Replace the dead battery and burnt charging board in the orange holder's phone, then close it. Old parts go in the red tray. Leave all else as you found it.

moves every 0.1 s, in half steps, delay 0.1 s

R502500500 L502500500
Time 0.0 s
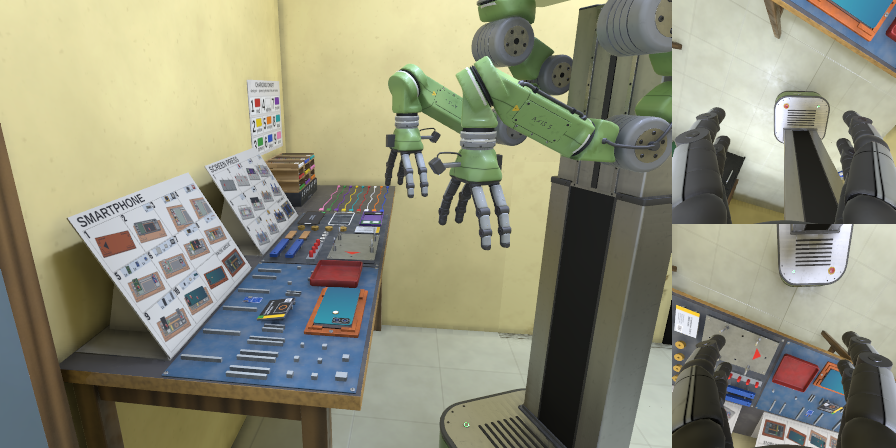C517 R544561527500600500526500404126t518426647i518574647m482574647r482426647e613526546 L561563441500600500474500596126t518574647i518426647m482426647r482574647e634526449

B503500495
B509501484
B518501467
B527501452
B535500439
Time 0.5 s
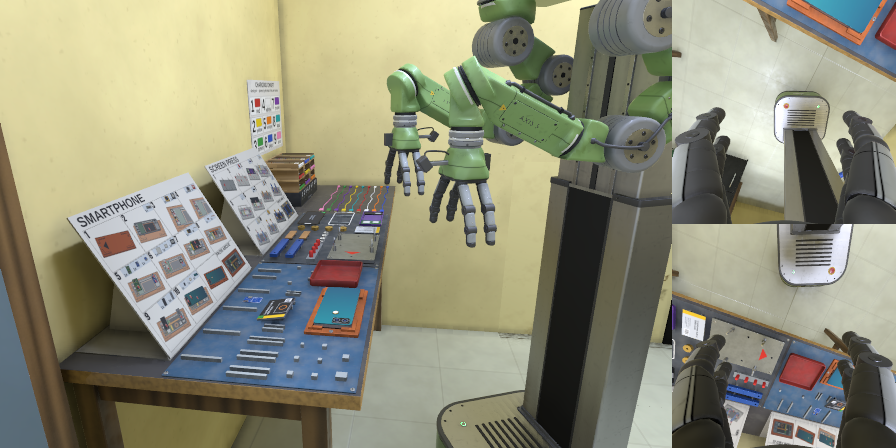C517 R542561531500600500520500402126t518426647i518574647m482574647r482426647e612526546 L554563445499600500480500598126t518574647i518426647m482426647r482574647e628526448

R490502500 L490502500 B540500431
B542500427
B541501428
B538501432
B532500442
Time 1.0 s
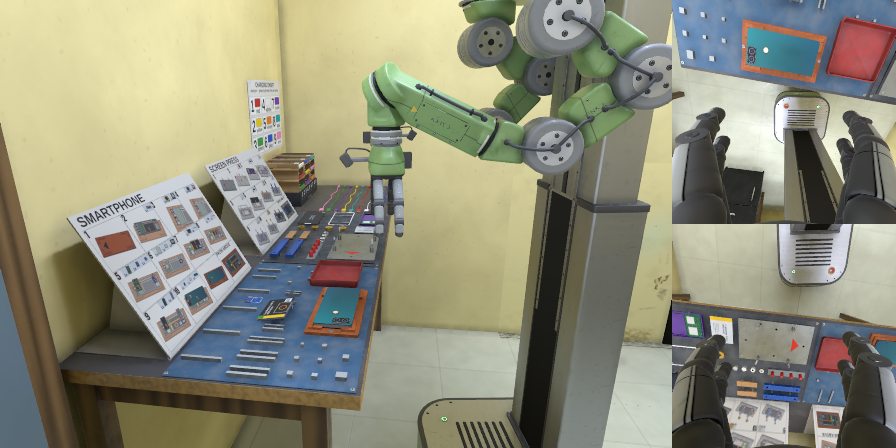C517 R531561549500600500495500400126t518426647i518574647m482574647r482426647e604526547 L521563463500600500505500600126t518574647i518426647m482426647r482574647e596526447

B525500455
B516500471
B507501487
hold
hold
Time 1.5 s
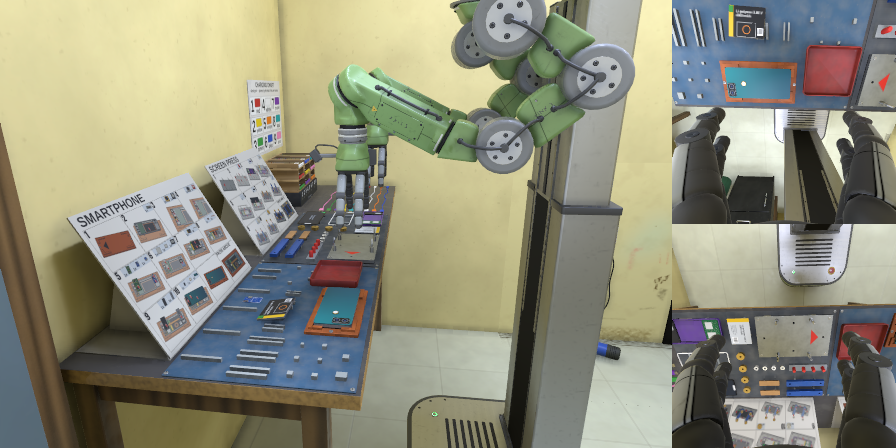C517 R528561559500600500484500401126t518426647i518574647m482574647r482426647e600526548 L509563475500600500516500599126t518574647i518426647m482426647r482574647e578526451

hold
hold
hold
hold
hold
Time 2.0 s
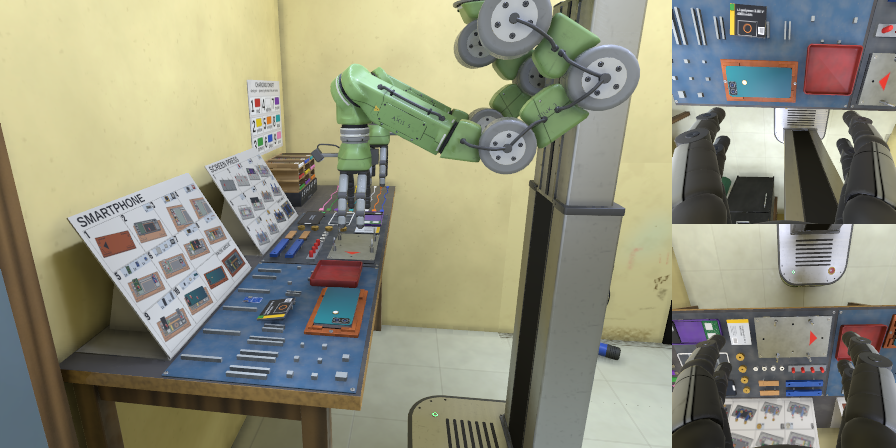C517 R528561559500600500484500401126t518426647i518574647m482574647r482426647e599526548 L509563474500600500516500599126t518574647i518426647m482426647r482574647e578526451

hold
hold
L502500499500496500500t500494500i500506500m500506500r500494500
R498500500 L500500500500490500500t500489500i500511500m500511500r500489500
R496504501 L500502500500482500500t500489500i500512500m500512500r500488500
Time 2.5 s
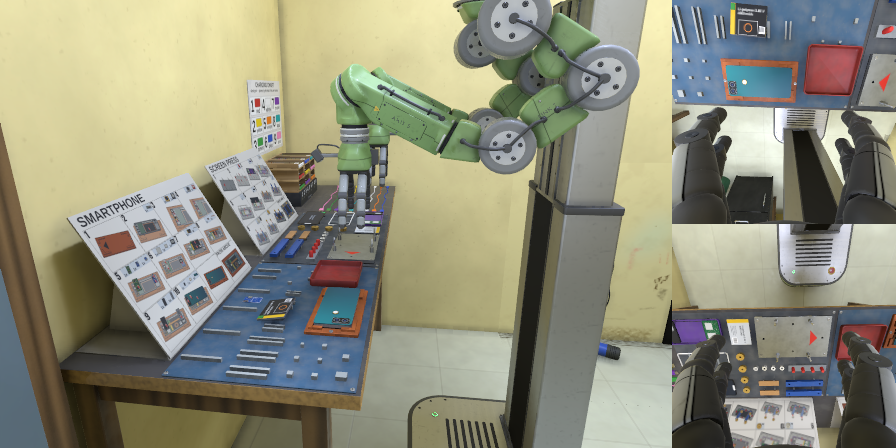C517 R529561559500600500484500401126t518426647i518574647m482574647r482426647e599526548 L509563474500600500514500599124t518570647i518430647m482430647r482570647e578526451

R494504500 L500504498500474500500t500491500i500511500m500511500r500489500
R493506502 L499504498500464500500t500494500i500511500m500511500r500489500
R491506502 L499506498500456500500t500495500i500511500m500511500r500489500
R491508502 L499508498500448500500t500495500i500511500m500511500r500489500
R489508501 L499510498500440500500t500493500i500510500m500510500r500490500
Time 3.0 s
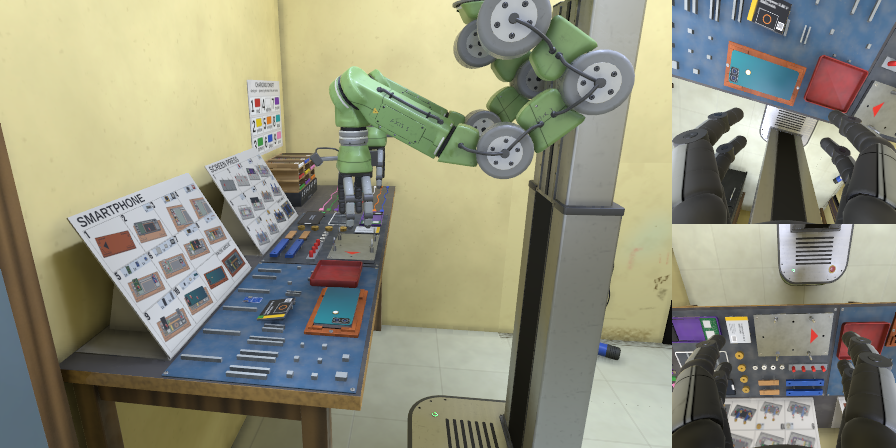C517 R526563559500600500484500401126t518426647i518574647m482574647r482426647e597528548 L509565474500600500479500598090t518556647i518450647m482450647r482550647e577529451

R487508501 L499510498500434500500t500492500i500504500m500504500r500496500
R485510502 L499512496500428500500t500491500i500503500m500503500r500497500
R485512502 L497512495500422500500t500501500i500504500m500504500r500496500
R483510504 L497514497500418500500t500494500i500517498m500517498r500483498
R483512504 L499516496500414500500t500498500i500501500m500501500r500499500
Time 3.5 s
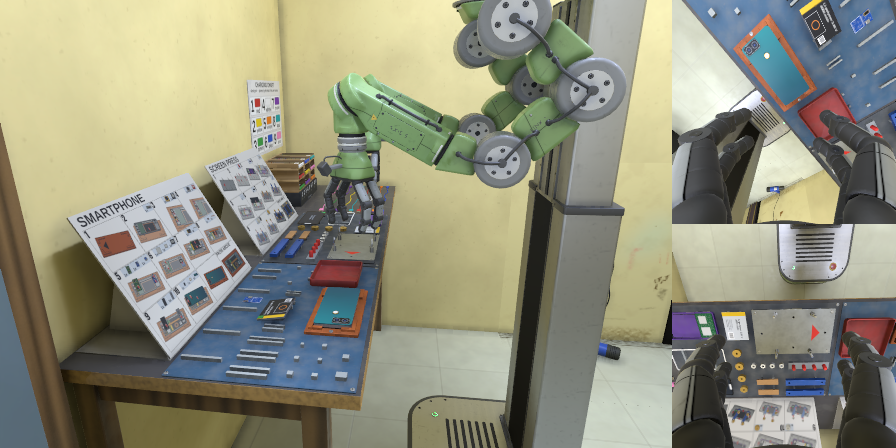C517 R523565560500600500484500401126t518426647i518574647m482574647r482426647e594529549 L508568473500600500428500569076t518549647i518457647m482457647r482543647e576533451

R483512504 L497516495500410502500t500494500i500503500m500503500r500497500
R483512504 L497516495500406500500t500499500i500492501m500492501r500508501e500508500
R482512506 L497518495500402500500i500495500m500495500r500505500e502500499
R484514508e485504502 L499518496500400500500e504498499
R483512510e487502503 L497518495498398500500e504500499
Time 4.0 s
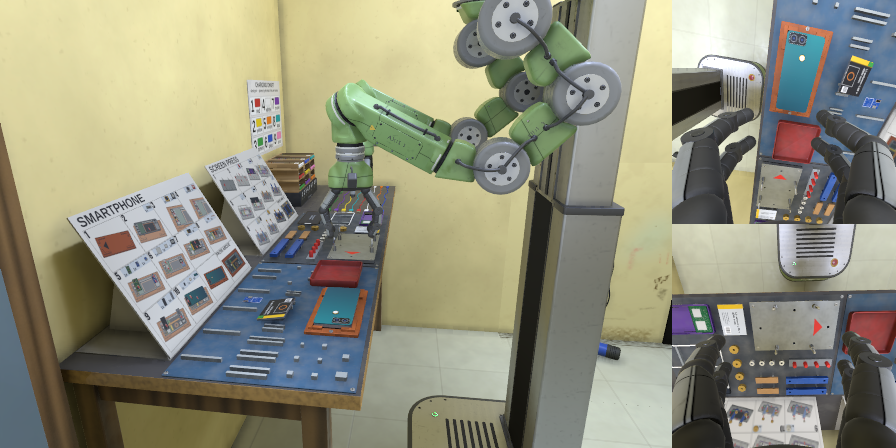C517 R517569561500600500484500401126t518426647i518574647m482574647r482426647e589532549 L507573472500600500400500493070t518544647i518457647m482457647r482543647e576536451

R484512513e485502502 L497518495500396500500e502498499
R484514515e484504504 L497520495500398500500e502504499
R484514515e487502503 L497520495500398500500e502510500
R484512515e493498502 L497520495500398500500e500516500
R486510515 L498520493500398502500
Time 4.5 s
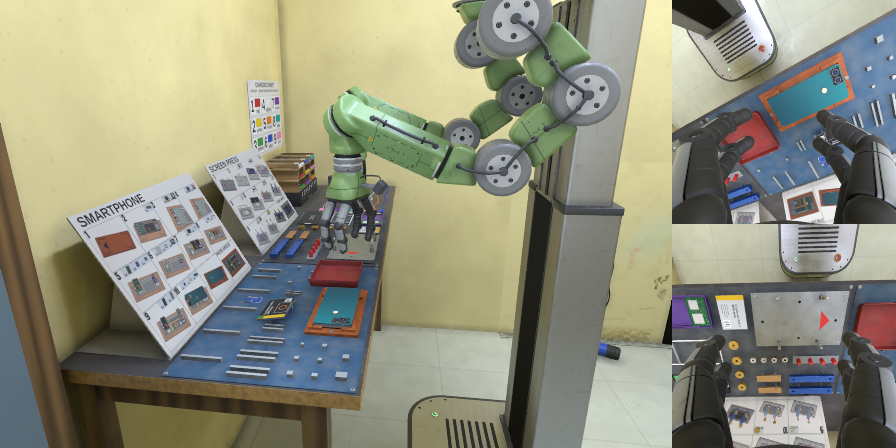C517 R513573565500600500484500401126t518426647i518574647m482574647r482426647e585533550 L506578471501600500445500416072t518544647i518456647m482456647r482544647e577536451

R488510516 L497520495500400502500e498520500
R489510518 L497518495500404500500
R491510520 L499520496500406500500
R491508518 L499518496500410500500
R492506516 L499518496500414500500
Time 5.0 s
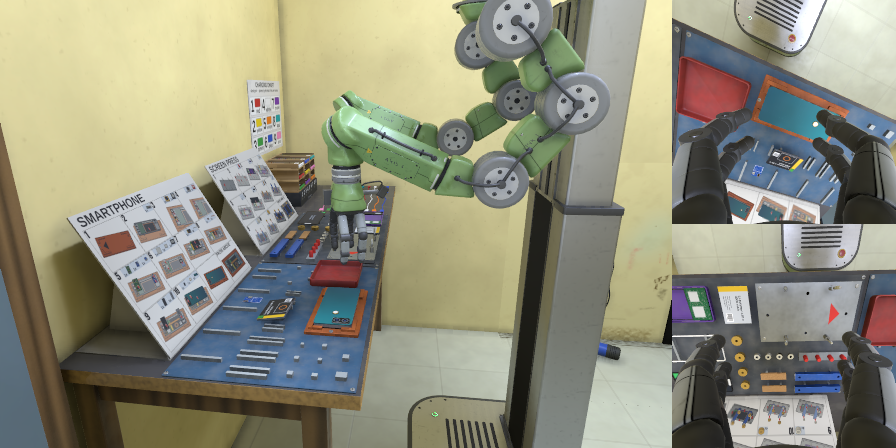C517 R509576569500600500484500401126t518426647i518574647m482574647r482426647e581533551 L504583469500600500529500404072t518544647i518456647m482456647r482544647e576542451

R494506517 L499516496500420500500
R495504519 L497516495500424500500
R500504518 L499514496500430500500
R500504516 L499514498500436500500e500508500
R502502515 L499512498500444500500
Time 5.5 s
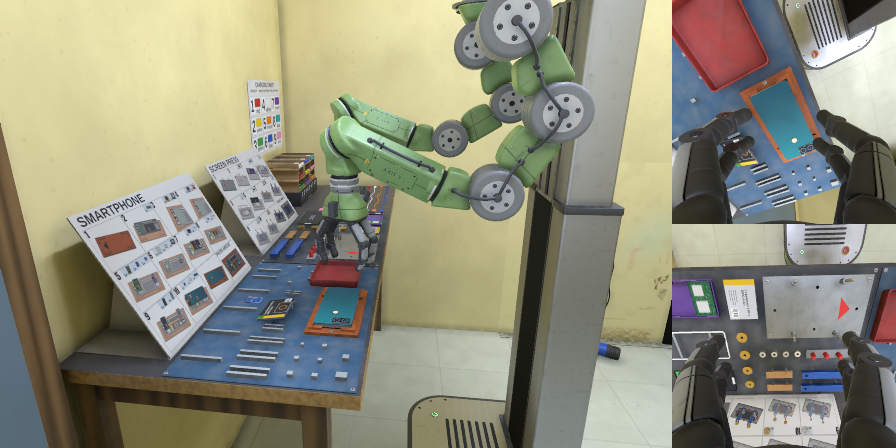C517 R507577574500600500484500401126t518426647i518574647m482574647r482426647e579534553 L504588468501600500583500445072t518544647i518456647m482456647r482544647e575548452

R504500516 L500510498500452500500
R505498514 L501508496500460502500
R503498513 L500506498500468502500
R503498513 L500506498500478500500
R503498511 L500504498500488500500
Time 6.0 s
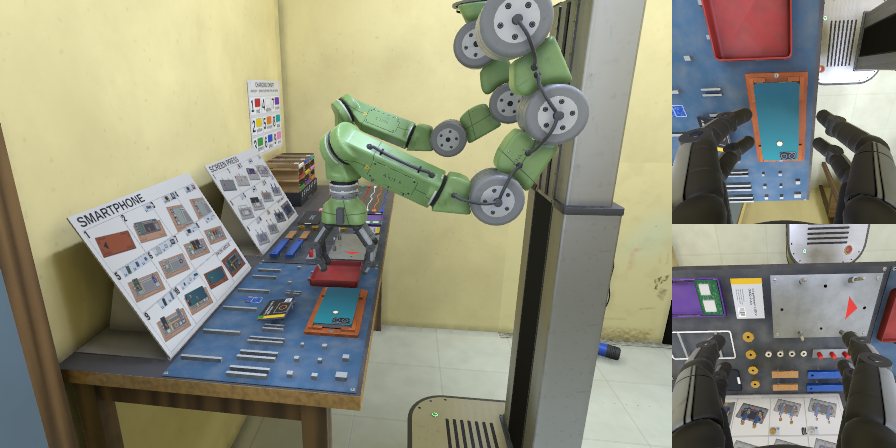C517 R508578578500600500484500401126t518426647i518574647m482574647r482426647e578534554 L503590468500600500598500481072t518544647i518456647m482456647r482544647e575551452

R503498511 L502502499500494500500
R504500509
R504500507 L502498500
R503498505
hold
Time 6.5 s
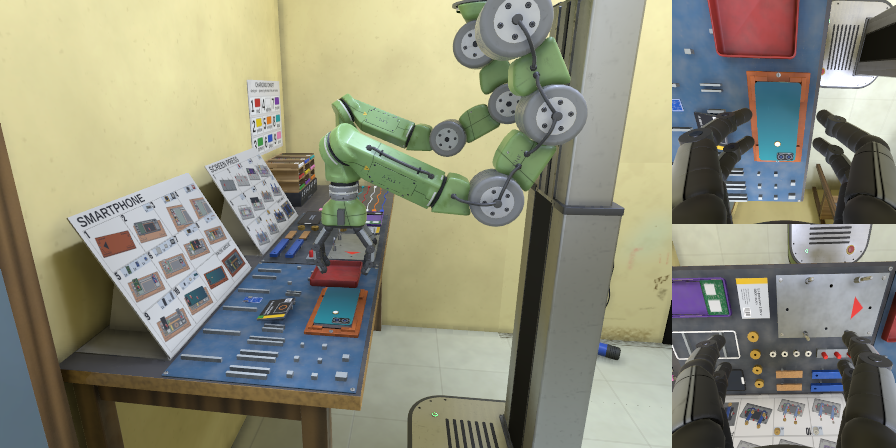C517 R508578581500600500484500401126t518426647i518574647m482574647r482426647e578534554 L503591468500600500599500484072t518544647i518456647m482456647r482544647e575551452

R501498502
hold
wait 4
R504498499 L502498499
hold
hold
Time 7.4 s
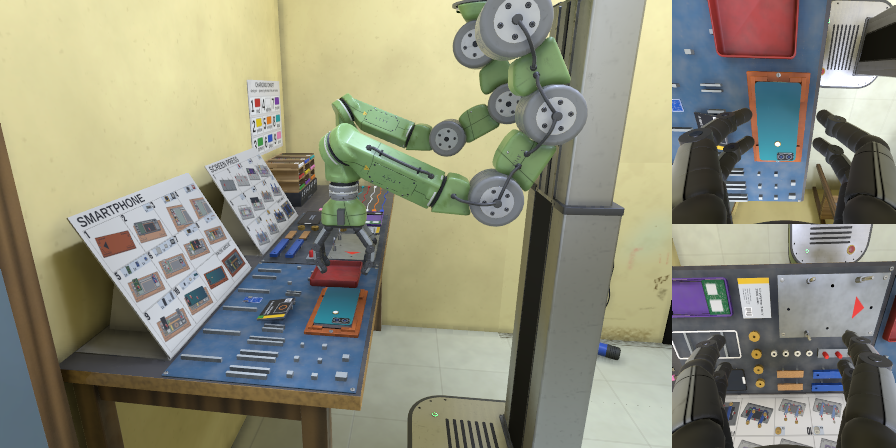C517 R508577581500600500484500401126t518426647i518574647m482574647r482426647e578533554 L503590468500600500599500484072t518544647i518456647m482456647r482544647e575551452

hold
L501504496
L498512493
L494522490
L492528490
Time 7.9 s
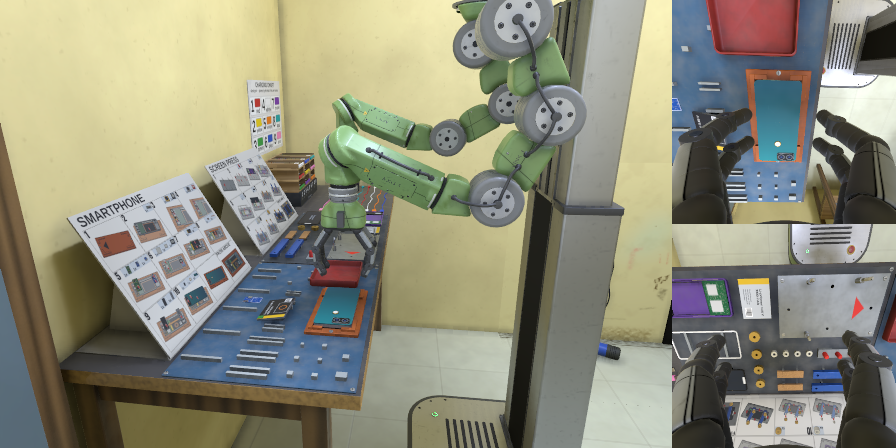C517 R508577581500600500484500401126t518426647i518574647m482574647r482426647e578533554 L503593467501600500599499484072t518544647i518456647m482456647r482544647e575552452

L491534487
L489538485
L493532488
L496524493501500502500
L499512496
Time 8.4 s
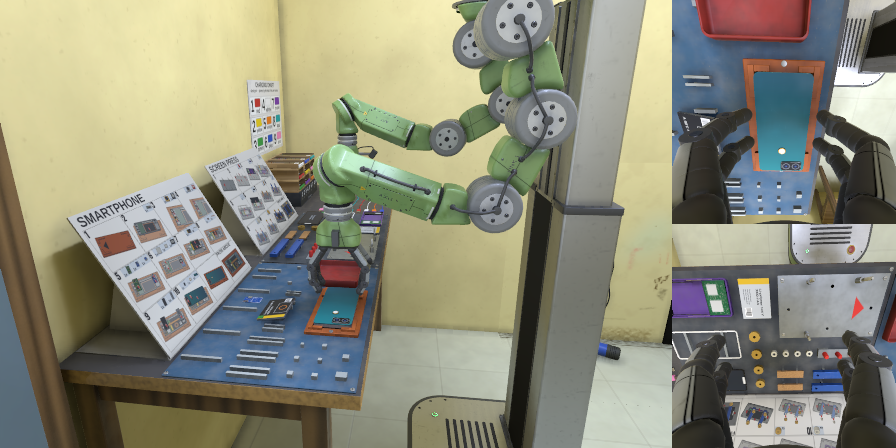C517 R508577581500600500484500401126t518426647i518574647m482574647r482426647e578533554 L500601464501600500599499484072t518544647i518456647m482456647r482544647e574554452

hold
hold
hold
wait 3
L500506498
L501514494498500500500
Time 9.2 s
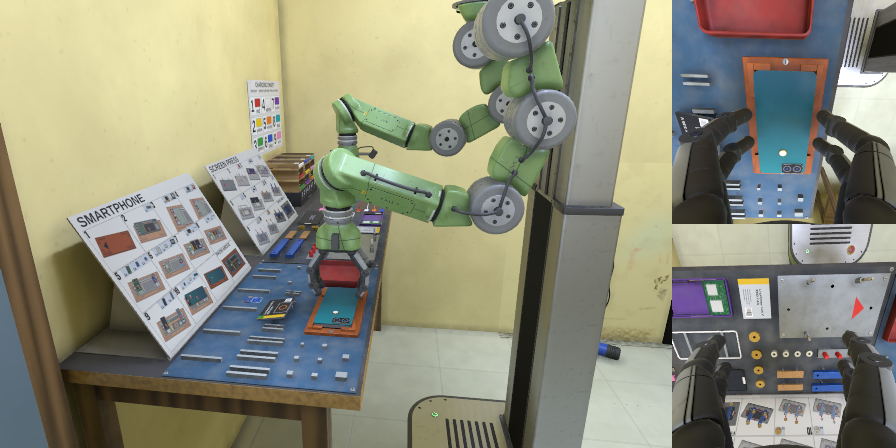C517 R508577581500600500484500401126t518426647i518574647m482574647r482426647e578533554 L500602464500600501599500484072t518544647i518456647m482456647r482544647e575555452

L500518492
L500516494
L501512496
L502508499
L502506499
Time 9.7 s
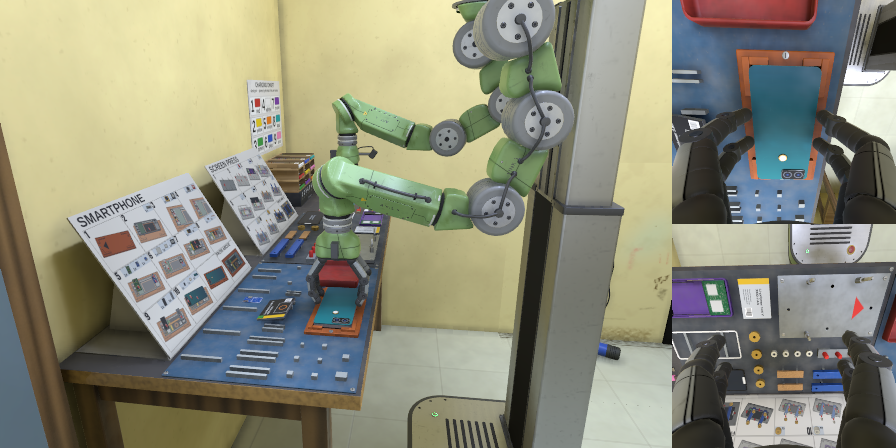C517 R508577581500600500484500401126t518426647i518574647m482574647r482426647e578533554 L500606463500600500599500484072t518544647i518456647m482456647r482544647e575555452

L500506498
L500504498
L502502500
hold
Lt500500499
Lr500497500
Lr500492500
Lt500497500i500504500m500504500r500496500
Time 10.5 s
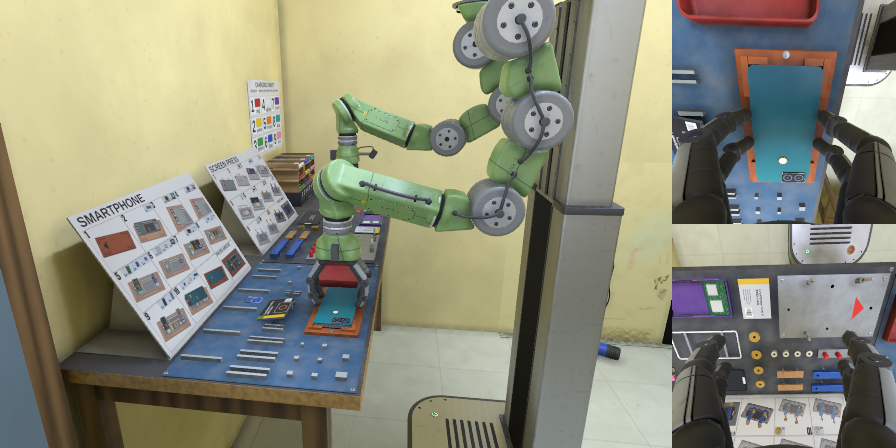C517 R508577581500600500484500401126t518426647i518574647m482574647r482426647e578533554 L500607462500600500599500484072t518544646i518456647m482456647r482543647e575555452

Lt500493500i500510499m500510499r500491499
hold
L500498498
L502496499t500492499i500510499m500510499r500490499
L502498499t500492499i500510499m500510499r500489499
L502496499t500493499i500512499m500512499r500488499
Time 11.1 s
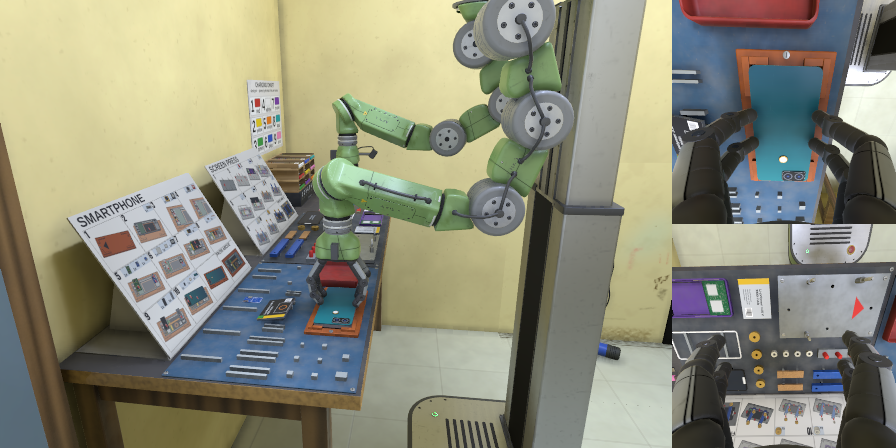C517 R508578581500600500484500401126t518426647i518574647m482574647r482426647e578533554 L500607463500600500599500484059t518537646i518462646m482462646r482538646e575555452

Lt500493500i500513499m500513499r500486499
L502494499t500493499i500515498m500515498r500485498
Lt500492498i500516497m500516497r500483497
L502494499t500491498i500518497m500518497r500482497
L502496500t500489498i500519496m500519496r500481496
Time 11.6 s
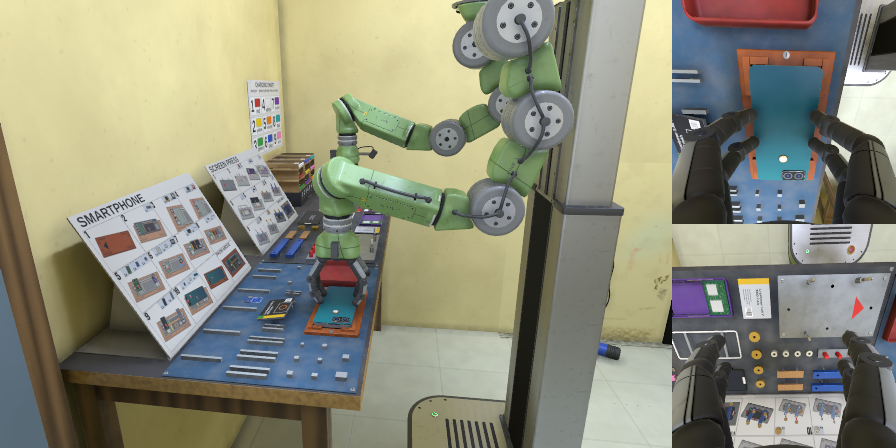C517 R508577581500600500484500401126t518426647i518574647m482574647r482426647e578533554 L500606462500600500599500484057t518535646i518462646m482462647r482538647e575555452

Li500520496m500520496r500479496
Lt500488497i500522495m500522495r500478495
L502496499t500486497i500523495m500523495r500476495
Li500524494m500525494r500475494
L502496500t500484497i500526494m500526494r500473494
L500496500
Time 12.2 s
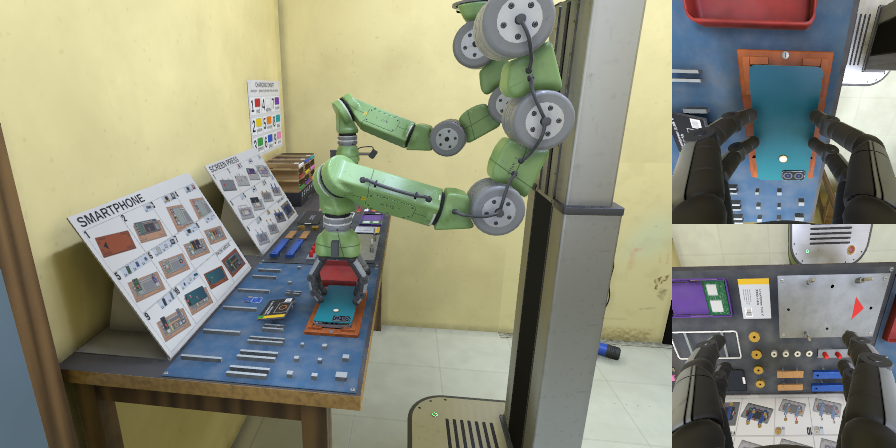C517 R508577581500600500484500401126t518426647i518574647m482574647r482426647e578533554 L500605462500600500599500484057t518535646i518462646m482462647r482538647e575555452

hold
L502494499
L502490499
L502484499
L502482500
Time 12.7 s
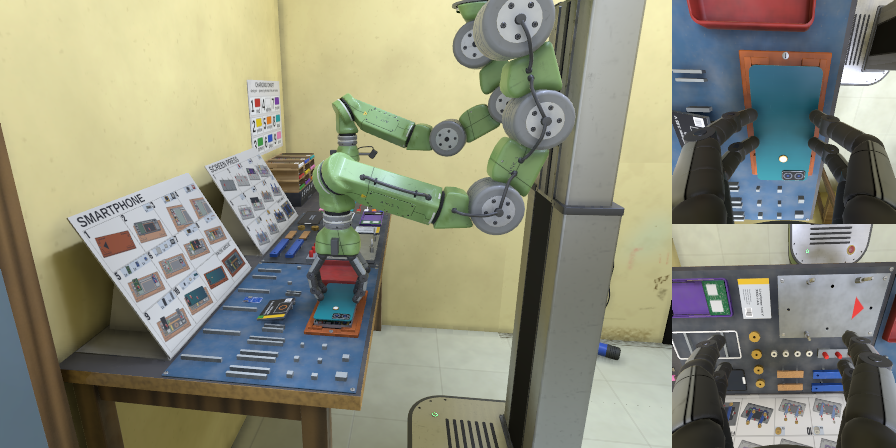C517 R508577581500600500484500401126t518426647i518574647m482574647r482426647e578533554 L500604462500600500599500483057t518535646i518462646m482462647r482538647e575555452

hold
L500494500
hold
hold
L491490494
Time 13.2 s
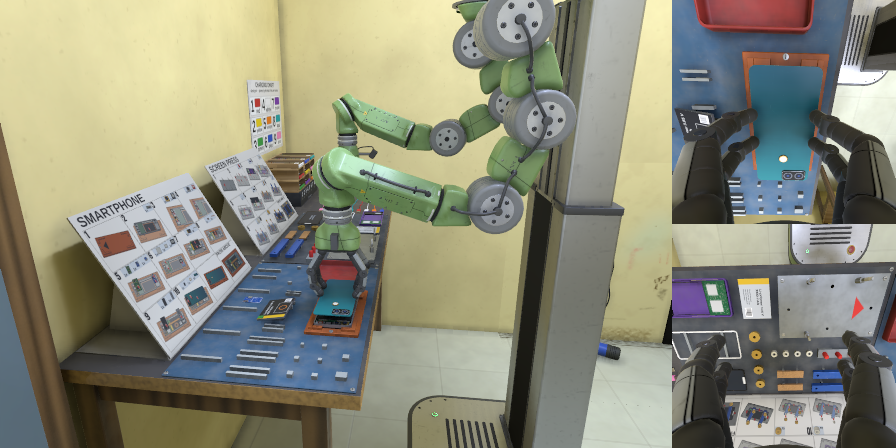C517 R508577581500600500484500401126t518426647i518574647m482574647r482426647e578533554 L500602462500600500599500484057t518535646i518462646m482462647r482538647e574554452

L480480489
L460474480
L444474469
L425474461
L414478456
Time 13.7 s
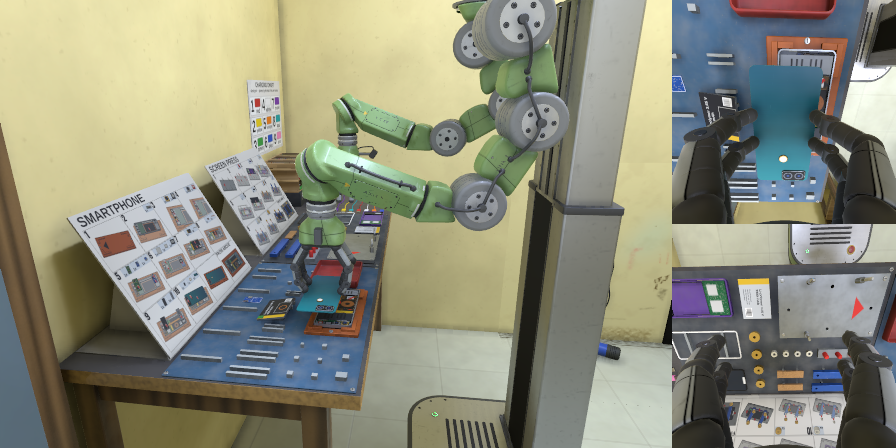C517 R508577581500600500484500401126t518426647i518574647m482574647r482426647e578533554 L490597457500600500599500484057t518535646i518462646m482462647r482538647e566553452

L405484452
L398492448
L396504447
L396514447
L401524449
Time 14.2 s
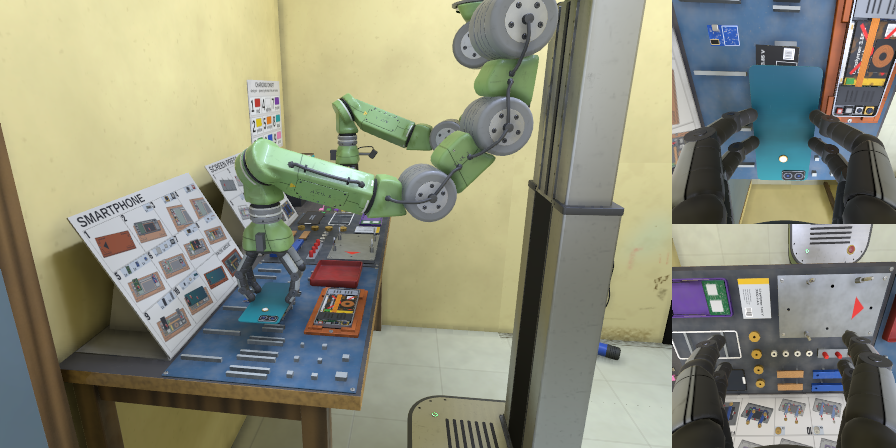C517 R508577581500600500484500401126t518426647i518574647m482574647r482426647e578533554 L464596444501600500599499484057t518535646i518462646m482462647r482538647e542547450

L409528453
L421532460
L432534467
L452532478
L470526486
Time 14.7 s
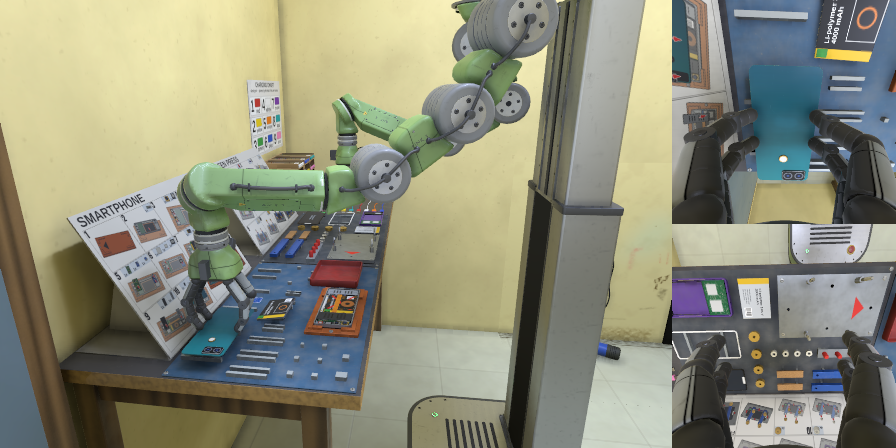C517 R508577581500600500484500401126t518426647i518574647m482574647r482426647e578533554 L443604433502600500599498483057t518535646i518462646m482462647r482538647e520536444

L489522493
L498516500
L502512500
L501508502
L502504500
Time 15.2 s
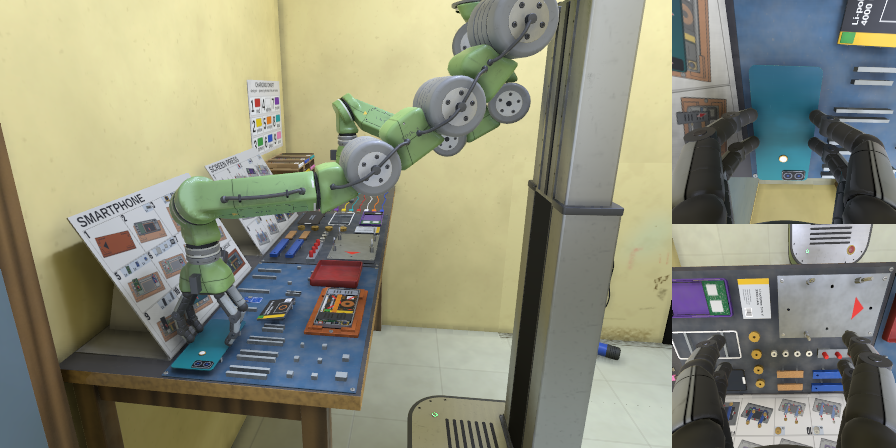C517 R508577581500600500484500401126t518426647i518574647m482574647r482426647e578533554 L440609431500600500599500484057t518536646i518463647m482462647r482538647e515533443

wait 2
Lt500486497i500523495m500523495r500476495
Lt500495499i500512498m500512498r500487498
Lt500505500i500498500m500498500r500501500
Lt500508500i500493500m500494500r500506500
Lt500509500i500492500m500492500r500506500
Lt500505500i500492500m500492500r500507500
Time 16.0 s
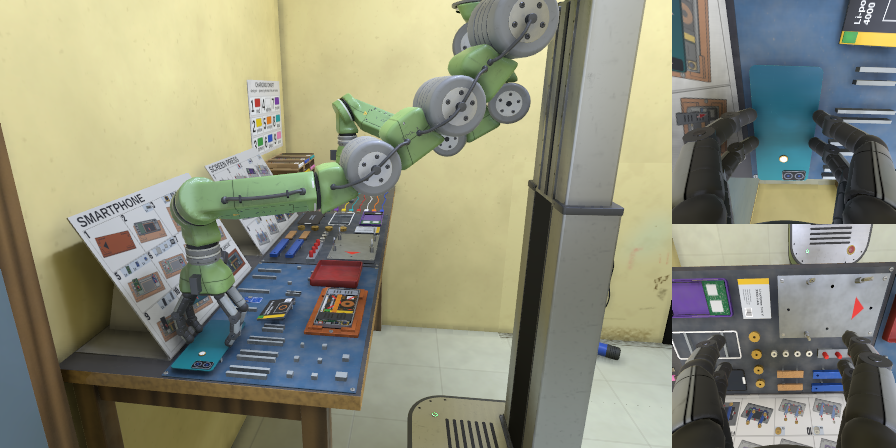C517 R508577581500600500484500401126t518426647i518574647m482574647r482426647e578533554 L439609431500600500599500484066t518541646i518460647m482460647r482539647e515533443

Li500497500m500497500r500507500
Li500500501
L504494501i500501500m500501500r500500499
L504490501r500498500
L502486500
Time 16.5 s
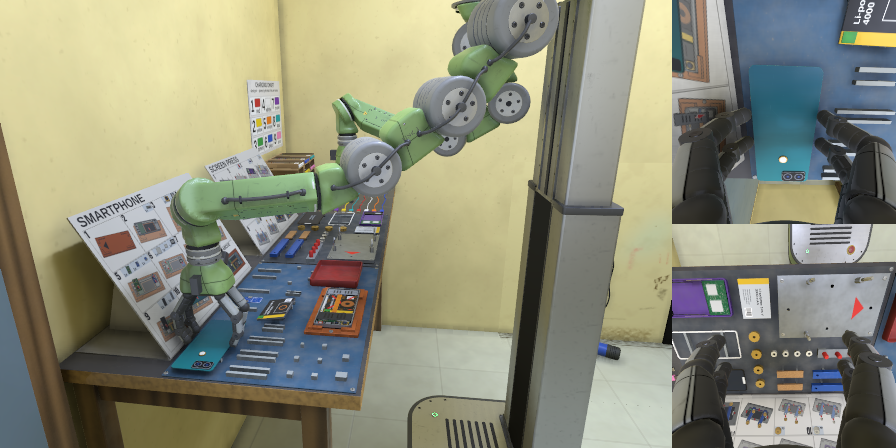C517 R508577581500600500484500401126t518426647i518574647m482574647r482426647e578533554 L440609431500600500599500484073t518544646i518456647m482455647r482546646e515533443

L502482500
L504482501
hold
L502494500
hold
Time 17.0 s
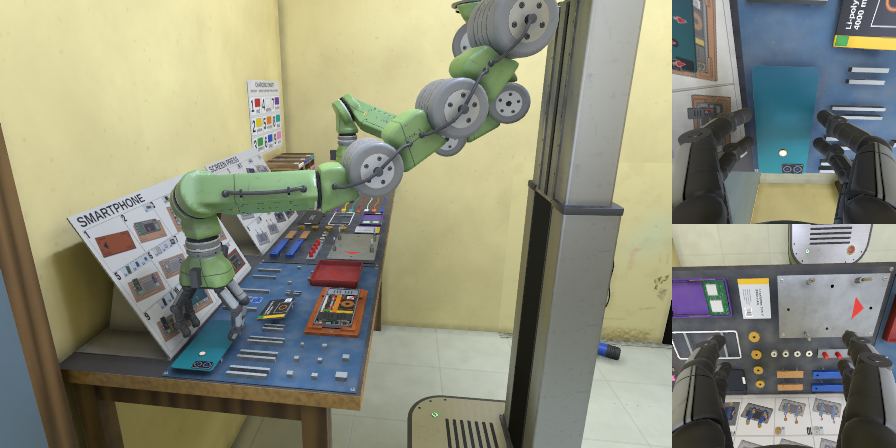C517 R508577581500600500484500401126t518426647i518574647m482574647r482426647e578533554 L440606432500600500599500484072t518544646i518456647m482456647r482544647e516533443

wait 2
L509490504500504500500t500494500i500506500m500506500r500494500
L518482511500510500500t500489500i500511500m500511500r500489500
L532478520500520500500t500488500i500512500m500512500r500488500
L543474527500530500500t500488500i500512500m500512500r500488500
L557472537500540500500t500488500i500512500m500512500r500488500
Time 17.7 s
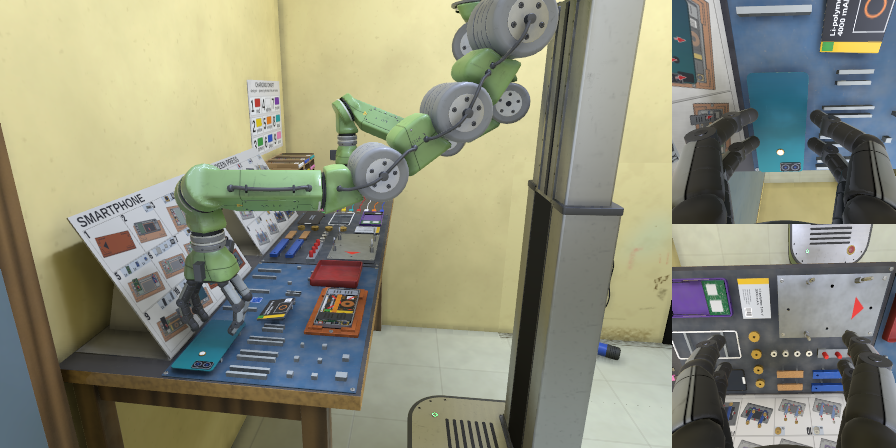C517 R508577581500600500484500401126t518426647i518574647m482574647r482426647e578533554 L444602434500600500596500474051t518533646i518466647m482466647r482534647e522538445

L565472545500546500500t500488500i500512500m500512500r500488500
L574476549500552498500t500489500i500512500m500512500r500488500
L581480555500558498500t500495499i500508498m500508498r500492498
L586484559500562498500t500499500i500501500m500502500r500498500
L590490560499564498500t500498499i500503499m500503499r500497499
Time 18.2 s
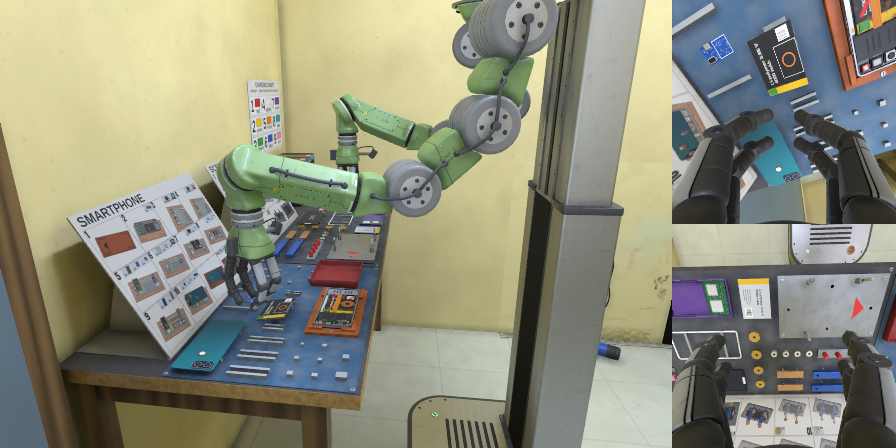C517 R508577581500600500484500401126t518426647i518574647m482574647r482426647e578533554 L462596447499600500575501434019t518518646i518482646m482482646r482518646e541547451

L590498560499566498500t500489496i500514495m500514495r500486495
L592504562500566498500t500499501i500501501m500501501r500499501
L588510559500564498500t500498500i500505499m500505499r500495499
L585516556500560498500t500505503i500494503m500494503r500506503
L578522552501556496500t500503501
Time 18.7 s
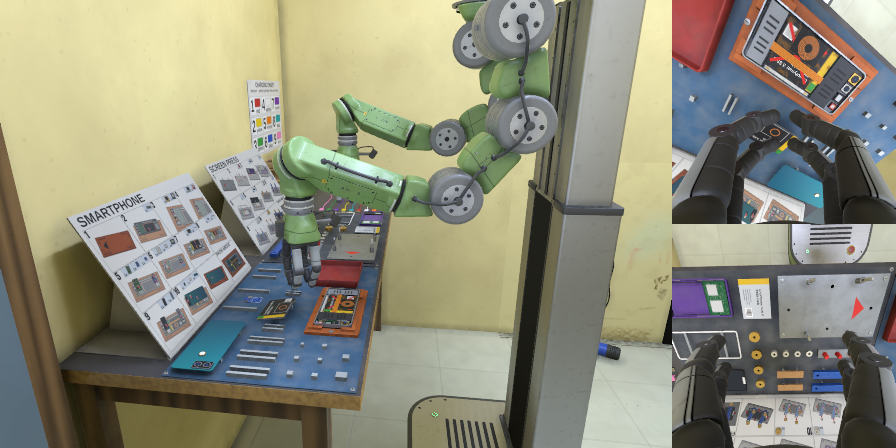C517 R508577581500600500484500401126t518426647i518574647m482574647r482426647e578533554 L482596461498600499533500406011t518514646i518487645m482487645r482513645e558550453

L571524547500550498500
L560526540500542498500t500501500
L552526531500536498500
L535522523502526499500
L523518514502516500500
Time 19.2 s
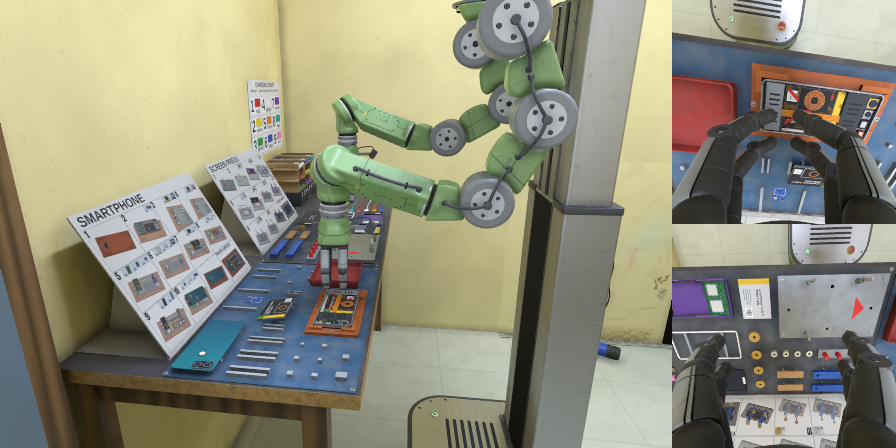C517 R508577581500600500484500401126t518426647i518574647m482574647r482426647e578533554 L499602473500600499491499400017t518517647i518484647m482484647r482516647e572552453

L513510505
hold
hold
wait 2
L502500500
hold
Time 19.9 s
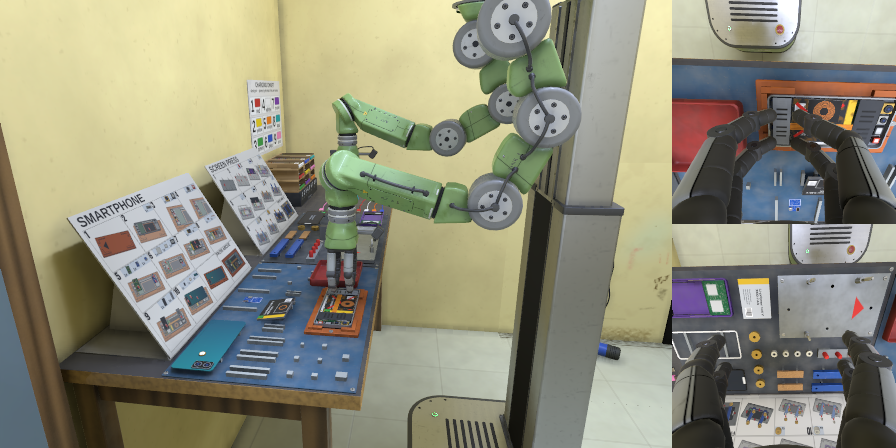C517 R508577581500600500484500401126t518426647i518574647m482574647r482426647e578533554 L502605475499600500484500401017t518517647i518484647m482484647r482516647e575553452

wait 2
L500504500500502498500
L500510502
L501512502
L502510500
L502508499
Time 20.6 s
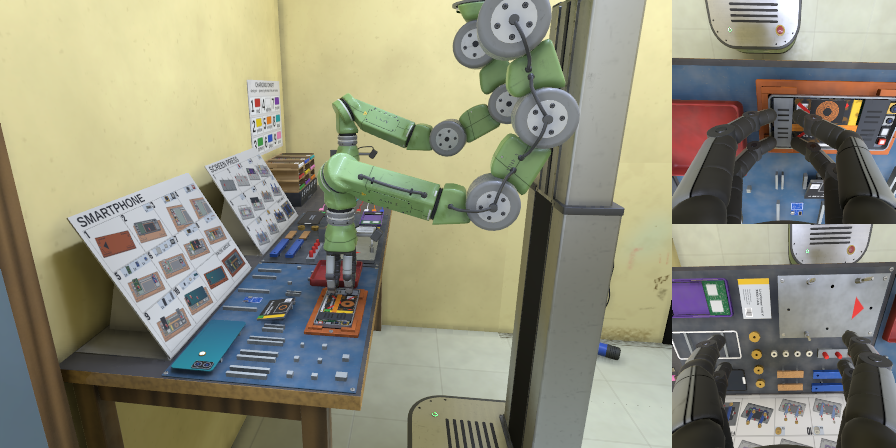C517 R508577581500600500484500401126t518426647i518574647m482574647r482426647e578533554 L502607475500600500483500401017t518517647i518484647m482484647r482516647e574553452

L502506499
L502506499
hold
hold
Lt500497500i500502500m500502500r500497500
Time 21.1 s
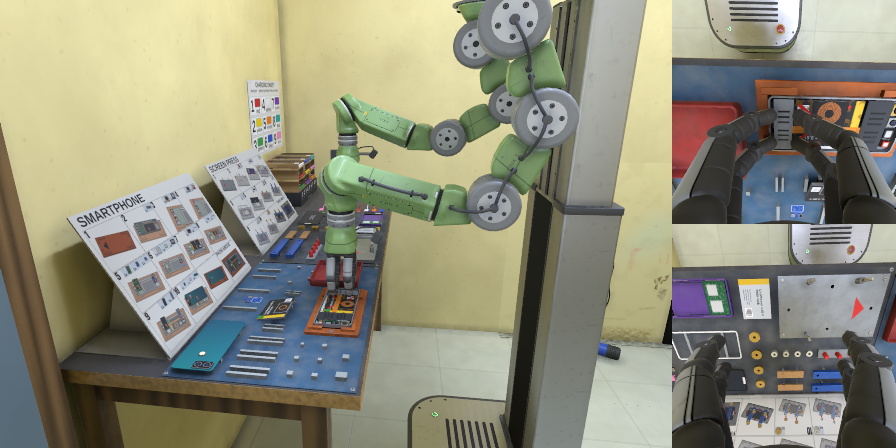C517 R509577581500600500484500401126t518426647i518574647m482574647r482426647e578533554 L501607475500600501483501401016t518517647i518484646m482484646r482516647e574553452

Lt500495500i500504500m500504500r500495500
L502504499498500500500t500495500i500499500m500504500r500495500
Lt500495500m500505500r500495500
Lt500495500i500499500m500505500r500494500
Lt500495500
Lt500495500m500506499r500493499
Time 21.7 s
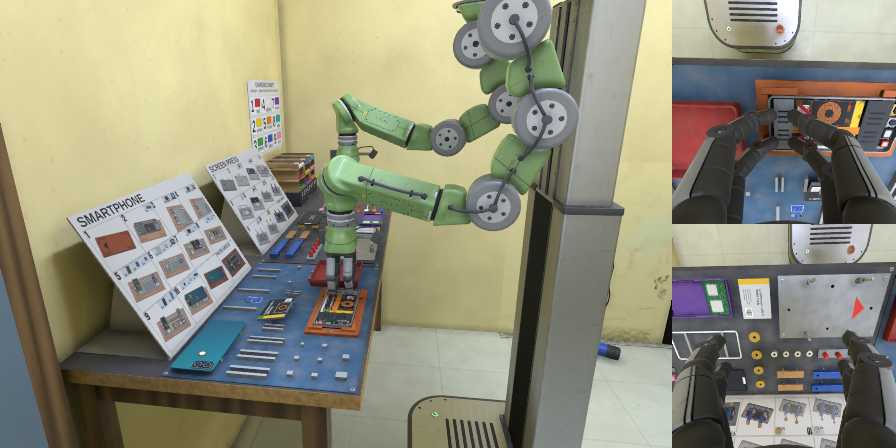C517 R508577581500600500484500401126t518426647i518574647m482574647r482426647e578533554 L501607475500600500483500401009t518509647i518484646m482487647r482512648e574553452

Lt500500499m500502499r500492499
Lt500496498i500504499m500507497r500493497
Lt500494497i500507498m500511496r500490496
hold
L504506501r500491496
L503504503i500506498
Lm500511496
L503502503
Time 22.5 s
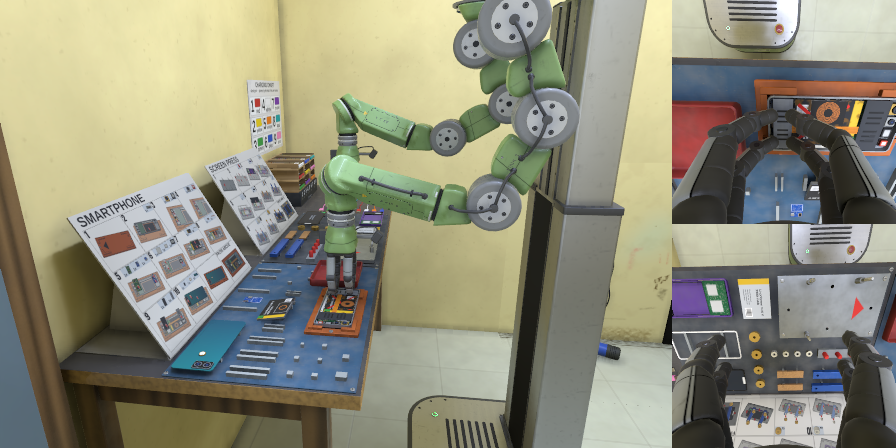C517 R508577581500600500484500401126t518426647i518574647m482574647r482426647e578533554 L501607475500600500483500401007t518509647i518486646m482487647r482511648e574553452

L504500501
L504498501
hold
L503496503
hold
L503494503
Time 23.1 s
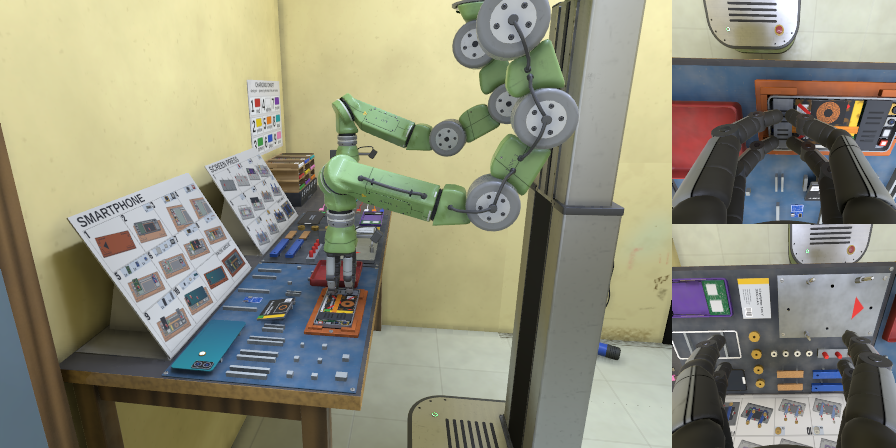C517 R508577581500600500484500401126t518426647i518574647m482574647r482426647e578533554 L501607475500600499483500401002t518509647i518491644m482487648r482511648e574553452

L503492503
hold
L504492501
L502492500
L502484500
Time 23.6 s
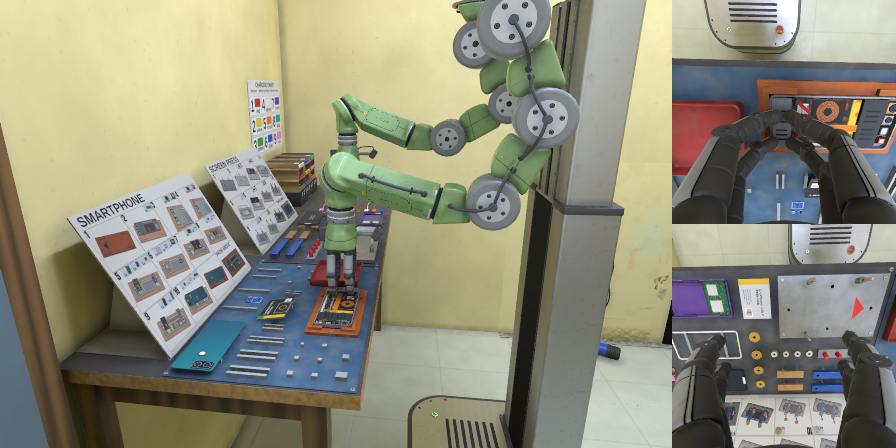C517 R508577581500600500484500401126t518426647i518574647m482574647r482426647e578533554 L502605475500600500483500401000t518507646i518491644m482486648r482509647e574553452

L502478500
L502484499
hold
hold
L500498500
L500496502
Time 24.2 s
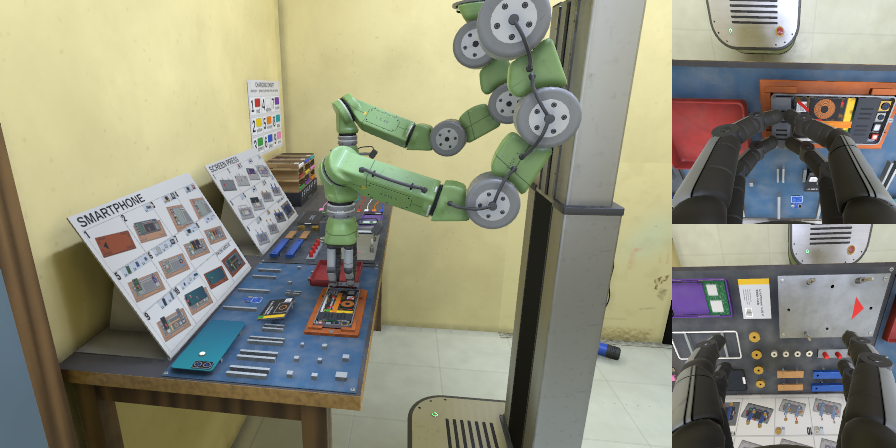C517 R508577581500600500484500401126t518426647i518574647m482574647r482426647e578533554 L502603475500600500483500401000t518506646i518491644m482485648r482509647e574552452

L492490508
L482484516502500500500
L464480528
L451482541502500500500
L439488555504502501500
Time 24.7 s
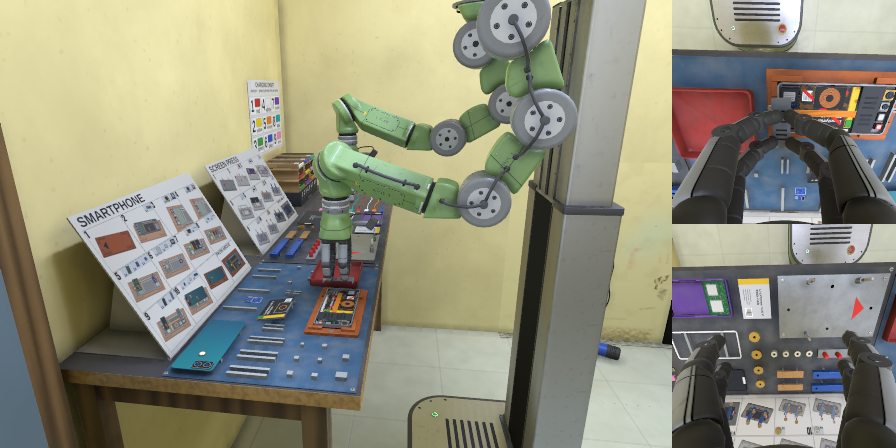C517 R508577581500600500484500401126t518426647i518574647m482574647r482426647e578533554 L496599480500600501483501401000t518506646i518491644m482485648r482509647e565551455

L431496561
L429506563504502501500
L429516563504502501500
L434526558506502501500
L444532550
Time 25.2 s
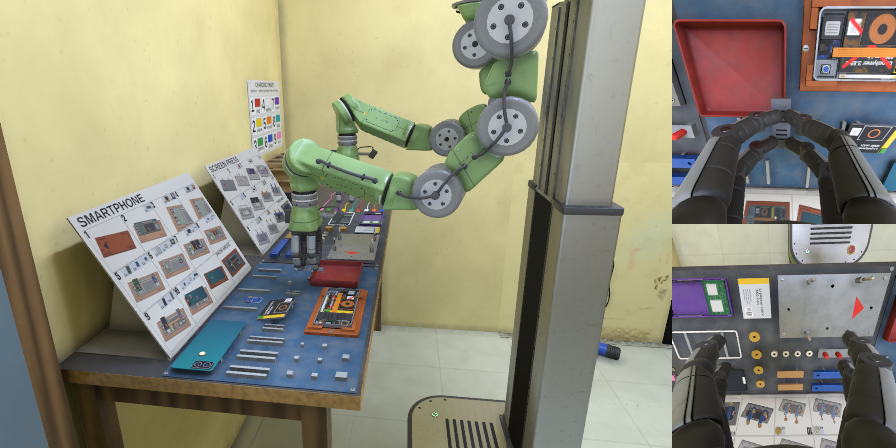C517 R508577581500600500484500401126t518426647i518574647m482574647r482426647e578533554 L478601496501600503481503402000t518506646i518491644m482485648r482509647e546548465

L460532537
L473528524503500503500
L487522509
L498516501
L500512498
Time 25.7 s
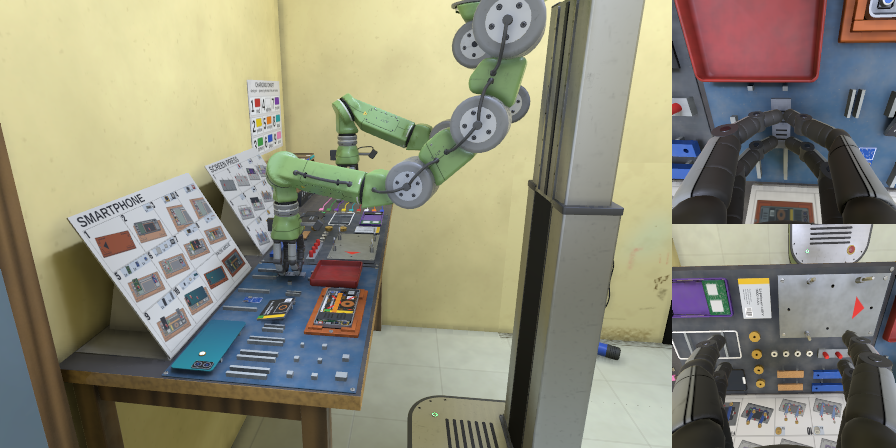C517 R508578581500600500484500401126t518426647i518574647m482574647r482426647e578533554 L469608503501600505481505402000t518506646i518491644m482485648r482509647e539546468

L503510497
hold
L502502499
hold
hold
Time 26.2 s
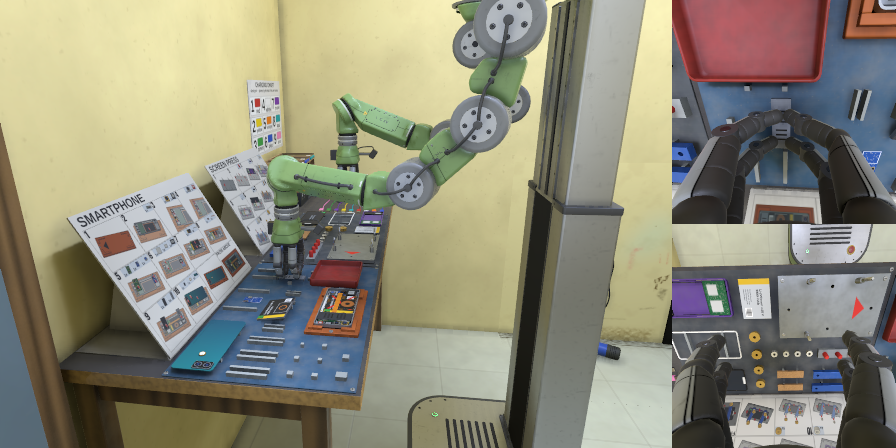C517 R508577581500600500484500401126t518426647i518574647m482574647r482426647e578533554 L469610503500600505481505402000t518506646i518491644m482485648r482509647e540547468

Lt500497498m500511496r500493497
Lt500502499i500497501m500506497r500499498
Lt500508500i500494502m500500498r500505499
Lt500510501i500493502m500498499r500507500
Lt500510502r500507501
Li500494502m500497500
L502498499t500501500i500494502r500502500
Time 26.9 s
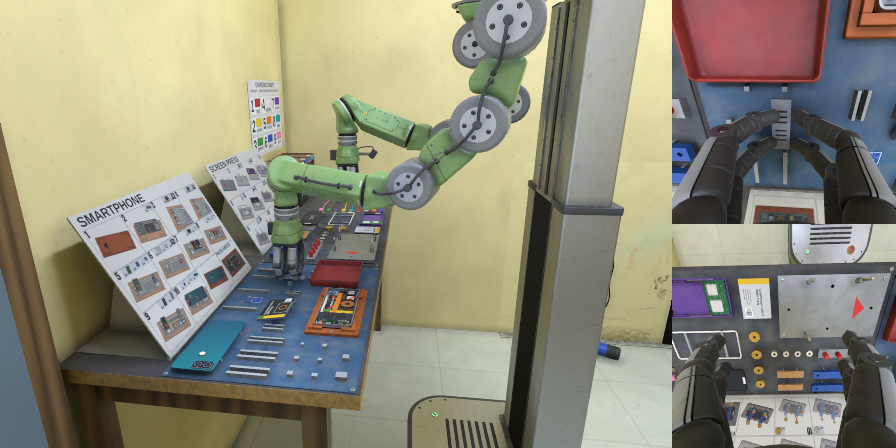C517 R508577581500600500484500401126t518426647i518574647m482574647r482426647e578533554 L469610503500600505481505402014t518517647i518487645m482484647r482516646e540547468

L502492499i500494503
L502484499i500494503
L500472500i500498501m500501500
L500472500i500501499
Li500503499
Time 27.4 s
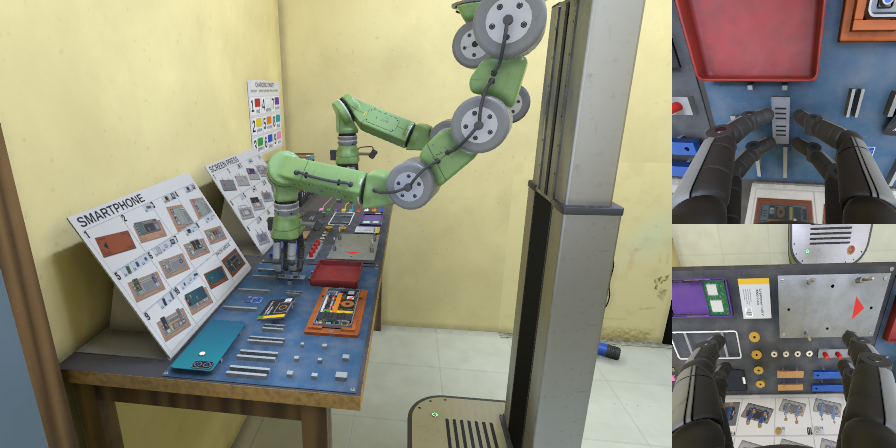C517 R508577581500600500484500401126t518426647i518574647m482574647r482426647e578533554 L469606503500600505481505402020t518517647i518481648m482483647r482517646e540546468

L502496499i500502499
hold
hold
L507488489t500503500i500497500m500496500r500503500
L512478478
L520472462i500497500m500497500
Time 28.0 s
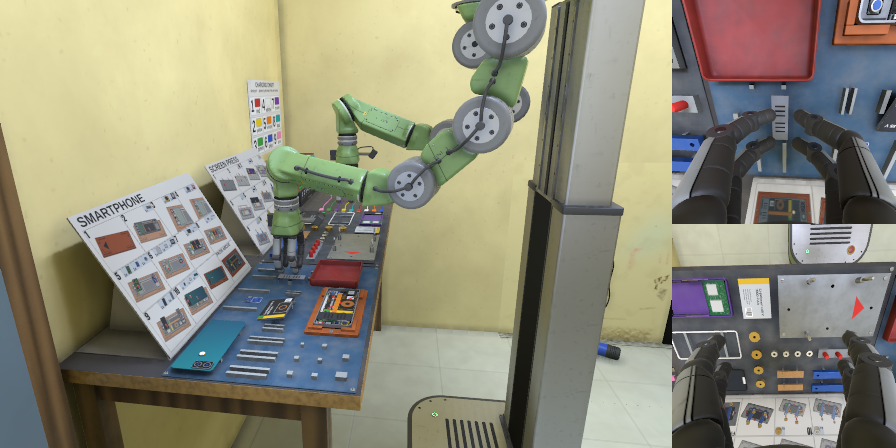C517 R508578581500600500484500401126t518426647i518574647m482574647r482426647e578533554 L470604502500600505481505402020t518518647i518482647m482482647r482518646e540546468

L526470447498500500500
L532470430
L537472418496498499500
L543478410
L544486406496498499500
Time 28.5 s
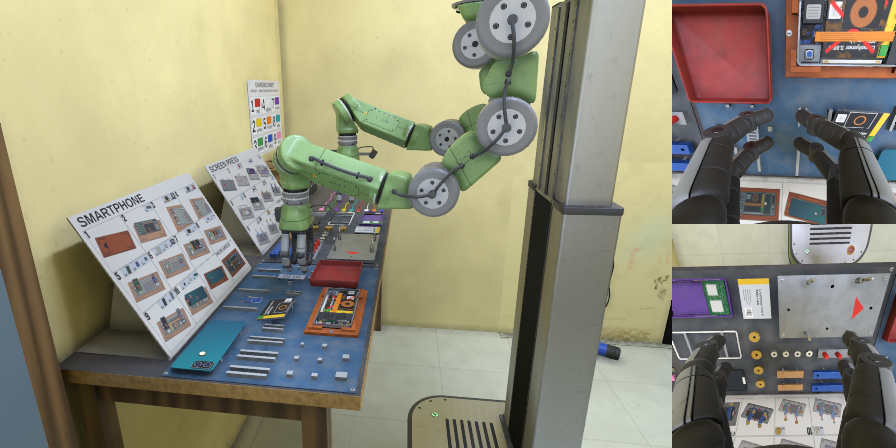C517 R508577581500600500484500401126t518426647i518574647m482574647r482426647e578533554 L477596485499600504482504402024t518520647i518480647m482480647r482520646e549548461

L545498404
L545506404495498497500
L544516408
L540522413496500499500
L536528422496500499500
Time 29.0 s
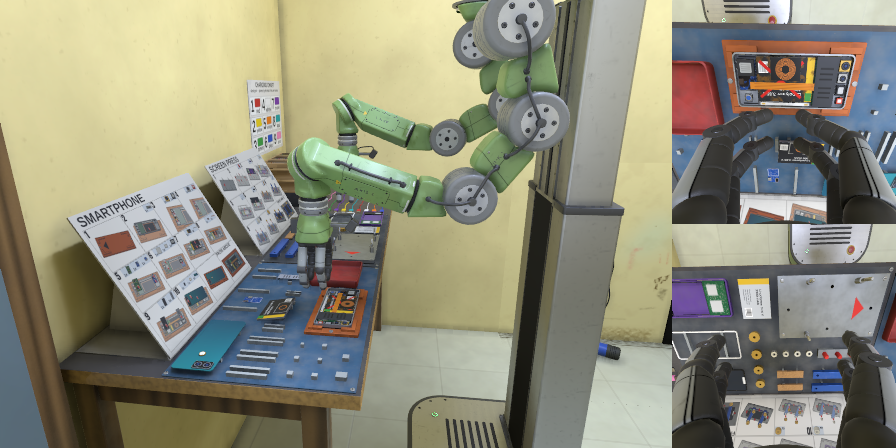C517 R508577581500600500484500401126t518426647i518574647m482574647r482426647e578533554 L490598459500600502483502402024t518520647i518480647m482480647r482520646e565551452

L530530437e535502492
L522528454e526500496
L516524471
L508514485
L503504495498500501500
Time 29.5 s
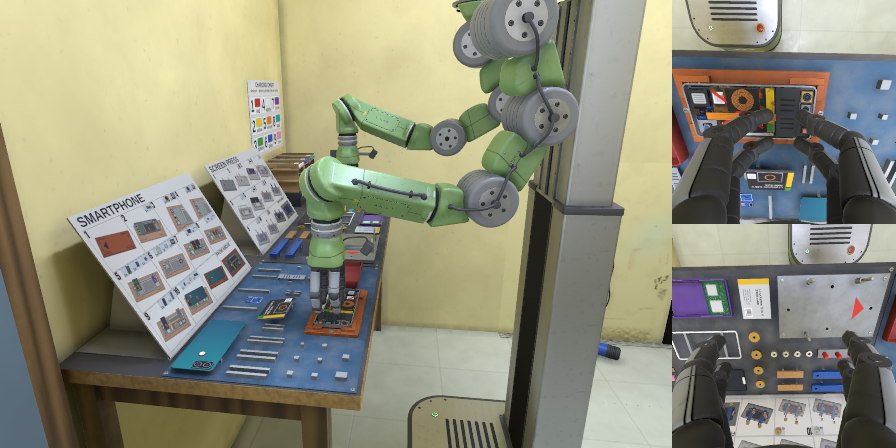C517 R508577581500600500484500401126t518426647i518574647m482574647r482426647e578533554 L495604449501600501483501401024t518520647i518480647m482480647r482520646e571551451

hold
hold
hold
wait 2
L502506500500498500500
L502510500
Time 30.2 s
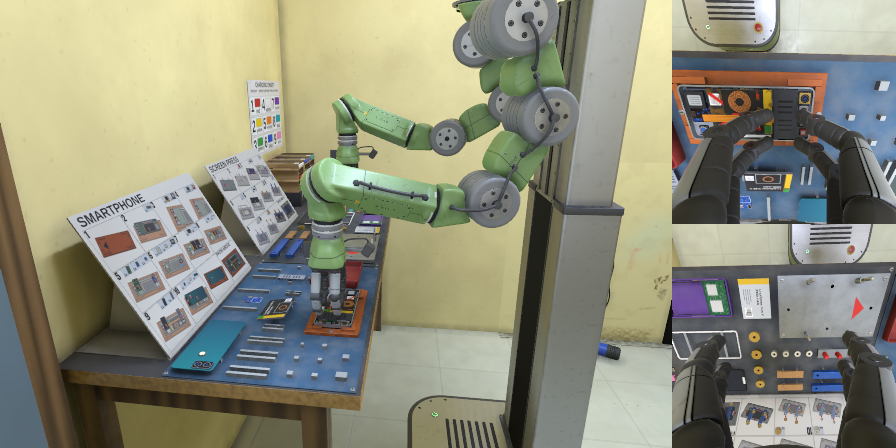C517 R508577581500600500484500401126t518426647i518574647m482574647r482426647e578533554 L495605449500600500483500401024t518520647i518480647m482480647r482520646e571551451

L500510500
L500508500
L502510500
L502510499
L502508499
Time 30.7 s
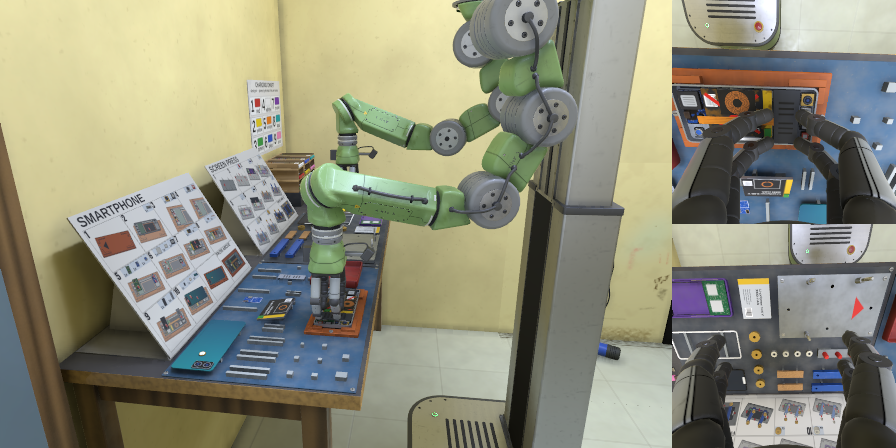C517 R508577581500600500484500401126t518426647i518574647m482574647r482426647e578533554 L495607449500600500484500401024t518520647i518480647m482481646r482520646e571552451

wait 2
L503508497m500498501
Lt500497500i500503500m500500501r500498500
Lt500495500i500505500m500502501r500496500
Lt500495500r500496500
Li500504500m500503501r500501500
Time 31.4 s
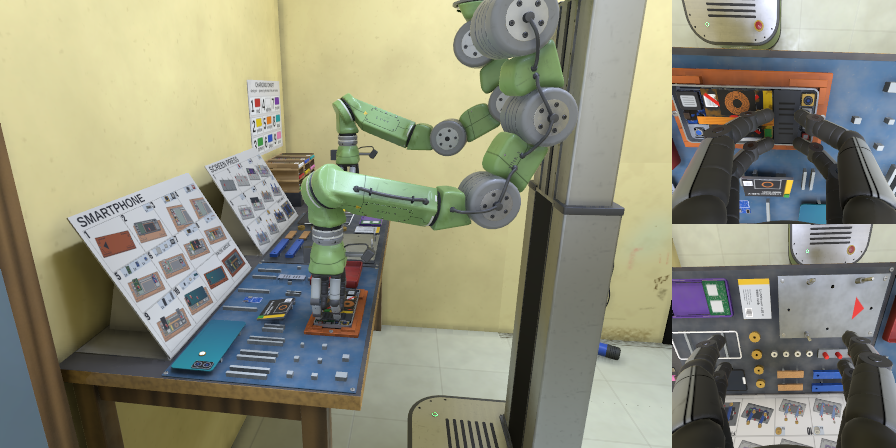C517 R509577581500600500484500401126t518426647i518574647m482574647r482426647e578533554 L495607449500600501484501401020t518518647i518482647m482481645r482519646e571552451

Lr500501500
Lt500499500
Li500501500m500504501
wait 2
Lt500498499i500502499m500501500r500498499
Lt500493497i500508497m500507498r500492497
Lt500489496i500514495m500513496r500486495
Lt500487495i500517493m500516494r500483494
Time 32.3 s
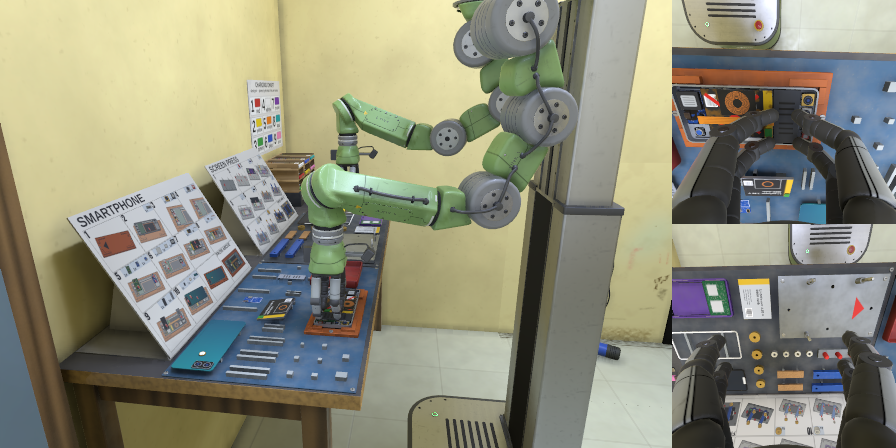C517 R509577581500600500484500401126t518426647i518574647m482574647r482426647e578533554 L495607449500600500484500401013t518515646i518486646m482484645r482518646e571552451

L502504499
L502500499
hold
L504498499
L504496499
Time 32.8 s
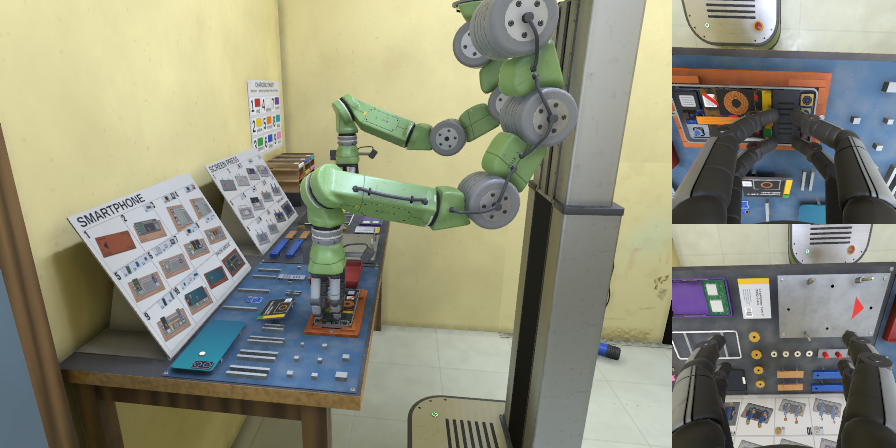C517 R508577581500600500484500401126t518426647i518574647m482574647r482426647e578533554 L495607449500600500484500401013t518514647i518486647m482485645r482518646e571552451

hold
L502494499
L502492499
L504492501
L504496501t500491496i500518493m500500501r500488495
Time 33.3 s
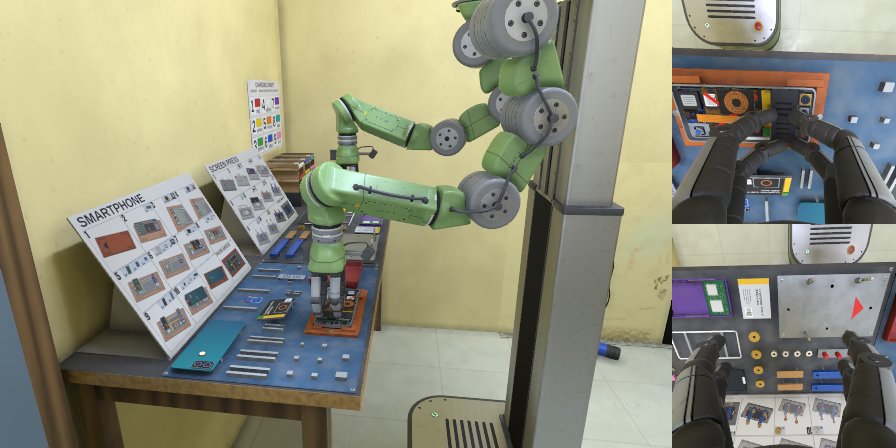C517 R508577581500600500484500401126t518426647i518574647m482574647r482426647e578533554 L495606448500600500484500401012t518512646i518484647m482497640r482514646e571552451

L502496500t500493497i500516494m500496503r500491497
L500494500t500495498i500513495m500494503r500494498
L502492500t500497498i500511495m500493502r500496498
L502490500t500498499i500509496m500494502r500498499
L502488500i500508497m500495502r500499499
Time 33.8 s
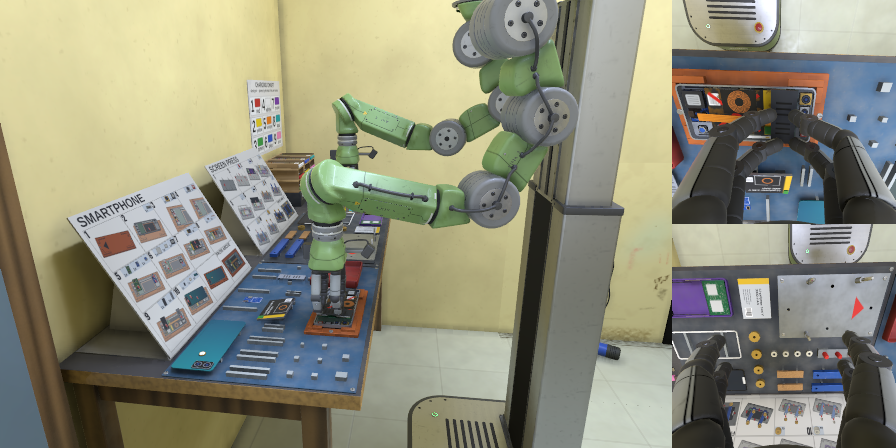C517 R508577581500600500484500401126t518426647i518574647m482574647r482426647e578533554 L495605449500600500484500401012t518513646i518484647m482490644r482515646e571551451

L500486500t500495498i500512496m500501500r500494498
L500490498t500491497i500517493m500507497r500489496
Lt500494498i500514495m500505498r500492497
L502498500m500502499
L502498500t500496498i500513495m500498501r500495498
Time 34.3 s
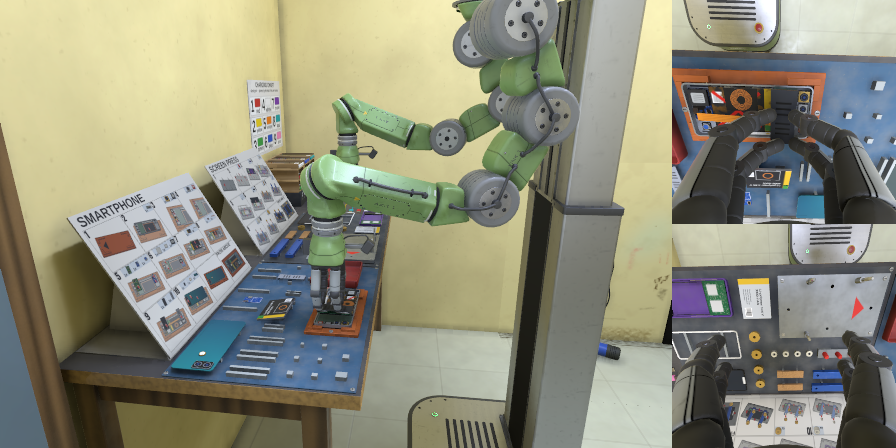C517 R508577581500600500484500401126t518426647i518574647m482574647r482426647e578533554 L495603449500600500484500401012t518512646i518484648m482493643r482514645e571551451

Lt500497499i500511496m500496502r500497499
L500498498t500498499i500510496m500495502r500498499
L494490490i500509496m500496501
L484480480t500498499i500508497m500497501r500499499
L468472463t500497499i500510497m500499500r500497499
L455472450502498499500t500495498i500512496m500503499r500494498
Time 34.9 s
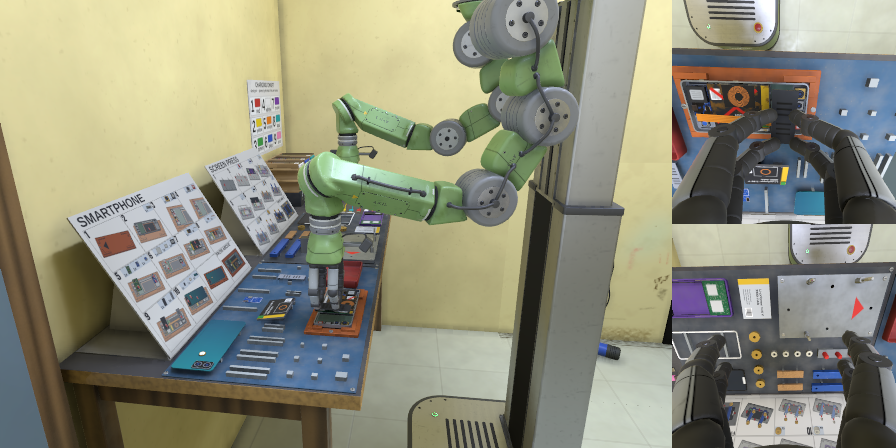C517 R508577581500600500484500401126t518426647i518574647m482574647r482426647e578533554 L492600446500600500484500401012t518513646i518484647m482488645r482515645e567550451

L442474436t500494497i500514495m500505498r500492497
L434480426502498499500
L428490418
L426500416502500500500t500493497i500516493m500502499r500491496
L428512416502500500500t500491497i500518492m500504498r500489496
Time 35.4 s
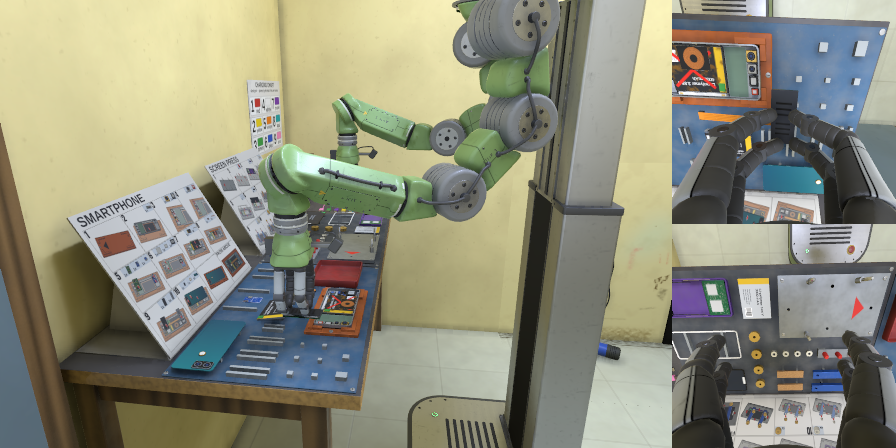C517 R508577581500600500484500401126t518426647i518574647m482574647r482426647e578533554 L476596428502600503485503401012t518512645i518484648m482492643r482514645e546545443

L431522421502498500500t500491496i500520491m500505498r500488495
L439530431502498500500
L449532442t500493497i500519492m500501500r500491496
L463530458t500494498i500517493m500497501r500492497
L478526474500498502500t500495498i500516494m500496502r500494498
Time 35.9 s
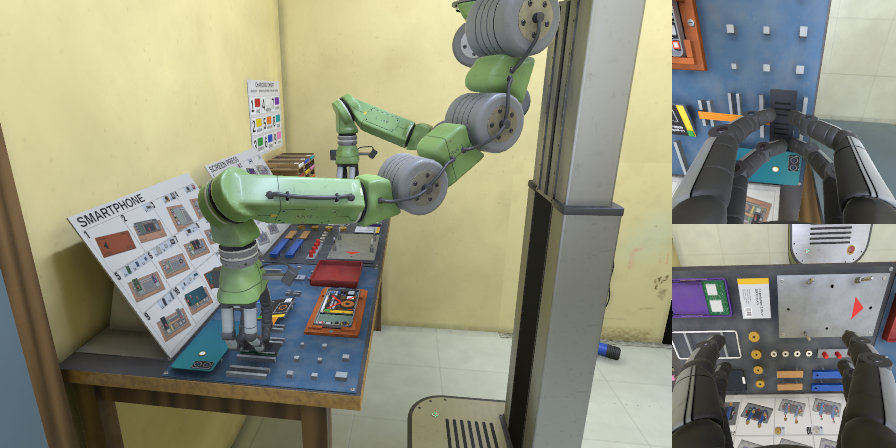C517 R508577581500600500484500401126t518426647i518574647m482574647r482426647e578533554 L461602410503600505486506401012t518511645i518483648m482497641r482513645e531539434

L490522489i500515494m500496502r500495498
L498516500t500496499i500514495m500496502
L501512502t500497499i500513495r500496499
L501508502m500497501r500497499
Lt500498499i500511496m500497501r500498499
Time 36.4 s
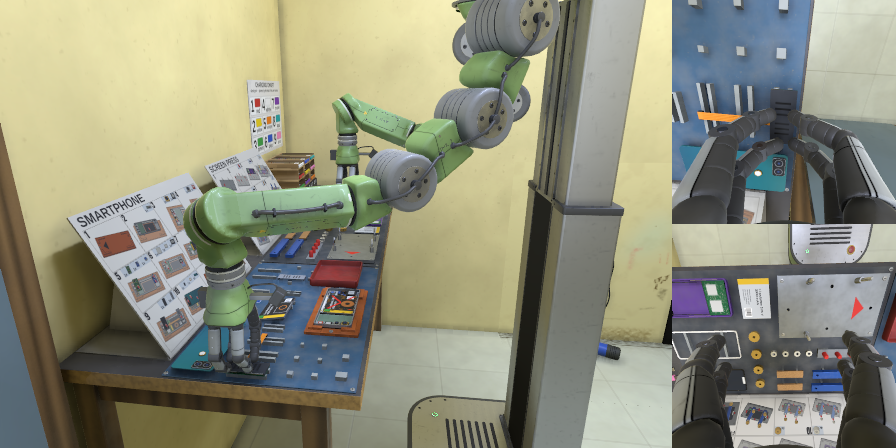C517 R508577581500600500484500401126t518426647i518574647m482574647r482426647e578533554 L457608406503600505487506401012t518511646i518483648m482492644r482513645e527537432

Li500510496m500497501r500498499
hold
Lt500496498i500512495m500501499r500496498
Lt500495498i500513495m500503499r500494498
Lt500498499i500509496m500500499r500497499
Lt500504500i500501498m500493502r500503500
Lt500509501i500495499m500489503r500507501
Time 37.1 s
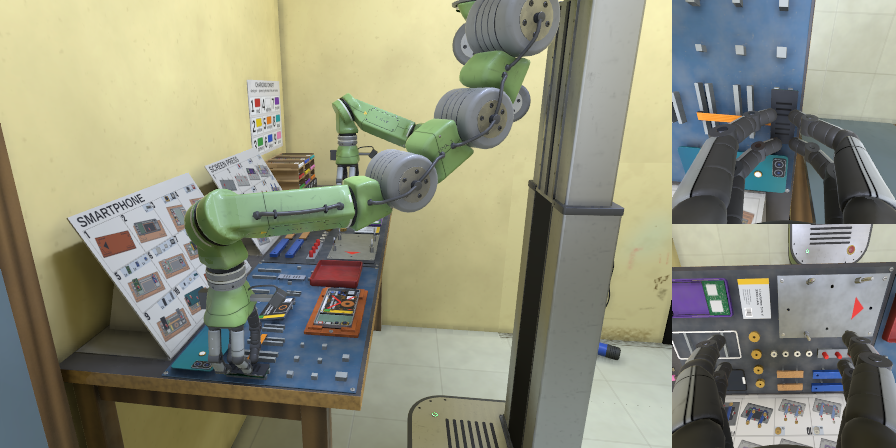C517 R508577581500600500484500401126t518426647i518574647m482574647r482426647e578533554 L457608407503600505487506401012t518512646i518484647m482490644r482514645e527537432

Lt500509501i500494500m500490503r500508502
Lt501510502i500493501m500490503r500508502
Lt500503500i500496500m500491502r500503500
Li500497500m500491502
Lt500499500m500491503r500499500
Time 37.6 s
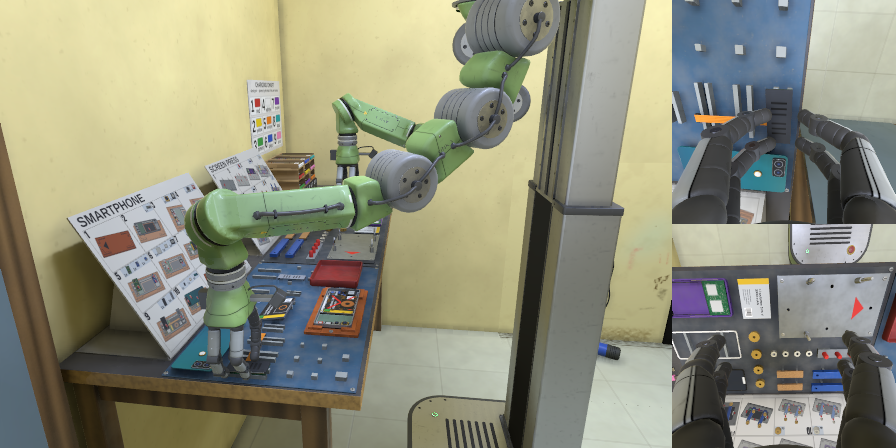C517 R508577581500600500484500401126t518426647i518574647m482574647r482426647e578533554 L457608406502600505487506401029t518523647i518477647m482482645r482522647e527537432

L504498501
L504494501i500502499
L503488503m500493502
L501482502i500503500
L500484500m500503499
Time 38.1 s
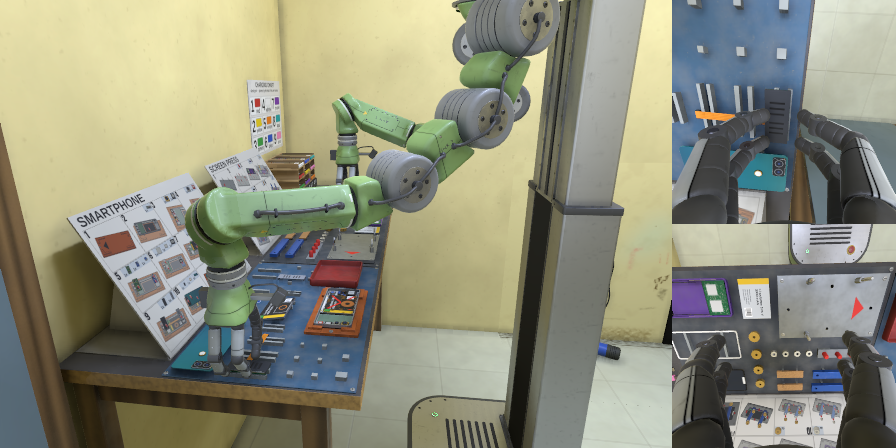C517 R508577581500600500484500401126t518426647i518574647m482574647r482426647e578533554 L458607407503600505487506401029t518522647i518477646m482473648r482521647e528537432

Lm500505499
Lm500505499
Lm500503499
hold
hold
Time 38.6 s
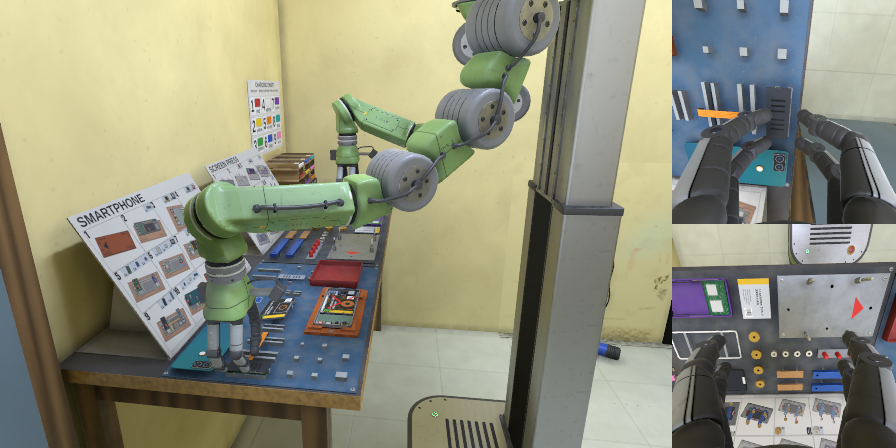C517 R508577581500600500484500401126t518426647i518574647m482574647r482426647e578533554 L457605407503600505487506401027t518522647i518479647m482478647r482521647e527537432

hold
hold
L503496503
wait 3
L506490508500496500500t500495500i500505500m500505500r500495500
L514482518500490500500
L524476535499480498500t500495500i500505500m500505500r500495500
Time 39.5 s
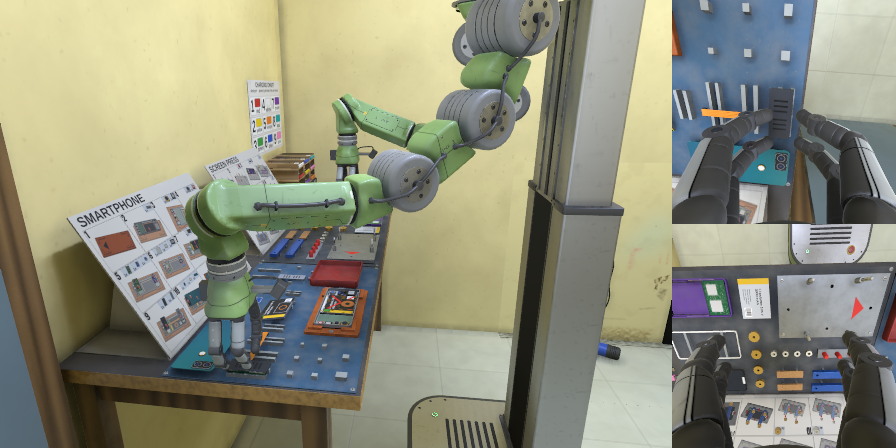C517 R508577581500600500484500401126t518426647i518574647m482574647r482426647e578533554 L458604408503600505489506401023t518519647i518481647m482481647r482519647e528537432

L535474548499472496500t500496498i500506498m500505498r500495498
L546472563499462496500t500490496i500515494m500514494r500486494
L553474575500456494500t500500501i500500501m500500501r500500501
L561476587500448492500t500503502i500496502m500497502r500504502
L566478593500444490500
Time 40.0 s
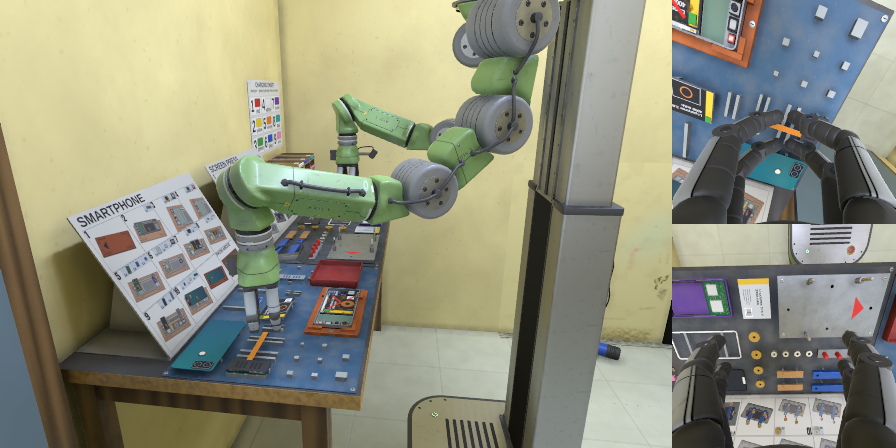C517 R508577581500600500484500401126t518426647i518574647m482574647r482426647e578533554 L468598423504600505519504402007t518513646i518490645m482489645r482511645e538543440

L570484600502440490500r500503501
L571490602502438490500
L573498605504436491500
L573502603506436491500
L572510600507438489500
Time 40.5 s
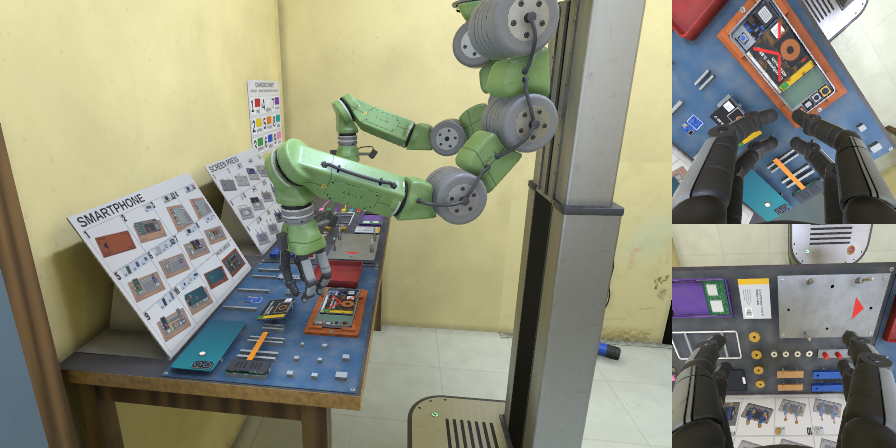C517 R508577581500600500484500401126t518426647i518574647m482574647r482426647e578533554 L486595449506599509568503427015t518516647i518485647m482485646r482516647e555549449

L569516596506440491500
L563522588508444494500
L559524579508450494500
L551524568507458496500
L544524556505466497500
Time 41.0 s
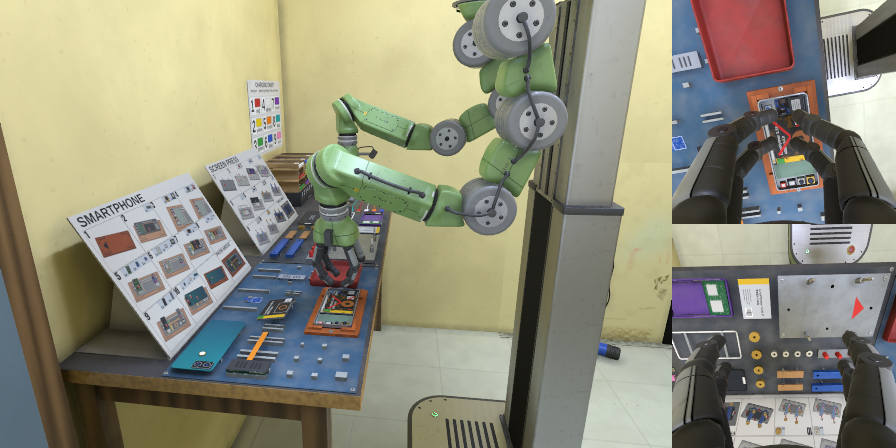C517 R508577581500600500484500401126t518426647i518574647m482574647r482426647e578533554 L502600474505598518596500471015t518516647i518485647m482485646r482516647e574556452

L531522541505474497500
L520518526504484499500
L509512513504492499500
hold
L500500498500500500500
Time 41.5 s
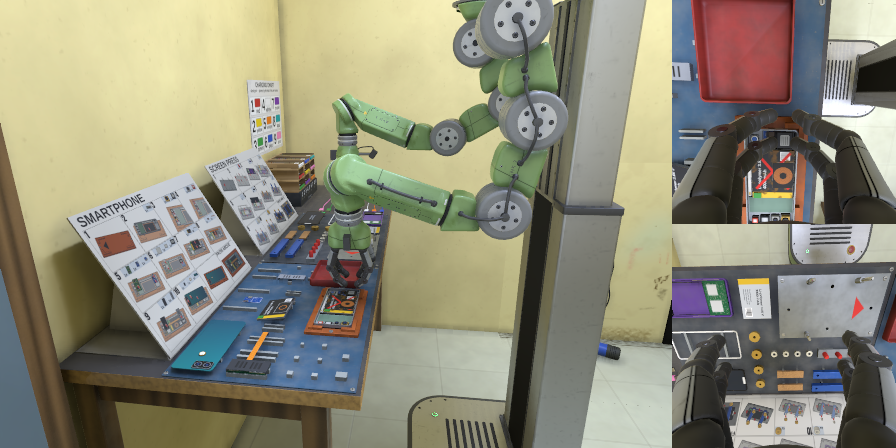C517 R508577581500600500484500401126t518426647i518574647m482574647r482426647e578533554 L507604480504598521599500484015t518516647i518485647m482485646r482516647e578557451

hold
hold
L502498500
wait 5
L502500499
hold
L500500498
L500500498
hold
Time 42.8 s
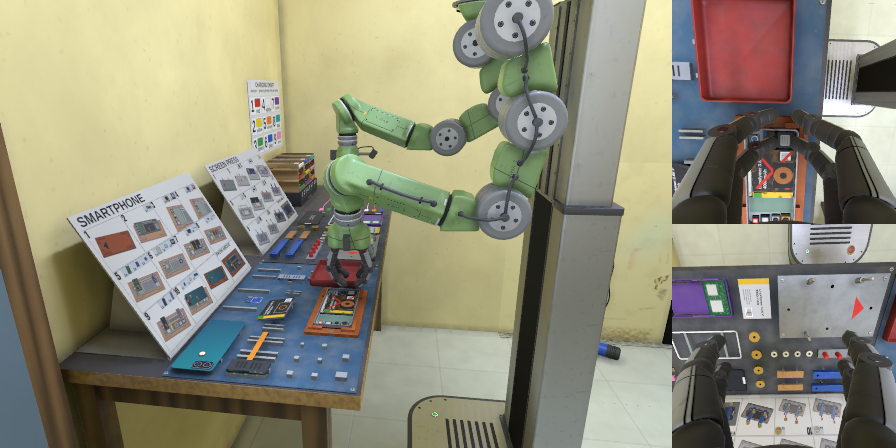C517 R508577581500600500484500401126t518426647i518574647m482574647r482426647e578533554 L507604480504598520599500484015t518516647i518485647m482485646r482516647e578557451

hold
L502506499504500501500
L503510497508500500500
L503512497
L501508496
L500508498
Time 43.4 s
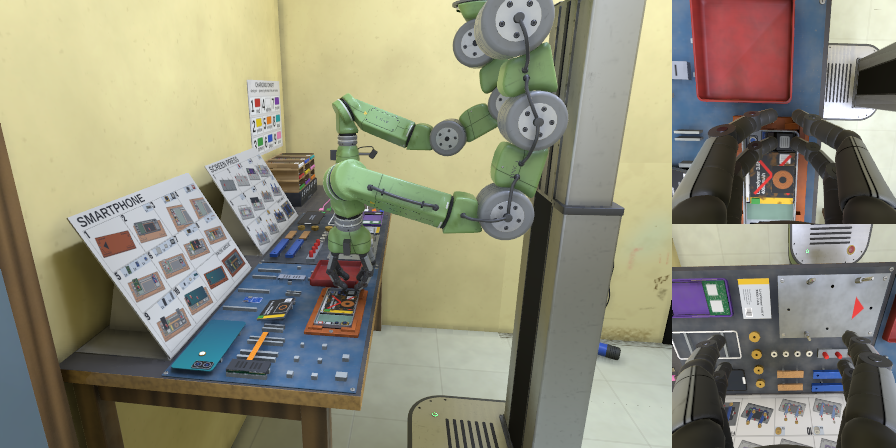C517 R508577581500600500484500401126t518426647i518574647m482574647r482426647e578533554 L507606480504597524599500484015t518516647i518485647m482485646r482516647e579557451

L502508500
L500508500
L500506500
L500504500m500499501
L502502500m500498501r500502501
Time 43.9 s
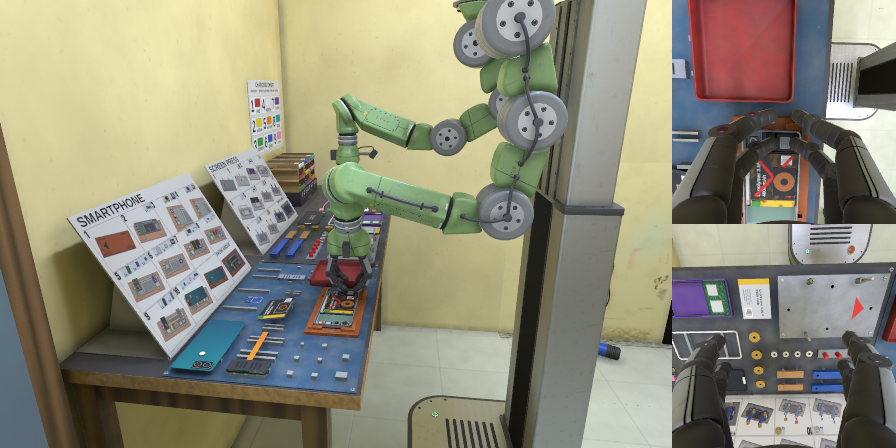C517 R508577581500600500484500401126t518426647i518574647m482574647r482426647e578533554 L506607480504597524599500484015t518516647i518485647m482486646r482515646e579557451

hold
Lm500497501
hold
Lm500496502r500502501
Lm500510498r500490498
Lm500515494r500485494
L502502499m500514493
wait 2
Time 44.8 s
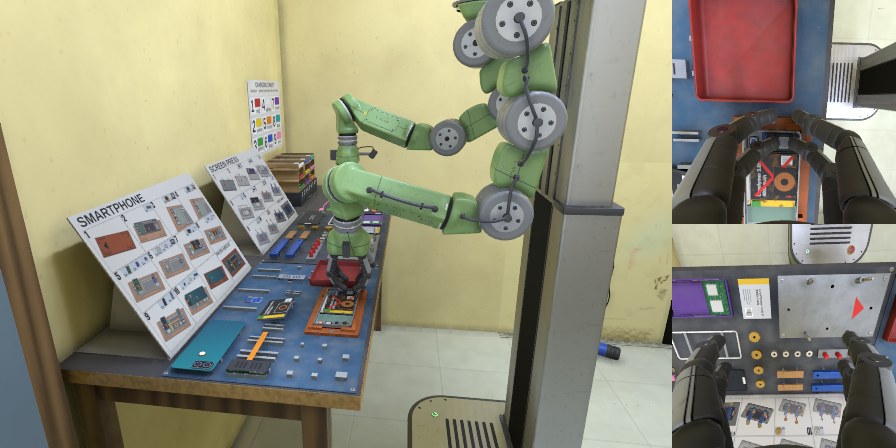C517 R508577581500600500484500401126t518426647i518574647m482574647r482426647e578533554 L506607480504597524599500484015t518516647i518485647m482488646r482513646e579557451

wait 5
L502500500
L502498500
hold
L500496498
hold
L502496500
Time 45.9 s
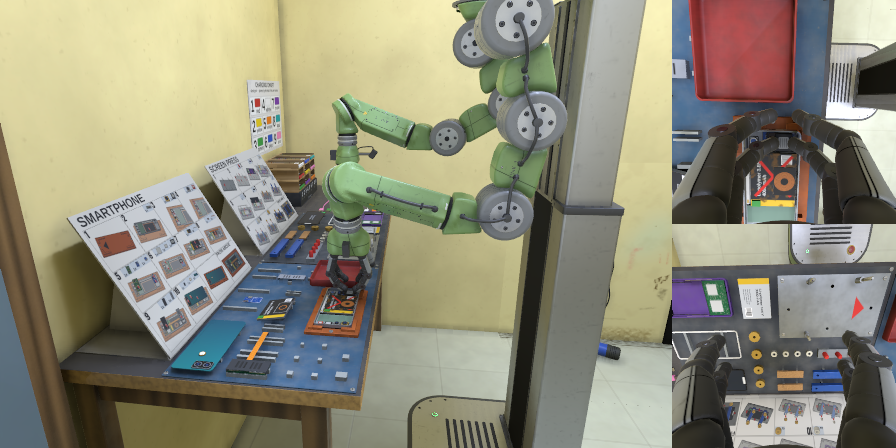C517 R508577581500600500484500401126t518426647i518574647m482574647r482426647e578533554 L506606480504597524599500484015t518516647i518485647m482487645r482513646e579557451

L502496500
hold
L502496499
L502496499
L502494500
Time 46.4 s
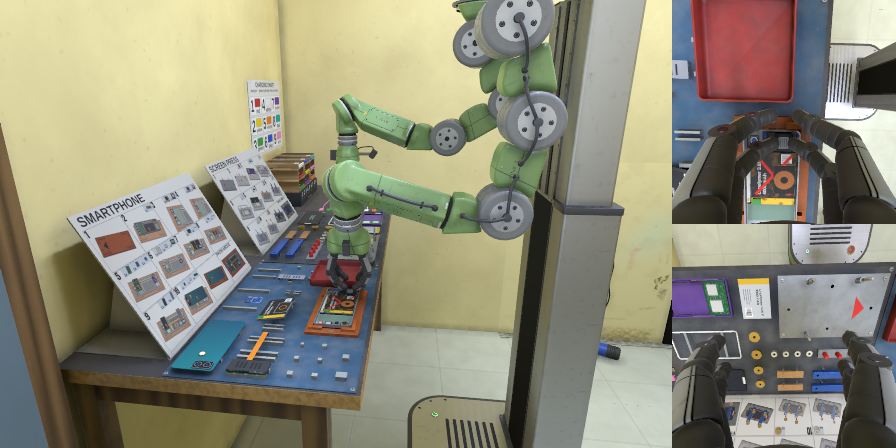C517 R508577581500600500484500401126t518426647i518574647m482574647r482426647e578533554 L507606480504597524599500484015t518516647i518485647m482487645r482513646e579557451

L500492500
L500490500
L502488499
L502488499
L502488499
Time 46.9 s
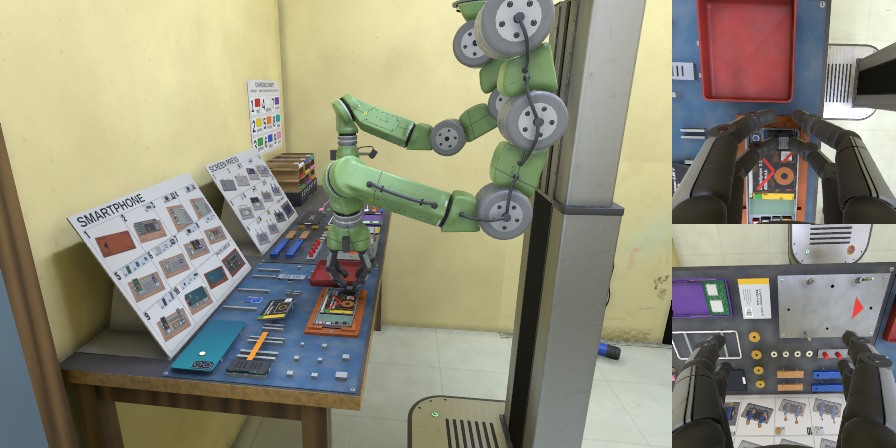C517 R508577581500600500484500401126t518426647i518574647m482574647r482426647e578533554 L506603480504597524599500484015t518516647i518485647m482487645r482513646e579557451

hold
L502496500
hold
hold
L492494500
L479490501
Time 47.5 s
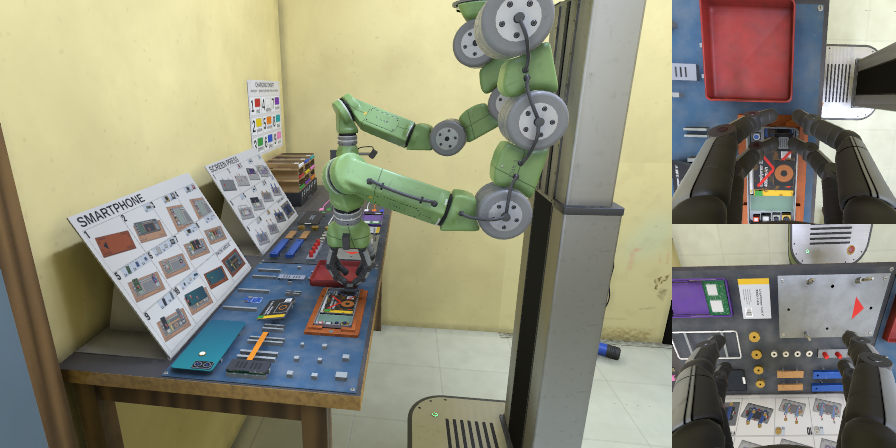C517 R508577581500600500484500401126t518426647i518574647m482574647r482426647e578533554 L506602480504597524599500484015t518516647i518485647m482487645r482513646e578557451

L464490503
L451494504498500500500
L441502504
L437510505
L439520505
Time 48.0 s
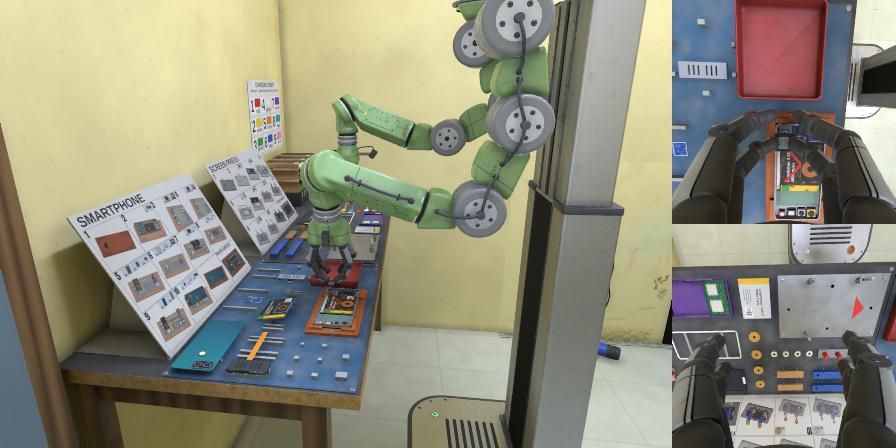C517 R508577581500600500484500401126t518426647i518574647m482574647r482426647e578533554 L494601481505597523599499483015t518516647i518485647m482487645r482513646e567556453

L445524505498500501500
L458524502
L473520501
L487518501
L498514500
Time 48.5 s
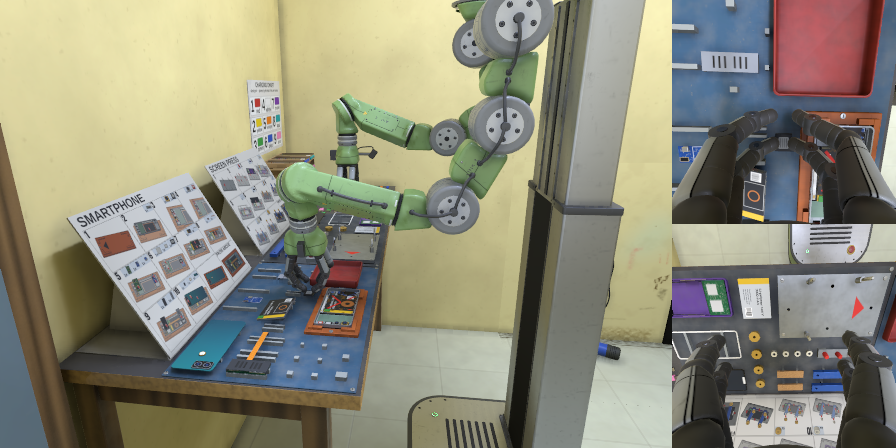C517 R508577581500600500484500401126t518426647i518574647m482574647r482426647e578533554 L483607482505597522599499483015t518516647i518485647m482487645r482513646e556555455

L502512499
L502508499
hold
hold
Lm500510495r500490496
Lm500504499r500497499
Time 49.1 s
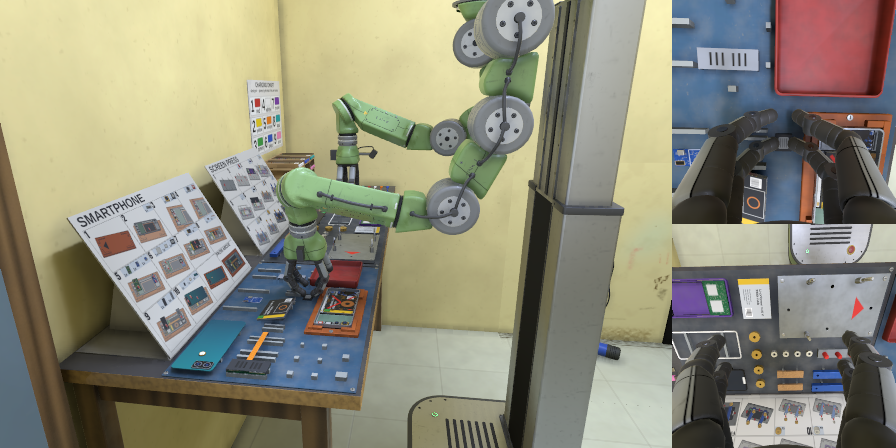C517 R508577581500600500484500401126t518426647i518574647m482574647r482426647e578533554 L482610482504597522599500483015t518516647i518485647m482487645r482513646e556555455

Lm500499500r500501500
L502496500t500501500i500499500
L502490500
L500476500r500502500
L500468498m500499501r500502501
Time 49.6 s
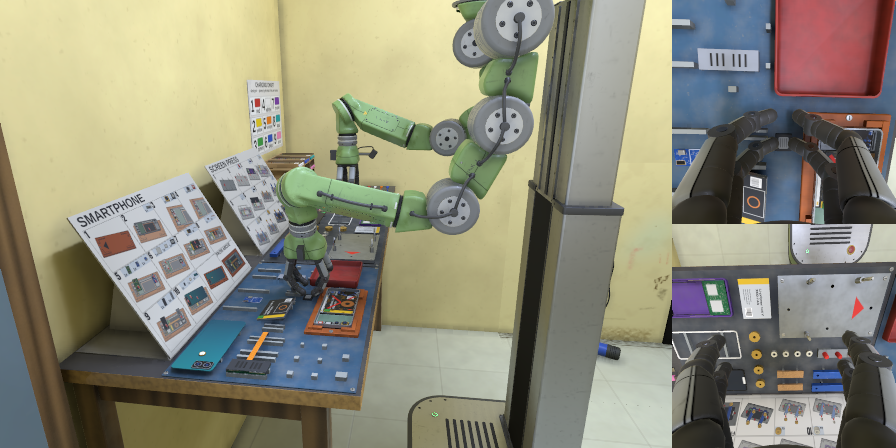C517 R508577581500600500484500401126t518426647i518574647m482574647r482426647e578533554 L483609482504597522599500483016t518517647i518484647m482487645r482513646e556555455

L502476499t500499500m500498501
hold
Lr500501500
hold
hold
L503496497500504500500t500505500i500495500m500494500r500506500
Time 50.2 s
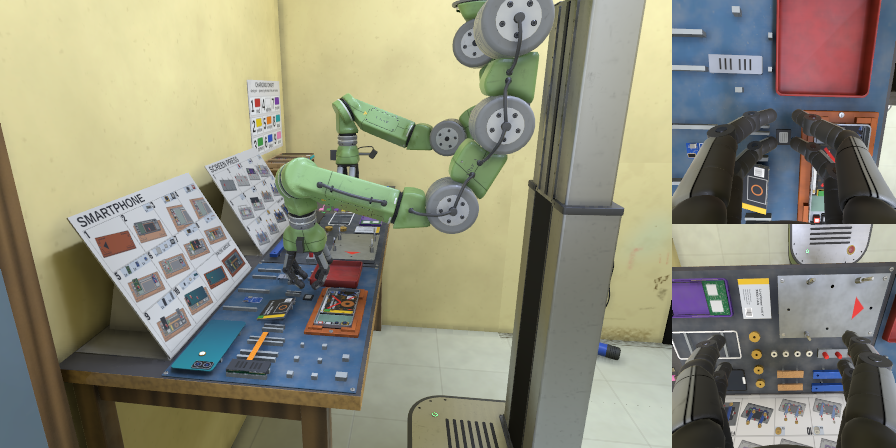C517 R508577581500600500484500401126t518426647i518574647m482574647r482426647e578533554 L482605482504597522599500483016t518516647i518484647m482485646r482516646e555555455

L505492495498512500500t500511500i500489500m500488500r500511500
L511488490498522501500t500516500i500485500m500484500r500516500
L514488487496530501500t500517500i500482500m500482500r500518500
L517488482495538503500t500517500i500482500m500482500r500518500
L521488481493544502500
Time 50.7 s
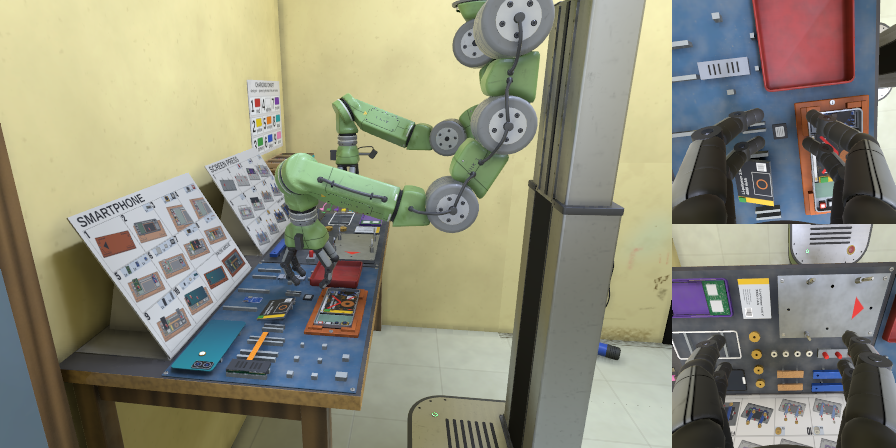C517 R508577581500600500484500401126t518426647i518574647m482574647r482426647e578533554 L484603479507598519594500467052t518535647i518467647m482467646r482534647e555554455

L524488477493552502500
L527490476493558504500
L528494472492562506500
L530496472494562507500
L530498472494564507500
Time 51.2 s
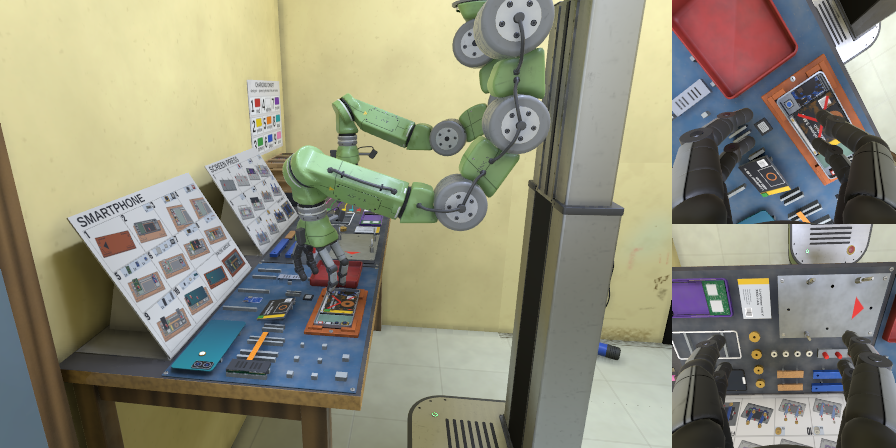C517 R508577581500600500484500401126t518426647i518574647m482574647r482426647e578533554 L491600473509599509567500426070t518543647i518457647m482457646r482543647e559553454

L530502472494564507500
L530506472496562507500
L527508474498560508500
L525510475498554508500
L524510477498550508500
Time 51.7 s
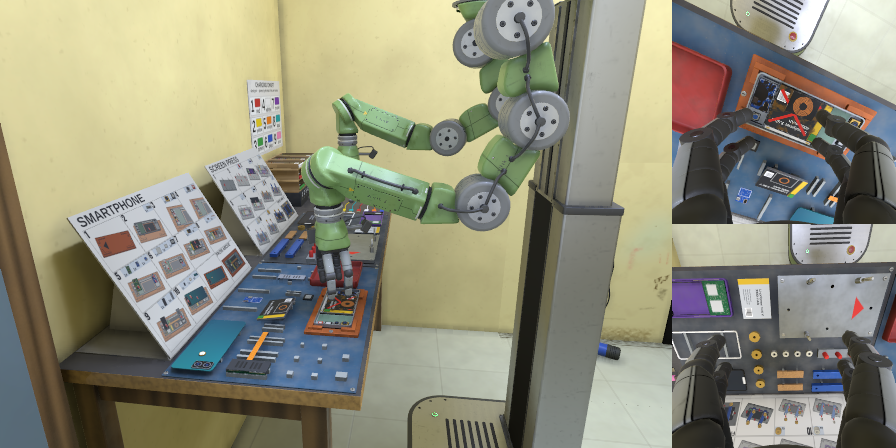C517 R508577581500600500484500401126t518426647i518574647m482574647r482426647e578533554 L498601466505600502517501401070t518543647i518457647m482457646r482543647e569553453

L521512481499542506500
L518510484499534504500
L513510489501524504500
L508508492501516502500
hold
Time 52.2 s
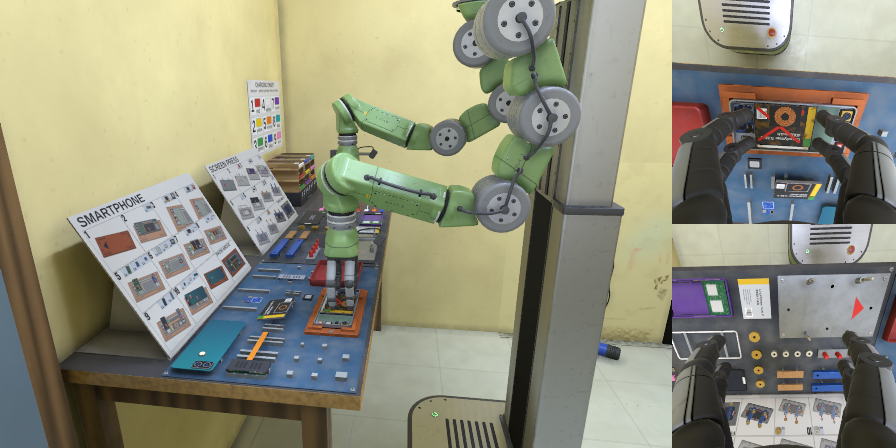C517 R508577581500600500484500401126t518426647i518574647m482574647r482426647e578533554 L502605462500600500486500401070t518543647i518457647m482457646r482543647e577554451

L502500499
hold
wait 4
L500506500500502502500
L500512500
L502512500
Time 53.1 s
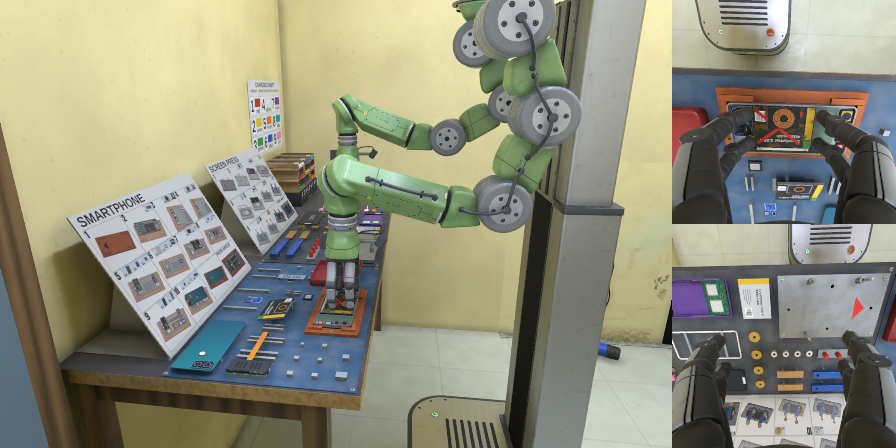C517 R508577581500600500484500401126t518426647i518574647m482574647r482426647e578533554 L502605461500600500484500401070t518543647i518457647m482457646r482543647e578554451

L502510500
L502508500
L502508500
hold
L502502499
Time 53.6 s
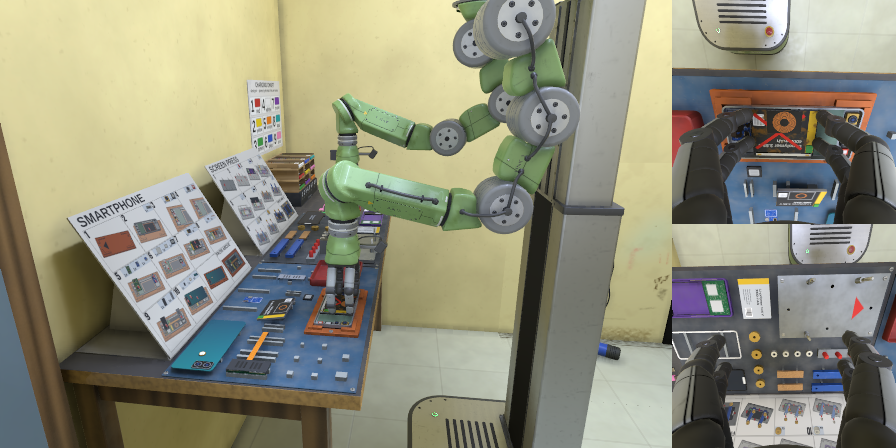C517 R508577581500600500484500401126t518426647i518574647m482574647r482426647e578533554 L502608462500600500483500401070t518543647i518457647m482457646r482543646e578554451

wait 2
Li500503500m500503500r500497500
Li500505500m500505500r500495500
hold
Li500505500m500505500r500495500
Li500505500m500505500r500495500
Li500505500m500505500r500495500
Li500505500m500505500r500495500
Li500505500m500500501r500495500
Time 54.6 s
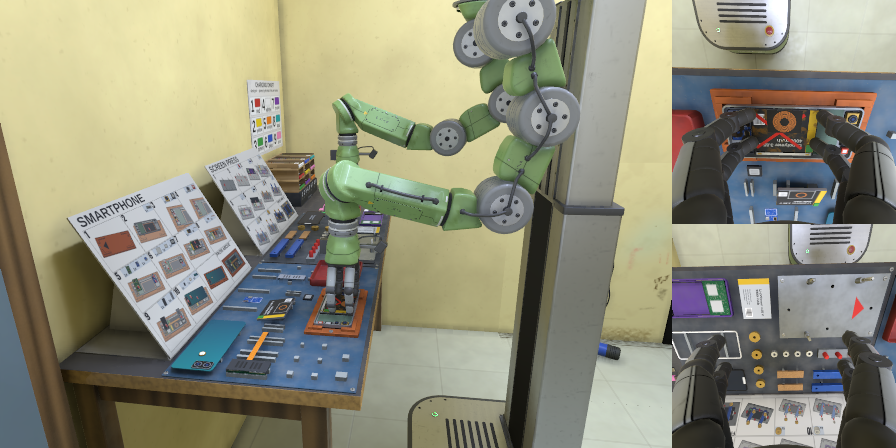C517 R508577581500600500484500401126t518426647i518574647m482574647r482426647e578533554 L502608462499600500483500401067t518544647i518461647m482461647r482540646e578554451

Lt500496500i500506500m500506500r500494500
Lt500488499i500516498m500516498r500483498
L502504499498500500500t500482497i500526494m500526494r500474494
Lt500484497i500527494m500528494r500472494
hold
L503502497
L503500497
L502496499
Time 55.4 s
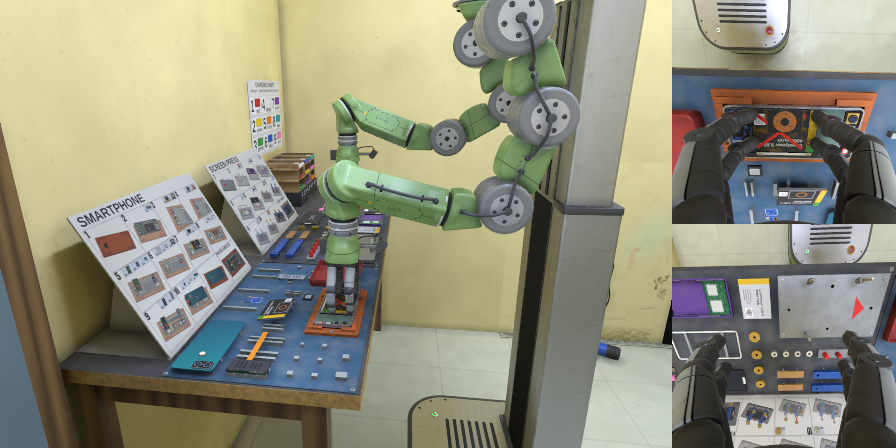C517 R508577581500600500484500401126t518426647i518574647m482574647r482426647e578533554 L502608462499600500483500401060t518537647i518462647m482462647r482540647e578554451

hold
L500494498
hold
L500494498
hold
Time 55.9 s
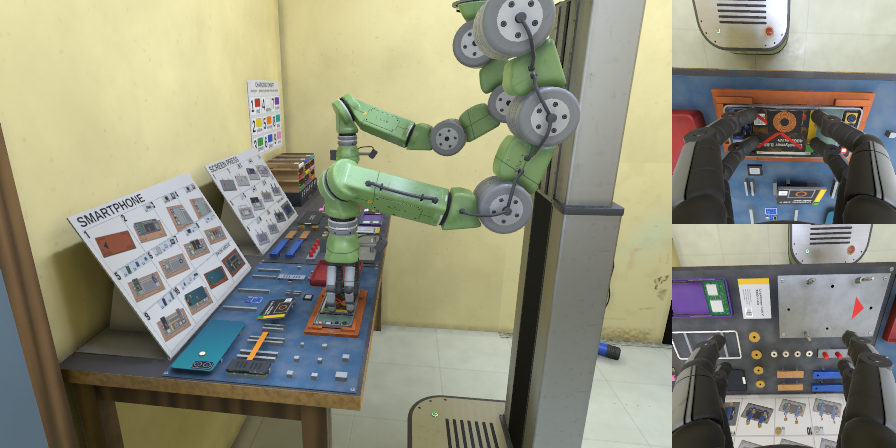C517 R508577581500600500484500401126t518426647i518574647m482574647r482426647e578533554 L502607462500600500483500401060t518538647i518462647m482462647r482540647e578554451

L502496499
hold
L502496500
L502496500
L502496500
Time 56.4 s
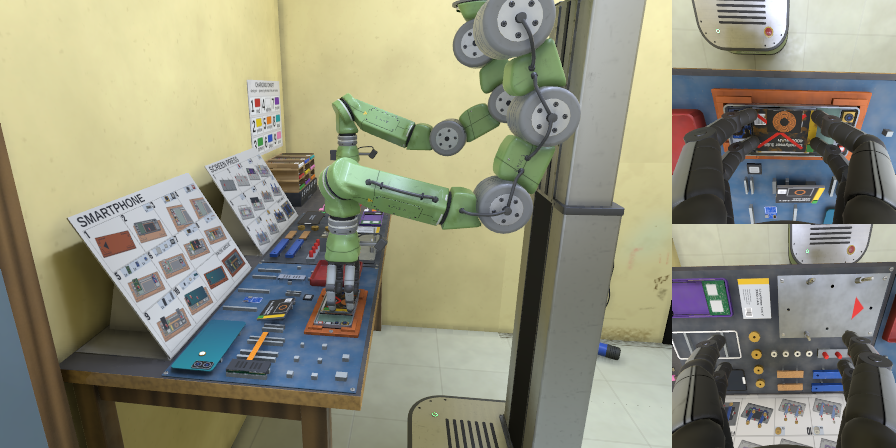C517 R508577581500600500484500401126t518426647i518574647m482574647r482426647e578533554 L502606461500600500483500401060t518538647i518462647m482462647r482540647e578554451

L502494499
L502492499
L502490500
L502488500
L500484500
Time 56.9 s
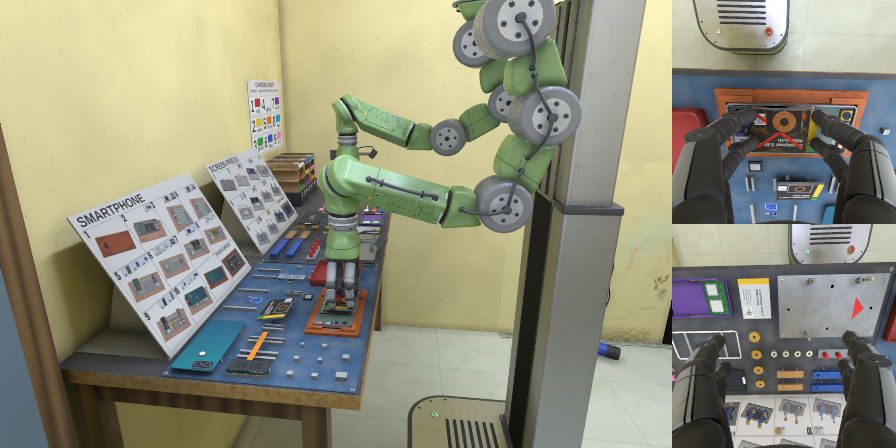C517 R508577581500600500484500401126t518426647i518574647m482574647r482426647e578533554 L502605462500600500483500401060t518538647i518462647m482462647r482540647e578554451

hold
hold
L502500499
L502498499
L502498500
L501492513
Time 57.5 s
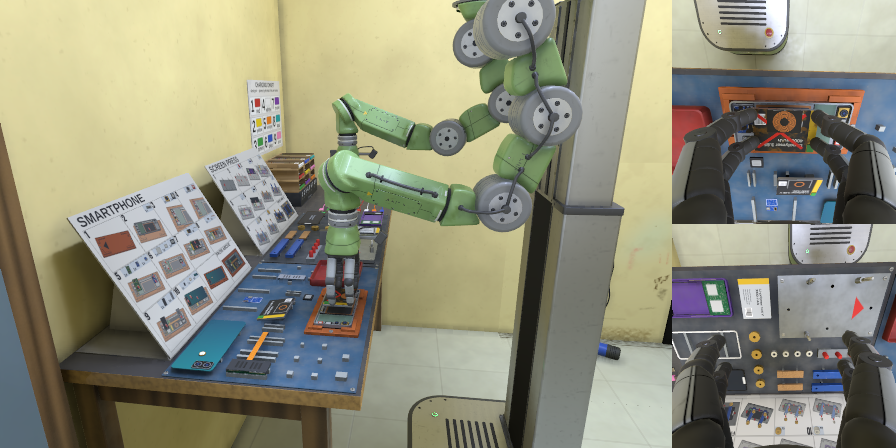C517 R508577581500600500484500401126t518426647i518574647m482574647r482426647e578533554 L502603462500600500483500401060t518538647i518462647m482462647r482540647e578553451

L500488527
L498484549
L499482570502500500500
L497482588
L496486598
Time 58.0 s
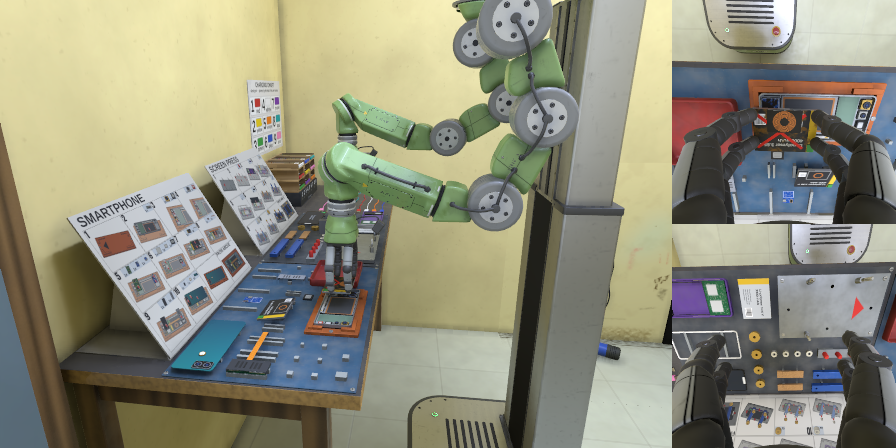C517 R508577581500600500484500401126t518426647i518574647m482574647r482426647e578533554 L501599476499600500483499401060t518538647i518462647m482462647r482540647e573553452

L497494602502500500500
L498500600
L498506592
L497510580
L500512560503500503500
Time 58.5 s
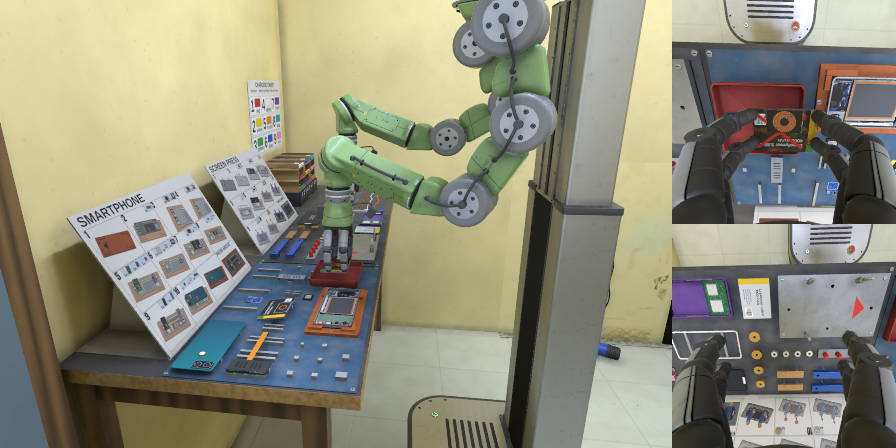C517 R508577581500600500484500401126t518426647i518574647m482574647r482426647e578533554 L500600499499600499483499401060t518538647i518462647m482462647r482540647e565553458

L501510539
L502506517
hold
hold
L500498498
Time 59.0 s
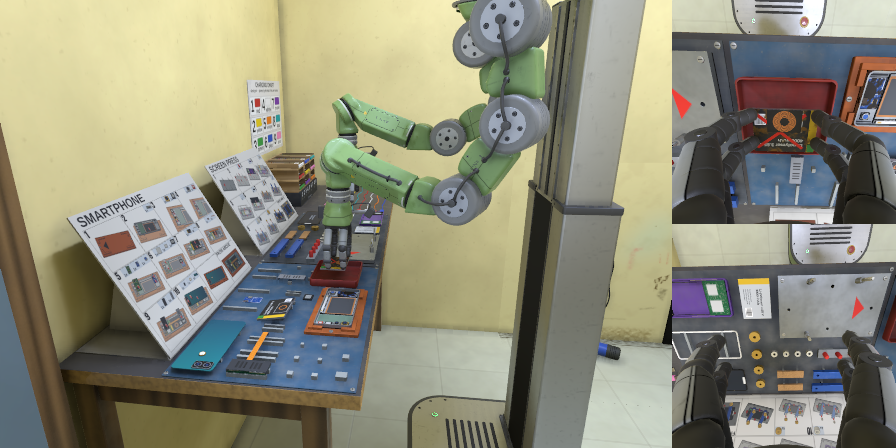C517 R508577581500600500484500401126t518426647i518574647m482574647r482426647e578533554 L499602506498600501483500401060t518538647i518462647m482462647r482540647e562553461

hold
hold
hold
L496506501499498498500
L489514501
L485524502
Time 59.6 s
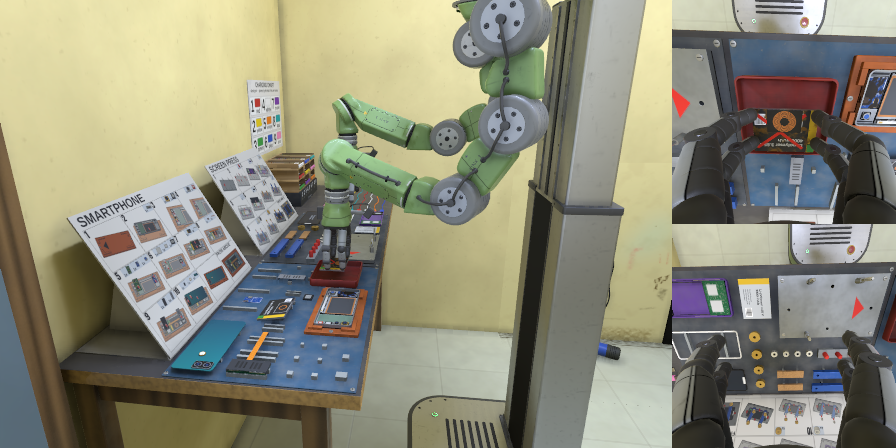C517 R508577581500600500484500401126t518426647i518574647m482574647r482426647e578533554 L499602506499600500484500401060t518538647i518462647m482462647r482540647e562553462

L485528502
L490526500
L496518499
L500512498500500500500
L502506499
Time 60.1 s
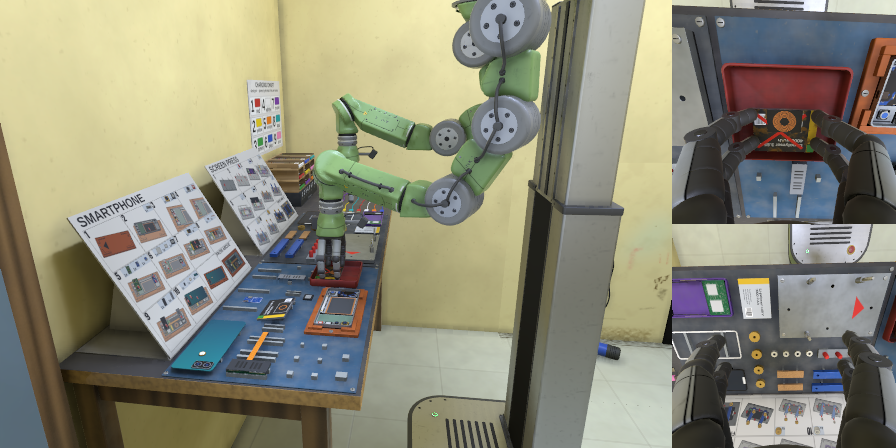C517 R508577581500600500484500401126t518426647i518574647m482574647r482426647e578533554 L496609506500600500484500401060t518538647i518462647m482462647r482540647e559554463

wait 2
L500502500t500486497m500526493
Lt500490498i500519496m500519496r500478496
Lt500499500i500506499m500506499r500492499
Lt500504500i500496500m500496500r500501500
Lt500505500i500494500m500494500r500503500
Lt500506500i500493500
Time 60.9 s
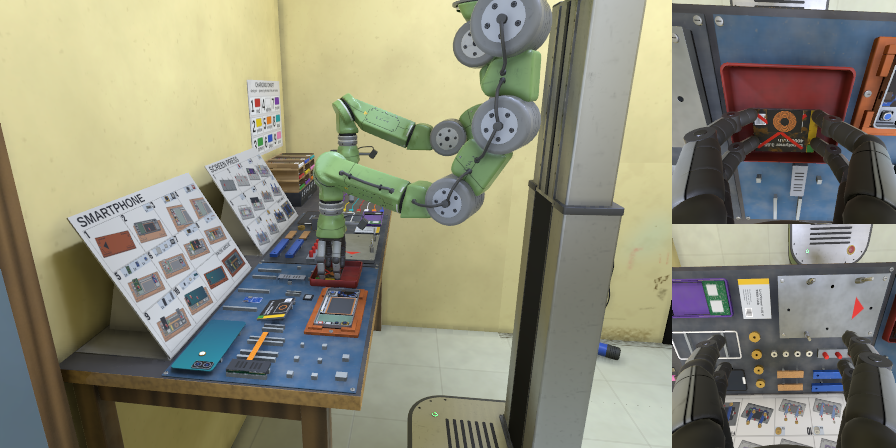C517 R508577581500600500484500401126t518426647i518574647m482574647r482426647e578533554 L496609507499600500484500401062t518540647i518462647m482462647r482541647e559554463

Lt500503500i500494500m500494500r500503500
Li500498500m500498500r500503500
Li500501500m500501500
L503496497m500501500r500503500
L503488497
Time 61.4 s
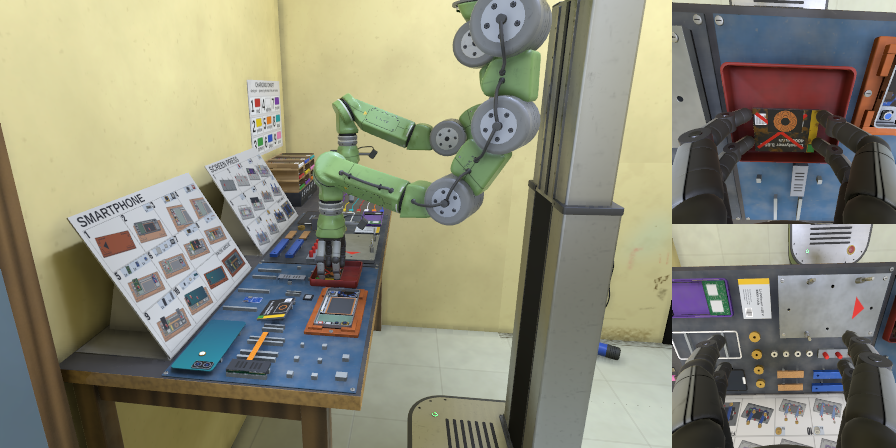C517 R508577581500600500484500401126t518426647i518574647m482574647r482426647e578533554 L496609507500600500484500401071t518543647i518456647m482456647r482543646e559554463

L500474498r500501500
L500466500t500499500r500499500
L502476500
L502490500
Lr500499500
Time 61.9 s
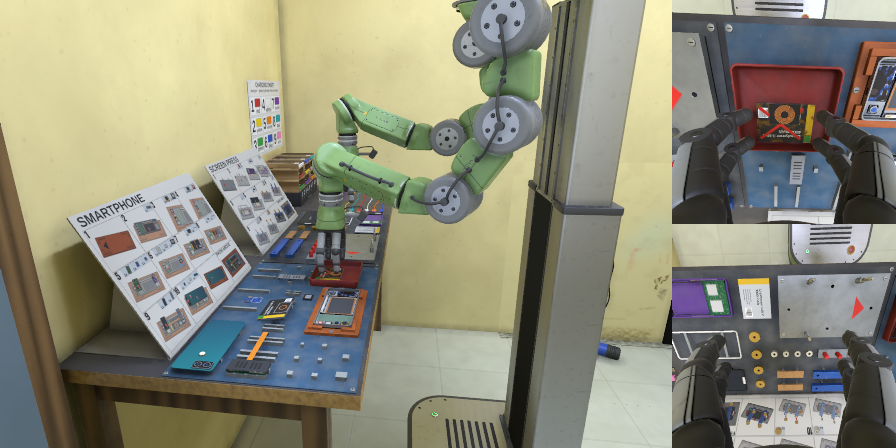C517 R508577581500600500484500401126t518426647i518574647m482574647r482426647e578533554 L496604507500600500484500401070t518543647i518457647m482457647r482544646e559553463

hold
L501498496t500502500i500498500m500498500r500501500
L495488488500500498500
L487478476
L473470458499502496500r500501500
L463468441498502491500
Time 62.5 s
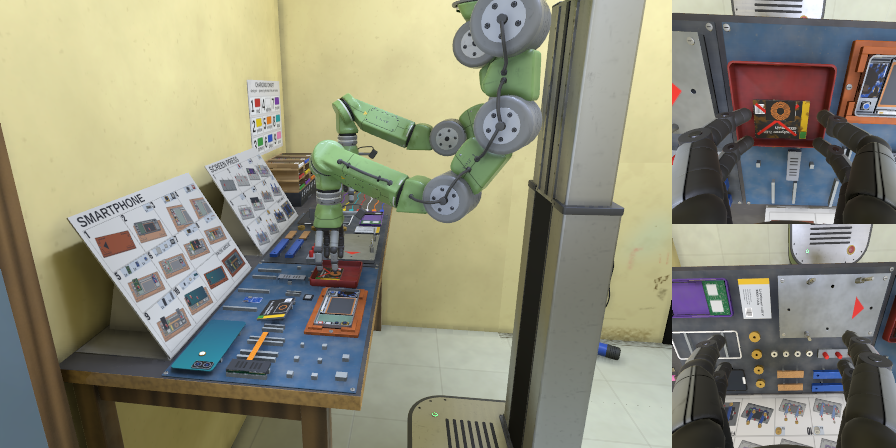C517 R508577581500600500484500401126t518426647i518574647m482574647r482426647e578533554 L494601503501600500484500401073t518544647i518455647m482455647r482544646e557552463

L452468428499502489500
L445472416499502489500
L440482409499502489500
L439492406499504489500
Re498502500 L439506406497504489500e440468483
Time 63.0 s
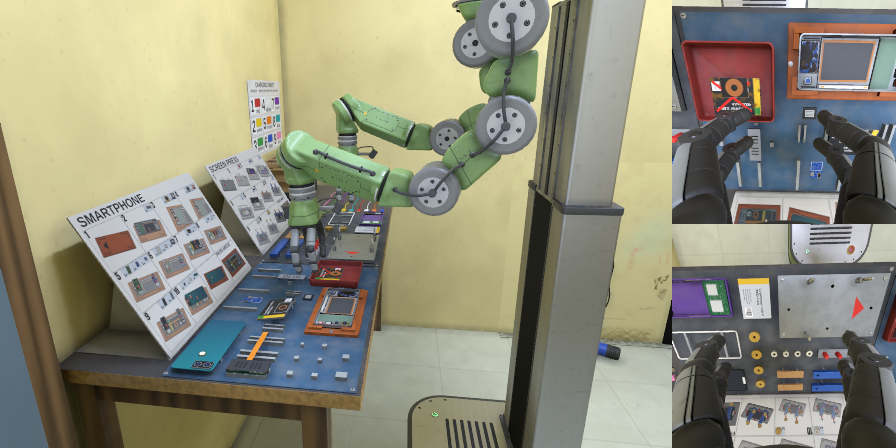C517 R508577581500600500484500401126t518426647i518574647m482574647r482426647e578533554 L480595483510599500482501402073t518545647i518455647m482455647r482545646e545546460

L442516411497504489500
L449524421498502491500
L457528434498502493500
L469526451
L481522468498500500500
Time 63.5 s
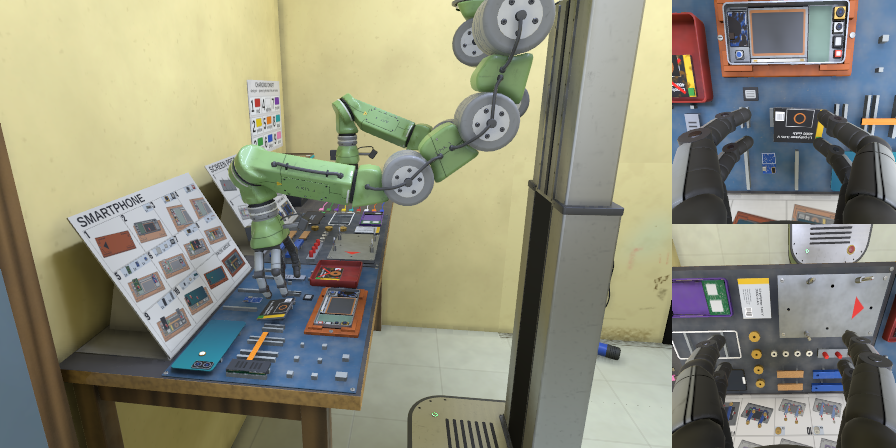C517 R508577581500600500484500401126t518426647i518574647m482574647r482426647e578533554 L468600464520598498480502402073t518545647i518455647m482455647r482545646e533541456

L493514486498500500500
hold
L502500500
hold
hold
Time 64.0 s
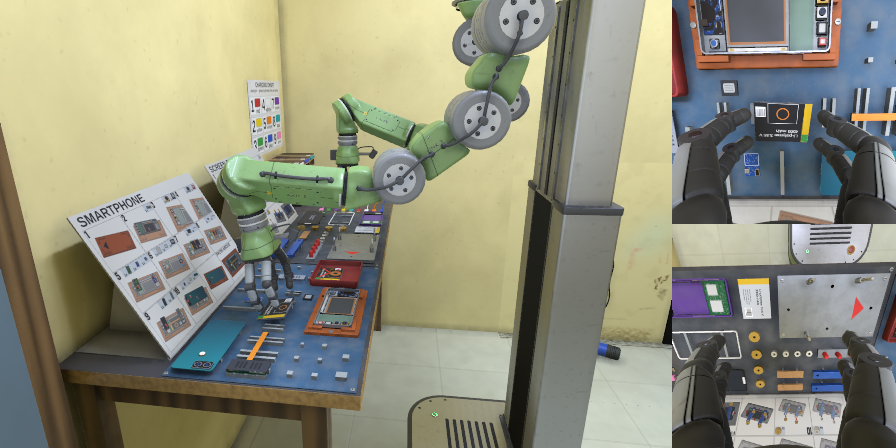C517 R508577581500600500484500401126t518426647i518574647m482574647r482426647e578533554 L465603459521598497480502402073t518545647i518455647m482455647r482545646e530540455

hold
hold
L504506499502502500500
L506514500504502501500
L508520500
L508518502502502500500
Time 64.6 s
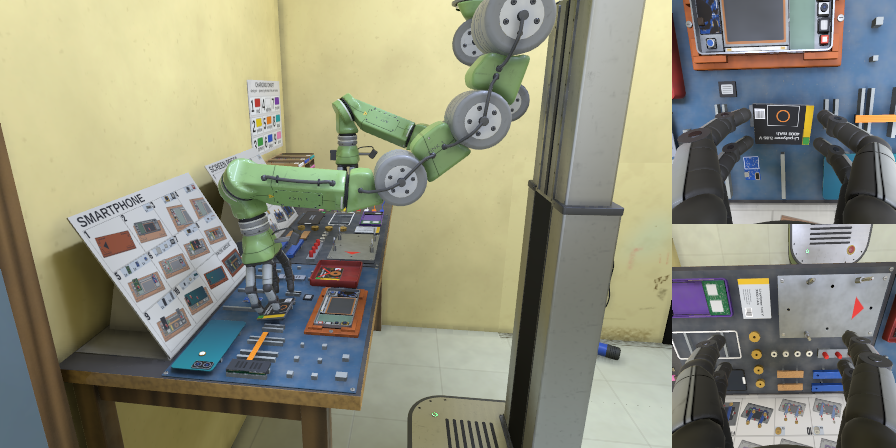C517 R508577581500600500484500401126t518426647i518574647m482574647r482426647e578533554 L466605459520598499479503402073t518545647i518455647m482455647r482545646e530541455

L506514501502502500500
L504508499
L502506499
L504506501
hold
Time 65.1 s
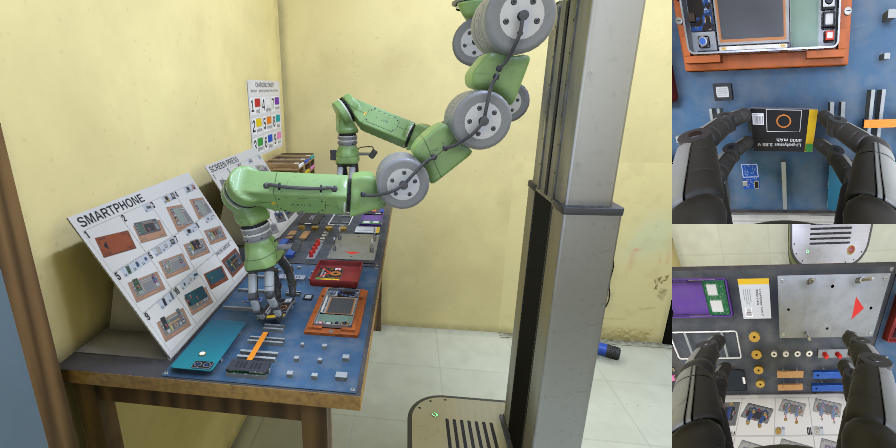C517 R508577581500600500484500401126t518426647i518574647m482574647r482426647e578533554 L467608460520598499478504403073t518545647i518455647m482455647r482545646e531542455

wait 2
Lt500495500i500505500m500505500r500495500
Lm500510500
Lt500499500i500505500m500500499r500499500
L502500499t500497500i500504500m500504500r500495500
Lt500493499i500510499m500510499r500488499
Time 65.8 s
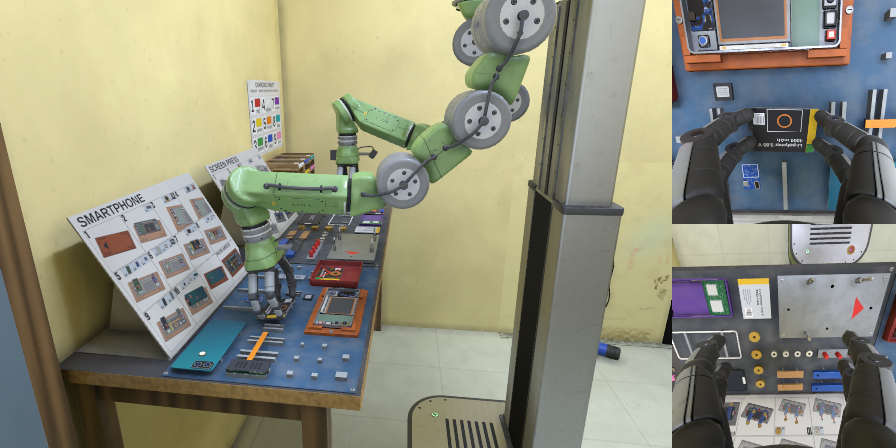C517 R508577581500600500484500401126t518426647i518574647m482574647r482426647e578533554 L467608460520598499478504403067t518542647i518459647m482458646r482543646e531542455

Lt500491499i500512499m500513499r500486499
L502500499t500491499i500513498m500514498r500486498
L502496499t500492499i500514498m500513498r500485498
L502490499t500491499i500515498m500515498r500484498
L502482500
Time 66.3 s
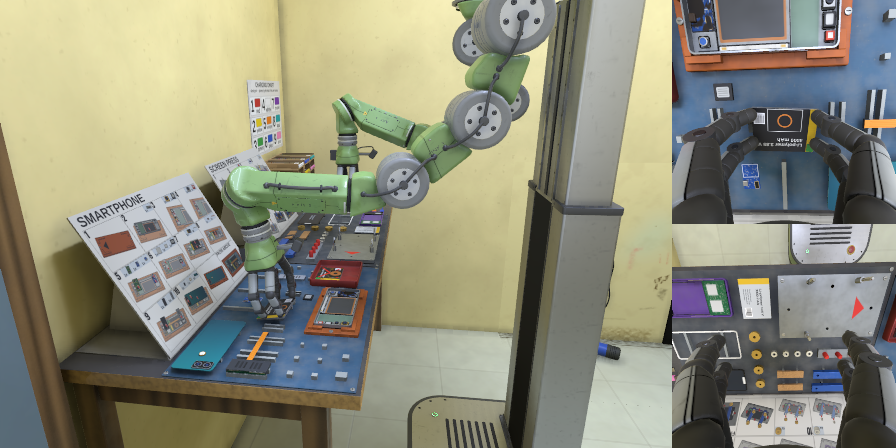C517 R508577581500600500484500401126t518426647i518574647m482574647r482426647e578533554 L467608460520598499478504403060t518537646i518461646m482461646r482540646e531542455

L502478500
L502478500
L502482500
hold
hold
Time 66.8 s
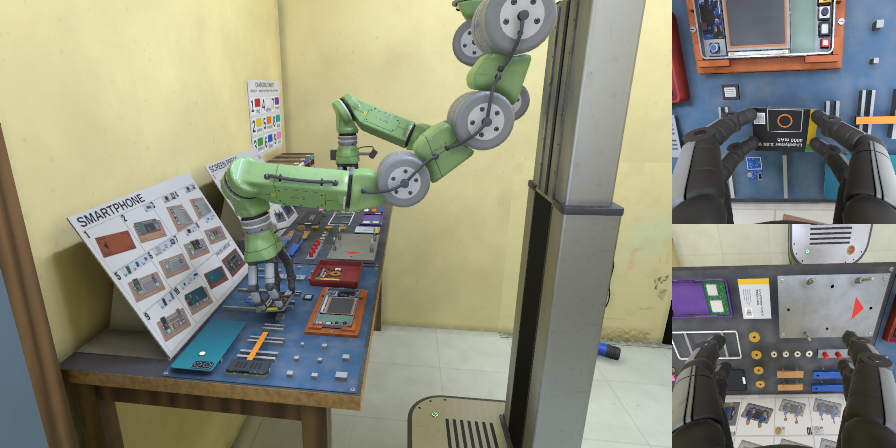C517 R508577581500600500484500401126t518426647i518574647m482574647r482426647e578533554 L467603460520598499478504403060t518537646i518462647m482461646r482540646e531541455

hold
L513490499
L525482500501498504500
L543478500500498506500
L559478502500498508500
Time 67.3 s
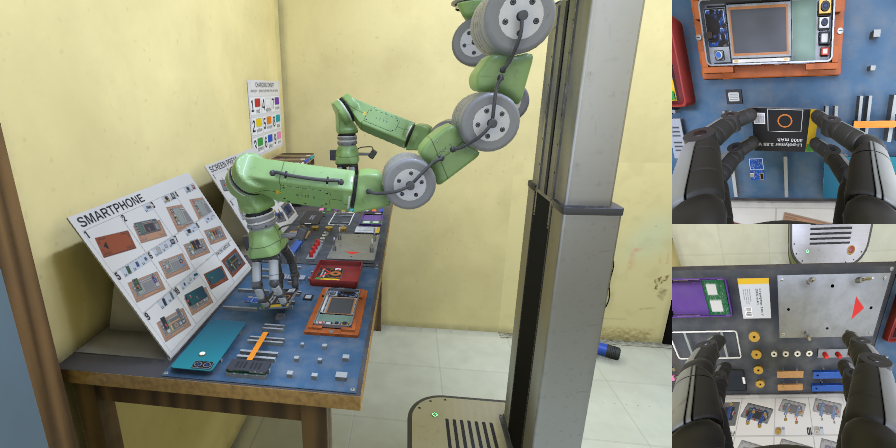C517 R508578581500600500484500401126t518426647i518574647m482574647r482426647e578533554 L470601460518598500479504402060t518537646i518462647m482461646r482540646e534542454

L573484504500496510500
L581490504501496513500
L584500502501496513500
L581510504501496513500
L575520504500496510500
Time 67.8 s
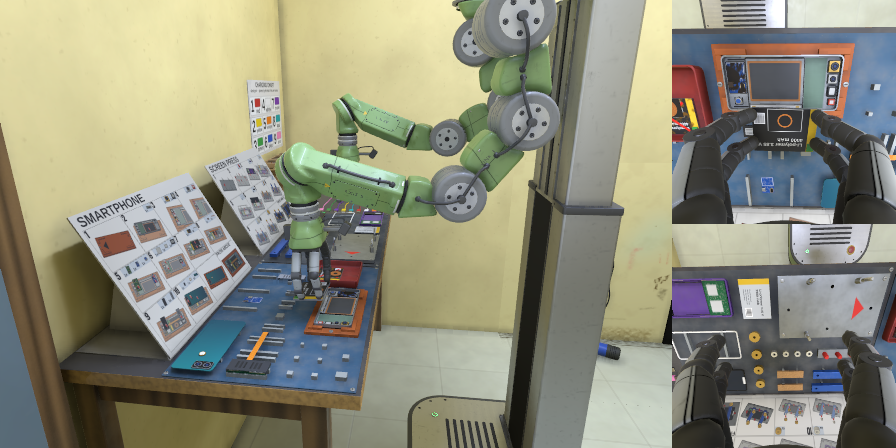C517 R508577581500600500484500401126t518426647i518574647m482574647r482426647e578533554 L489599461507600500481502402060t518537646i518462647m482461646r482540646e557549453

L567524502500496508500
L551524502500498506500
L534520502501498504500
L516512500
hold
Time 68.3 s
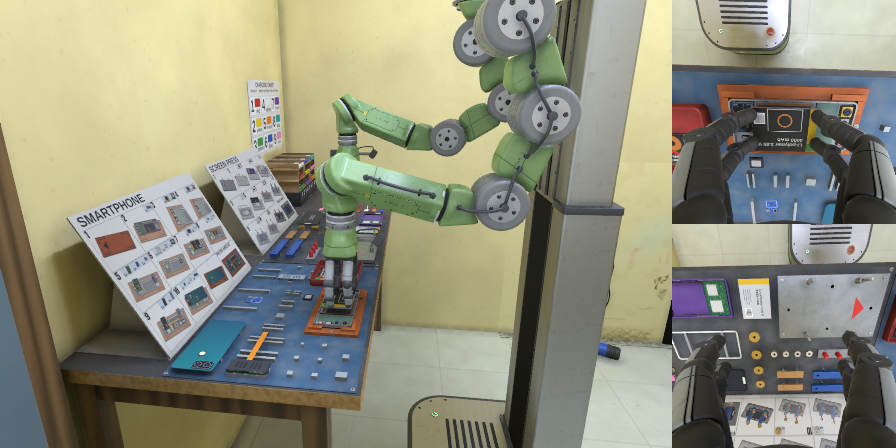C517 R508577581500600500484500401126t518426647i518574647m482574647r482426647e578533554 L502604462500600500484500401060t518537646i518462647m482461646r482540646e577553451

hold
L502498500
hold
hold
hold
L502502499496500507500
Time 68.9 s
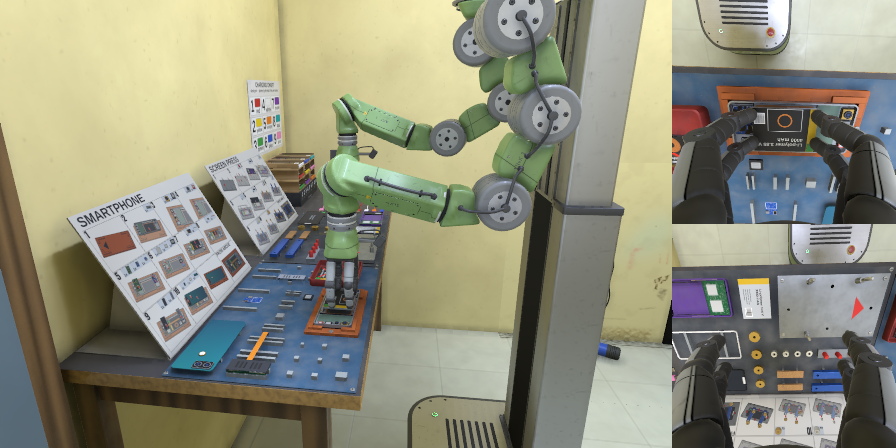C517 R508577581500600500484500401126t518426647i518574647m482574647r482426647e578533554 L502605462500600501484501401060t518537646i518462647m482461646r482540646e577553451

L500506498493500513500
L502508500
L502508500
L500506498500500502500
L500502498
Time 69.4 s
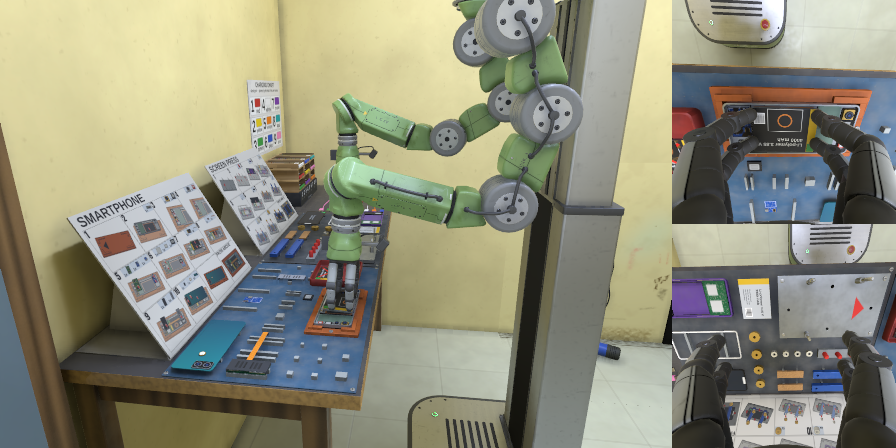C517 R508577581500600500484500401126t518426647i518574647m482574647r482426647e578533554 L502607462495600497484496401060t518537646i518462647m482461646r482540646e580554451

L505498503
L511498507
hold
L506500501
L504502501503500497500
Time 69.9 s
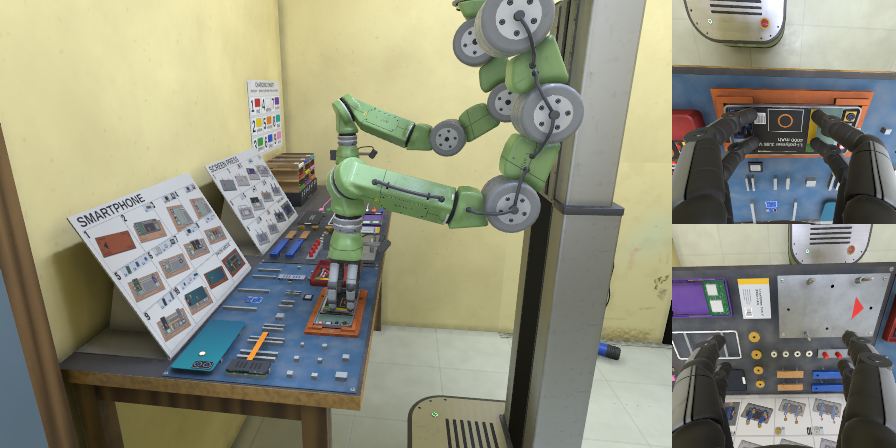C517 R508577581500600500484500401126t518426647i518574647m482574647r482426647e578533554 L502607462494600497484496401060t518538647i518462647m482462646r482540647e581554450

L504502501504502493500
L502504500504502491500
L502504500504500491500
L502504500
L502504499
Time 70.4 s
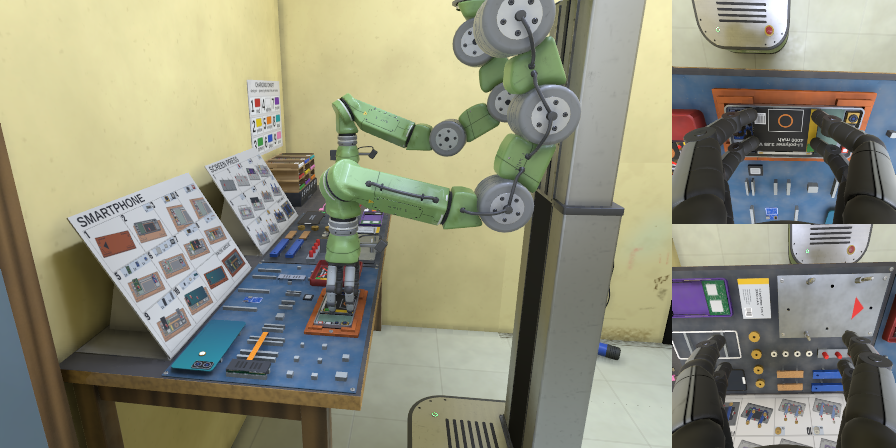C517 R508577581500600500484500401126t518426647i518574647m482574647r482426647e578533554 L502607462500600500484500401060t518538647i518462647m482462646r482541647e579553451

L500502498
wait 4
Lt500492499i500513498m500512498r500485498
Lt500497499i500506499m500505499r500492499
Lt500503500i500498500m500498500r500499500
Lt500505500i500495500m500495500r500502500
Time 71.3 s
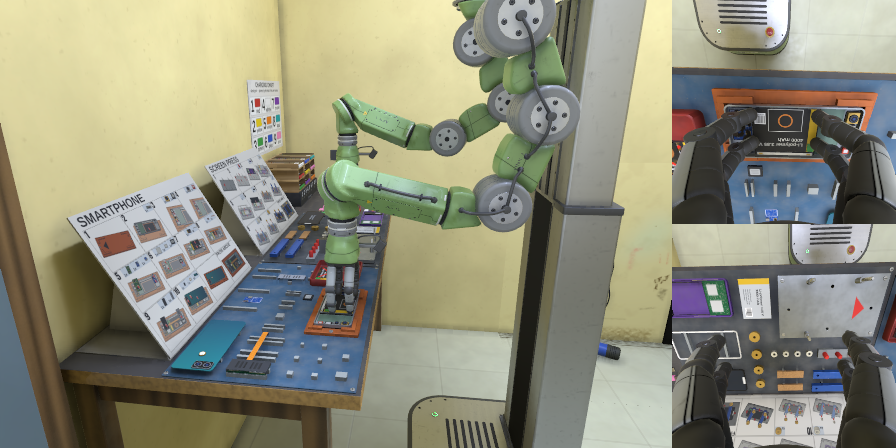C517 R508577581500600500484500401126t518426647i518574647m482574647r482426647e578533554 L502608462500600500484500401060t518538646i518462646m482462646r482540647e578553451

Lt500506500i500494500m500494500r500503500
Lt500503500i500494500
Li500497500m500498500r500504500
Li500499500
L500498498i500501500
L500494498m500501500r500503500
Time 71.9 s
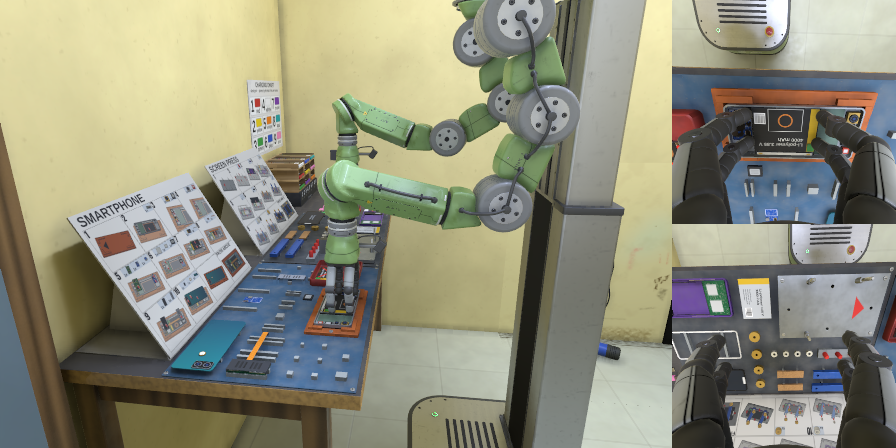C517 R508577581500600500484500401126t518426647i518574647m482574647r482426647e578533554 L502608462500600500484500401071t518543646i518456647m482457646r482543646e578554451

L500486498r500501500
L502478500r500499500
L502480500
hold
Lr500499500
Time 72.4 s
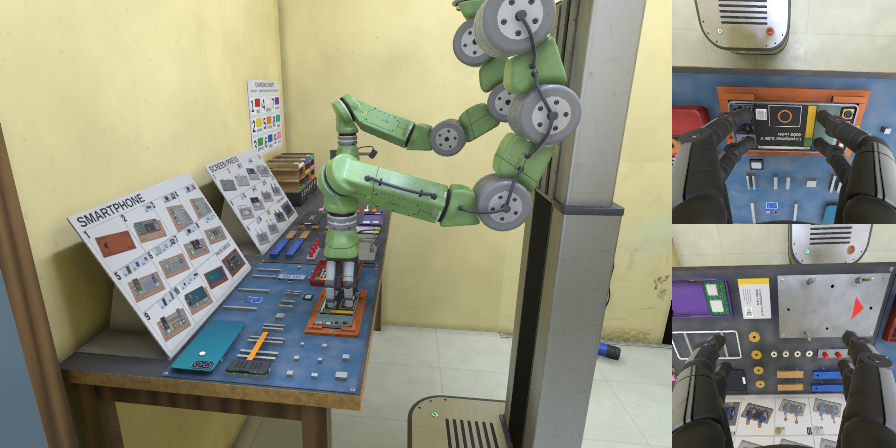C517 R508577581500600500484500401126t518426647i518574647m482574647r482426647e578533554 L502604462500600500483500401071t518543646i518457647m482457646r482544646e577553451

hold
hold
L502490509t500494500i500506500m500506500r500494500
L501482521t500489500i500511500m500511500r500489500
L503478538t500488500i500512500m500512500r500488500
L503476552t500488500i500512500m500512500r500488500
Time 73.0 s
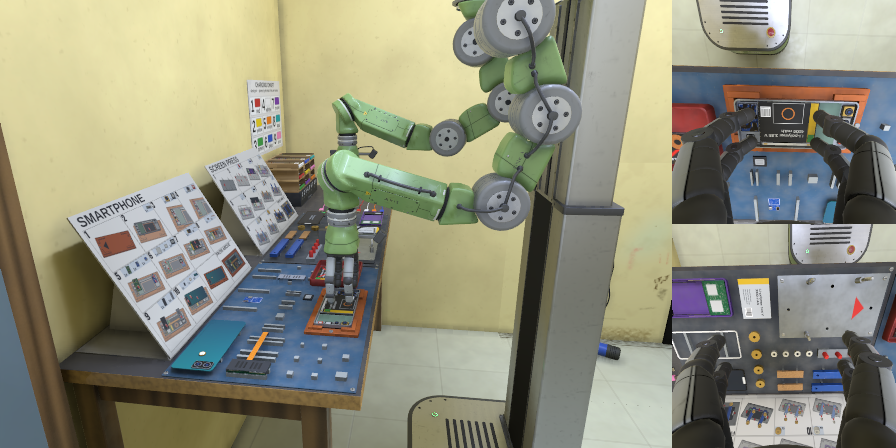C517 R508577581500600500484500401126t518426647i518574647m482574647r482426647e578533554 L502602465500600500484500401056t518535647i518464647m482464646r482536647e576552451

L502476566t500497500i500504500m500504500r500496500
L502482577t500490498i500515497m500515497r500485497
L502490585t500497500i500504500m500503500r500496500
L503498587t500493499i500509498m500509498r500491498
L503508585t500502501i500497501m500497501r500503501
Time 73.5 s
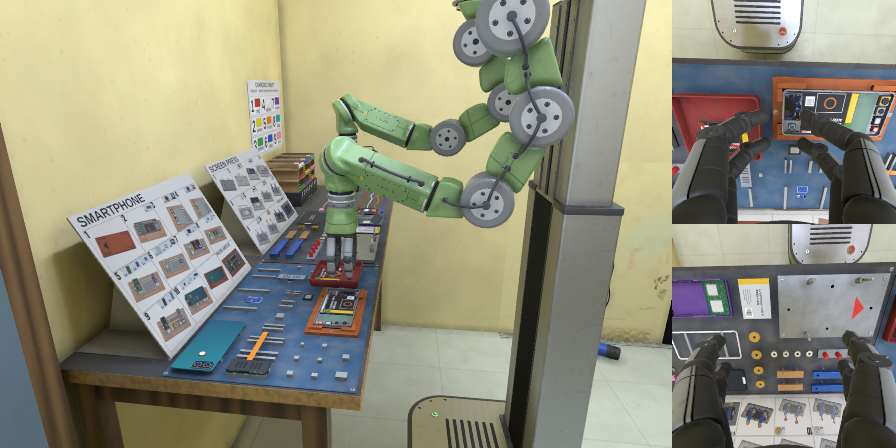C517 R508577581500600500484500401126t518426647i518574647m482574647r482426647e578533554 L502598484500600499484499401031t518524646i518477646m482477646r482523646e570552454

L502516581502502500500m500497501
L502520573
L503522561
L503522544
L501520527
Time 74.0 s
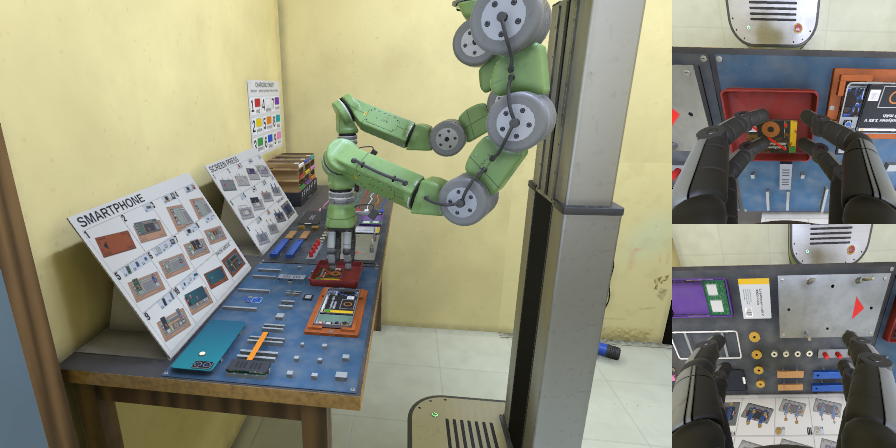C517 R508577581500600500484500401126t518426647i518574647m482574647r482426647e578533554 L502603503500600499483499401034t518525647i518475646m482475646r482525646e564553460

L501512513
hold
hold
hold
hold
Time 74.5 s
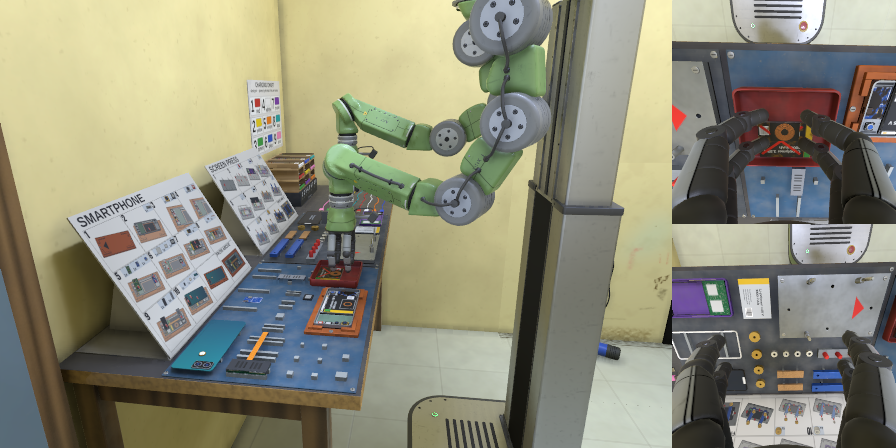C517 R508577581500600500484500401126t518426647i518574647m482574647r482426647e578533554 L502605506500600500483500401034t518525647i518475646m482475646r482525646e564553461

hold
hold
L500510498500498500500
L500520498501494502500
L500520498
L500512498
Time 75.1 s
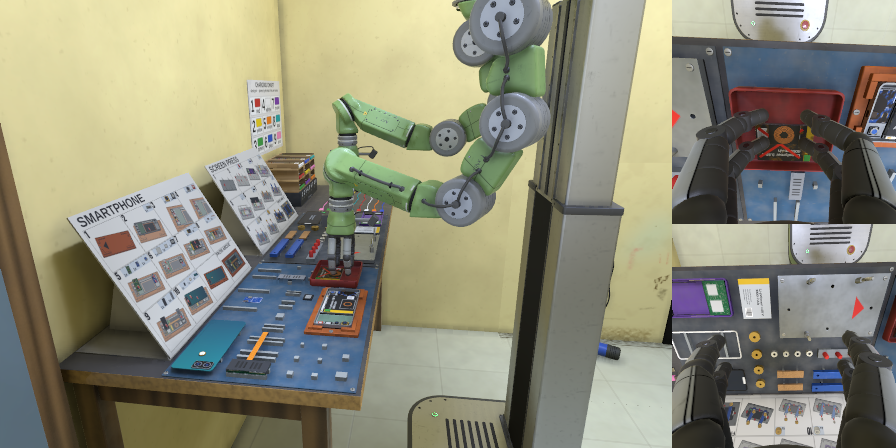C517 R508577581500600500484500401126t518426647i518574647m482574647r482426647e578533554 L502608505499600500485500401034t518525647i518475646m482475646r482525646e564554460

L502506499
L502504499
hold
hold
Lt500495500i500504500m500504500r500496500
hold
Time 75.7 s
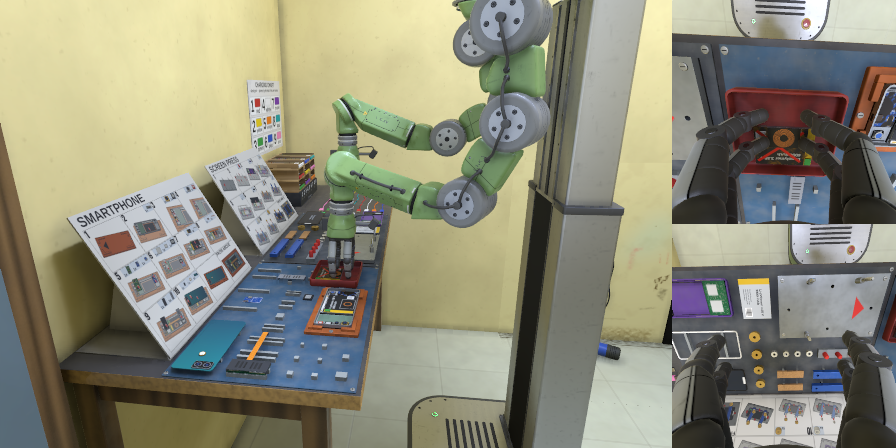C517 R508577581500600500484500401126t518426647i518574647m482574647r482426647e578533554 L502609505499600501485500401033t518524647i518476646m482475646r482525646e565554460

Lr500496500
Lt500497499i500504499m500505499r500496499
Lt500494498i500508498m500509498r500492498
L500496498t500501500i500500501m500501500r500498500
L500490498t500502501i500498501m500502500
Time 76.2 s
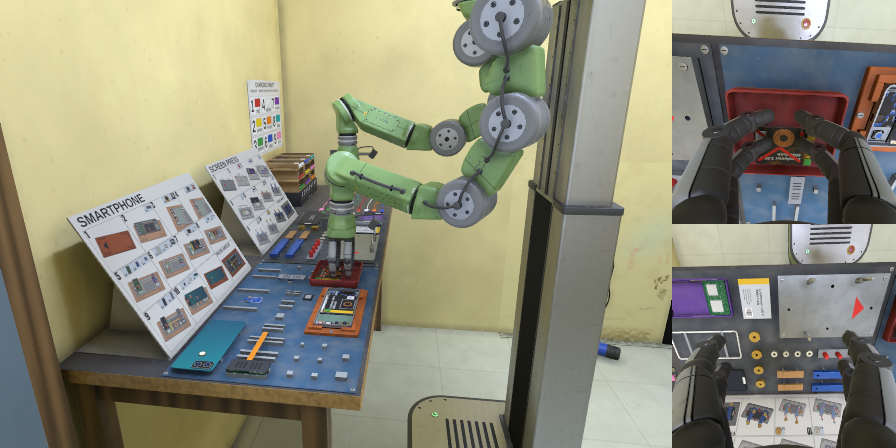C517 R508577581500600500484500401126t518426647i518574647m482574647r482426647e578533554 L502609505499600500485500401019t518517645i518483645m482478647r482522646e565554460

L502484499
L502480500r500498500
L502478500r500497500
L500482500m500503500
hold
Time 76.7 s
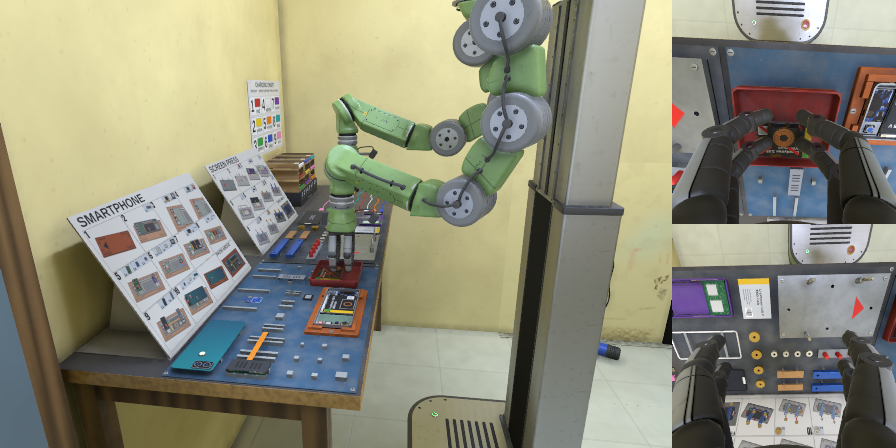C517 R508577581500600500484500401126t518426647i518574647m482574647r482426647e578533554 L502604505499600501485500401025t518520647i518480646m482478647r482522647e564553460

L500498498
Lr500497499
Lm500504499
Lr500496499
L503494495
L504486484m500504498
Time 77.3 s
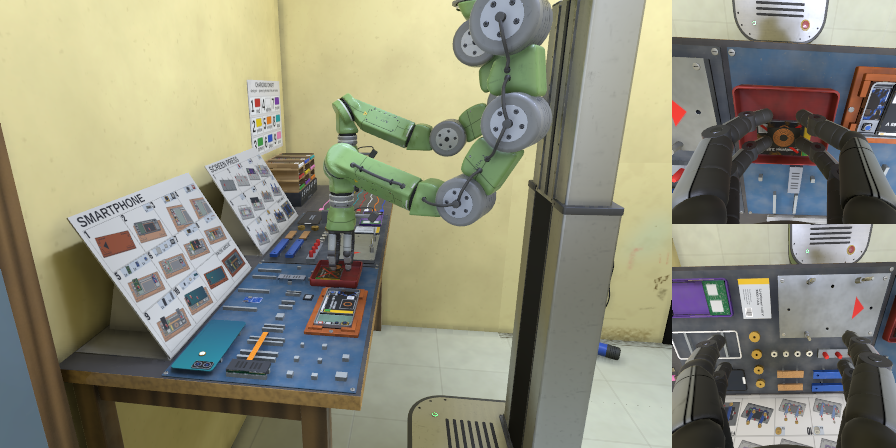C517 R508577581500600500484500401126t518426647i518574647m482574647r482426647e578533554 L502604505499600500485500401025t518520647i518479646m482478647r482522647e564553460

L506480468
L508476452m500505498r500495499
L510476436
L511478424500502500500r500495498
L511486414
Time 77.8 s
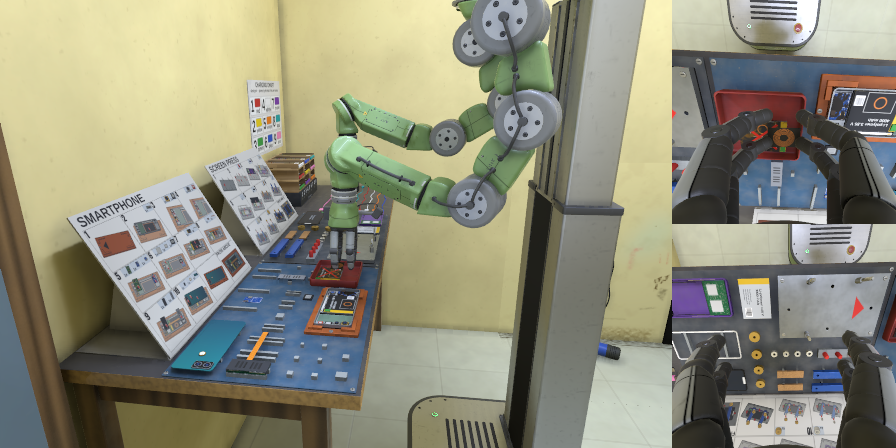C517 R508577581500600500484500401126t518426647i518574647m482574647r482426647e578533554 L504599494499600501485501401025t518520647i518479646m482478647r482522647e568553456

L512494410r500494498
L512504410m500506498
L514512413
L512520418496502499500
L510524428r500493498
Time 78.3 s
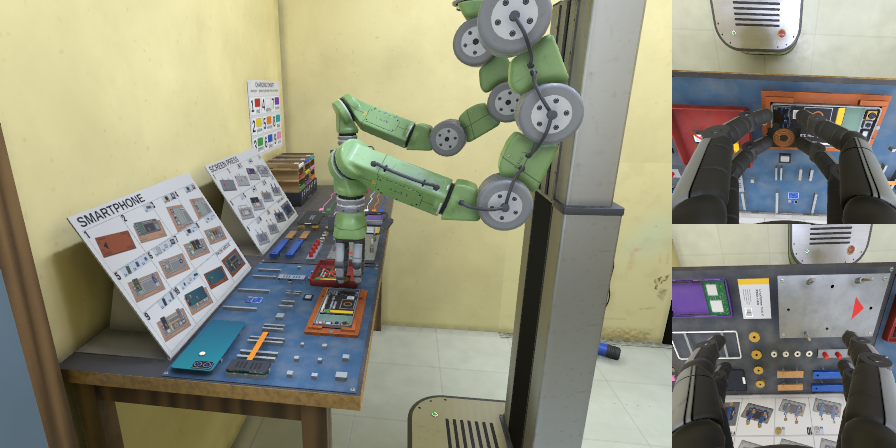C517 R508577581500600500484500401126t518426647i518574647m482574647r482426647e578533554 L507600470499600501484501401025t518520647i518479646m482478647r482522647e581552450

L508526444m500507498
L508526461
L506518477
Lr500492498
hold
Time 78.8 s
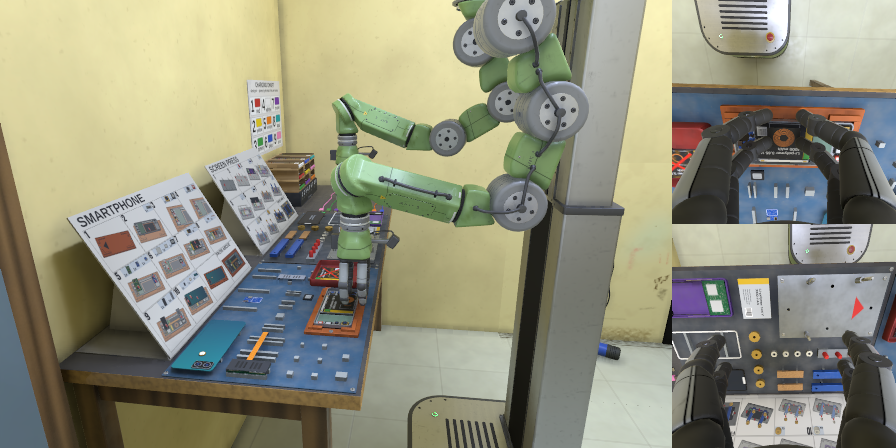C517 R508577581500600500484500401126t518426647i518574647m482574647r482426647e578533554 L508605461499600500483500401025t518520647i518479646m482478647r482522647e584553450

Lm500508498
Lr500492497
Lr500491497
hold
Lm500509498
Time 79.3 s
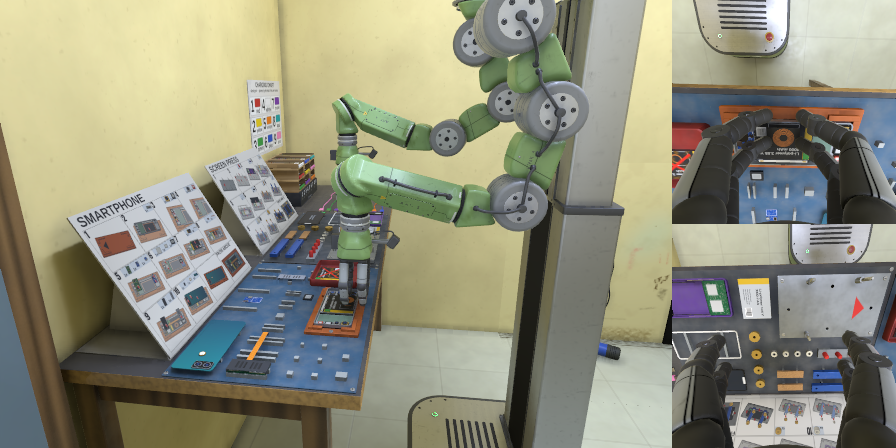C517 R508577581500600500484500401126t518426647i518574647m482574647r482426647e578533554 L508605461499600500484500401025t518520647i518479646m482478647r482522647e584553450

hold
Lr500491497
Lm500510497
L500502498
L500508498502500500500
L502510499r500490497
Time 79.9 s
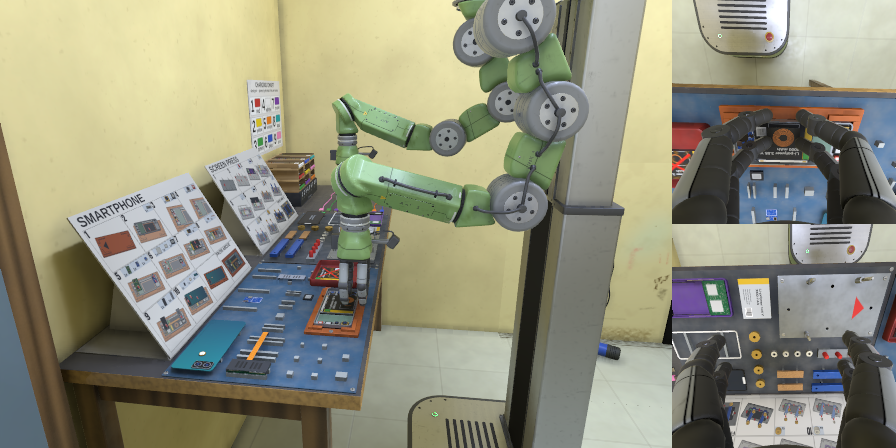C517 R508577581500600500484500401126t518426647i518574647m482574647r482426647e578533554 L508605461499600500483500401025t518520647i518479646m482478647r482522647e584553450

L502508499m500511496
hold
hold
hold
Lt500506500i500494500m500506496r500495497
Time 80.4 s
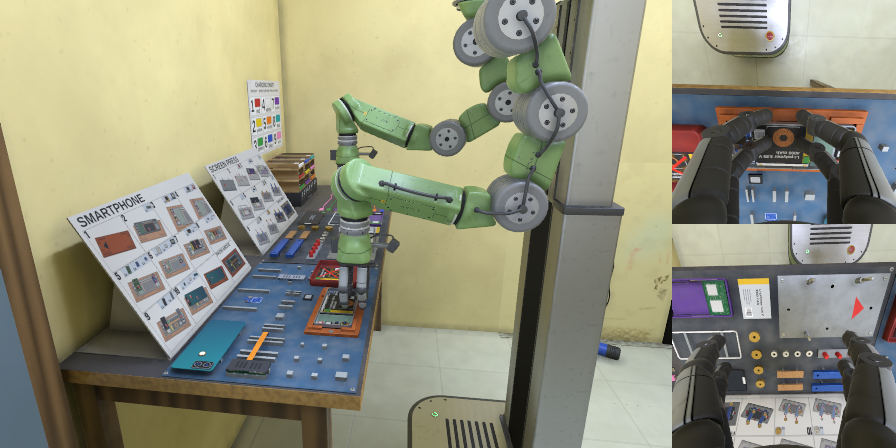C517 R508577581500600500484500401126t518426647i518574647m482574647r482426647e578533554 L508607460499600501483501401025t518520647i518479646m482478647r482522647e584553450

Lm500505496r500496497
Lm500504497r500497498
Lm500503498r500498498
L502498499
L502494499m500502499r500499499
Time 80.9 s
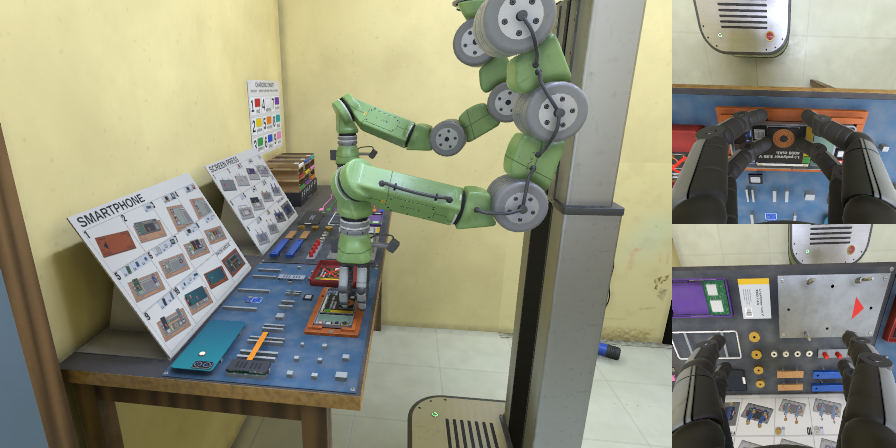C517 R508577581500600500484500401126t518426647i518574647m482574647r482426647e578533554 L508607460499600501483500401037t518526647i518474647m482478645r482523645e584553450

L502492500m500501500r500499500
Lm500500501r500500501
Lm500499501r500501501
Lm500497501r500502501
Lm500497501r500503501
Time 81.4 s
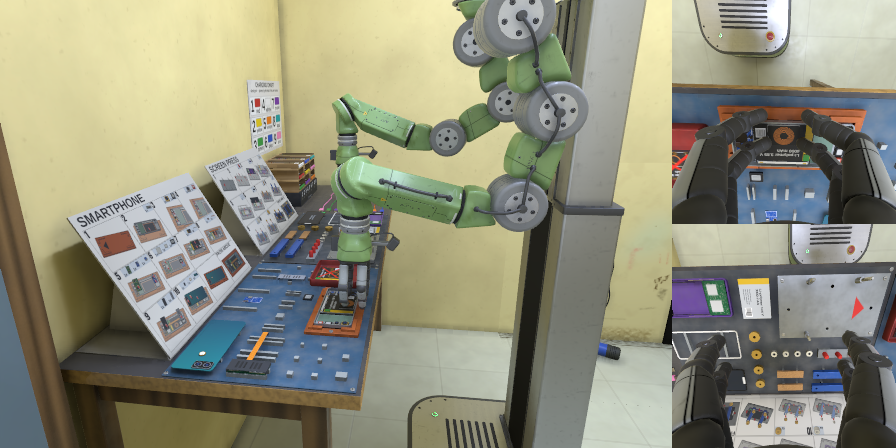C517 R508577581500600500484500401126t518426647i518574647m482574647r482426647e578533554 L508606461499600501484501401037t518526647i518474647m482476646r482524646e584553450

Lt500495500i500505500m500503501r500496501
Lm500503501r500496500
Lt500495500i500505500m500504500r500495500
Lt500498499i500504499m500504499r500496499
Lt500491497i500513496m500514496r500486496
Lt500497499i500504499m500504499r500496499
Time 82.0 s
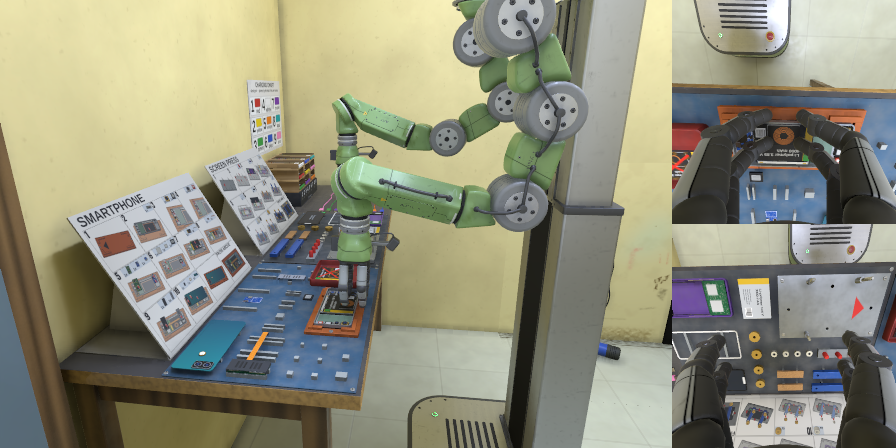C517 R508577581500600500484500401126t518426647i518574647m482574647r482426647e578533554 L508606461499600501484501401021t518519645i518482645m482483645r482517645e584553450

L502502499t500492498i500511497m500510497r500490497
L502506499t500504502i500495502m500493502r500507502
L502508499i500494502
L502508500
L502508500m500497501
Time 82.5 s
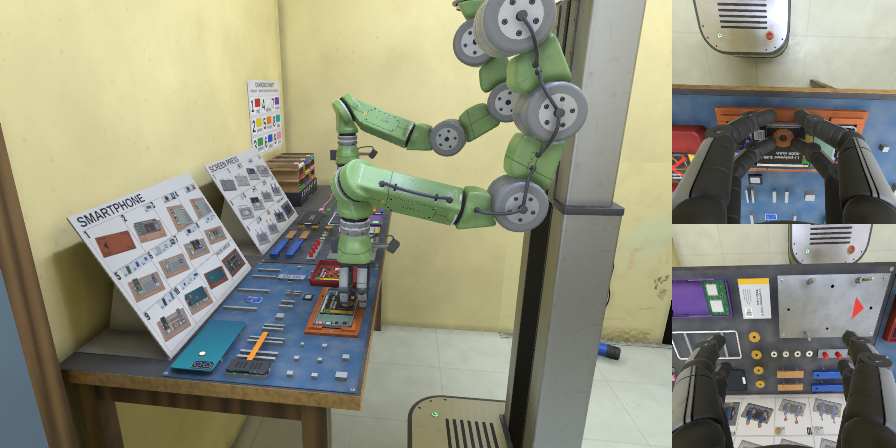C517 R508577581500600500484500401126t518426647i518574647m482574647r482426647e578533554 L508607460499600501483500401020t518519646i518483646m482483646r482516645e585553450

L502512499m500496501r500504501
L502514499m500496502r500505502
Lm500495502
L500508498m500495503r500506503
L500502498m500494503
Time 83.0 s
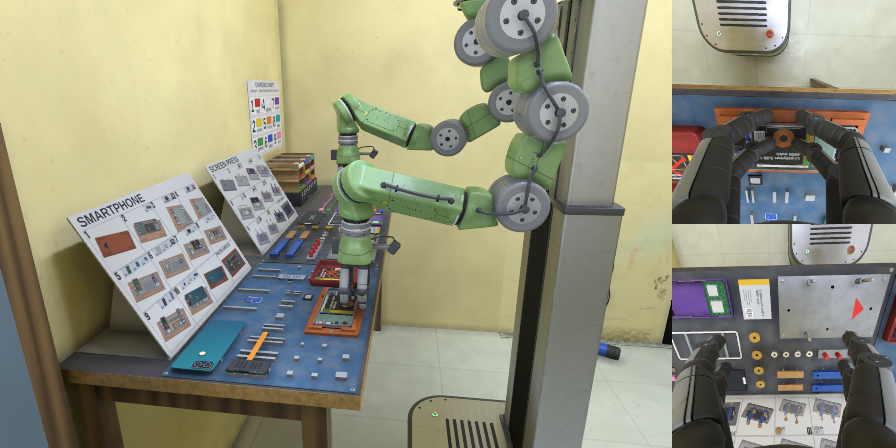C517 R509577581500600500484500401126t518426647i518574647m482574647r482426647e578533554 L508608461498600501484500401023t518520647i518481646m482483645r482517645e585553450

L500496498m500493503r500507503
L502490500r500508503
L502484500m500494502
L502482500m500500499r500501500
L502486499m500503499r500497499
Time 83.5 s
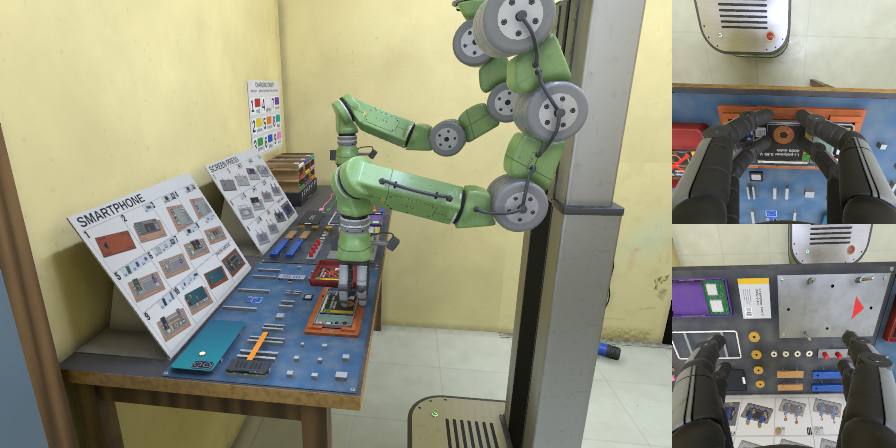C517 R508577581500600500484500401126t518426647i518574647m482574647r482426647e578533554 L508605461499600501484501401023t518520647i518481646m482477648r482524648e584553450

L502492499r500496499
Lr500497499
Lr500498499
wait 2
Lt500503501i500497501m500498500r500503501
Lt500516504i500484504m500485503r500516504
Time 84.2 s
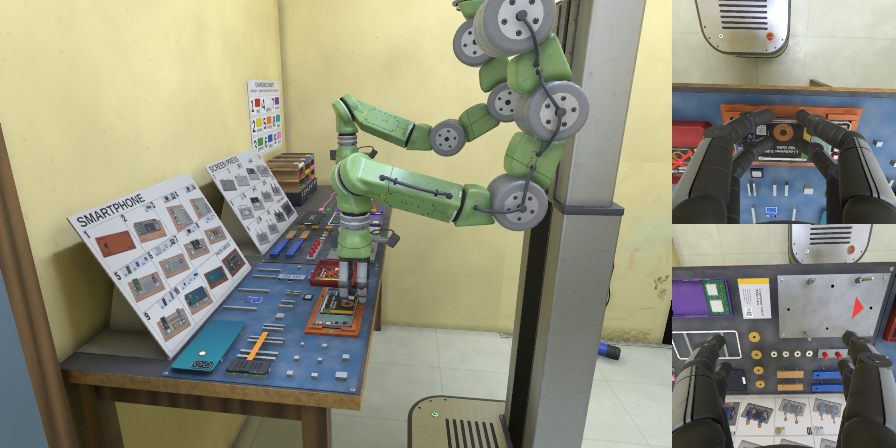C517 R508577581500600500484500401126t518426647i518574647m482574647r482426647e578533554 L508604460499600501484500401024t518520647i518480646m482479647r482520647e584553450

Lt500535504i500465504m500466504r500533504
Lt500545499i500455500m500455500r500542500
Lt500536496i500463496m500462496r500539496
Li500477495m500477495
Lt500508498
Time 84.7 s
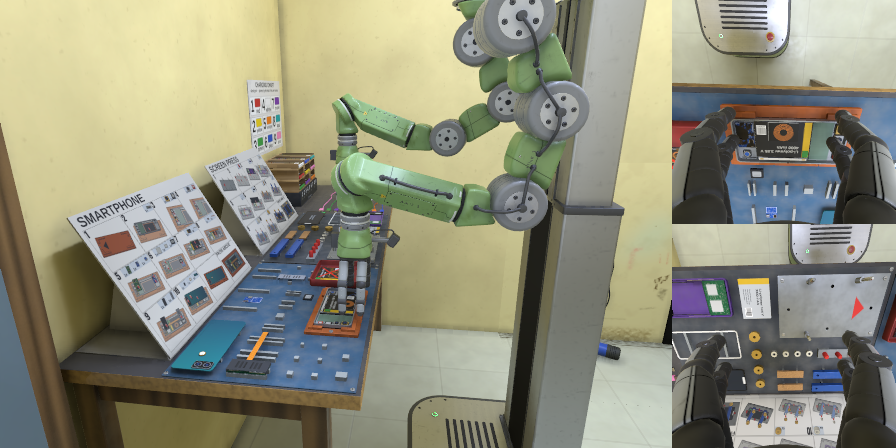C517 R508577581500600500484500401126t518426647i518574647m482574647r482426647e578533554 L508604460499600501484501401120t518569648i518433648m482433648r482567649e584553450

Lt500503499
hold
Li500499500
L502498500t500489500i500506500m500506500r500495500
L502496500500498500500t500487500i500512500m500511500r500489500
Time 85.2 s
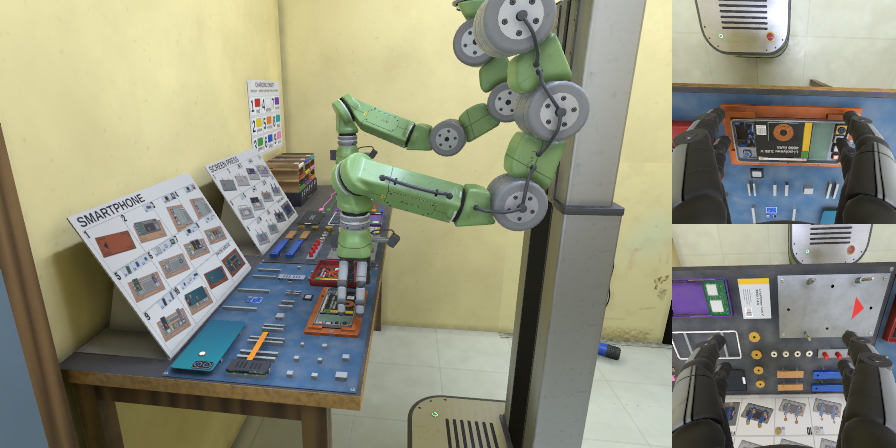C517 R508577581500600500484500401126t518426647i518574647m482574647r482426647e578533554 L508604460499600501484501401126t518571647i518428647m482428647r482572647e584553450

L501496502500496498500t500489500i500512500m500512500r500489500
L500496502500494498500t500493500i500511500m500511500r500490500
L499496504500490498500t500494500i500512500m500511500r500489500
L501496504499488498500t500495500i500512500m500511500r500489500
L500498506499486498500t500495500i500512500m500511500r500490500
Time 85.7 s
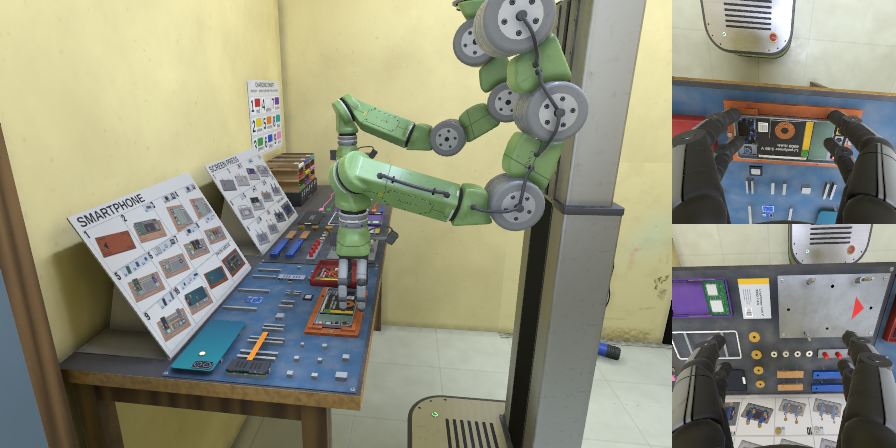C517 R508577581500600500484500401126t518426647i518574647m482574647r482426647e578533554 L508603461501600501490501400092t518556647i518448647m482447647r482554647e583553451

L500498508500484498500t500494500i500512495m500511497r500489499
L500496508500480498500t500493500i500512491m500511493r500489495
L500496510501478496500t500492500i500513485m500512487r500489490
L498496510499476496500t500491497i500511489m500512487r500488485
L497496512501476496500t500491493i500510493m500511491r500489488
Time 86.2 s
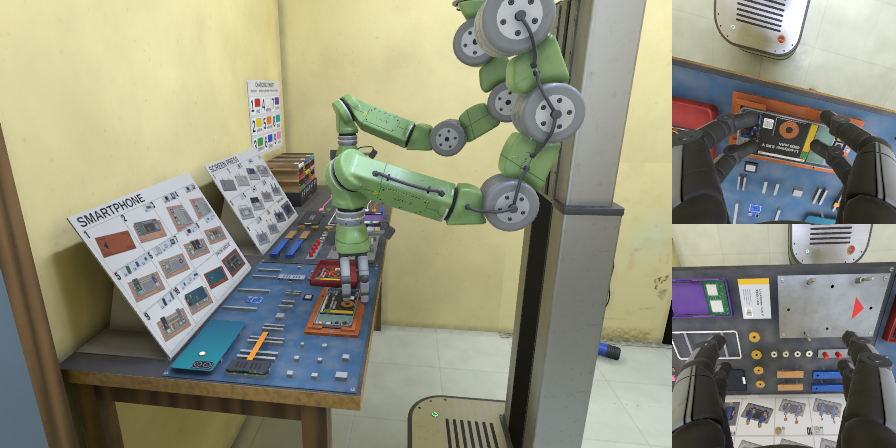C517 R508577581500600500484500401126t518426647i518574647m482574647r482426647e578533554 L507603464503600501506501400064t518546647i518467635m482465637r482537640e581553451

L499496512501474496500t500491490i500510498m500510496r500490494
L499498512501472494500t500489487i500511499m500509499r500490498
L499500512501472494500t500490490i500512499m500512499r500488499
L499500514501472494500t500492495i500505500m500511500r500488500
L496498516501470494500t500494499i500505500m500505500r500495500
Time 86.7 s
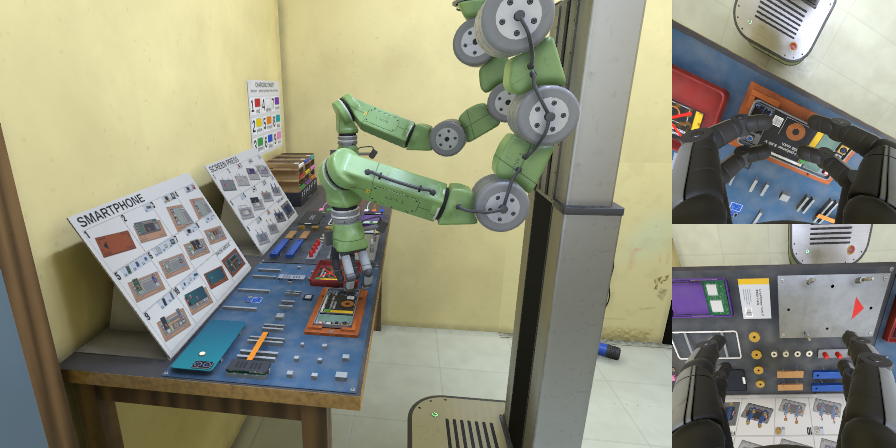C517 R508577581500600500484500401126t518426647i518574647m482574647r482426647e578533554 L507602467507600503530500405031t518529631i518482630m482481631r482521631e577553451

L497498514503468495500t500495500i500503500m500504500r500495500
L499500514503468497500t500495500
L499502514503468497500t500493500
L499502514503468495500t500493500
L497502514505468495500t500493499
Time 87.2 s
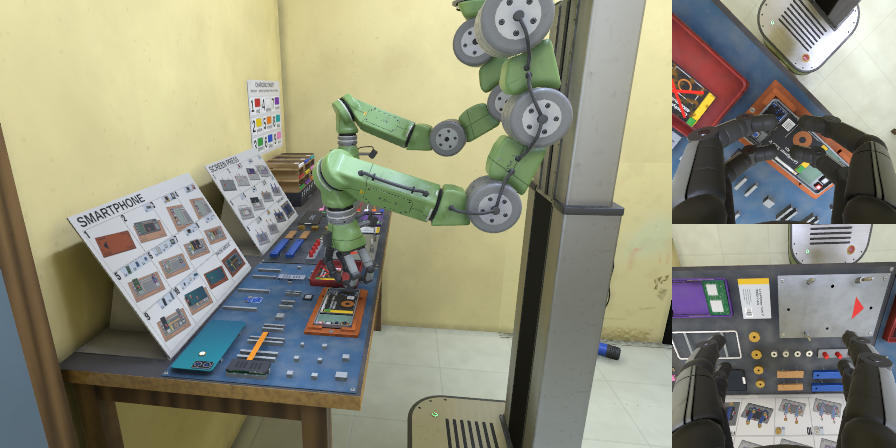C517 R508577581500600500484500401126t518426647i518574647m482574647r482426647e578533554 L505603471511599508558500419017t518519631i518486630m482486631r482514631e573554452

L499504514505468495500t500498499i500502499m500502499r500498499
L496502516503468497500t500496497i500508496m500508496r500492496
L499504514503470497500t500499499i500501499m500501499r500499499
L499504514505470497500t500498501i500498501m500498501r500502501
L499504512505470497500
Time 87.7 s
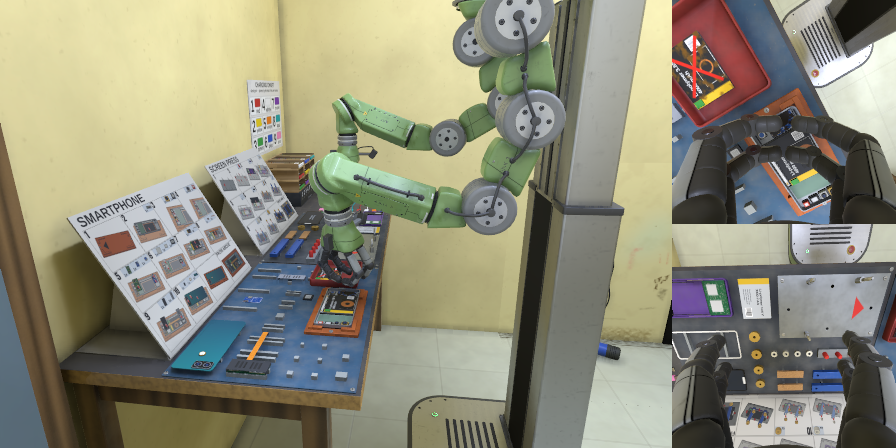C517 R508577581500600500484500401126t518426647i518574647m482574647r482426647e578533554 L504604476511598515579500439010t518514630i518489629m482489629r482511629e572555452

L499506512505470497500
L499506512505472497500i500499501
L499506512504474499500
L499506512504476499500m500499500
L500506510504476499500
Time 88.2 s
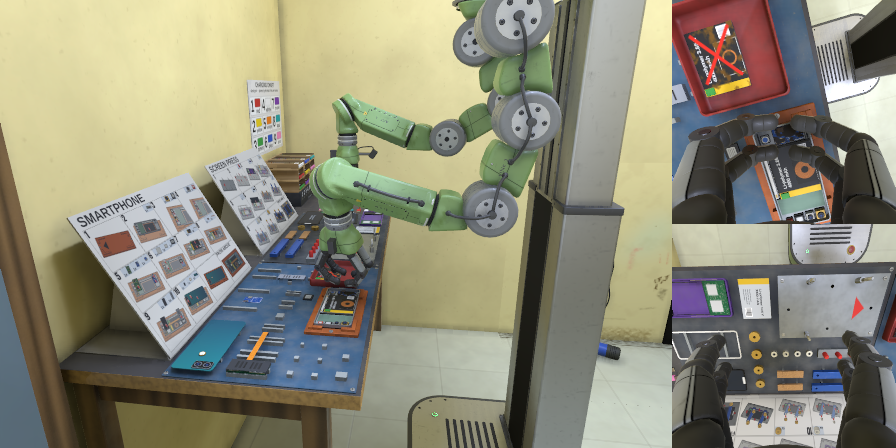C517 R508577581500600500484500401126t518426647i518574647m482574647r482426647e578533554 L504605479509597520591500458011t518514631i518486631m482487630r482513630e572556452

L500506508504478499500
L500506508504480499500
L500504508504482499500
L500504506504484501500
L499504506502486500500
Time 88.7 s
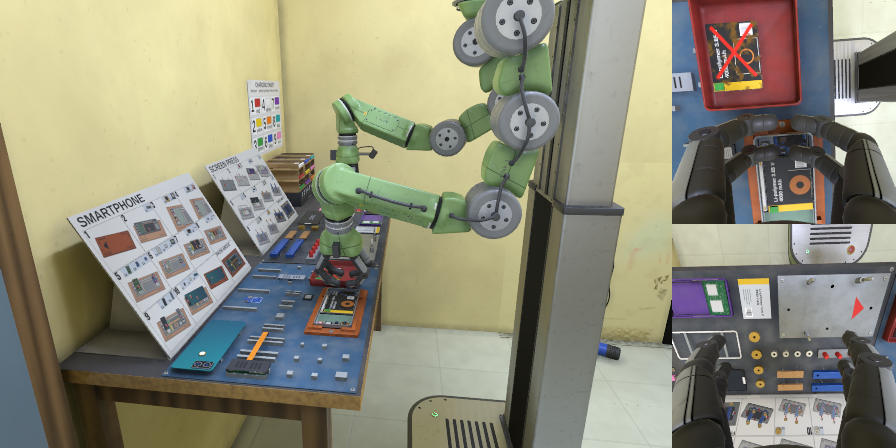C517 R508577581500600500484500401126t518426647i518574647m482574647r482426647e578533554 L503607481506597525597500475012t518514631i518486631m482486630r482513630e574557452

L501504504502490500500
L501504504502492500500
L502504500502494500500
L502502500
hold
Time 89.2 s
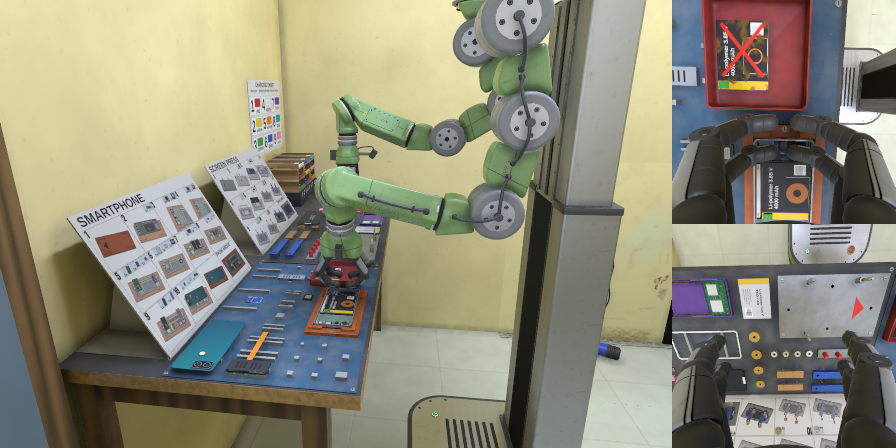C517 R508577581500600500484500401126t518426647i518574647m482574647r482426647e578533554 L503608482504596527599500483012t518514631i518486631m482486630r482513630e575557452

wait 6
L502504500
L502510499
L502512499
L500510498
L500508500500500500500
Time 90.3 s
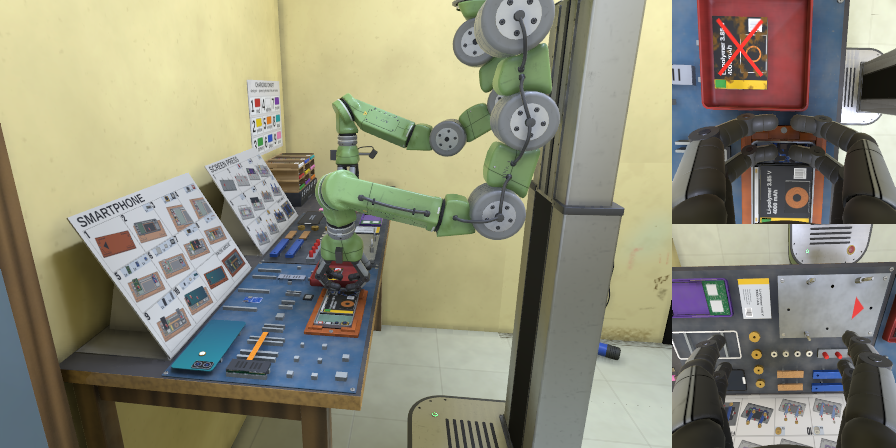C517 R508577581500600500484500401126t518426647i518574647m482574647r482426647e578533554 L503610482504596527599500483012t518514631i518486631m482486630r482513630e576557452

L502506500
hold
Lr500501501
Lm500500501
hold
Lt500497500i500503500m500502501r500498501
Lt500495500i500505500m500504501r500495501
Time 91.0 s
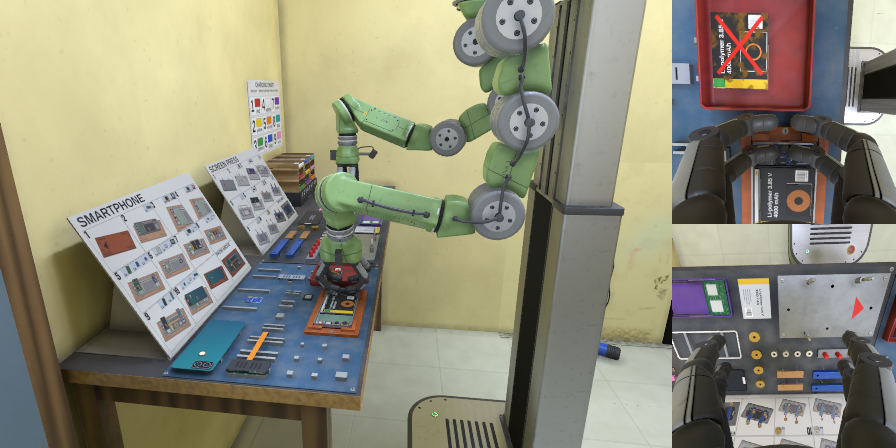C517 R508577581500600500484500401126t518426647i518574647m482574647r482426647e578533554 L503611482504596527599500483011t518514631i518486631m482487630r482514630e575557452

Lt500495500i500505500m500505500r500495500
L504506499t500496500i500505500m500505500r500495500
Lt500496500i500505500m500505500r500500499
Lt500496500i500505500m500500501r500501500
L502504500t500501499i500501499m500502499r500498499
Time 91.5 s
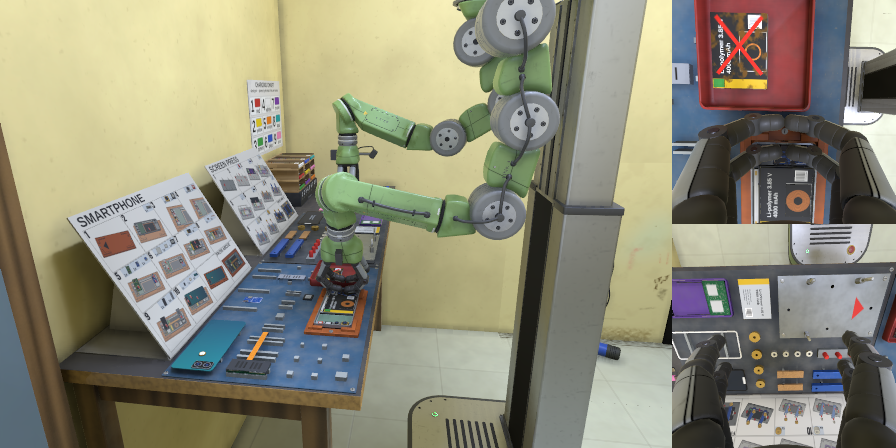C517 R509577581500600500484500401126t518426647i518574647m482574647r482426647e578533554 L503611482504596527599501483000t518507631i518493631m482491631r482511630e576557452

L504502499t500500498i500502497m500503498r500496498
L504498499r500495499
L504494499t500498499i500503498m500504498r500494498
L502490500t500499500i500502500m500503499r500496499
L502486500i500502499
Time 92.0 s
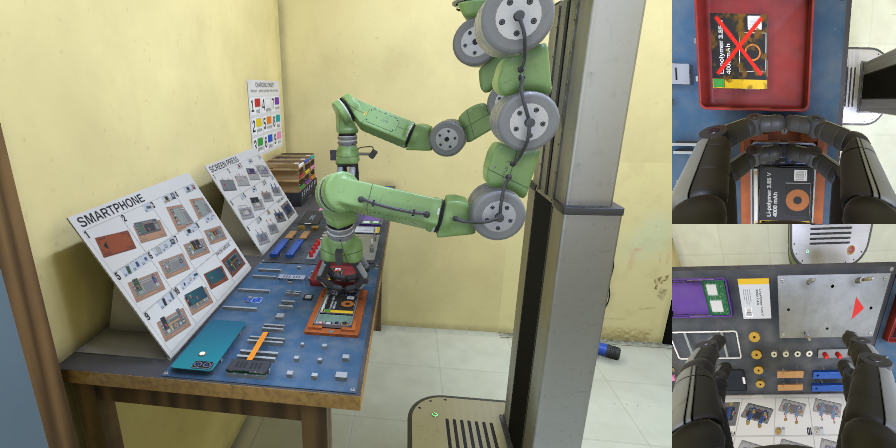C517 R508577581500600500484500401126t518426647i518574647m482574647r482426647e578533554 L503611482504596527599500483000t518507630i518494630m482491630r482510631e576557452

L500484500
L502484499
L500484498
hold
L502496500
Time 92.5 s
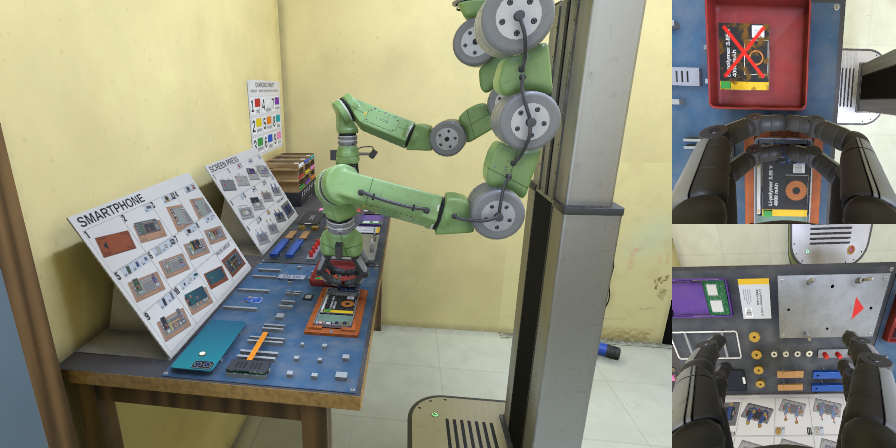C517 R508577581500600500484500401126t518426647i518574647m482574647r482426647e578533554 L503607482504596527599500484000t518507630i518494630m482491631r482510631e575557452

hold
hold
L502496500500504500500
L503494503500510500500
L506492510500520500500
L507490514500530500500
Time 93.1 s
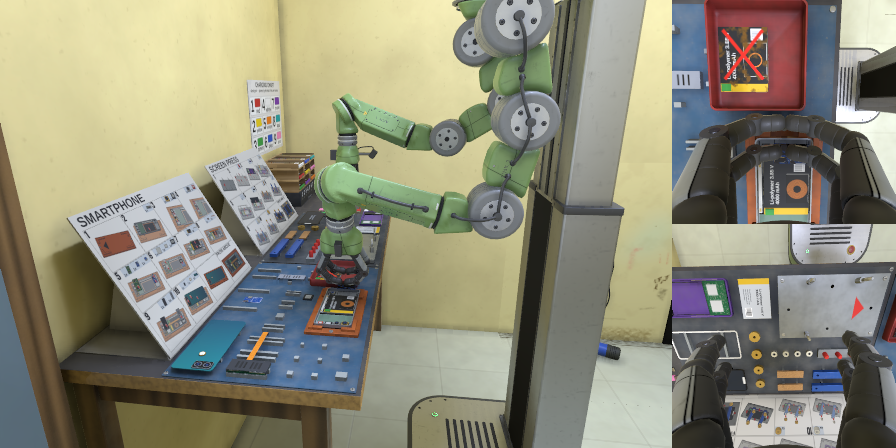C517 R508577581500600500484500401126t518426647i518574647m482574647r482426647e578533554 L503606483505596527598500480000t518507630i518494630m482491631r482510631e575557452

L508488518500540500500
L511488521500546502500
L513490524500552502500
L514492526500556502500
L514494528500562502500
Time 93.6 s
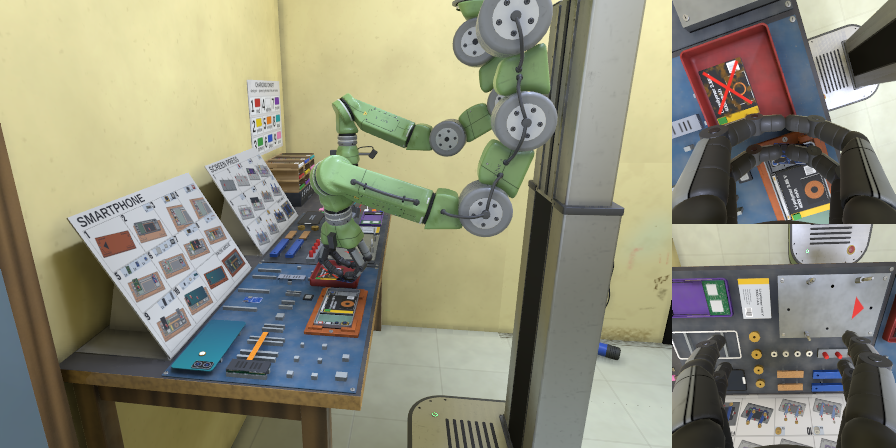C517 R508577581500600500484500401126t518426647i518574647m482574647r482426647e578533554 L505604488513596523585501447000t518507630i518494630m482491631r482510631e570556453

L515496531500564500500
L515498531500564500500
L513500530500564502500
L514502528500562502500
L514504528500560502500
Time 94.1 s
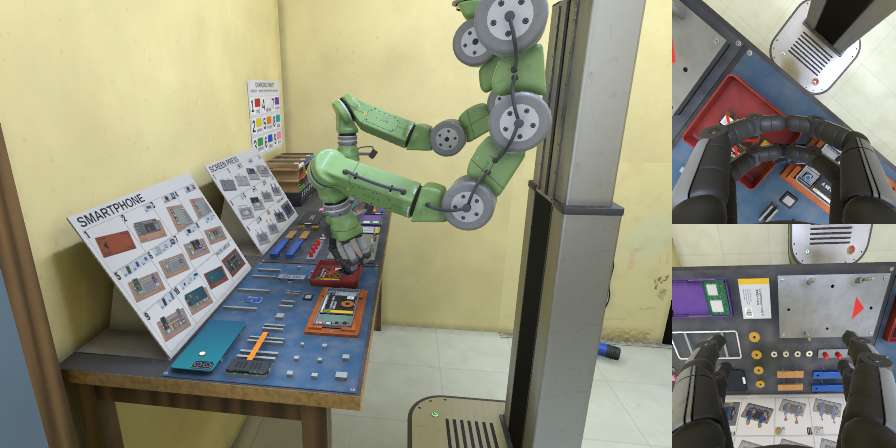C517 R508577581500600500484500401126t518426647i518574647m482574647r482426647e578533554 L509603495522597512543501410000t518507630i518494630m482491631r482510631e565554457

L515506524502554500500
L513508522502550500500
L512508519502542500500
L510508517500534502500
L508508510500524502500
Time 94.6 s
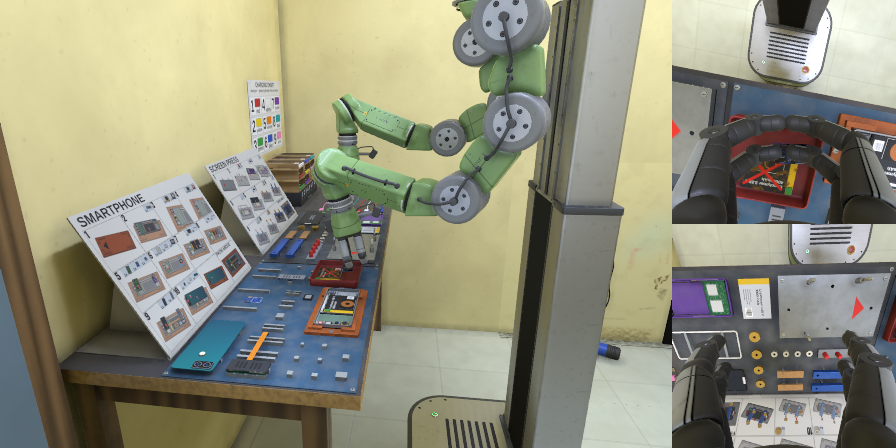C517 R508577581500600500484500401126t518426647i518574647m482574647r482426647e578533554 L512605502524597500494502400000t518507630i518494630m482491631r482510631e561552461

L505506505502516500500
L503504503502508500500
hold
hold
L500498498
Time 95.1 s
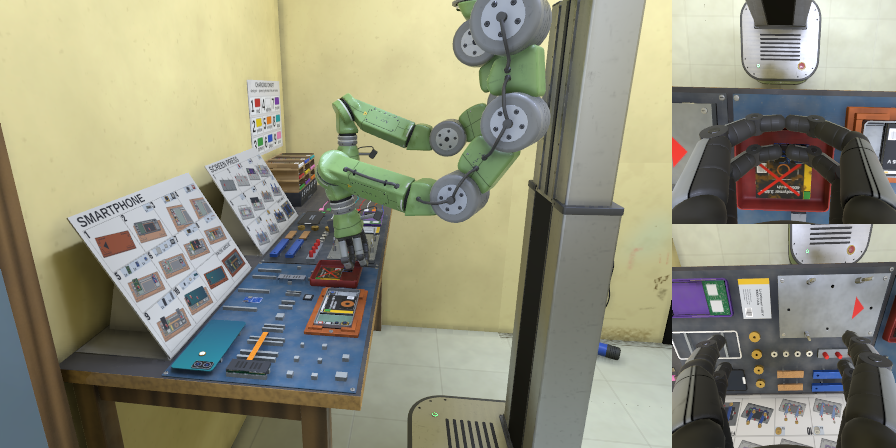C517 R508577581500600500484500401126t518426647i518574647m482574647r482426647e578533554 L513607503524597498483502401000t518507630i518494630m482491631r482510631e561552461

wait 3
L500504498499500496500
L500508498498498493500
L500514498497498495500
L500518498
L502518500
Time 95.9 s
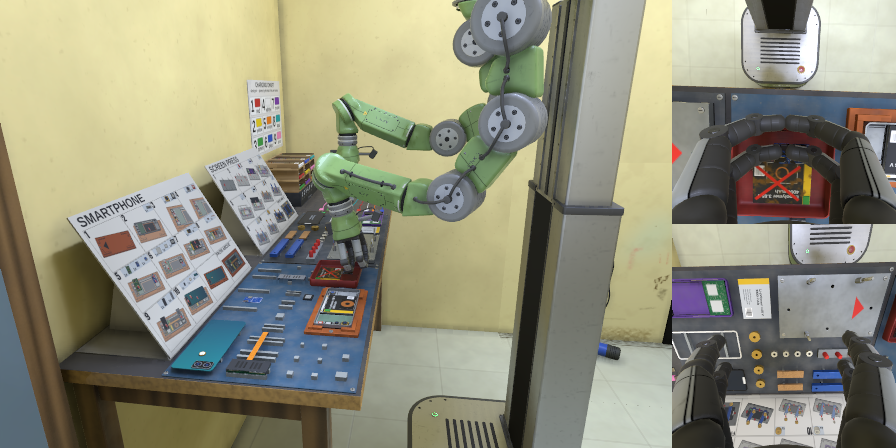C517 R508577581500600500484500401126t518426647i518574647m482574647r482426647e578533554 L512609503527596496484501401000t518507630i518494630m482491631r482510631e560552462

L502516499
L502512499
L500508498
hold
hold
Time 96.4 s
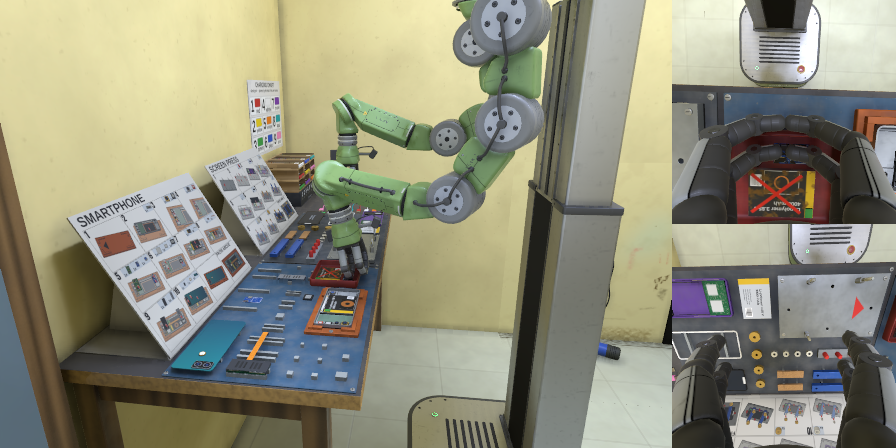C517 R508577581500600500484500401126t518426647i518574647m482574647r482426647e578533554 L513612503527596496484501401000t518507630i518494630m482491631r482510631e560553462

hold
Lt500500499i500500499m500502498r500497498
Lt500503500i500497500m500499499r500500499
Lt500507501i500493501m500496500r500504500
Lt500507501i500492501m500495500r500505500
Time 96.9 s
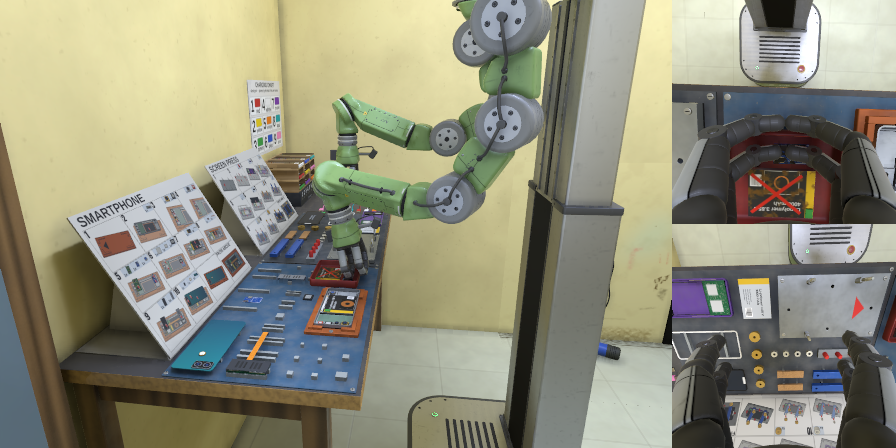C517 R508577581500600500484500401126t518426647i518574647m482574647r482426647e578533554 L512612503527596497484501401003t518510630i518491630m482489630r482511630e560553462

hold
hold
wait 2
L502498499
L502492499
L502482500
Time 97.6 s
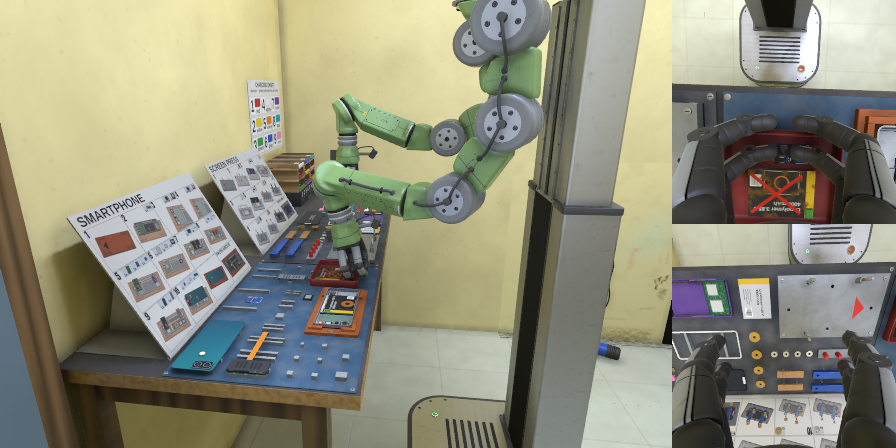C517 R508577581500600500484500401126t518426647i518574647m482574647r482426647e578533554 L513612503527596497484501401014t518515631i518485631m482485630r482515630e560553462

L500470500
L500470498
L502484499
hold
hold
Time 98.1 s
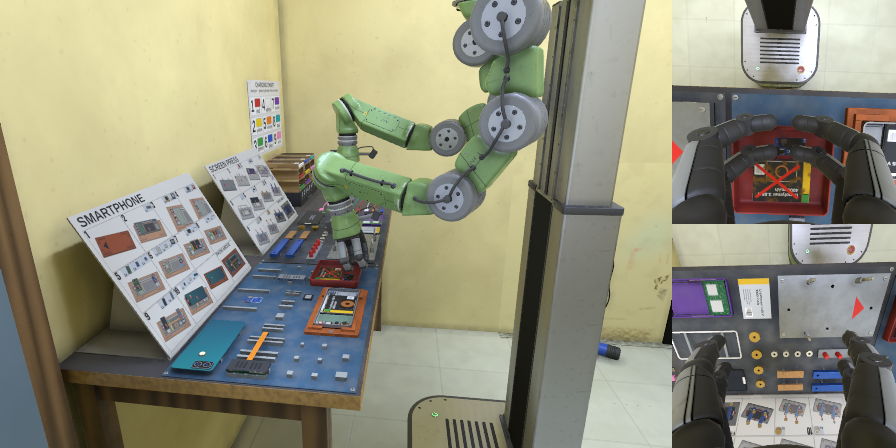C517 R508577581500600500484500401126t518426647i518574647m482574647r482426647e578533554 L513607503527596497484501401014t518515631i518485631m482485630r482515630e560551462

hold
L495490497500496500500t500499500i500501500m500501500r500499500
L485482494500490500500
L472476489500480500500
L459474484500470500500
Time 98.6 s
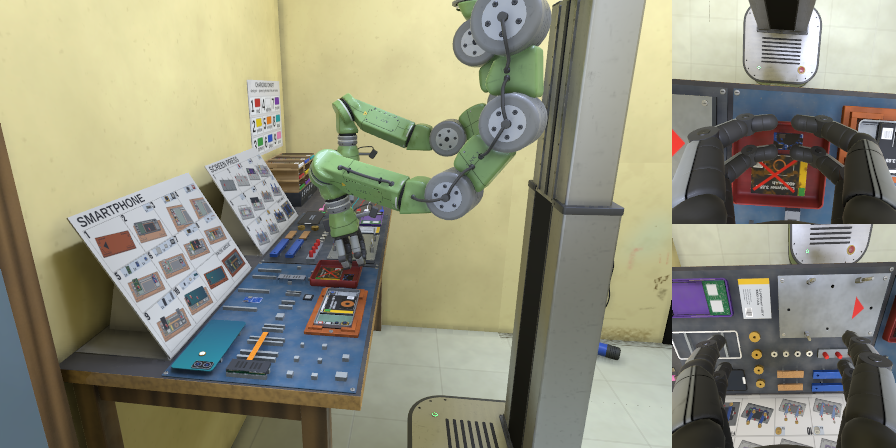C517 R508577581500600500484500401126t518426647i518574647m482574647r482426647e578533554 L510605503527596498489501401013t518514631i518486631m482486630r482514630e559551463

L447472481500460500500
L437472478498454500500
L428472476498448500500
L422476472498442500500
L417482471498438501500
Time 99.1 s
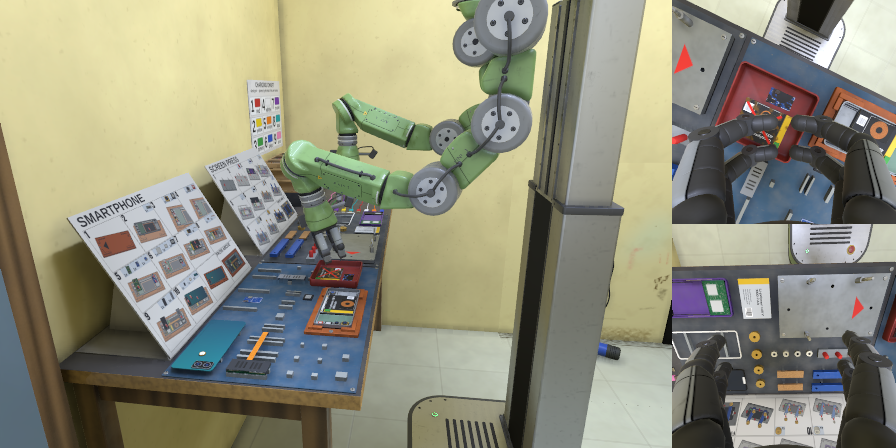C517 R508577581500600500484500401126t518426647i518574647m482574647r482426647e578533554 L492598497526596509534500406012t518514631i518486630m482486630r482514630e547548463

L415486470500436502500
L413492470500436502500
L413500470500436500500
L417506471500438500500
L420512472500440502500
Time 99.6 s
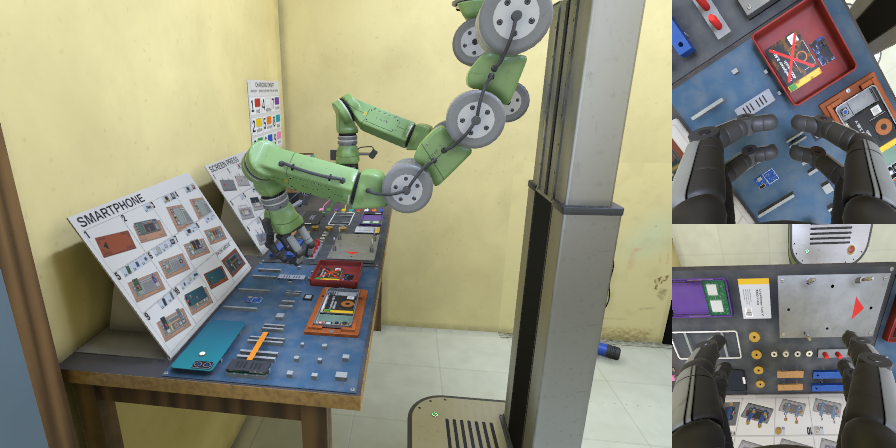C517 R508577581500600500484500401126t518426647i518574647m482574647r482426647e578533554 L471597490519596520576498436012t518514631i518486630m482486630r482514630e536546461

L426516475500444502500
L433520479500448502500
L445522482500456502500
L454522485500464502500
L468520488500476502500
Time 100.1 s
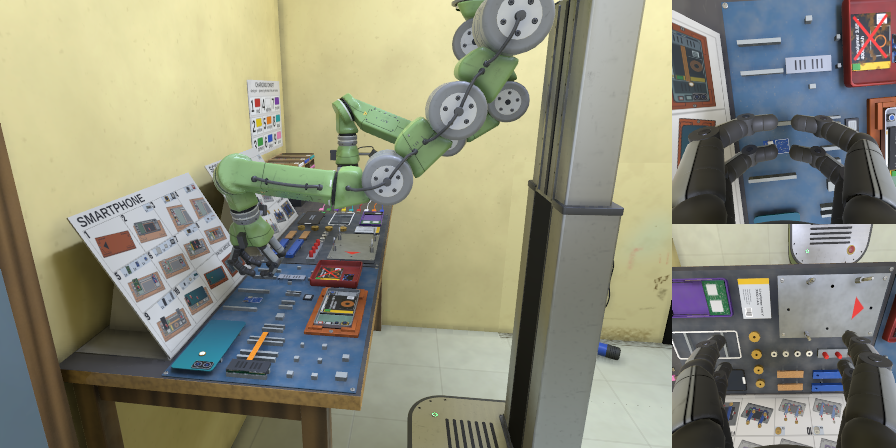C517 R508577581500600500484500401126t518426647i518574647m482574647r482426647e578533554 L452602484509596527598497479012t518514631i518486630m482486630r482514630e524540458

L481516493500484502500
L492510498
hold
hold
L504498499500500502500
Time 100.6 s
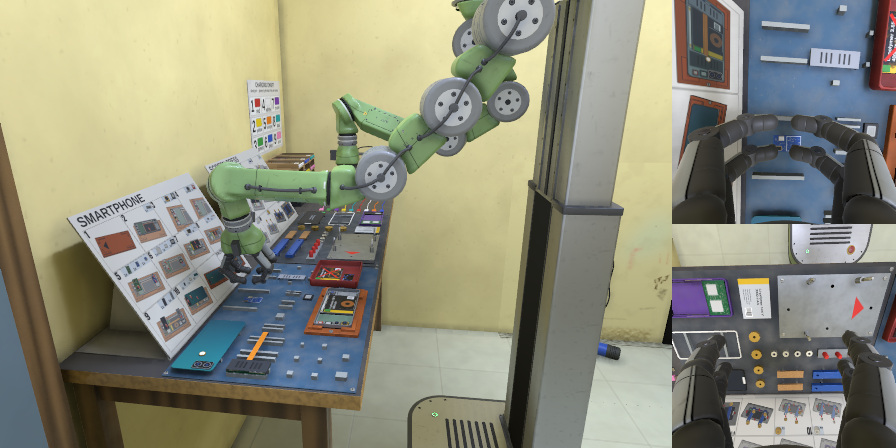C517 R508577581500600500484500401126t518426647i518574647m482574647r482426647e578533554 L449605483507596527599497486012t518514631i518486630m482486630r482514630e522539457

hold
L502500500
hold
hold
L502498499
hold
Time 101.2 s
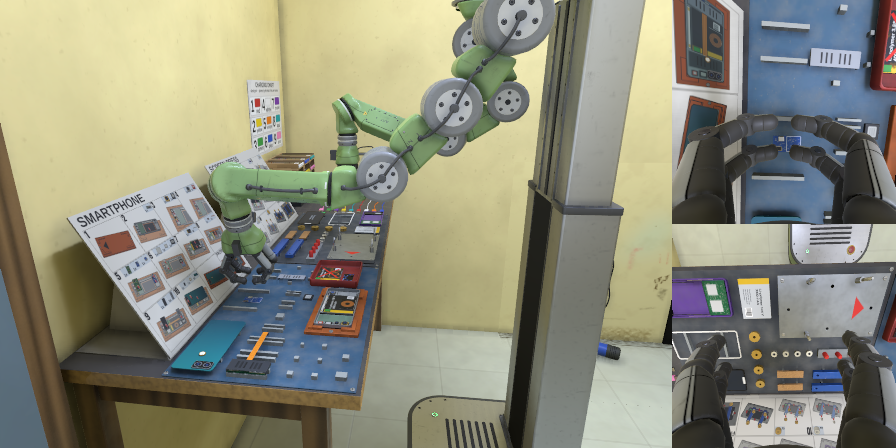C517 R508577581500600500484500401126t518426647i518574647m482574647r482426647e578533554 L449605483506596527599498486012t518514631i518486630m482486630r482514630e522539458

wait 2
L500506500
L500516500
L500526498501502502500
L500530498501502504500
L500526498
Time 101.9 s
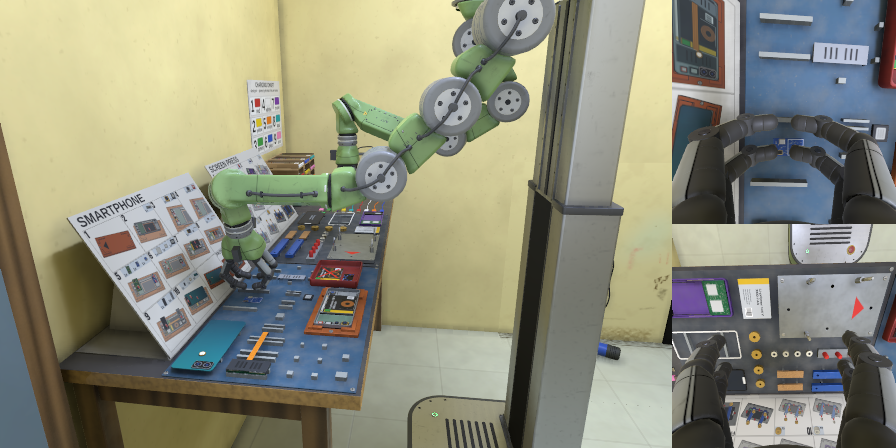C517 R508577581500600500484500401126t518426647i518574647m482574647r482426647e578533554 L449610483505596527599499485012t518514631i518486630m482486630r482514630e522539457

L500520500
L500514498
L502508499
L502506500
L502506500
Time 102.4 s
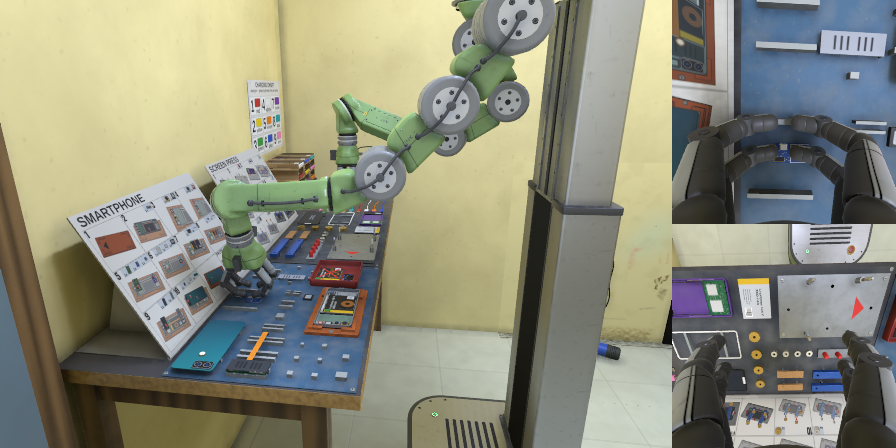C517 R508577581500600500484500401126t518426647i518574647m482574647r482426647e578533554 L449614483505596527599500485012t518514631i518486630m482486630r482514630e521539457

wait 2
Lm500499501
hold
Lt500497500i500503500m500502501r500498501
Lt500495500i500505500m500504501r500496501
Lt500495500i500505500r500496501
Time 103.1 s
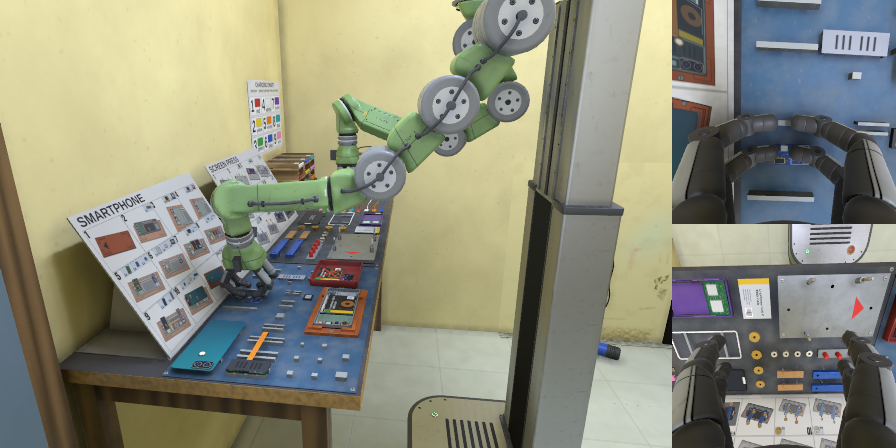C517 R508577581500600500484500401126t518426647i518574647m482574647r482426647e578533554 L448614483504596527599500485009t518512631i518487631m482487630r482513630e521539458

Lt500496500i500505500m500504501r500496501
Lt500496500i500505500m500504500r500501500
Lt500496500i500505500m500500501r500501500
Lt500501499i500501499m500501499r500498499
L504500499t500500499i500502498m500503499r500496499
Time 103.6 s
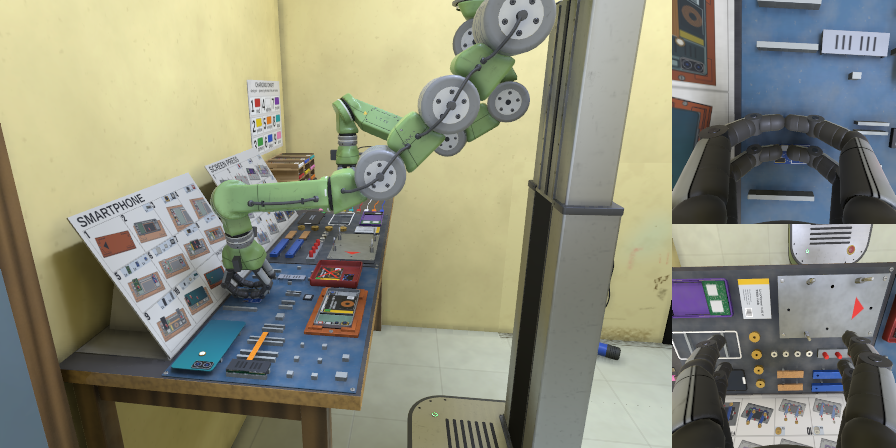C517 R508577581500600500484500401126t518426647i518574647m482574647r482426647e578533554 L448614483504596527599500485000t518507631i518493631m482491630r482511630e521539458

L504496499t500500498m500503499
L502492499t500498498i500504497m500505497r500494497
L502488499t500497498i500504497m500506497r500494497
L502484499t500499499i500501499m500503498r500496498
L504484501
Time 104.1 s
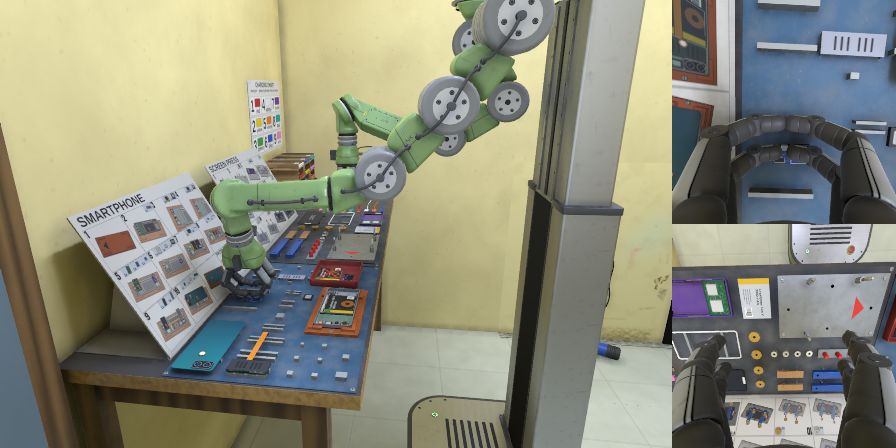C517 R508577581500600500484500401126t518426647i518574647m482574647r482426647e578533554 L448612483504596527599500485000t518507629i518494629m482491631r482511631e522539457

L502484500
L502484500
Lt500499500
hold
L502498499
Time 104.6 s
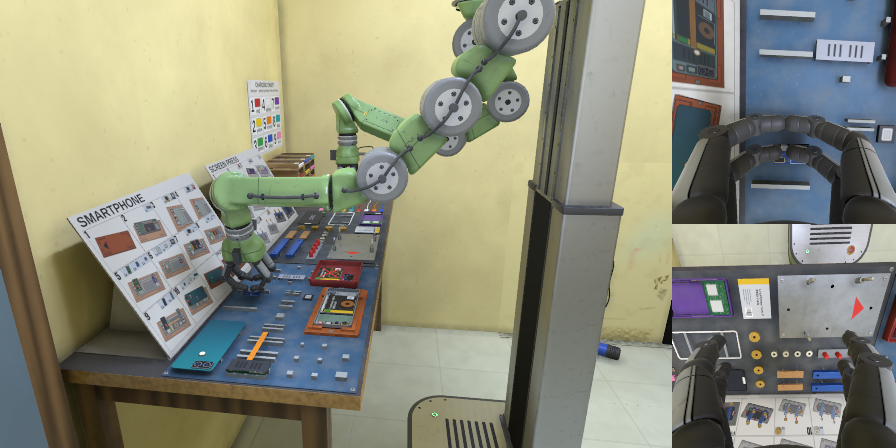C517 R508577581500600500484500401126t518426647i518574647m482574647r482426647e578533554 L449609483504596527599500485000t518507630i518494629m482491631r482510631e522539457

hold
L502496499
L513488499
L527478499
L550472498
L568468498
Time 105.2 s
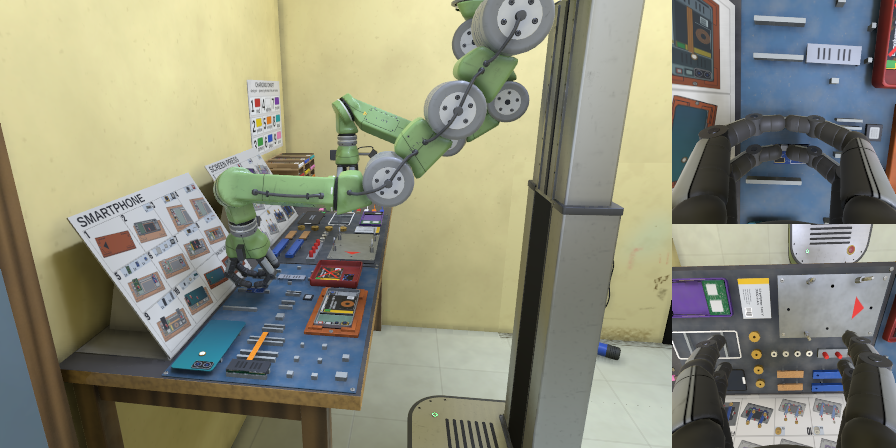C517 R508578581500600500484500401126t518426647i518574647m482574647r482426647e578533554 L452606483504596527599500485000t518507630i518494629m482491631r482510631e525542457

L589470499498502500500
L599474500
L607484500498502500500
L610496498
L610510498497502497500
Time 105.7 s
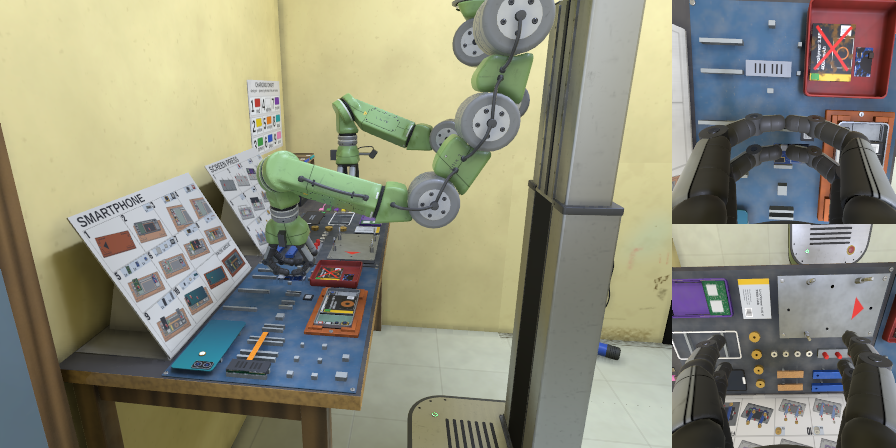C517 R508577581500600500484500401126t518426647i518574647m482574647r482426647e578533554 L476600483503597526599501485000t518507630i518494629m482491631r482510631e546552456

L606518498
L593526498499502498500
L581528499
L558528500
L540526498498502500500
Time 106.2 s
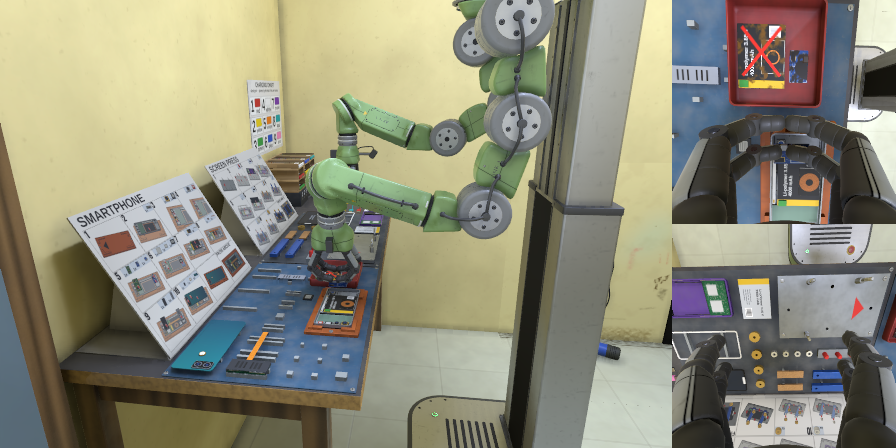C517 R508577581500600500484500401126t518426647i518574647m482574647r482426647e578533554 L499606483504597524599500484000t518507630i518494629m482491631r482510631e570557453

L519516499
L506506500500500500500
hold
hold
hold
L502498499
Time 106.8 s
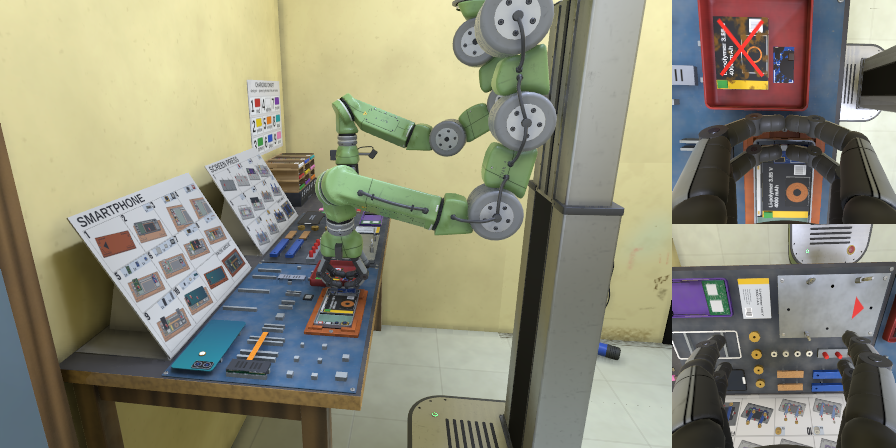C517 R508577581500600500484500401126t518426647i518574647m482574647r482426647e578533554 L503609482504597524599500483000t518507630i518494629m482491630r482510630e575558452

hold
hold
hold
hold
hold
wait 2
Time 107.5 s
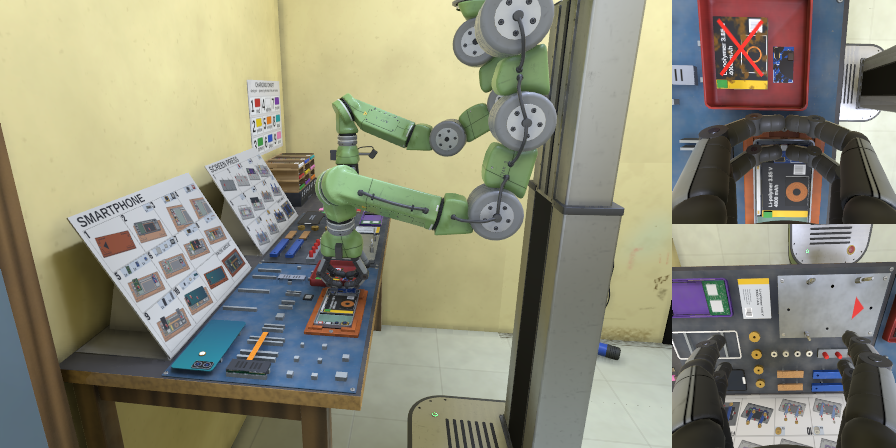C517 R508577581500600500484500401126t518426647i518574647m482574647r482426647e578533554 L503608482504597524599500483000t518507630i518494629m482491630r482510630e575558452

hold
hold
hold
hold
hold
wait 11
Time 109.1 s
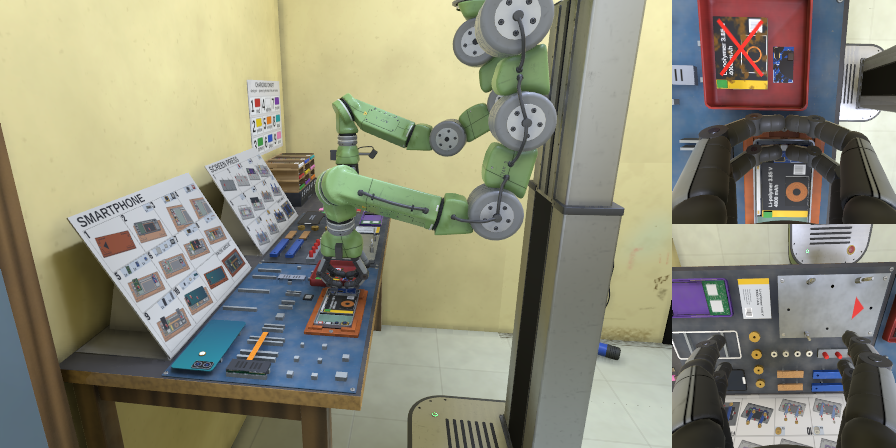C517 R508577581500600500484500401126t518426647i518574647m482574647r482426647e578533554 L503608482504597524599500483000t518507630i518494629m482491630r482510630e575558452

L500504500490500506500
L500508500483500510500
L500510500486500507500
L502510499
L504506499
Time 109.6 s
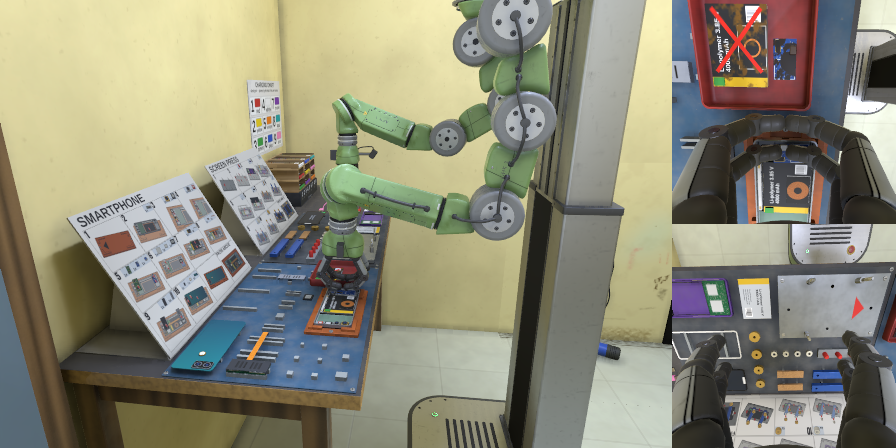C517 R508577581500600500484500401126t518426647i518574647m482574647r482426647e578533554 L502611482500599515599503483000t518507630i518494629m482491630r482510630e576558451

L506502500
L506500501
L503500503
L503498505
hold
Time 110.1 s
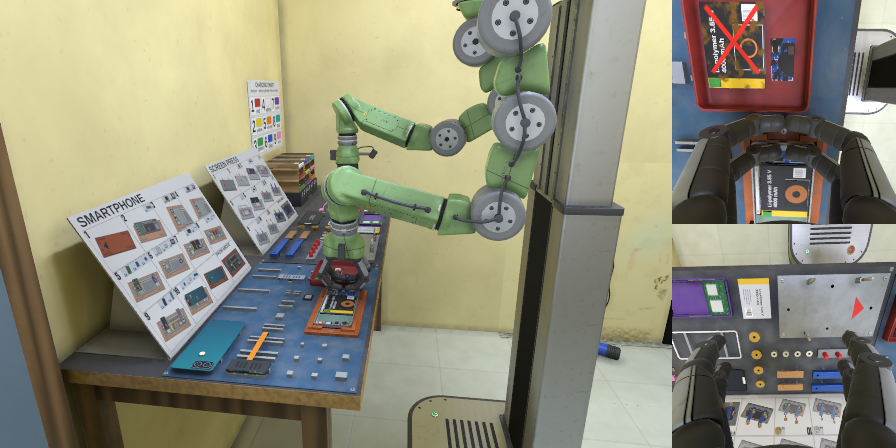C517 R508577581500600500484500401126t518426647i518574647m482574647r482426647e578533554 L503611483500599515599503483000t518507630i518494629m482490631r482510630e577558451

L501500502505500497500
L500500500510500492500
L500500500508500492500
L499502498505500495500
hold
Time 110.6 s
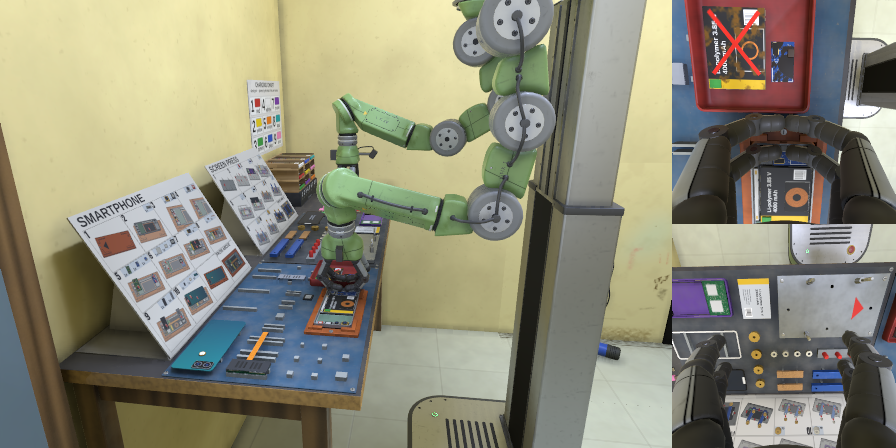C517 R508577581500600500484500401126t518426647i518574647m482574647r482426647e578533554 L503611483504598520599499483000t518507630i518494629m482490630r482510630e575558452

L501500496502500499500
hold
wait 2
Lt500501500i500501500m500503499r500497499
Lt500503500i500497500m500500499r500500499
Lt500506501i500493501m500496500r500504500
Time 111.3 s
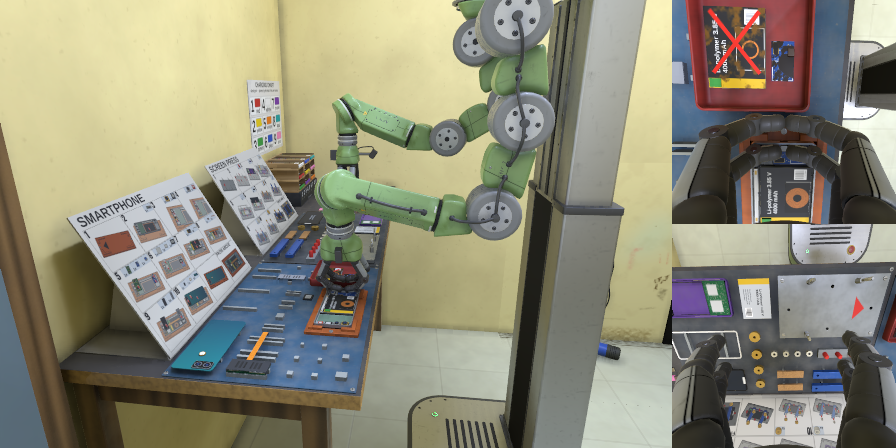C517 R508577581500600500484500401126t518426647i518574647m482574647r482426647e578533554 L503611482505597522599499483000t518508630i518494630m482490630r482510630e575558452

L502500500t500506501i500492501m500495500r500505500
Lm500495501
Lm500496501
Lt500501500m500496501
hold
L500496500m500497501
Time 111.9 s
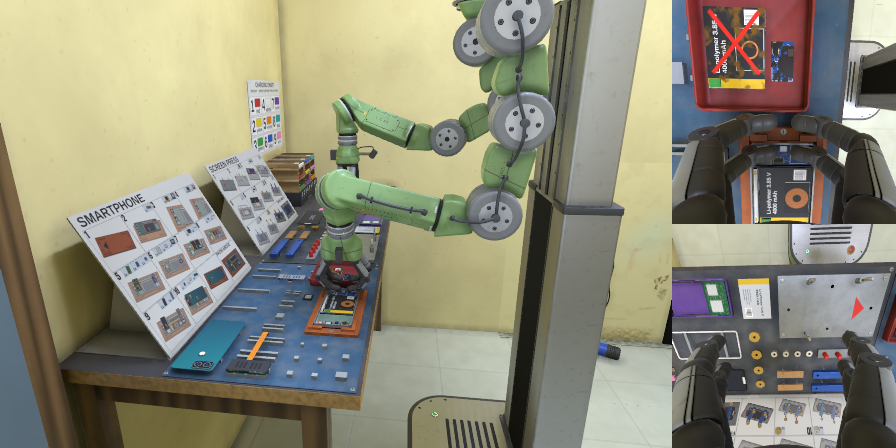C517 R508577581500600500484500401126t518426647i518574647m482574647r482426647e578533554 L503611482505598522599499483013t518515631i518485631m482486630r482515630e575558452

L500492500
L500482500
L502472499m500501500
L502466499
L502468500
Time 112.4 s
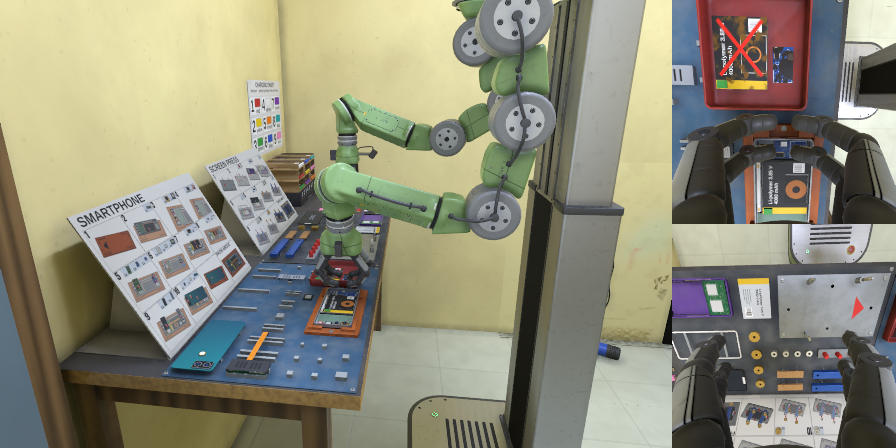C517 R508577581500600500484500401126t518426647i518574647m482574647r482426647e578533554 L503607482505597522599499483014t518515631i518485631m482484631r482515630e574557452

L502478500
hold
hold
hold
Lt500502502i500497502m500498502r500502502
L502498499t500514511i500485511m500486511r500514511
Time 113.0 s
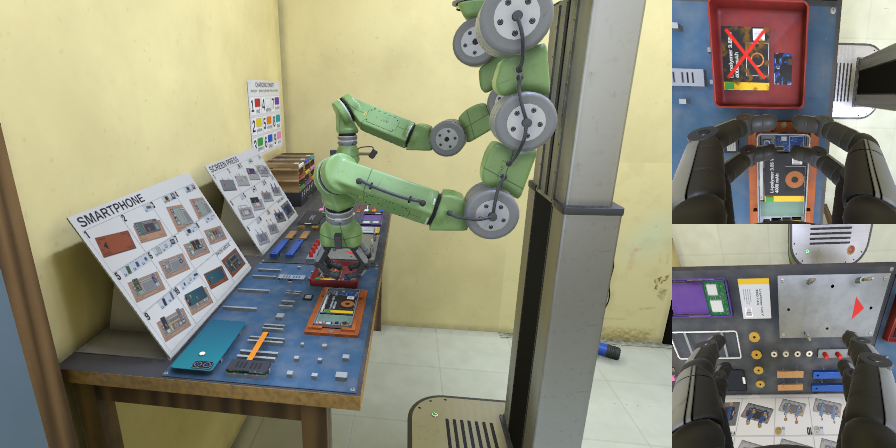C517 R508577581500600500484500401126t518426647i518574647m482574647r482426647e578533554 L503603483505597522599499483014t518515631i518485631m482485631r482515631e573557452

Lt500533517i500464518m500464518r500536518
Lt500548513i500452514m500452514r500548514
Lt500539505i500458504m500457504r500543504
Lt500526499i500474498m500474498r500526498
Lt500512498
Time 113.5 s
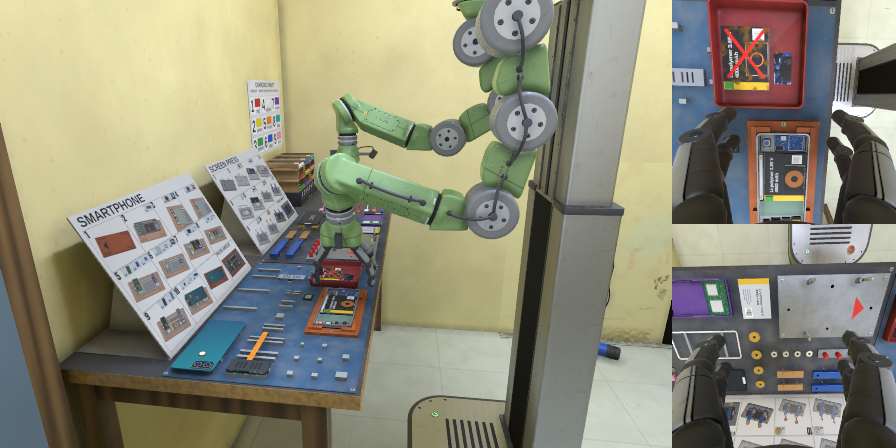C517 R508577581500600500484500401126t518426647i518574647m482574647r482426647e578533554 L503603483505597522599499483117t518566648i518433648m482433648r482567648e573557452

hold
hold
L500498500t500491500i500505500m500506500r500495500
Lt500487500i500511500m500511500r500489500
L498496500t500489500i500511500m500511500r500489500
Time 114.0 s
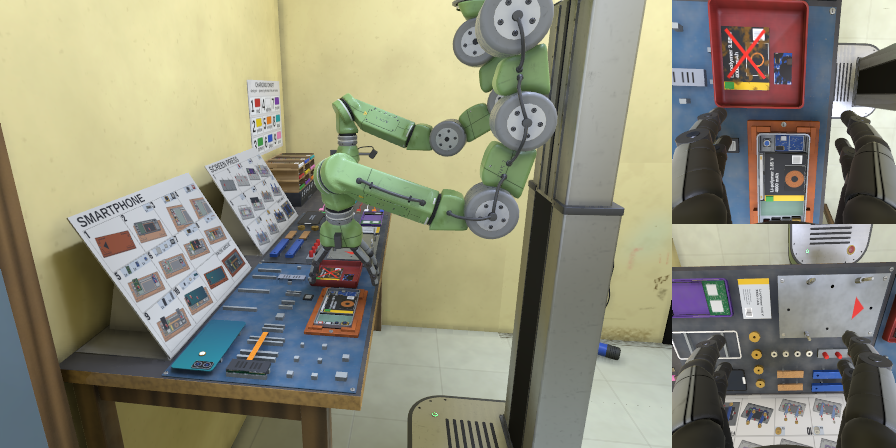C517 R508577581500600500484500401126t518426647i518574647m482574647r482426647e578533554 L503603483505597522599499483118t518566647i518432647m482432647r482568647e573557452

L498496500t500492499i500510499m500510499r500490499
L496496499t500495499i500510499m500510499r500489499
L496496499t500495500i500511500m500510500r500489500
L494496499t500495500i500512500m500512500r500488500
L494496499t500493500i500512500m500512500r500487500
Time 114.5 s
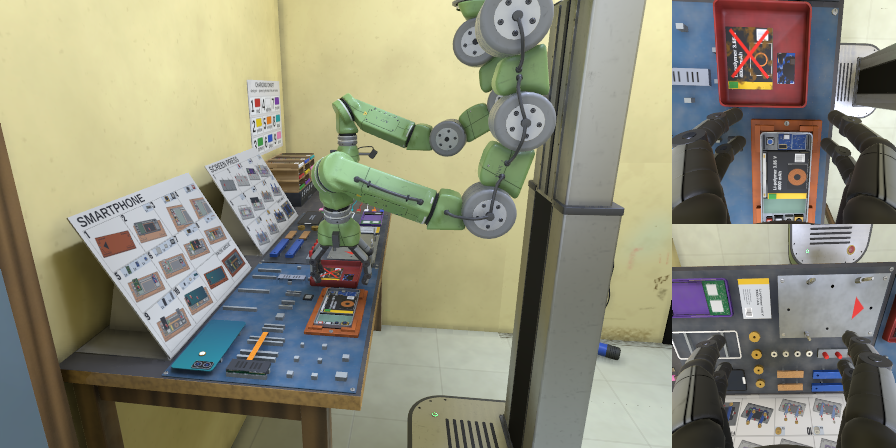C517 R508577581500600500484500401126t518426647i518574647m482574647r482426647e578533554 L501602482505597522599498483090t518555647i518449647m482449647r482550647e572557452

L492496500t500492500i500512500m500511500r500488500
L492494500t500492500i500512500m500512500r500488500
L490496500500500502500t500492500i500512500m500512500r500488500
L490496500t500492500i500512500m500512500r500488500
L490496500t500491500i500512500m500512500r500488500
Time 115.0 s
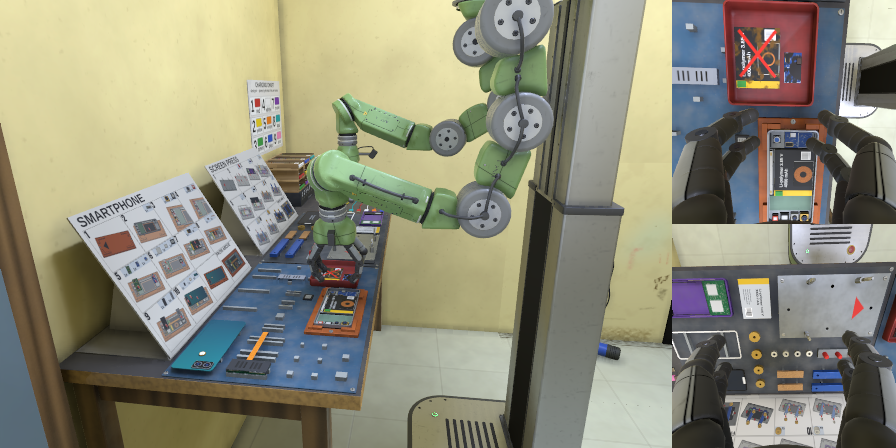C517 R508577581500600500484500401126t518426647i518574647m482574647r482426647e578533554 L499602482505598521599499483060t518543647i518467647m482467647r482532647e569557453

L490496500t500489500i500512500m500512500r500488500
L488498499t500488500i500512500m500513500r500489500
L488498499t500488500i500505500m500506500r500495500
L488498499t500488500i500505500m500505500r500496500
L488498499t500491500i500501500m500501500r500499500
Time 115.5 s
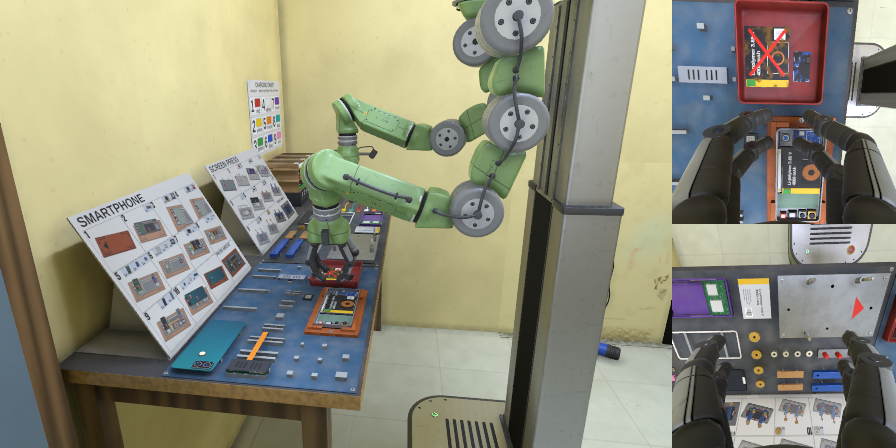C517 R508577581500600500484500401126t518426647i518574647m482574647r482426647e578533554 L496601482505598521599499483030t518527647i518480647m482480647r482519647e567556453

L488500499t500495498i500511497m500511497r500489497
L488500499t500498500i500502500m500502500r500499500
L488500499t500497500i500504499m500504499r500497499
L486500499498500501500t500489497i500512495m500512495r500488495
L486502499t500498501i500497501m500497501r500502501
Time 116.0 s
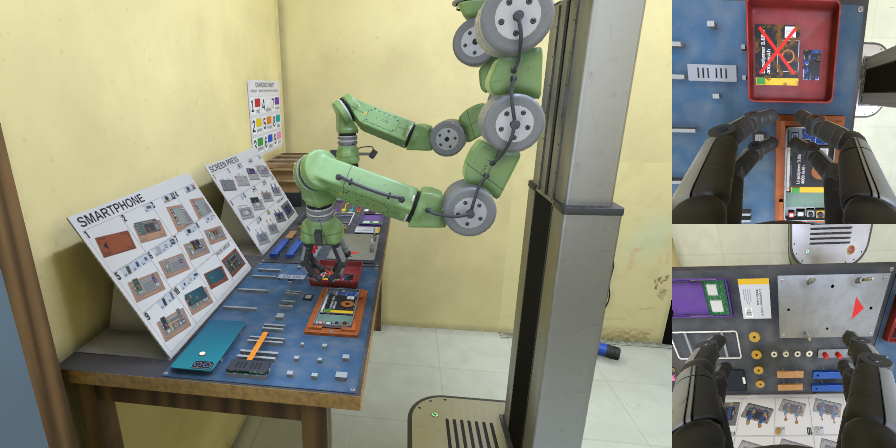C517 R508577581500600500484500401126t518426647i518574647m482574647r482426647e578533554 L491601482504598521599499483011t518516646i518489645m482489645r482512645e563556454

L488502499t500501501m500494502
L488502499
L488502499r500504501
L490504500
L490504500
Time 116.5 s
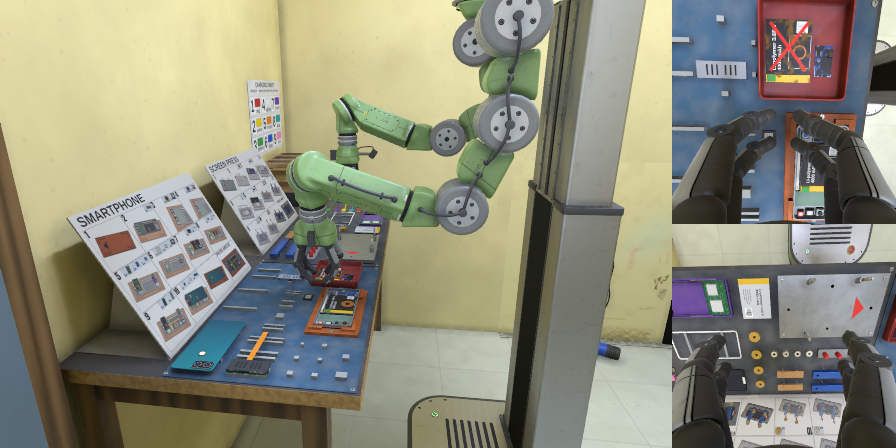C517 R508577581500600500484500401126t518426647i518574647m482574647r482426647e578533554 L488602482504598520599499483017t518517646i518483647m482483647r482517647e560555455

L490504500
L490504500
L490504500
L490504500
L492504500
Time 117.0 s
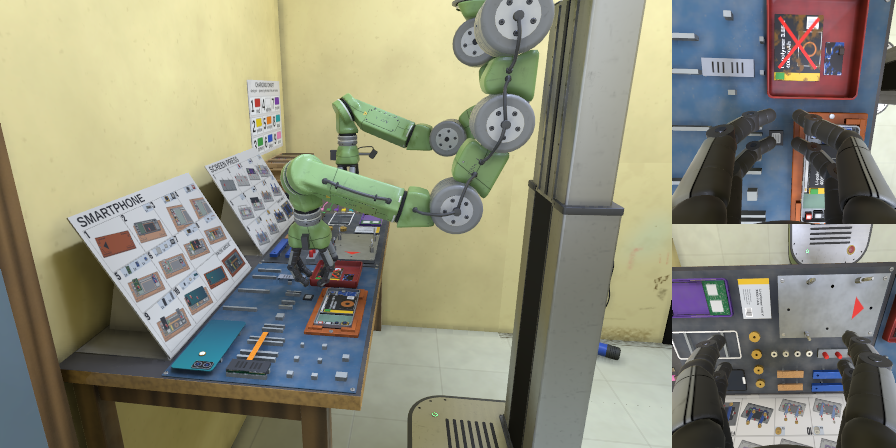C517 R508577581500600500484500401126t518426647i518574647m482574647r482426647e578533554 L485604482504598520599499483018t518517647i518483647m482483647r482517647e557555455

L494504499
L496504499
L496504499500498502500
L496502499
L496502499
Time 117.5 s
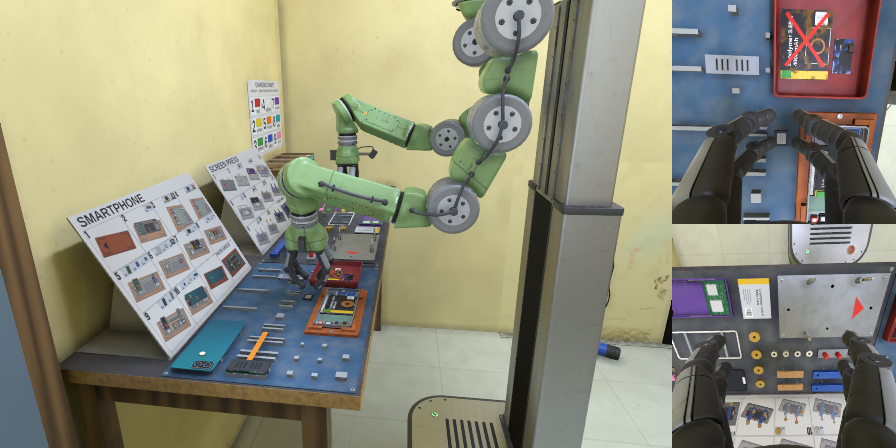C517 R508577581500600500484500401126t518426647i518574647m482574647r482426647e578533554 L483605482504598520599500484018t518517647i518483647m482483647r482517647e556555455

hold
L500502500
hold
hold
hold
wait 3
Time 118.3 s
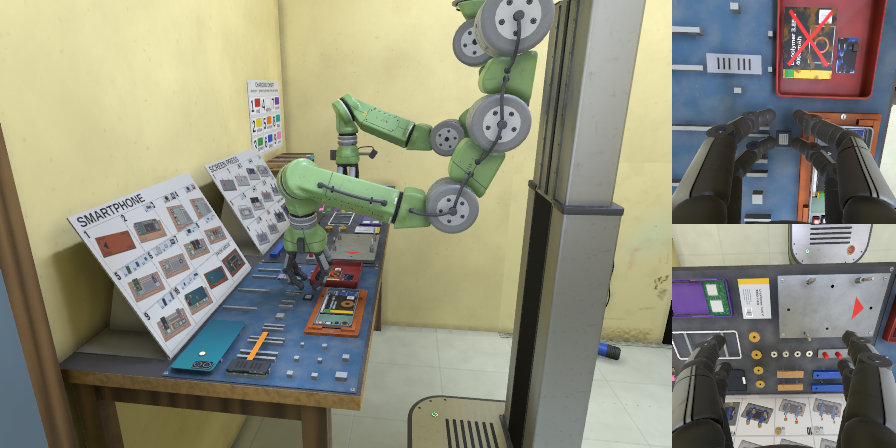C517 R508577581500600500484500401126t518426647i518574647m482574647r482426647e578533554 L483606482503598520599500484018t518517647i518483647m482483647r482517647e556555455

hold
L500510498502502500500
L501518496504502499500
L501518496
L502512499
L502506499
L502508499
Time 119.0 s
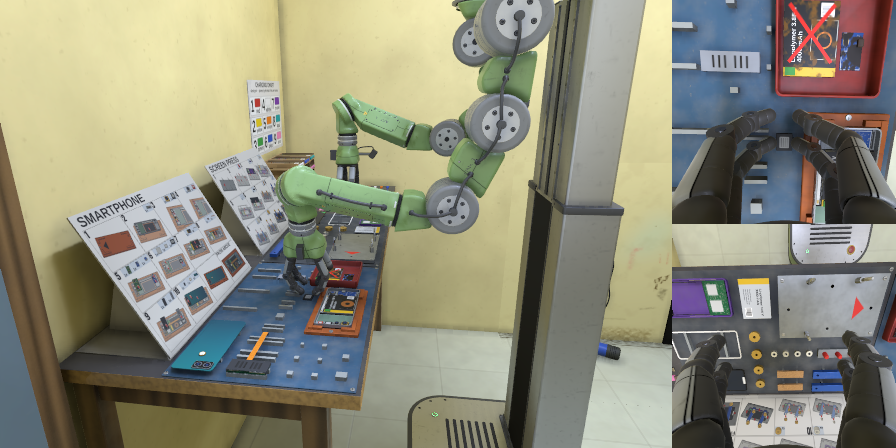C517 R508577581500600500484500401126t518426647i518574647m482574647r482426647e578533554 L482609482504597522599500483018t518517647i518483647m482485646r482517647e556555455

hold
Lm500497501
Lm500496502
Lm500495502
Lt500497500i500503500m500499502r500497500
Lt500495500i500505500m500502501r500495500
Lt500495500i500505500r500495500
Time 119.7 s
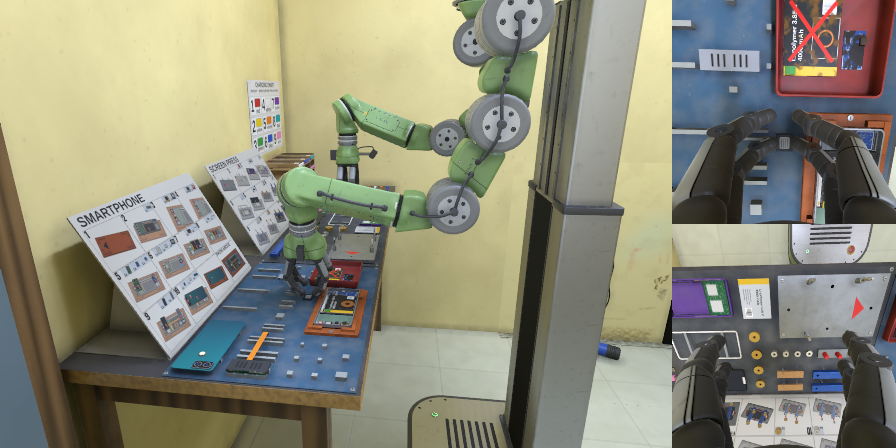C517 R508577581500600500484500401126t518426647i518574647m482574647r482426647e578533554 L482610482504598522599500483013t518514647i518485647m482487646r482515647e556555455

Lt500495500i500506500m500503501r500495500
Lt500495500i500506500m500504501r500494500
Lt500495500i500506500m500505500r500493499
Lt500495500i500506500m500501500r500492499
Lm500501499r500491498
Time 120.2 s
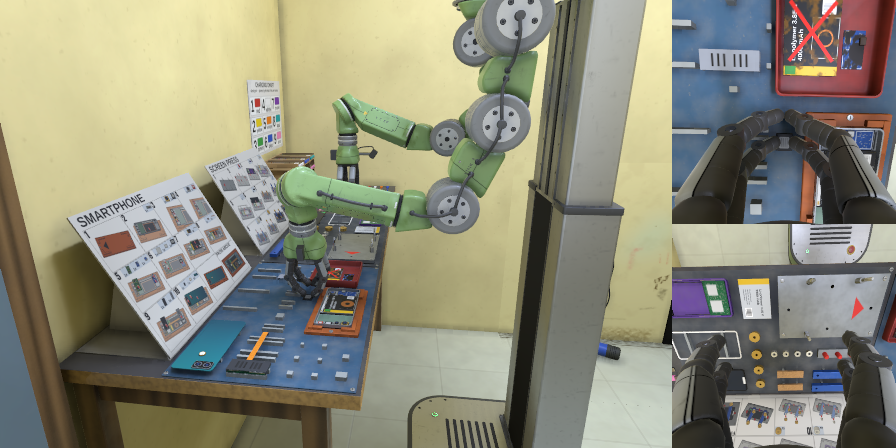C517 R508577581500600500484500401126t518426647i518574647m482574647r482426647e578533554 L482609482504598522599500483000t518507647i518492647m482488648r482513648e556555455

Lr500492499
L502500499t500497498i500506497m500508497r500493497
L502496500t500496498i500507496m500509497r500492496
L500490500
L500482500i500506497
L502476499r500492497
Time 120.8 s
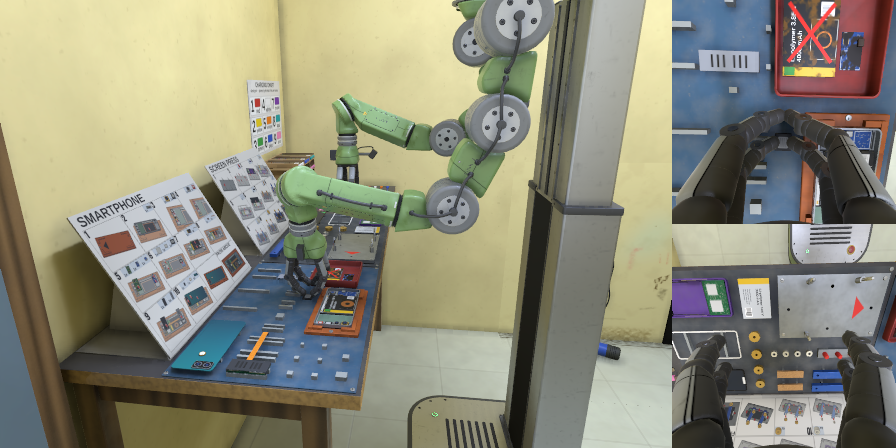C517 R508578581500600500484500401126t518426647i518574647m482574647r482426647e578533554 L482609482504597522599499483000t518506647i518494647m482487648r482511648e556555455

L504476499
Lt500497498
L500494500i500505498
L500498500r500492497
hold
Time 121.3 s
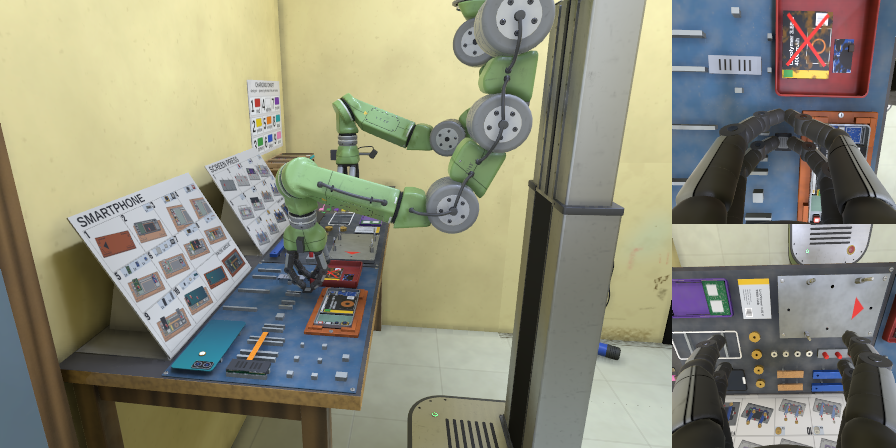C517 R508577581500600500484500401126t518426647i518574647m482574647r482426647e578533554 L483605482504597522599500483000t518506646i518494647m482487648r482512648e555555455

hold
L513492499
L526484496t500497499
L540480496498500501500
L553484495
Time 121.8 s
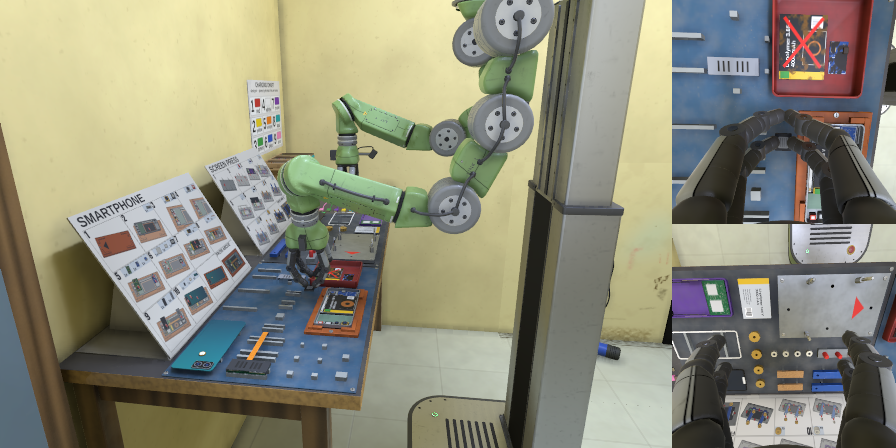C517 R508577581500600500484500401126t518426647i518574647m482574647r482426647e578533554 L486603481504598522599500483000t518507646i518494647m482487648r482512648e559555454

L564490493498500501500
L570498493498500501500
L567506494496500501500i500504498
L561514495t500498499
L547518495
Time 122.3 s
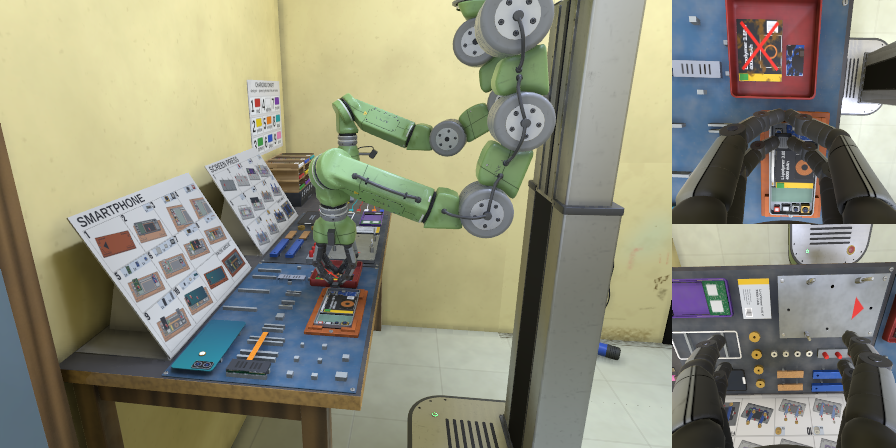C517 R508577581500600500484500401126t518426647i518574647m482574647r482426647e578533554 L500601480502598519599501483000t518507646i518494647m482487648r482512648e572557452

L532516498t500498498
L517510498
hold
hold
hold
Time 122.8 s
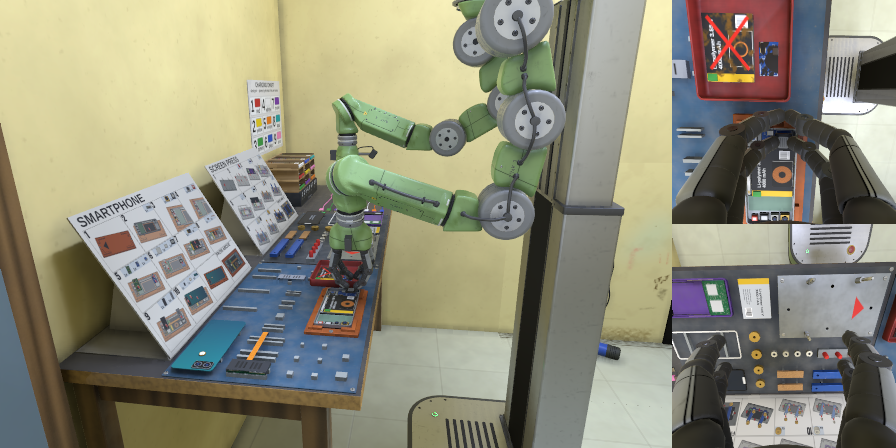C517 R508577581500600500484500401126t518426647i518574647m482574647r482426647e578533554 L507604480502598519599501483000t518507646i518494646m482487648r482512648e580557451

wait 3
L502504500498500501500
L502508500496500501500
L502508500
L502506500
hold
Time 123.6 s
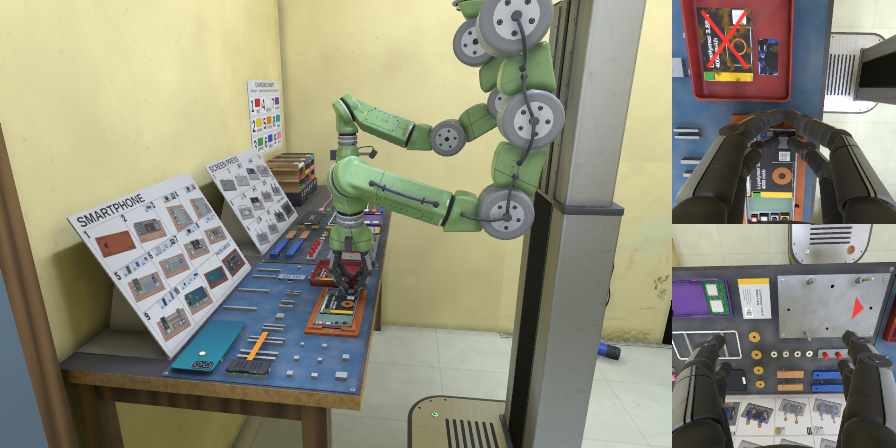C517 R508577581500600500484500401126t518426647i518574647m482574647r482426647e578533554 L507606480502599517599501483000t518507646i518494646m482488648r482512648e580557451

L502502499
hold
hold
Lt500499499i500502498m500508497r500493497
Lt500504500i500496499m500503498r500498498
Lt500509501i500490501m500498499r500503499
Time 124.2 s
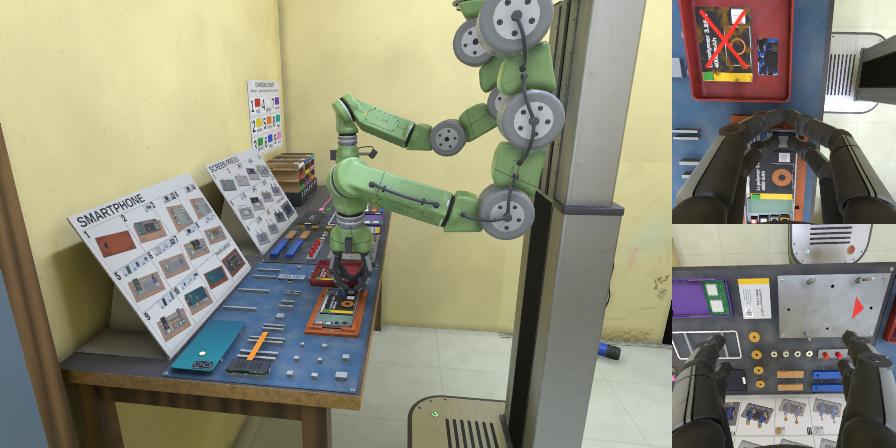C517 R508577581500600500484500401126t518426647i518574647m482574647r482426647e578533554 L507606480502599517599501483000t518508645i518494646m482487647r482512647e580557451

Lt500510501i500488501m500496499r500504499
Li500492501r500504500
L500500500t500502500
L500498500m500499500
L502496500r500503501
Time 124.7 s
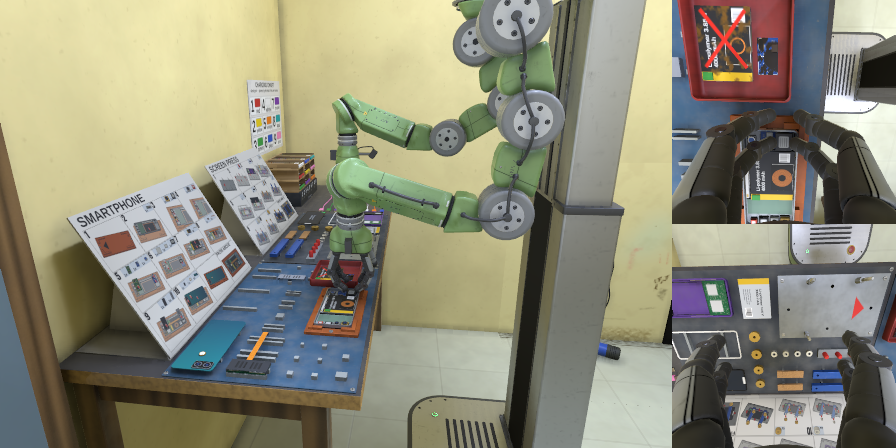C517 R508577581500600500484500401126t518426647i518574647m482574647r482426647e578533554 L507606480502599517599501483019t518517646i518483647m482484646r482515646e580557451

L502492499t500499500
L502486499r500501500
L502486500t500499500i500501500
L500492500r500499500
hold
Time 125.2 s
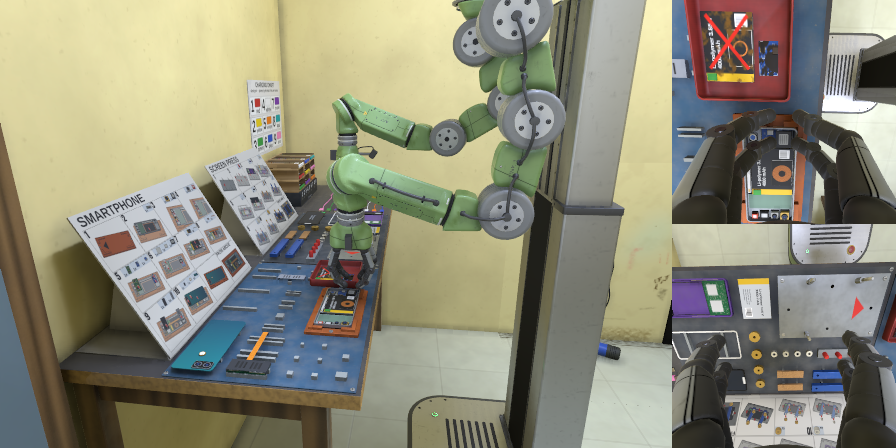C517 R508577581500600500484500401126t518426647i518574647m482574647r482426647e578533554 L507604480502599517599501483017t518516646i518483647m482484646r482517647e580557451

hold
hold
Lt500496500i500505500m500505500r500494500
L502500499502500499500
L502500499504500499500t500495500i500505500m500505500r500494500
L500502498504500499500t500499500i500502499m500501499r500498499
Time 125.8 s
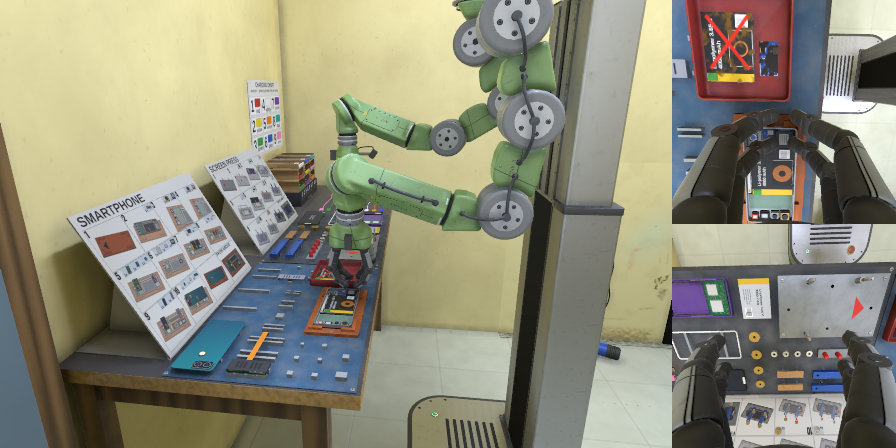C517 R508577581500600500484500401126t518426647i518574647m482574647r482426647e578533554 L507604480503598518599500483008t518512646i518488647m482488647r482511647e579557451

Lt500494498i500510496m500509496r500490496
L500502498502500499500t500498500i500502500m500502500r500499500
L500504498t500495498i500507497m500507498r500493497
L502508499t500489494i500516492m500516492r500483491
L502510499t500501501i500497501m500499501r500503501
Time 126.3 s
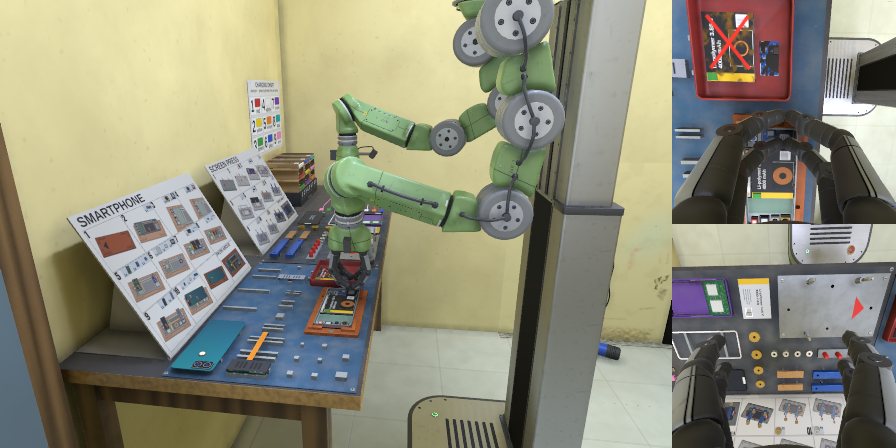C517 R508577581500600500484500401126t518426647i518574647m482574647r482426647e578533554 L507605479504598520599500483000t518507645i518495644m482494645r482505645e579557451

L502510499m500497502
L502510500r500504502
L502514499
L502518499m500497502r500504502
L502520499m500496503
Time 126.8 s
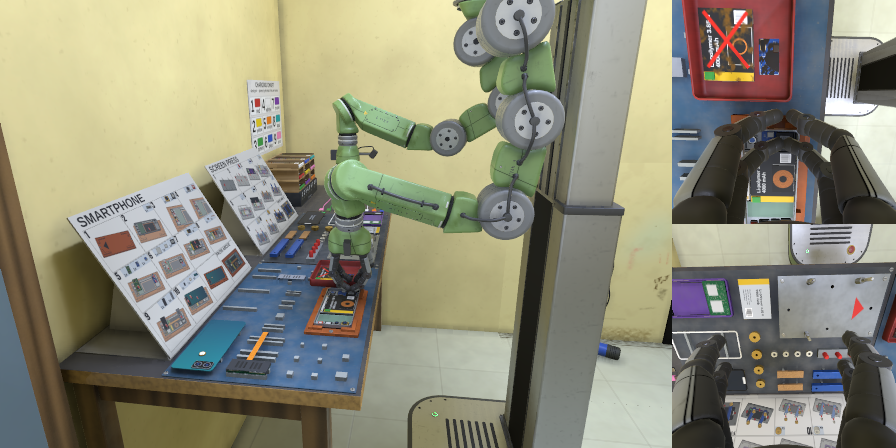C517 R509577581500600500484500401126t518426647i518574647m482574647r482426647e578533554 L507607480503598520599500483003t518509647i518491646m482494645r482507645e579557451

Lm500495503r500505503
L504518499
L505510497502500499500m500493504r500505504
L505500497
L504490499m500492504r500506504
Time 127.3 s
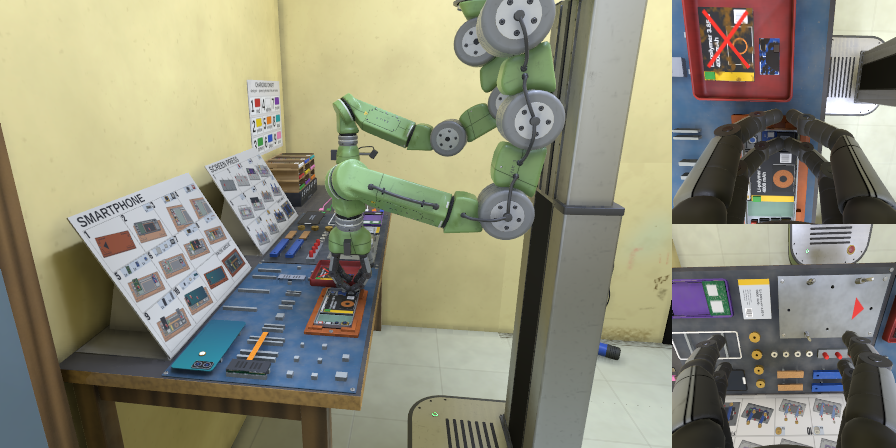C517 R508578581500600500484500401126t518426647i518574647m482574647r482426647e578533554 L507606479503598519599501483003t518509647i518491646m482493646r482507646e579557451

L502482499r500507504
R502498499 L502478500m500497501r500503501
L502480499m500502499r500498499
L502488499m500504498r500497498
Lr500497498
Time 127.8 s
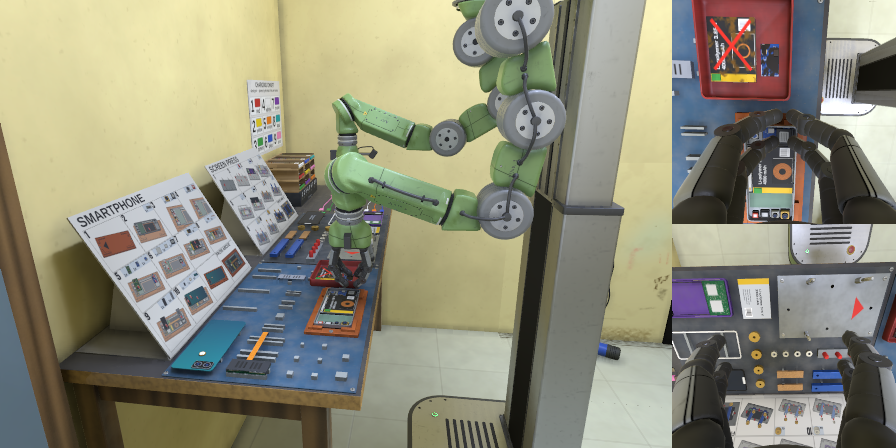C517 R508577581500600500484500401126t518426647i518574647m482574647r482426647e578533554 L507602479503598520599500483003t518509647i518491646m482488648r482512648e579557451

hold
hold
L496492493500504500500t500506500i500494501m500495500r500506500
L490482483498510501500t500511500i500489501m500489500r500511500
L479476468496520501500t500510500i500489500r500511500
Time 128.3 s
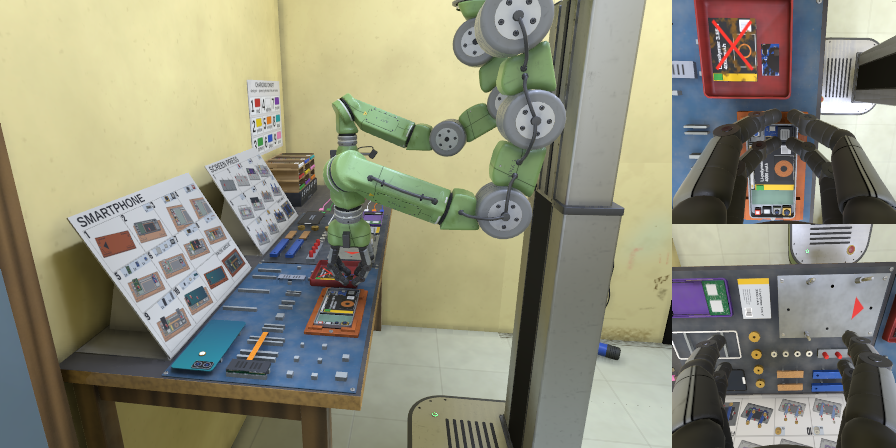C517 R508577581500600500484500401126t518426647i518574647m482574647r482426647e578533554 L506601478503598520598500481009t518513647i518488647m482488647r482512647e578557451

L468476455496530501500t500506500i500493500
L457476440496540501500
L450476430493546502500
L444476420493552504500
L439478413493558504500
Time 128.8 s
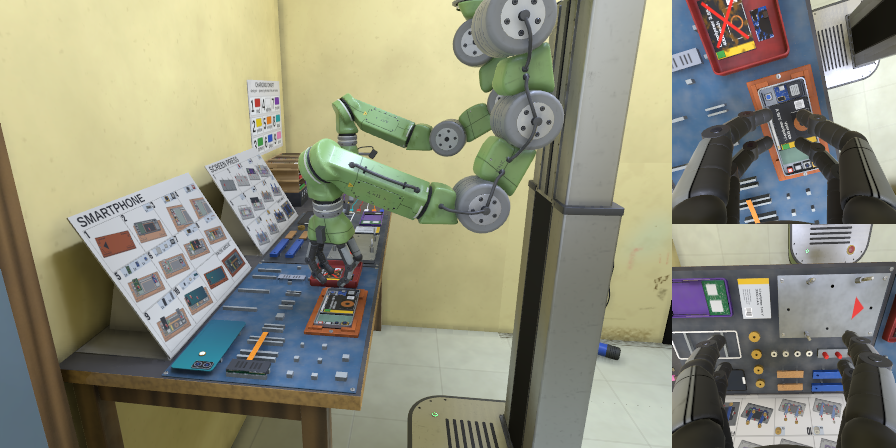C517 R508577581500600500484500401126t518426647i518574647m482574647r482426647e578533554 L495595462508599513585501447026t518521647i518479647m482479647r482521647e564553452

L435484405492562506500
L432490403492564508500
L430496400492566508500
L432502401494566509500
Re498502500 L433510405496564509500e445472472
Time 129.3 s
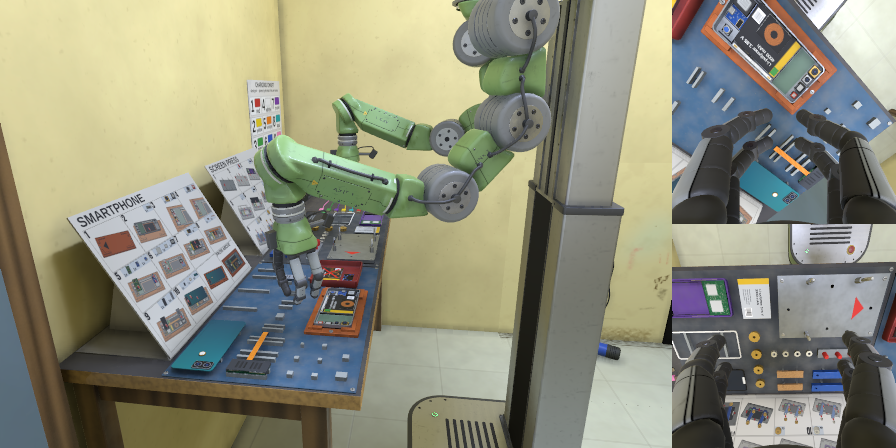C517 R508577581500600500484500401126t518426647i518574647m482574647r482426647e578533554 L477593436507600504543501410026t518521647i518479647m482479647r482521647e547546446

L436516408495560511500
L442520418495556511500
L447524423498552510500
L454524435498544508500
L464522448498536508500
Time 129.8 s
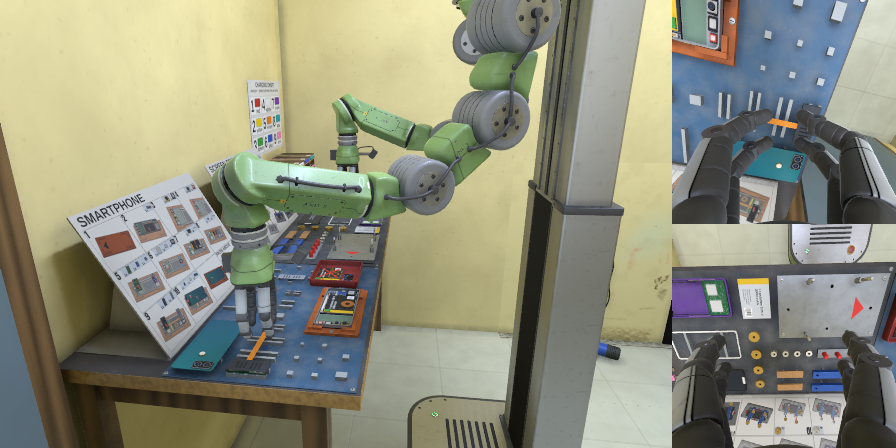C517 R508577581500600500484500401126t518426647i518574647m482574647r482426647e578534554 L464598416503600501499501400026t518521647i518479647m482479647r482521647e537541440

L474522465498524508500
L483518477499516506500
L494510490499508504500
hold
L501500502
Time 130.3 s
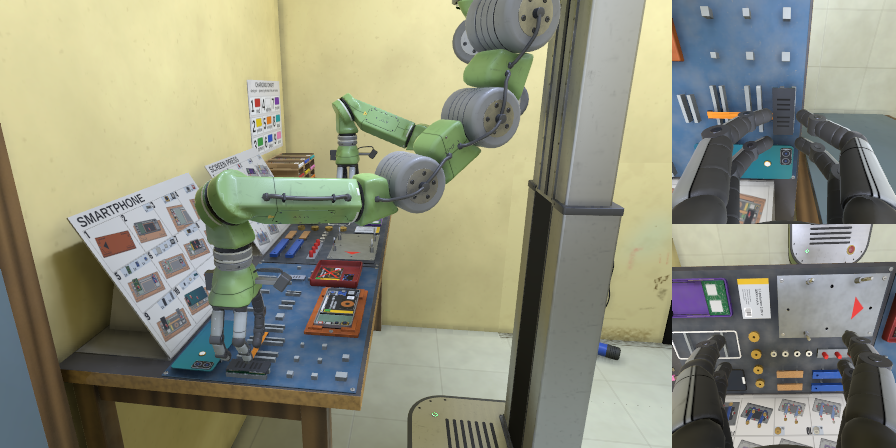C517 R508577581500600500484500401126t518426647i518574647m482574647r482426647e578534554 L459602409499600500483500401026t518521647i518479647m482479647r482521647e532539435

hold
hold
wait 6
L501506502e498514500
L501514502e498514501
L503518503
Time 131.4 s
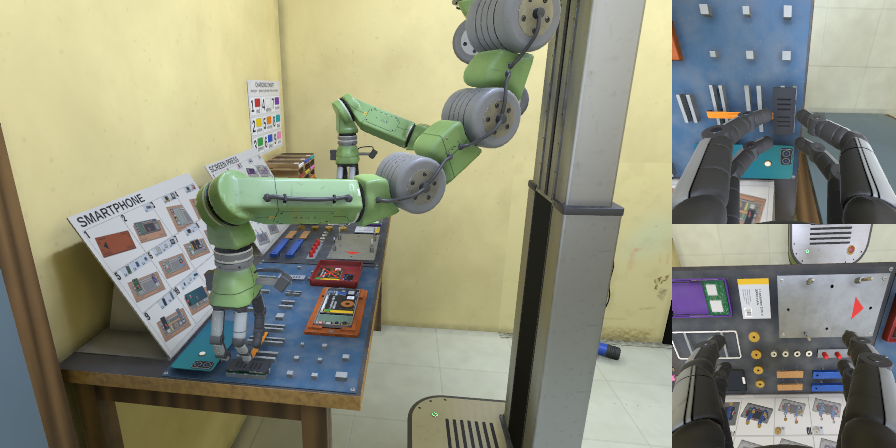C517 R508577581500600500484500401126t518426647i518574647m482574647r482426647e578534554 L458603409499600500483500401026t518521647i518479647m482479647r482521647e532540435

L501514502
L502514500
L502510500498498500500
L502508500
L502506500500500500500
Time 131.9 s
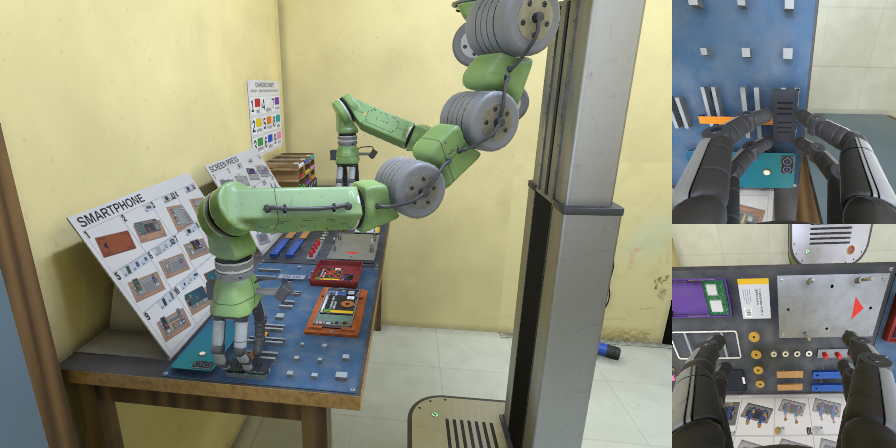C517 R508577581500600500484500401126t518426647i518574647m482574647r482426647e578534554 L458607409499600499484499401026t518521647i518479647m482479647r482521647e531541436

hold
hold
hold
Lt500495500i500505500m500506500r500495500
hold
Lt500495500i500505500m500506500r500495500
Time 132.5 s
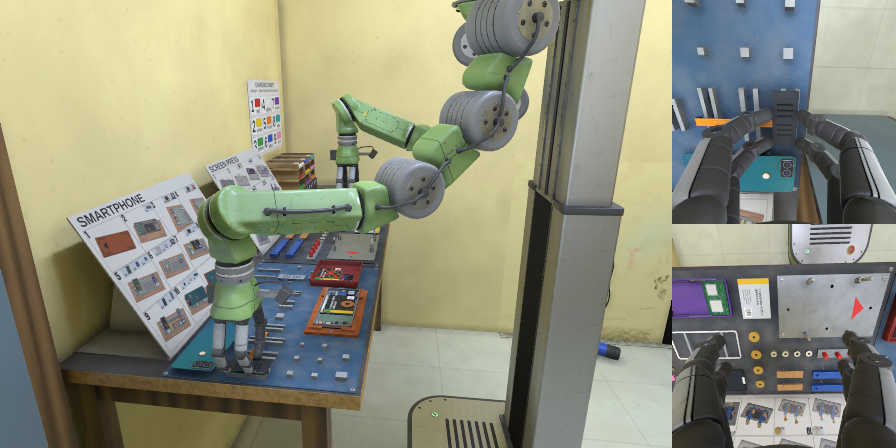C517 R508577581500600500484500401126t518426647i518574647m482574647r482426647e578534554 L458608409499600500483500401024t518520647i518480647m482480647r482521647e531541435

Lt500498499i500502499m500503499r500498499
Lt500494498i500508497m500509497r500492497
Lt500492497i500512495m500512495r500488495
L502498500t500492497i500512495m500513495r500487495
L502494500t500492497i500513495m500514495r500486495
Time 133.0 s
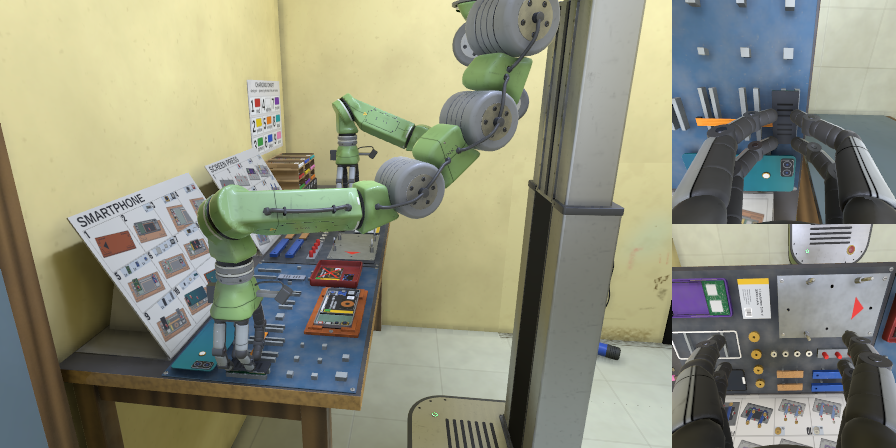C517 R508577581500600500484500401126t518426647i518574647m482574647r482426647e578534554 L458608409499600500483500401013t518514646i518485646m482486646r482517646e531541435

L502486500t500491496i500514494m500515494r500485494
L502480500
L504480501
L504480501
L501484502
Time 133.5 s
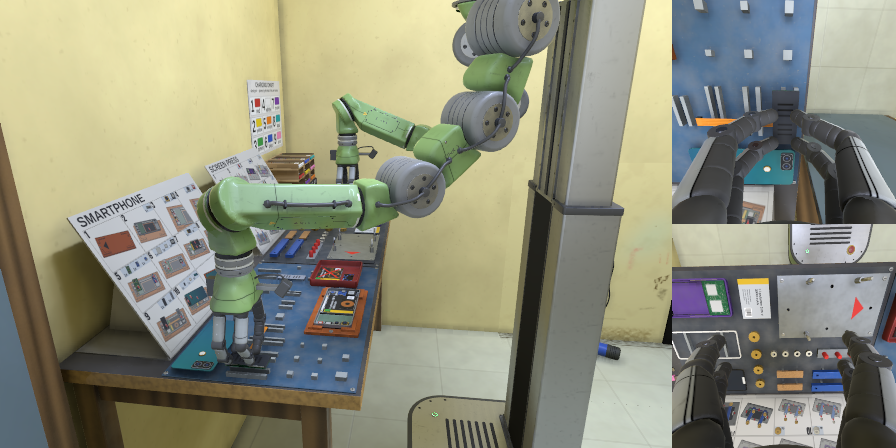C517 R508577581500600500484500401126t518426647i518574647m482574647r482426647e578534554 L458605409499600500483500401013t518514646i518485646m482486646r482517646e532541436

hold
L502496500
hold
hold
hold
L510488509
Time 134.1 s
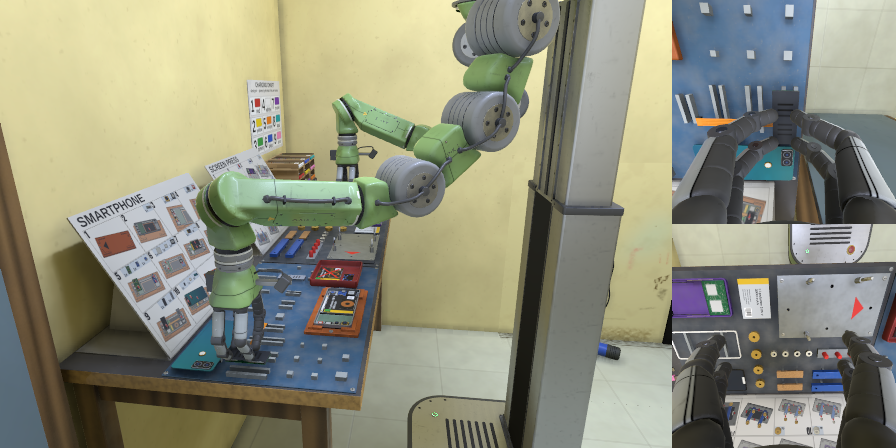C517 R508577581500600500484500401126t518426647i518574647m482574647r482426647e578534554 L458603409499600500483500401013t518514646i518485646m482486646r482517646e532541436

L520478519
L534472535
L548472549
L561474563
L569480571
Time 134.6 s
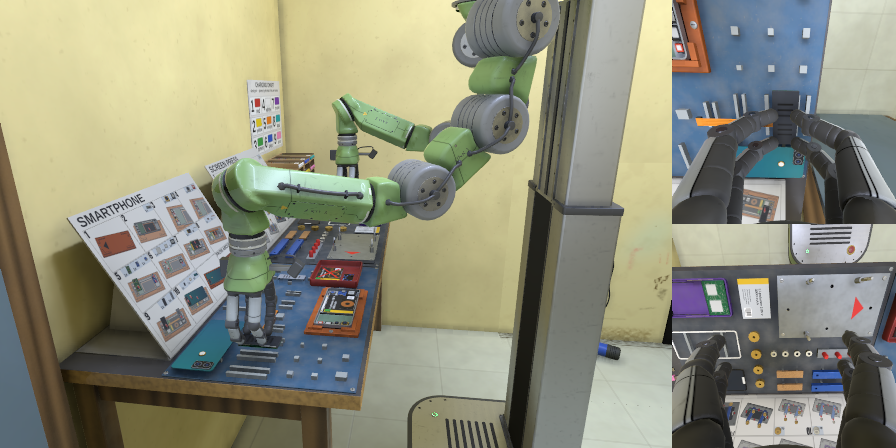C517 R508577581500600500484500401126t518426647i518574647m482574647r482426647e578534554 L464598416499600499483499401013t518514646i518485646m482486646r482517646e538543440

L574490576
L575500579
L576512577503500497500
L572522574
L566530566
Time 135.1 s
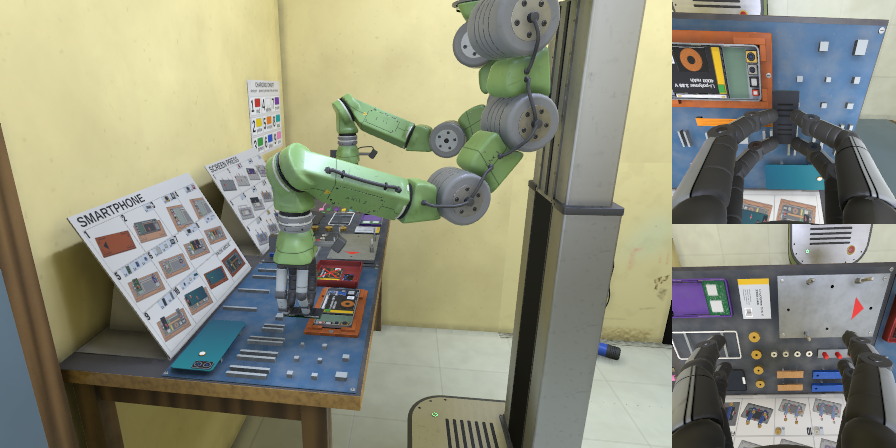C517 R508577581500600500484500401126t518426647i518574647m482574647r482426647e578534554 L484597437499600500483500401013t518514646i518485646m482486646r482517646e561550449

L556534557
L541532541
L527526525
L514516512
hold
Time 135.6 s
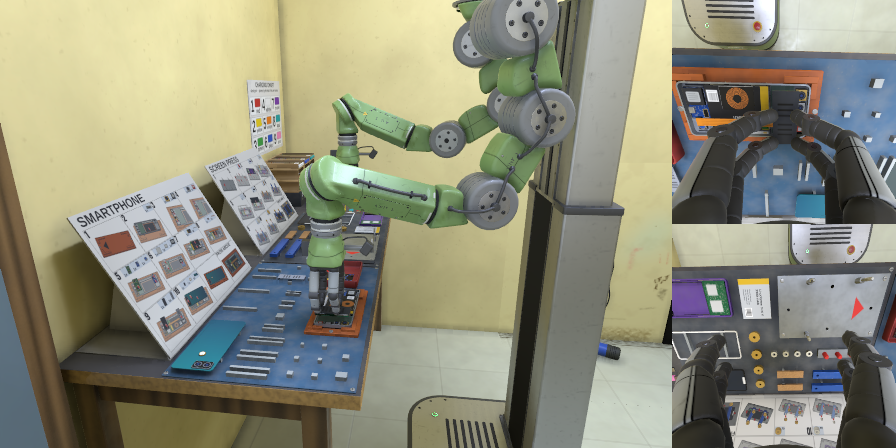C517 R508577581500600500484500401126t518426647i518574647m482574647r482426647e578534554 L494604448500600500483500401013t518514646i518485646m482486646r482517646e571552451

L502500500
L502498500
hold
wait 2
L500504498502500500500
L500508498
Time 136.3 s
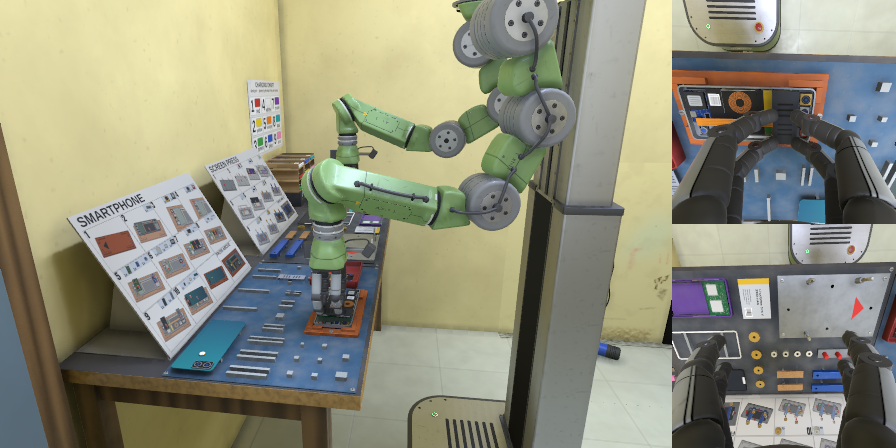C517 R508577581500600500484500401126t518426647i518574647m482574647r482426647e578534554 L495605449500600500483500401013t518514646i518485646m482486646r482517646e571553451

L500508498
L502506500
L502504500
hold
L502502499
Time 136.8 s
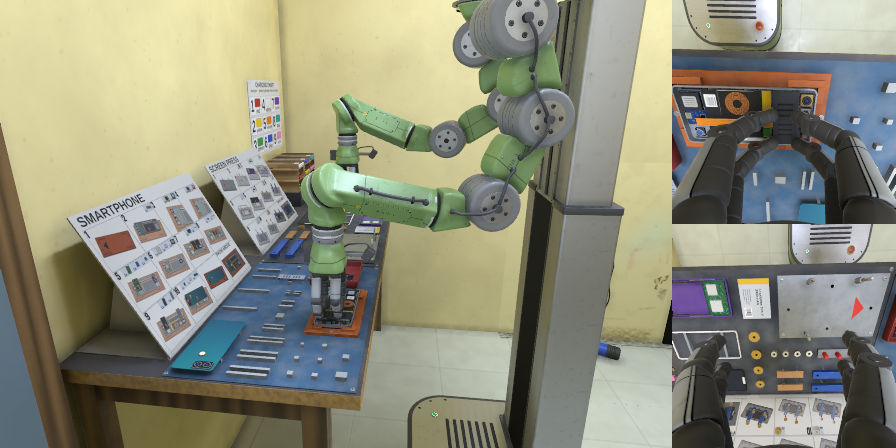C517 R508577581500600500484500401126t518426647i518574647m482574647r482426647e578534554 L495607449500600501483501401013t518514646i518485646m482486646r482517646e571553451

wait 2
L502498500
Lt500491497i500514495m500514494
Lt500495498i500509496m500509496r500490496
Lt500502500i500500499m500500499r500498499
Lt500507500i500494500m500494500r500504500
Lt500508501i500493501m500492501r500505501
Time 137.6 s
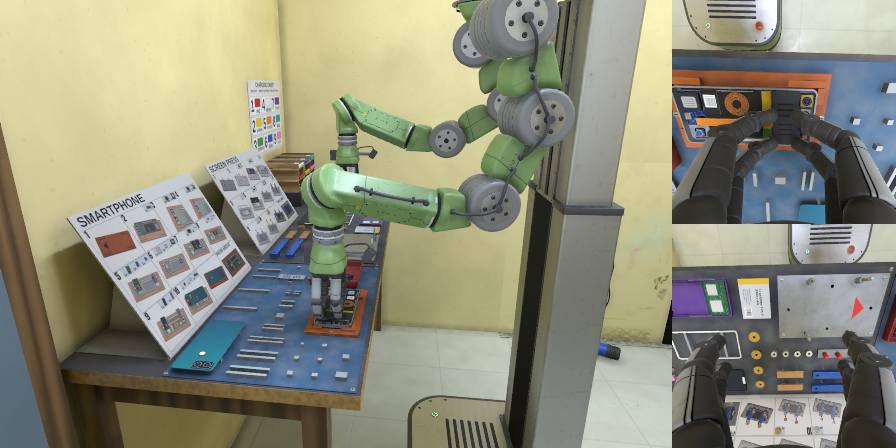C517 R508577581500600500484500401126t518426647i518574647m482574647r482426647e578534554 L495607449500600501483501401013t518514646i518485646m482486646r482517646e572553451

Lt500508501i500492501m500491501r500506501
Lt500503501i500496501m500494501
Lt500501500m500498500r500501500
Lt500499500
L502498499i500501500m500501500
L502494499
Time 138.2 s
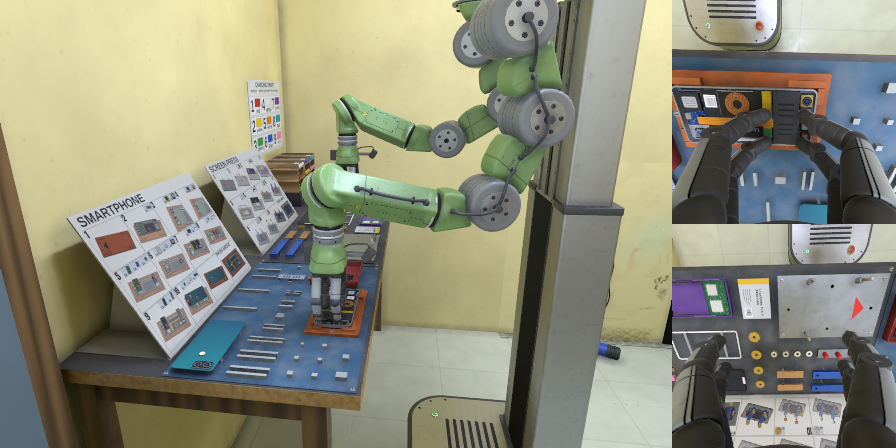C517 R508577581500600500484500401126t518426647i518574647m482574647r482426647e578534554 L495607449500600501483501401028t518522647i518478647m482478646r482522647e572553451

L500488500
L500484500
hold
hold
hold
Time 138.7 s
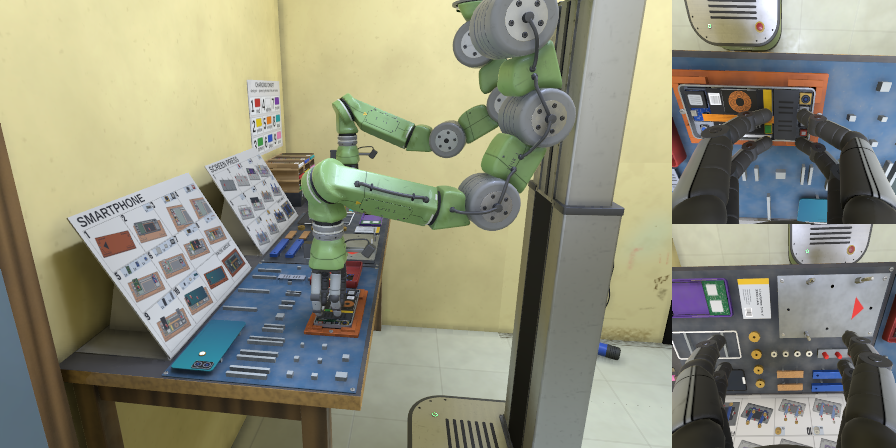C517 R508577581500600500484500401126t518426647i518574647m482574647r482426647e578534554 L495605449500600501483501401027t518521647i518479647m482479647r482522647e571553451

hold
hold
hold
L500498498
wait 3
L504500499t500494500i500506500m500505500r500494500
Lt500489500i500511500m500511500r500489500
L507500498t500495499i500508498m500508498r500492498
L509502498t500499500i500501500m500501500r500498500
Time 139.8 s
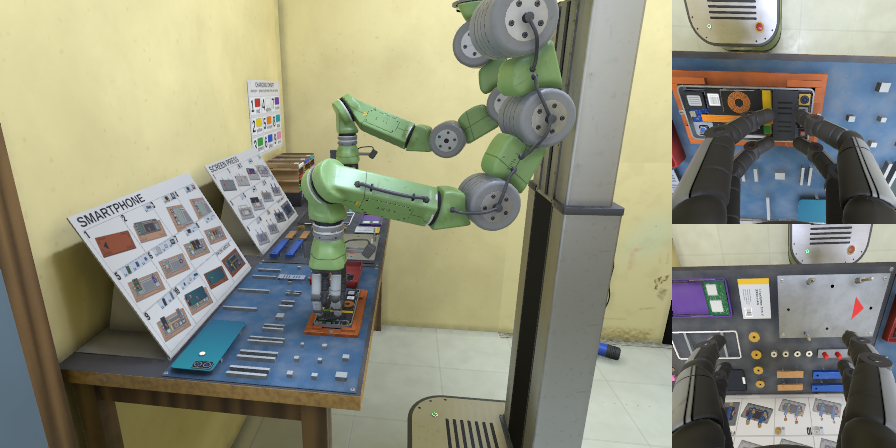C517 R508577581500600500484500401126t518426647i518574647m482574647r482426647e578534554 L495605448500600501483501401013t518514647i518485647m482485647r482515647e572553451

L509502496498500500500t500497500i500503500m500503500r500497500
L509502496t500492498i500510497m500510497r500490497
Lt500499500i500501500m500501500r500499500
L506502500t500498499i500503499m500503499r500497499
L504504499t500492496i500511495m500511495r500488495
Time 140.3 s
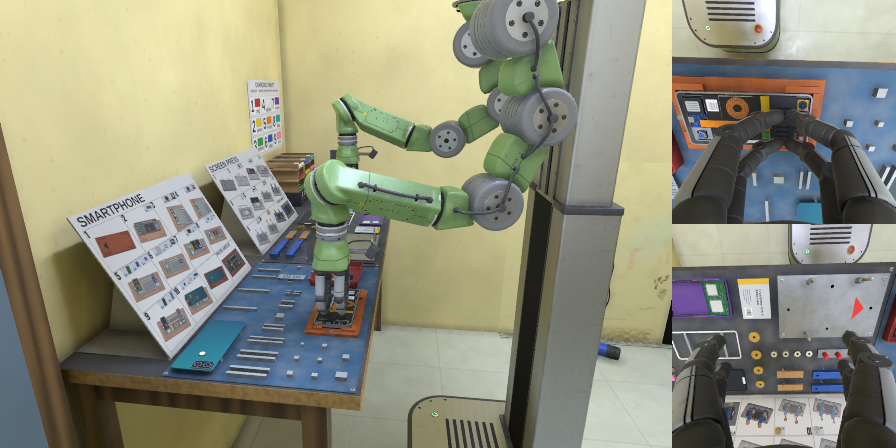C517 R508577581500600500484500401126t518426647i518574647m482574647r482426647e578534554 L497605448500600500483500401001t518509645i518492645m482492645r482508645e573553451

L504508499t500499500i500501500m500501500r500499500
L502510500t500495498i500508497m500508497r500491497
L502512500t500500501i500500501m500500501r500500501
L502510500500500502500t500503502i500495502m500496502r500504502
L502512500i500495502
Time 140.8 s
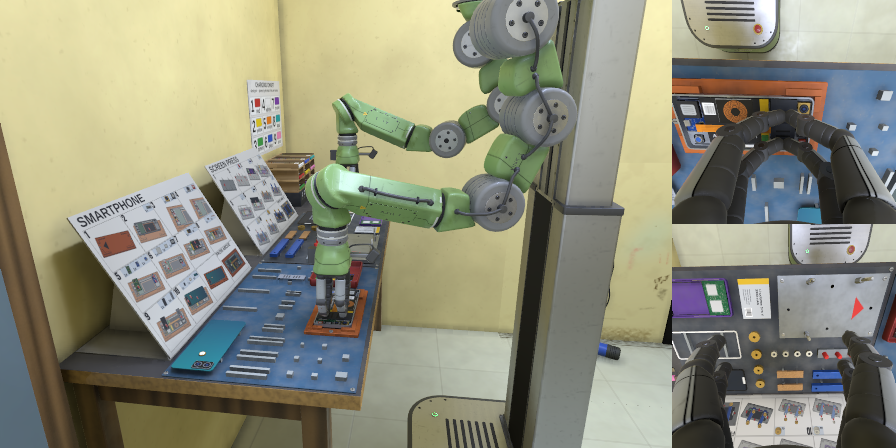C517 R508577581500600500484500401126t518426647i518574647m482574647r482426647e578534554 L497607448500600500483500401000t519507645i518494645m482493645r482506645e574553451

L502520499t500505502
L502522499r500504502
L502524499t500506503i500496502m500497502r500505502
L502522499m500496502
L502512499t499507504i500495503r500506503
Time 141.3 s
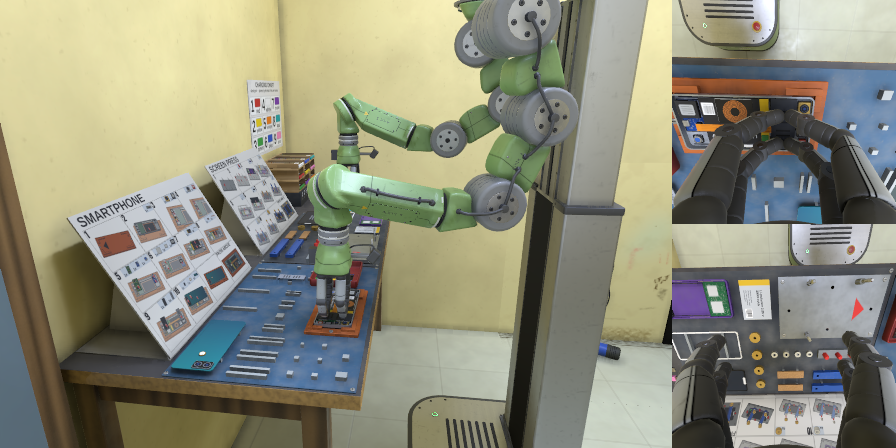C517 R509577581500600500484500401126t518426647i518574647m482574647r482426647e578534554 L497607448499600500483500401000t519507645i518492645m482492645r482507645e574553451

L502502499t499508504i500494504m500495503r500507503
L502492499i500494503m500495503
L502482499t500508503i500494502m500495502r500506502
L502478499i500497500m500499500r500501500
L502480499t500497499i500501499m500502499r500498499
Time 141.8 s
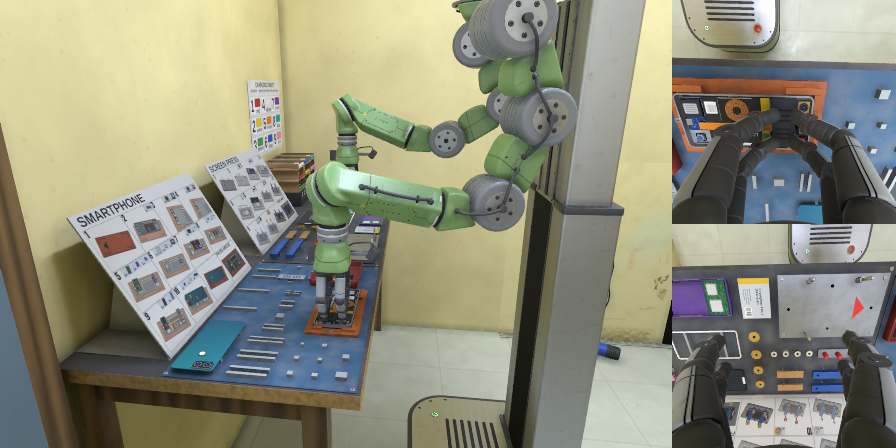C517 R508578581500600500484500401126t518426647i518574647m482574647r482426647e578534554 L497605448500600500483500401013t518516649i518487648m482487648r482514648e574553451

L502488500t500495498i500503499r500497499
L502494500m500502499
hold
hold
hold
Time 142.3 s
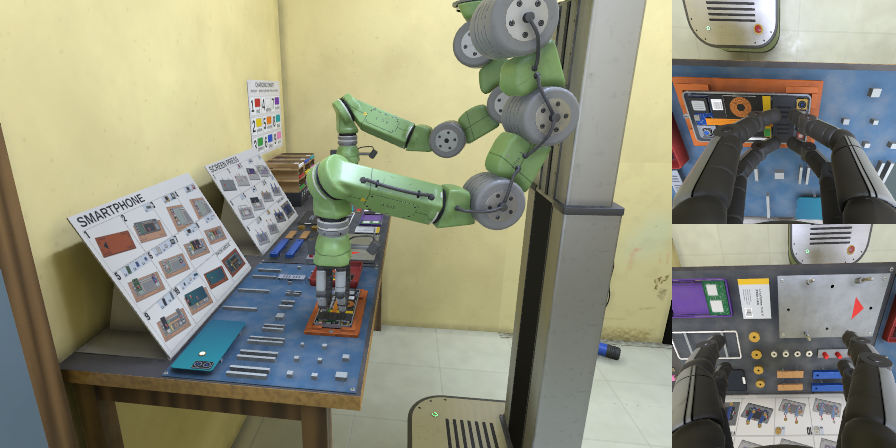C517 R508577581500600500484500401126t518426647i518574647m482574647r482426647e578534554 L497603448499600500483500401007t518511647i518489647m482489647r482511647e574552451

hold
L498490510t500505500i500495500m500495500r500505500
L491480520t500506500i500493500m500493500r500506500
L482472539
L474470553
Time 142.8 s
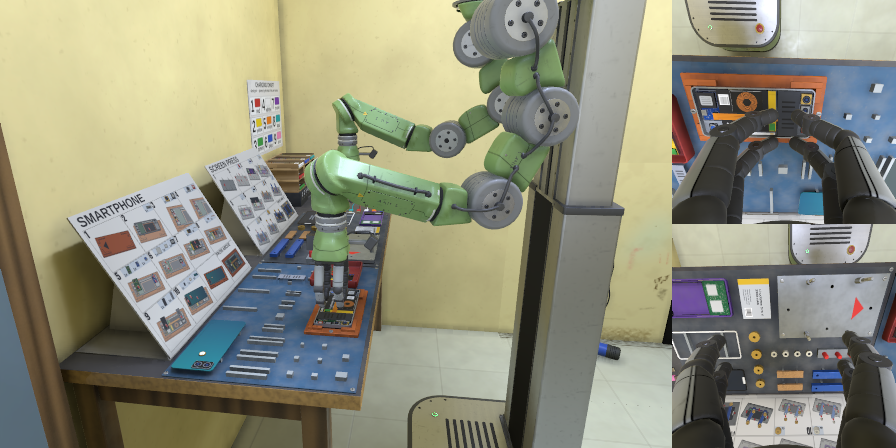C517 R508577581500600500484500401126t518426647i518574647m482574647r482426647e578534554 L495600452499600500483500401017t518517647i518484647m482484647r482516647e571552452

L468472570
L463476582
L459482591
L457490597
L454500600
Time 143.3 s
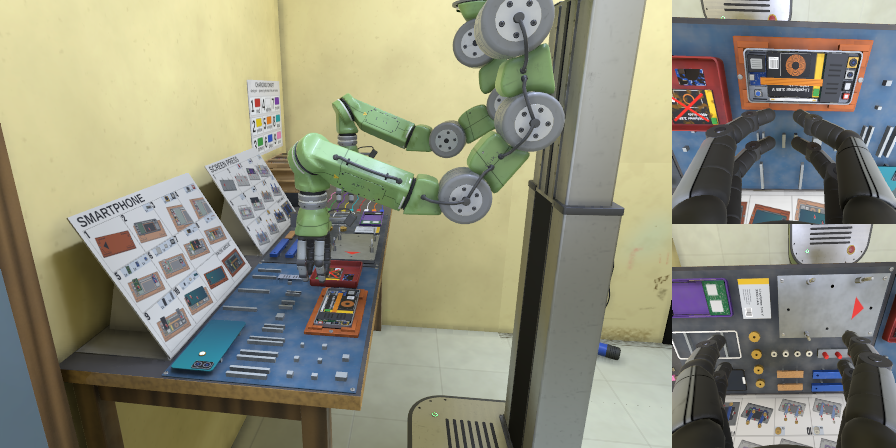C517 R508577581500600500484500401126t518426647i518574647m482574647r482426647e578534554 L486595470500600499483499401019t518517647i518482647m482482647r482517647e561550454

L454510600
L458518595
L462526587
L465530576
L472532561
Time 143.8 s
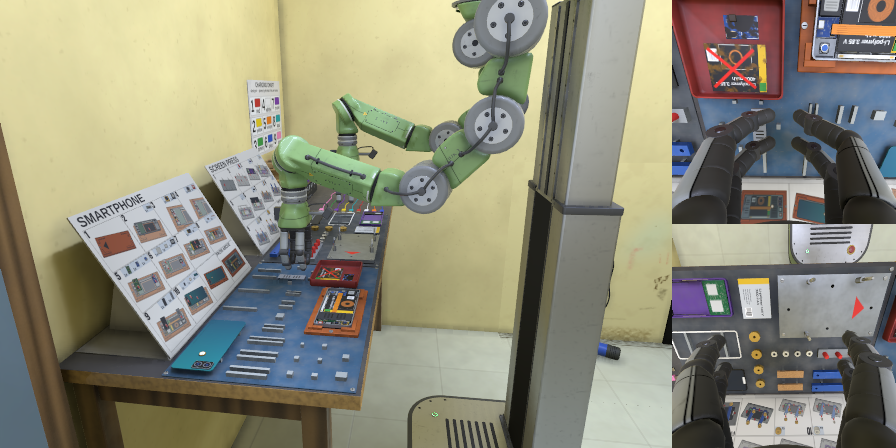C517 R508578581500600500484500401126t518426647i518574647m482574647r482426647e578534554 L473600497500600499483499401019t518517647i518482647m482482647r482517647e543547466

L481530545
L489526528
L493514511
hold
L500500498
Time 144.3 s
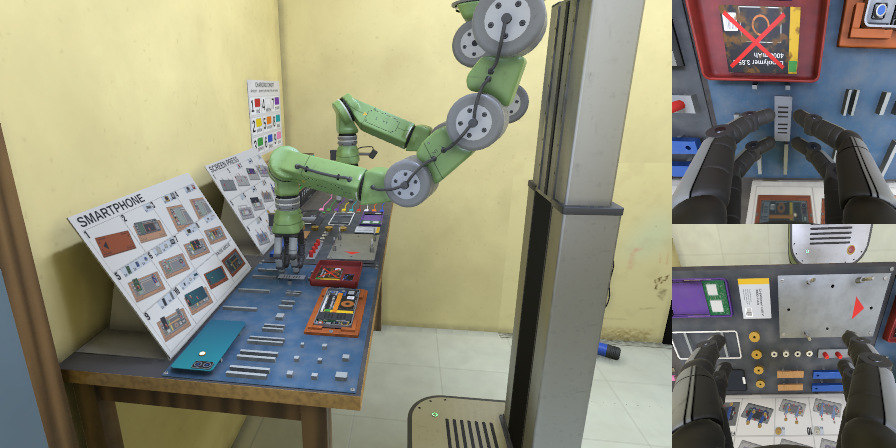C517 R508578581500600500484500401126t518426647i518574647m482574647r482426647e578534554 L470605504500600500483500401019t518517647i518482647m482482647r482517647e539546470

L502500499
hold
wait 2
L502506499
L502512500
L502516500500500498500
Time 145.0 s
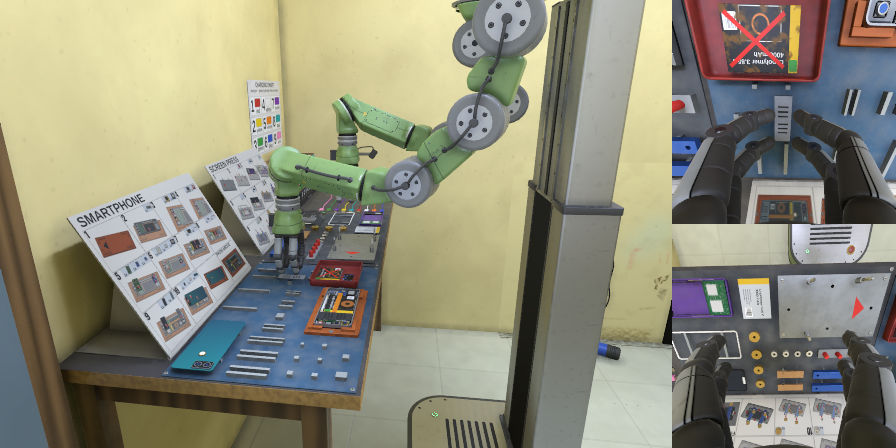C517 R508578581500600500484500401126t518426647i518574647m482574647r482426647e578534554 L470606504500600500483500401019t518517647i518482647m482482647r482517647e539546470

L502516500
L502512500500502500500
L502508500
L500506498
L502506499
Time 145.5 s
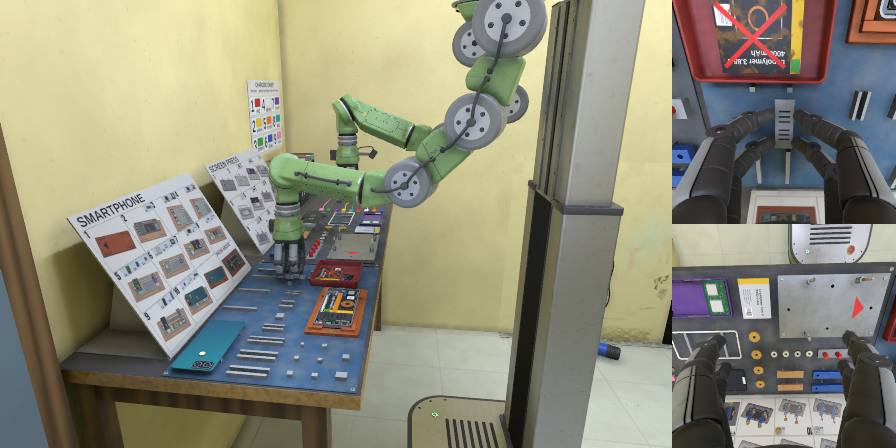C517 R508578581500600500484500401126t518426647i518574647m482574647r482426647e578534554 L470610504500600500482500402019t518517647i518482647m482482647r482517647e539546470

hold
hold
hold
Lt500494500i500506500m500505500r500494500
hold
Lt500499500i500501500m500502500r500499500
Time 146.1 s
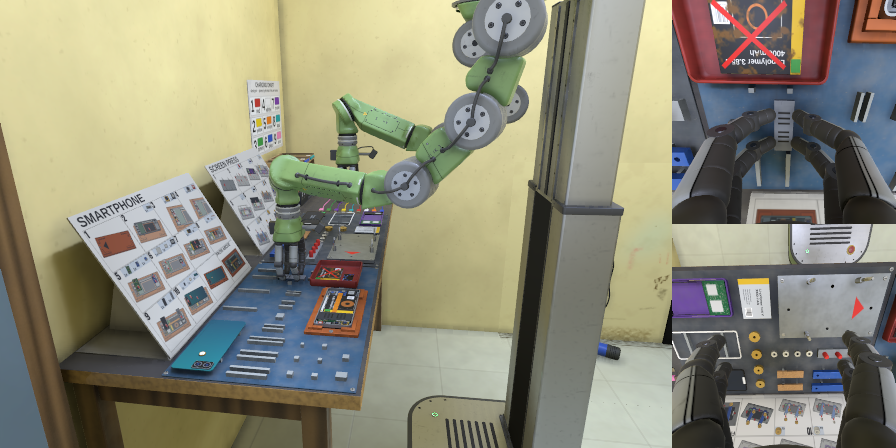C517 R508577581500600500484500401126t518426647i518574647m482574647r482426647e578534554 L470610504500600500482500402016t518515648i518484647m482484647r482516647e539546470

Lt500496498i500506497m500505498r500494497
Lt500493496i500510495m500509496r500490495
Li500509496
L502500499t500494498i500508497m500508497r500491497
L502496499i500509497m500508497
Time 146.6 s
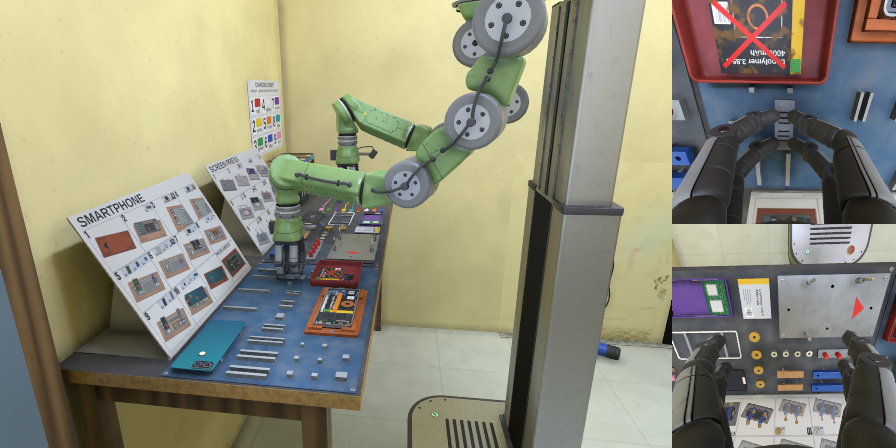C517 R508578581500600500484500401126t518426647i518574647m482574647r482426647e578534554 L470610504500600500482500402007t518511645i518487646m482487646r482512646e539546470

L500490498
L500482498
L500478498r500490496
L502478499
L502484499
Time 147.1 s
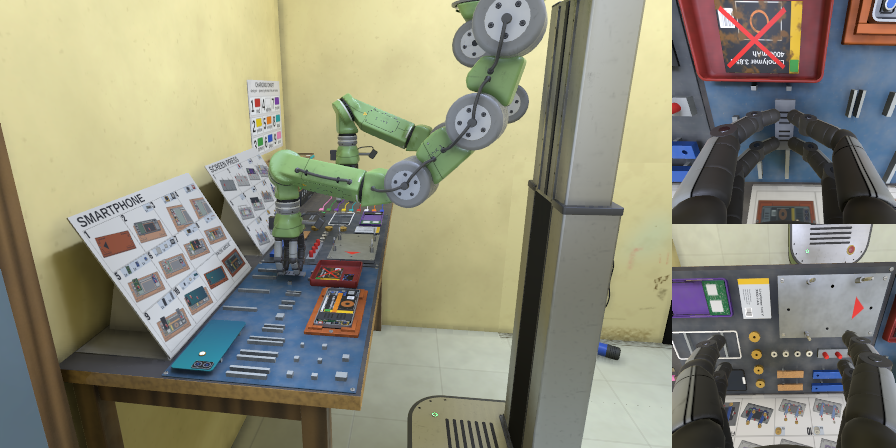C517 R508577581500600500484500401126t518426647i518574647m482574647r482426647e578534554 L470606504500600500482500402007t518511646i518488646m482488646r482513646e539546470

hold
hold
hold
L510488492
L521478481
L539472467498498500500
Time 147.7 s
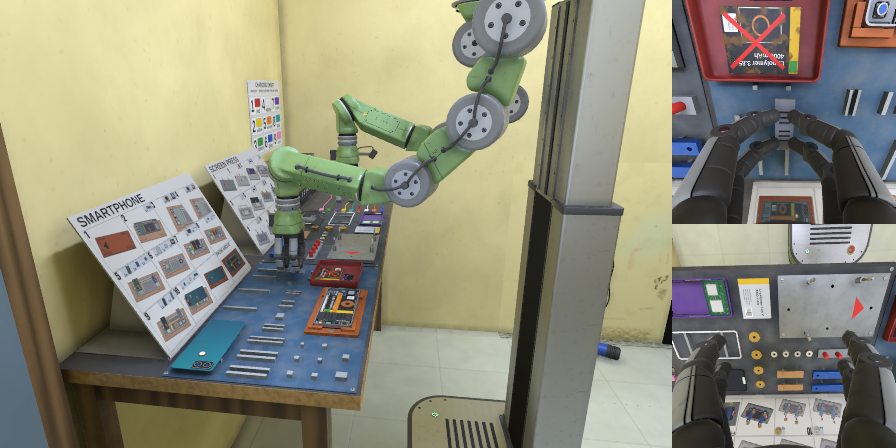C517 R508578581500600500484500401126t518426647i518574647m482574647r482426647e578534554 L471604503500600500482500402007t518511646i518488646m482488646r482513646e541546469

L553472451
L564476440
L570484435498500500500
L575498432496500499500
L575508432
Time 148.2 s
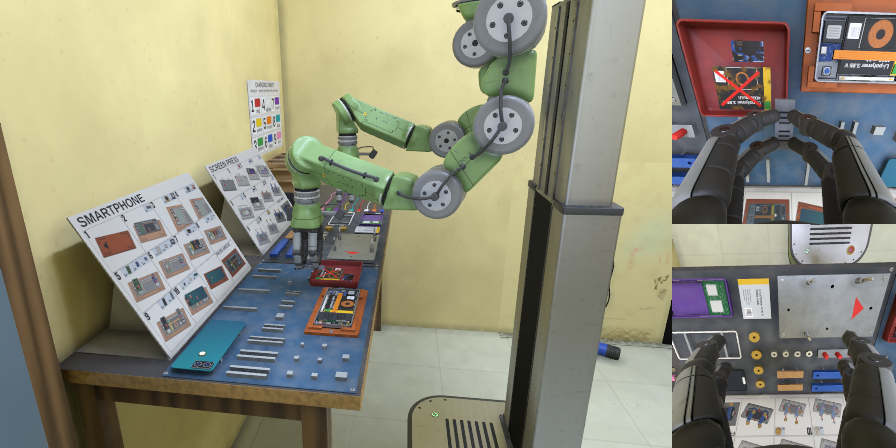C517 R508577581500600500484500401126t518426647i518574647m482574647r482426647e578534554 L484599492499600499483499401007t518511646i518488646m482488646r482513646e554550461

L569518439497500497500
L559526447496498499500
L545528460
L532524473
L516514485
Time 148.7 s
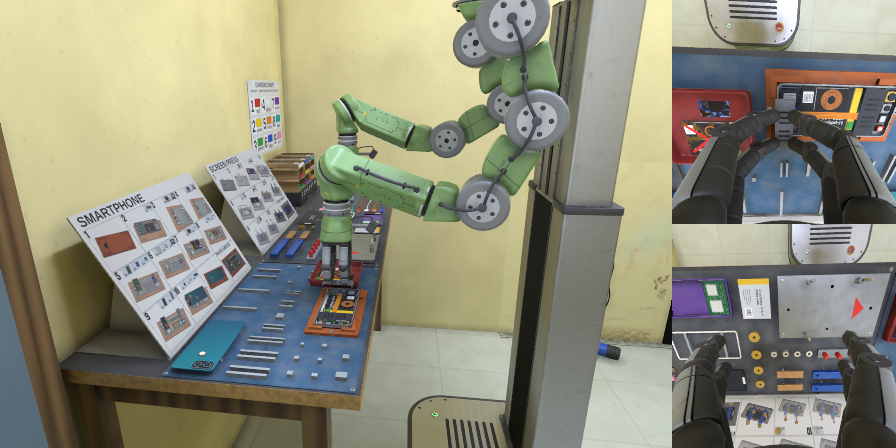C517 R508577581500600500484500401126t518426647i518574647m482574647r482426647e578534554 L500603477499600497484497401007t518511646i518488646m482488646r482513646e572554453

L507506496499500498500
hold
hold
hold
hold
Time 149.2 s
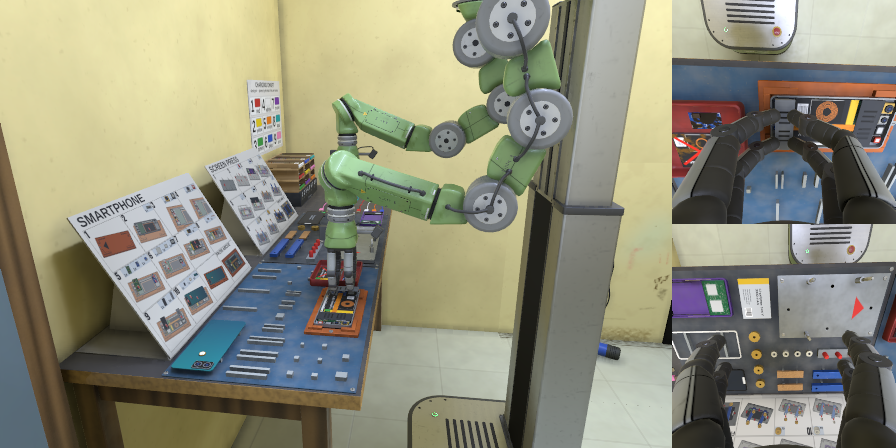C517 R508577581500600500484500401126t518426647i518574647m482574647r482426647e578534554 L502605476501600496484497401007t518511646i518488646m482488646r482513646e573554452

hold
L500502498501500502500
L500506498
L502508499
L500506500
L500504500
L502502500
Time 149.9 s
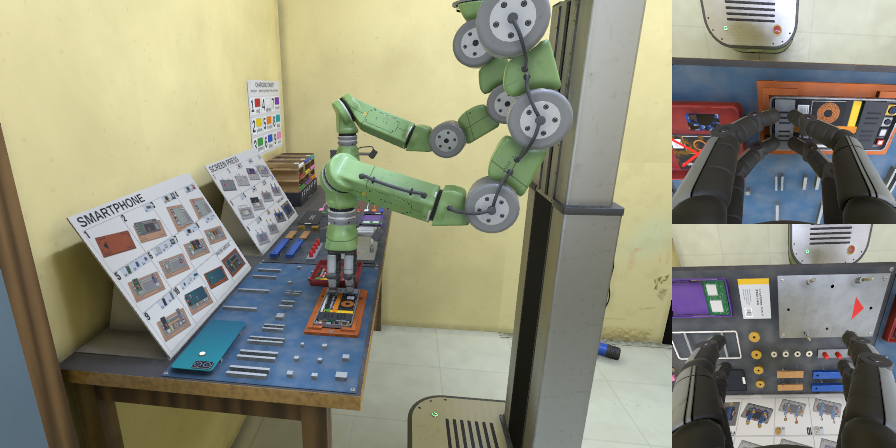C517 R508577581500600500484500401126t518426647i518574647m482574647r482426647e578534554 L502607475500600497484497401007t518511646i518488646m482488646r482513646e574554452

L502502499
hold
hold
hold
Lt500496498i500507497m500507497r500492496
Lt500500499i500502499m500502499r500496498
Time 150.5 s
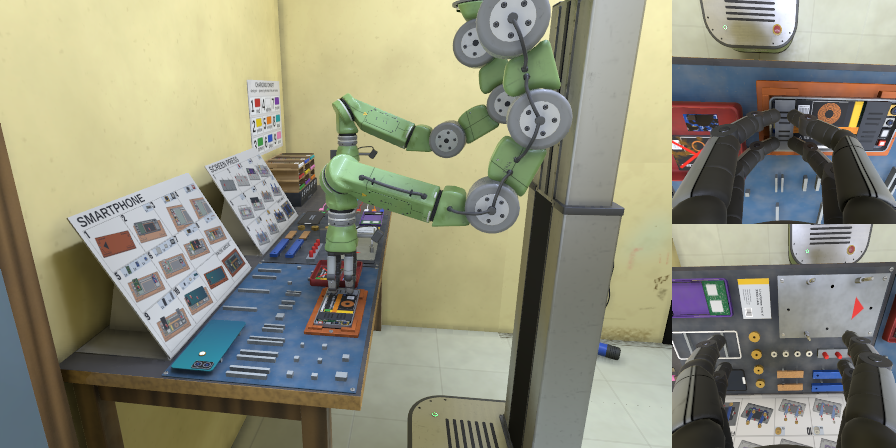C517 R508577581500600500484500401126t518426647i518574647m482574647r482426647e578534554 L502607475500600497484497401007t518511646i518488646m482488646r482513646e574554452

Lt500504501i500497501m500497501r500502500
Lt500506501i500495501m500496501r500504501
Li500495501m500495501
Li500495501m500495501
L502498500m500497501
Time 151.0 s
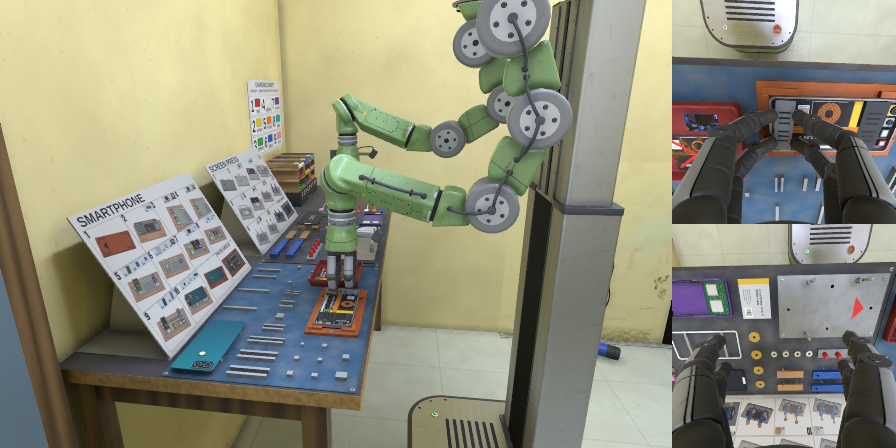C517 R508577581500600500484500401126t518426647i518574647m482574647r482426647e578534554 L502607475500600497484497401016t518516647i518485646m482485646r482516647e574554452

L502494500
L502490500
L502486500i500499500
L500486500i500501500m500501500
L500492498
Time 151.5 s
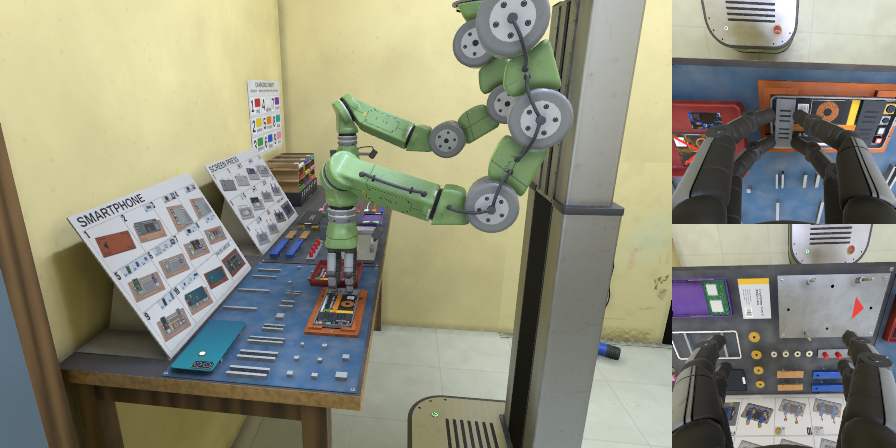C517 R508577581500600500484500401126t518426647i518574647m482574647r482426647e578534554 L502605476499600497484497401018t518517647i518482647m482483647r482516647e574554452

hold
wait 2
L502500500t500495500i500505500m500506500r500494500
L502500500502502500500
L500502498504502501500t500495500i500505500
Lt500495498i500508497m500509497r500491497
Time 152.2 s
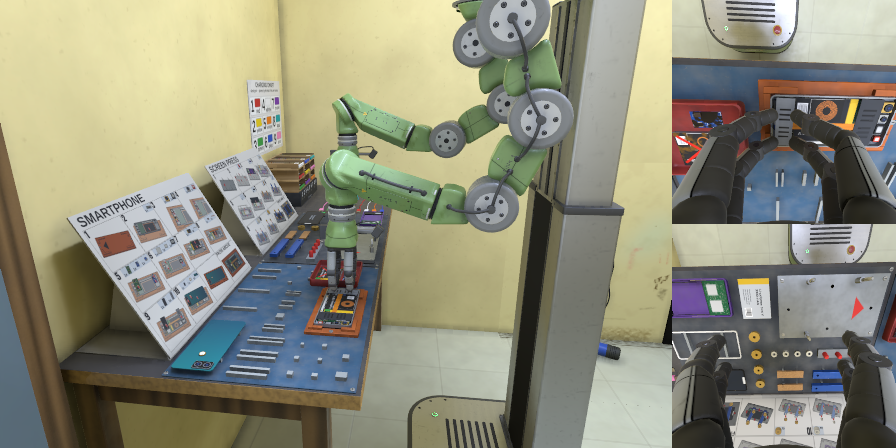C517 R508577581500600500484500401126t518426647i518574647m482574647r482426647e578534554 L502605476500600497484497401011t518513647i518486647m482487647r482513647e574554452

L500502498504500499500t500499500i500502500m500501500r500499500
L502502499r500501500
L502506499m500497501
L502508499
L502510500
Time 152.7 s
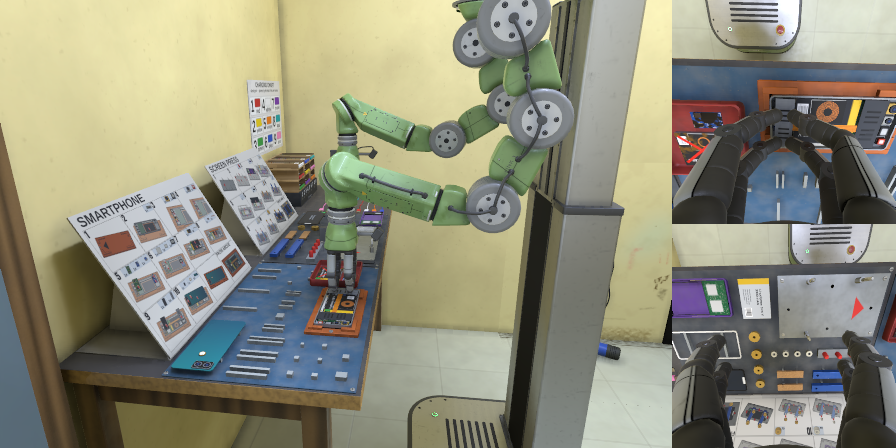C517 R508577581500600500484500401126t518426647i518574647m482574647r482426647e578534554 L502606475500600500483500401005t518511647i518490647m482490647r482510646e574554452

L502510500
L502512499i500499500
L502516499
L502520499t500499500
L502522499r500500501
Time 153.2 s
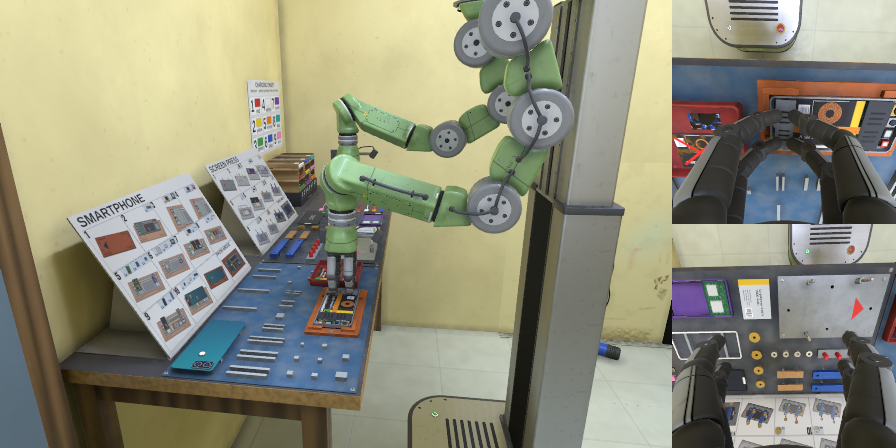C517 R509577581500600500484500401126t518426647i518574647m482574647r482426647e578534554 L502607475499600500483500401005t518511647i518490646m482490646r482511646e574554452

L500522498i500498502m500498501
L500520498
L500512498i500497502
L500502498t501498499
L500492498i500497502
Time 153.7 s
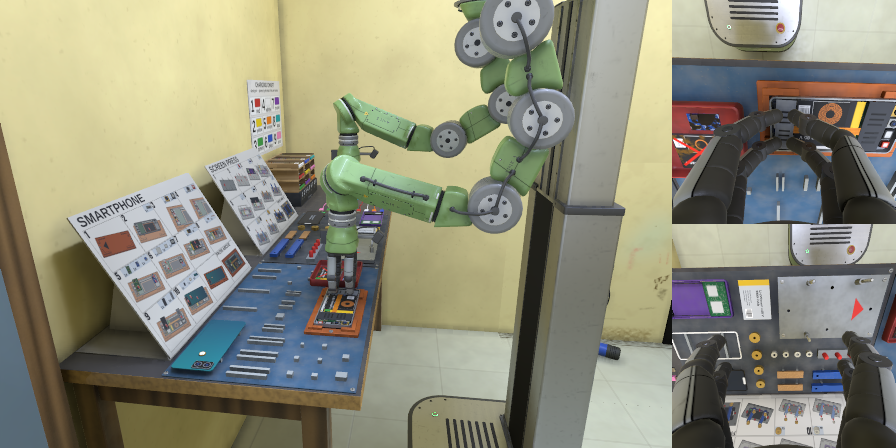C517 R509577581500600500484500401126t518426647i518574647m482574647r482426647e578534554 L502607475499600500483500401005t518511647i518491646m482490646r482511646e574554452

L502482500i500497502m500498501r500500501
L502478500i500499500m500500501
L504480499t499501501i500501500m500501500
L502488499i500502499
Lr500500499
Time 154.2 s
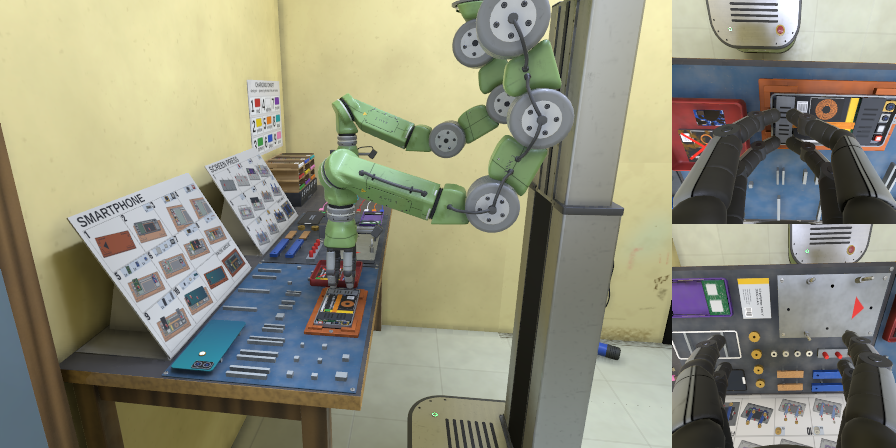C517 R508577581500600500484500401126t518426647i518574647m482574647r482426647e578534554 L502603475500600500483500401006t519510647i518488647m482489647r482510647e574554452

L500498500
hold
hold
hold
L499494496500498500500t500502500i500498500m500498500r500503501
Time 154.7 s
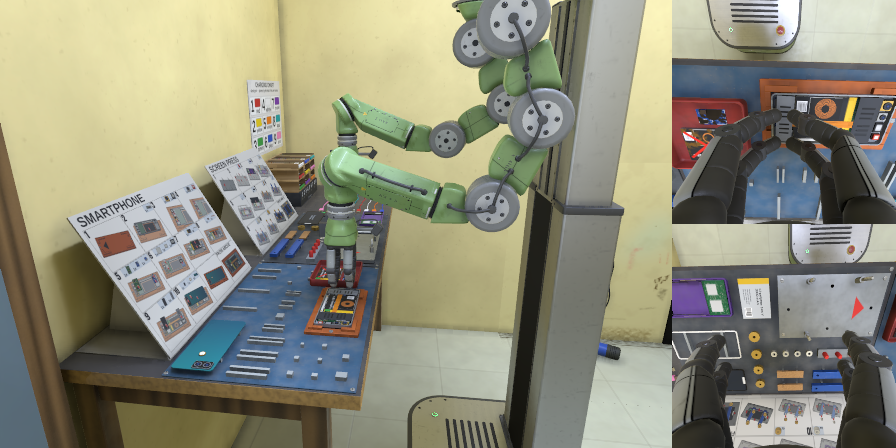C517 R508577581500600500484500401126t518426647i518574647m482574647r482426647e578534554 L502603475500600500483500401005t518511647i518489647m482489647r482510646e574554452

L492488492500494500500t500508500i500492500m500492500r500508501
L483484487500488500500t500513500i500487500m500487500r500513500
L475482484500482500500t500516500i500483500m500483500r500517500
L468480478500474500500t500517500i500482500m500482500r500518500
L462480472500470500500t500517500i500481500m500481500r500519500
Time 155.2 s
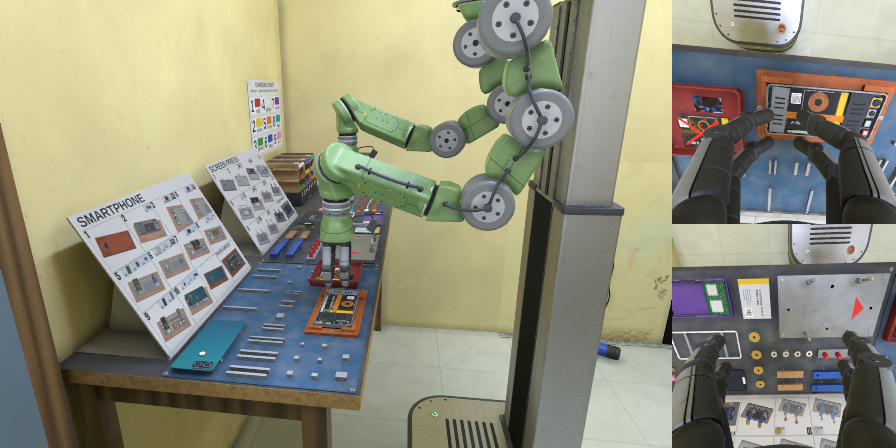C517 R508577581500600500484500401126t518426647i518574647m482574647r482426647e578534554 L497600473500600500493500400035t518526647i518475647m482475647r482525647e570553453

L454478468500466502500t500515500i500484500m500484500r500516500
L449480465500462502500
L446482462500458500500
L442484459500456500500
L439486456500454500500
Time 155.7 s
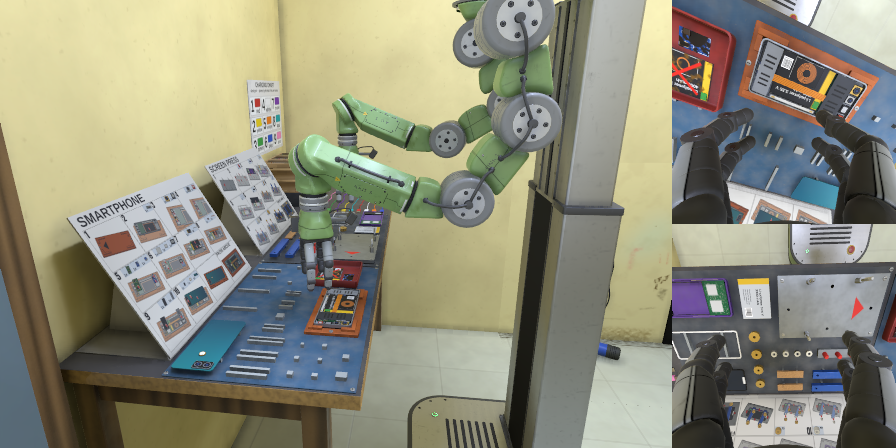C517 R508577581500600500484500401126t518426647i518574647m482574647r482426647e578534554 L484595464500600500527501404071t518544647i518457647m482457647r482543647e557551454

L435488455498452500500
L433492454498452501500
L433496454500452502500
L435502455500452502500
L435504455500450502500
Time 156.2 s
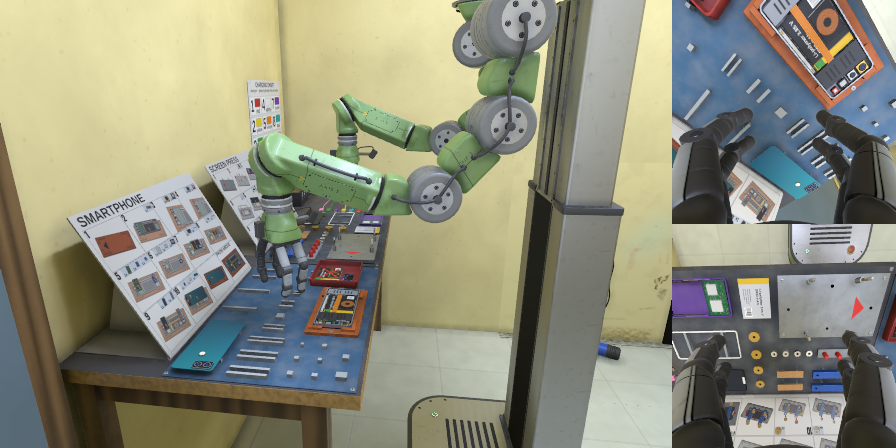C517 R508577581500600500484500401126t518426647i518574647m482574647r482426647e578534554 L467593452500600500565500424071t518544647i518457647m482457647r482543647e540547451

L436508457500452502500
L438512458500454502500
L444516461500458502500
L447516464500460502500
L454516468500464502500
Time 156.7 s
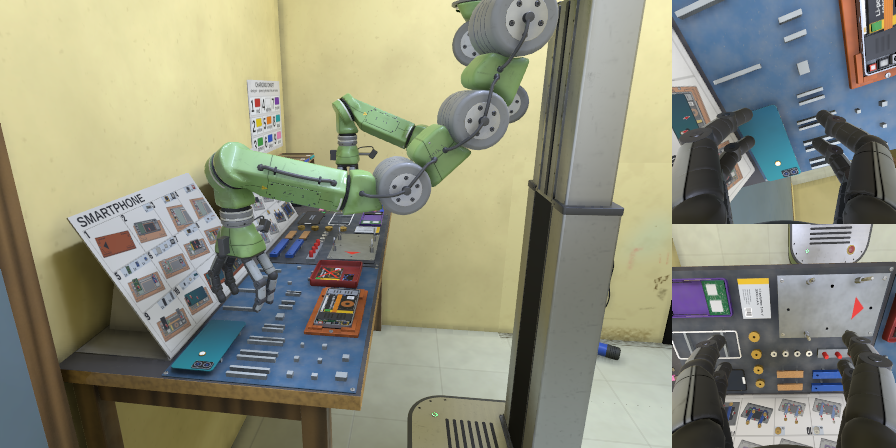C517 R508577581500600500484500401126t518426647i518574647m482574647r482426647e578534554 L452596441501600500589499453071t518544647i518457647m482457647r482544647e528542448

L458516471499468504500
L467518477499474504500
L472516481500480502500
L483516487500486502500
L489512493500490502500
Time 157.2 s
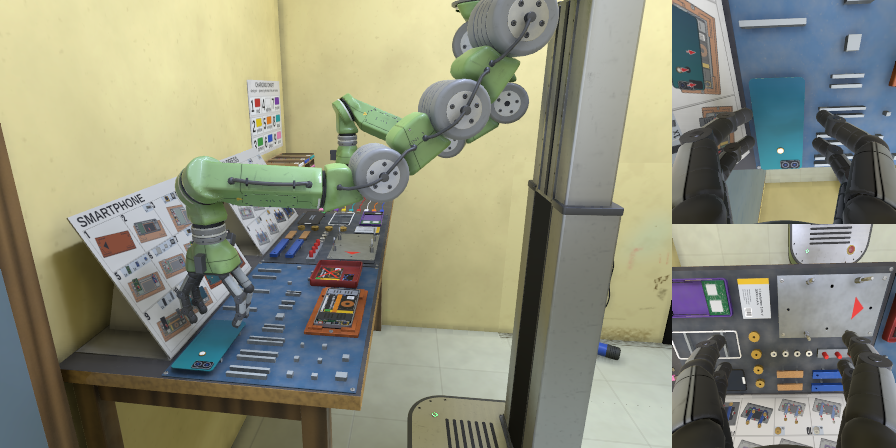C517 R508577581500600500484500401126t518426647i518574647m482574647r482426647e578534554 L442601434501600500598499479071t518544647i518457647m482457647r482544647e518535444

L497508497
L500500500
hold
hold
hold
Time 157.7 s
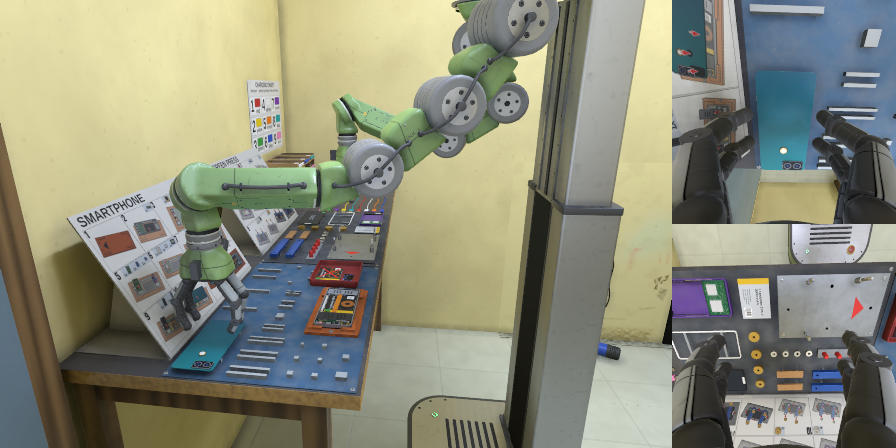C517 R508577581500600500484500401126t518426647i518574647m482574647r482426647e578534554 L440603433500600500599500483071t518544647i518457647m482457647r482544647e516534443

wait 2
L502508500
L502518500
L502522499
L502520499
L504516499502500500500
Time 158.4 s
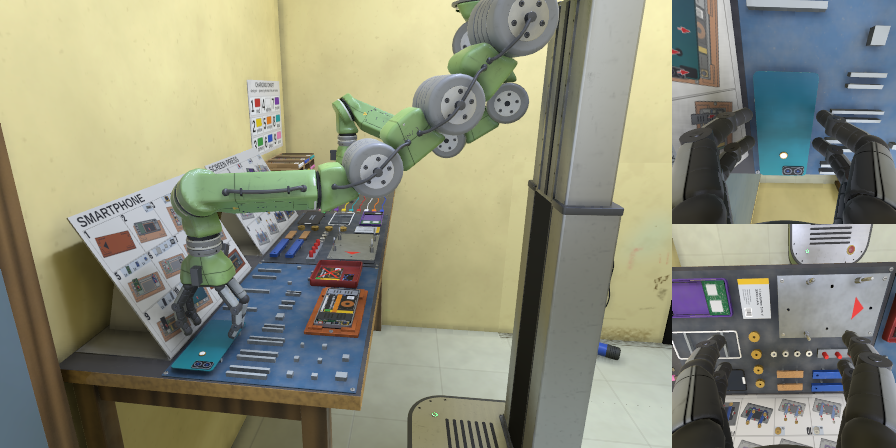C517 R508577581500600500484500401126t518426647i518574647m482574647r482426647e578534554 L440606433500600500599500483071t518544647i518457647m482457647r482544647e516534443

L504510501
L502506500
L502506500
hold
hold
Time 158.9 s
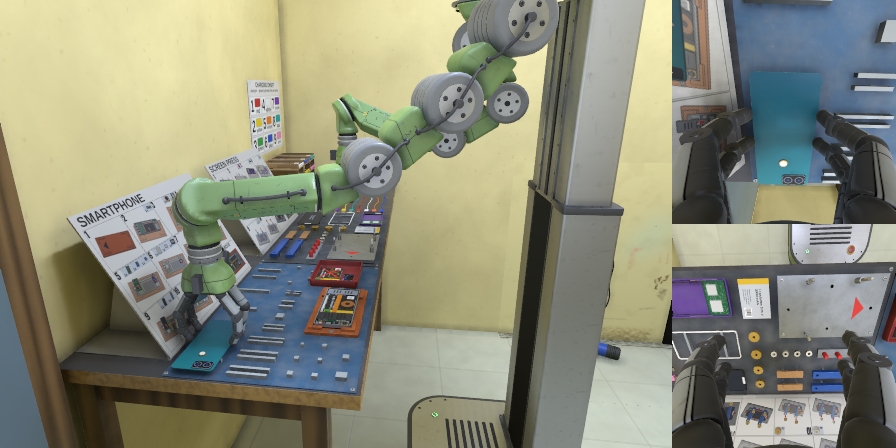C517 R508577581500600500484500401126t518426647i518574647m482574647r482426647e578534554 L440609433500600500599500483071t518544647i518457647m482457647r482544647e515533443

Li500503500m500502500
Li500508500m500508500
Lt500499500i500502500m500502500r500497500
Lt500494499i500506499m500506499r500491499
Lt500493499i500506499m500506499r500489499
L502496499i500507499r500491499
L502492500t500493499i500510499m500510499r500490499
L502488500t500493499i500510499m500510499r500489499
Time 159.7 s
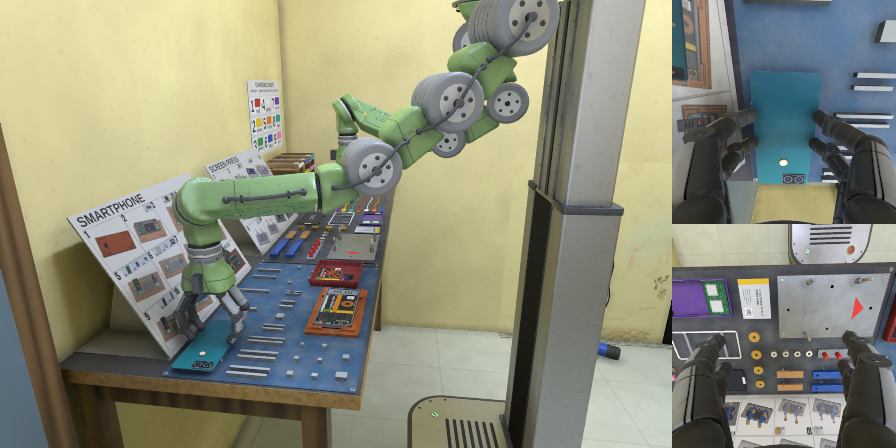C517 R508577581500600500484500401126t518426647i518574647m482574647r482426647e578534554 L440609433500600500599500483060t518538646i518463646m482462646r482539646e515533443

L502482500t500494500i500511499m500511499r500488499
L504480499t500493499i500512498m500512498r500486498
L504478501i500513498m500513498r500485498
L502484500
hold
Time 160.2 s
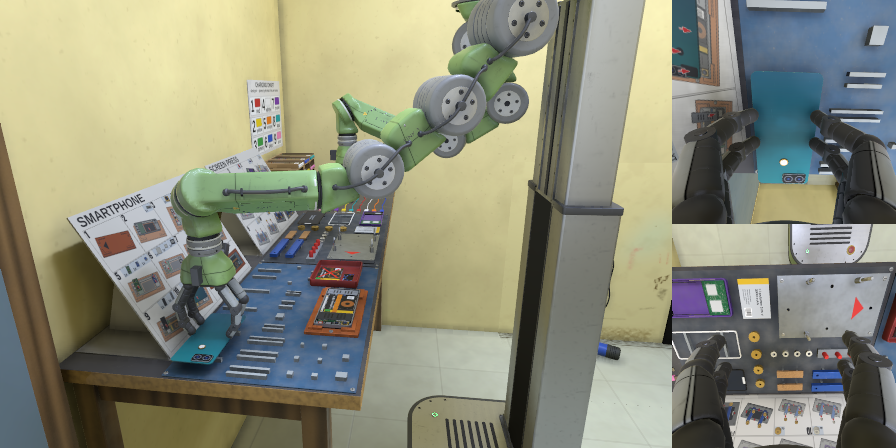C517 R508577581500600500484500401126t518426647i518574647m482574647r482426647e578534554 L440605433500600500599500483057t518537646i518463646m482463646r482539646e516534443

hold
hold
L511488505
L526476513
L546468522
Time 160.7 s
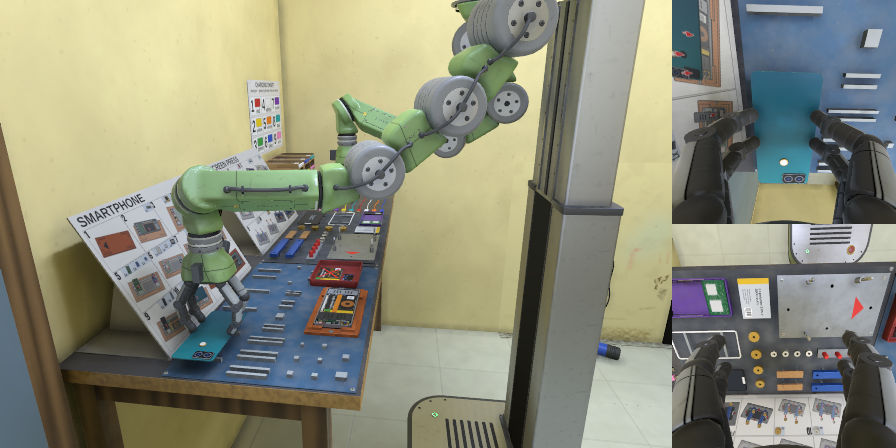C517 R508578581500600500484500401126t518426647i518574647m482574647r482426647e578534554 L441603434500600500599500483057t518537646i518463646m482463646r482539646e517534443

L563466530
L577468540
L588472545
L599478551
L606484553
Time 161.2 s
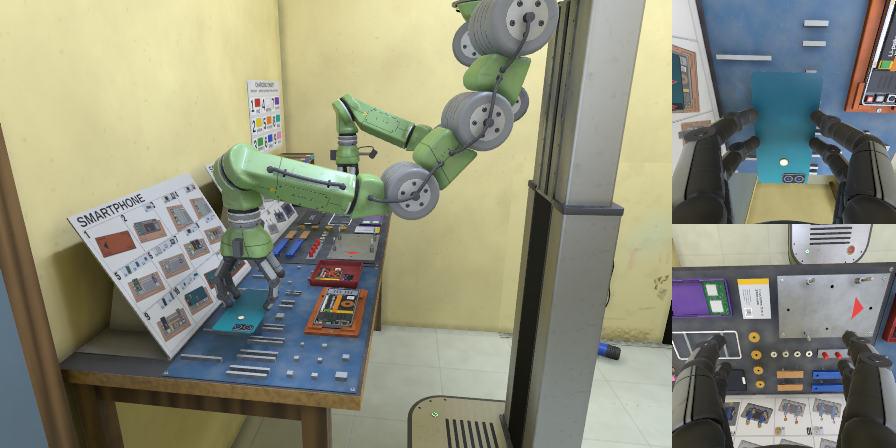C517 R508577581500600500484500401126t518426647i518574647m482574647r482426647e578534554 L459596443499600500599501483057t518537646i518463646m482463646r482539646e533545448

L608496554
L606506553
L602518552
L597524549
L584530542500498498500
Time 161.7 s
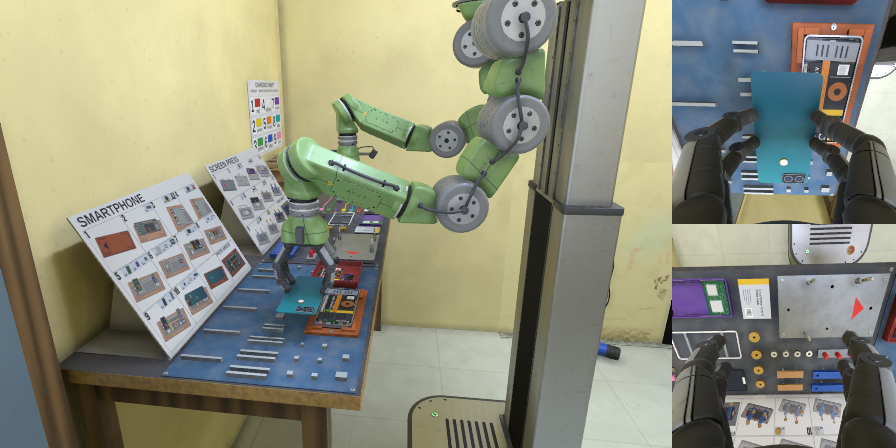C517 R508577581500600500484500401126t518426647i518574647m482574647r482426647e578534554 L485596457499600500599501483057t518537646i518463646m482463646r482539646e558554452

L572532534
L551530525
L533524516
L516514508
hold
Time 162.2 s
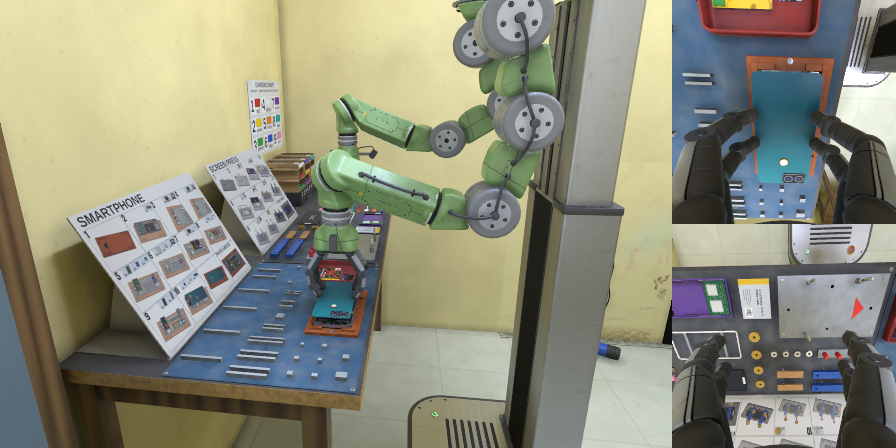C517 R508577581500600500484500401126t518426647i518574647m482574647r482426647e578534554 L499603464500600500599500484057t518537646i518463646m482463646r482539646e573557452

hold
hold
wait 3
L500504498
L500510498
L502510499
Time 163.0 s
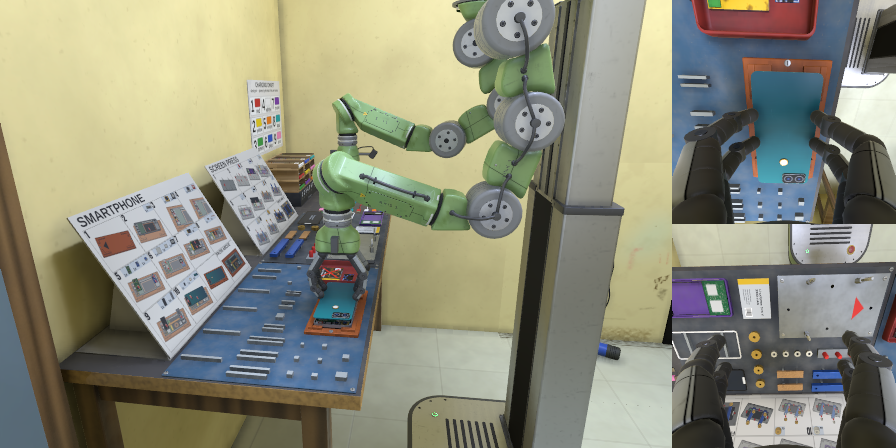C517 R508577581500600500484500401126t518426647i518574647m482574647r482426647e578534554 L499604464500600500599500484057t518537646i518463646m482463646r482539646e574557452

L502508499
L502504499
L502502499
hold
hold
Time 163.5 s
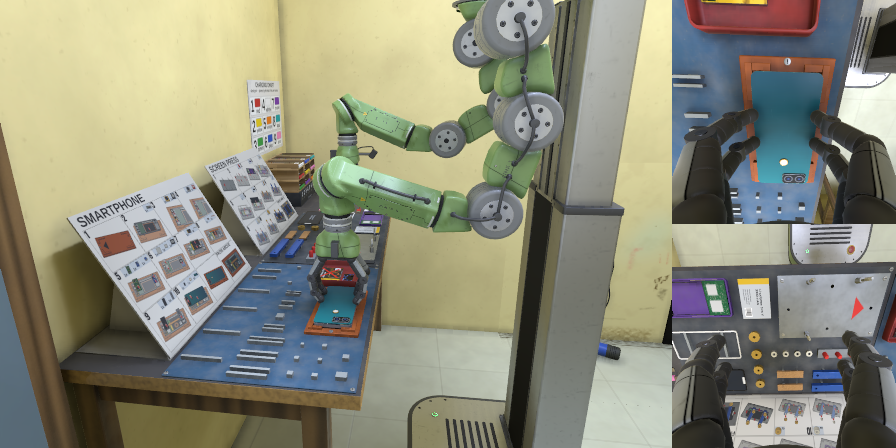C517 R508577581500600500484500401126t518426647i518574647m482574647r482426647e578534554 L500606464500600500599500484057t518537646i518463646m482463646r482539646e575557452

hold
Li500511498m500511498r500486498
Lt500497500i500506499m500506499r500492499
Lt500501500i500499500m500499500r500498500
Lt500503500i500497500m500497500r500501500
hold
Lr500501500
L502502500
L502506500
L500508500
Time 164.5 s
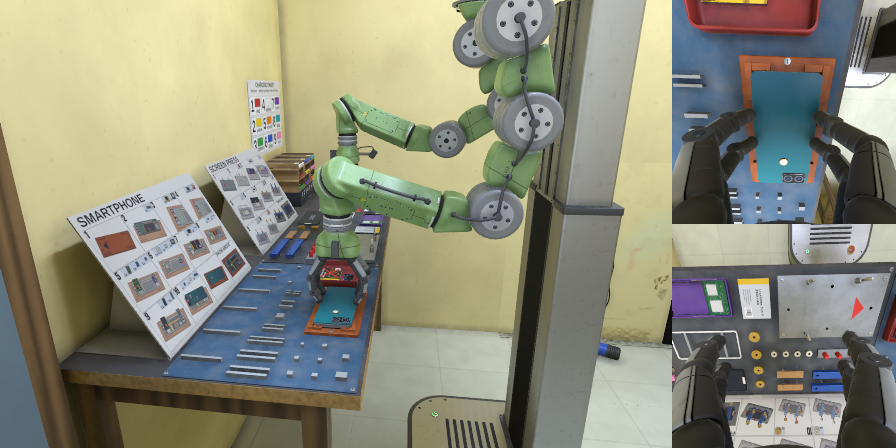C517 R508577581500600500484500401126t518426647i518574647m482574647r482426647e578534554 L500606464500600500599500484063t518539646i518461646m482461646r482540646e575557452

L502512500
L502516499
L502520499500500500500r500499501
L502520499r500498502
L504520499t501499501i500499501m500499501
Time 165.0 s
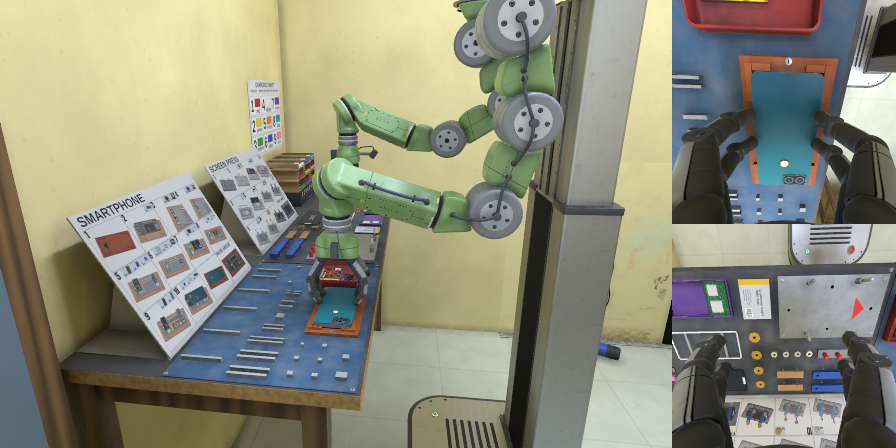C517 R509577581500600500484500401126t518426647i518574647m482574647r482426647e578534554 L499607464500600499599500484063t518540646i518461646m482461646r482541645e574557452

Lr500497502
hold
Lr500496503
L505520497501500502500
Lt500498500
Lr500495502
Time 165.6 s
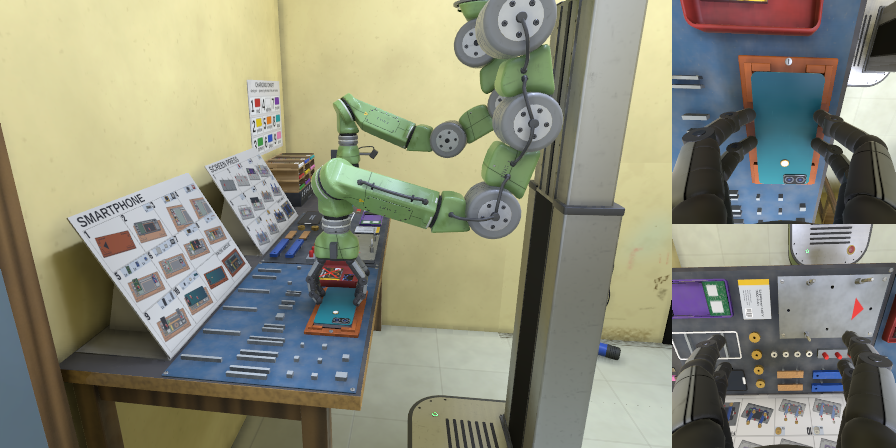C517 R509577581500600500484500401126t518426647i518574647m482574647r482426647e578534554 L499607464501600499599499484064t519540647i518460647m482460647r482541646e573557452

L505516497
L502508499
L502502499m500501500r500495502
L502498499
L502498499
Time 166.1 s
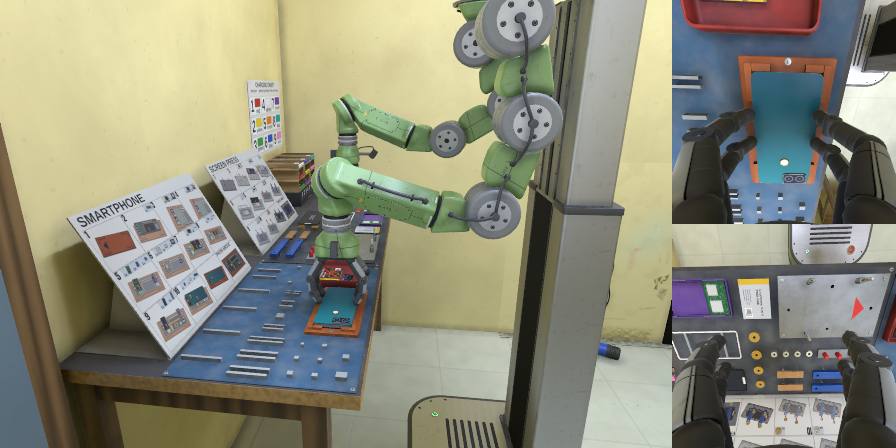C517 R508577581500600500484500401126t518426647i518574647m482574647r482426647e578534554 L499607464501600499599499484063t519539647i518460647m482460647r482540648e574557452

L502498499t500501500
hold
Lr500496500
Lr500497499
Lt500505500i500496500m500496500r500502499
Lr500503499
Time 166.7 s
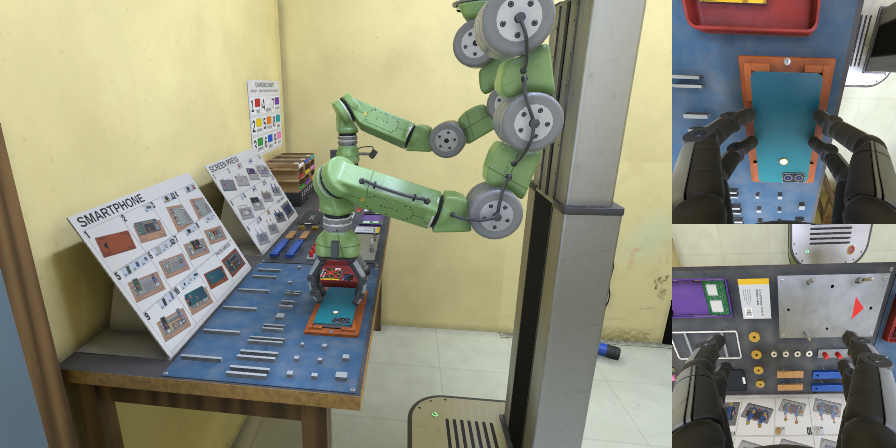C517 R508577581500600500484500401126t518426647i518574647m482574647r482426647e578534554 L500606464500600500599500484064t519539647i518460647m482460647r482539648e574557452

Lr500504499
Lt500501500r500504500
L502496499r500503500
L502492499
L502484500
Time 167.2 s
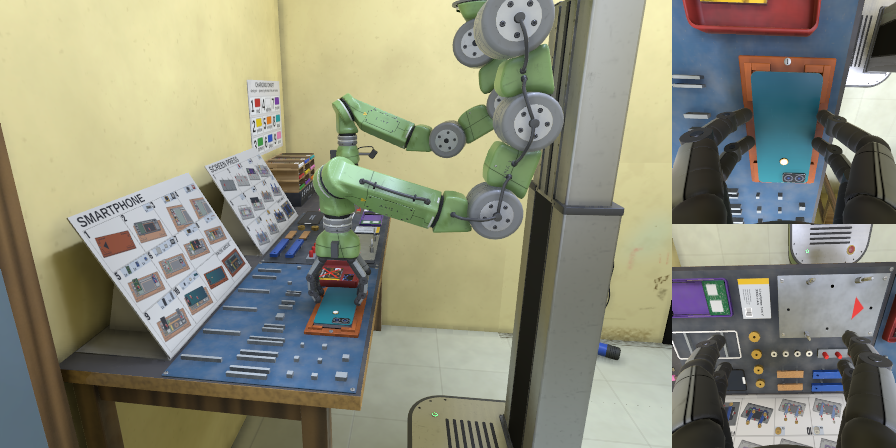C517 R508577581500600500484500401126t518426647i518574647m482574647r482426647e578534554 L499606464500600500599500484072t519544647i518456647m482457647r482543647e575557452

L502474500
L500470500
L500470500
L502478500
hold
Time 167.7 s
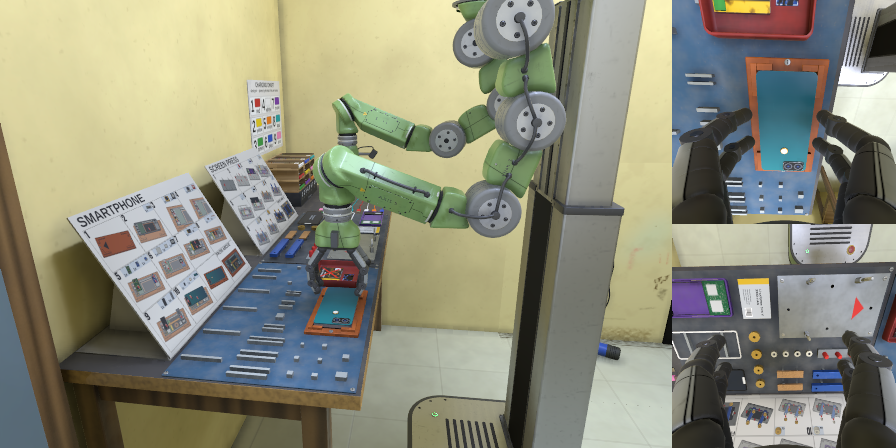C517 R508577581500600500484500401126t518426647i518574647m482574647r482426647e578534554 L499600464500600500599500484072t519544647i518456647m482457647r482544647e574556452

L502498499
hold
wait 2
L500496500t500506500i500494500m500494500r500506500
L500492500t500511500i500489500m500488500r500512500
L500488502t500516500i500484500m500484500r500516500
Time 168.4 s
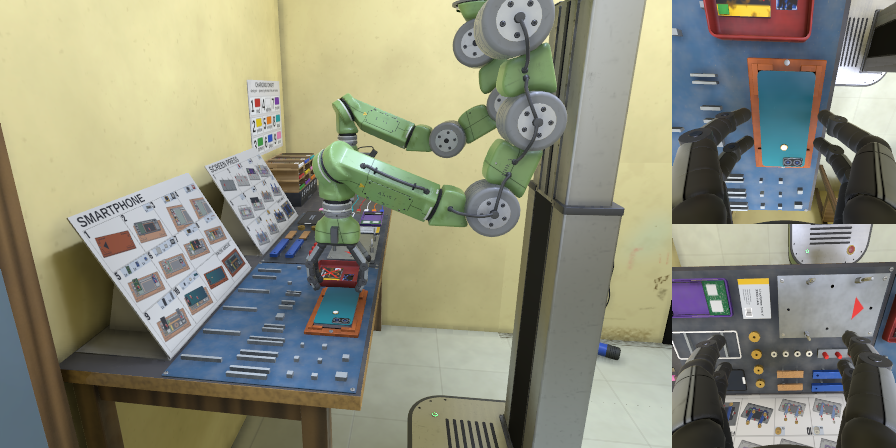C517 R508577581500600500484500401126t518426647i518574647m482574647r482426647e578534554 L499598464500600500599500484078t519547647i518453647m482454647r482547647e573556452

L497484503t500514499i500485499m500485499r500515499
L497478505
L495474505t500504500
L497472505m500498500
L495472505
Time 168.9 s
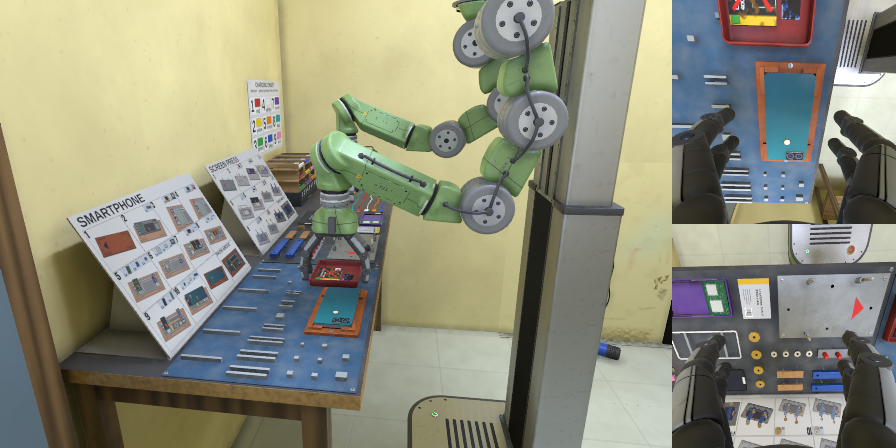C517 R508577581500600500484500401126t518426647i518574647m482574647r482426647e578534554 L498593465500600500599500484111t519564646i518437646m482437646r482563646e571555452

L495470505
L494470507
L494470507
L495472505
L497476503
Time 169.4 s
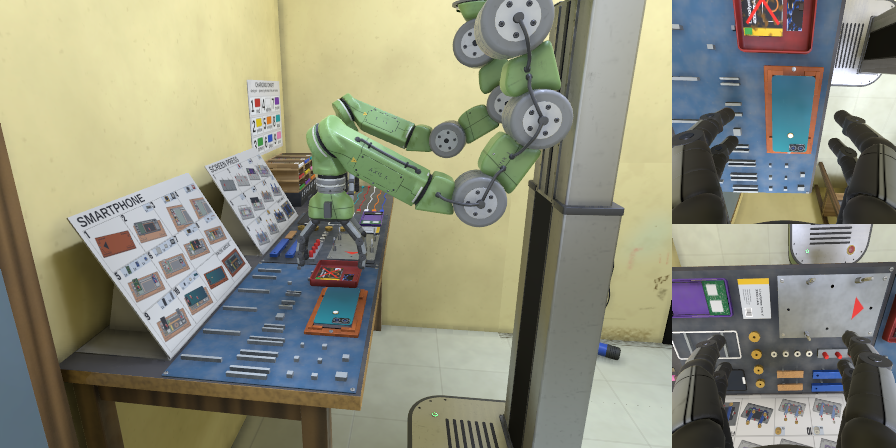C517 R508577581500600500484500401126t518426647i518574647m482574647r482426647e578534554 L496586467500600500599500484112t519564647i518437646m482436647r482564646e567551453

L499480504
L500486502500502500500
L500490502
hold
hold
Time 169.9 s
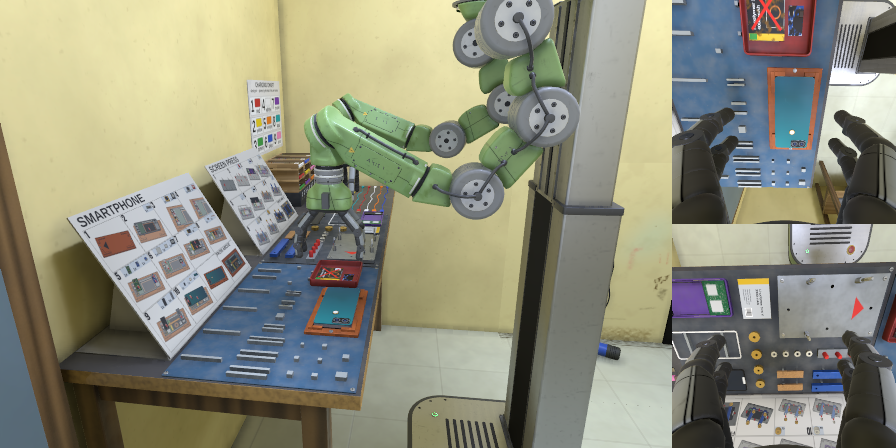C517 R508577581500600500484500401126t518426647i518574647m482574647r482426647e578534554 L495582468500600500599500483112t519564647i518437646m482436647r482564646e566547454

hold
hold
hold
hold
hold
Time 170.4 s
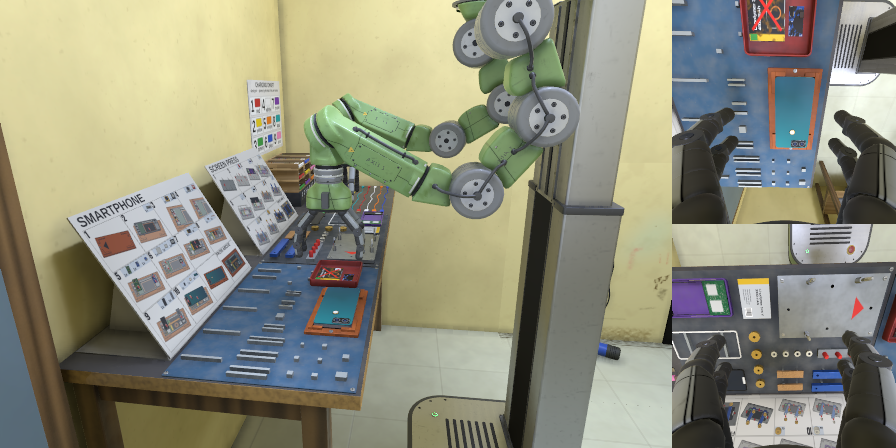C517 R508577581500600500484500401126t518426647i518574647m482574647r482426647e578534554 L495582468500600500599500483112t519564647i518437646m482436647r482564646e566548454

hold
hold
hold
hold
hold
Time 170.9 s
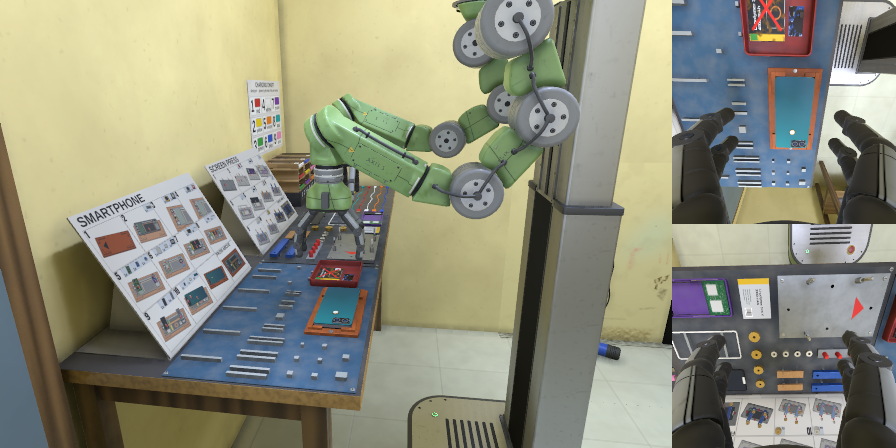C517 R508577581500600500484500401126t518426647i518574647m482574647r482426647e578534554 L495582468500600500599500483112t519564647i518437646m482436647r482564646e566548454

done
